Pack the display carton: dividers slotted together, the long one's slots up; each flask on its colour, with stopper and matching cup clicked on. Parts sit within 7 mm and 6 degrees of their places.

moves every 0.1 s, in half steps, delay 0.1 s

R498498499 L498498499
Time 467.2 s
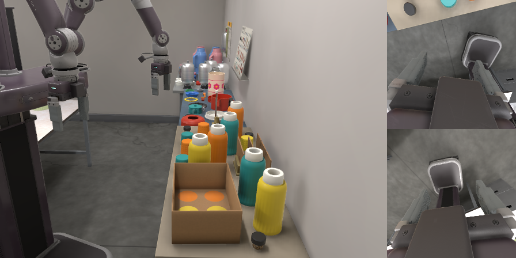C521 R412583469500600500461500408094e376465474 L464589596500600500461500408094e425476582

L484498503
L465498512
L455496517
L457496518
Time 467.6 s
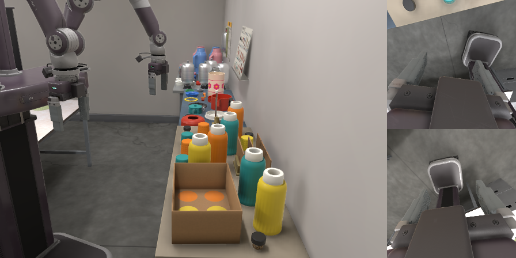C521 R412583469500600500461500408094e376465474 L460589597500600500461500408094e424475583

R496500499 L469498511
L484500503
L496498501
hold
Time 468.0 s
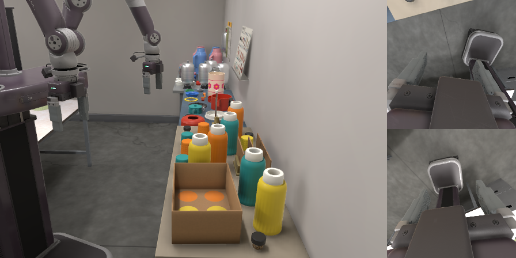C521 R411583469500600500461500408094e376466474 L455589599500600500461500408094e420473584

hold
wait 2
L496496499
hold
hold
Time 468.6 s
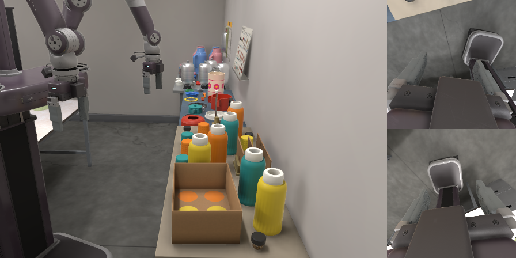C521 R412583469500600500461500408094e376466474 L455588599500600500461500408094e420473584

hold
R498492499 L498492499
R498480499e498480499 L498478499e500482500
R496462499e500464500 L496462499e500464500
R496450499e498452499 L496450499e500454500
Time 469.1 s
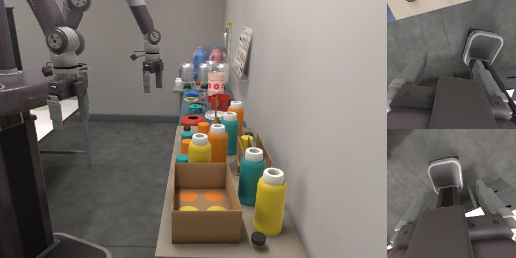C521 R412581469500600500461500408094e375464474 L455586600500600500461500408094e420472584

R498448499e494452500 L496446499e496452499
R498450499e496454501 L496450499e498454499
R498458499e503458499 L496458499e502460501
R498474499e511466497 L498472499e510470503
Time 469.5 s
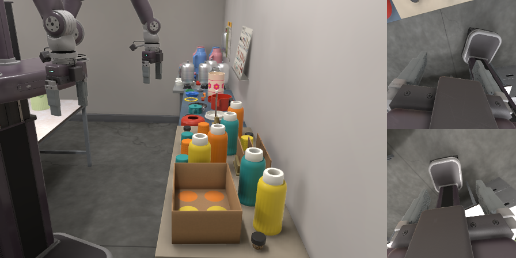C521 R412571469500600500461500408094e374454474 L455576599500600500461500408094e419461584

hold
hold
hold
hold
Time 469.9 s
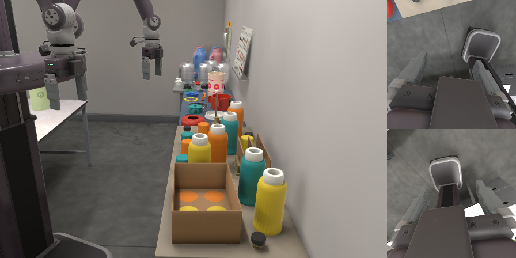C521 R412568469500600500461500408094e376450474 L455573600500600500461500408094e420458584

hold
B501500500
B507502500
R499498497 B516506499
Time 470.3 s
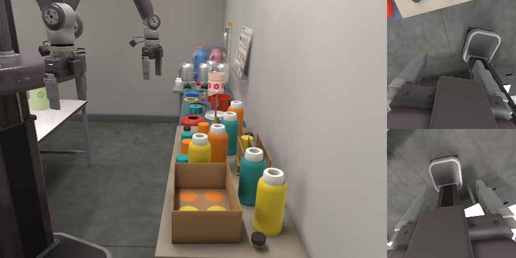C521 R412568469500600500461500408094e376450474 L455573600500600500461500408094e420458584

B526510499
B534513498
B543515498
B550517498
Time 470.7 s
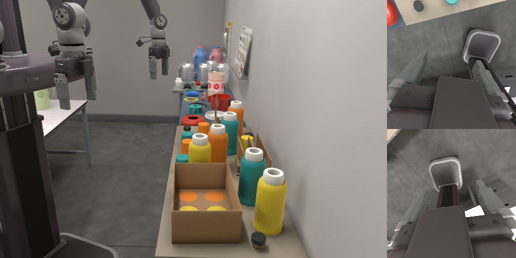C521 R421567468500600500461500408094e386450473 L465572599501600500461500408094e431458584

B556520498
R501500498 B560522497
L501500498 B564523497
B565523497
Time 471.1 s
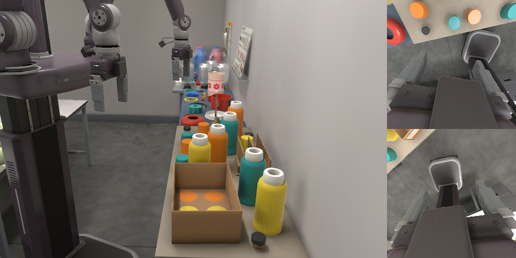C521 R446567466500600500460500408094e410450471 L490572596500600500460500408094e456457581

B566523497
B565523497
B563522497
B558521498
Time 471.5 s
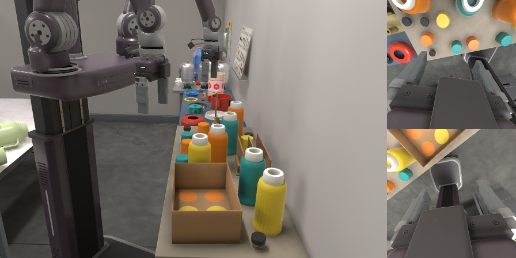C521 R475567463500600500459500409094e440450469 L521573593500600500459500409094e486458578

B554519498
B547517498
B540514498
B531511499
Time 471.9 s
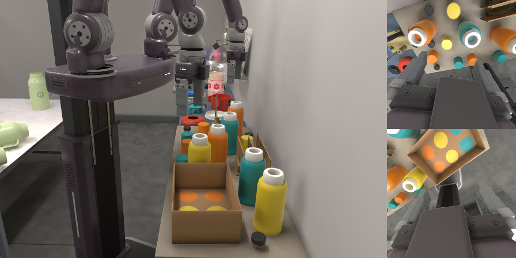C521 R500567461500600500459500409094e463450467 L546573590500600500459500409094e511457576

B522508499
B513505499
hold
hold
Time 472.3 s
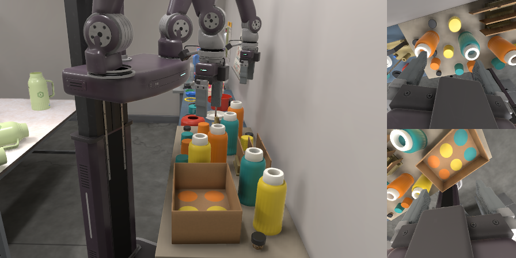C521 R510568460500600500458500409094e474450466 L557573588500600500458500409094e521457574

hold
hold
hold
hold
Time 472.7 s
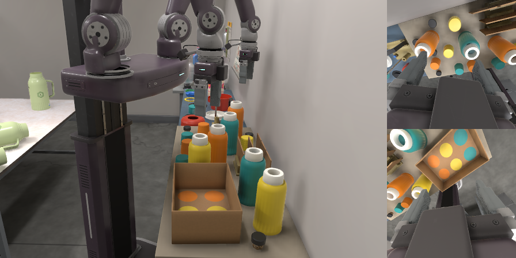C521 R509567460500600500458500409094e474450465 L557573589500600500458500409094e522458574

hold
hold
hold
R514514515500496500500
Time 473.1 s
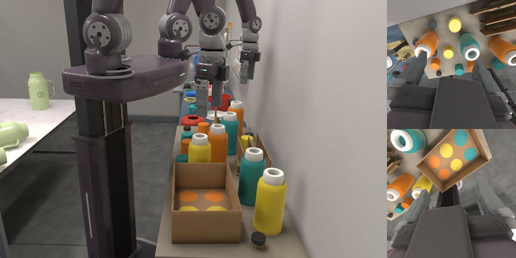C521 R510567460500600500458500409094e475450465 L557573588500600500458500409094e522458574

R534530530500492500460
R540534534500480500460
R536530532501470498460
R533526529501464498474
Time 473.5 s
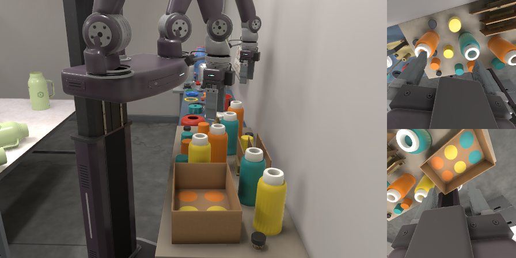C521 R516572465499600500465499406054e482454468 L557573588500600500458500409094e522458574

R531526529501464498500
R529526528501464498500
R531528529501464498500
R531528529500464500500
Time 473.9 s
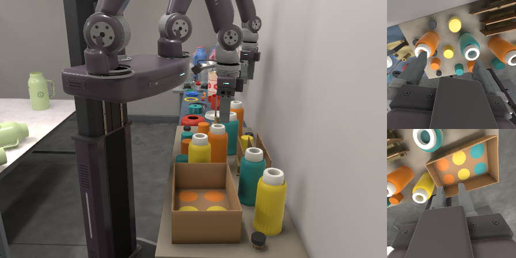C521 R523579471500600500491500400028e489459471 L557573589500600500458500409094e522458574

R531526529500464500500
R531526527503464499500
R531526527503464499500
R529526528501464498500
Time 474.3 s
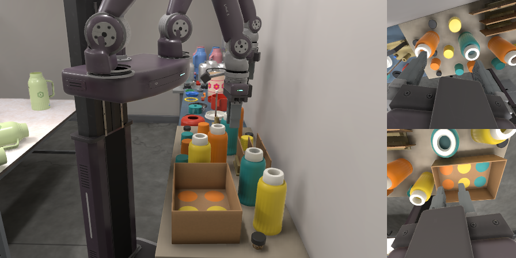C521 R530585478499600500517500402028e496466475 L557573589500600500458500409094e522458574

R531526529501464498500
R531526529501464498500
R531526529501464498500
R531526527499464496500
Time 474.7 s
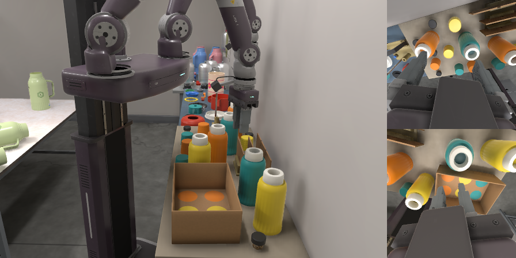C521 R537591484500600500543500410028e502473479 L557573589500600500458500409094e522457574

R533528527499464496500
R531526527499464496500
R531526529499464496500
R531526529499464496500
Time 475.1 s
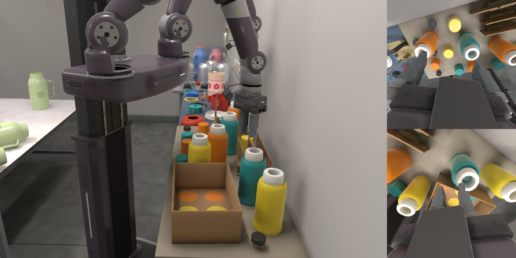C521 R544597490502600499565498424028e506480483 L557573589500600500458500409094e522457574

R531526529501464496500
R531528527499464496500
R531528527499464496500
R531528527499466496500
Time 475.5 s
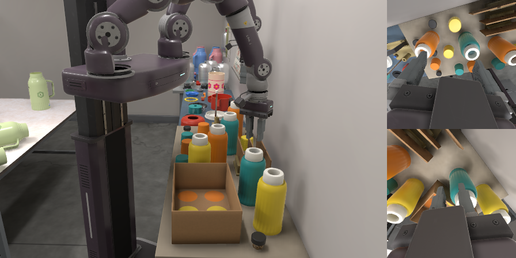C521 R551603496504600499583496445028e510488487 L557573589500600500458500409094e522457574

R531526527499466496500
R529528526497464497500
R529528528497464497500
R529530528499464497500
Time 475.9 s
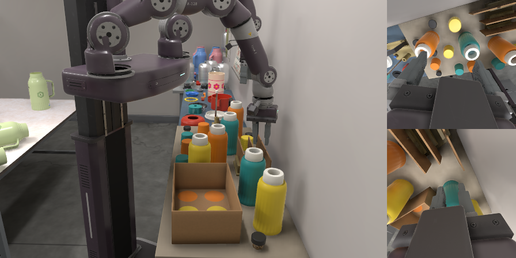C521 R558610502506600499595494469028e513497491 L557573589500600500458500409094e522457574

R527530526499466497500
R521528519499470497500
R515522513499476497500
R506512506
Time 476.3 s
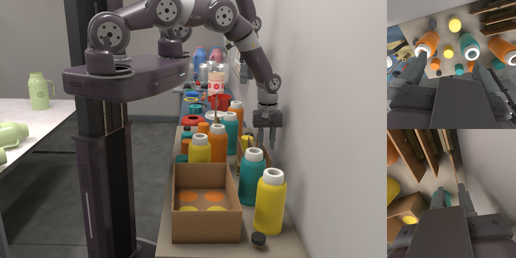C521 R564616508507600499600493493028e515507494 L557573589500600500458500409094e522457574

R502502501500496500500
hold
hold
R496498499
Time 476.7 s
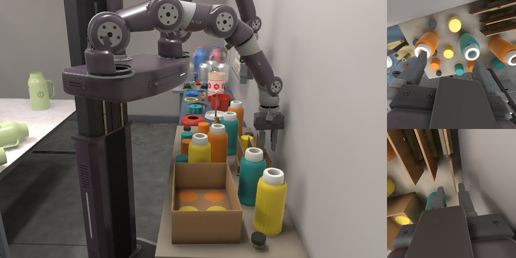C521 R565618509507600499600493499028e516510494 L557573589500600500458500409094e522457574

hold
R499506502
R502522507
R502532507
R499536504
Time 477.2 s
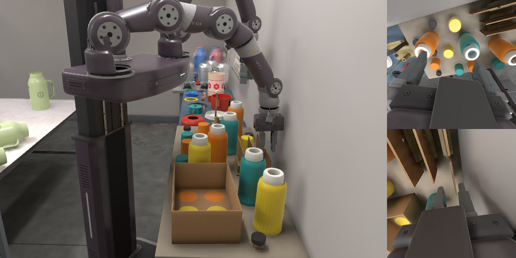C521 R566620510507600499600493499028e516512495 L557573589500600500458500409094e522457574

R499534502
R498532499
R498522499
hold
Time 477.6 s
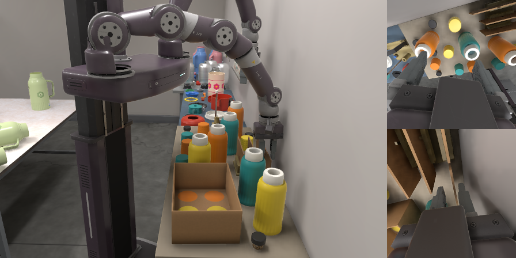C521 R566628510507600499600493499028e516520495 L557573589500600500458500409094e522457574

R498500499
R496498499501500498472
hold
hold
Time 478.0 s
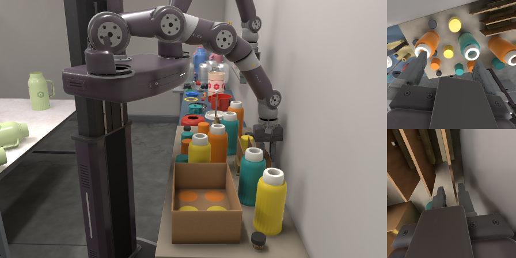C521 R566630510507600500600493499013e516522495 L557573589500600500458500409094e522457574

hold
R494492498500500500500
R494466498 L495500496
R492430498 L494502494
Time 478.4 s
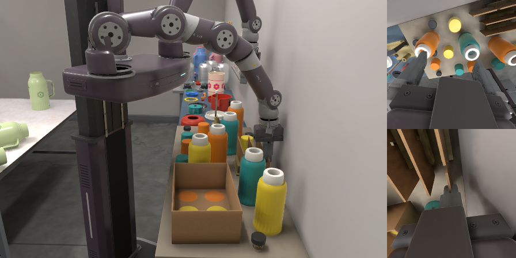C521 R567630510507600500600493499003e516521495 L557573589500600500458500409094e522457574

R492394498 L491504489500502500500
R489392494 L492506485
R490392491 L497512484500502500500
R487396483 L499516485
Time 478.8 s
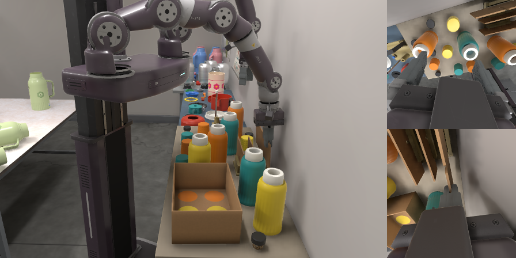C521 R565612510508600500600492499002e514505494 L556574587500600500458500409094e523458574

R476400471499502502500 L495516482501504498500
R464406461499504502500 L492514480501506498460
R450418446501504504500 L490514478500510500460
R441434435501504504500 L490516478500514500460
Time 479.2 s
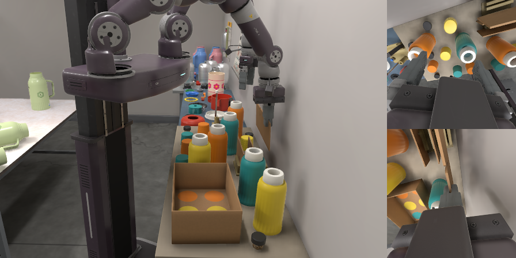C521 R562592505508600500600492498002e509485490 L556578583500600500455500411089e524460572

R433454426500504506500 L493520477500518500460
R429470420499506508500 L493520477500518500465
R428486418499506508500 L493520475500520500500
R428498418498506506500 L492522472499520497500
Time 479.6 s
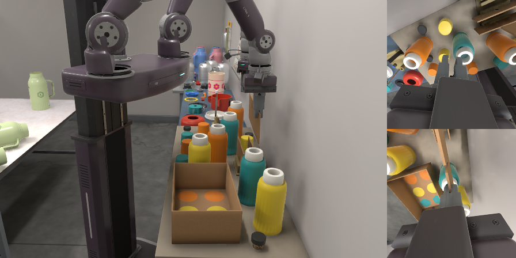C521 R549581490505600500600495495002e501471481 L555582578500600500445500417014e527462571

R426506417498504506500 L490524472499522497500
R426508417500504506500 L490524472500522500500
R426510417501506504500 L491526470500522500500
R426512417499506502500 L491526468500524500500
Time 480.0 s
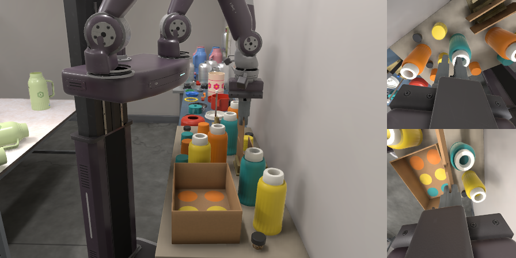C521 R535582472501600501600499491002e496465471 L554588573500600500432500426014e531465568

R428514418497506501500 L490526467501524498500
R430516419497506501500 L490528467501526498500
R430520419498506499500 L490530467498526499500
R429526420500504500500 L488530465498526499500
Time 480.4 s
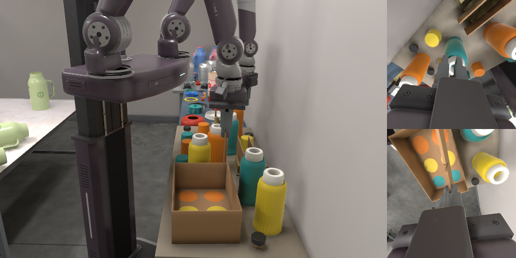C521 R520585455500600500599500487002e491464460 L552594566500600501420501440014e534470564

R432536424499504502500 L489532463500528500500
R438546430497504501500 L491532463500530500500
R456552448498504499500 L491532463500530500500
R474550471 L489534463500530500500
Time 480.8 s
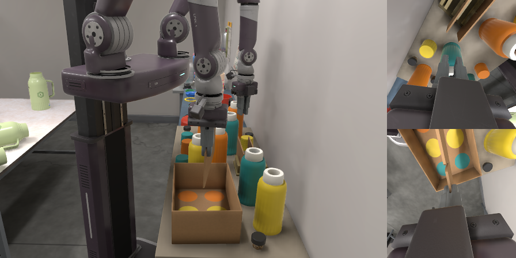C521 R507593439500600501599500484002e489468447 L550602558500600500409500458014e539476558

R485532487 L489536463501530498500
L489536461501530498500
L489536461500532500500e519536460
L488536460500532500500e517536461
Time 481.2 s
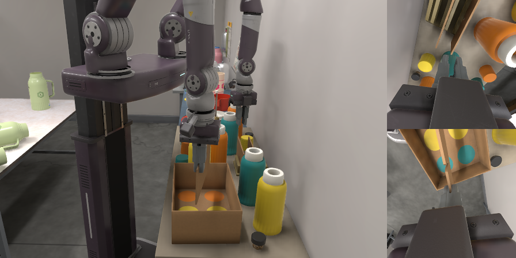C521 R504600435500600500599500483002e490474442 L549610550500600500402500479014e542483551

L490532465498528499500e511532466
L494524473498522499500e507526473
Re508498496 L496512486e502512488
Re507498498 Le502504494
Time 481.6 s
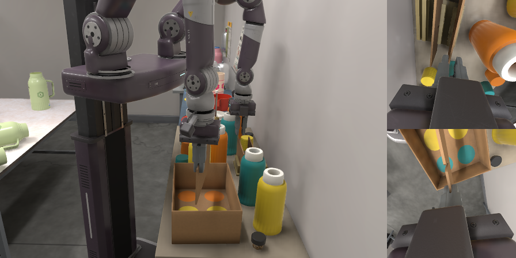C521 R504600435501600500599499483002e490474442 L547617542500600500400500500014e545490543

L497498501501500498500
hold
hold
hold
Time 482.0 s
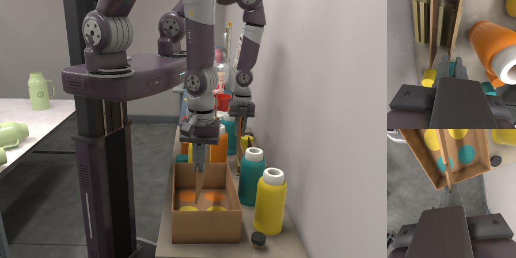C521 R504600435501600500599499483002e491474441 L546617542500600500400500501014e545491542

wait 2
L499498502
R497496501 L501498503
hold
R497498501
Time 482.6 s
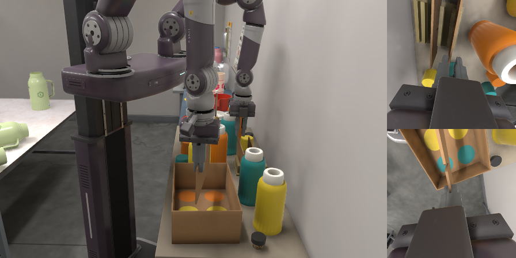C521 R504600435501600500599499483002e491473441 L547617542500600500400500501014e545491543

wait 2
L498516499498500499500
L499532497
L496536499
L498534499
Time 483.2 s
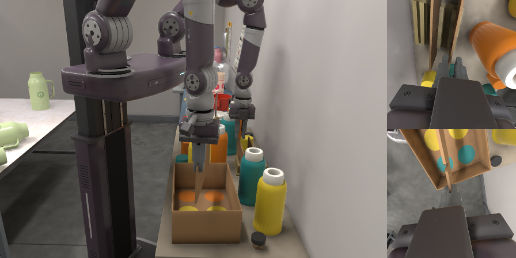C521 R503600435501600500599499483002e491473442 L547621542500600500400500501014e546494543

L498532499
L498528499
L497516501
L497504501
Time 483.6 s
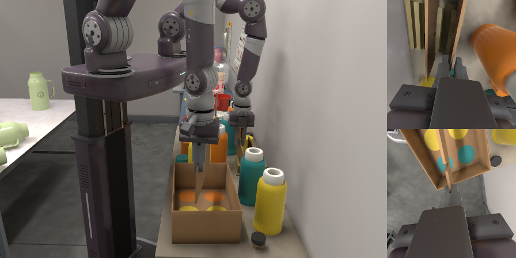C521 R504600435501600500599499483002e491473442 L547628541500600500400500501014e548501542

hold
L498498499500500500486
hold
hold
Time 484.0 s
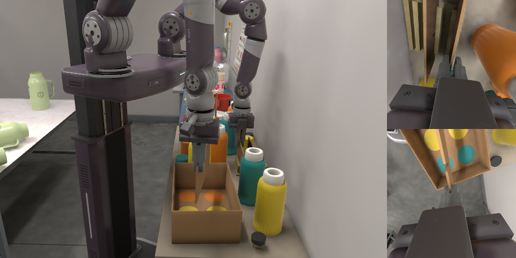C521 R503600435501600500599499483002e491473442 L547629541500600500400500501003e548502542

hold
R499500502 L497496501
R501514504506500500500 L497484501
R501528509511500499500 L497470501
R502532507 L497458501
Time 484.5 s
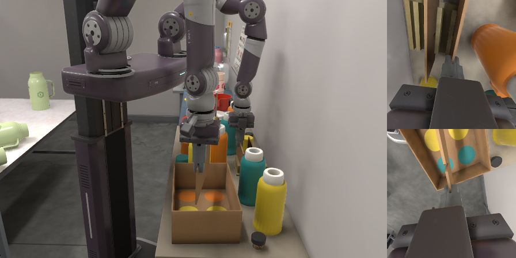C521 R504601435500600502598500483002e491475441 L547627541500600500400500501003e548501542

R501530503503500499500 L498452499
R504524501500496500500 L498442499
R506516500500490500500 L499434497500502500500
R509512499500486500500 L494430492499504502500
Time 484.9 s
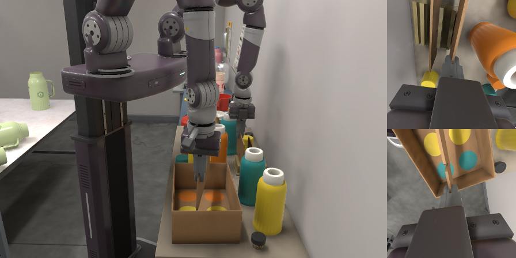C521 R504608436500600505599501484002e491482441 L547617541501600500400501501003e545491542

R509512499500486500500 L493430483499508502500
R511512499501486498500 L488434473500514500500
R511514499501486498500 L482438465500520500500
R509514499500486500500 L478456457500526500500
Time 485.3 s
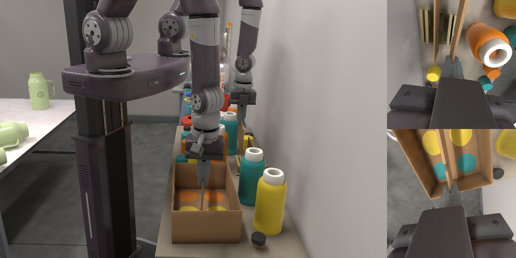C521 R507611436500600505600501494002e493485440 L545603538500600499400500507003e538476541

R509516499500488500500 L476476450500528500500
R508524501498492499500 L473490447499530502500
R504534501498496499500 L473496445500530500500
R500542500501498498500 L472502445500532500500
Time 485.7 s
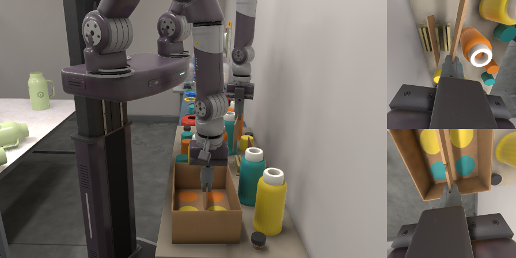C521 R509615436499600505600501503002e496489440 L541596528500600500404500526003e532470532

R498544499 L469504446498532499500
R498542499 L469506446498532499500
R499540502 L470508444500532500500e478510451
R499532502 L471508440500532500500e475510452
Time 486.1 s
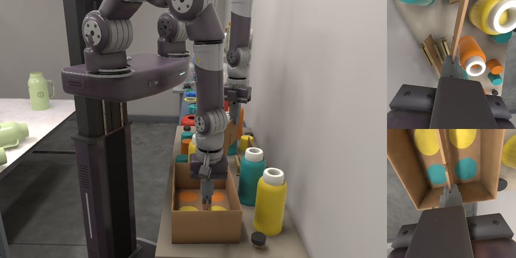C521 R509625436499600506600501504002e497499439 L535596516500600500412500548003e527470522

R497524501 L468508442497534501500e475510454
R500512500 L469506440497534501500e477510455
L469506440498534499500e474512456
L470506436498536499500e471512459
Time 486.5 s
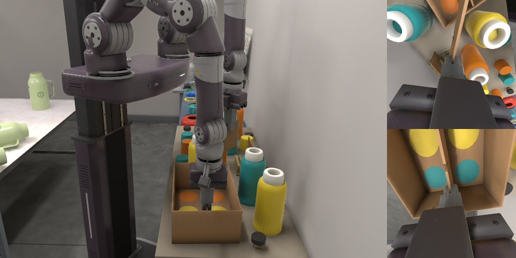C521 R509630436499600506600500503003e497504439 L529597503500600500426500567003e521472513

L471506434500536500500e466512462
L470506436500536500500
L470504436500536500500
L470504436497536501500
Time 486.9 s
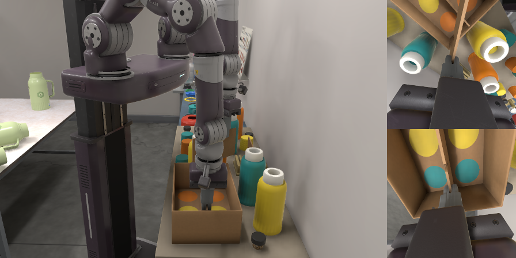C521 R509630436500600506600500503002e497504439 L523599489501600500446500584003e514474504

L470504436497534501500
L473504445497530501500
L480504458500524500500
L489502475500514500500
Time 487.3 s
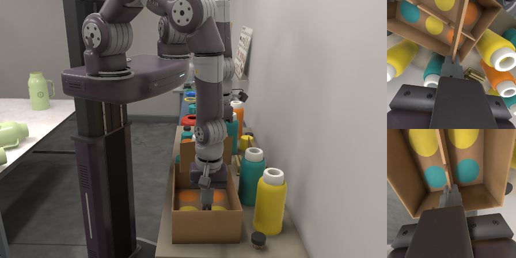C521 R509630436500600506600500503002e497504439 L517600476500600500468500595003e508477498

hold
hold
hold
hold
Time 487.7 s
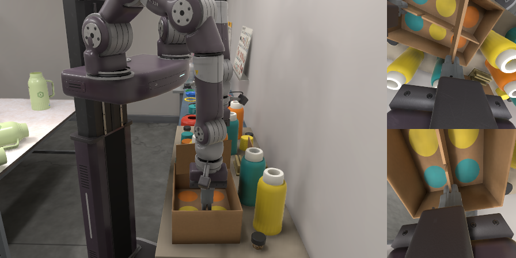C521 R509630436500600506600500503002e497504439 L516600473500600500474500597003e506478496

L498514499
L497530495
L499532496498502499500
L501526498498506499500
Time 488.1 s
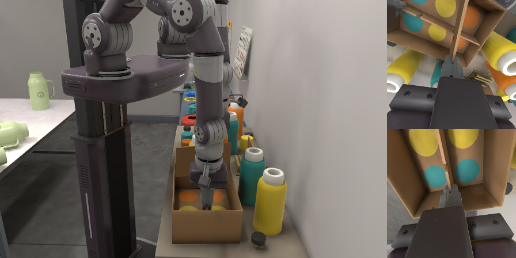C521 R509630436500600505600500503002e497504439 L516603472500600500474500597003e507481495

L500520500498510499500
L499514497500512500500
L499512497500514500500
L499514497500514500500
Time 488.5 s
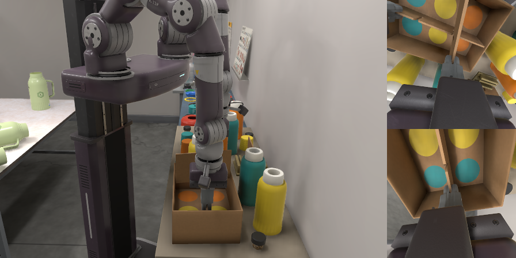C521 R509630436500600505600500504002e497504439 L516608471500600500480500598003e507485493

L501514498500514500500
L501516498500514500500
L501520498498514499500
L501526498498510499500
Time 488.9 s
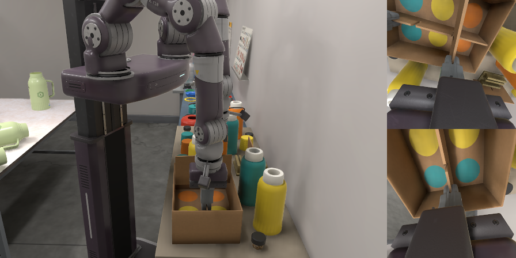C521 R509630436500600505600500504003e497504439 L516611470500600500490500600003e508489492

L500536500
R499502502498500499512 L499544502
R499502502494500500500 L499548504
R500502500487500500500 L499548502
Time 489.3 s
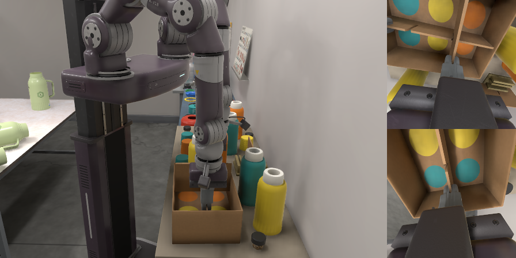C521 R509630436500600505600500503007e497504439 L516619470500600500495500600003e509495489

L499542504
L499534504
R497496501 L499528504
L499524502
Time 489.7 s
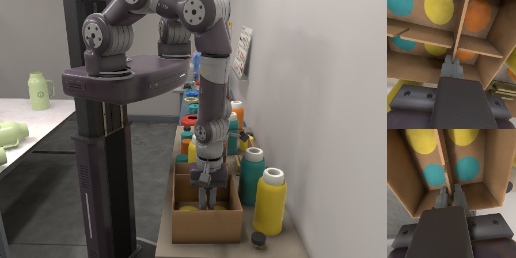C521 R509631435499600500600501503014e502503439 L516628470500600500495500600003e509504487

L499516502
hold
hold
L499512504500502500500
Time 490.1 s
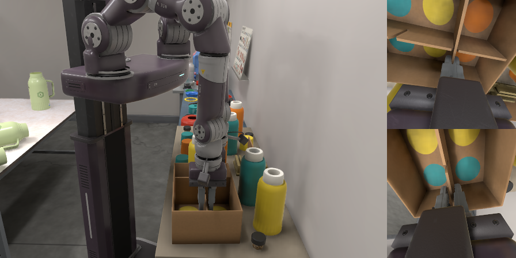C521 R509630435500600500600500503014e502503439 L516630470500600499495501600003e510506487

L499512504
hold
L499512504500500500500
hold
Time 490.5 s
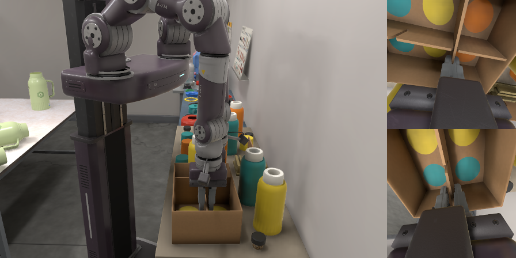C521 R509631435500600500600500503014e502503439 L516630470500600499495501600003e510506487

hold
hold
hold
hold
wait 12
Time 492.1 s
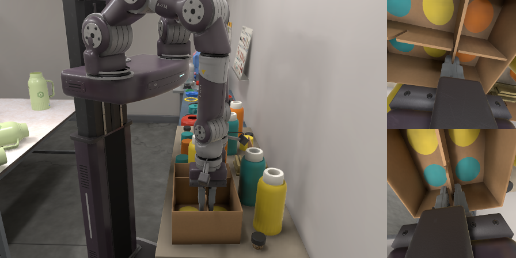C521 R509631435500600500600500503014e502503439 L516630469500600499495501600003e509506487

hold
hold
hold
hold
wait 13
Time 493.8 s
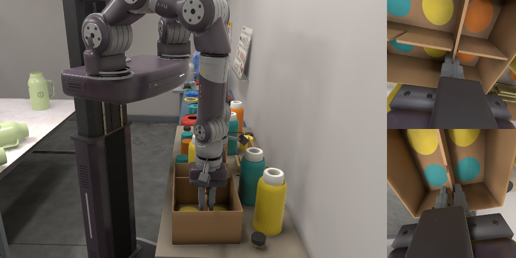C521 R509631435500600500600500503014e502503439 L516630469500600499495501600003e509506487

hold
hold
hold
hold
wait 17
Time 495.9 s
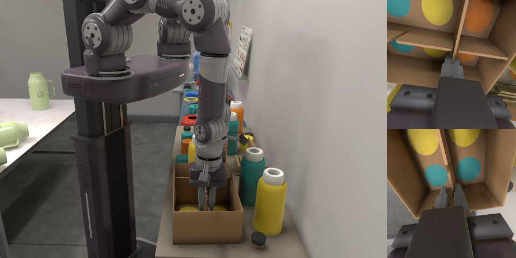C521 R509631435500600500600500503014e502503439 L516630469500600499495501600003e509506487

hold
hold
hold
hold
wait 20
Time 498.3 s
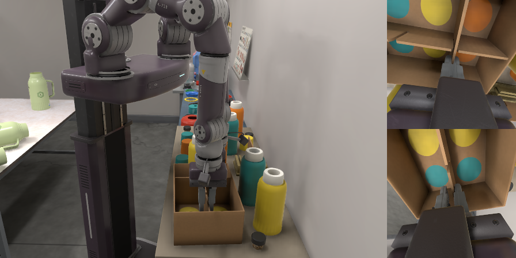C521 R509631435500600500600500503014e502503439 L516630469500600499495501600003e510506487

hold
hold
hold
hold
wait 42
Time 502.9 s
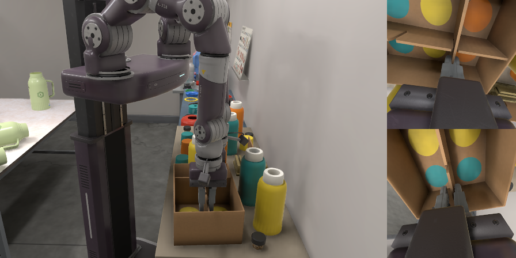C521 R509631435500600500600500503014e502503439 L516630469500600499495501600003e510506487

hold
hold
hold
hold
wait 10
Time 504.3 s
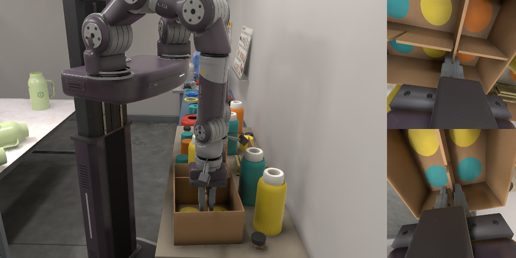C521 R509631435500600500600500503014e502503439 L516630469500600499495501600003e509506487

hold
hold
L498504506
L498500506500500500512
hold
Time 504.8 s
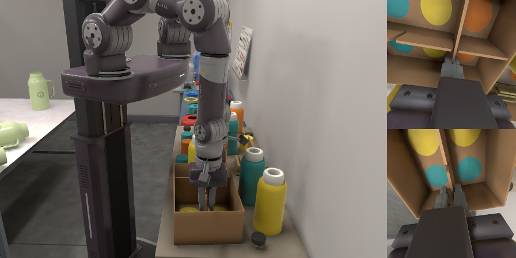C521 R509631435500600500600500503014e502503439 L516630470501600499495501600003e509506487

hold
hold
R499494504 L499492502
R499466504 L499466502
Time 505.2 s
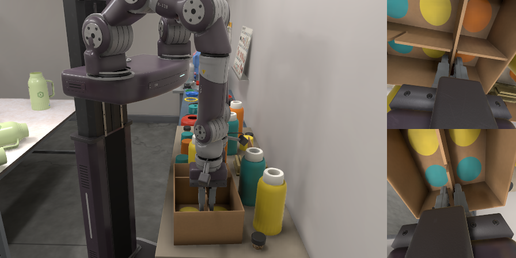C521 R509630435500600500600501503014e502503439 L516630470500600500496500600015e509506487

R499440504 L499442502
R499452504 L497454501
R499480504
R499498504500500500500
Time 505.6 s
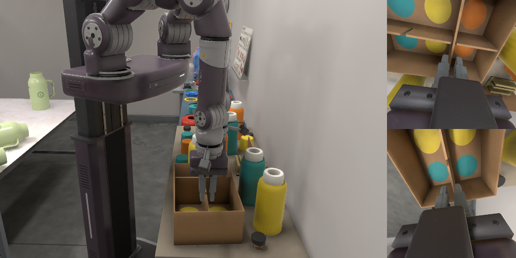C521 R509622436500600499600500503014e502495439 L516622470501600499495501600015e509498489

R499500502e510500495 L502500501
Re518498489
Re523498486
Re526498485
Re528498486
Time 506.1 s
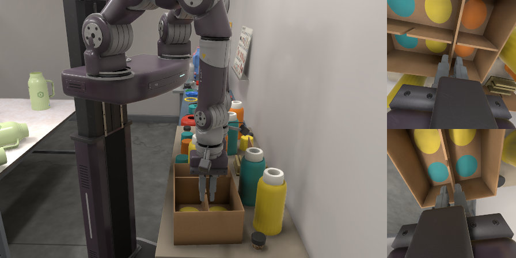C521 R509622436500600500600500503014e502495439 L516622470500600500495501600015e509498489

R499494504 L499494504500500500540
R501462517 L501460509500498500540
R505426537 L502422520500496500540
R512426567 L507410542500494500515
R519450592 L512424567500490500500
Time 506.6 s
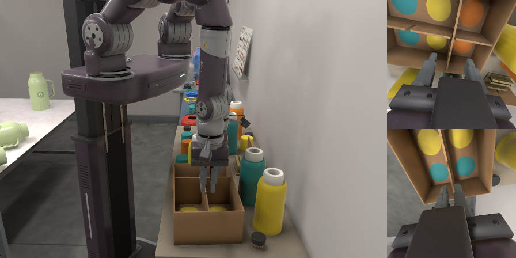C521 R510614439500600499600500503014e502487443 L516614471500600499494501600066e508490491

R526476603500502500500 L519446586500486500500
R532496605 L521470597502482501500
R538506605 L521486603502482501500
R541506601 L519492603502482501500
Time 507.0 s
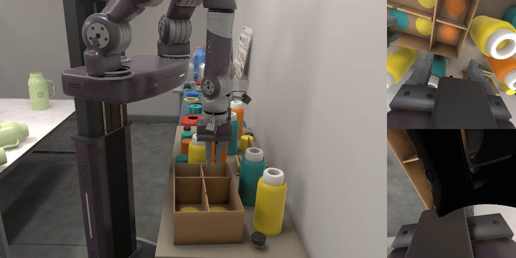C521 R515608459500600498600500502014e507481460 L520602488501600499485501599070e512477502

R534504576502502501500 L515496578502486501500
R523502552 L509496551502490501500e512498542
R518500535502500501500e509502518 L506496533500494500500e503500537
R518500529 L503496530500494500500
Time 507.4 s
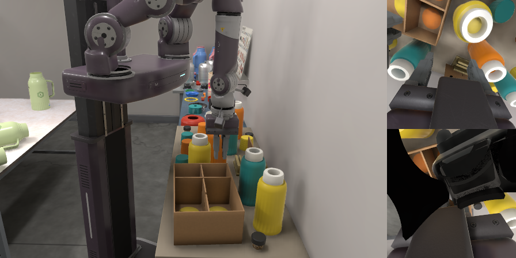C521 R521610475500600499600500501014e512483475 L524601505500600499475501597070e519475511

R516502528 L503498530502494501500
R518500529 L507496530
R524502541 L510498541500494500500
R540504565497502501500e492516550 L514496568501488498500e497500575
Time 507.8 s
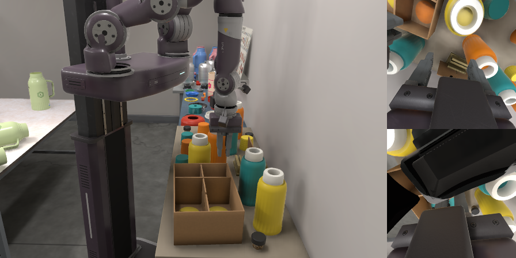C521 R524610481500600501600500502014e514483479 L525601511500600500471500596070e521475516

R555508585e484528562 L518498594501482498500e490502604
R561508591e482534562 L516496606500480500500e499500602
R564506590498502499500 L519490605500482500500e512494594
R567510587e498526527 L525492600502482501500e507494595
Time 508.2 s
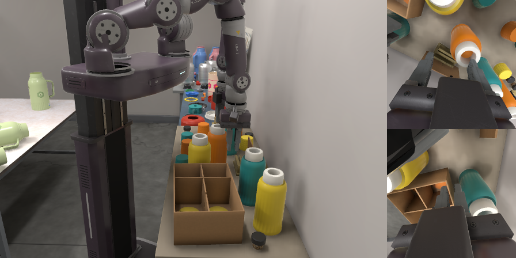C521 R534612497500600499600500501014e513488491 L529601529500600499460501592070e523475533

R570512581503502499500 L525492598502482501500e504496592
R573516580501502498500 L525492600502482501500
R567518574 L524492602503482499500
R557520558 L524492602503480499500
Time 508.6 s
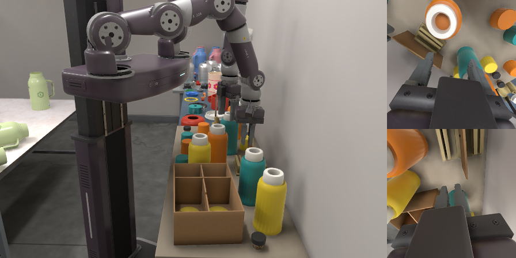C521 R549615515499600499600501499014e513499501 L534600550500600498449501586070e528474552

R540520538 L522492595503482499500
R518512516 L519492579503486499500
R503502503 L513494557502490501500
L506494527
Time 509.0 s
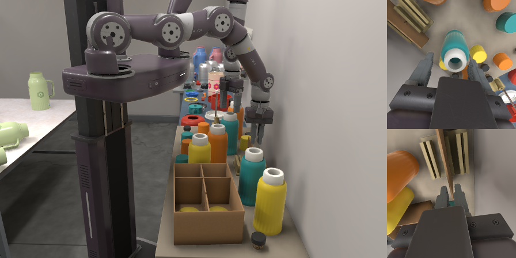C521 R558619525499600499600501499014e514511504 L539599570500600498439502579070e531473570

hold
L500496500503500499500
L498498499
hold
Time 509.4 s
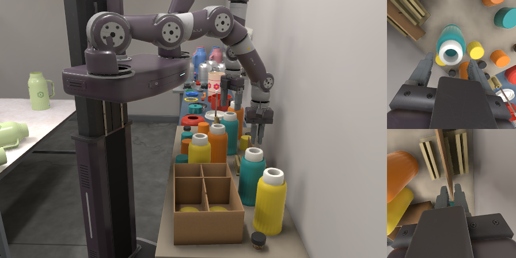C521 R558619524500600499600500499014e514511504 L540599574500600499437501577070e532473572

hold
hold
hold
L497498497
R497498497
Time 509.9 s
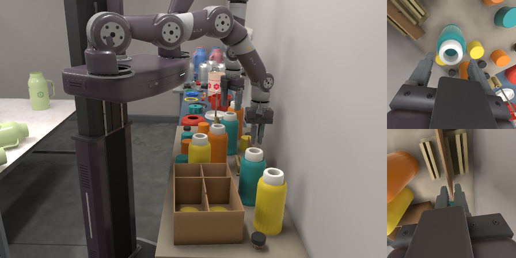C521 R558619524500600499600500499014e514511504 L540599574500600499437501577070e531473572

L497498497
hold
hold
R492514504
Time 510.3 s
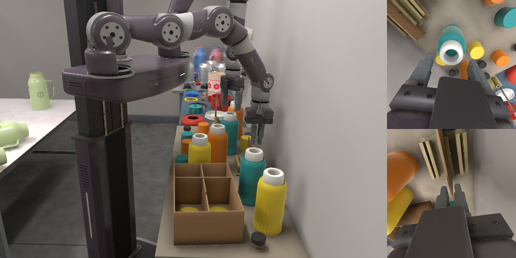C521 R558619524500600499600500499014e514511504 L540599574500600499437501577070e531473572

R489528507
R490534505
R495532503
R496532501
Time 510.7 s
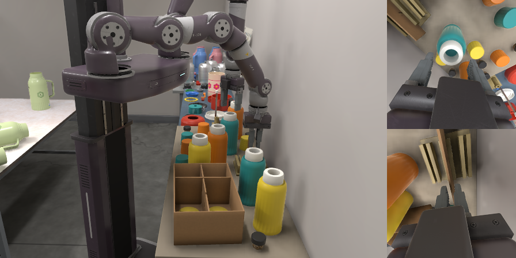C521 R557624525500600499600500499014e514515505 L540599574500600499437501577070e531473572

R496530499
R498518499
hold
hold
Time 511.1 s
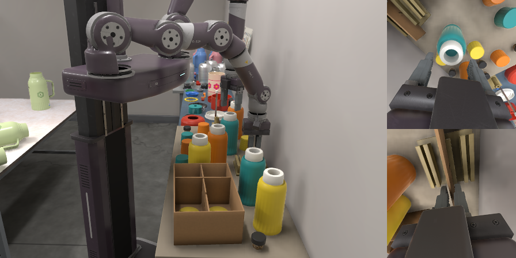C521 R557630526500600499600500499014e514521505 L540599574500600499437501577070e531473572

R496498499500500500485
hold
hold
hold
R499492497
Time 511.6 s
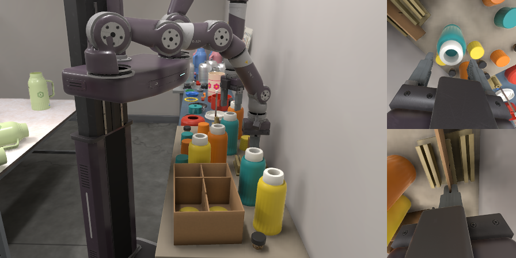C521 R557630526500600499600500499002e514521505 L540599574500600499437501577070e531473572

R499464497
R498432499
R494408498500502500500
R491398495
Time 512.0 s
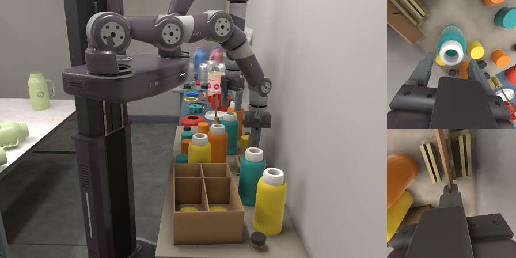C521 R557621525500600500600500499003e514514505 L540599574500600499437501577070e531473572

R477396486500508500500
R462404475500516500500
R444422459499524502500
R429444446499530502500
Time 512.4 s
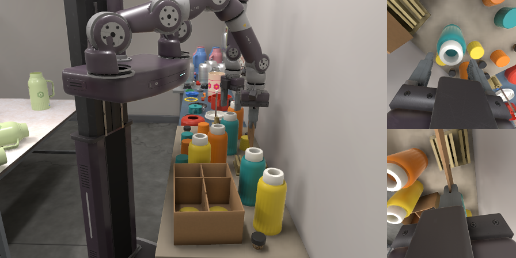C521 R552600522501600500600499491002e510492503 L540599574500600499437501577070e531473572

R425466438499534502500
R426482436499536502500
R427492434499536502500
R429496433499536502500
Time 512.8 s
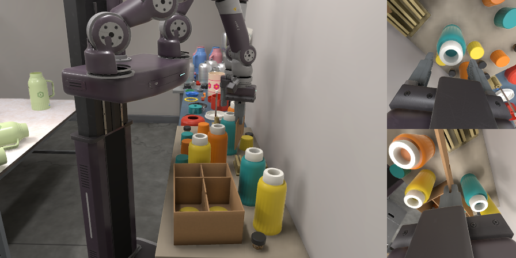C521 R537594509501600500594499467002e505477497 L540599574500600499437501577070e532473572

R432494430499536502500
R435494427499536502500
R438496425499536502500
R440496424500536500500
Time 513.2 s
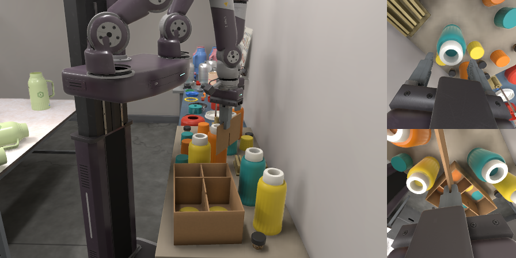C521 R524593494500600500583500444002e502470489 L540599574500600499437501577070e532473572

R443494421500536500500
R446496420499536502500
R450498419497536501500
R453498418498536499500
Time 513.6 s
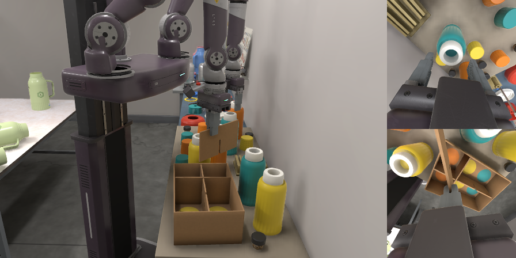C521 R513593478500600500565500424002e501466478 L540599574500600499437501577070e532473572

R454502414500536500500
R457506413500536500500
R459514411499536502500
R465520413497534501500
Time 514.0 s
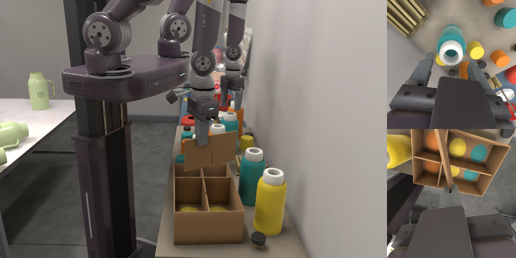C521 R504594460500600500543500410002e500466462 L540599574500600499437501577070e532473572

R474530431498526499500
R482536452498518499500
R491524476498510499500
R496508492e422516527
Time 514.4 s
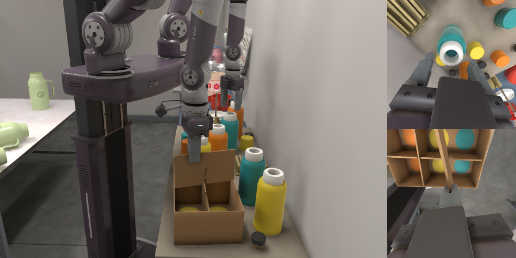C521 R500600446500600500527500404002e500472446 L540599573500600499437501577070e532473572

Re419508535
R497500501
R498504499
R503516499
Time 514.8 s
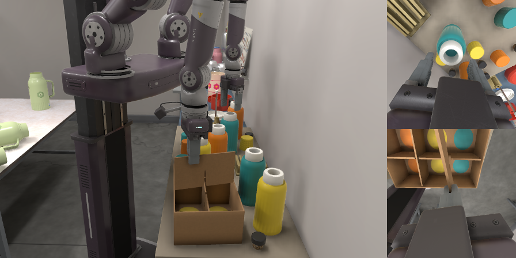C521 R500601446500600499526499404002e501473445 L540599574500600499437501577070e532473572

R507530498
R507534498
R500530500501502498500
R497522503501508498500
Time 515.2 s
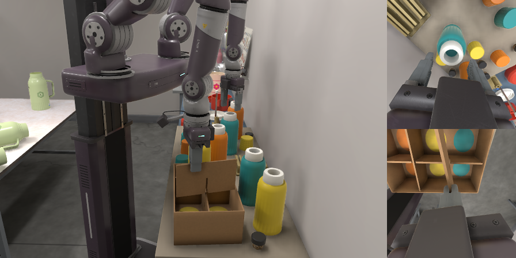C521 R501607446500600500526500403002e504478444 L540599574500600499437500577070e532473572

R497516503500512500500
R497514503500514500500
R496514505500514500500
R496516505500514500500
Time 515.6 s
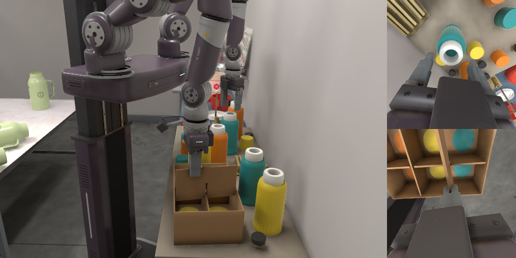C521 R501611447500600500518500402002e506483444 L540599574500600499437501577070e531473572

R499518504500514500500
R499522504502512501500
R497528503502510501500
R496538501
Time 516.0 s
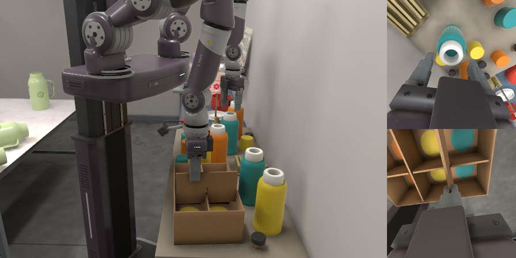C521 R501615448500600500508500400002e508487444 L540599574500600499437501577070e532473572

R498544499500502500500
R498548499
R498546499
R498542499
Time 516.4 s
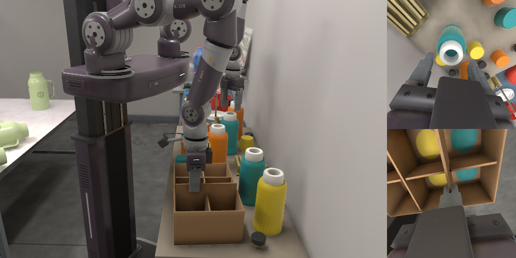C521 R501624448500600500506500400002e511496443 L540599574500600499437501577070e532473572

R498536499
R500530500
R500524500
R498516499
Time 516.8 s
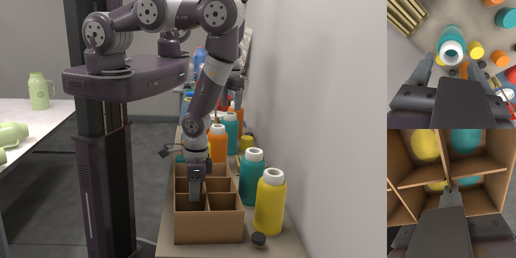C521 R501631448500600500506500400003e513504442 L540599574500600499437501577070e532473572

hold
hold
hold
L501520496
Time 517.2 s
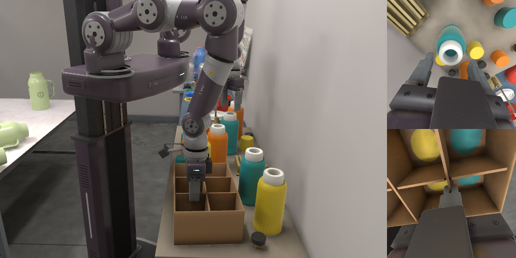C521 R501631448500600500506500400002e513504442 L540599574500600499437501577070e532473572

L501542496502500501500
R498510499 L499550497
R498504499 L497542497
L497524497
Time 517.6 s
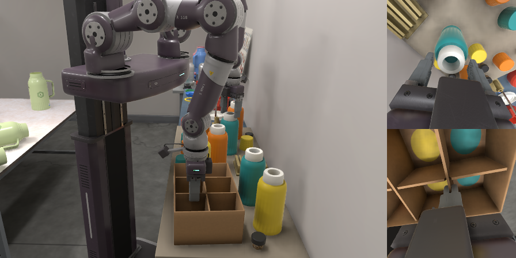C521 R501631448500600500506500400002e513504442 L540608574500600500437500577070e532481571

R498502499
hold
R498502499501500498512 L498498499500500500460
L498498499500500500460
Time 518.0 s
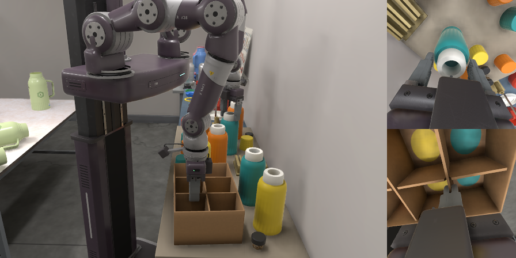C521 R501631448500600500506500400002e513504442 L540610573500600500437500577070e531484571

L498498499500500500460
L498498499501500498490
R498494499 L497492501501500498490
R496468499 L497464501500500500490
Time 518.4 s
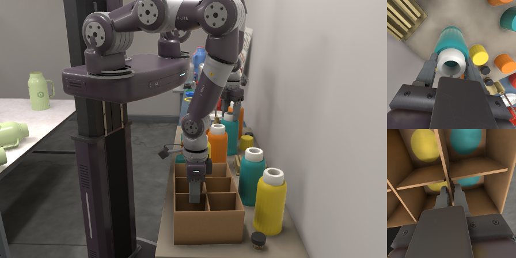C521 R501631448500600500506500400014e513505442 L540610573500600500437500577055e531484571

R494438498 L500432500
R493420489 L501414498
R487418481 L499406497
R484432478 L497420495
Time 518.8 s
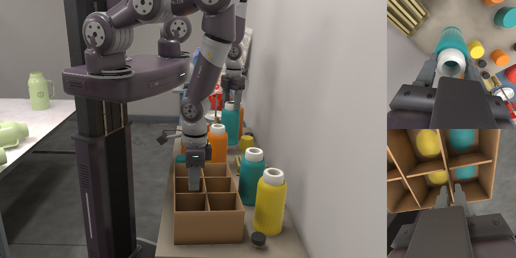C521 R500618446501600500506500400014e510493442 L540596573500600500437500577055e531472571

R483456480 L496444492500502500500
R485470481 L496460492
R485474481 L497464495
R485474481 L496464494500502500500
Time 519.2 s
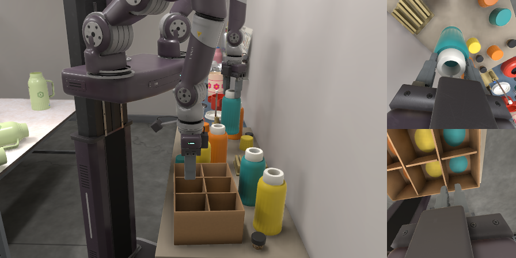C521 R497609442501600500506500400014e503482439 L540584572500600500437500578055e531459570

R485474481e476474490 L494464492e469474486
R474470469 L493450481500504500500e440466472
R455460450 L486424460498506499500e403448454
R439452434 L481408441499510497500e393440449
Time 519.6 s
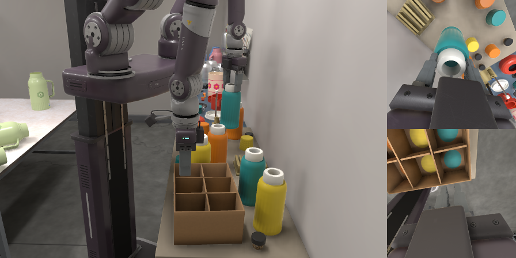C521 R493602436500600500506500400014e496476435 L539575569499600500439499579055e525453567

R430458431 L474422424500514500500e396458450
R423460438e449478475 L473440414500516500500e405478455
R421462445e465480478 L473458407500518500500e419490465
R417462452 L472474403498518499500e440500472
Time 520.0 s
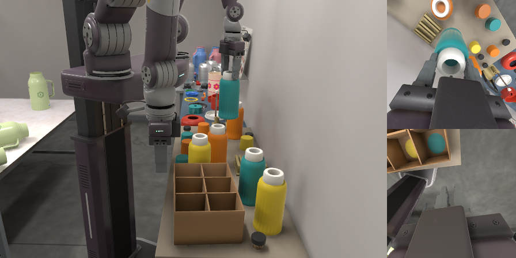C521 R479593422500600500506500400014e479467425 L533561553500600501448499585055e503443556

R408462458 L469486400498518499500e464502474
R405464468 L467494399498520499500e484504472
R406462472 L468498397498520499500
R414464479 L470502396498520499500
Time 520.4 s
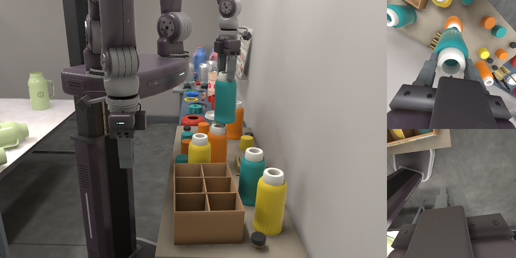C521 R459586414501600500506500400014e459460420 L527558531500600501460499592055e495443550

R430468484 L470502396498520499500
R454474487 L470502396498520499500
R479484493500500500500 L470502396498518499500
L470502396498518499500
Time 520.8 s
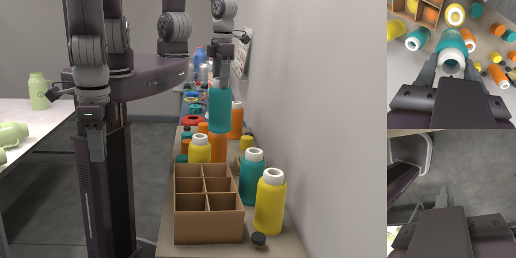C521 R446581411500600500506500400014e446455422 L520559509500600501474499597055e496445540

L472502397498520499500
L470502396498520499500
L470504396498520499500
L470504396498520499500
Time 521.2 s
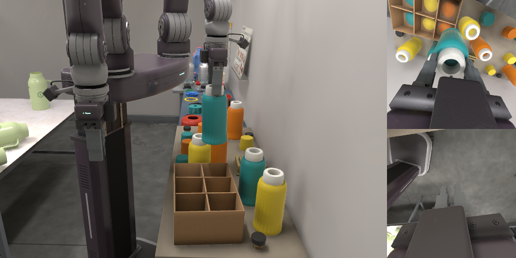C521 R446581411500600500506500400014e445454423 L513560486500600501488499599055e496449527

L470502396498520499500
L470504396498518499500
L470506396496518499500
L470512396496520499500
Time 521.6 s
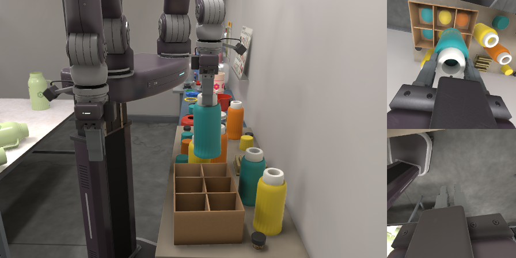C521 R446581411500600500506500400014e445454423 L507562464500600502502498600055e494455513

L470518398498520499500
L472532403498518499500
Re496510539 L475546408496516499500e494538460
L481554429496512499500e490562438
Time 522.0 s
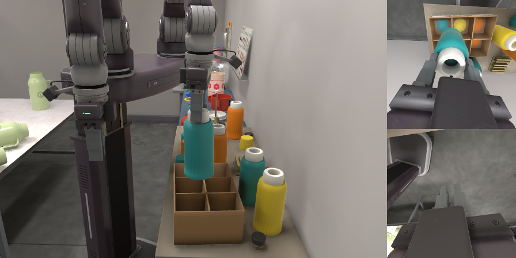C521 R446581411500600500506500400014e445454423 L500567443500600501516499599055e492467499

L485562455498510499500
L493548477
L498522493
hold
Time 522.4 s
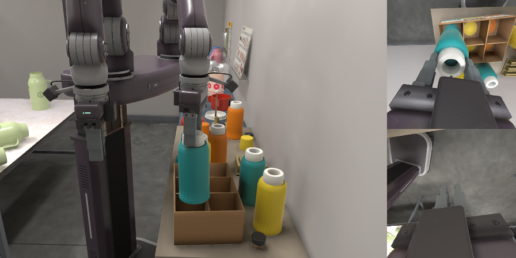C521 R446581411500600500506500400014e444455428 L498578435499600500521500598055e491478489

L499496502501500498500
hold
hold
hold
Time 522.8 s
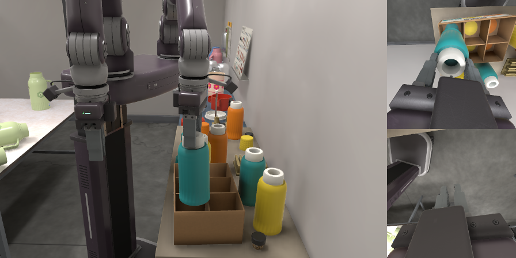C521 R446581411500600500506500400014e444455428 L498579434500600501521499598055e491479488

L501496504
R501498504 L503494505
R500498506
hold
L499496504
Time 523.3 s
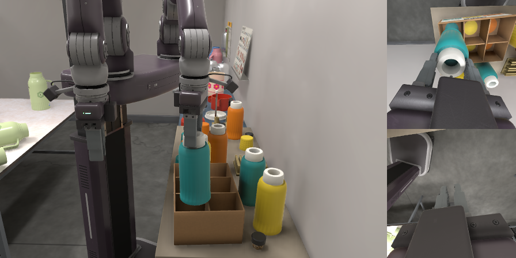C521 R447581411500600500506500400014e445455428 L498578435500600500521500598055e491478489

hold
L499500504
L494512506501500504500
L491526508501500509500
L494536506499500508500
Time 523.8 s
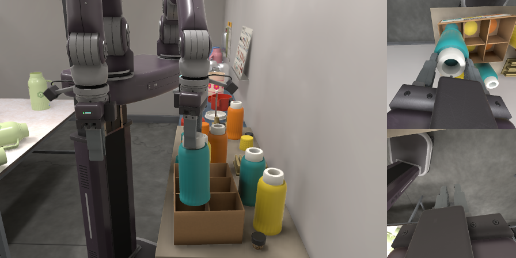C521 R446581411500600500506500400014e445455428 L497580435499600501521500598055e491479488

L498542506
L499558504
L499570502
L499576504
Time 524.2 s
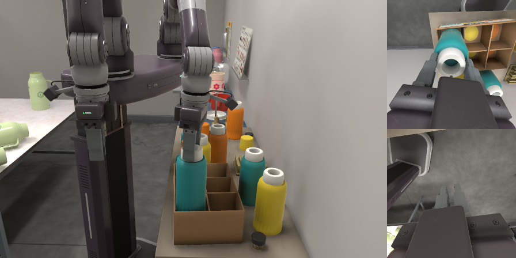C521 R447581411500600500506500400014e445455428 L497590435495600500521501598055e492485485

L499574504
L499558502
L499540502500500500511
L499520504
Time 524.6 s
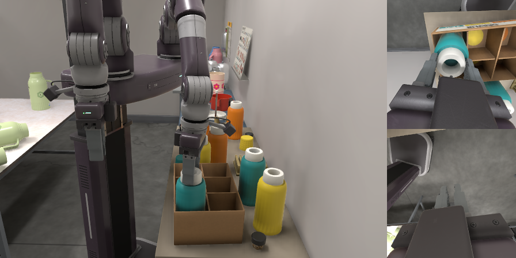C521 R447581411500600500506500400014e445455428 L497606435495600501521500598055e493497481

hold
hold
R501498503 L499492504
R515500511500496500500 L500464506500498500500
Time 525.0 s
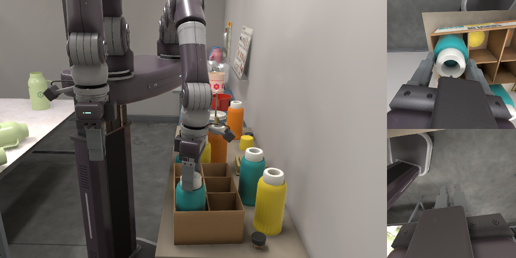C521 R446581411500600500506500400014e445455428 L497609435495600501521500598066e493500480

R531502521500494500500 L503434516500494500500
R544504527500492500500 L511418537500484500500
R550506533500490500540 L516420562501476498500
R557508539500490500540 L522438583503472499500
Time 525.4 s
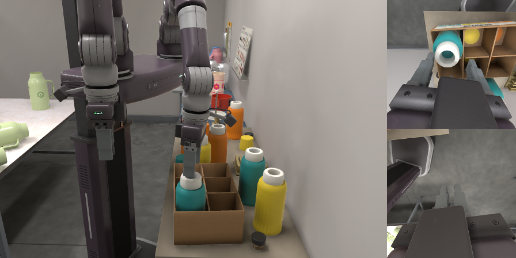C521 R452582414500600500510500401014e449455429 L498597439495600500516501599066e494488484

R564510544500488500540e543514543 L527458599503472499500e509458524
R568510549500486500515e541516555 L529476606503472499500e520442542
R568510556500486500500e547512544 L530484610501472496500
R567512559501486498500e549512539 L529488612501470496500e511474525
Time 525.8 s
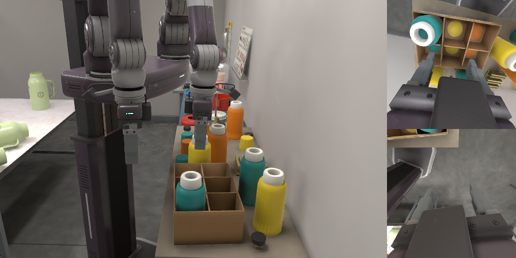C521 R466584423499600500519500402070e459458436 L503588457496600500496500600066e497473494

R566514561501484498500e544516548 L529490612503470497500e526462542
R563512564501484498500e542516551 L530488608501472498500e528466545
R563512571501482498500e542514553 L532490611501472498500e531470548
R562512576501482498500e536516558 L530490610503472497500e532474546
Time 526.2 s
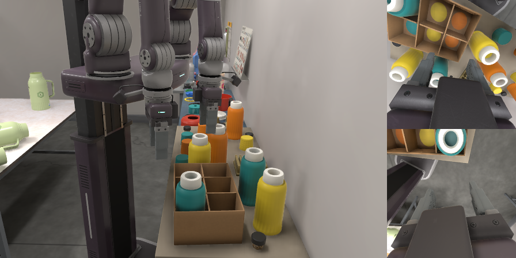C521 R479587435500600500529500404070e469461445 L510586480499600499475500597066e502464503

R558512580500484500500e535516562 L529490612503470499500
R553512582500484500500 L528490610503470499500
R550512587501482498500 L528492610503472499500
R545514590501482498500 L528492610502472501500
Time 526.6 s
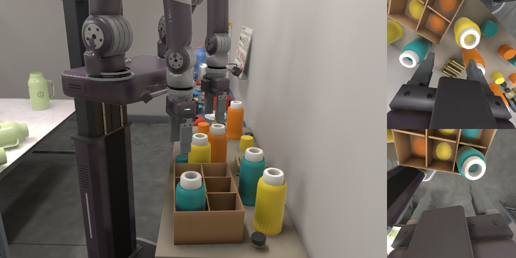C521 R492590451499600499541500409070e478464457 L517584503500600500455500589066e510459514

R541516595501482498500 L528488608500472500500
R538514598501482498500 L530484604500472500500
R530514602503482499500 L531486607503470499500
R523516604503482499500 L531486607503470499500
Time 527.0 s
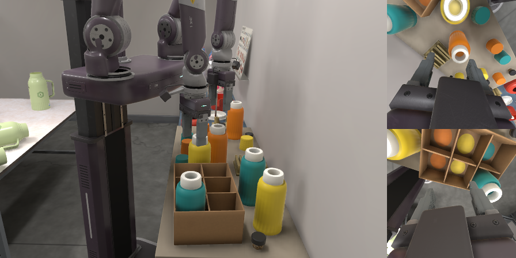C521 R501594471500600499553499415070e485468471 L523583525500600499438501578066e520457529

R519516605503482499500 L528486602503472499500
R514514605503482499500 L522490587502476501500
R511514604502482501500 L517494566502482501500
R507512590502486501500 L509496537503490499500
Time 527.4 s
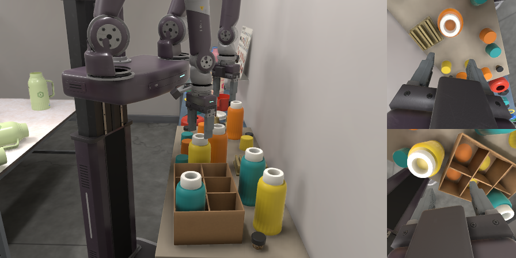C521 R505597493500600499563499423070e488472487 L530581547500600500423500564066e523455548

R501508570503490499500 L503496511
R498504539503494499500 Le463504505
Le467506504
Le467506504
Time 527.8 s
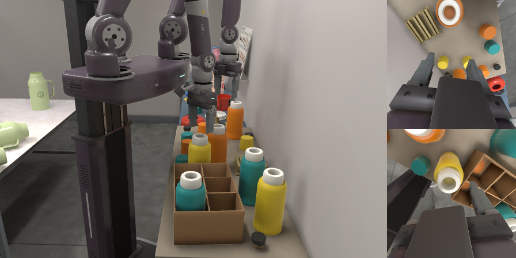C521 R506599508500600499569499428070e487475497 L531581552500600500421500561066e523454552

Le467506504
Le467504504
Le465504504
L496498499500500500500
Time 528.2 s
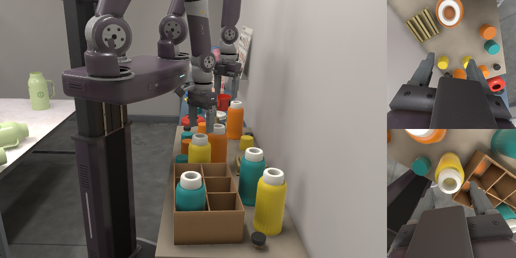C521 R506599508500600500570500428070e488475497 L531581552500600500421500561066e524454552

R497498497 L497498497
hold
hold
R499500497
hold
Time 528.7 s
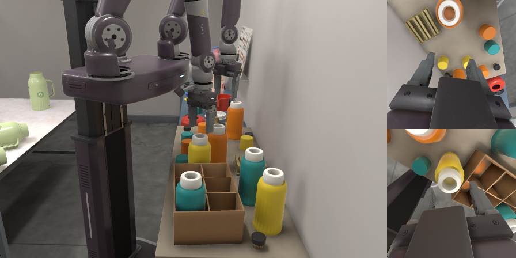C521 R506599508500600500569500428070e487475497 L531581551500600500421500561066e524454552

R497508501
R494524504
R494534506
R495536503
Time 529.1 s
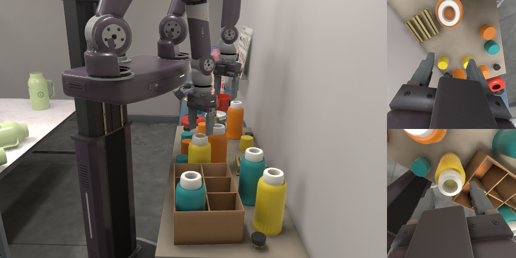C521 R506603508500600500570500428070e489477498 L531581551500600500421500561066e524454552

R497534501
R498532499
R498524499
hold
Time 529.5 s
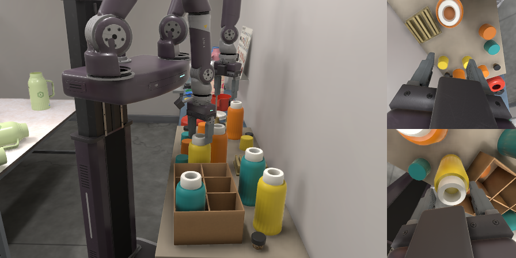C521 R505610509500600500570500428070e492484500 L531581551500600500421500561066e523454552

hold
R497498497500500500460
R497500497500500500460
R496500499500500500460
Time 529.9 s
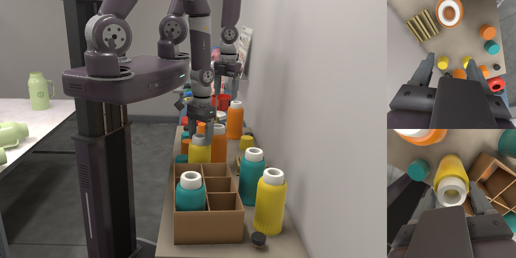C521 R506611509500600500570500428055e492485501 L531581551500600500421500561066e524454552

R496500499500500500490
R498494499500500500490
R498466499500500500490 L497500497
R498432499 L496502494
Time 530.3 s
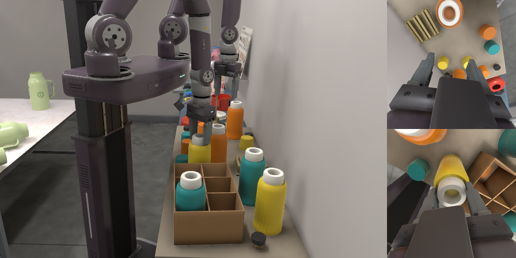C521 R505610509500600499570500428055e492485501 L531581551500600500421500561066e524455552

R498408499e481458488 L493506489e494508492
R499394497e488454492 L490510486e489512490
R499388491501498498500e488444492 L488514484e487518487
R502390480501496498500e485442489 L490518480e488522484
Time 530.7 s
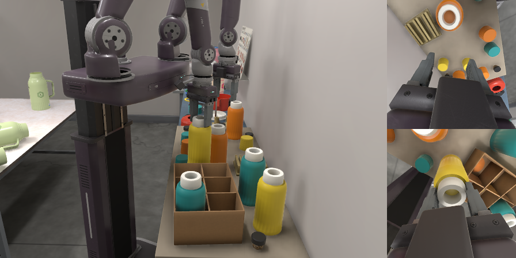C521 R506591508499600499570500428055e487470498 L530583549500600500421500561066e523456551

R510410455503492499500 L488526473e486528479
R518432430503488499500e473470460 L484534465500500500505e483536474
R523464409501484498500e490478467 L481540456e477542467
R527488397501482498500e509486471 L479542453e476546463
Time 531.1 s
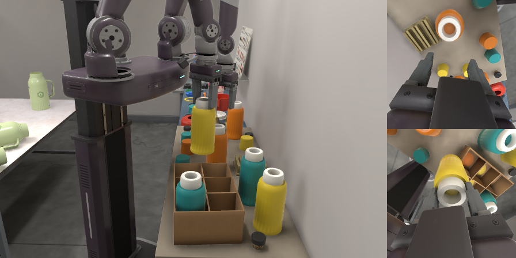C521 R509574498500600500575500433055e480455488 L527590543500600500421500561071e521463546

R527508395500482500500 L481542456
R529514398500482500500 L484534463
R529516398498482499500 L490520478
R528516400498484499500
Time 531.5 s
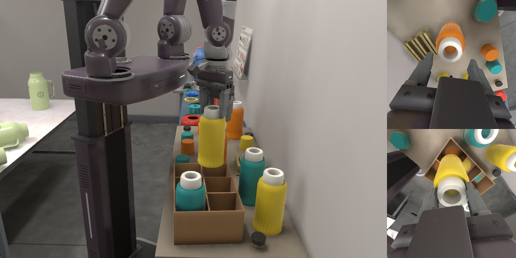C521 R515577476500600501583501444055e485455475 L524599534500600500421500561071e518472538

R523514415498486499500
R516508436499488497500
R509502465
hold
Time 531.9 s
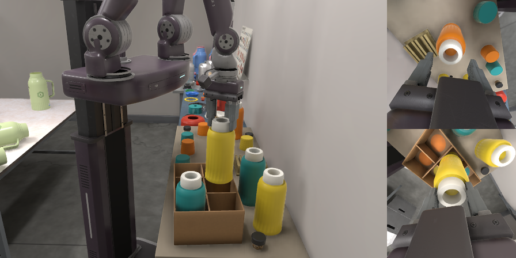C521 R520580460500600500588500452055e490458465 L524599534500600500421500561071e515473539

hold
hold
R498496499
R498500499e514498496 Le518498489
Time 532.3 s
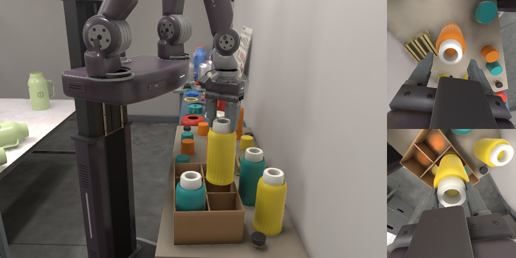C521 R520580460500600500588499452055e490459464 L524599534500600500421500561071e515473539

R499516502e528508498
R502534507 Le516498490
R500540506
R497544501 Le511500491
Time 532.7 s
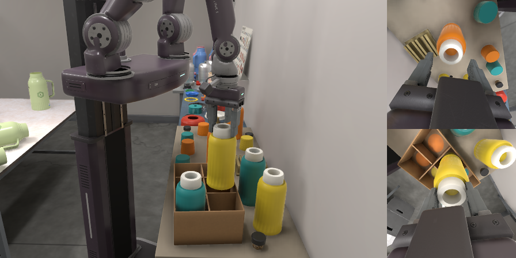C521 R521585460500600500588499452055e495461463 L524599534500600500421500561071e516473538

R496554499
R498570499 Le513498492
R497574501
R497570501 Le511498491
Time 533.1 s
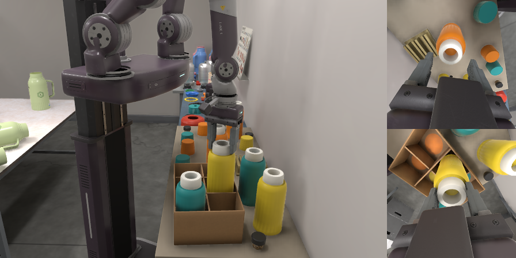C521 R520599460501600500588499452055e503471462 L523599534500600500421500561071e516473538

R498554499
R498538499500500500511 Le511498493
R497518501
Le511500493
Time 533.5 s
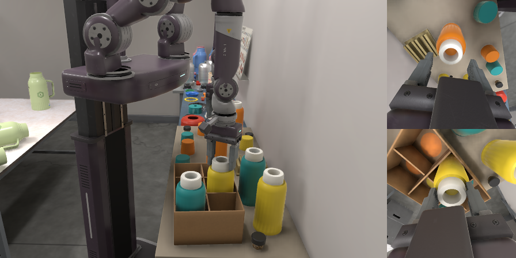C521 R521610460500600500588500452066e510483461 L524599534500600500421500561071e516473538

hold
R498494499
R495466490 Le508498494
R490436478 L498498499
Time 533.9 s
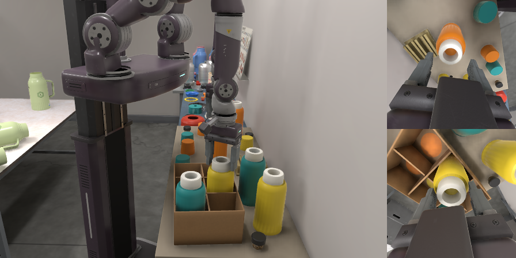C521 R520609460500600500588500452066e510483461 L524599534500600500421500561071e516473538

R485422455 Le509498492
R478422432
R474432416
R471444407 Le511500493
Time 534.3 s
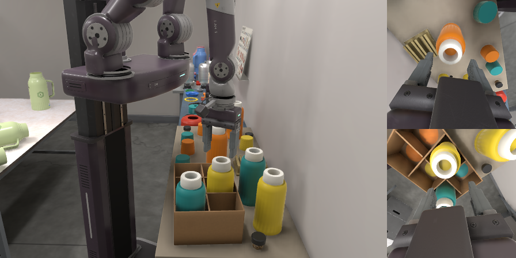C521 R517594449501600500588499452066e501470455 L523599534500600500421500561071e516473538

R470450402
R472454405
R474460416
R478468436
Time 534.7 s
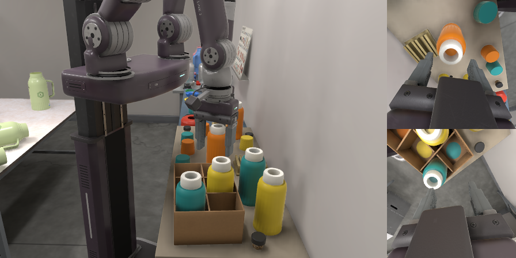C521 R512584429501600501588500452066e489462444 L524599534500600500421500561071e516473538

R486480464
hold
hold
hold
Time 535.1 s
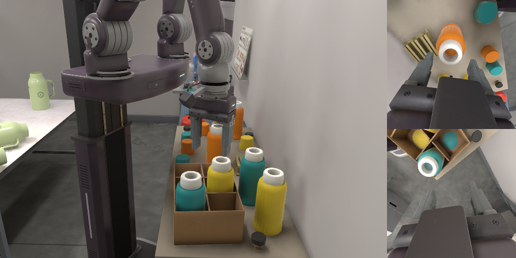C521 R510580422500600500588500452066e484460440 L523599534500600500421500561071e516473538

hold
hold
hold
R499498504
hold
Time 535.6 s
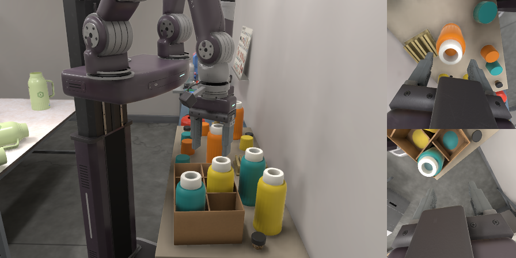C521 R510580422500600500588500452066e484460440 L523599534500600500421500561071e516473538

hold
hold
L500514500
L500530500e526530483
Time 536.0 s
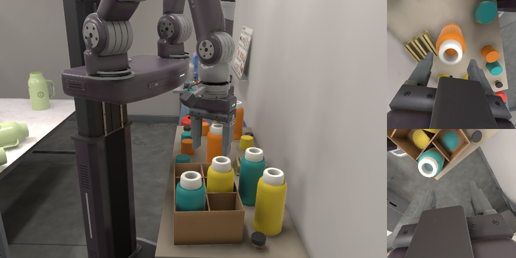C521 R510580423500600500588500452066e484460440 L524599534500600500421500561071e516473538

L498536499e534536479
L498534499e529534482
L497532501
L497528501
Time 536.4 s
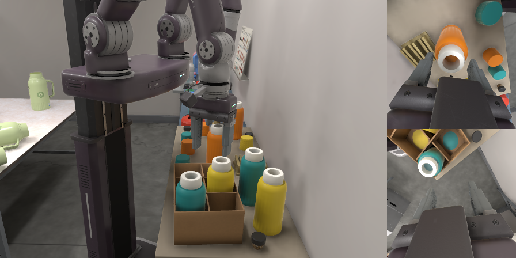C521 R510581422500600500588500452066e485460440 L524607533500600500421500561071e522479534

L497516503
L499504502
hold
L497500501500500500460
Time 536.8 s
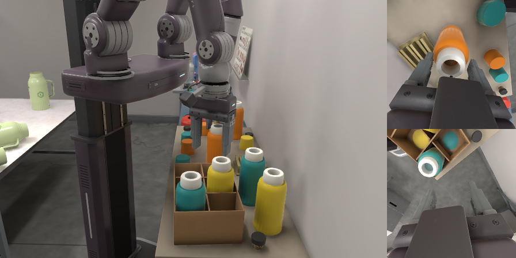C521 R510580423500600500588500452066e484460440 L524610534500600500421500561071e524483534

L497500501500500500460
L497498501500500500460
L499498502500500500490
L500494500500500500490
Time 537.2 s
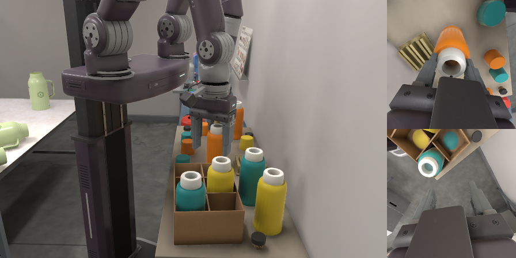C521 R510580422500600500588500452066e484460440 L524610534500600500421500561055e524484533

L499466496501500498490
L497436491
L495416475
Re499500502 L496408461e470416482
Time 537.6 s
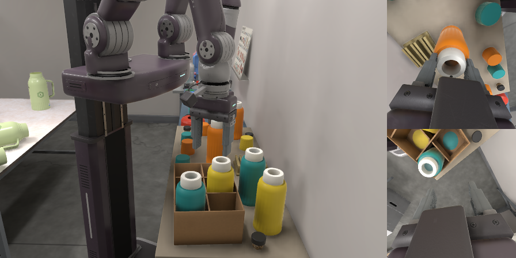C521 R510580423500600500588500452066e484460440 L523601532500600501420500561055e521477534

Re499502502 L495422450e486428464
Re499502502 L497440444e493444456
L497452444
L494464454
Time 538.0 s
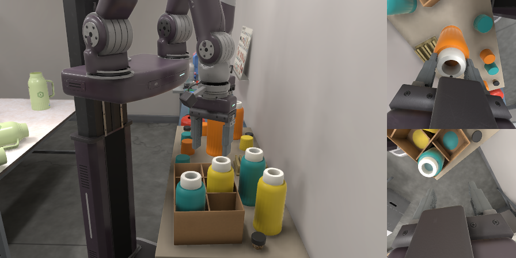C521 R510580422500600500588500452066e484460440 L522586521500600501421500561055e517461527

L492474460
L495480465
L494482467e478488491
L495480465e471492499
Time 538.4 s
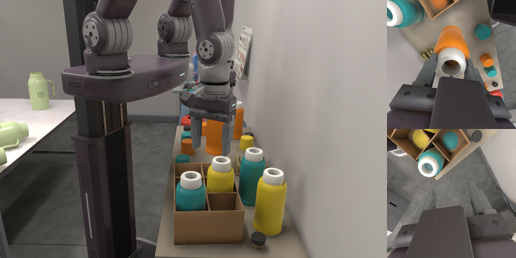C521 R510580422500600500588500452066e484460441 L521582513500600500421500561055e515456521

Re506498496 L494474446e461492498
L490468419e459494489
L487466403
L486466399
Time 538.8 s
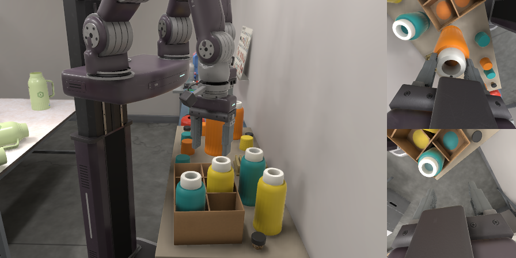C521 R510580423500600500588500452066e484460440 L519576499500600501421499561055e507454519

L488470412
L490476432
L493484462
L498492487
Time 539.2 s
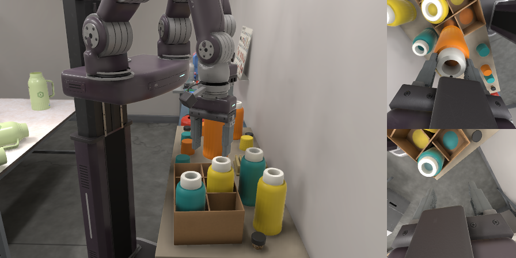C521 R510581422500600500588500452066e484460440 L517571482500600501421500561055e501455515

hold
hold
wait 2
L499496504
L498498506
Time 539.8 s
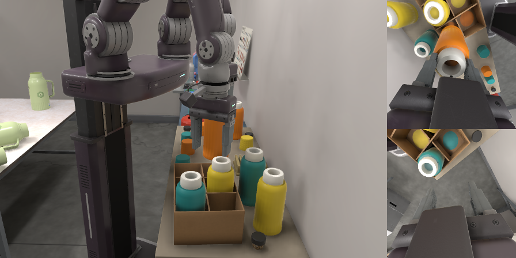C521 R510580422500600500588500452066e484460440 L517571482500600500421500561055e501455515

hold
hold
hold
L502522501
L506548500
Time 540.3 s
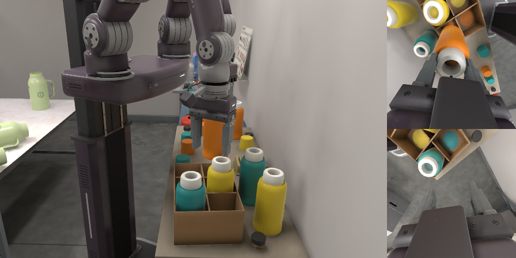C521 R510580422500600500588500452066e484460440 L517571482500600500421500561055e501455515

L504556501
L501550503
L499544504
L496544505
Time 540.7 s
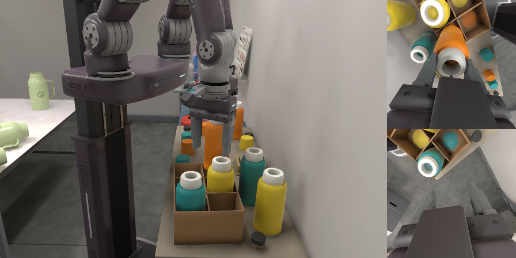C521 R510581422500600500588500452066e484460440 L518582481500600500421500561055e505462507

L496556505
L499570504
L499576502
L499572504
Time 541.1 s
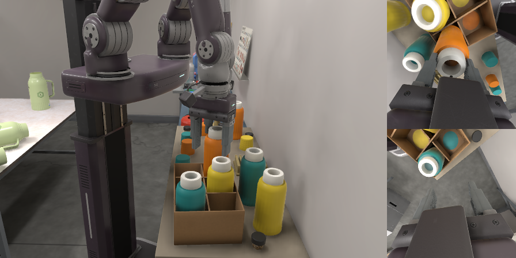C521 R510580422500600500588500452066e484460440 L518595481500600500421500561055e509472500

L499556504
L499540504500500500511
L497518503
L497504503
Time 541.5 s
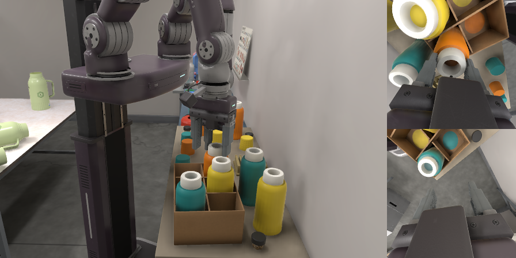C521 R510580422500600500588500452066e484460440 L518608481500600500421500561063e512483494

hold
R502500507 L501494504
R517506526 L501466509
R530514545 L503442511
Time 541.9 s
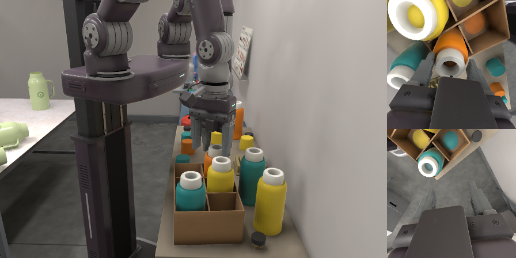C521 R510581423500600500588500452066e485460440 L518609481500600500421500561066e512484494

R523510539 L501454511500498500500
Re509504505 Le491488520
Re501500496 L499496502e491504520
Re501500496 Le491506520
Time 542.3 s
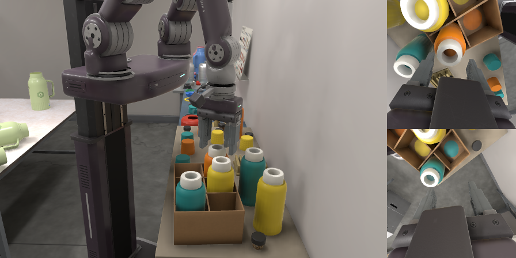C521 R515583429500600500588500452066e489461444 L518601483500600500420500560066e510477499

Re503500499 Le491508520
R499498504e502500501 Le488510524
Re499502502 Le488510525
Re498502499 Le488512525
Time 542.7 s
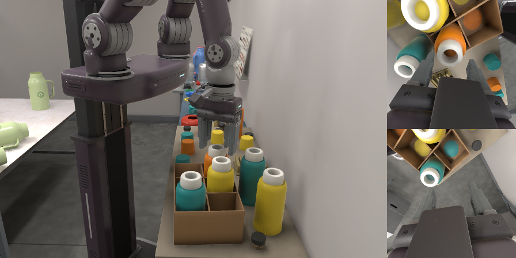C521 R514583429500600500588500452066e489461443 L518601483500600500420500560066e508478504

R504500508500500500504e501500498 L499494508500500500504e488508530
R523510535e524512518 L505466531e492476544
R544520567e542522539 L511438556500498500500e496446560
R557526585e549526549 L519438579500496500500
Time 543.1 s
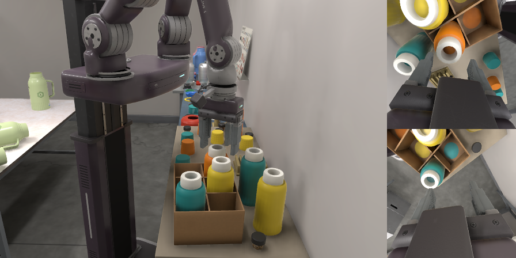C521 R516584431500600500588500452070e491462445 L519598485500600500420500560070e506478511

R557526590e548530553 L521456597500496500500
R556526587e546532555 L523474604500496500500
R557526585e540532557 L523486606502496501500
R557526583e539534556 L523496606502496501500
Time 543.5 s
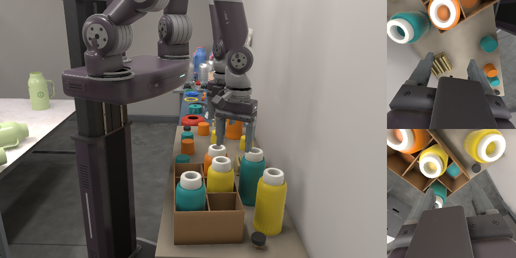C521 R528590450499600499588500452070e501468456 L524588504500600499418501558070e507467525

R557528583e536538558 L522504608503496499500
R557528583e534540557 L523506606503496499500
R555526583e528542555 L522508608503494499500
R547520570 L523508606
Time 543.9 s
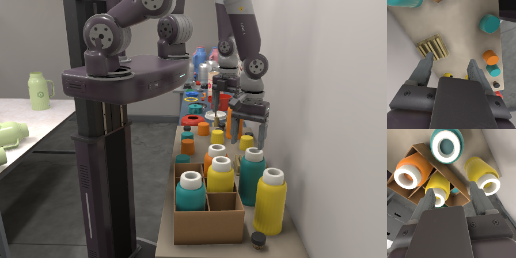C521 R540596467499600499588500452070e508476468 L529589526500600499417500555070e512465538

R535516553 L521510605502496501500
R518508529 L523508606502496501500
R505502510 L523508606503494499500
Re502500501 L523508606e514512574
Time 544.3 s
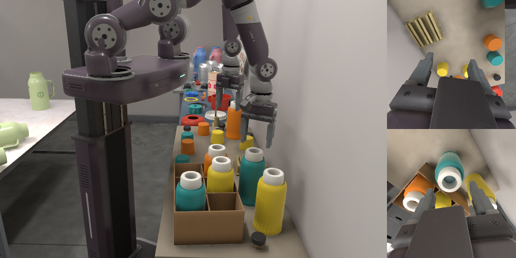C521 R548600479500600500588500452070e512482476 L535591548499600499415500553070e519466551

L523508606503496499500e508514572
L522508608503496499500
L522508608503496499500
L525508607503496499500
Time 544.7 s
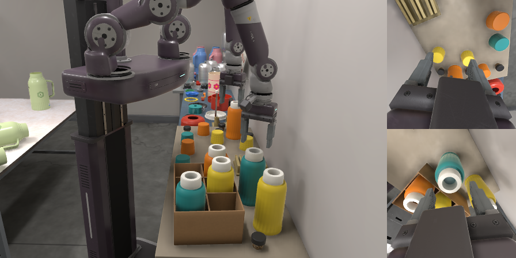C521 R548600479500600500588500452070e512482476 L540593571500600499413500550070e522469567

L523508606502494501500
L525508607
L523510606503496499500
L523510606503494499500
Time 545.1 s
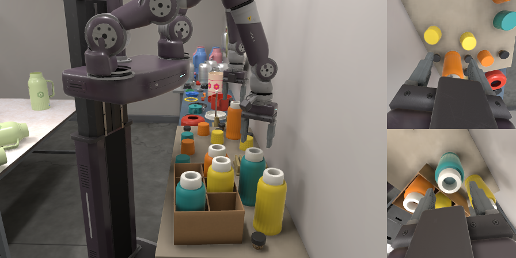C521 R549600479500600500588500452070e512482476 L546596593500600499412500547070e523474582

L521508603
L517506590504496499500
L513506569
L507502538
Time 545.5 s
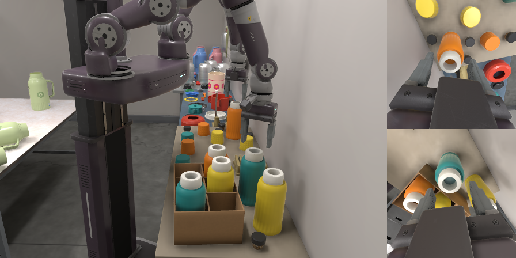C521 R549600479500600500588500452070e512482476 L550598614500600499410500544070e524480593

L502498513
L497498501
L498498499500500500500
hold
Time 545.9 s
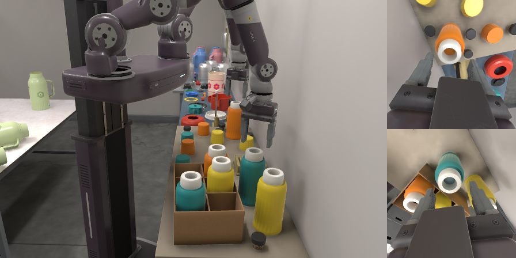C521 R548600479500600500588500452070e512482476 L552598619500600500410500543070e524481596

hold
hold
L496498499
R497500497 L495498496
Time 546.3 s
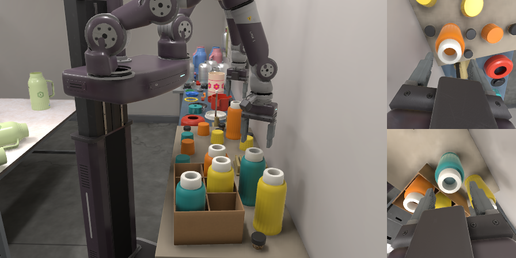C521 R549600479500600500588500452070e512482476 L552598619500600500410500543070e525481596

L495496496
R497498497 L497496497
hold
hold
R494514504
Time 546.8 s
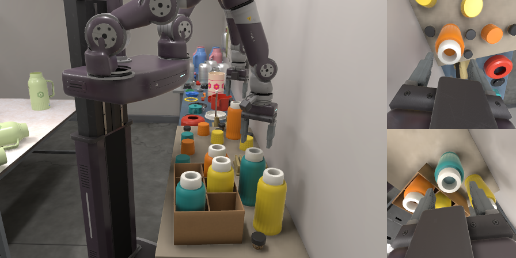C521 R548600479500600500588500452070e512482475 L552598619500600500410500543070e524481596

R493530508
R494536506
R497534501
R498532499
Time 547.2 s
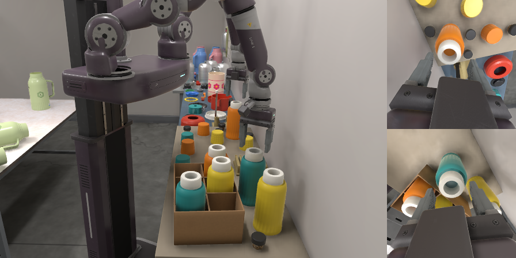C521 R548605480500600500588500452070e514486477 L552598619500600500410500543070e524481596

R498528499498500499500
R498516499
hold
R496500499
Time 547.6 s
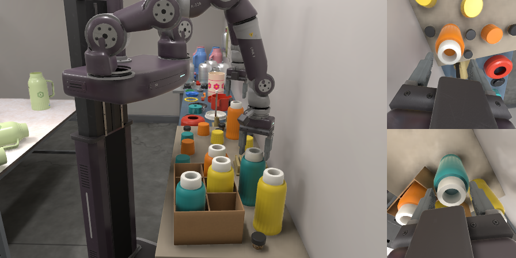C521 R548611480500600499588500452070e516491477 L552598619500600500410500543070e524481596

R496500499500500500460
R496498499500500500460
R498498499500500500460
R498498499500500500490
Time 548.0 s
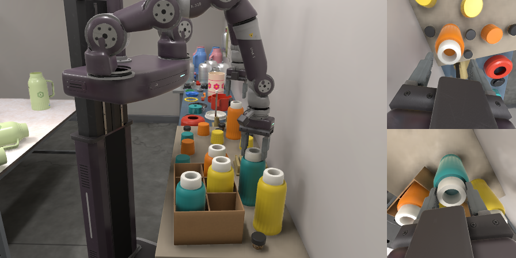C521 R548611480500600499588500452055e516491477 L552598619500600500410500543070e524481596

R498492499501500498490
R498464499501500498490
R496430499
R497402497 L496498499
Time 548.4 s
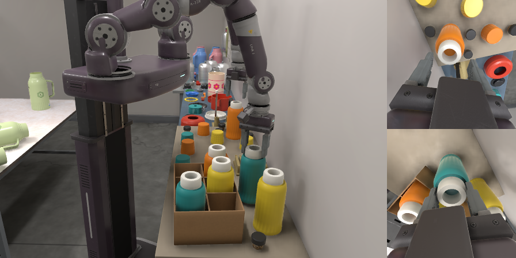C521 R548607480500600499588500452055e515489477 L552598619500600500410500543070e524481596

R492390493
R490386486
R487386481500500500500
R480392470
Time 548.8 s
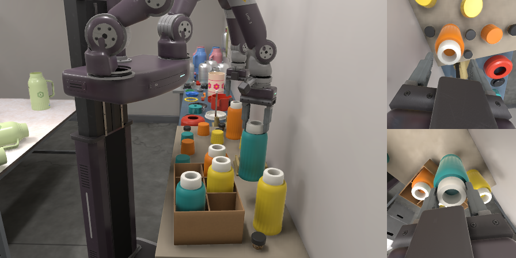C521 R546585478500600499588500452055e506473475 L551598619500600500410500543070e524481596

R473398460
R465408447
R458420434
R449438423
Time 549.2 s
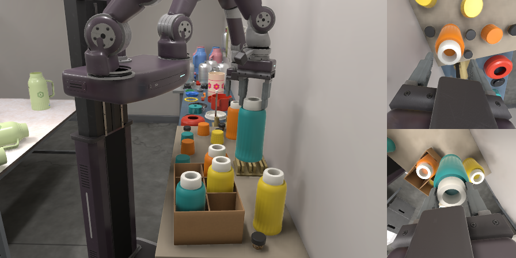C521 R541565469500600500588500452055e493458471 L552598619500600500410500543070e524481596

R443456415
R441476410
R440492407
R445522415
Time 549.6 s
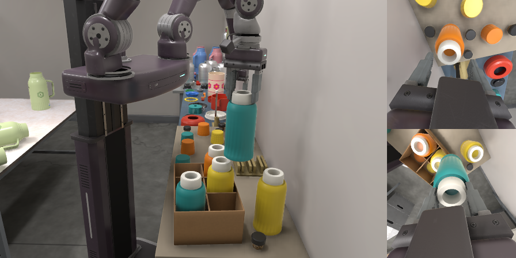C521 R530558451500600500588500452055e482451463 L551598619500600500410500543070e524481596

R454548428
R468560454
R485556476
R492534491
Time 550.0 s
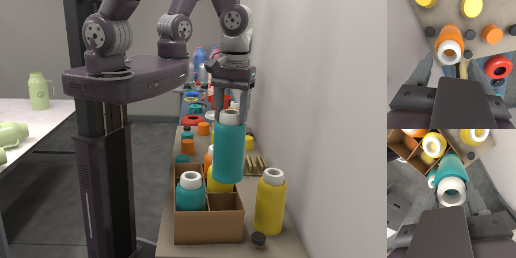C521 R522568438500600499588500452055e483453454 L551598618500600500410500543070e525481596

hold
hold
hold
R497524497
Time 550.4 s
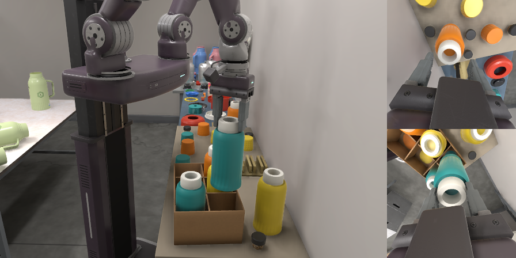C521 R522571438500600499588500452055e486455453 L551598619500600500410500543070e524481596

R497550497
R497558497502500501500
R496552499
R496546499
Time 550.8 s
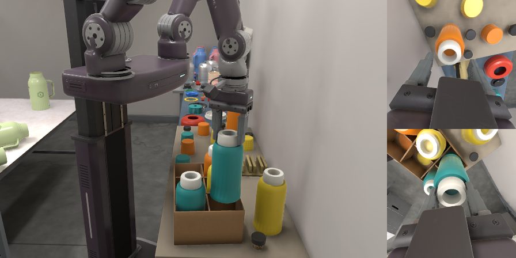C521 R522582437500600500588500452055e491461450 L552598618500600500410500543070e524481596

R496544501 L496500499
R496554499 L500514500
R496570499 L503530499
R498576499 L503536499
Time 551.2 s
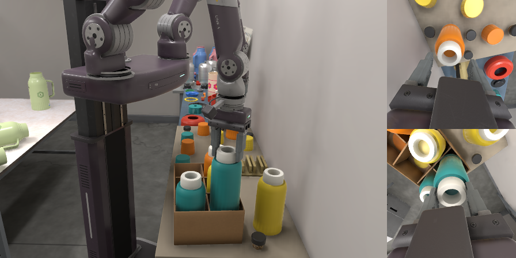C521 R522594437500600500588500452055e498469447 L552600619500600500410500543070e525482596

R498574499 L501534498
R498558499 L498530499
R496538499 L496528499
R496516499
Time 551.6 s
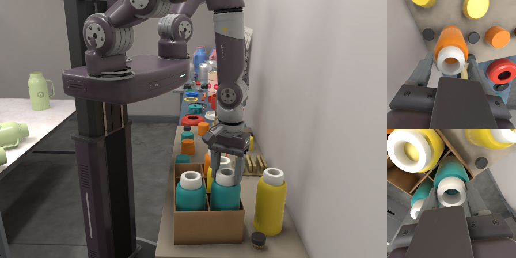C521 R522609437500600500588500452055e505482443 L553608618500600500410500543070e528488598

L496504499
R498498499
R498500499500500500511 L498498499500500500460
L498496499500500500460
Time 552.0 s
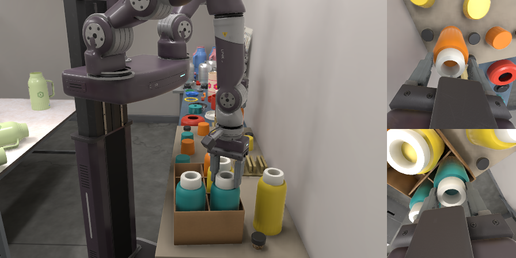C521 R522610437500600500588500452056e506484443 L552610618500600500410500543070e528490598

L498498499500500500460
L498498499501500498490
R496492499 L498492499501500498490
R492462498 L496462494500500500490
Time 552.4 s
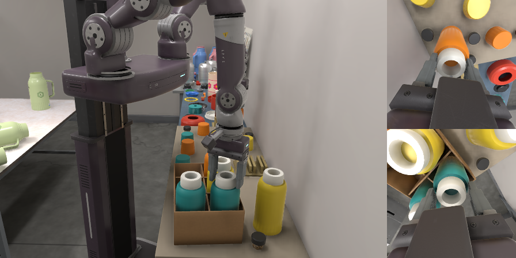C521 R522610437500600500588500452066e507484443 L552610618500600500410500543055e528490598

R485430493 L492428485
R466414483 L485406468
R445412470 L477402448
R427426460 L470410429
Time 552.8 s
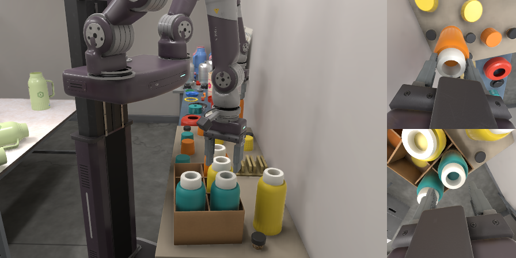C521 R518596435500600499588500452066e500473444 L551595614500600501410500543055e524480594

R414442454 L464424417
R405456449 L462440408
R403464448 L460450403
R415472456 L457460400
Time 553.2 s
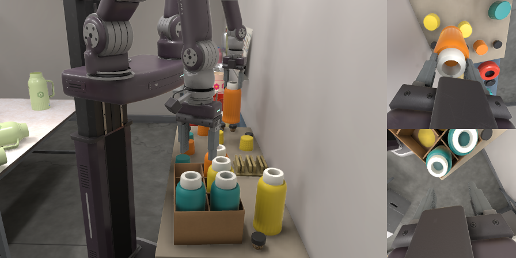C521 R500584425501600500588499452066e484461439 L543581596500600501410500543055e515464580

R433478466e468488490 L455466397498500499500e464458442
R460488481e471490493 L456470396e473456447
R483494493e488498498 L456472396e479458449
L456474396
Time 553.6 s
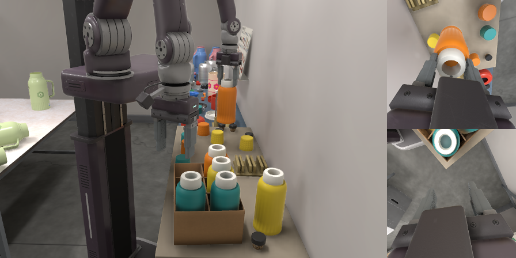C521 R489581418500600500588500452066e474456435 L534574574501600501410501543055e508455567

L456472394
L456474396
L456474396
L454472395
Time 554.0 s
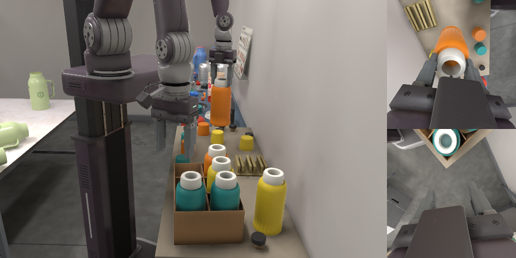C521 R489580418500600500588500452066e473456435 L525569552501600501410500543055e499449556

L455472397
Re499500502 L456474396e478486476
L456474396
L456474394
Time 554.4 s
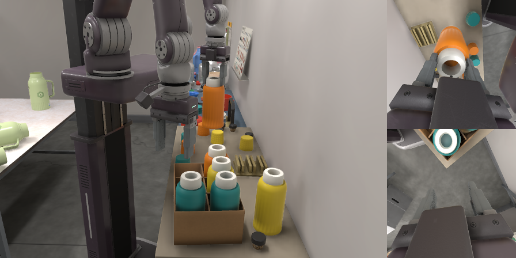C521 R489580418500600500588500452066e473457435 L516564530501600501410500543055e490446551

L456474394
L456478394
L456482396
L455488393
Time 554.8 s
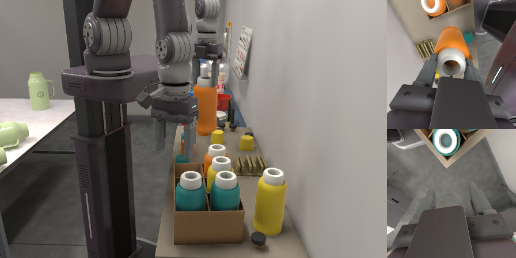C521 R489580418500600500588500452066e473457435 L507559508501600501410500543055e489445544

L455498393
L457518398
L462538408498500499500
L473554439
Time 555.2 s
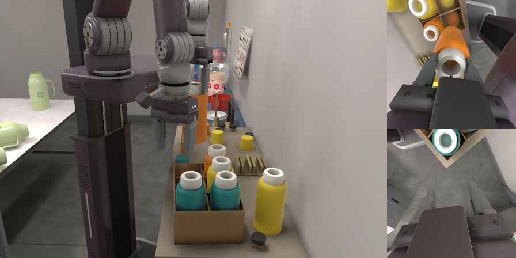C521 R489580418500600500588500452066e473457435 L498561486500600501410500543055e488448530

L485556468
R499498504 L492536491
hold
hold
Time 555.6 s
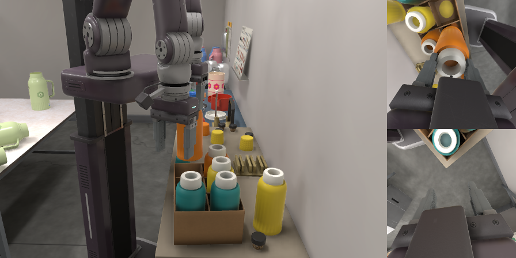C521 R489581418500600500588500452066e473457435 L495571479501600500410501543055e488455517

hold
hold
L500498500
R501498504
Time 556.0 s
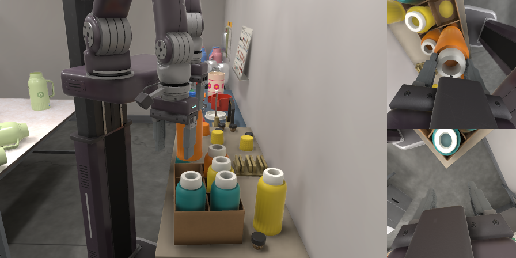C521 R489581418500600500588500452066e473457435 L495570479501600500410501543055e488456517

hold
hold
hold
R499498504 L496522507
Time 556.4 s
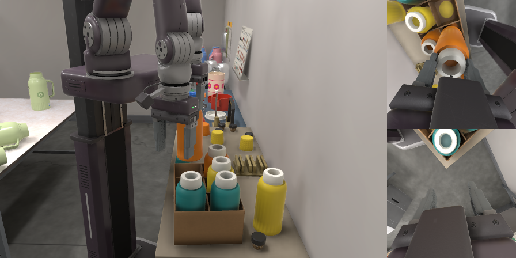C521 R489581418500600500588500452066e473457435 L495571479501600500410501543055e488456517

L493546510
L493552510
L496544507
L499532504
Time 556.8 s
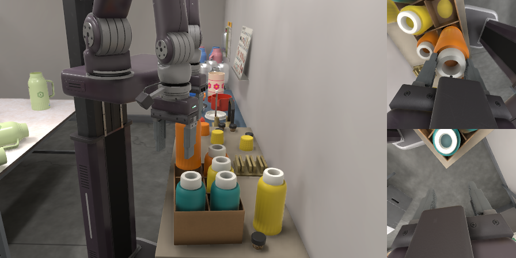C521 R489581418500600500588500452066e473457435 L495580480501600500410501543055e489460512

L499520502499500502500
L499510502
L499506502500500500500
hold
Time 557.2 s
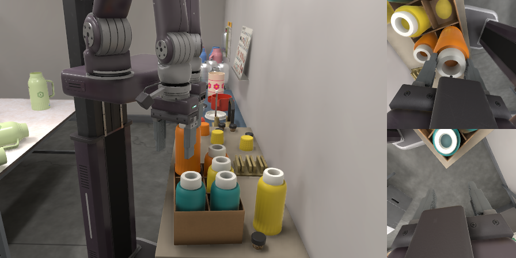C521 R489581418500600500588500452066e473457435 L495584480500600500410500543055e490464508

hold
L499500502
L499504504
L499508504
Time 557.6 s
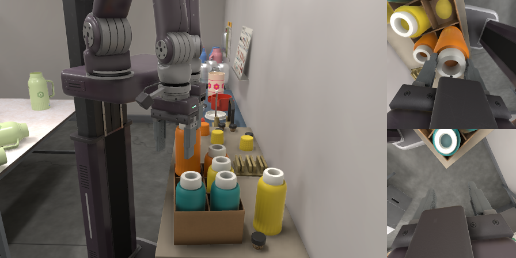C521 R489581418500600500588500452066e473457435 L495585480500600500410500543055e490465508

L499512504
L499522504
L499532504
L499536504
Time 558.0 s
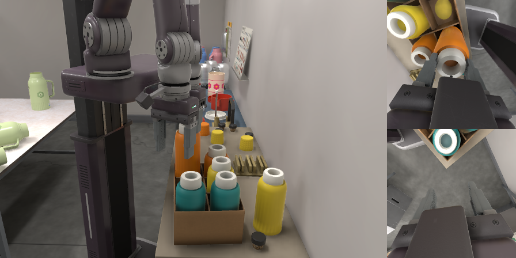C521 R489581418500600500588500452066e473457435 L494590480500600500410500543055e490467505

L501538504
L501538504
L498540506
L499538504
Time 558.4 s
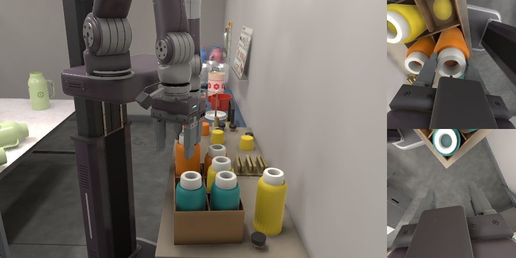C521 R489581418500600500588500452066e473457435 L495599480500600500410500543055e491474500

L498538506
L499536504
L499532504500500500511
L499518502
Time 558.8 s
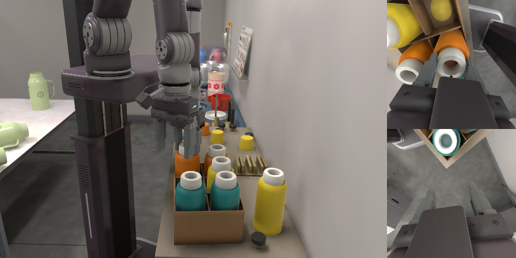C521 R489581418500600500588500452066e473457435 L495608480500600500410500543055e492482496

hold
hold
R504500506 L499492504
R529506514 L501462504
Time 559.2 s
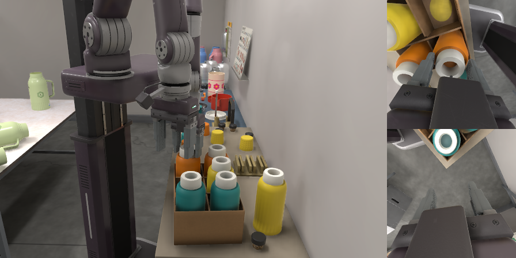C521 R489581418500600500588500452066e473457435 L495609480500600500410500543066e492484495

R559514525500500500504 L506430506500498500487
R584522533 L524414522500494500500
R595524539 L543418541500490500500
R598526540 L560442561500486500500
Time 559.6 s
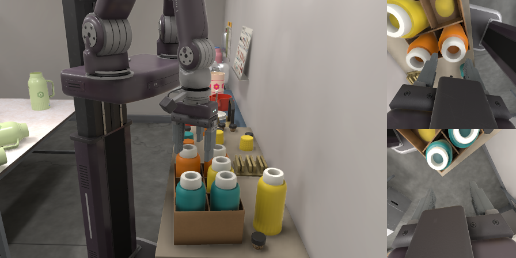C521 R502585423499600500588501452070e482460438 L498595483500600499409500541053e493474502

R600526541 L572470576502482501500
R598526540 L576496583502480501500
R598526540 L573514586503480499500
R598526540 L570522590501478498500
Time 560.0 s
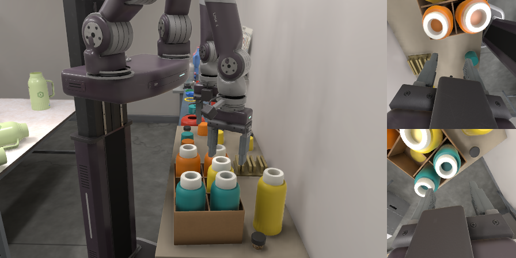C521 R523590432499600500588501452070e495468444 L513590498499600499404499529053e504466513

R600526541 L565526592501478498500e568520549
R601526539e548552528 L559528597500476500500e563526560
R595524539e546554525 L555528597500476500500
R584520533e539548521 L550528598500474500500e556528575
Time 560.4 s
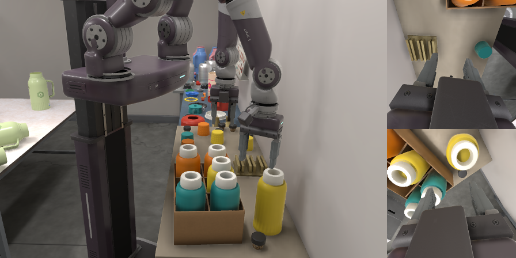C521 R544596440499600500588501452070e506479450 L527596517500600500401500512053e518470522

R564518525e518530510 L543532600500474500500e537534588
R536508514e511518506 L537528602500474500500e518532596
Re504508501 L528528603500474500500e507532597
L519528605501472498500
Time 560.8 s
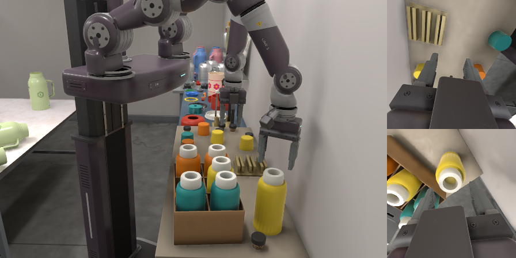C521 R556600444499600500588501452070e512487454 L536604539499600499400499494053e530477539

L511530609503472499500
L501532609503472499500
L491532606503472499500
L480532607503472499500
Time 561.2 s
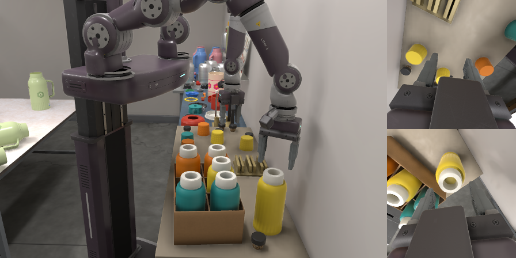C521 R555600445500600500588500452070e512487454 L538611562500600498403499474053e531484560

L471530604504474499500
L461530601504474499500
L453530600502474501500
L446528596502474501500
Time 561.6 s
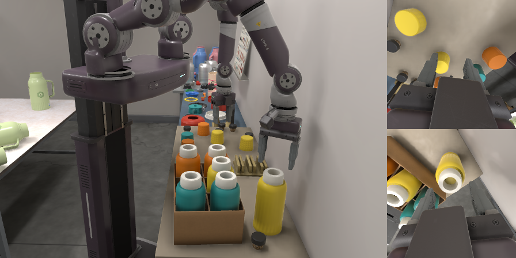C521 R555600445500600500588500452070e512487454 L531618584500600499410500456053e525491578

L442528595504476501500
L435526591504476501500
L430526587502478501500
L427524584502478501500
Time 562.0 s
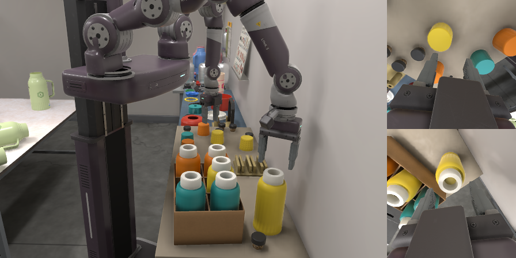C521 R556600445500600500588500452070e512488454 L519625603500600499419499441053e515498596

L423524582502478501500
L420524579504478501500
L419522575504480501500
L427518563502484501500
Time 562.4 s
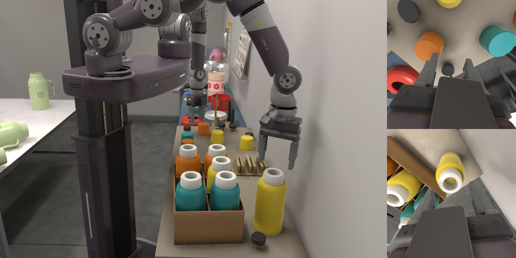C521 R555600445500600500588500452070e512488454 L503631620500600499429500429053e501504611

L442514551502488501500
L466508529
hold
L497498503
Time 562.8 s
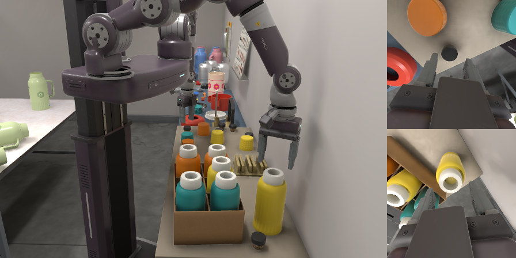C521 R555599445500600500588500452070e512488454 L493633629501600500434500424053e491507620

hold
hold
hold
hold
hold
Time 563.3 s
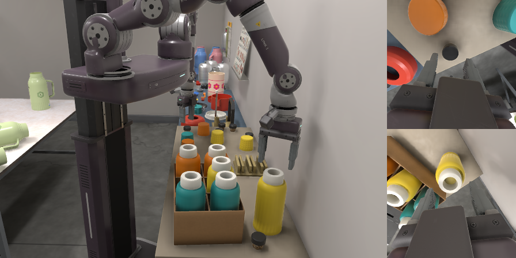C521 R555600445500600500588500452070e512488454 L493633629500600500435500424053e491507620

R497498497 L501498498
hold
hold
hold
R497516503
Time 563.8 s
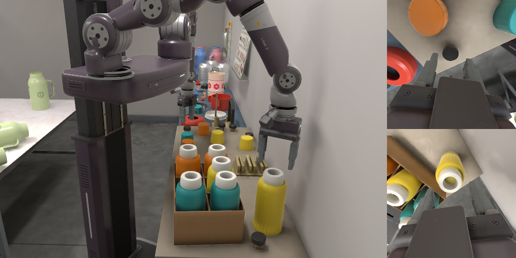C521 R555599444500600500588500452070e512487454 L493633629500600500435500424053e491507620

R496532505
R497538503
R498536499
R496534499
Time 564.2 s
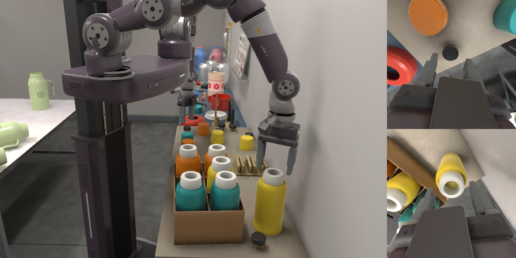C521 R555605445500600500588500452070e514492454 L493633629500600500435500424053e491507620

R498530499
R498518499
hold
hold
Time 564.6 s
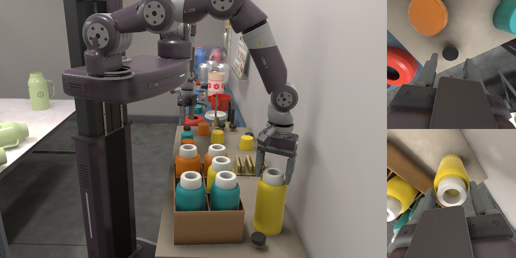C521 R555611445499600500588500452070e516497454 L493633629500600500435500424053e491507620

R496498499501500498460
R498498499501500498460
R498498499500500500460
R498498499500500500490
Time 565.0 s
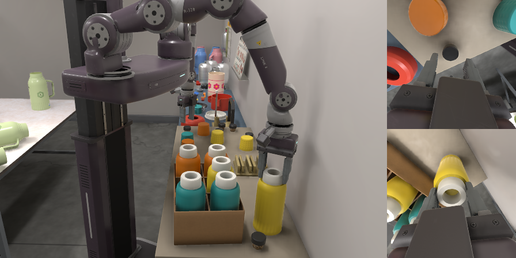C521 R555611445500600500588500452055e515496453 L493633629500600500435500424053e491507620

R498494499500500500490
R498466499500500500490
R498432499
R494404500
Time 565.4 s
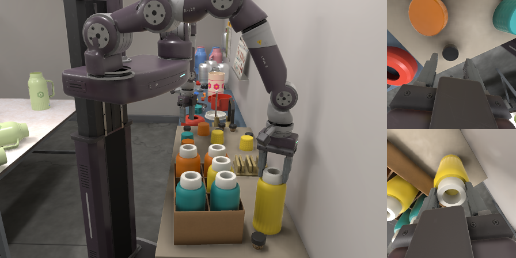C521 R555609445500600500588500452055e515495454 L493633629500600500435500424053e491507620

R489390501
R482388503
R473390504
R462396507
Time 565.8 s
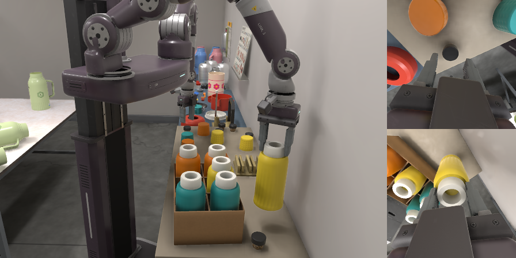C521 R553588446500600500588500452055e508478455 L493633629500600500435500424053e491507620

R451402509
R437410513
R423420517
R412434520
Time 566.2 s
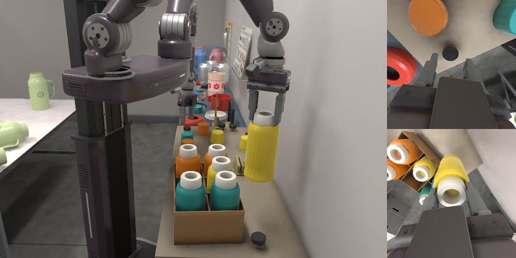C521 R544568448500600500588500452055e495461459 L493633629500600500435500424053e491507620

R403450521
R397464521
R394476523
R393490525
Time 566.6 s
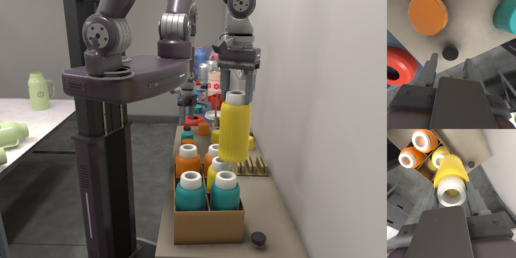C521 R525557452501600500588499452055e477448463 L493633629500600500435500424053e491507620

R396508523
R407536521
R427560517
R455568509
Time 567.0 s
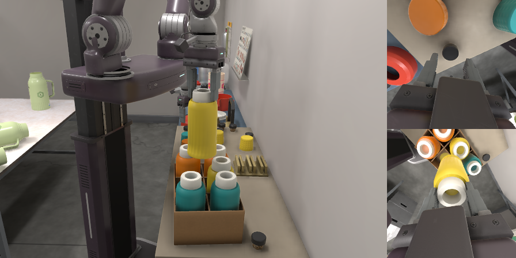C521 R503559457501600500588499452055e465444466 L493633629500600500435500424053e491507620

R479558502
R492534498
hold
R498498499
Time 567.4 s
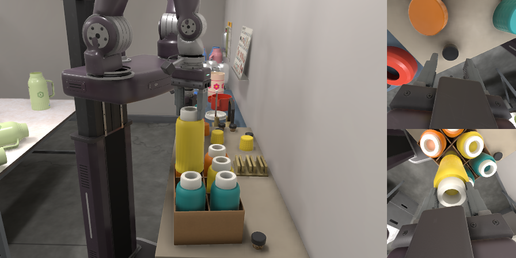C521 R497572459500600500588500452055e475448463 L493633629500600500435500424053e491507620

hold
R498502499
R502522501
R506546502
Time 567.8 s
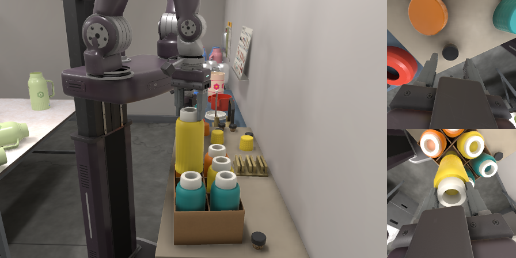C521 R497572459500600500588500452055e475449463 L493633629500600500435500424053e491507620

R504556501
R502550501
R499544497
R497544497
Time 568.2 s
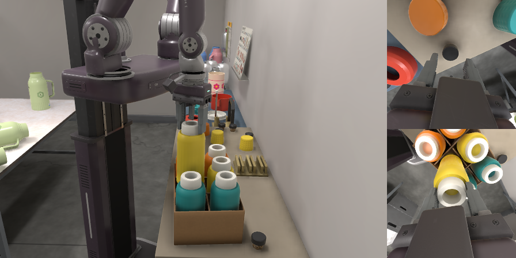C521 R498583459500600500588500452055e487457461 L493633629500600500435500424053e491507620

R499556497
R499570497 L498502499
R499578497 L500522500
R497574497 L499544502
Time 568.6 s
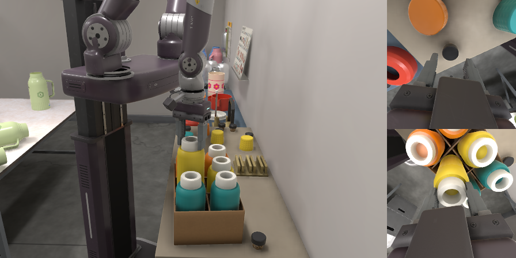C521 R498596459500600500588500452055e498469459 L493633629500600500435500424053e491507620

R497558497 L499550502
R499538497 L500542500
R499518497 L498524499
L498508499
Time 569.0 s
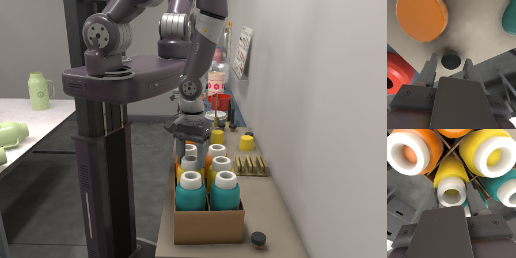C521 R498610459500600500588500452055e506483456 L493643630500600500435500424053e491517621

hold
R498502499500500500511 L498498499500498500460
Re356502536 L500496500500498500460
Re355500533 L501498498500500500460
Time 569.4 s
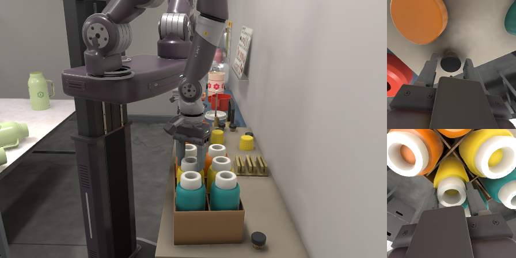C521 R498610459500600500588500452066e506483456 L493645630500600500435500424045e491518621

Re355498533 L500498500500500500490
R497492497 L499492497500500500490
R491466489 L504464495500502500490
R483438476 L512432489
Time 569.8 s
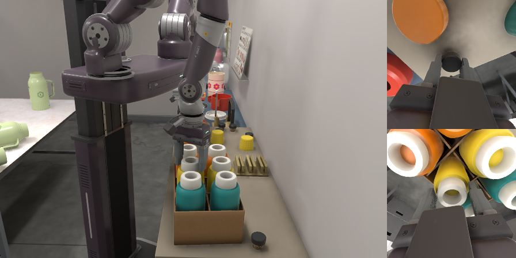C521 R498610459500600500588500452066e506483456 L493644630500600500435500424037e491518621

R467428454 L527414475500504500500
R454432433 L543412459500506500500
R446442420 L556420444500510500500
R441452416 L565432435498510499500
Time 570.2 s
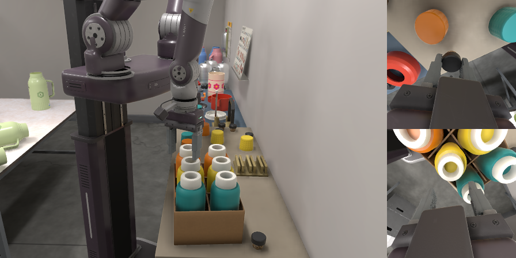C521 R492596450500600500588499452066e494469448 L499628625500600501433500426037e496502615

R438458413 L569444428498512499500
R440464418 L567454427498512499500
R457474438 L550470443498510499500
R472484462 L529484463
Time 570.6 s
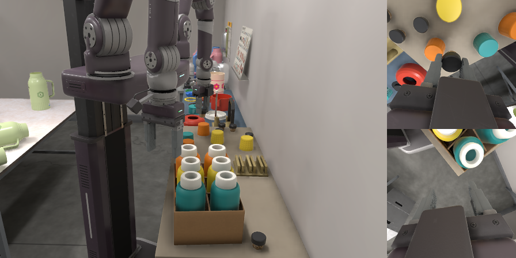C521 R480587432500600500588500452066e475460435 L513615611499600501427500431037e508490602

R481488475 L519492473497504497500
R483488476e479492487 L518492476498504499500
R483488474 L518490476500504500500
R482490471 L519490474500504500500
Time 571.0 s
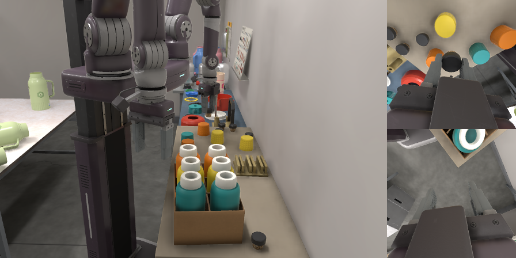C521 R475584425500600500588500452066e469458432 L519613605500600500425500434037e513487598

R480490470 L522490469500506500500
R474484464 L536486446498510499500
R470480457 L550480424499514497500
R477486467 L555478408501516498500
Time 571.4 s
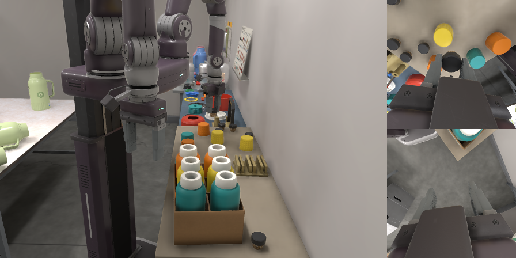C521 R470582418500600500588500452066e463456430 L525611597499600500422500438037e518485591

L549480400498516499500
L542480396498516499500
L534482395498518499500
L523482394496518499500
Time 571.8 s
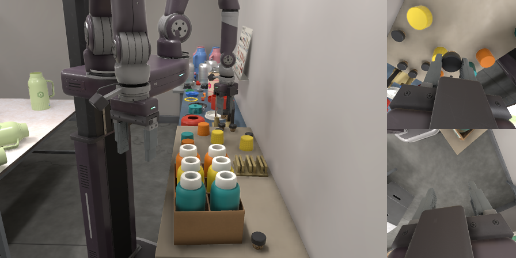C521 R468580414500600500588500452066e460455430 L536606576500600501415500447037e525480573

L513482393496518499500
L502480389498518499500
L494480389498518499500
L480482391497518501500
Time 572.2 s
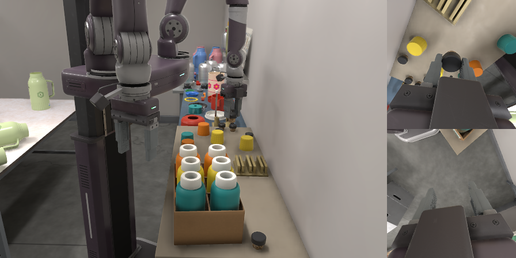C521 R468580414500600500588500452066e460455430 L540602553500600501409501459037e528476554

L472482392497518501500
L463484398497518501500
L454484401498518499500
Re499500502 L446486405498518499500e479484409
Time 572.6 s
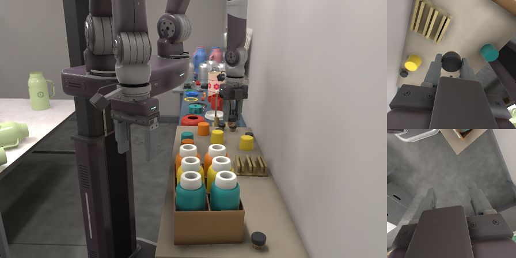C521 R468580414500600500588500452066e460455430 L535597529500600501404500471037e524472535

L440486407497516501500
L434488410497516501500e462488416
L433490413497516501500e440494439
L426492417497514501500
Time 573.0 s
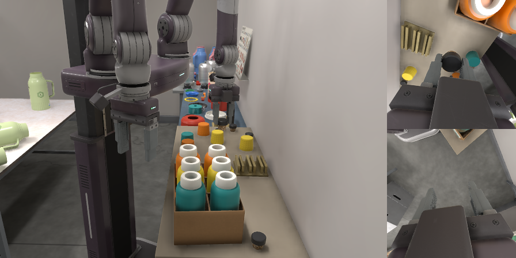C521 R468580414500600500588500452066e460455430 L523593508501600501402501483037e515468518

L421490418497514501500
L421490418497514501500
L420492422499512502500
L430498436499510502500
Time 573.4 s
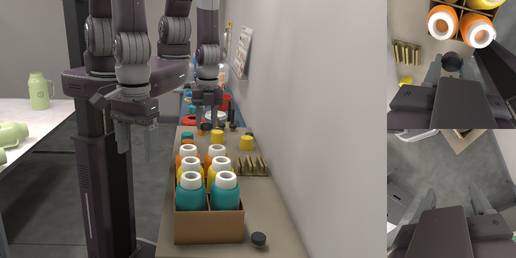C521 R468580414500600500588500452066e460455431 L507592491501600501400501493037e501468507

L446504453497508501500
L470504476
L490500493
hold
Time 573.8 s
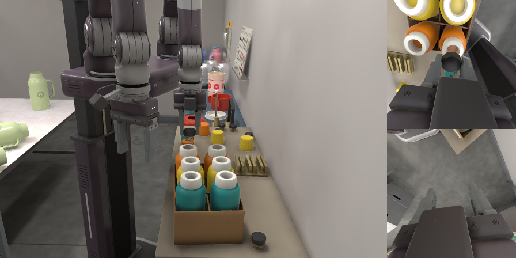C521 R468580414500600500588500452066e460455431 L496592480500600500400500499037e492469502

hold
hold
hold
R501498504
L501500504
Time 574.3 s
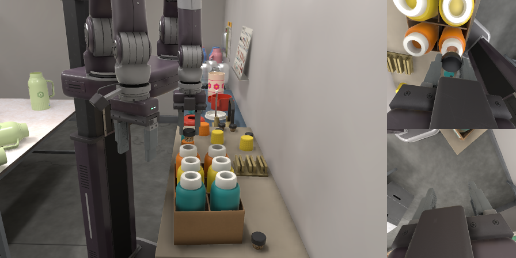C521 R468580414500600500588500452066e460455431 L496592480500600500400500499037e492469502

hold
hold
hold
L496514505
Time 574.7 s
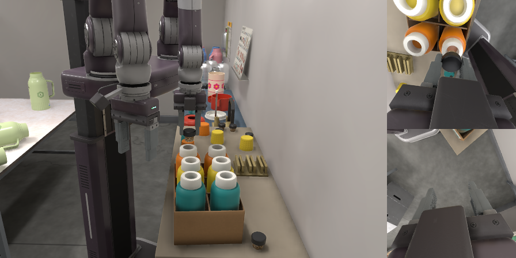C521 R468580414500600500588500452066e460455431 L496592480500600500400500499037e492469502

L496530507
L496536507
L499532504
L499528502
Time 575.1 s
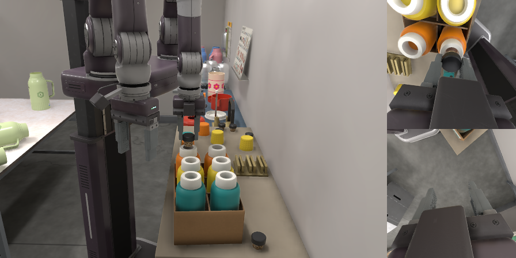C521 R468580414500600500588500452066e460455431 L495597481500600500400500499037e492473499

L499524502500500500511
L499514504
hold
hold
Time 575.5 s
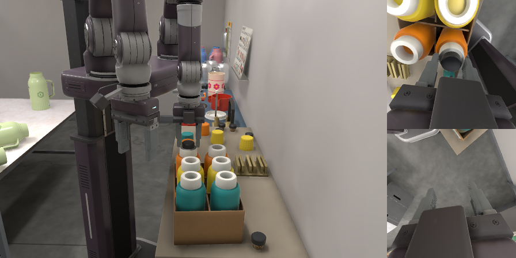C521 R468580414500600500588500452066e460455431 L495603481500600500400500499048e492478497

L499494502
L500470500
L501450498
L498460499
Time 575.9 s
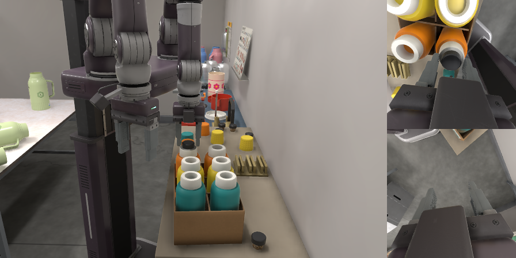C521 R468580414500600500588500452066e460455431 L495600481500600500400500499048e492476498

hold
hold
L502500501500500500467
hold
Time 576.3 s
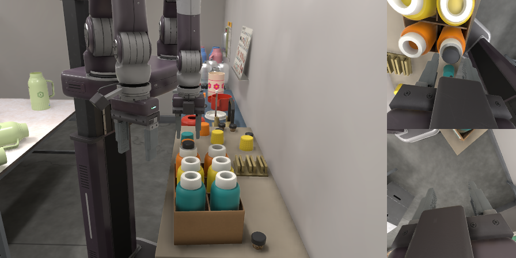C521 R468580414500600500588500452066e460455431 L495595481500600500400500499048e492472500

L499498502
hold
L499502504
L499516502
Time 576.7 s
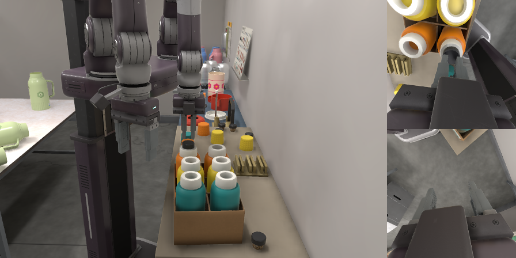C521 R468580414500600500588500452066e460455431 L495595480500600500400500499015e492472500

L499532502
L499540504
L499538504
L501534504
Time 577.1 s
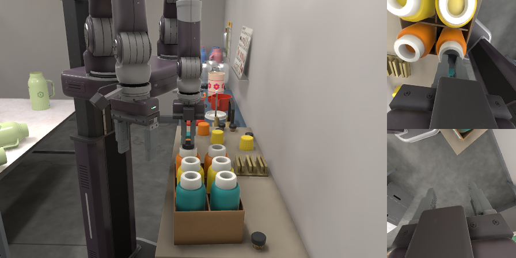C521 R468580414500600500588500452066e460455431 L495600480500600500400500499015e492476498

L501530503
L501508503
L502484507
L517472526500496500500
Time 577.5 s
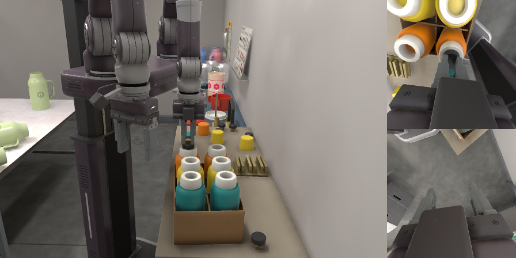C521 R468581415500600500588500452066e460455431 L495600480500600500400500499015e492476498

L534470551498490499537
L549488577500486500500
L556502587500484500500
Re501500496 L557512592500482500500e557508546
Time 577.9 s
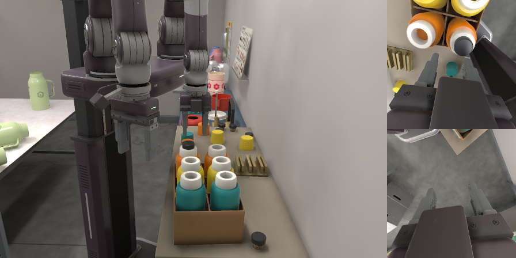C521 R468580414500600500588500452066e460455431 L502595489500600500400500493052e498471504

Re502500494 L557518592500482500500e549516568
R499500502 L552520594502482501500e556520566
L549520596500482500500e564518554
Re499500502 L547520595501480498500e571520554
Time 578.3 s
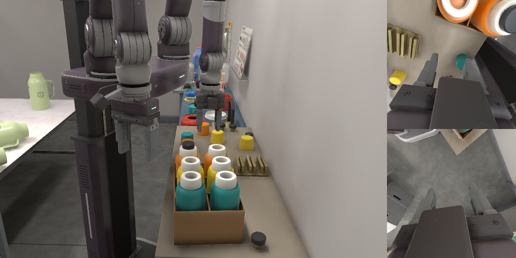C521 R468580414500600500588500452066e460455431 L514600509500600500402500480052e511473514

L547522595501480498500
L542524598501482498500
L540524599501482498500
L535526600503480499500
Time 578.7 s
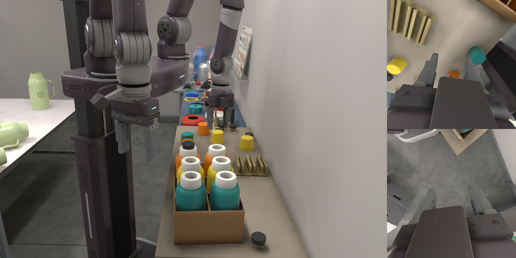C521 R468580414500600500588500452066e460455431 L524604529499600499406499467052e526478529

L533526601503480499500
L530524602503482499500
L530526604503482499500
L526526603503480499500
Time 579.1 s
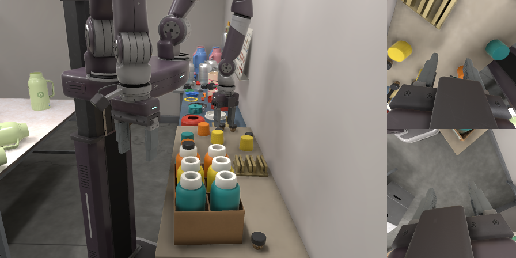C521 R468580414500600500588500452066e460455431 L532610550499600499411499454052e537484550

L524526602503480499500
L521524603503480499500
L519524605503482499500
L516524606503482499500
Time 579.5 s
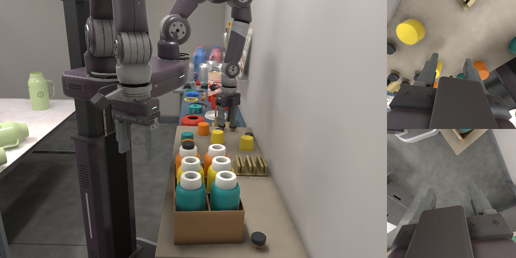C521 R468580415500600500588500452066e460455431 L537616572499600499418499442052e539489573

L513526605503480499500
L510526606503480499500
Re501500498 L506524605503482499500e461532563
Re501500496 L504524604500482500500e459532556
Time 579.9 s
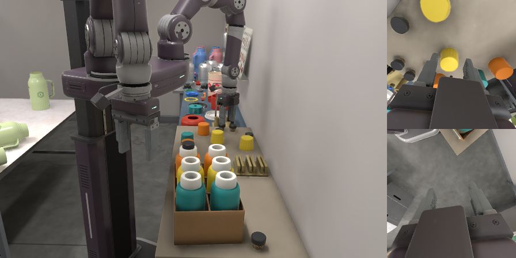C521 R468580415500600500588500452066e460455431 L540622594500600500427500432052e535495592

L502524604500482500500
L499524607503482499500
L494524609503482499500
L492522609502482501500
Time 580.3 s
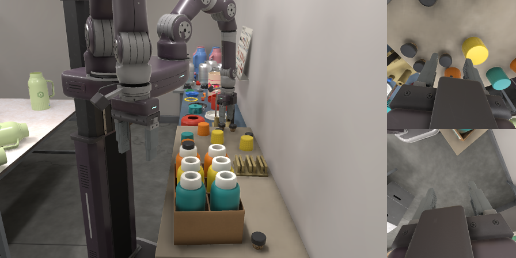C521 R468580415500600500588500452066e460455430 L541627616500600499436500423052e528503605

L492522604502482501500
L490518589502484501500
L491514568502488501500
L493506540
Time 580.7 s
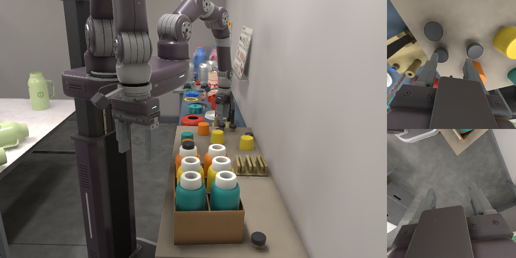C521 R468580415500600500588500452066e460455430 L539632638500600499446499416052e522511615

L498500514503498499500
hold
hold
hold
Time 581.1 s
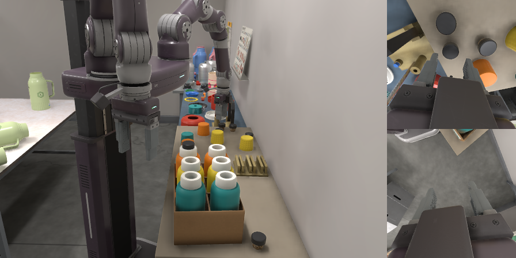C521 R468580415500600500588500452066e460455430 L538633643500600500449500414052e521514617

hold
hold
L499498497
hold
hold
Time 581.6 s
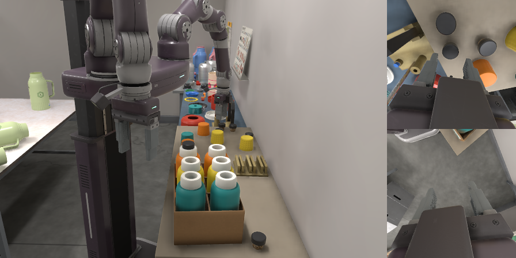C521 R468580415500600500588500452066e460455430 L538633643500600500449500414052e521514617

hold
Re506496489 L504522499
L506546500
L504554499
L502546501
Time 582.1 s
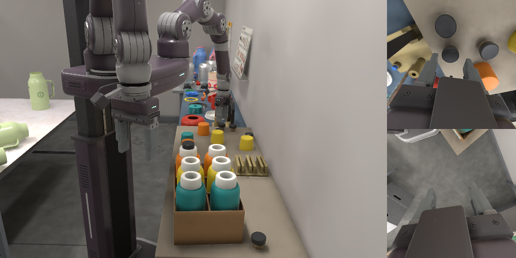C521 R468580415500600500588500452066e461455429 L539638643500600500449500414052e521518618

L500526500
hold
hold
L498498499500500500460
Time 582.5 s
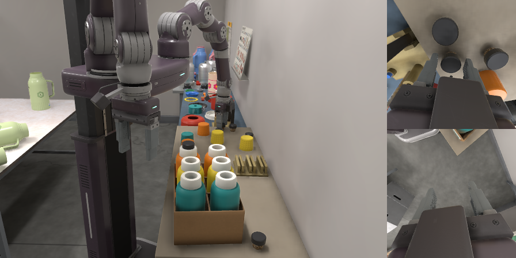C521 R468580415500600500588500452066e461455429 L540644643500600500449500414052e522525618

L498498499500500500460
L498498499500500500460
hold
L500498500500500500460
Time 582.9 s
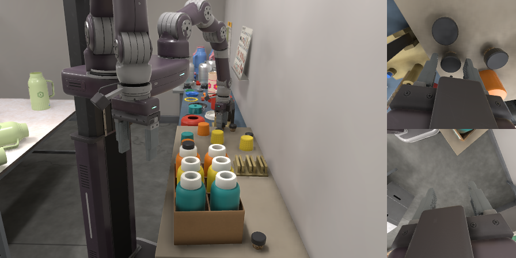C521 R468580415500600500588500452066e461455429 L539644643500600500449500414044e522525618

L500498500500500500490
L499492496500500500490
L503468484500500500490
L508444467
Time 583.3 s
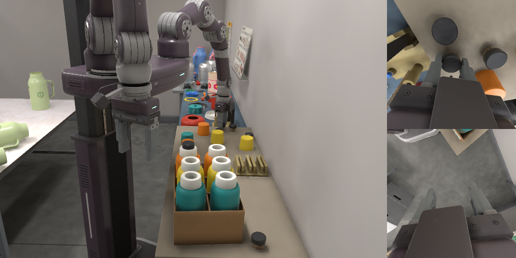C521 R468580415500600500588500452066e461455429 L539643642500600500449500414037e522524618

L513436439
L518438418500500500500
L520446406
L519454401
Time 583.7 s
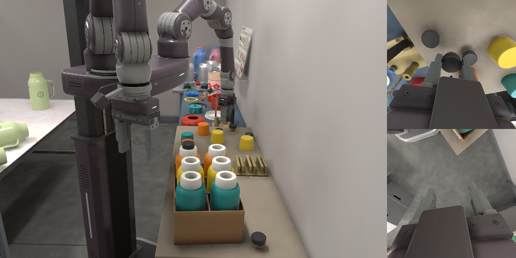C521 R468580415500600500588500452066e461455429 L543630629500600501449501414037e526510612

L517462396
L513466395
L509468394
L508470391
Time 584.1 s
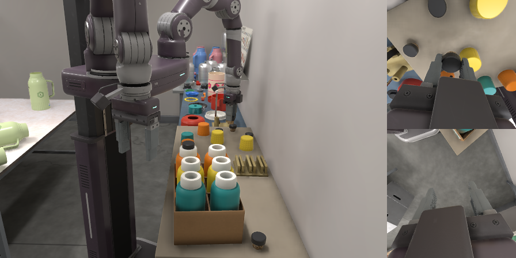C521 R468580415500600500588500452066e461455429 L547623607500600501449501414037e532499599

L506472391
Re501500498 L503472394e504472415
L498470394e486474407
Re499502504 L496470394e481476408
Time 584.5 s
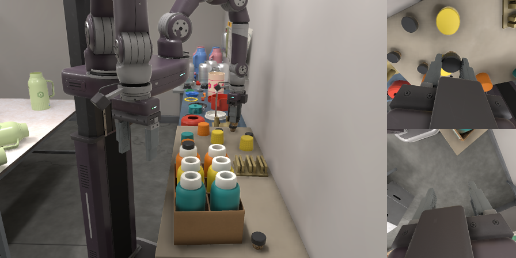C521 R468580415500600500588500452066e461455429 L548617585501600501449501414037e536492582

L492472393e489472410
L490472394e490474415
L487472395e485474415
Re501500498 L486472395e481474416
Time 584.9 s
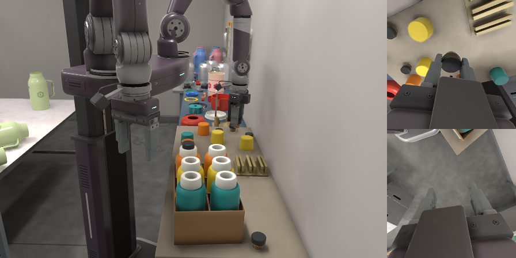C521 R468580415500600500588500452066e461455429 L546611562500600500449501414037e533486563

L481470395e474474418
L479470397
L475470395
L472472397
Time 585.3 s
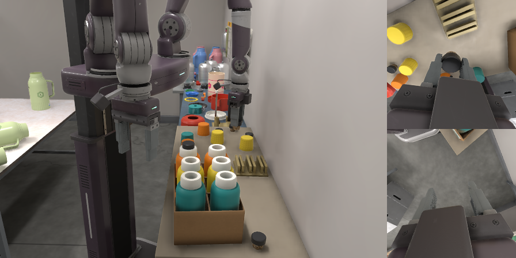C521 R468580414500600500588500452066e461455428 L542605540501600501449501414037e528481546

L470472398
L467472399
L463472400
L461474399
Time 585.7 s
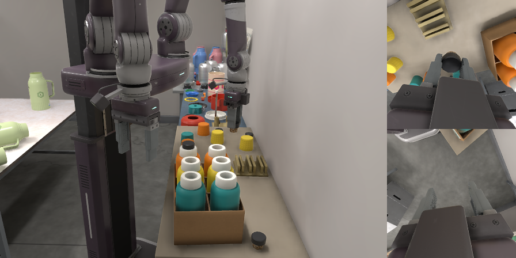C521 R468581414500600500588500452066e461455428 L536599518501600501449501414037e521476531

L458474401
L453476403499500502500
L451476403
L452480407
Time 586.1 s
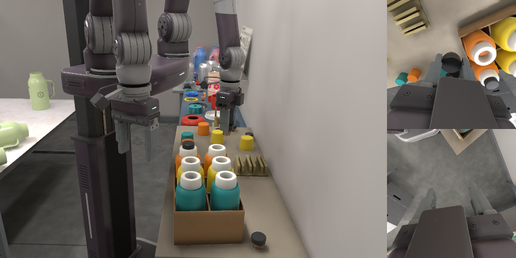C521 R468581414500600500588500452066e461455428 L527594497501600501449501414037e511473520

L456490421
L465498438
L479500466
hold
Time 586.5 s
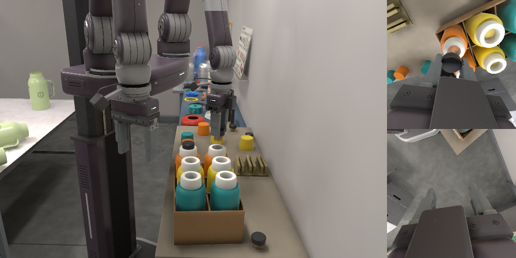C521 R468581414500600500588500452066e461455428 L518592482500600501449501414037e504474512

L497498501498500499500
hold
L499498502
hold
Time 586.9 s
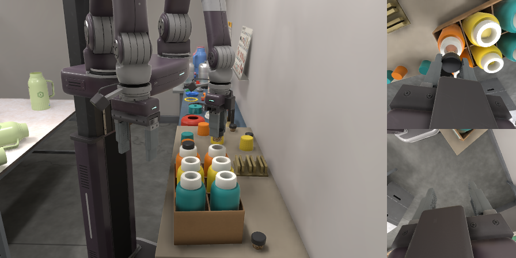C521 R468580414500600500588500452066e461455428 L518592481500600500449500414037e503474511

hold
L499498504
L500498506
hold
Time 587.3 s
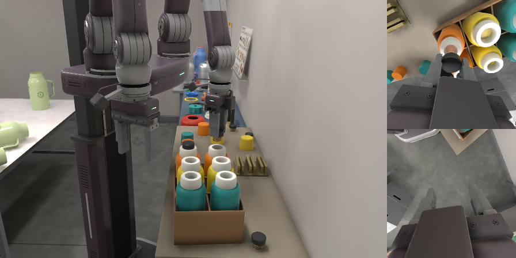C521 R468581414500600500588500452066e461455428 L518592481500600500449500414037e503474511

hold
hold
L499516502
L501530503
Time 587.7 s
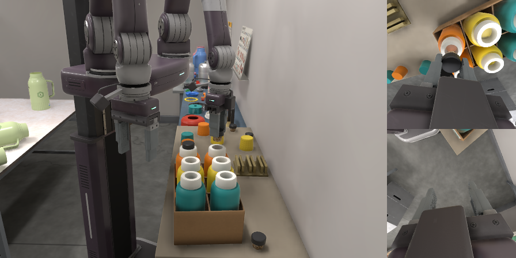C521 R468581414500600500588500452066e461455428 L518592481500600500449500414037e504474511

L501534503
L499532502
L499530504
L499524504500500500511
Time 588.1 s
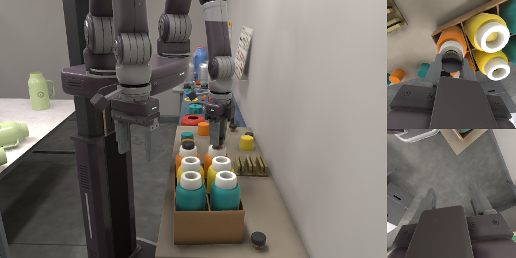C521 R468581414500600500588500452066e461455428 L518600481500600500449500414037e505479508

L499514504
hold
L499498502498500499500
L499492502
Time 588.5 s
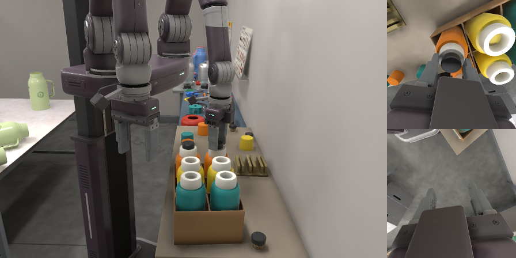C521 R468581414500600500588500452066e461455428 L518603481500600501449501414048e506482507

L499470502
L499450502
L497462501
L497484501
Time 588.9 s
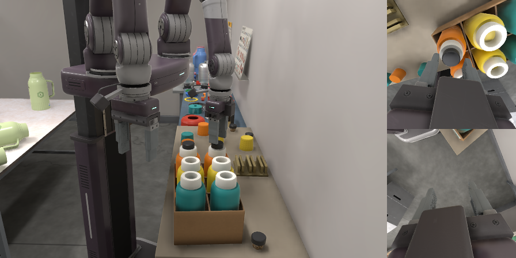C521 R468581414500600500588500452066e461455428 L518596481500600500449500414048e505478509

L499498502
L501500503500500500467
hold
L499498504
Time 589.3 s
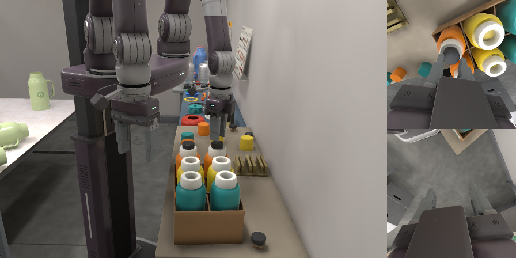C521 R468581414500600500588500452066e461455428 L518596481500600500449500414017e504477510

hold
L497502501
L499516502
L499532504
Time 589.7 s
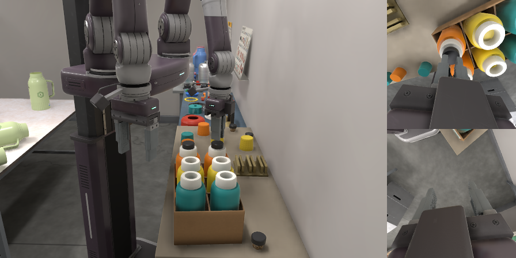C521 R468581414500600500588500452066e461455428 L518596481500600500449500414015e504477510

L499540504
L499538502
L499538504
L499534504
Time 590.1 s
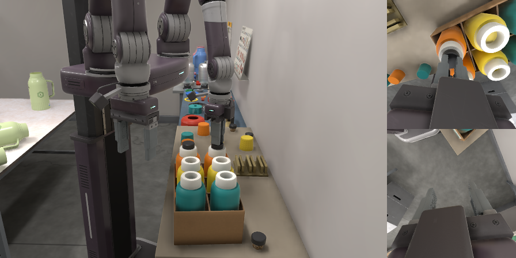C521 R467580415500600500588500452066e461454428 L518600481501600499449500414015e506480508

L503500499
hold
hold
hold
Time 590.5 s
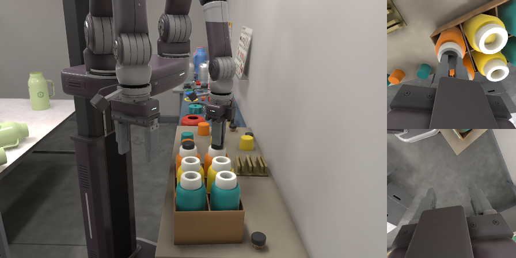C521 R468581414500600500588500452066e461455428 L519599480500600500449500414015e505480508

hold
hold
L512480523500502500500
L523462545500504500537
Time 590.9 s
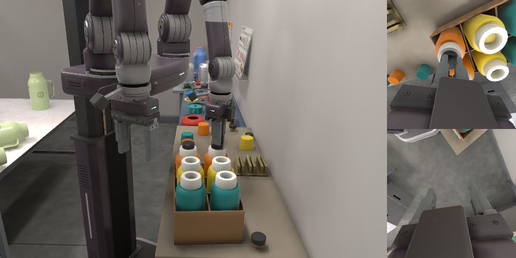C521 R468581414500600500588500452066e461455428 L519599481500600500449500414015e505480508

L536468570500504500500
L544486592500506500500
L547504601500506500500
L545516601501506498500
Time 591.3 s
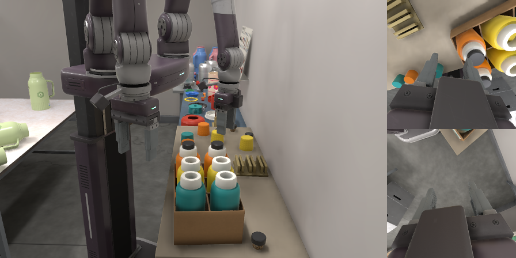C521 R468580415500600500588500452066e461454429 L527594496500600499445499416052e510474517

L542522599501508498500
L537526602503508499500
L532528605503506499500
L527530605500506500500
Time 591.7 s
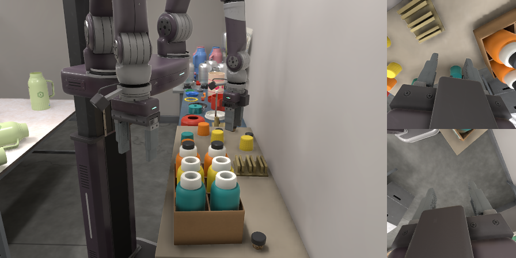C521 R468581414500600500588500452066e461455428 L536600517500600499441500419052e520476527

L525532605500508500500
Re501500498 L523532606501508498500e531530573
Re501500496 L516534608501508498500e526532578
Re501500496 L514532607501508498500e518532581
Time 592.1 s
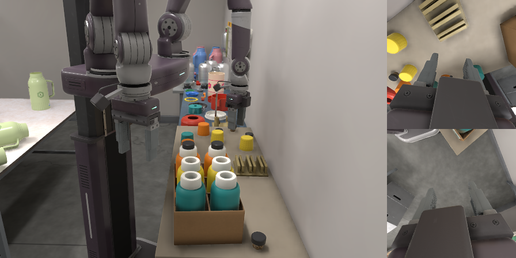C521 R468580414500600500588500452066e461455428 L542607539500600499437499423052e528481541

Re501500496 L508534607501506498500e511534583
Re501498498 L503534608501506498500e502534585
Re501500498 L501532608500508500500e498534585
Re500498500 L497532606500508500500e494534584
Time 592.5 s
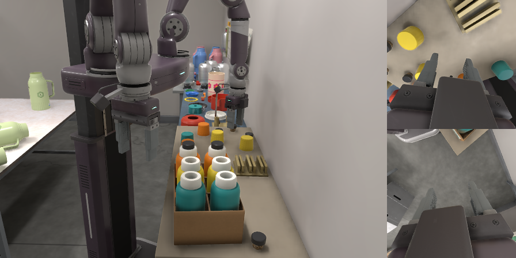C521 R468580415500600500588500452066e461454428 L544615561500600499433499426052e530489559

L493532607501506498500
L489532608503506499500
L484532608503508499500
L481532605503508499500
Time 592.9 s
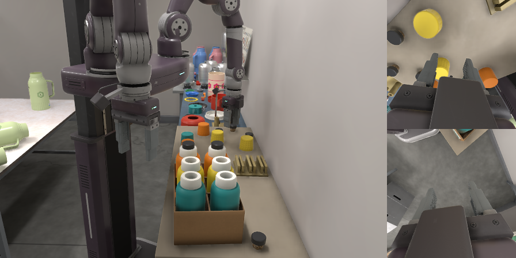C521 R468580415500600500588500452066e461454428 L543622583500600498429499430052e528496576

L477532606503506499500
L475532605503506499500
L471530604502508501500
L470528600502508501500
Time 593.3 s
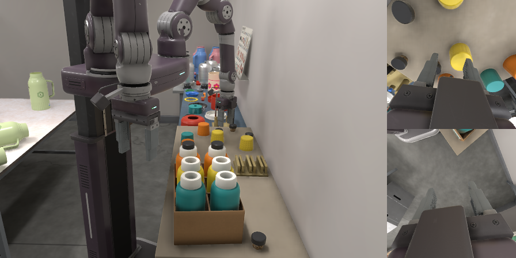C521 R468580415500600500588500452066e461454428 L538629605501600498425499434052e524504592

L472524586
L477518566503504499500
L485510539
hold
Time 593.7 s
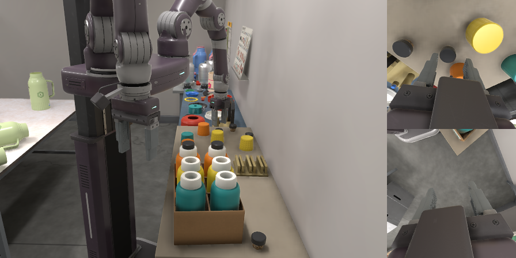C521 R468580415500600500588500452066e461454428 L533634621501600498423500437052e518511603

hold
L498498499502500501500
L498498499
hold
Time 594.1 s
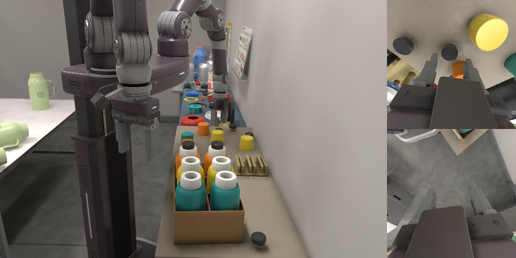C521 R468580415500600500588500452066e461454428 L533634622501600499423500437052e517512604

hold
hold
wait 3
L503520499
L506540500
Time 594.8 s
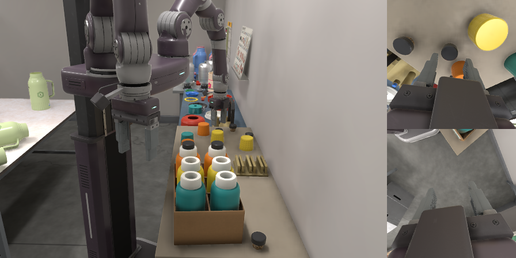C521 R468580415500600500588500452066e461454428 L533634622501600500423500437052e517512604

L506548502
L504542501502500501500
L500524500
L498506499
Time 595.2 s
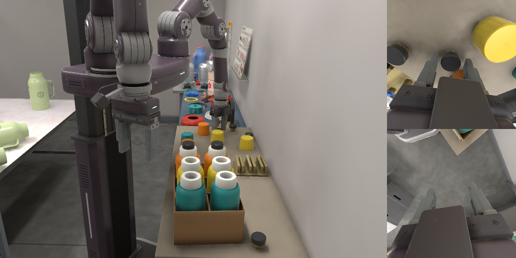C521 R468580415500600500588500452066e461454428 L534644622500600500423500437052e519521605

hold
L499498497500500500460
L500498500500500500460
L500498500500500500460
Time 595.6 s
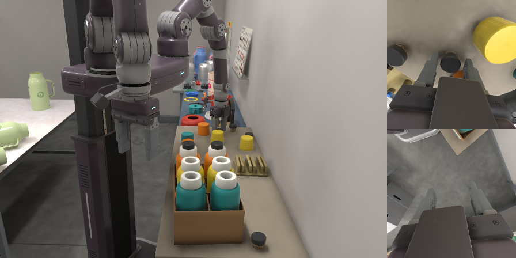C521 R468580415500600500588500452066e461454428 L534644622500600500423500437039e519521605

L498498499500500500490
L499492497500500500490
Re498500499 L500464494500500500490e495468490
Re500502500 L502432486e493438481
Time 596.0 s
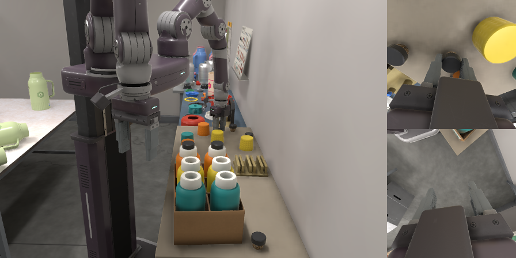C521 R468580415500600500588500452066e461454428 L534643622500600500423500437037e519521605

L505414466
L507408446
L509416427
L509428415
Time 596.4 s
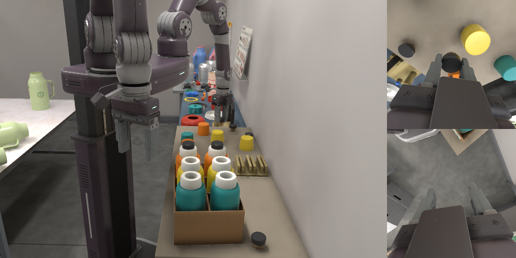C521 R468580415500600500588500452066e461454428 L536625614500600501423501437037e519505598

L510442404
L508450397
L505458394
L501466393
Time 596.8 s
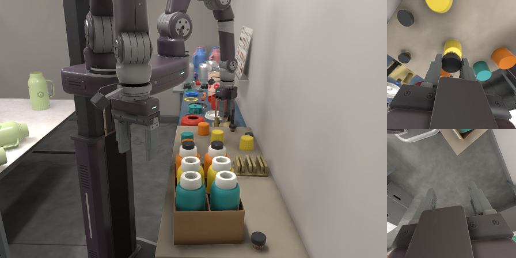C521 R468580415500600500588500452066e461454428 L537613593500600501423501437037e520491584

L499470391
L498472390
L494472389
L491474390e485476422
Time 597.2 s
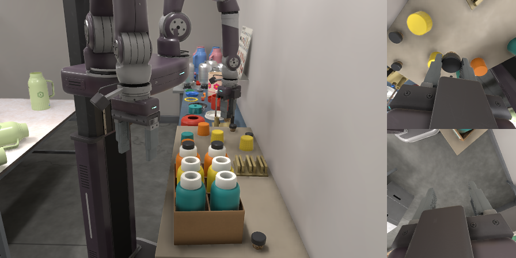C521 R468580415500600500588500452066e461454428 L537607570500600501423501437037e522483569

L487474391e476478423
Re501500498 L484472392e476478425
L482472391e472478430
Re499500502 L480474391e476478429
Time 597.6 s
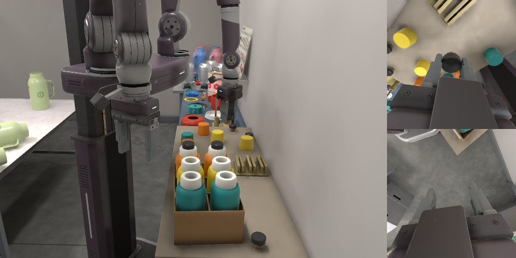C521 R468581414500600500588500452066e461454427 L535602547500600501423501437037e519478552

Re499500504 L475474393e481476429
L473472393
L472472392
L467474395
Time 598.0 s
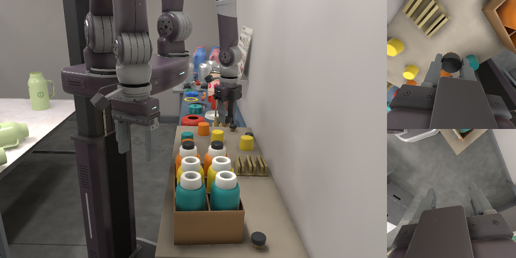C521 R468580414500600500588500452066e461454428 L530596524501600501423501437037e514473537

L462474395
L462472397
L457472398499500502500
L455474397
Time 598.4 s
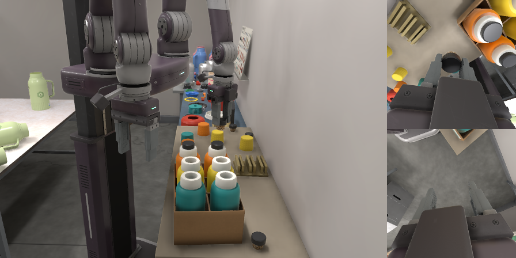C521 R468580414500600500588500452066e461454428 L522591502501600500423501437037e506471526

L453476399
L450478400497500501500
L447482403
L443486402
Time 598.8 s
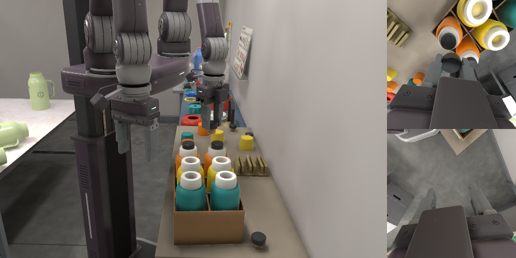C521 R468581414500600500588500452066e461454428 L512586480500600501423501437037e499471517

Re500498500 L442496406e468528456
L443510410
L454528433
L469540459
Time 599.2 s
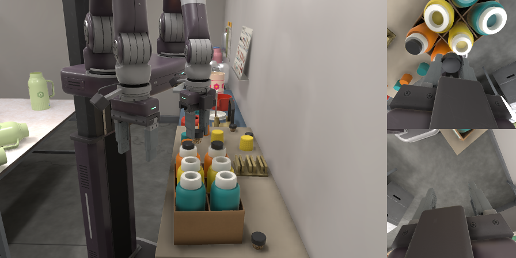C521 R468581414500600500588500452066e461454428 L500587461500600501423501437037e492476507

L485528481
hold
L499500502498500499500
hold
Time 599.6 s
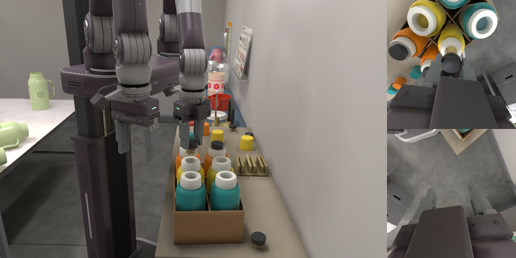C521 R468581414500600500588500452066e461454428 L497592457500600500423500437037e490482502

hold
hold
hold
L499498504
hold
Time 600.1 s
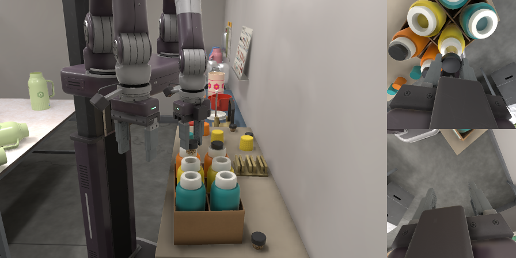C521 R468581414500600500588500452066e461454428 L497592457500600500423500437037e490482502

hold
hold
L499514504
L501530504
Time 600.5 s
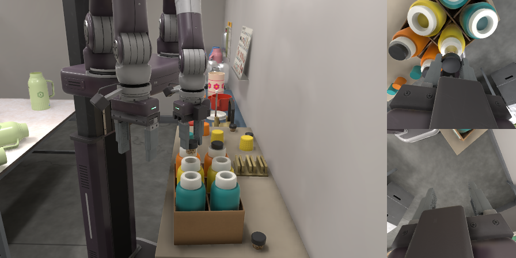C521 R468581414500600500588500452066e461454428 L497592457500600500423500437037e490482502

L501536503
L499532502
L499530504
L499524504498500499511
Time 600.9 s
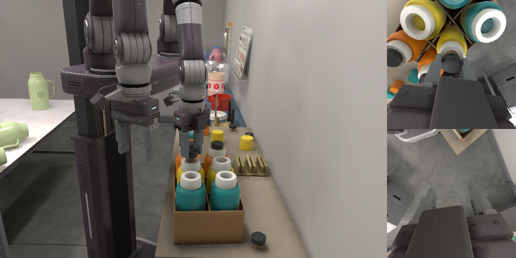C521 R468581414500600500588500452066e461454428 L497600457500600500423500437037e491487499

L499514504
L499500504500500500500
L499470504
L497448501
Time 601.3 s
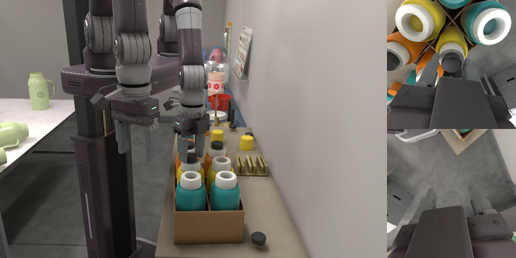C521 R468581414500600500588500452066e461454428 L497602458500600500423500437048e491489498

L497460501
hold
L499496502
L499498502500500500467
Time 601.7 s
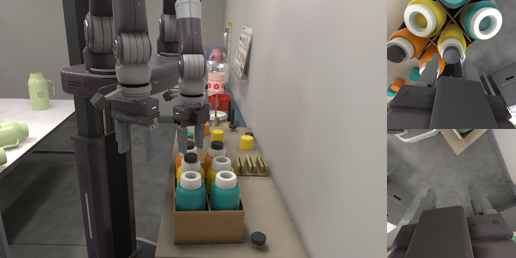C521 R468580414500600500588500452066e461454428 L497595458500600500423500437048e490484500

L499498502
hold
hold
L499502502
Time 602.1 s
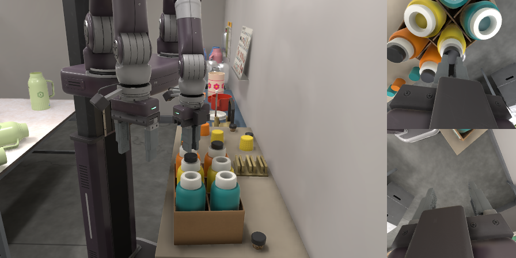C521 R468581414500600500588500452066e461454428 L497595458500600500423500437015e490484500

L499516502
L499532502
L499542504
L499540504
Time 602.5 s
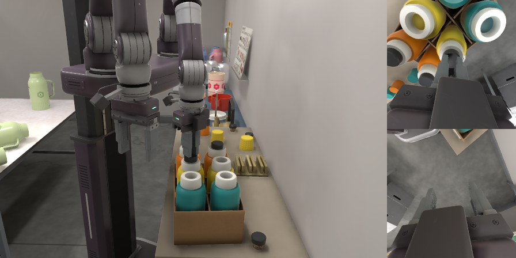C521 R468580414500600500588500452066e461454428 L497599457500600500423500437015e491486499

L500538506
L500534506
L500510506
L501482509
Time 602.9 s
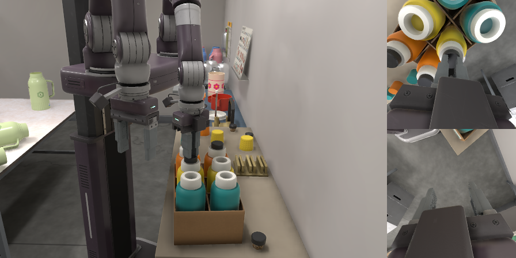C521 R468580415500600500588500452066e461455427 L497599457500600499423500437015e491488498

L515456518
L533438529500500500540
L552450553500500500540
L570472571500500500540
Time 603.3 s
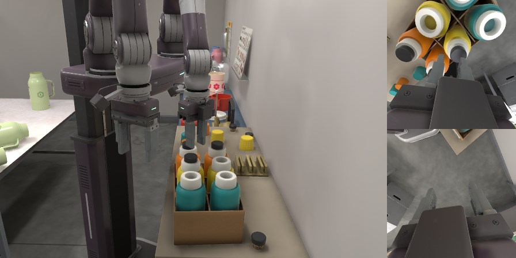C521 R468581414500600500588500452066e461454428 L502591461500600500422500437045e492481503

L577494579500500500517
L579508582
L574516585
L569522587
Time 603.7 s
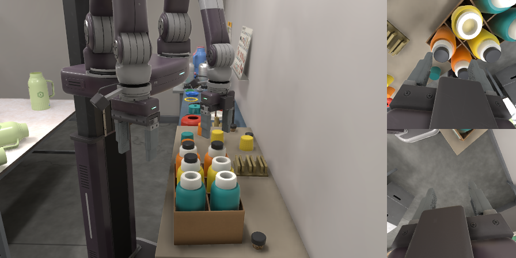C521 R468581414500600500588500452066e461454428 L518590477499600499422499437073e501476512

L563526592
L560530595e543514541
Re498502506 L554532599e541518543
L548532599
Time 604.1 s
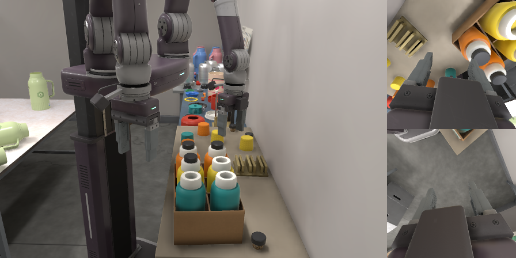C521 R468581414500600500588500452066e461455428 L532597496499600499422499437073e511477519

L543532602
L538534605
L529534606
L522534608
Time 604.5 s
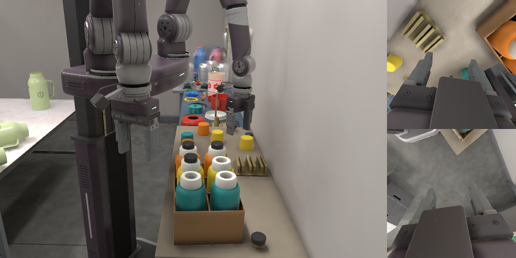C521 R468581414500600500588500452066e461455429 L541604517500600499422499437073e520481529

L515534610
L511534609
Re501500498 L502534610e523530572
Re501500496 L496534610e515530578
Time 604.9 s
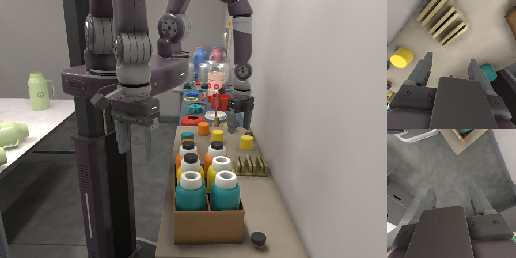C521 R468580414500600500588500452066e461455429 L545611539500600499422499437073e528486542

Re501500496 L490532610e503532583
Re501500496 L486532609e492532584
Re501500496 L480532609e485532586
L474530607e481532584
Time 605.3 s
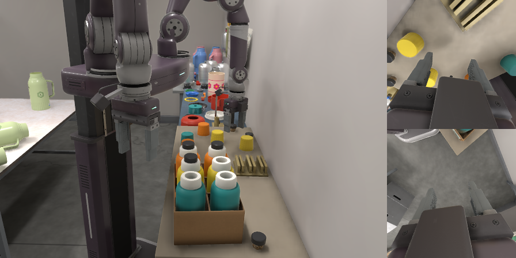C521 R468580414500600500588500452066e461454428 L543618562500600500422500437073e530492559

Re499502504 L470530606e477530585
Re500500500 L466528605e467532584
Re502498494 L464528604e456532578
Re502500494 L462526599e448532570
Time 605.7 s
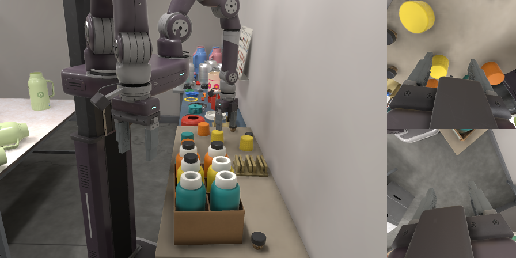C521 R468580415500600500588500452066e461454428 L536625584500600500422500437073e528499578

L465520583e450526557
Re499502502 L470516566500500500500e457522541
L483508539
hold
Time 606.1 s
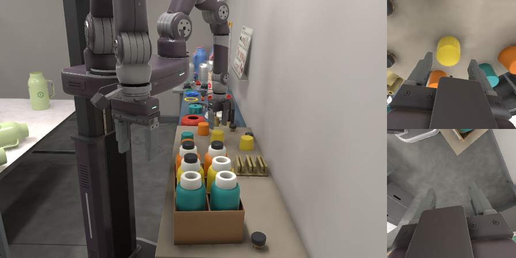C521 R468580415500600500588500452066e461454428 L530630600500600500422500437073e520504591

hold
hold
hold
L501516503
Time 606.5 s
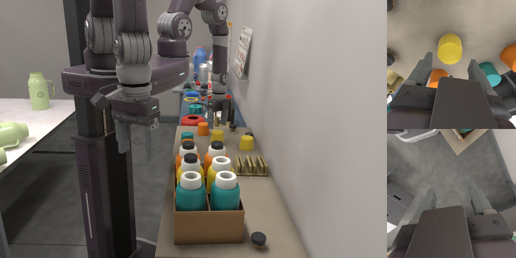C521 R468580415500600500588500452066e461454428 L529630601500600500423500437073e519505592

L505532504
L505536504
L502532501
L498532499
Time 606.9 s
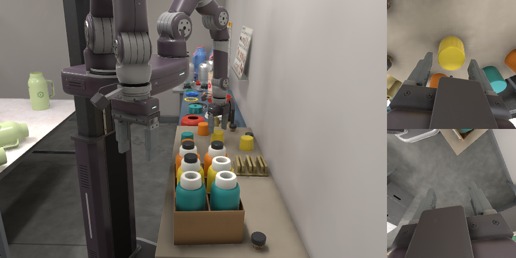C521 R468580415500600500588500452066e461454428 L530636601500600500422500437073e520510593

L498528499
L498516499
L500504500
hold
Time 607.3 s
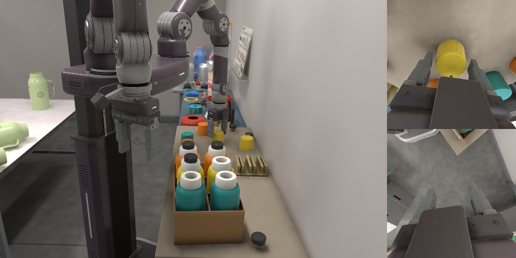C521 R468580415500600500588500452066e461454428 L530641601500600500422500437073e521516593

L500498500500500500481
hold
hold
hold
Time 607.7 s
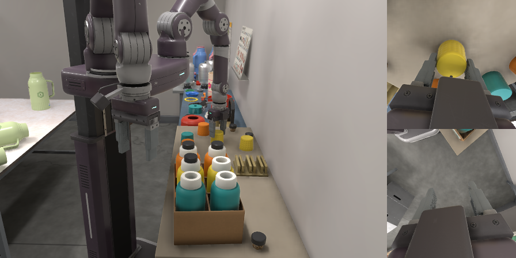C521 R468580415500600500588500452066e461454428 L530641601500600500422500437057e521516593

L501494496
L509476478
L518456456
L528446433
L533446418
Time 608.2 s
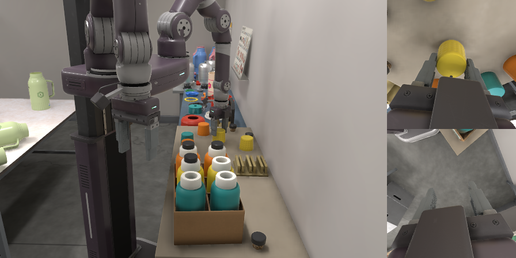C521 R468580415500600500588500452066e461454428 L533637597500600500423500437056e523511589

Re501500498 L534450408e535450429
Re501498498 L532452405e535452425
Re501500498 L529454404e526456420
Re500500500 L527454404e515456414
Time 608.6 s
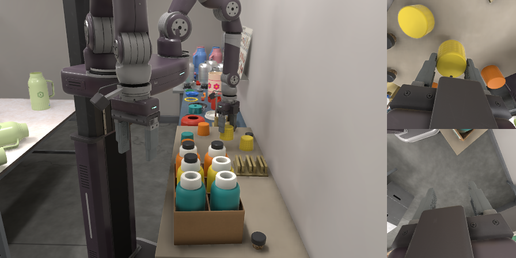C521 R468580415500600500588500452066e461454428 L539626578500600500423500437056e531500575

Re499500502 L525454403e509456415
L519452401
L515452400498500499500
L512452399
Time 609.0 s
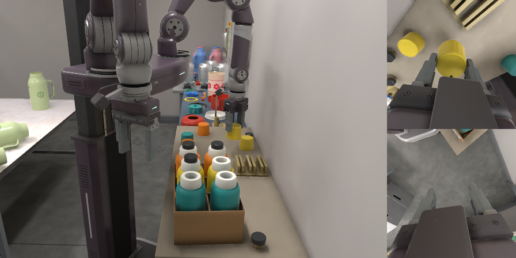C521 R468581415500600500588500452066e461454428 L544616557500600501423500437056e536490557

L505452399
L499452399
L493450399
L489452404
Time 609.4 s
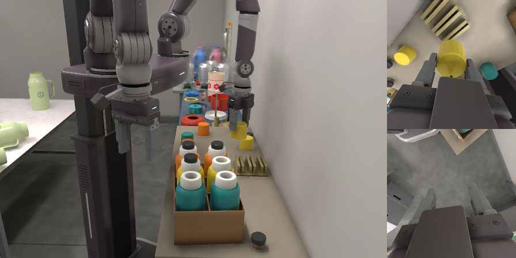C521 R468580414500600500588500452066e461454428 L544607535501600500423501437056e536481538

L487460422
L489470444
L490476453
Re499500502 L489476455e492478460
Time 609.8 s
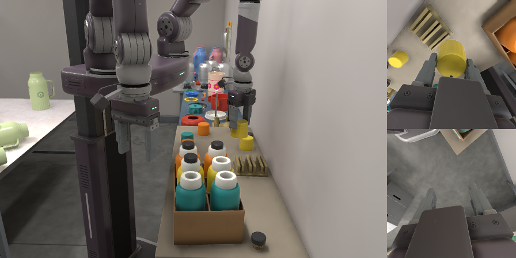C521 R468581414500600500588500452066e461454428 L541599518501600500423500437056e534473524

L486476453
L482474450
L479470447
L474468443
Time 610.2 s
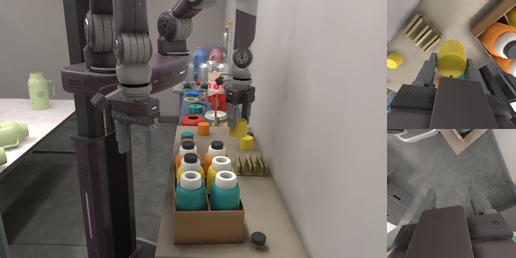C521 R468581414500600500588500452066e461454428 L538594508500600499423499437056e530469516

L466462430
L457456419
L447456416
L439458415
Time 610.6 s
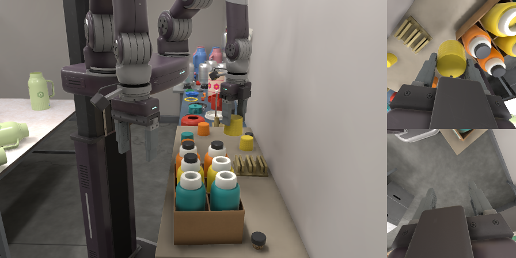C521 R468581414500600500588500452066e461454428 L531587494501600500422500437056e518463510

L434462418
L431466421
L426474422
L421484424
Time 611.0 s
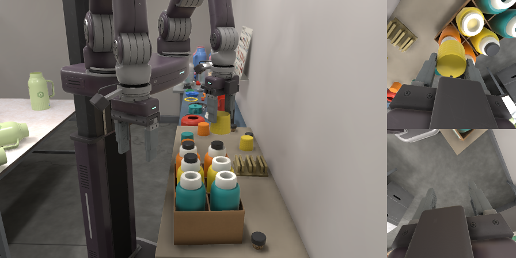C521 R468581414500600500588500452066e461454428 L517579476501600500422501437056e504460505

L418504428
L424522436
L446542458
L469548478
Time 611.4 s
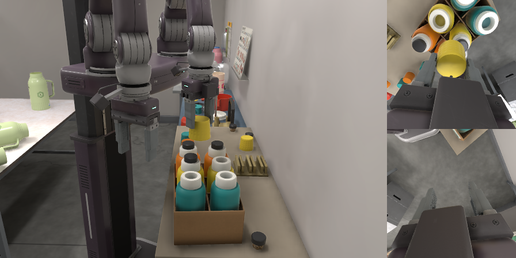C521 R468581414500600500588500452066e461454428 L501579461501600500422501437056e493464498

L487534494
hold
L499500502500500500500
L499498502
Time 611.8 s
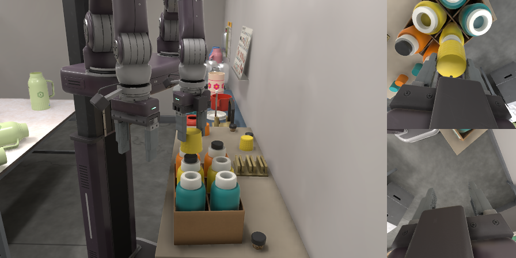C521 R468581414500600500588500452066e461454428 L497586457500600500422500437056e492469493

hold
Re495504509 L499504504
L499524504
L498542506
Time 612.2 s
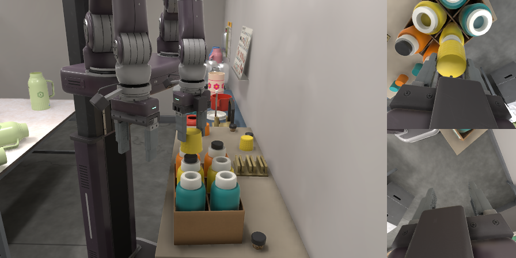C521 R468581414500600500588500452066e461455429 L497586457500600500422500437056e492470493

L497548503
L497546501
L499542504
L499536504498500499512
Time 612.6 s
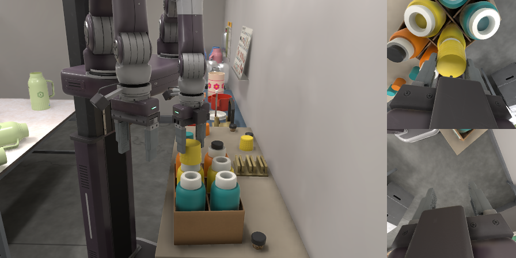C521 R468580414500600500588500452066e461455429 L497596457500600501422500437056e492477489

L499520504
hold
hold
L499492502
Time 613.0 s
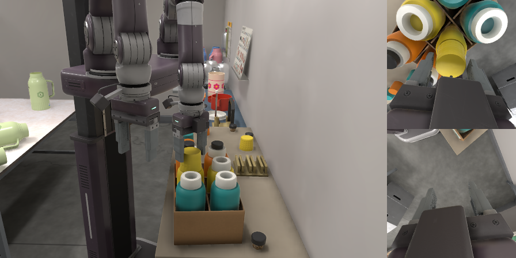C521 R468581414500600500588500452066e461455429 L497601457500600500422500437068e492481487

L499462502
L499438502
L499454502
hold
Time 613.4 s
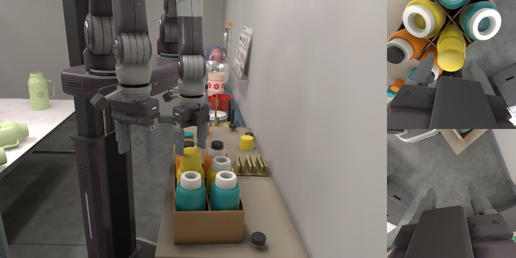C521 R468581414500600500588500452066e461455429 L497594457500600500422500437068e492476490

L499498502
L500498500500500500460
hold
hold
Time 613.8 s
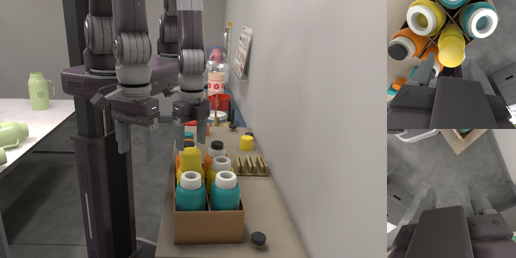C521 R468581414500600500588500452066e461455429 L497592457500600500422500437051e492474491

hold
L499502504
L499518504
L499534502
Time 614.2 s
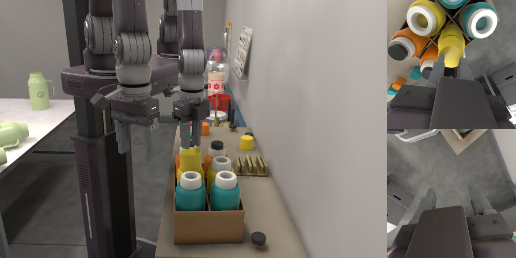C521 R468580414500600500588500452066e461455429 L497592457500600500422500437028e492474491

L499542502
L499540504
L500540506
L501534504
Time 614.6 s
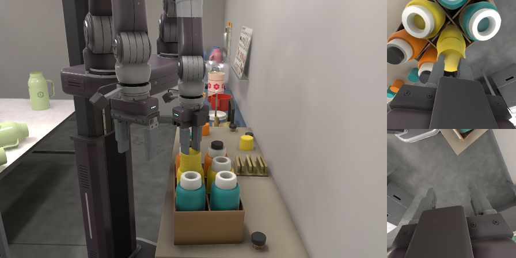C521 R468580415500600500588500452066e461455429 L497596457501600499422500437028e492478488

L501510504
L504482508
L516458522
L531448541500500500540
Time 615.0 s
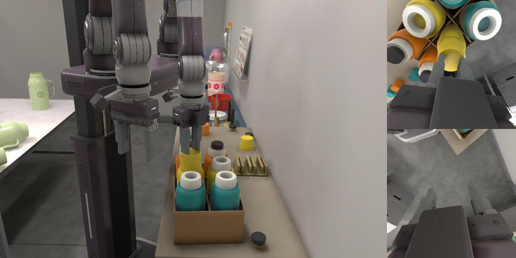C521 R468581414500600500588500452066e461455429 L497595457500600500422500437028e492477489

L546468567500500500540
L557492583500500500527
L562510589
L561518591
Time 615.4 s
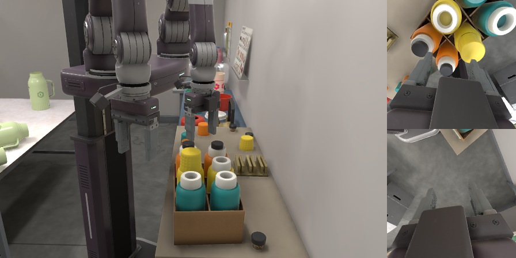C521 R468580415500600500588500452066e461455429 L506589470500600500422500437073e499468497

L556522594
L551524596
L548524599
L545524601500500500500
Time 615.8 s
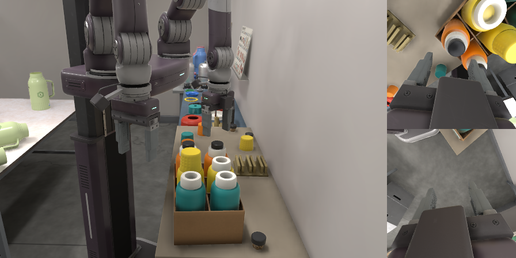C521 R468581414500600500588500452066e461455429 L519594489500600500422500437073e512469502

L542526599
L540524599
L535524601
L528526603
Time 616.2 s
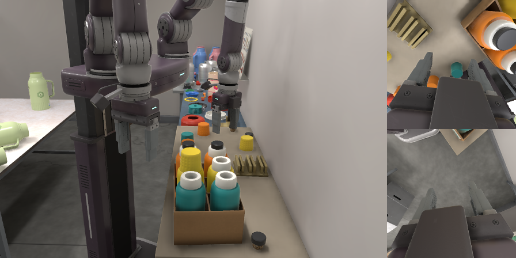C521 R468581414500600500588500452066e461455429 L528599509500600499422499437073e527473512

L523528604
L520528607
L514528607
L509528608
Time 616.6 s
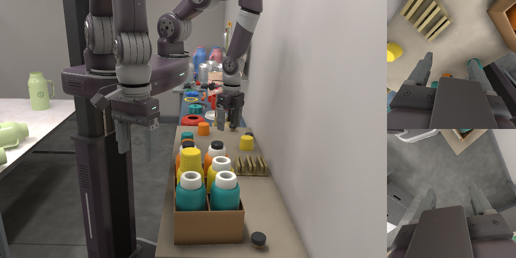C521 R468580414500600500588500452066e461455429 L534605531500600499422499437073e543480528

L505528609
L499528607
L493528607
L490528608
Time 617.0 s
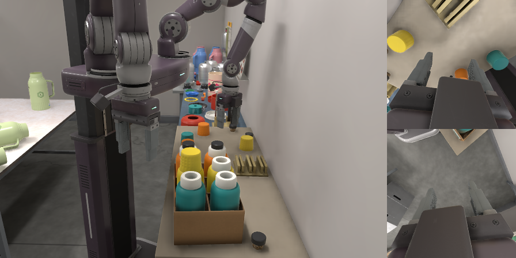C521 R468580415500600500588500452066e461455429 L535612554500600499422499437073e552487554

L487526607
L480528607
L477528606500498500500
L473526605
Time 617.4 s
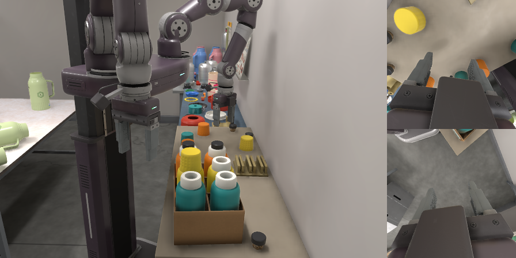C521 R468580415500600500588500452066e461455429 L533617577500600499422500437073e549493584

L469526603
L465526602
L461526601
L459524600
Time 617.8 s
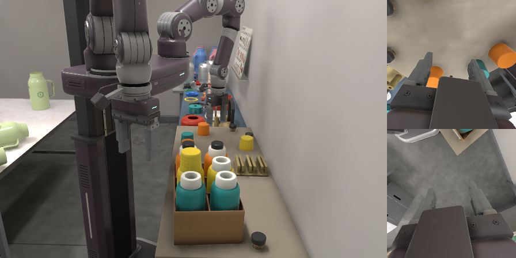C521 R468580415500600500588500452066e461455429 L526623598500600498423499436073e535498609

L456524599
L456522593
L460518580
L467514559
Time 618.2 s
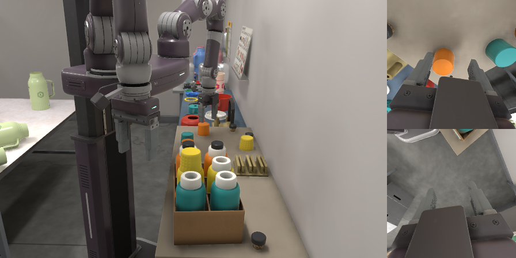C521 R468580415500600500588500452066e461455429 L517629619500600499423499436073e519502623

L483506532
L494502511
hold
hold
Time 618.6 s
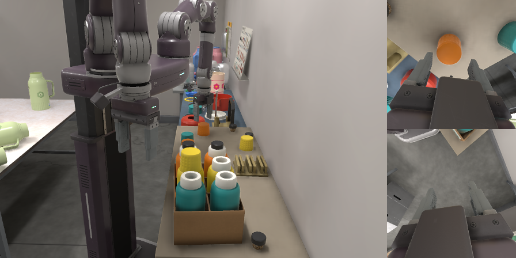C521 R468580415500600500588500452066e461455429 L513631627500600499423499436073e512504627

hold
hold
L499498497
hold
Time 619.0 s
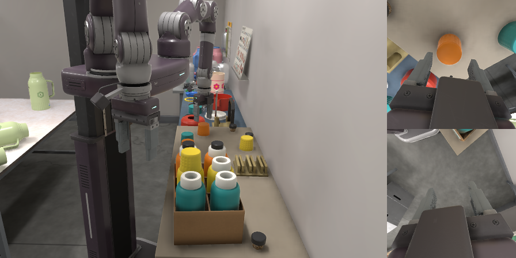C521 R468580415500600500588500452066e461455429 L513631627500600499423499436073e512504627

hold
L501502498
L504520499
L508540502
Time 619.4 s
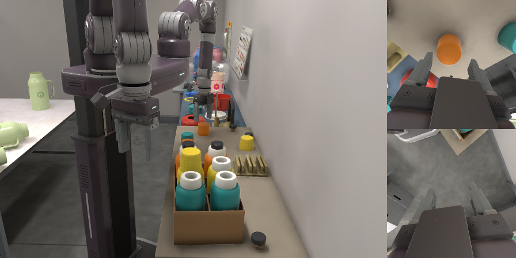C521 R468580415500600500588500452066e461455429 L513631627500600499423499436073e513504627

L506550502
L502546501
L501526498
hold
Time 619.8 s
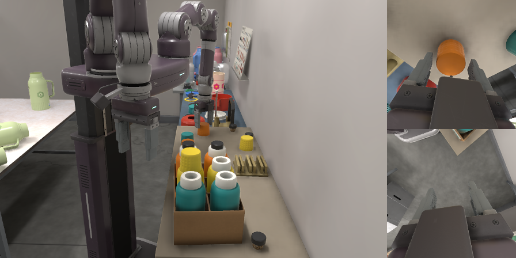C521 R468580415500600500588500452066e461455429 L514640627500600499423499436073e514514628

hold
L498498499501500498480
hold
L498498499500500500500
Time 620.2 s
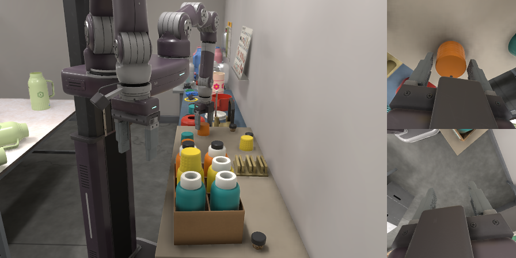C521 R468580415500600500588500452066e461455429 L515641627500600499423500436058e514515628

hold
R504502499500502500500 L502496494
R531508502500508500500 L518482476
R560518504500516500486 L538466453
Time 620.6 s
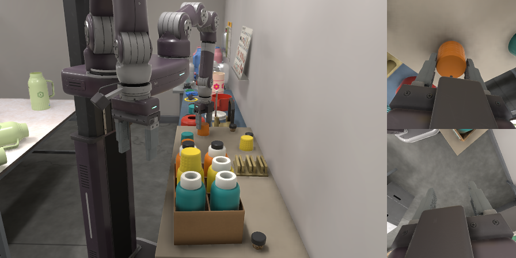C521 R468580415500600500588500452066e461455429 L515641627500600499423500436056e514515628

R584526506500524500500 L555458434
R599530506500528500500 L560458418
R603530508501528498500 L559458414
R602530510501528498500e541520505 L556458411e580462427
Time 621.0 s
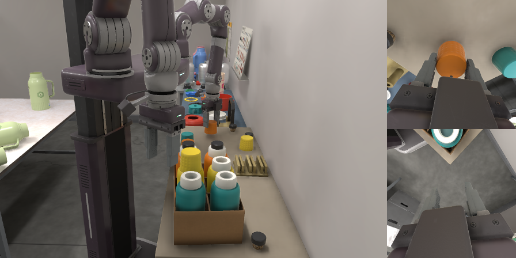C521 R485585416499600499579500439052e474460430 L525633614500600500423500436058e527507618

R602528510501528498500e564540516 L551458407
R601528512501528498500 L544460407
R602528510501530498500 L543458405
R600532509501530498500 L537460403
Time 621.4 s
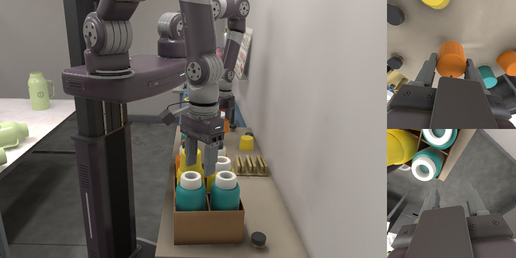C521 R506592419499600500565500424052e488468433 L536625595500600500423500436056e544499600

R600532509501528498500 L532458399
R598534508499528496500 L526458399
R594544509499526496500 L520456397
R585558509501524498500 L517456396
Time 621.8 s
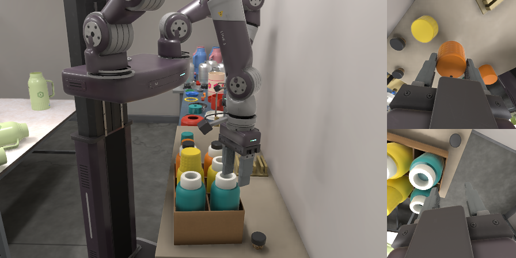C521 R528599421499600500548500412052e500479437 L544616574500600500423500436056e552490576

R567574507501520498500 L510458396
R549588503501514498500 L505456394499500502500
R528598503499508497500 L496456396
R513600500499504497500 L489456396
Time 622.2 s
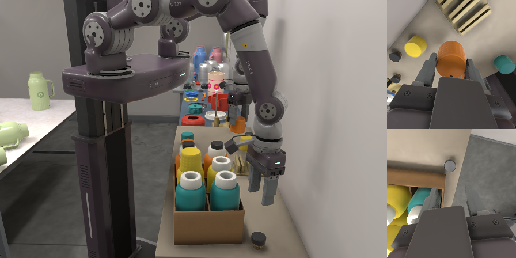C521 R543614423499600500535501406052e509497438 L546607552500600500423500436056e550481551

R503588499 L482458398
R498568499 L478458398
R497536501 L473458401498500499500
L467460401
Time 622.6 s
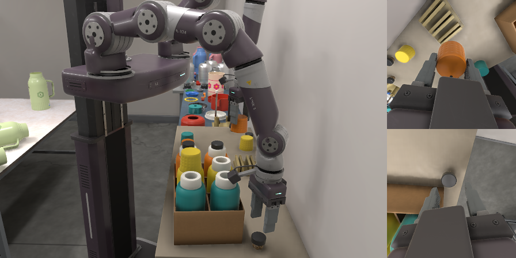C521 R545633423499600500533500406052e512515437 L543598529500600500423500436056e539472531

L460464403
L455464404
L451464403
L450466402
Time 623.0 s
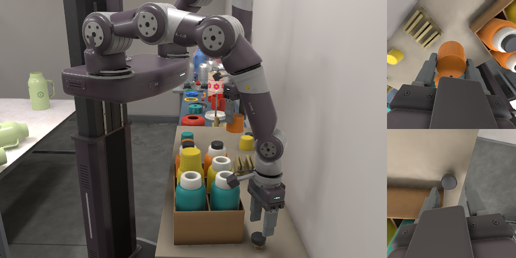C521 R545634423500600500533500406052e512516437 L535591509500600500423500436056e525465518

L443472404
L441478410
L449492425
L460504443
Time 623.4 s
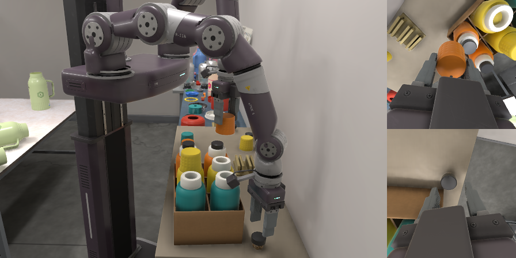C521 R544635423500600500533500406052e512516437 L523585489501600500423501436056e511462509

R499500502 L476508469
hold
hold
hold
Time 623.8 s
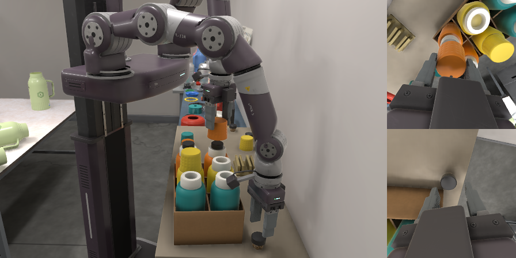C521 R544635422500600500533500406052e512516437 L518586481500600500423500436056e507464505

hold
hold
L499498504
hold
hold
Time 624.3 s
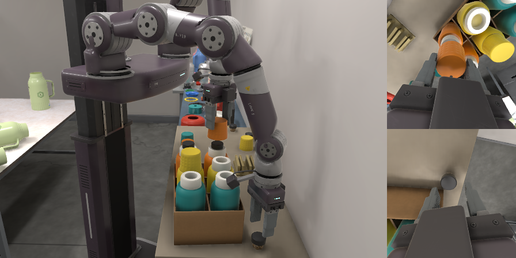C521 R544635422500600500533500406052e512516437 L518586481500600499423499436056e507464505

hold
L501520504501500498500
L500542506
L501552504
L499548504
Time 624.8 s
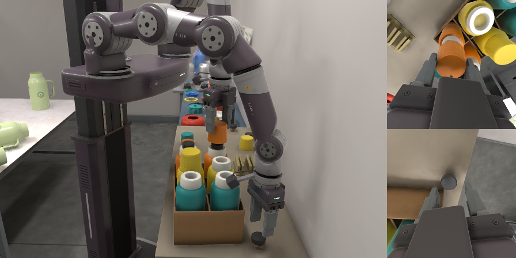C521 R544635423500600500533500406052e512516437 L518590481500600500423500436056e508468502

L499544502
L499536504500502500512
L499520504
hold
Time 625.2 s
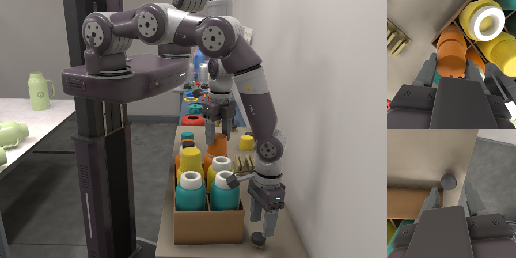C521 R544635422500600500533500406052e512516437 L518600481500600500423500437061e511476497

L497500501
R499500504
R498520508 L499498502
R496542511 L499492502
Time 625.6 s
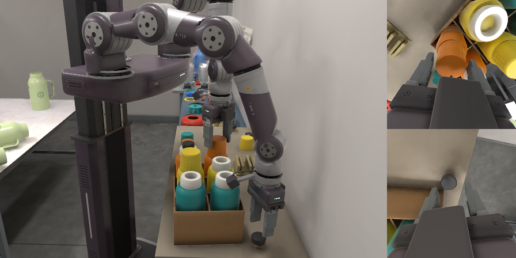C521 R544635423500600500533500406052e512516437 L518601481500600500422500437068e511477497

R494550511 L499464502
R498544506 L497438503
R499524504501500498500 L497450503
hold
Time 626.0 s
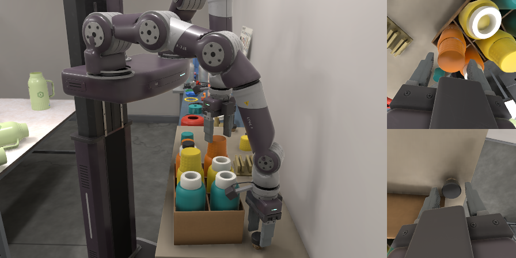C521 R544645424499600500533500406052e512526438 L518594481500600500422500437068e509471500

hold
R500498500500500500460 L499500502500498500460
R499500502500500500460
R497498501500500500460
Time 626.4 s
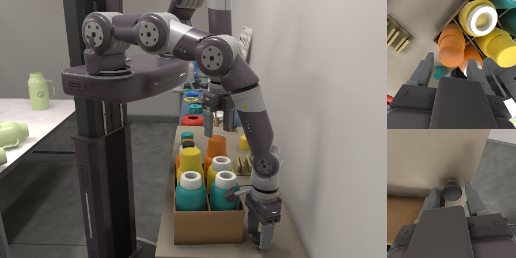C521 R544646424500600500533500406052e512527438 L518592482500600500423500437057e508469501

R497498503500500500490
R499492502500500500490 L497500501
R499468502500500500490 L499514502
R499438502 L499532502
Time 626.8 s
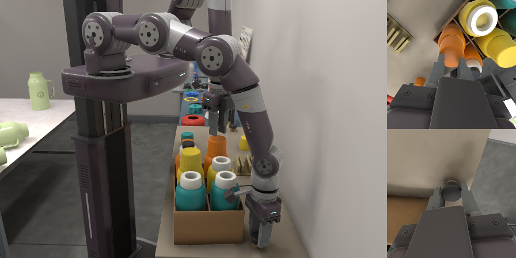C521 R544645424500600500533500406038e512527438 L518592482500600500423500436028e508469501

R497416503 L499540502
R497402503 L497536503
R494398504 L496534505
R492400506 L498530506
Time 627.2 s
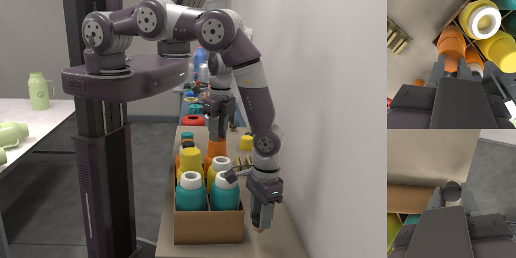C521 R544629424501600500533500406038e512510438 L518596481501600500423500436028e510473499

R487400508 L499508504
R482400511 L499482508
R469404519 L507466530500496500500
R450412530 L516460555498490499524
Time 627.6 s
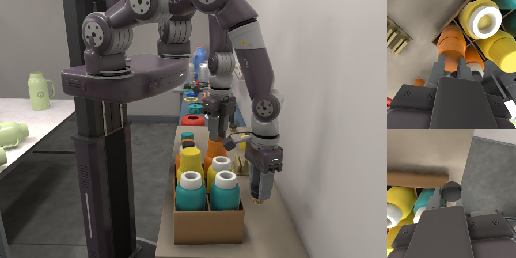C521 R541609426501600500533500406038e508491440 L518596482500600500423500436028e509472500

R433436544 L524482581500484500500
R425460550 L533504595500482500500
R436478542 L533516593500484500500
R452486531 L532520584500484500500
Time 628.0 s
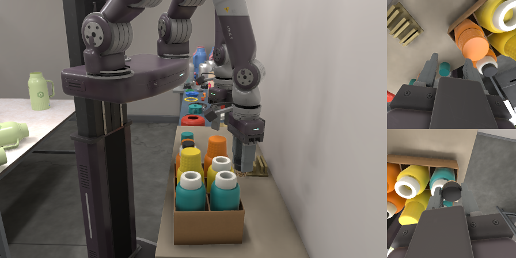C521 R529595433501600500533500406038e500474445 L524592497500600500430500429052e516467509

R469492519 L530524583500484500500
R482496511 L532530590500482500500
L534534597501480498500
L535534600501480498500
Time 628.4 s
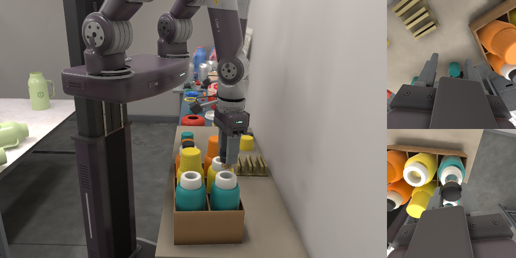C521 R522593438500600500533500406038e497470447 L531597515500600499439499421052e529471518

L535536600503482499500
L535536600503482499500
L533536599501480498500
L536536598501480496500
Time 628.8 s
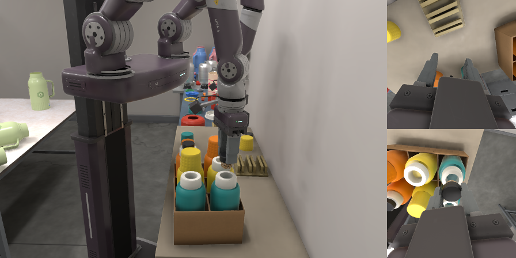C521 R522593438500600500533500406038e497470447 L539605536500600499450499413052e543479535

L536536598501480496500
L536536598502480494500
L538536598502480494500
L538536598502482494500
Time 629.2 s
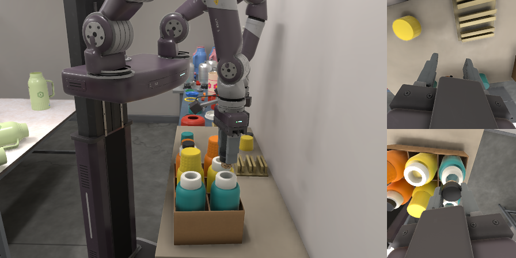C521 R522593438500600500533500406038e497470447 L547613556502600499463500407052e551487557

L538536598502482494500
L538536598502480494500
L538534596502480494500
L538534598500480494500
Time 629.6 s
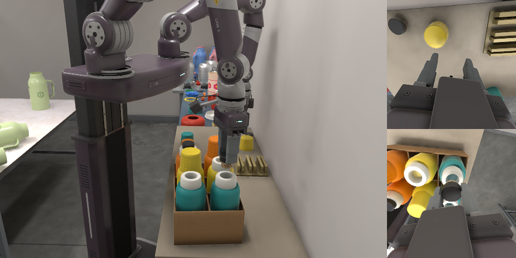C521 R522593438500600500533500406038e497470447 L555621577505600499477501403052e552495578

L538534598500480494500
L540534599501480496500e490542558
L538532592501482498500
L531526579501486498500
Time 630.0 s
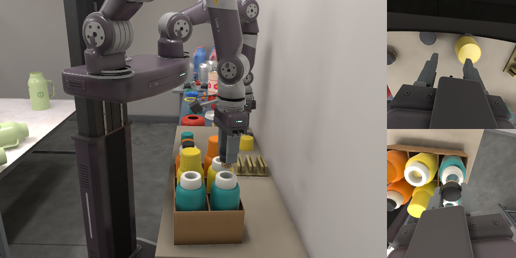C521 R522593438500600500533500406038e497470447 L563629597508600499491500400052e549503594

L523516558500490500500e405564476
L517506533
Le416536454
Le417532450
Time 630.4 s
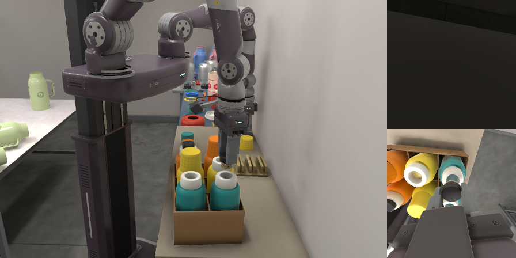C521 R522593438500600500533500406038e498471447 L567634609511599502498502400052e548509600

Le417542446
Le417536446
Le417536446
Le417536446
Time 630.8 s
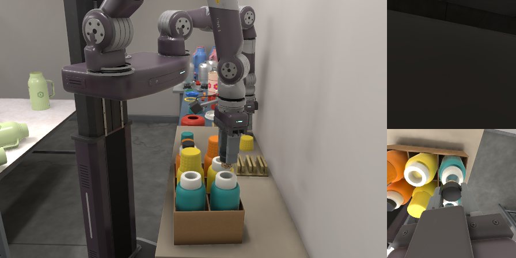C521 R522593438500600500533500406038e498470447 L568633610511599502498502400052e548509601

Le417538446
L498498499497500503500e417538446
R497498497 Le417538446
Le417538446
Le417538446
R496500499 Le417538446
Le417538446
Le417538446
Le417538446
Le417538446
L496498499500500500500
hold
R498500499
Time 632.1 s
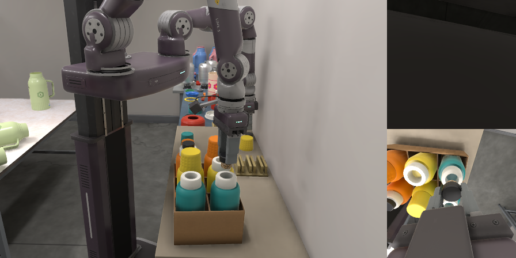C521 R522593438500600500533500406038e498470447 L568633610510599502498502400052e548509601

R499520497
R499540497498500499500
R499548497
R499542497500500500511
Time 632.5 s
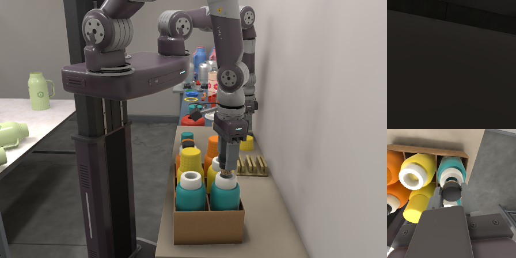C521 R522599438500600500533500406038e500474446 L568633610510599502498502400052e548509601

R498524499
R498508499 L498498499
L502508501503500497500
L504520499504500495500
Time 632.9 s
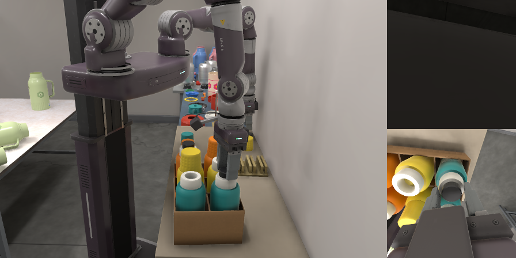C521 R522604437499600500533500406049e503479445 L568633610511599502498502400052e548509601

L507526498
L506528500
R496492499 L504530501
R496470499 L502530501
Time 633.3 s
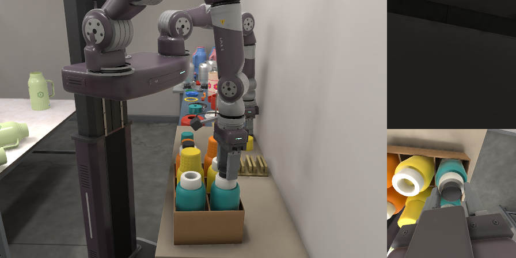C521 R522604437499600500533500406049e503479445 L570640610512599503498503400052e547515599

R496452501 L502526501
R496464501
R496486499 L497502501
L498498499
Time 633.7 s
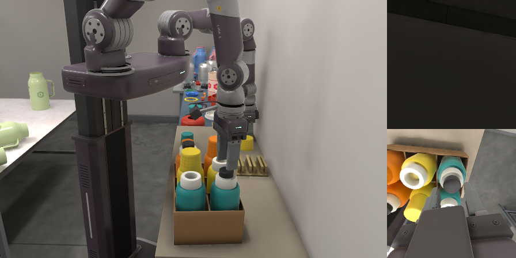C521 R522597438500600500533500406049e500473446 L570644610512599503498503400052e548520599

R499500497500500500467 L499498497500500500460
L498496499500500500460
L496498499500500500462
L496498499
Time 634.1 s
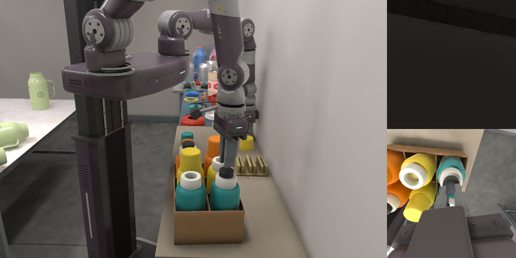C521 R522597437500600500533500406016e500473446 L570644610512599503498503400038e548520600

R498502499 L497490497
R498518499 L494460492
R498534499 L490430480
R497540497 L480414458
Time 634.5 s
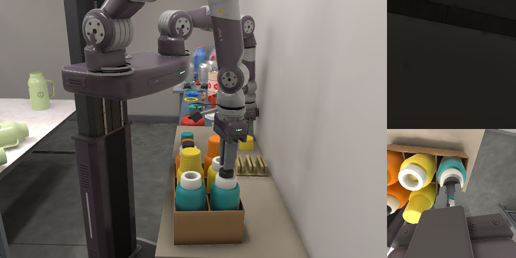C521 R522599438499600500533500406016e501474446 L570639609513599503499504400038e548517599

R497538497 L472414436
R497536497 L466424418
R497530497 L465436405
R497506497 L467448399501500504500
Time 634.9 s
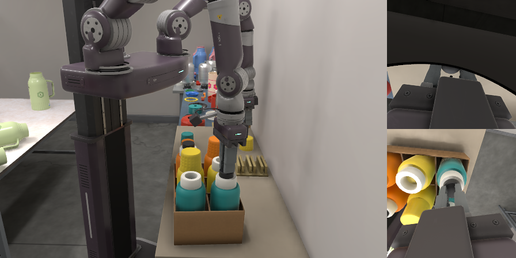C521 R522601438500600500533500406016e502477445 L565623596513599504499504400038e543501588

R489484494 L466456397500500506500
R469474479 L462462395498502506500
R444470465499500497540 L457464398498500506500
R422474454499500497540 L455468399
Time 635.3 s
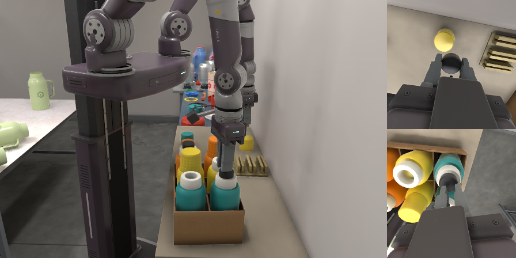C521 R518598434500600500533500406016e499474444 L558614575510599504498504400038e536491571

R417474446500500500540 L458470396499500504500
R414474441499502502540 L460472395498502506500
R414476441499500502533 L462474395
R415476443 L464474396498500506500
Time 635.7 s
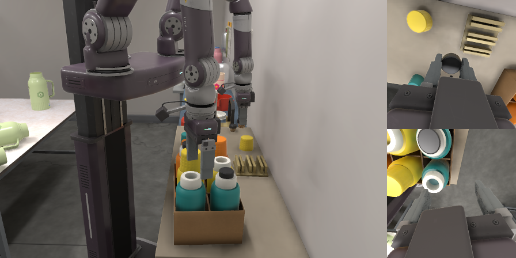C521 R501593423500600500533500406093e488468435 L550608553507600504498505400038e531484554

R415476443 L462474397
R413474443e424484474 L461474399499500504500e481474422
R411474444e452492493 L462474397e478476424
R413474443 L462472397
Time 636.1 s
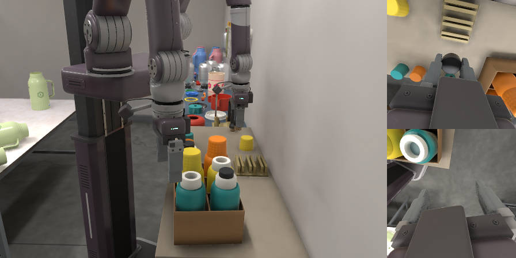C521 R484588411500600500533500406093e473463427 L543602531505600505498505400038e526478538

R414472441 L463472398
R413474443 L463476398
R418476447 L465476399
R431478455 L465474400
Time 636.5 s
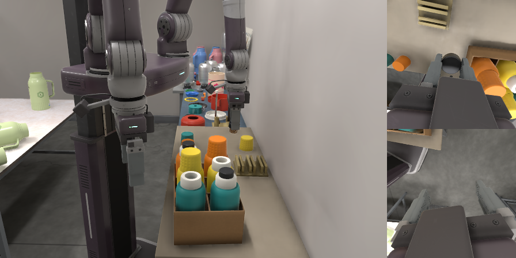C521 R466583398501600500533500406093e458460423 L535596509505600505498505400038e519473522

R448482466 L463474400
R472490483 L463476398
L464480396
R499498502 L465484394
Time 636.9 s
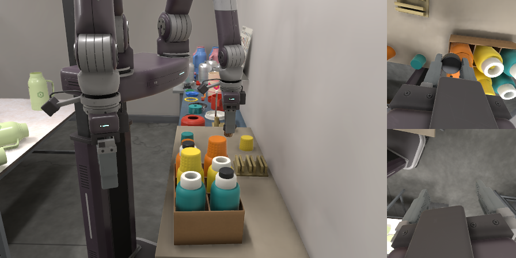C521 R457580392500600500533500406093e451459421 L527591487505600504498504400038e511471511

L465492394
L466508397
L465528405
L477542434
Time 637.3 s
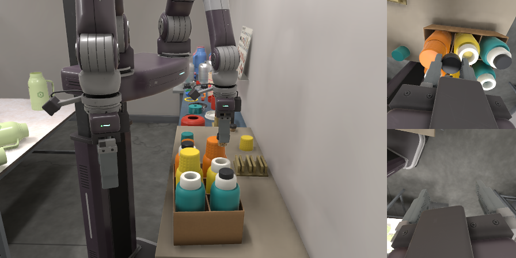C521 R457580392500600500533500406093e451459421 L520591465504600504498505400038e504476501

L488548467
L495532490
L500510500
hold
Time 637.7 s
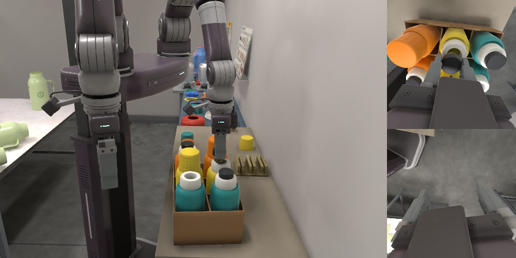C521 R457580392500600500533500406093e451459422 L518598458504600504498504400038e503485494

hold
hold
R499498502
R501498504
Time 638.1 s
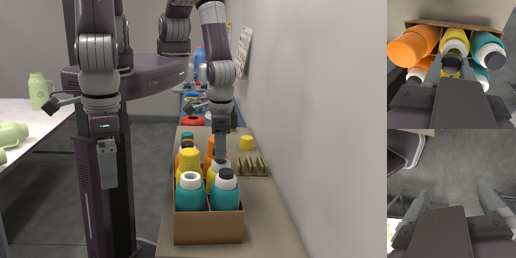C521 R457580392500600500533500406093e451459421 L518598458504600504498504400037e503485494

R503498505
hold
hold
L501502503
L501488503
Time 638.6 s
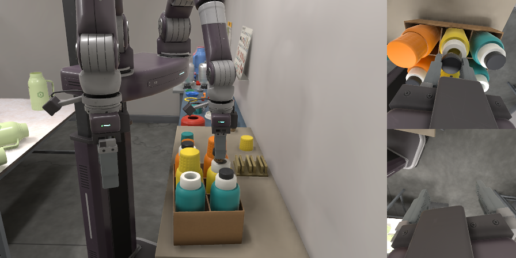C521 R457580392500600500533500406093e451459422 L518598458504600504498504400037e503485494

L501474504499500497500
L504472506497500495500
L506480508497500491500
L508484509495500490500
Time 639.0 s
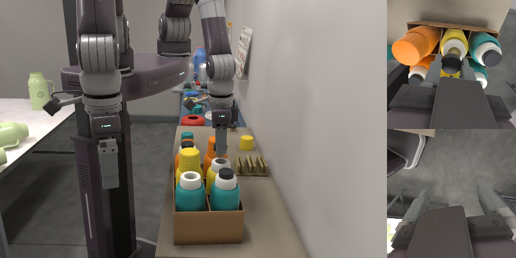C521 R457580392500600500533500406093e451459422 L519594458506600502498502400037e502482496

L506488508495500490500
L504494506496500492500
R499498502
hold
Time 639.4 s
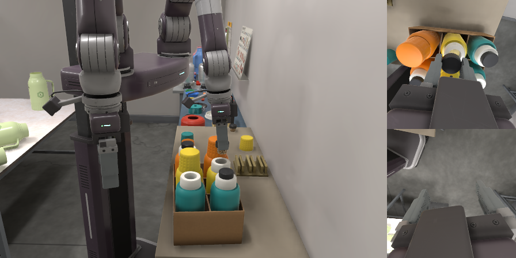C521 R457580392500600500533500406093e451459422 L520592459512599499498499400037e501479497

hold
L496512494
L494524487
L495532490500500500500
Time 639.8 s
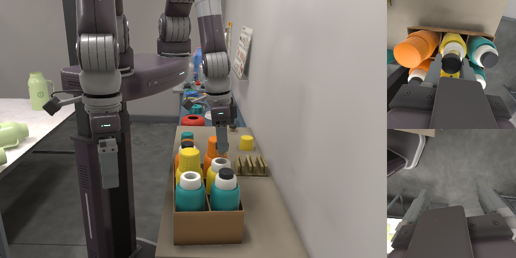C521 R457580392500600500533500406093e451459422 L519594458512599500498500400037e501480497

L499532497
L499530502
L499526502500500500529
L499516502
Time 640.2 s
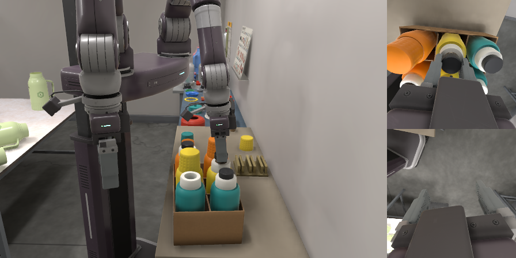C521 R457580392500600500533500406093e451459422 L519601457512599500498500400037e501486494

hold
hold
L499498504497500501500
L499506504498500506500
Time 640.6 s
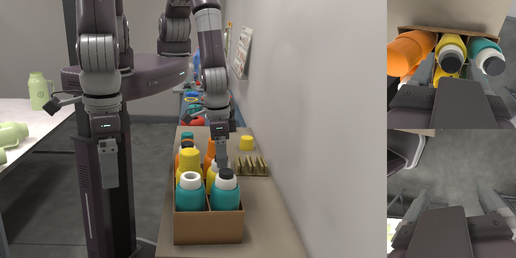C521 R457580392500600500533500406093e451459422 L519603456512599500498500400066e501488493

L499514502499500508500
L497518501499500510500
L497516501499500510500
L497516501499500510500
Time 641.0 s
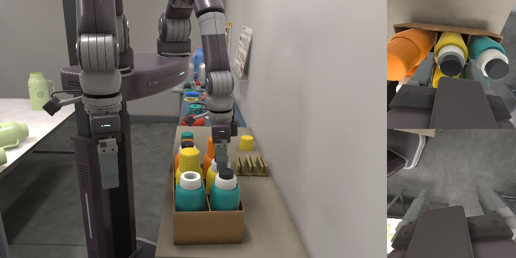C521 R457580392500600500533500406093e451459422 L519606456506600499498499400066e503490492

L497514503499500510500
L497508503
L499502502499500504500
hold
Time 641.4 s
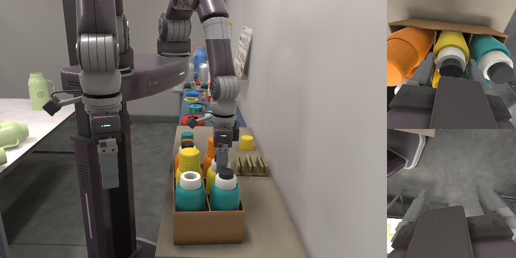C521 R457580392500600500533500406093e451459422 L519609456500600499498499400066e506493492

L499498502500500500460
L499498502501500498460
L499498502500500500460
L499498502500500500490
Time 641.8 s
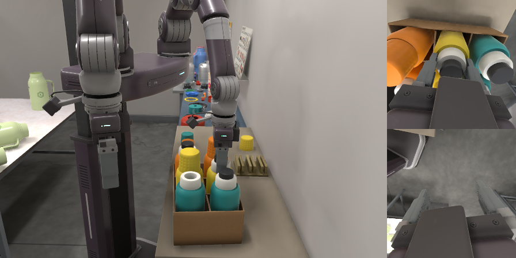C521 R457580392500600500533500406093e451459422 L519609456500600499498499400055e506493492

L499498502500500500490
L499494504500500500490
L500492506
L499492508
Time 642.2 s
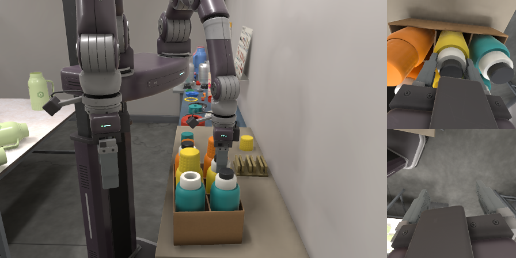C521 R457580392500600500533500406093e451459422 L519608457500600499498499400055e506493492

L498494512
L498496514
L498496514
L499494510
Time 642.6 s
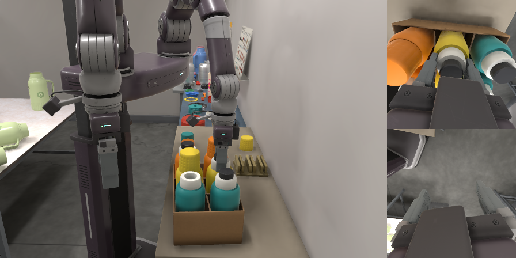C521 R457580392500600500533500406093e451459422 L519608458500600499498499400055e506492493

hold
L498498499
L499500497
L499500497
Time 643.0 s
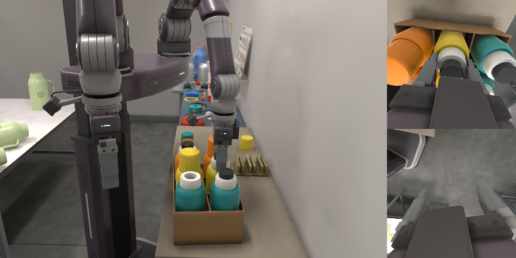C521 R457580392500600500533500406093e451459422 L519608459500600499498499400055e506491493

L500500500
hold
hold
hold
hold
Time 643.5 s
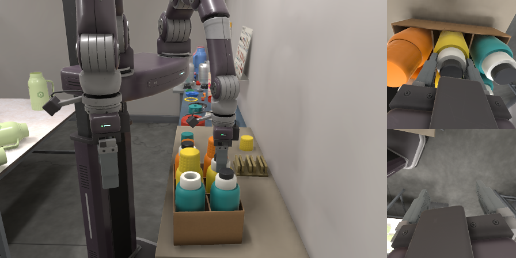C521 R457580392500600500533500406093e451459422 L519609458500600499498499400055e506492492

L499498504500500500511
hold
L499494504
L499474502
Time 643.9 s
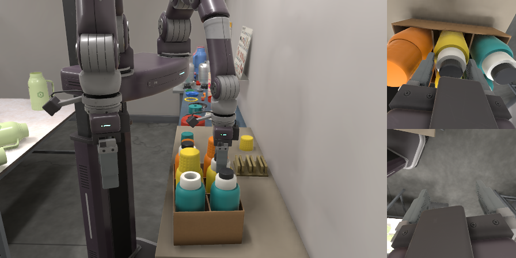C521 R457580392500600500533500406093e451459422 L519609458500600499498499400066e506492492

L499450502
L499438504501500498500
L499440504
L499462504
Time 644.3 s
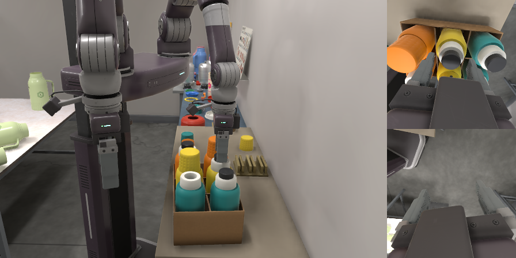C521 R457580392500600500533500406093e451459422 L519598459500600499498499400066e505485495

hold
L501498503
L499498502500500500460
L499498502500500500460
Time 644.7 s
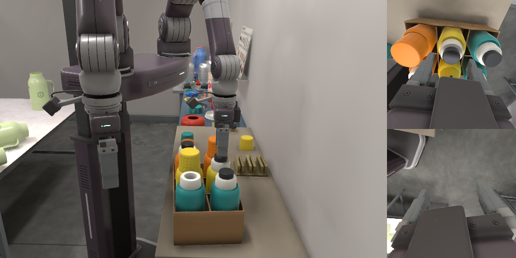C521 R457580392500600500533500406093e451459422 L519595458500600499498499400065e505482496

L499498504500500500464
hold
L499502504
L499516502
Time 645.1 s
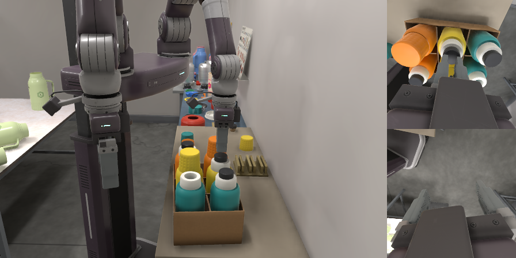C521 R457580392500600500533500406093e451459422 L519595459500600500498500400016e505481497

L499532502
L499542502
L499542502
L498542506
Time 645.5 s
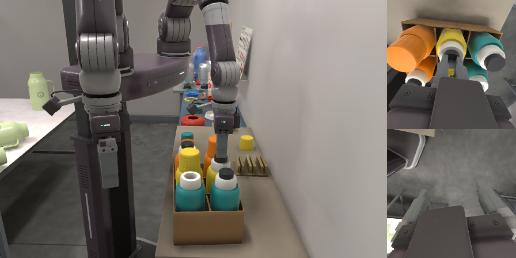C521 R457580392500600499533500406093e451459422 L519599458501600499498499400016e505485495

L498538506
L499512504
L500482506
L500452513
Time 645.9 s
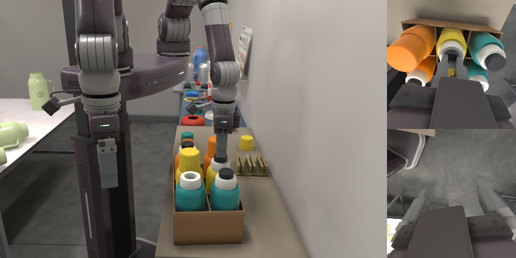C521 R457581392500600500533500406093e451459421 L519599458500600500498500400016e505485495

L500426525498500499540
L501430555498500499540
L505448582500500500540
L510474600502500501517
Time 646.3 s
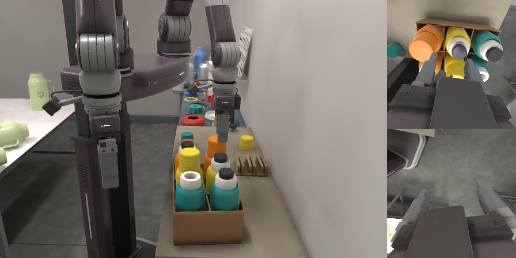C521 R457580392500600500533500406093e451459422 L519586466501600499498499400056e504474502

L513496605
L514514605
L514522605
L516528606
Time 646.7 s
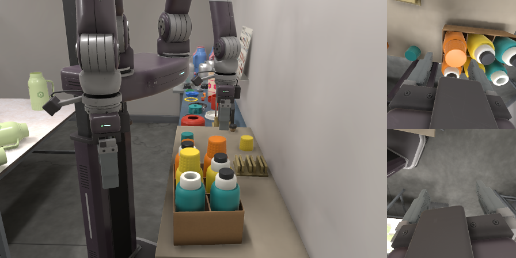C521 R457580392500600500533500406093e451459422 L523587487500600499498499400073e507467512

L519532605
L519536603
L522536602500500500500e547524542
Re499502502 L526536601e546528553
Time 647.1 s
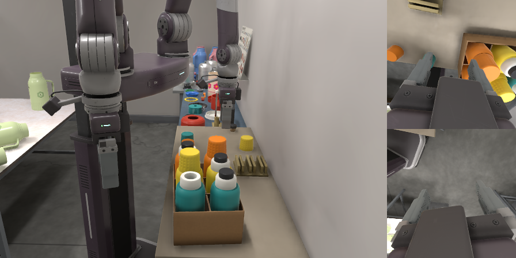C521 R457580392500600500533500406093e451459421 L527594508500600499498499400073e515469520

Re501500498 L529536600e538532565
Re502498494 L529536600e531536573
Re502500494 L529536600e524538581
Re501500496 L534536597e517538583
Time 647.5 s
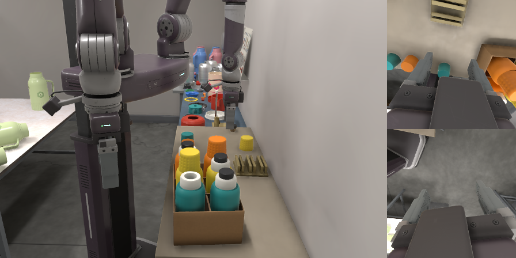C521 R457580392500600500533500406093e451459421 L534602529501600500498500400073e524475532

Re501500496 L537536594e513540584
Re501500496 L539534594e514540582
Re501500496 L542534593e517540579
L543536594
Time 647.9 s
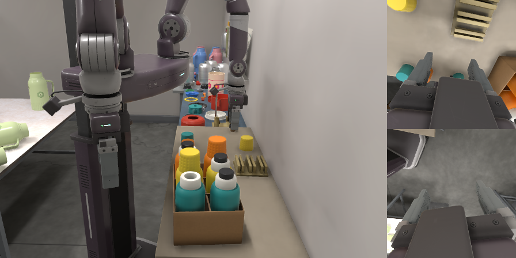C521 R457580392500600500533500406093e451459421 L542610549500600499498499400073e528484549

L543538594
L546542592
L547542591
L545546588
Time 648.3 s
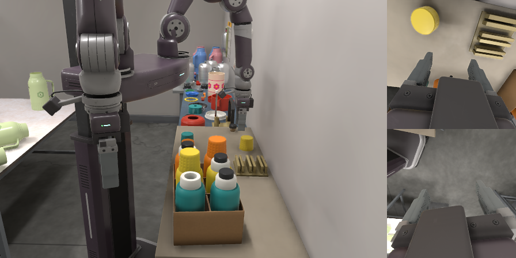C521 R457580392500600500533500406093e451459420 L552618567500600499498499400073e533493564

L545548582
L536548564
L526542544
L514526523
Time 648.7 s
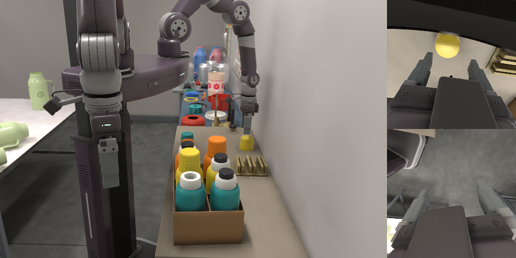C521 R457580392500600500533500406093e451459420 L560628582500600499498499400073e538504576

hold
hold
hold
L504520501
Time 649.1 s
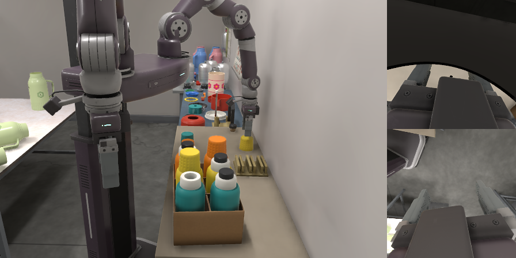C521 R457580392500600500533500406093e451459420 L561631584500600499498499400073e539508577

L506542500
L504550499
L503542499
L500526500
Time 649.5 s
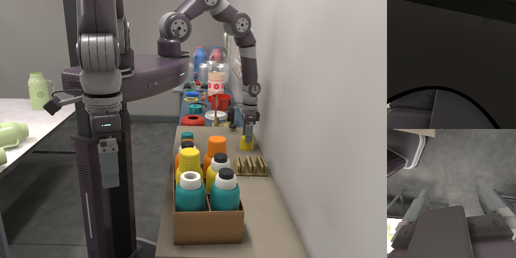C521 R457580392500600500533500406093e451459420 L563639584500600499498499400073e540515578

hold
hold
L497496501500500500480
hold
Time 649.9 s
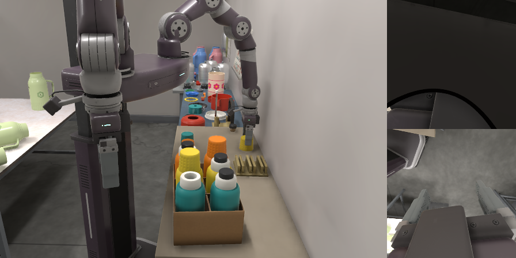C521 R457580392500600500533500406093e451459420 L563641584500600500498500400073e541518578

hold
L500500500
L499494497
L493470483
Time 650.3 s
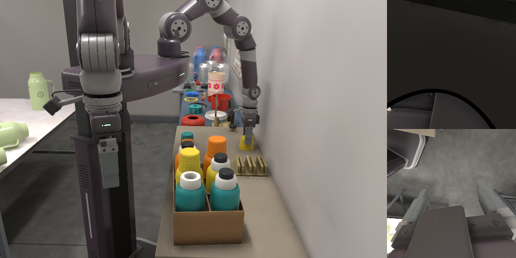C521 R457580392500600500533500406093e451459420 L563641584500600499498499400056e541518578

L486444466
L478430443
L473430426
L469434414
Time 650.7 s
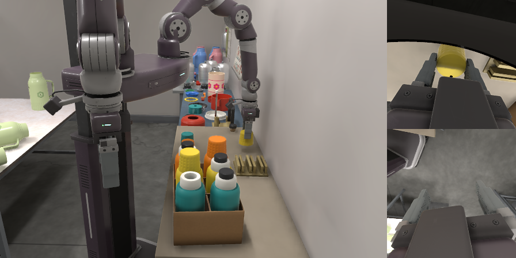C521 R457580392500600499533500406093e451459420 L560630575501600500498500400056e540508572

L467438412499500502500e473438433
Re499502504 L468442410
L466444409
L464448409
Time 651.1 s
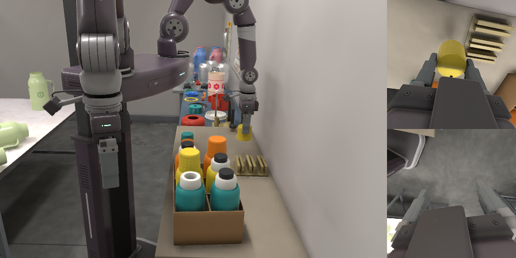C521 R457581392500600500533500406093e451459420 L553617556501600501498501400056e534494558

L467446407
L467448405
L467448405
L467448405
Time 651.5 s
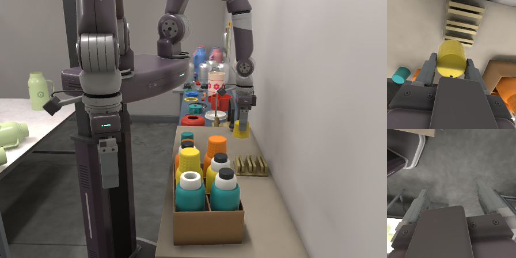C521 R457580392500600500533500406093e451459421 L546606536501600501498501400056e527484544

L467450407
L467448405
L467448405
L467448405
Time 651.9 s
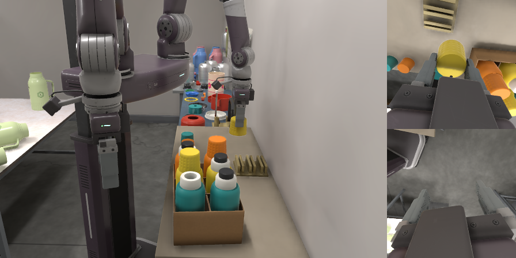C521 R457580392500600500533500406093e451459421 L539595516501600501498501400056e517476534

L467450407
L467450407
L467448405
L466452403500500500500
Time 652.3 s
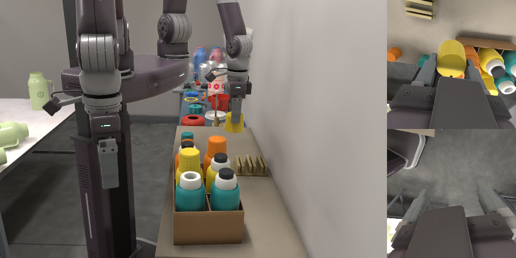C521 R457580392500600500533500406093e451459421 L532584496501600500498500400056e508470526

L467456401
L465464399
L465474400
L466500403
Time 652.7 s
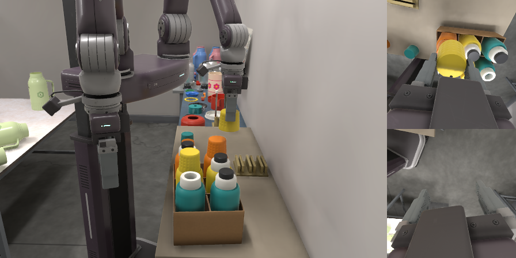C521 R457580392500600500533500406093e451459421 L525576475501600501498501400056e503469518

L467528412
L477550440
L490554472
L496536492
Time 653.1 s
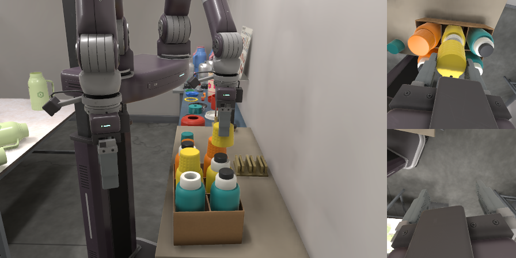C521 R457581392500600500533500406093e451459421 L519583459500600501498501400056e501477506

hold
hold
hold
L497520503
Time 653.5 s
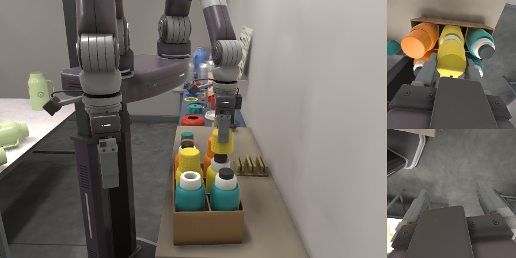C521 R457580392500600500533500406093e451459421 L519586458500600500498500400056e502480504

L497542503
L497548503
L499546504
L499542504
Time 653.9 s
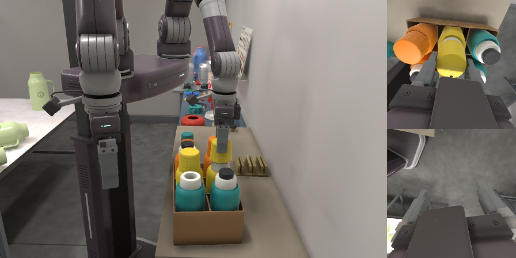C521 R457580392500600500533500406093e451459421 L518594458500600501498501400057e502484502

L499534502497500501512
L499520502
L499500504
L499464502
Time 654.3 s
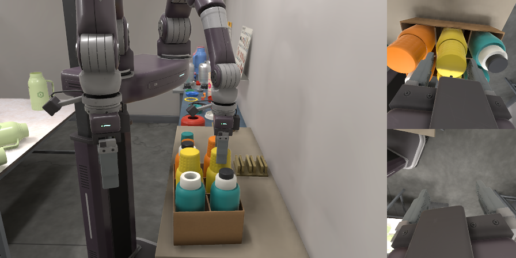C521 R457580392500600500533500406093e451459421 L519601458499600500498500400069e503490499

L500438500
L499452502
hold
hold
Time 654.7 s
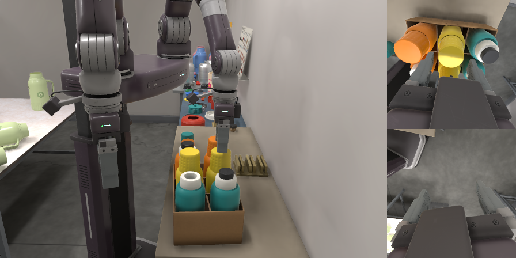C521 R457580392500600500533500406093e451459421 L519592458500600500498500400069e502484502

L501498503500500500460
L501498503500500500460
L499498504500500500467
hold
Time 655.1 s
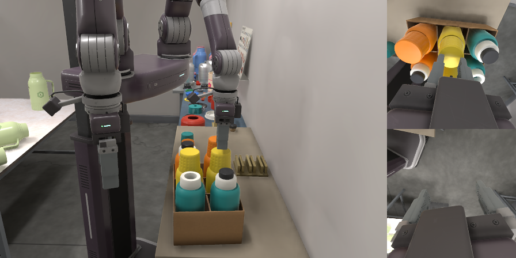C521 R457580392500600500533500406093e451459421 L519592458500600500498500400027e503484502

L497502501
L499516502
L499532502
L499542504
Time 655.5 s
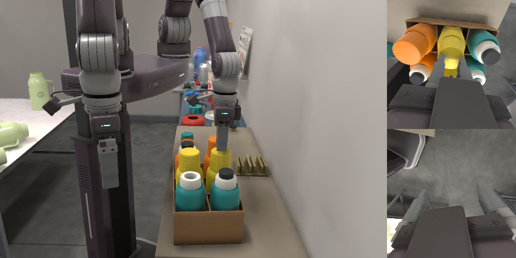C521 R457580392500600500533500406093e451459421 L519595458499600500498500400027e503485502

L499542504
L498542506
L498538506
L501514504
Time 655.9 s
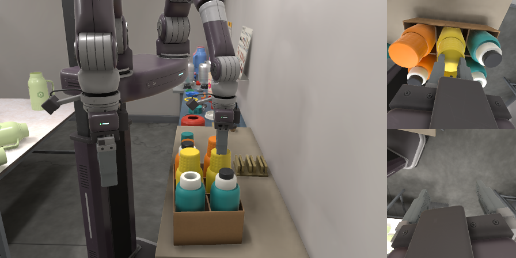C521 R456580393500600499533499406093e451459421 L519596458500600499498499400028e503487500

L499488510
L498476533
L496472560
Re501500496 L493480580e494466546
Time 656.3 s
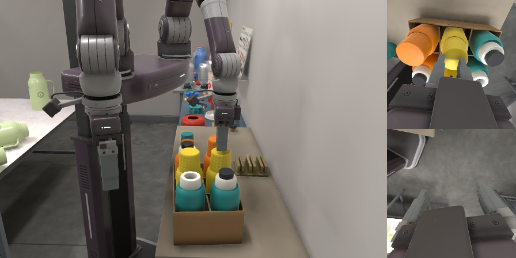C521 R458581391500600500533500406093e451459421 L519593462500600500498500400027e503484503

L491490585
L494498578
L497506562
L499518535
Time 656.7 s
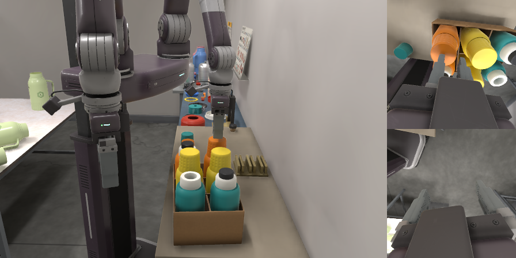C521 R457580392500600500533500406093e451459421 L518592478500600499498499400027e502477512

L500530515
L499538504
L499536502
L499536504
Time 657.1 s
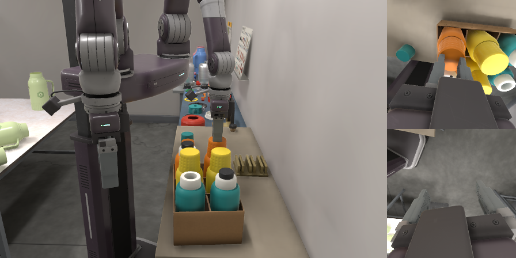C521 R457580392500600500533500406093e451459421 L518596481500600500498500400027e503479512

L499532504
L499510504
L502484507
L510468526
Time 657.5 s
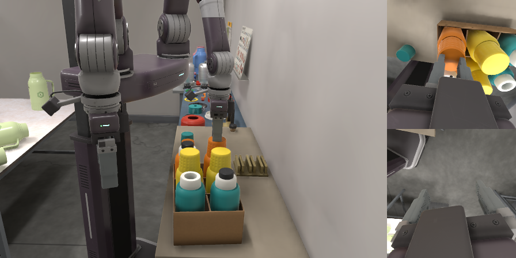C521 R457581392500600500533500406093e451459421 L518596481500600500498500400028e503479512

L521460553500500500525
L530478583
L538498598
L540514603
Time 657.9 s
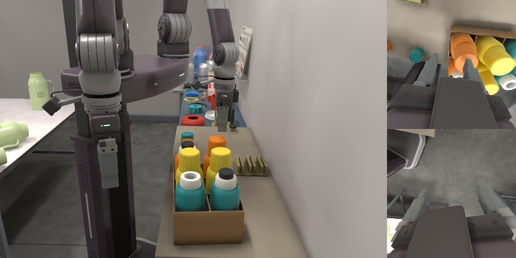C521 R457580392500600500533500406093e451459421 L523591493500600500498500400052e504473520

L538522605
L537526606
R499498502 L535528606
Re501500498 L533530607e535520553
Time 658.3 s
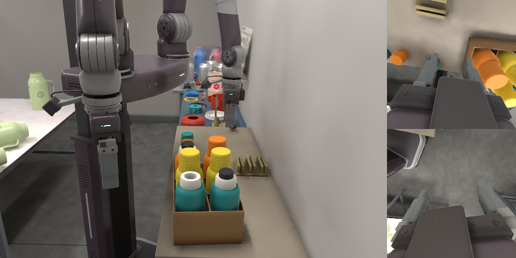C521 R457580392500600500533500406093e451459421 L531596515499600500498500400052e512473530

L531530607
L530530604501500498500
L528532608
L528532608
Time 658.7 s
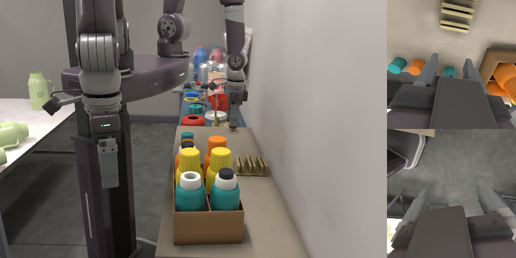C521 R457580392500600500533500406093e451459421 L538602537499600499498499400052e520478542

L527532607
Re501500498 L524532609e520532576
L523530610e513534578
Re499502502 L520530609e511534577
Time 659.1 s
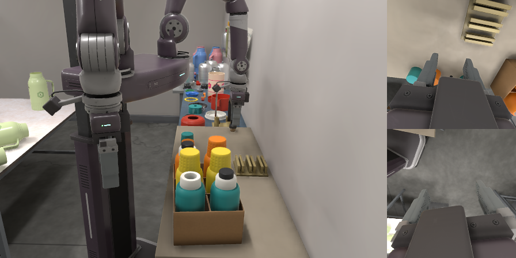C521 R457580392500600500533500406093e451459420 L544609559500600499498499400052e527484557

Re500500500 L520530609e511536577
Re501498496 L520530609e507536576
Re502500494 L517532610e503540575
L515532610
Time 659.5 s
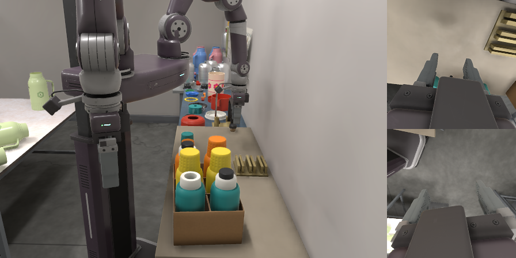C521 R457580392500600500533500406093e451459421 L548616582500600499498499400052e530492574

L515530610
L511530611
L510532612
L509532610
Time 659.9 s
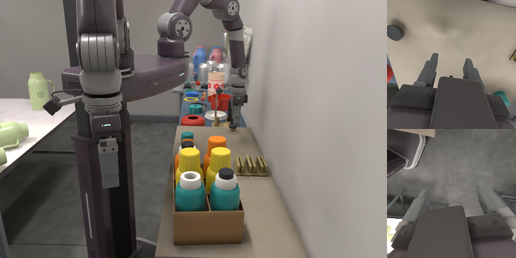C521 R457580392500600500533500406093e451459420 L551623604500600499498499400052e530500589

L507530609
L506530611502500501500
L503530608
L502524593
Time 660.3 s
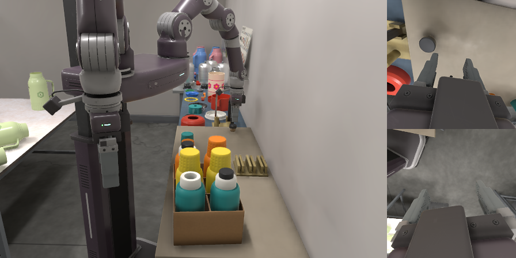C521 R457580392500600500533500406093e451459420 L553630627499600499498499400052e528511602

L502518572
L501510542
hold
hold
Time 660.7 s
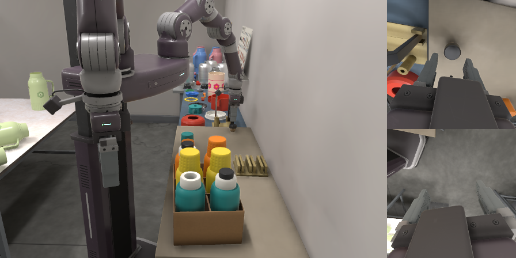C521 R457580393500600499533500406093e451459420 L553634640499600499498499400052e526520610

hold
hold
hold
L503520497
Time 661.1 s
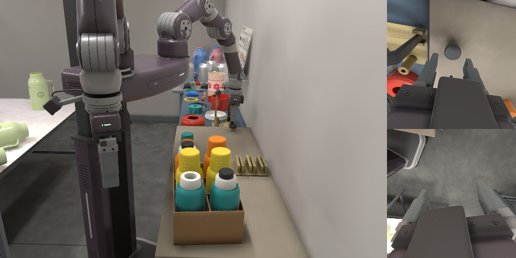C521 R457580392500600500533500406093e451459420 L553634640500600500498500400052e526520610

L504542493
L504548495
L501542498
L498524499501500498500
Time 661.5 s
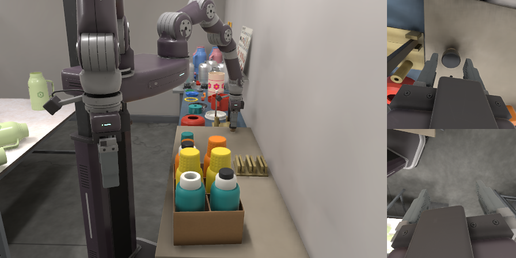C521 R457580392500600500533500406093e451459420 L554642639499600500498500400052e527527609

L498508499
hold
L498498499500500500460
L500498500500500500460
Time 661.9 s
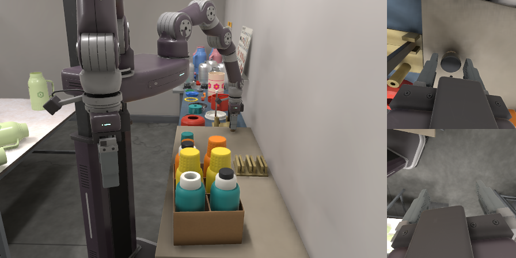C521 R457580392500600500533500406093e451459420 L554644639500600500498500400048e527530609

L500498500500500500462
hold
L497496495
L499480470
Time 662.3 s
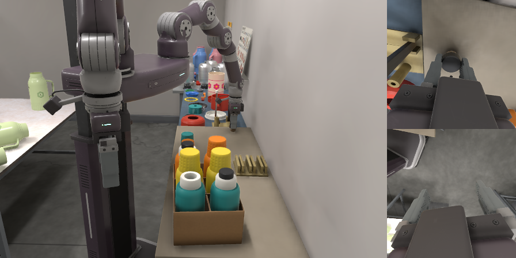C521 R457580392500600499533500406093e451459420 L554644639500600500498500400037e527530609

L502462442
L502454416
L500454403
L499456397
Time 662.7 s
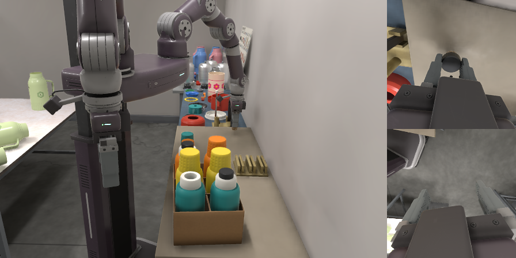C521 R457580392500600499533500406093e451459420 L554637626500600501498501400037e529521604

L498458396
L496460396
L494462395
L492462393
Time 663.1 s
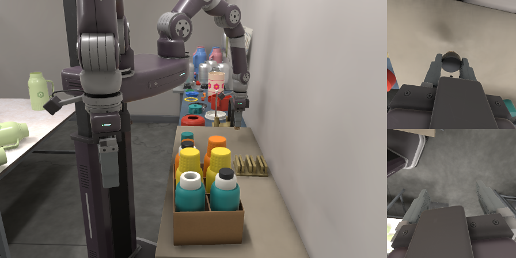C521 R457580392500600499533500406093e451459420 L554628604500600501498501400037e532508592

L492460394
L489460396
L487462395
L487462397
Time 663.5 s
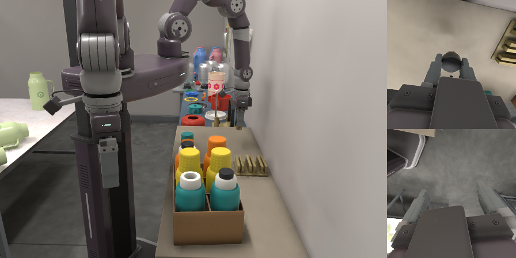C521 R457580392500600499533500406093e451459420 L552620582500600501498501400037e534498577

L485462396
L482460398
L481460397
L480460399
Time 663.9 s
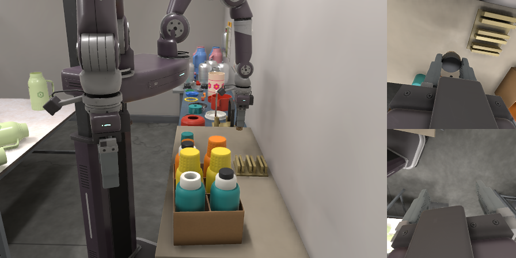C521 R457580392500600499533500406093e451459420 L549612560500600501498501400037e532489561

L480460399
L478462398e463468431
L474462399e456474435
L474460399e456472442
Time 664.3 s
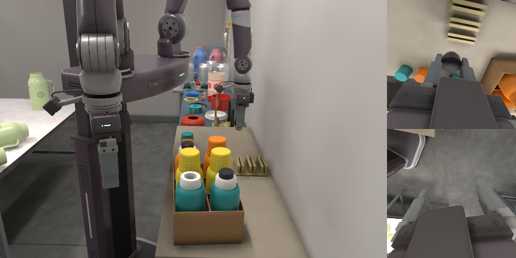C521 R457580392500600500533500406093e451459420 L544604538500600501498501400037e527481546

Re501498498 L471460400e461472444
L469462400
L467462399
L467460401
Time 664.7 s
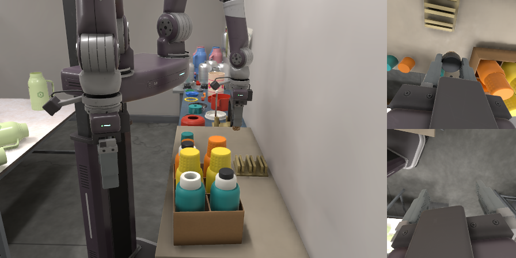C521 R457580392500600500533500406093e451459420 L538596517501600500498500400037e518475533

L466460403
L462460402
L460460401
L460460403
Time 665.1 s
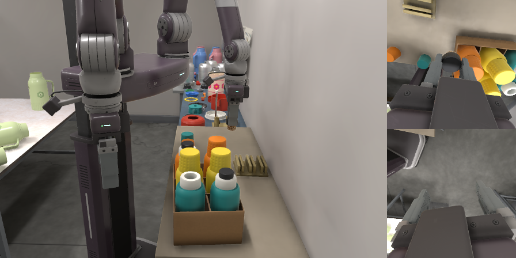C521 R457580392500600500533500406093e451458420 L530588496500600500498500400037e509471524

L459462405498500499500
L457462404
L455460404
L453462405
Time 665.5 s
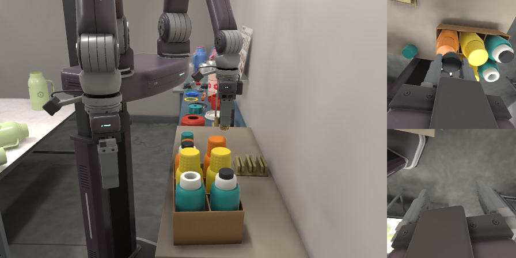C521 R457580392500600500533500406093e451458420 L521580475501600500498500400037e502470516

L450466406
L446472405
L445480404
L445498404
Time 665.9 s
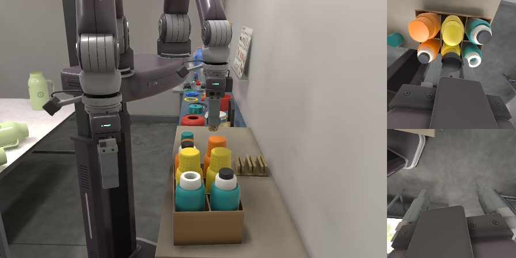C521 R457580392500600500533500406093e451458420 L511574455501600500498500400037e497471508

L445516409
L453546424
L462570442
L476576465
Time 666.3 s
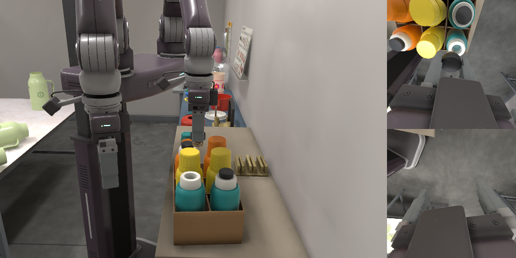C521 R457580392500600500533500406093e451458420 L500580438500600501498501400037e492481495

L488564486
L495538496
L497512501
hold
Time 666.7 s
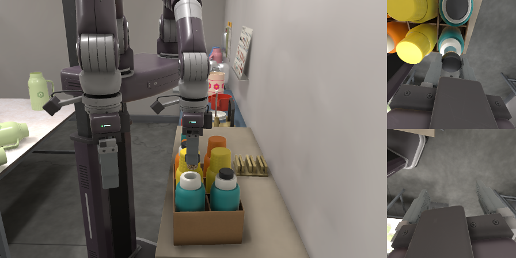C521 R457580392500600500533500406093e451458420 L498591434500600500498500400037e490492490

hold
L496516505
L494532504
L494536504
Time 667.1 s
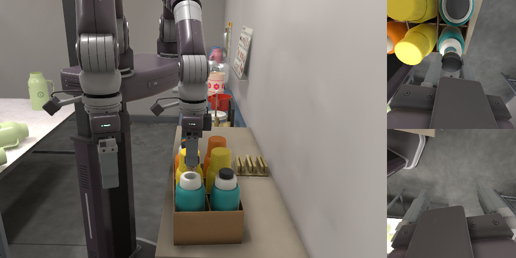C521 R457580392500600500533500406093e451458420 L497594434500600500498500400037e490493489

L497532503
L499530504
L499526504500500500512
L499514502
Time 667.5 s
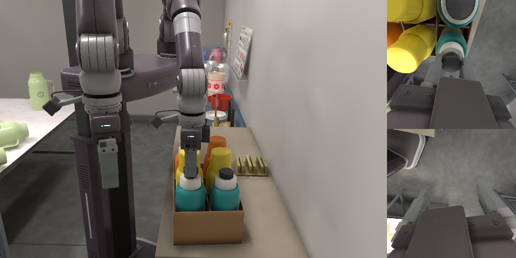C521 R457580392500600500533500406093e451458420 L497601435500600500498500400037e490499488

hold
hold
L499492504
L499470504
L499450502
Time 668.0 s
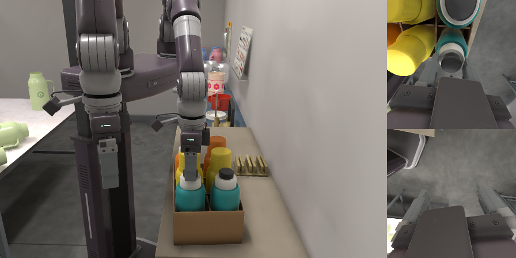C521 R457580392500600500533500406093e451458420 L497602434500600500498500400049e490500487

L497460501
hold
L499498502
L501500503500500500467
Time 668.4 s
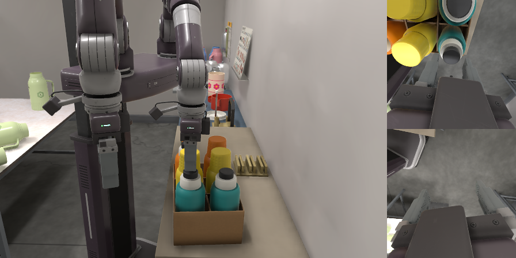C521 R457580392500600500533500406093e451458420 L497595434500600500498500400049e490495489

hold
hold
hold
L497500501
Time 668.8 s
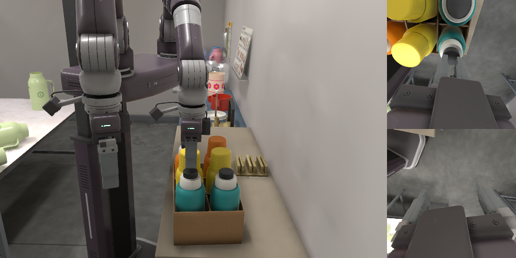C521 R457580392500600500533500406093e451458420 L497595434500600500498500400016e490495489

L497514501
L499532504
L499546504
L499548504
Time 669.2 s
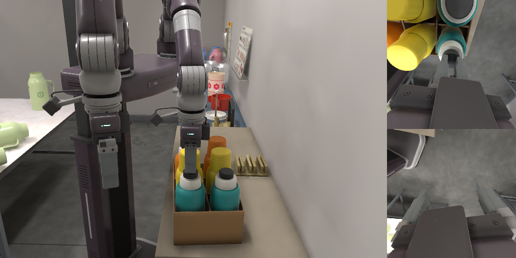C521 R457580392500600500533500406093e451458420 L497599434500600500498500400016e490497488

L499546508
L500542506
L500516506
L500482506e498482514
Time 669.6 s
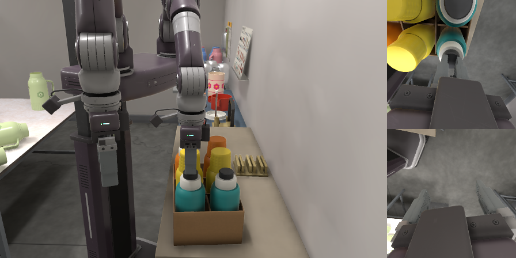C521 R457580393500600499533499406093e451459420 L497599434500600499498499400016e490499487

L500446506e496464520
L499416504498500499540
L498416508500500500540
L498428506500500500540
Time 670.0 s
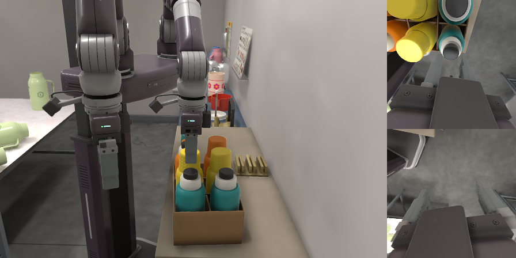C521 R457580392500600500533500406093e451458421 L497588434500600499498499400052e490492490

L499456502500500500538
L500484500
hold
hold
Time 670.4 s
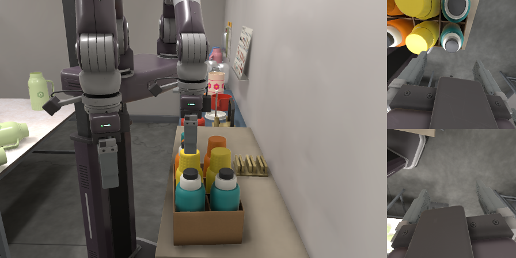C521 R457580392500600500533500406093e451458420 L497581434500600499498499400094e489486493

hold
hold
L498498506
hold
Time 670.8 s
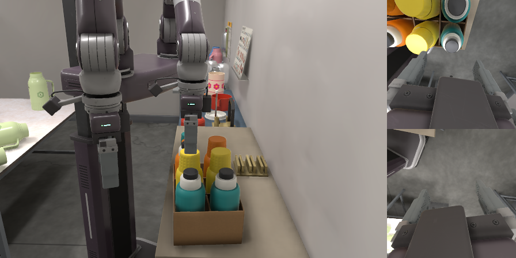C521 R457580392500600500533500406093e451458420 L497581434500600500498500400094e490486493

hold
hold
L501498504 B497497504
B489490513
B478479526
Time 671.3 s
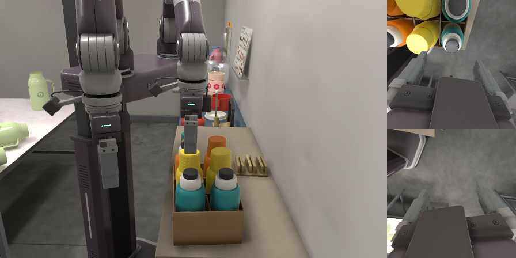C521 R457580392500600500534500406093e451458420 L497581435500600500498500400094e489486493

B468469538
B463462545
B461460547
B463463544
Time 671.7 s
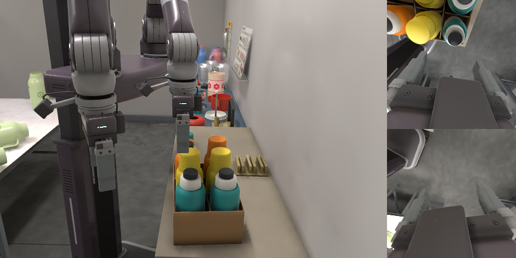C521 R454580388500600499543499410093e445458415 L489580435500600499508499400094e476486491

B470470536
B481480524
B492492511
hold
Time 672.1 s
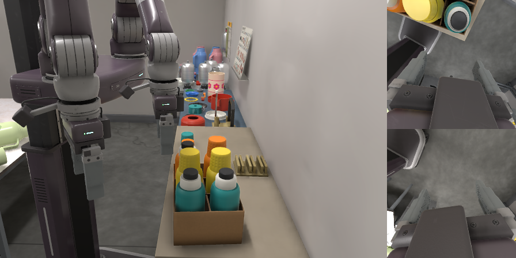C521 R450580382500600500552500415093e440458409 L480580432501600500519500402094e462486488

hold
hold
hold
hold
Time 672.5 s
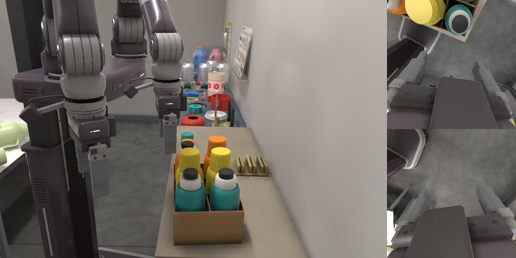C521 R453580383500600499553500415093e440458409 L482581434500600499519499402094e462486488

hold
hold
hold
L501506536500496500500
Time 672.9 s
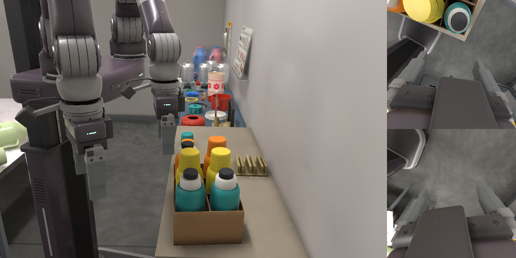C521 R452580382500600500553500415093e440458409 L481581433500600500519500402094e462486488

L503514568500490500479
L506518592500486500500
L507518603500484500500
L508520607500484500500
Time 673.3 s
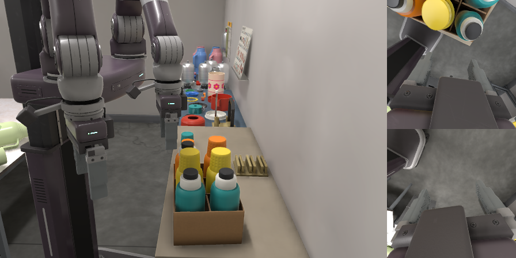C521 R452580382500600500553500415093e440458409 L482583444500600499525499403073e462481494

L508522607500484500500
L508522607502484501500
L508522607502482501500
L508522607502482501500
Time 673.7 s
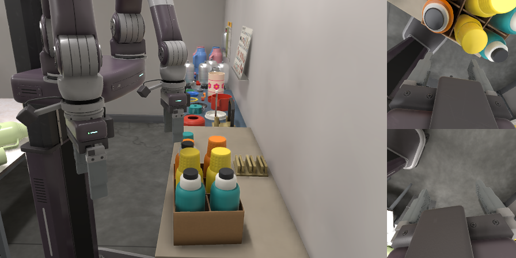C521 R452580383500600500553500415093e440459409 L485588467500600499537499407073e464476504

L508522607502484501500
L508522607502484501500
L508522606501484498500
L508522607501484498500
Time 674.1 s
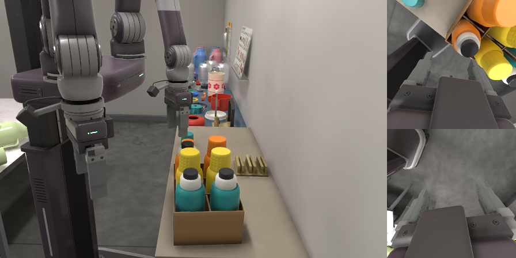C521 R452580383500600500553500415093e440459409 L487593489499600499548500412073e468474514

L508522607502484501500
L509522608502484501500
L510522606503484499500
Re500498500 L508522606503482499500e523514560
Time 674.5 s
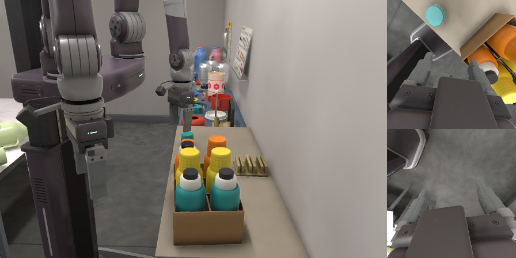C521 R452580383500600500553500415093e440459409 L489598511500600499558499419073e473475524

L508522606500482500500e523518566
Re500500500 L509524608500484500500e520520574
Re500498500 L509526608501484498500e520524576
Re501500498 L508530606503484499500e523528572
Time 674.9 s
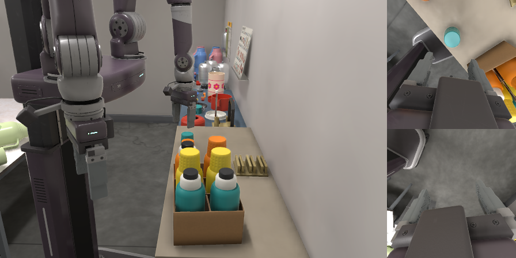C521 R452580382500600500553500415093e440459409 L491603533499600499568499427073e477479538

Re499500497 L506536605503484499500e525534573
Re501500498 L506546601502484501500e525542573
Re499500497 L507554597500486500500e526552576
Re500498500 L508564587501488498500e528562570
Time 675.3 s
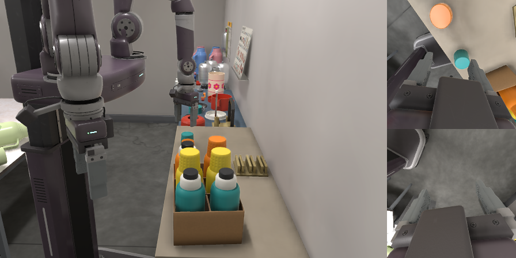C521 R452580383500600500553500415093e440458408 L493611554500600499576500435073e480486554

Re500498500 L504574573501490498500e529570562
Re500498500 L501574549501492498500e525570546
Re500498500 L498562525501496498500e519560525
L499536510e515536513
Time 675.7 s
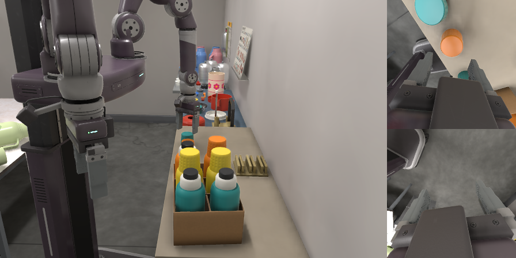C521 R452580383500600499553500415093e440458408 L495626569499600499581500441073e483500566

Le509512505
hold
hold
hold
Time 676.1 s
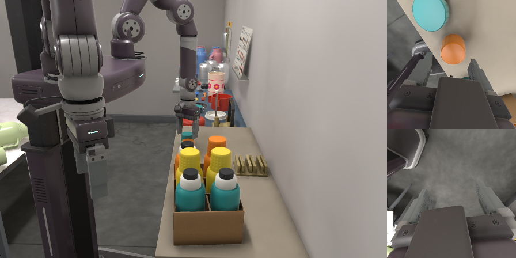C521 R452580383500600500553500415093e440458408 L495630570500600500581500441073e485504567

hold
L500502500
L501502498
hold
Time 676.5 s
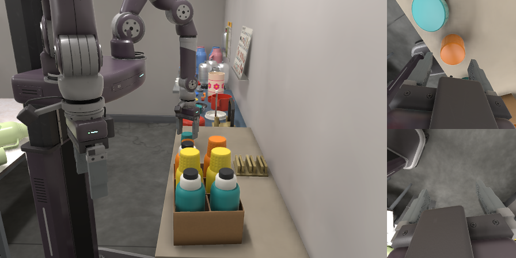C521 R452580383500600500553500415093e440458408 L495631570500600500581500441073e484505567

hold
hold
L502520501
L506542502
L503550503
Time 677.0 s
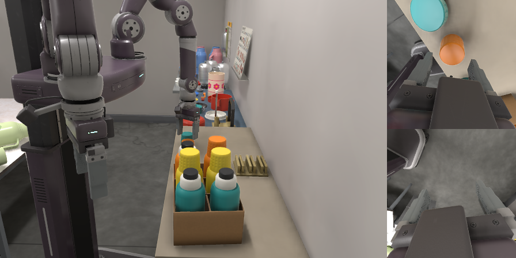C521 R452580383500600500553500415093e440458408 L495632570500600499581499441073e484507567

L501542503
L497526501
hold
hold
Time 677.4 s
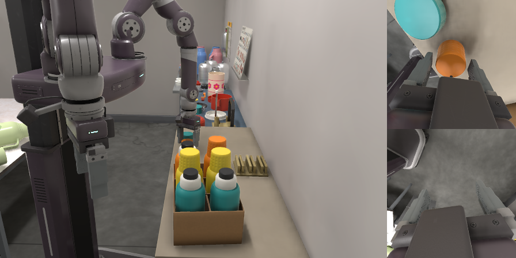C521 R452580383500600500553500415093e440458408 L496641570500600499581500441073e485515567

L498498499500500500480
hold
hold
hold
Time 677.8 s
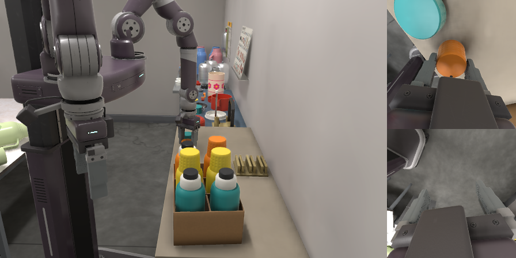C521 R452580383500600500553500415093e440459408 L496641570500600499581500441057e485515567

hold
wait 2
L500492494
L500470473
L499446449
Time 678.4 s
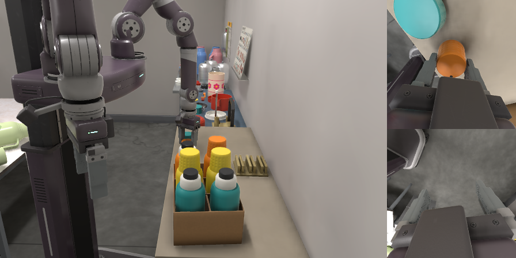C521 R452580383500600500553500415093e440459408 L496641570500600499581500441056e485515566

L497434430500500500500
L499430418
L500432414
L501434412
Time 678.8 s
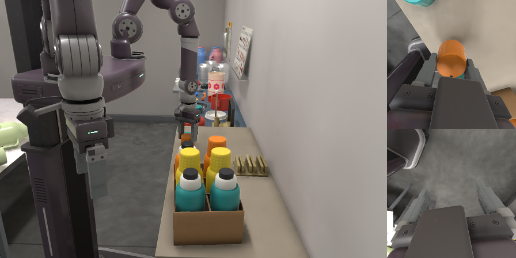C521 R452580383500600499553500415093e440459408 L496628556501600501581500442056e486502555

L501434412
L502432410
L502432410
L502434408499500502500
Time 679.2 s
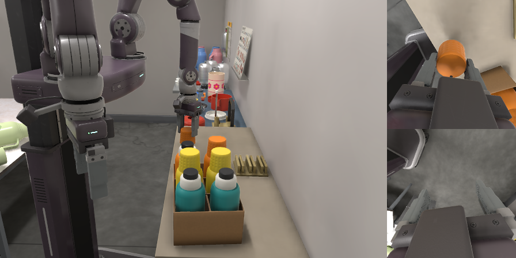C521 R452580383500600499553500415093e440458409 L495614537501600500581500442056e486488539

L502434408
L502440415
L502454435
L500468456
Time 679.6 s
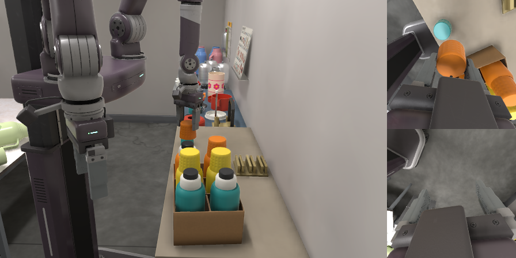C521 R452580382500600500553500415093e440458409 L495600518500600501581500442056e488474522

L501472465
L501474465
L499476464
L498478466498500499500
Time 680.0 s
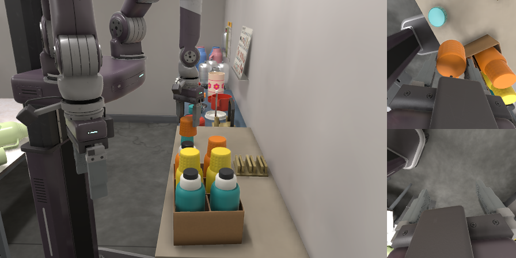C521 R452580383500600499553500415093e440458409 L495594509500600500581500442056e488468514

L499480470
Re499502502 L500480473e482488490
L503480472
L500476475
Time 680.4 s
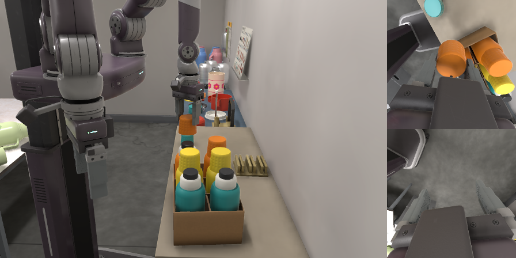C521 R452580382500600500553500415093e440458408 L495591501500600499581499442056e487465510

L500474473
L498478455
L501468425500500500500
L499476418
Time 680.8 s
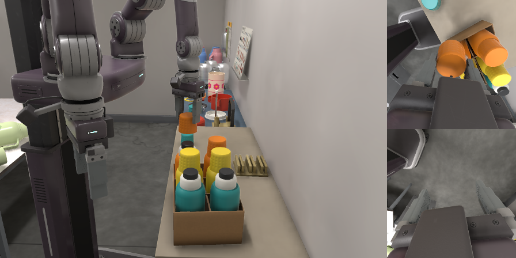C521 R452580383500600500553500415093e440459409 L495586494500600500581500442056e481462509

L498504434
L498520461
L499514485
hold
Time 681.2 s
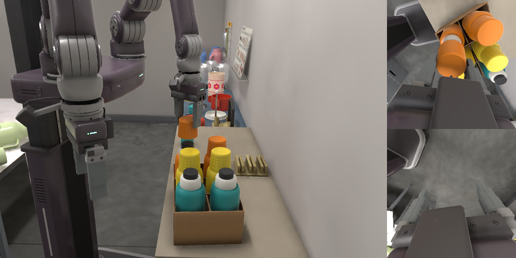C521 R452580382500600500553500415093e440459409 L495585480500600501581500442056e477465502

hold
hold
hold
hold
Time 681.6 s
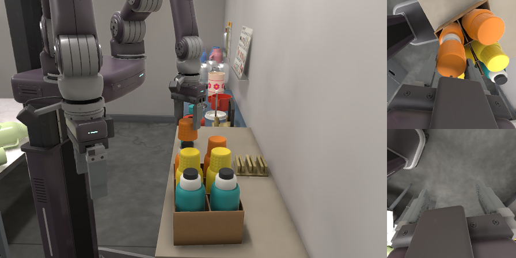C521 R452580383500600500553500415093e440459409 L495586480500600500581500442056e477465502

L499496504
hold
hold
hold
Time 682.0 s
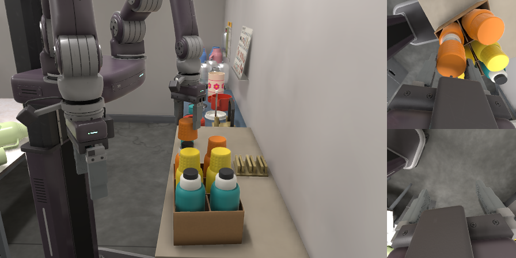C521 R452580382500600500553500415093e440459409 L495586480500600500581500442056e477465502

hold
L499522504
L499542504
L499550504
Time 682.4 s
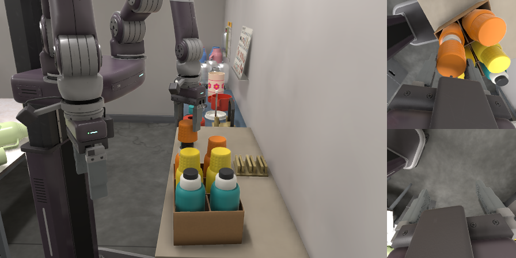C521 R452580383500600500553500415093e440459409 L495589480500600500581500442056e478466501

L497548503
L497542501
L497536503500500500512
L497522503
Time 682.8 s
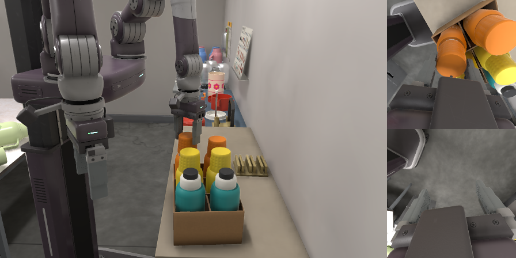C521 R452580382500600500553500415093e440459409 L495599480500600500581500442058e482475497

hold
hold
L499492504
L501464503
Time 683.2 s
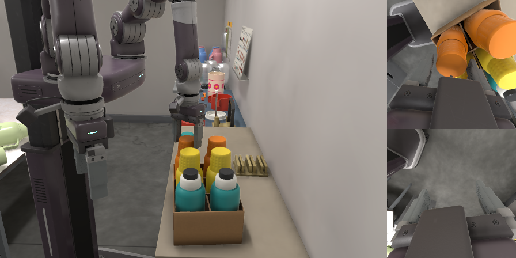C521 R452580382500600500553500415093e440459409 L494601480500600500581500442068e483477495

L501438503
L499452502
hold
L499498502500500500500
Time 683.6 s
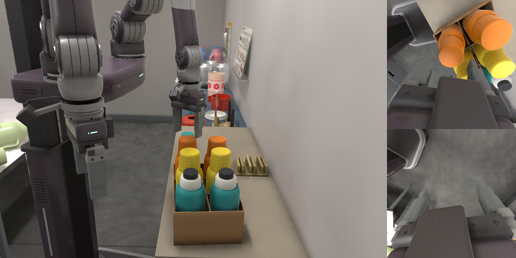C521 R452580383500600500553500415093e440459409 L495592480500600500581500442068e480470499

L499500502500500500460
hold
hold
hold
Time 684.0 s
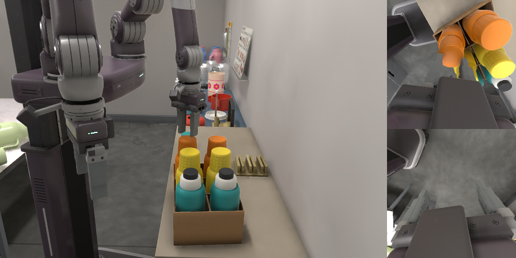C521 R452580382500600500553500415093e440459409 L495592480500600500581500442028e480470499

R498498506 L499500502
R503500522 L499516502
R509504543 L499532502
R514504561 L499540504
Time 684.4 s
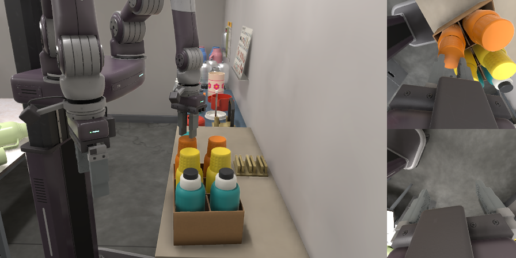C521 R452581385500600500553500415093e440458410 L495595480500600500581500442028e480471499

R518504569500500500479 L499536504
R521508578 L496536505
R524510581 L499532504
R528510584e526502548 L499508504e507526490
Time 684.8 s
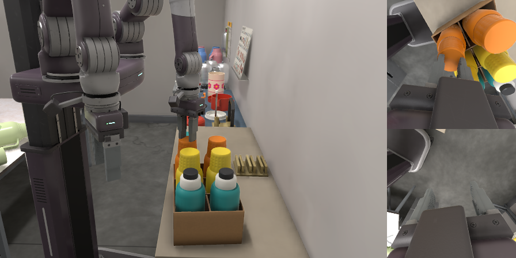C521 R456582401500600499553499415072e445457415 L495596480501600500581499442029e482474497

R496496467e485500487 L504502499500500500500e503506497
R483490434500500500500 Le500502500
hold
hold
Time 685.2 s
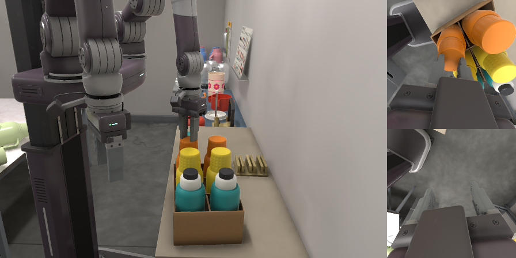C521 R456583398500600500553500415072e445457415 L495596479500600500581500442029e482473497

hold
hold
hold
hold
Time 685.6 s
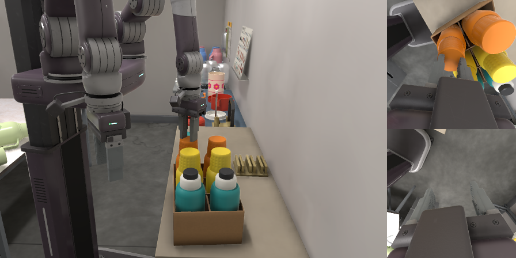C521 R456582399500600499553500415072e445457415 L495596480501600500581500442029e481473497

hold
hold
R507502536 L500492534
R519506571 L499480569
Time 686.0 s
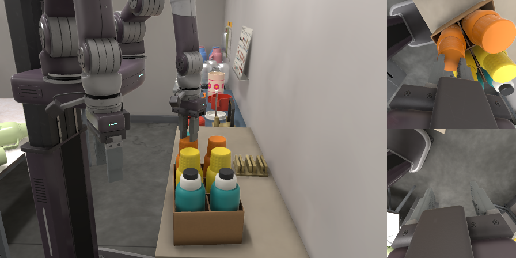C521 R456582399500600499553500415072e445457415 L495596480501600500581500442028e481473497

R526508596 L501474595
R527508607e532506565 L499478609e510480535
R525512611e525512579 L499482613e529474566
R525514611 L499482615499500502500
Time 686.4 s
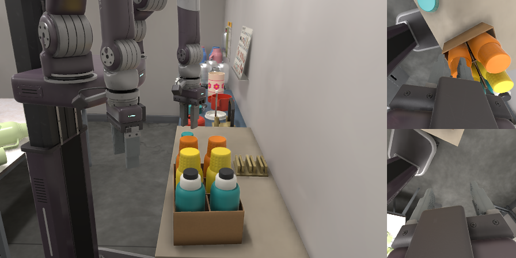C521 R462584418499600499553500415072e451457425 L496592500501600500581499442028e485467507

R525514611 L499482613
R525516611 L502484610
R527516612 L502484612
R526514609 L502484612
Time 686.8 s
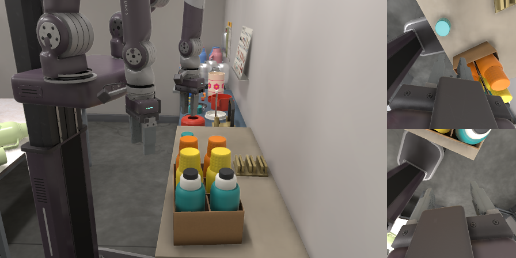C521 R468587441499600500553500415072e455460443 L496590524500600499581499442028e492463524

R525514611 L501486614502500501500
R526514609 L499486613
R528512608 L499486613
R530508608 L500486611
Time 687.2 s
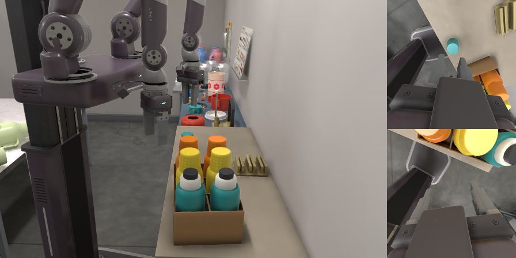C521 R473590464499600500553500415072e465463461 L497587548500600499581499442028e494461546

R532506609 L501486609
R533506607 L502484610
R531510607 L504480611
R528516608 L507478609
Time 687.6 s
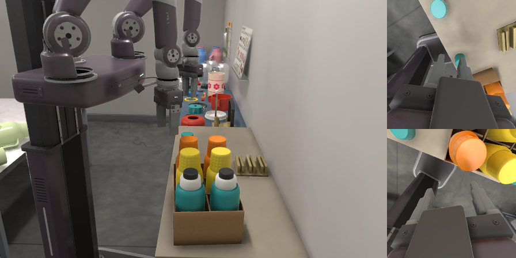C521 R480593487499600498553499415072e467466479 L496585571500600500581500442028e490459567

R528522608 L507480597
R527528605 L503486577
R525540598 L499494542
R525554592
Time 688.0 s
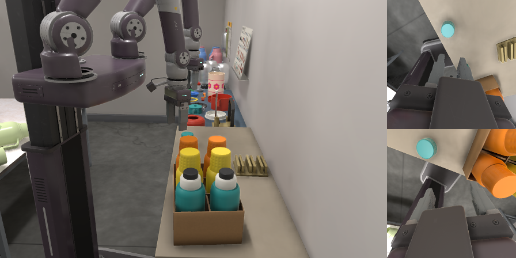C521 R486598510499600498553499415072e467473493 L497582590500600499581499442028e483458579

R523570579e498588539 Le489502496
R518582567
R513592552
R509598538
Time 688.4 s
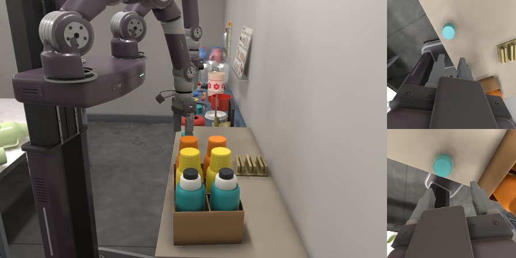C521 R490614526499600498553499415072e468491503 L497582590500600500581500442028e482458580

R505590523
R503570509
R501540503
hold
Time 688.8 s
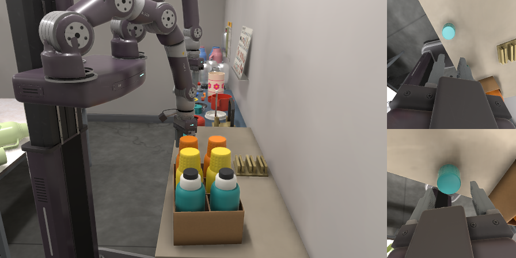C521 R491631530499600498553499415072e471509509 L498582590500600500581500442028e482458580

hold
hold
hold
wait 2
R497498497 L497496497
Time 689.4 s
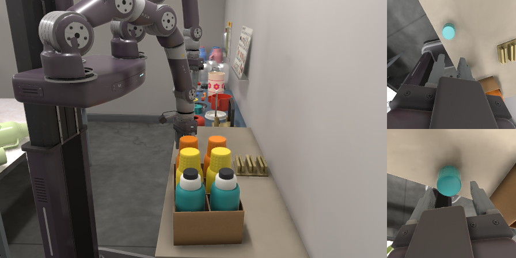C521 R491632530499600499553500415072e471511509 L497582590500600500581500442028e482458580

hold
hold
hold
R492514504
R487528506
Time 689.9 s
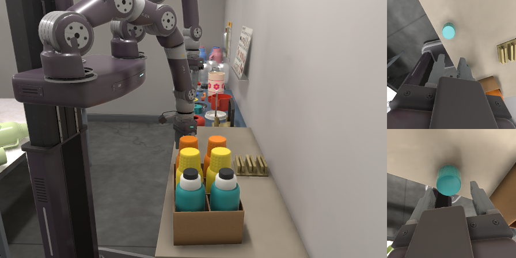C521 R491632530500600499553500415072e471511509 L497582590500600500581500442028e482458580

R490534505
R496532501
R497532497
R499528497
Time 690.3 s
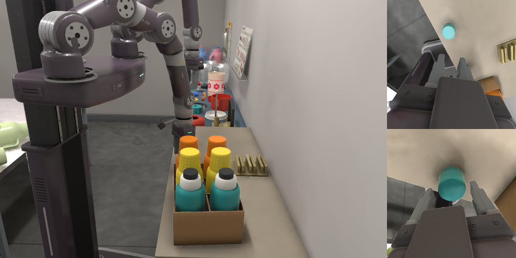C521 R489639531499600499553499415072e470517510 L497582590500600500581500442028e482458580

R498518499
hold
hold
R499496497501500498481
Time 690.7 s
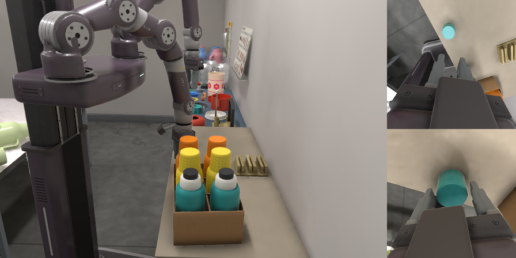C521 R489643531499600499553500415072e470521510 L497582590500600500581500442028e482458580

hold
hold
hold
R498494499 L499504497
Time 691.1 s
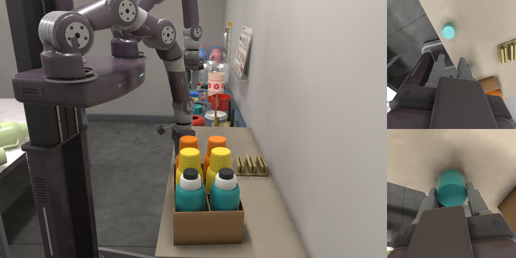C521 R489643531500600499553499415057e470521510 L497582590500600500581500442028e482458580

R498466499 L494530498
R498434499 L492558499500500500540
R499420497 L492572499500500500540
R499420497 L493572502501500498540
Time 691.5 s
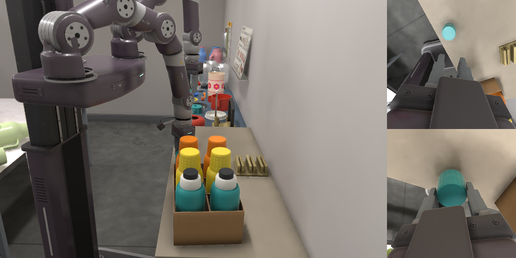C521 R489636531501600500553500415057e470514510 L497589590499600499581500442028e486463583

R500416494 L491576501501500498514
R500406485 L488586498
R504398476 L488594498
R509396465 L488600498
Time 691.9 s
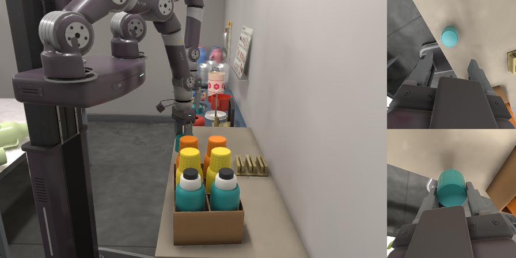C521 R490618530501600500553500415057e468498507 L496606591499600499581500442072e495479591

R513402452 L490596499
R518412438 L490578499
R522422425 L492556499
R526436414 L496526499
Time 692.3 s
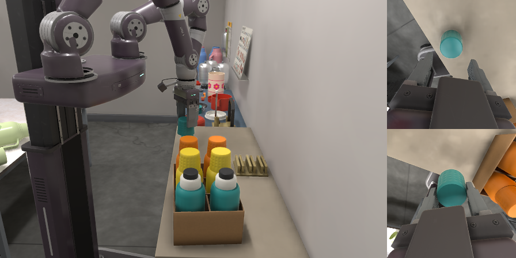C521 R493598520500600500553500415057e466480497 L494626591499600499581500442072e500500597

R527448408 L498506499
R530460400 L498498499e384500410
R531470397 Le384498410
R531480397 Le384498408
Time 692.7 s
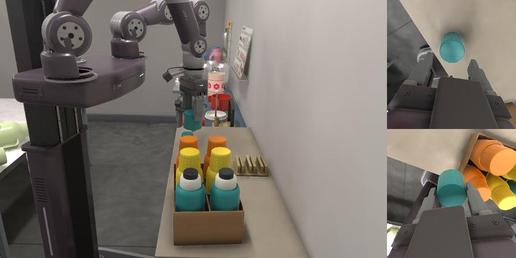C521 R499587502500600500553500415057e467470483 L493630591500600499581500442072e500504597

R531484397 Le384498408
R532484395 Le384498408
R532484393 Le384498408
R532486393 Le384498408
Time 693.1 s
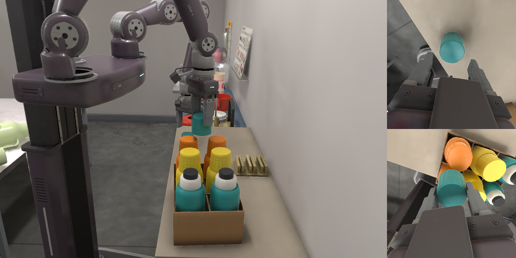C521 R507583480500600500553500415057e470467470 L494630591500600499581500442072e500504597

R532488395 Le384498408
R534492395 Le384498408
R532496393 Le384498408
R532504393 Le384498408
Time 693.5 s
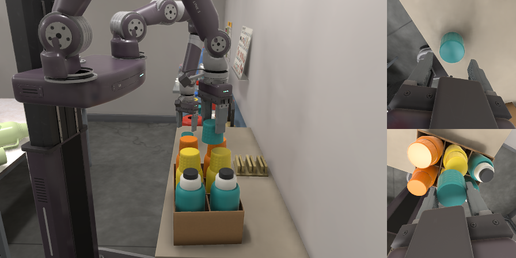C521 R514581458500600500553500415057e472467457 L493630591500600500581500442072e500504597

R530512400 Le384498408
R522526425 Le384498408
R513532454 Le384498408
R505522477 Le385498406
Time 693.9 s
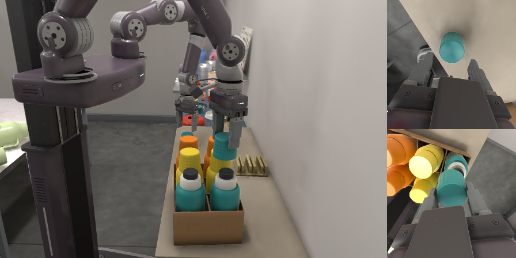C521 R521584439500600500553500415057e477472446 L494630591500600500581500442072e500504598

Le385498406
R497498497500500500500 Le385498406
Le385498406
R498498499 Le385498406
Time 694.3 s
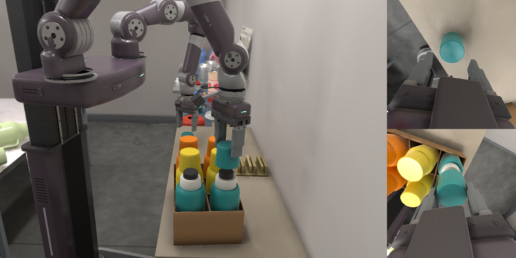C521 R521587436500600499553500415057e478475444 L493630591500600500581500442072e500504598

Le385498406
Le385498406
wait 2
R496522499
R498544499
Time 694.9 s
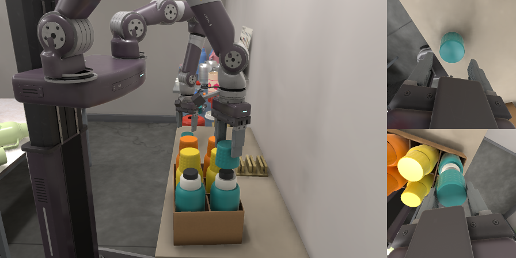C521 R522587436500600500553500415057e478475444 L493630591500600500581500442072e500504598

R498552499
R498548499
R498544499
R498536499501500498512
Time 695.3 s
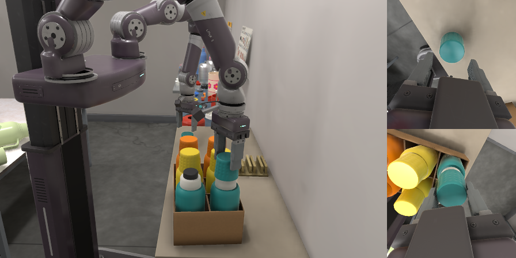C521 R521597437499600500553500415057e482482444 L494630591500600500581500442072e500504597

R496522499
hold
hold
L498500499
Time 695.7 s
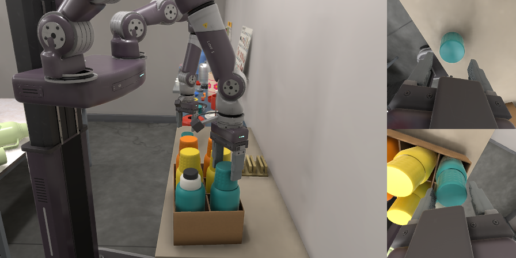C521 R521602437500600500553500415069e484486443 L493630591500600500581500442072e500504598

R499498497 L501514503
L504528506
L504534506
R498492499 L501534503
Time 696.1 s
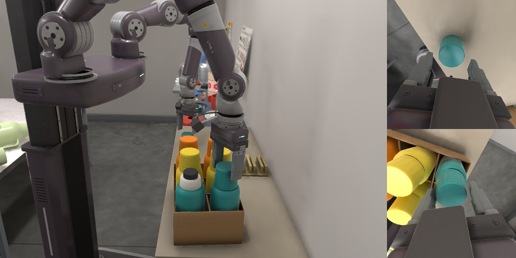C521 R521602436500600500553500415069e484486443 L494634592500600500581500442072e500507598

R498464499 L498532499
R496438499 L496528499
R496452501 L496516499
R498480499
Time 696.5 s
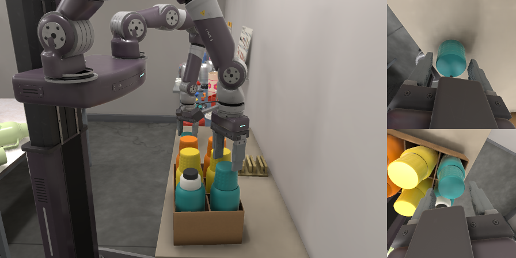C521 R522594437501600500553499415069e481481444 L494641592500600499581500442072e501515599

hold
R499500497500500500460 L499498497500500500481
R496500499500500500460
R496498499500500500473 L498498499
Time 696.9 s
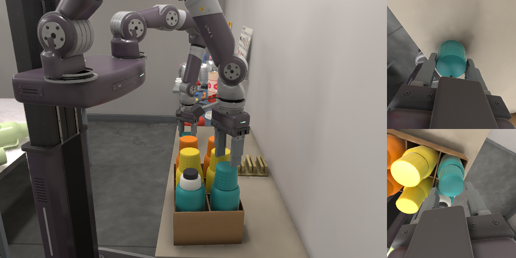C521 R522594437500600500553500415039e481479444 L494642592500600499581500442057e501516599

hold
R498502499 L499492497
R498516499 L499464491
R499532497 L500434481
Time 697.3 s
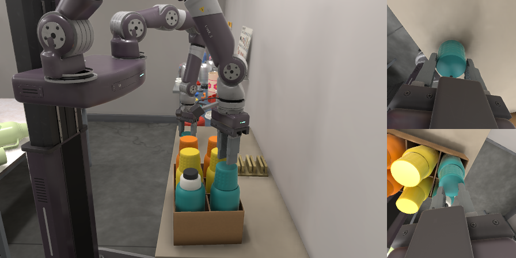C521 R521594437500600500553500415027e481479444 L494640592500600499581500442056e501515598

R497542497 L500418460
R499544497 L499414439
R496542499 L500420422
R497538497 L505430411
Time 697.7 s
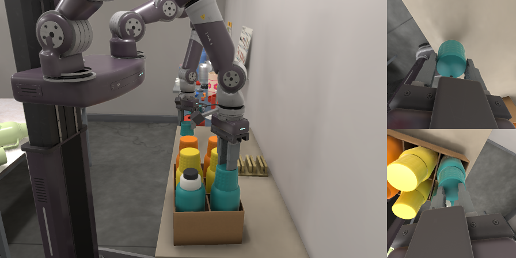C521 R522598437501600500553499415027e483483443 L494623583500600500581500442056e504500591

R497512497 L508438402
R494486494 L507444399
R474476477 L503446398
R455472463 L498452407
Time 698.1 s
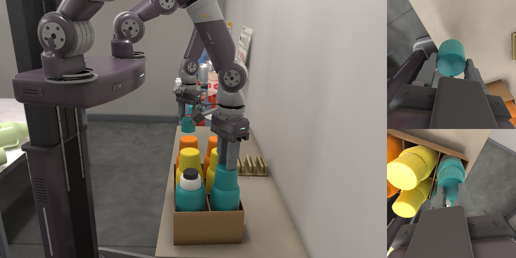C521 R521596436500600500553500415027e482482444 L496611563500600500581500442056e508487570

R460482473 L492468441
R482492490 L495488477
R496496501499500502540 L501498496
R477492480499500502540 L503488470
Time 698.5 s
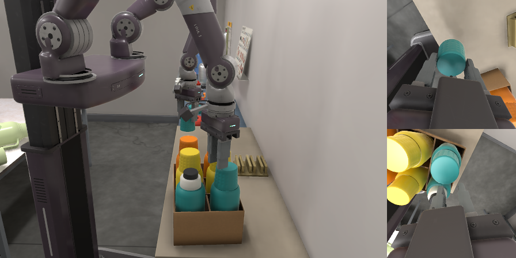C521 R515594431500600500553500415027e478477440 L495606552500600500581500442056e508481554

R446484451500500500540 L502470427
R425478432501500498528 L498456401
R416476427500500500500 L496454394
R420476430 L498454394
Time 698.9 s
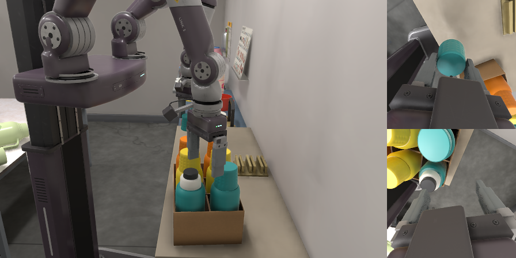C521 R504590421501600500553500415094e472473435 L496599537500600500581500442056e504475539

R424476436 L500458401
R442482452 L503468425
R461488471 L503480453
R474490481 L502486469
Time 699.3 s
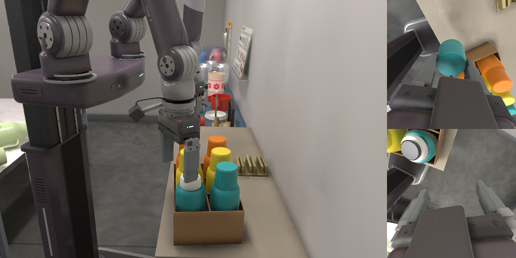C521 R491586408501600500553500415094e462468427 L496591518500600500581500442056e492466522

R478490483 L500488475500500500500
R476492482 L499488477
R474492481 L498490472
R473492481 L495488469
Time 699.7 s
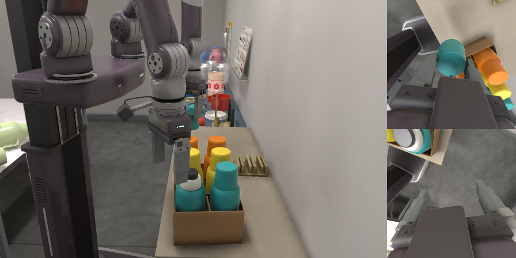C521 R486585404500600500553500415094e459466425 L496589512500600500581500442056e488463518

R457486463 L497478444
R439480447 L499466418
R437480446 L500458401
R446484458 L501456398
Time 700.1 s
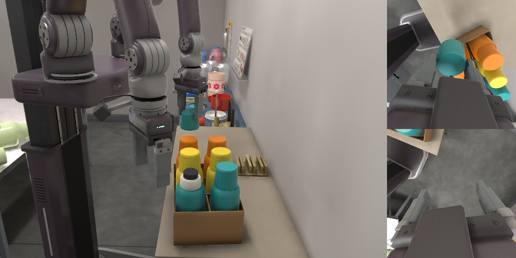C521 R476582395500600500553500415094e453464421 L496583498500600500581500442056e482460513

R469490478 L501456398
L503456400
R499498502 L505458401
L503462400
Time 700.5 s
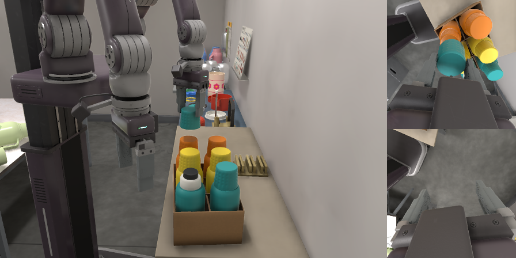C521 R471580390500600500553500415094e448463419 L496574476500600500581500442056e474459507

L502466396
L500472395
L501488393
L501508398
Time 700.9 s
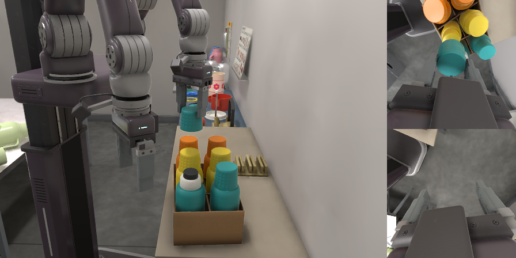C521 R471580390500600500553500415094e448463419 L497568454500600500581500442056e471463499

L502540410
L502568429
L501576458
L499568483
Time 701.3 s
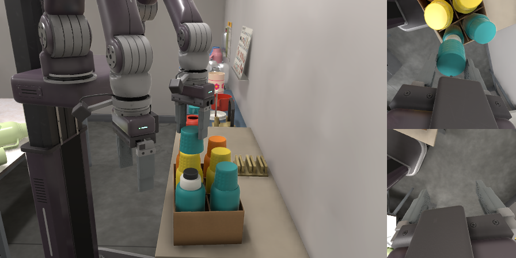C521 R471580390500600500553500415094e448463419 L497577436499600500581501442056e472478487

L499542497
hold
hold
hold
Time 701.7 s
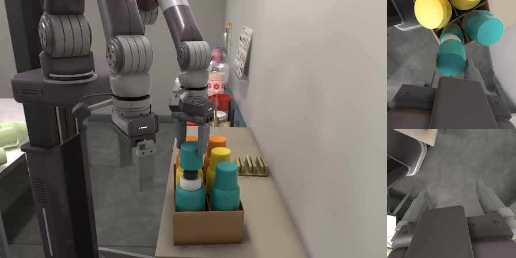C521 R471580390500600500553500415094e448463419 L497585434499600500581500442056e473486484

hold
hold
R499498504 L499500504
R498496506 L498500506
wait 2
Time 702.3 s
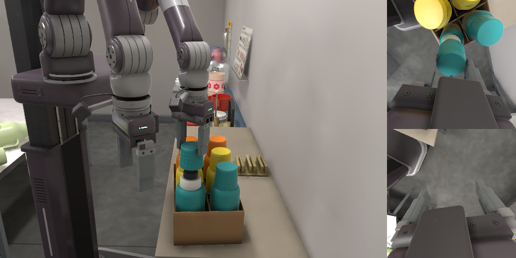C521 R471580390500600500553500415094e448463419 L497585434499600499581500442056e473485484

hold
L496520499501500498500
L494540498
L496548501
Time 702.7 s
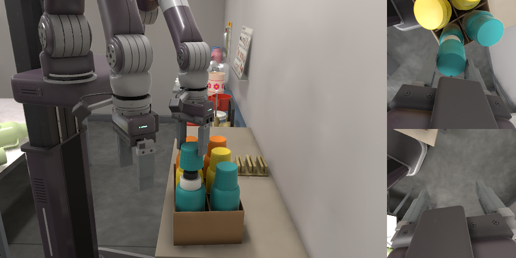C521 R471580390500600500553500415094e448463419 L497587434500600500581500442056e473487483

L499544502
L499540502
L499536502498500499512
L499522504
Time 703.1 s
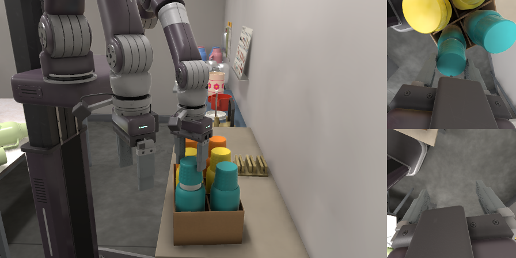C521 R471580390500600500553500415094e448463419 L497597434500600500581500442056e474494481

hold
hold
L497492501
L499468502
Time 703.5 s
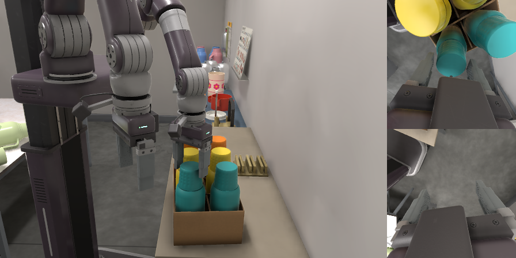C521 R471580390500600500553500415094e448463419 L497600434500600499581499442068e474496480

L499446502
L499456502
hold
hold
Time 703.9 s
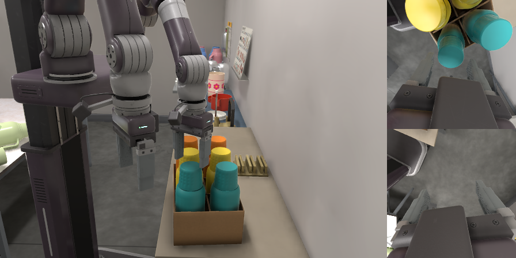C521 R471580390500600500553500415094e448463419 L497592434500600499581499442068e473490482

L499498502500500500460
hold
hold
hold
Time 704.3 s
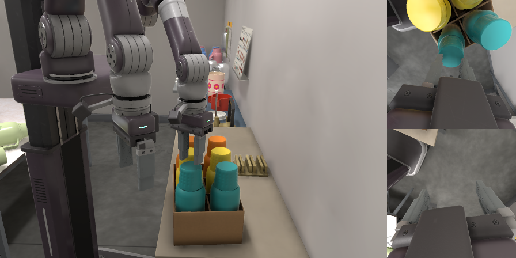C521 R471580390500600500553500415094e448463419 L497592434500600499581499442028e474490482

L497502503
L499516502
L499532502
L499546504
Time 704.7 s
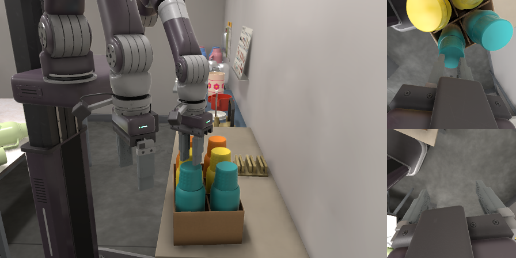C521 R471580390500600500553500415094e448463419 L497593434500600499581499442028e474491482

L499546504
L498548506
L498544506
L498516506
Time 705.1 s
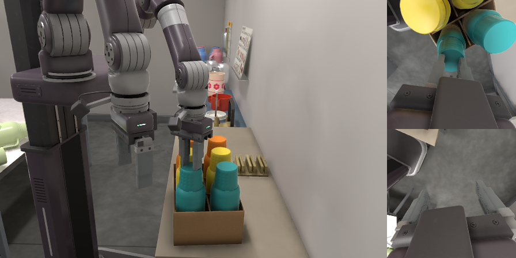C521 R470580391500600499553499415094e448463419 L497596434501600499581499442028e474494481

L498484506502500501500
L497454503
L497430503499500497540
L496430507498500499540
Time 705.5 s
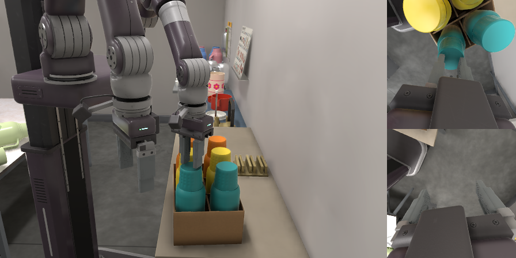C521 R472581390500600500553500415094e448463419 L497592433500600500581500442028e474491482

L496440505500500500540
R499500502 L499466502502500501525
L500488500
hold
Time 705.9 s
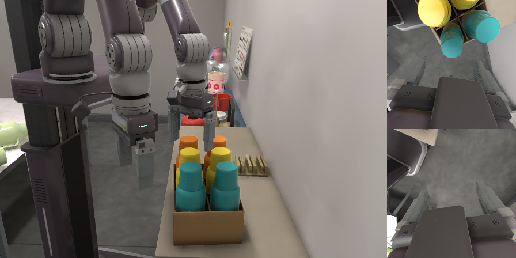C521 R471580391500600500553500415094e448463419 L497581434501600500581499442094e472483485

hold
hold
hold
hold
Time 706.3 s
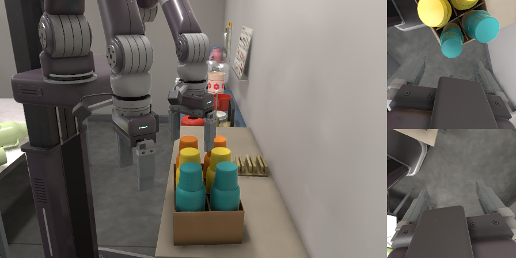C521 R471580390500600500553500415094e448463419 L497581434500600500581500442094e472483484

hold
hold
hold
hold
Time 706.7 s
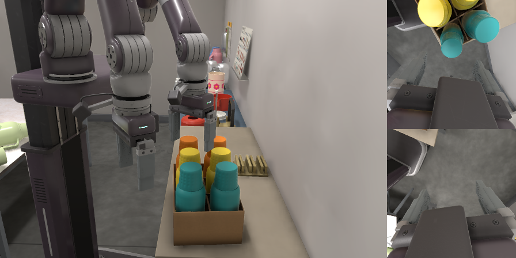C521 R471580390500600500553500415094e448463419 L497581434500600500581500442094e472483484

L497498503
hold
hold
hold
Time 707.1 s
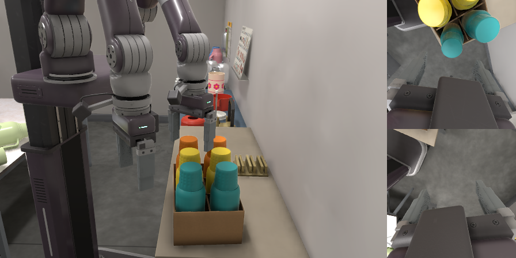C521 R471580390500600500553500415094e448463419 L497581434500600500581500442094e472483484

hold
L499498504
done
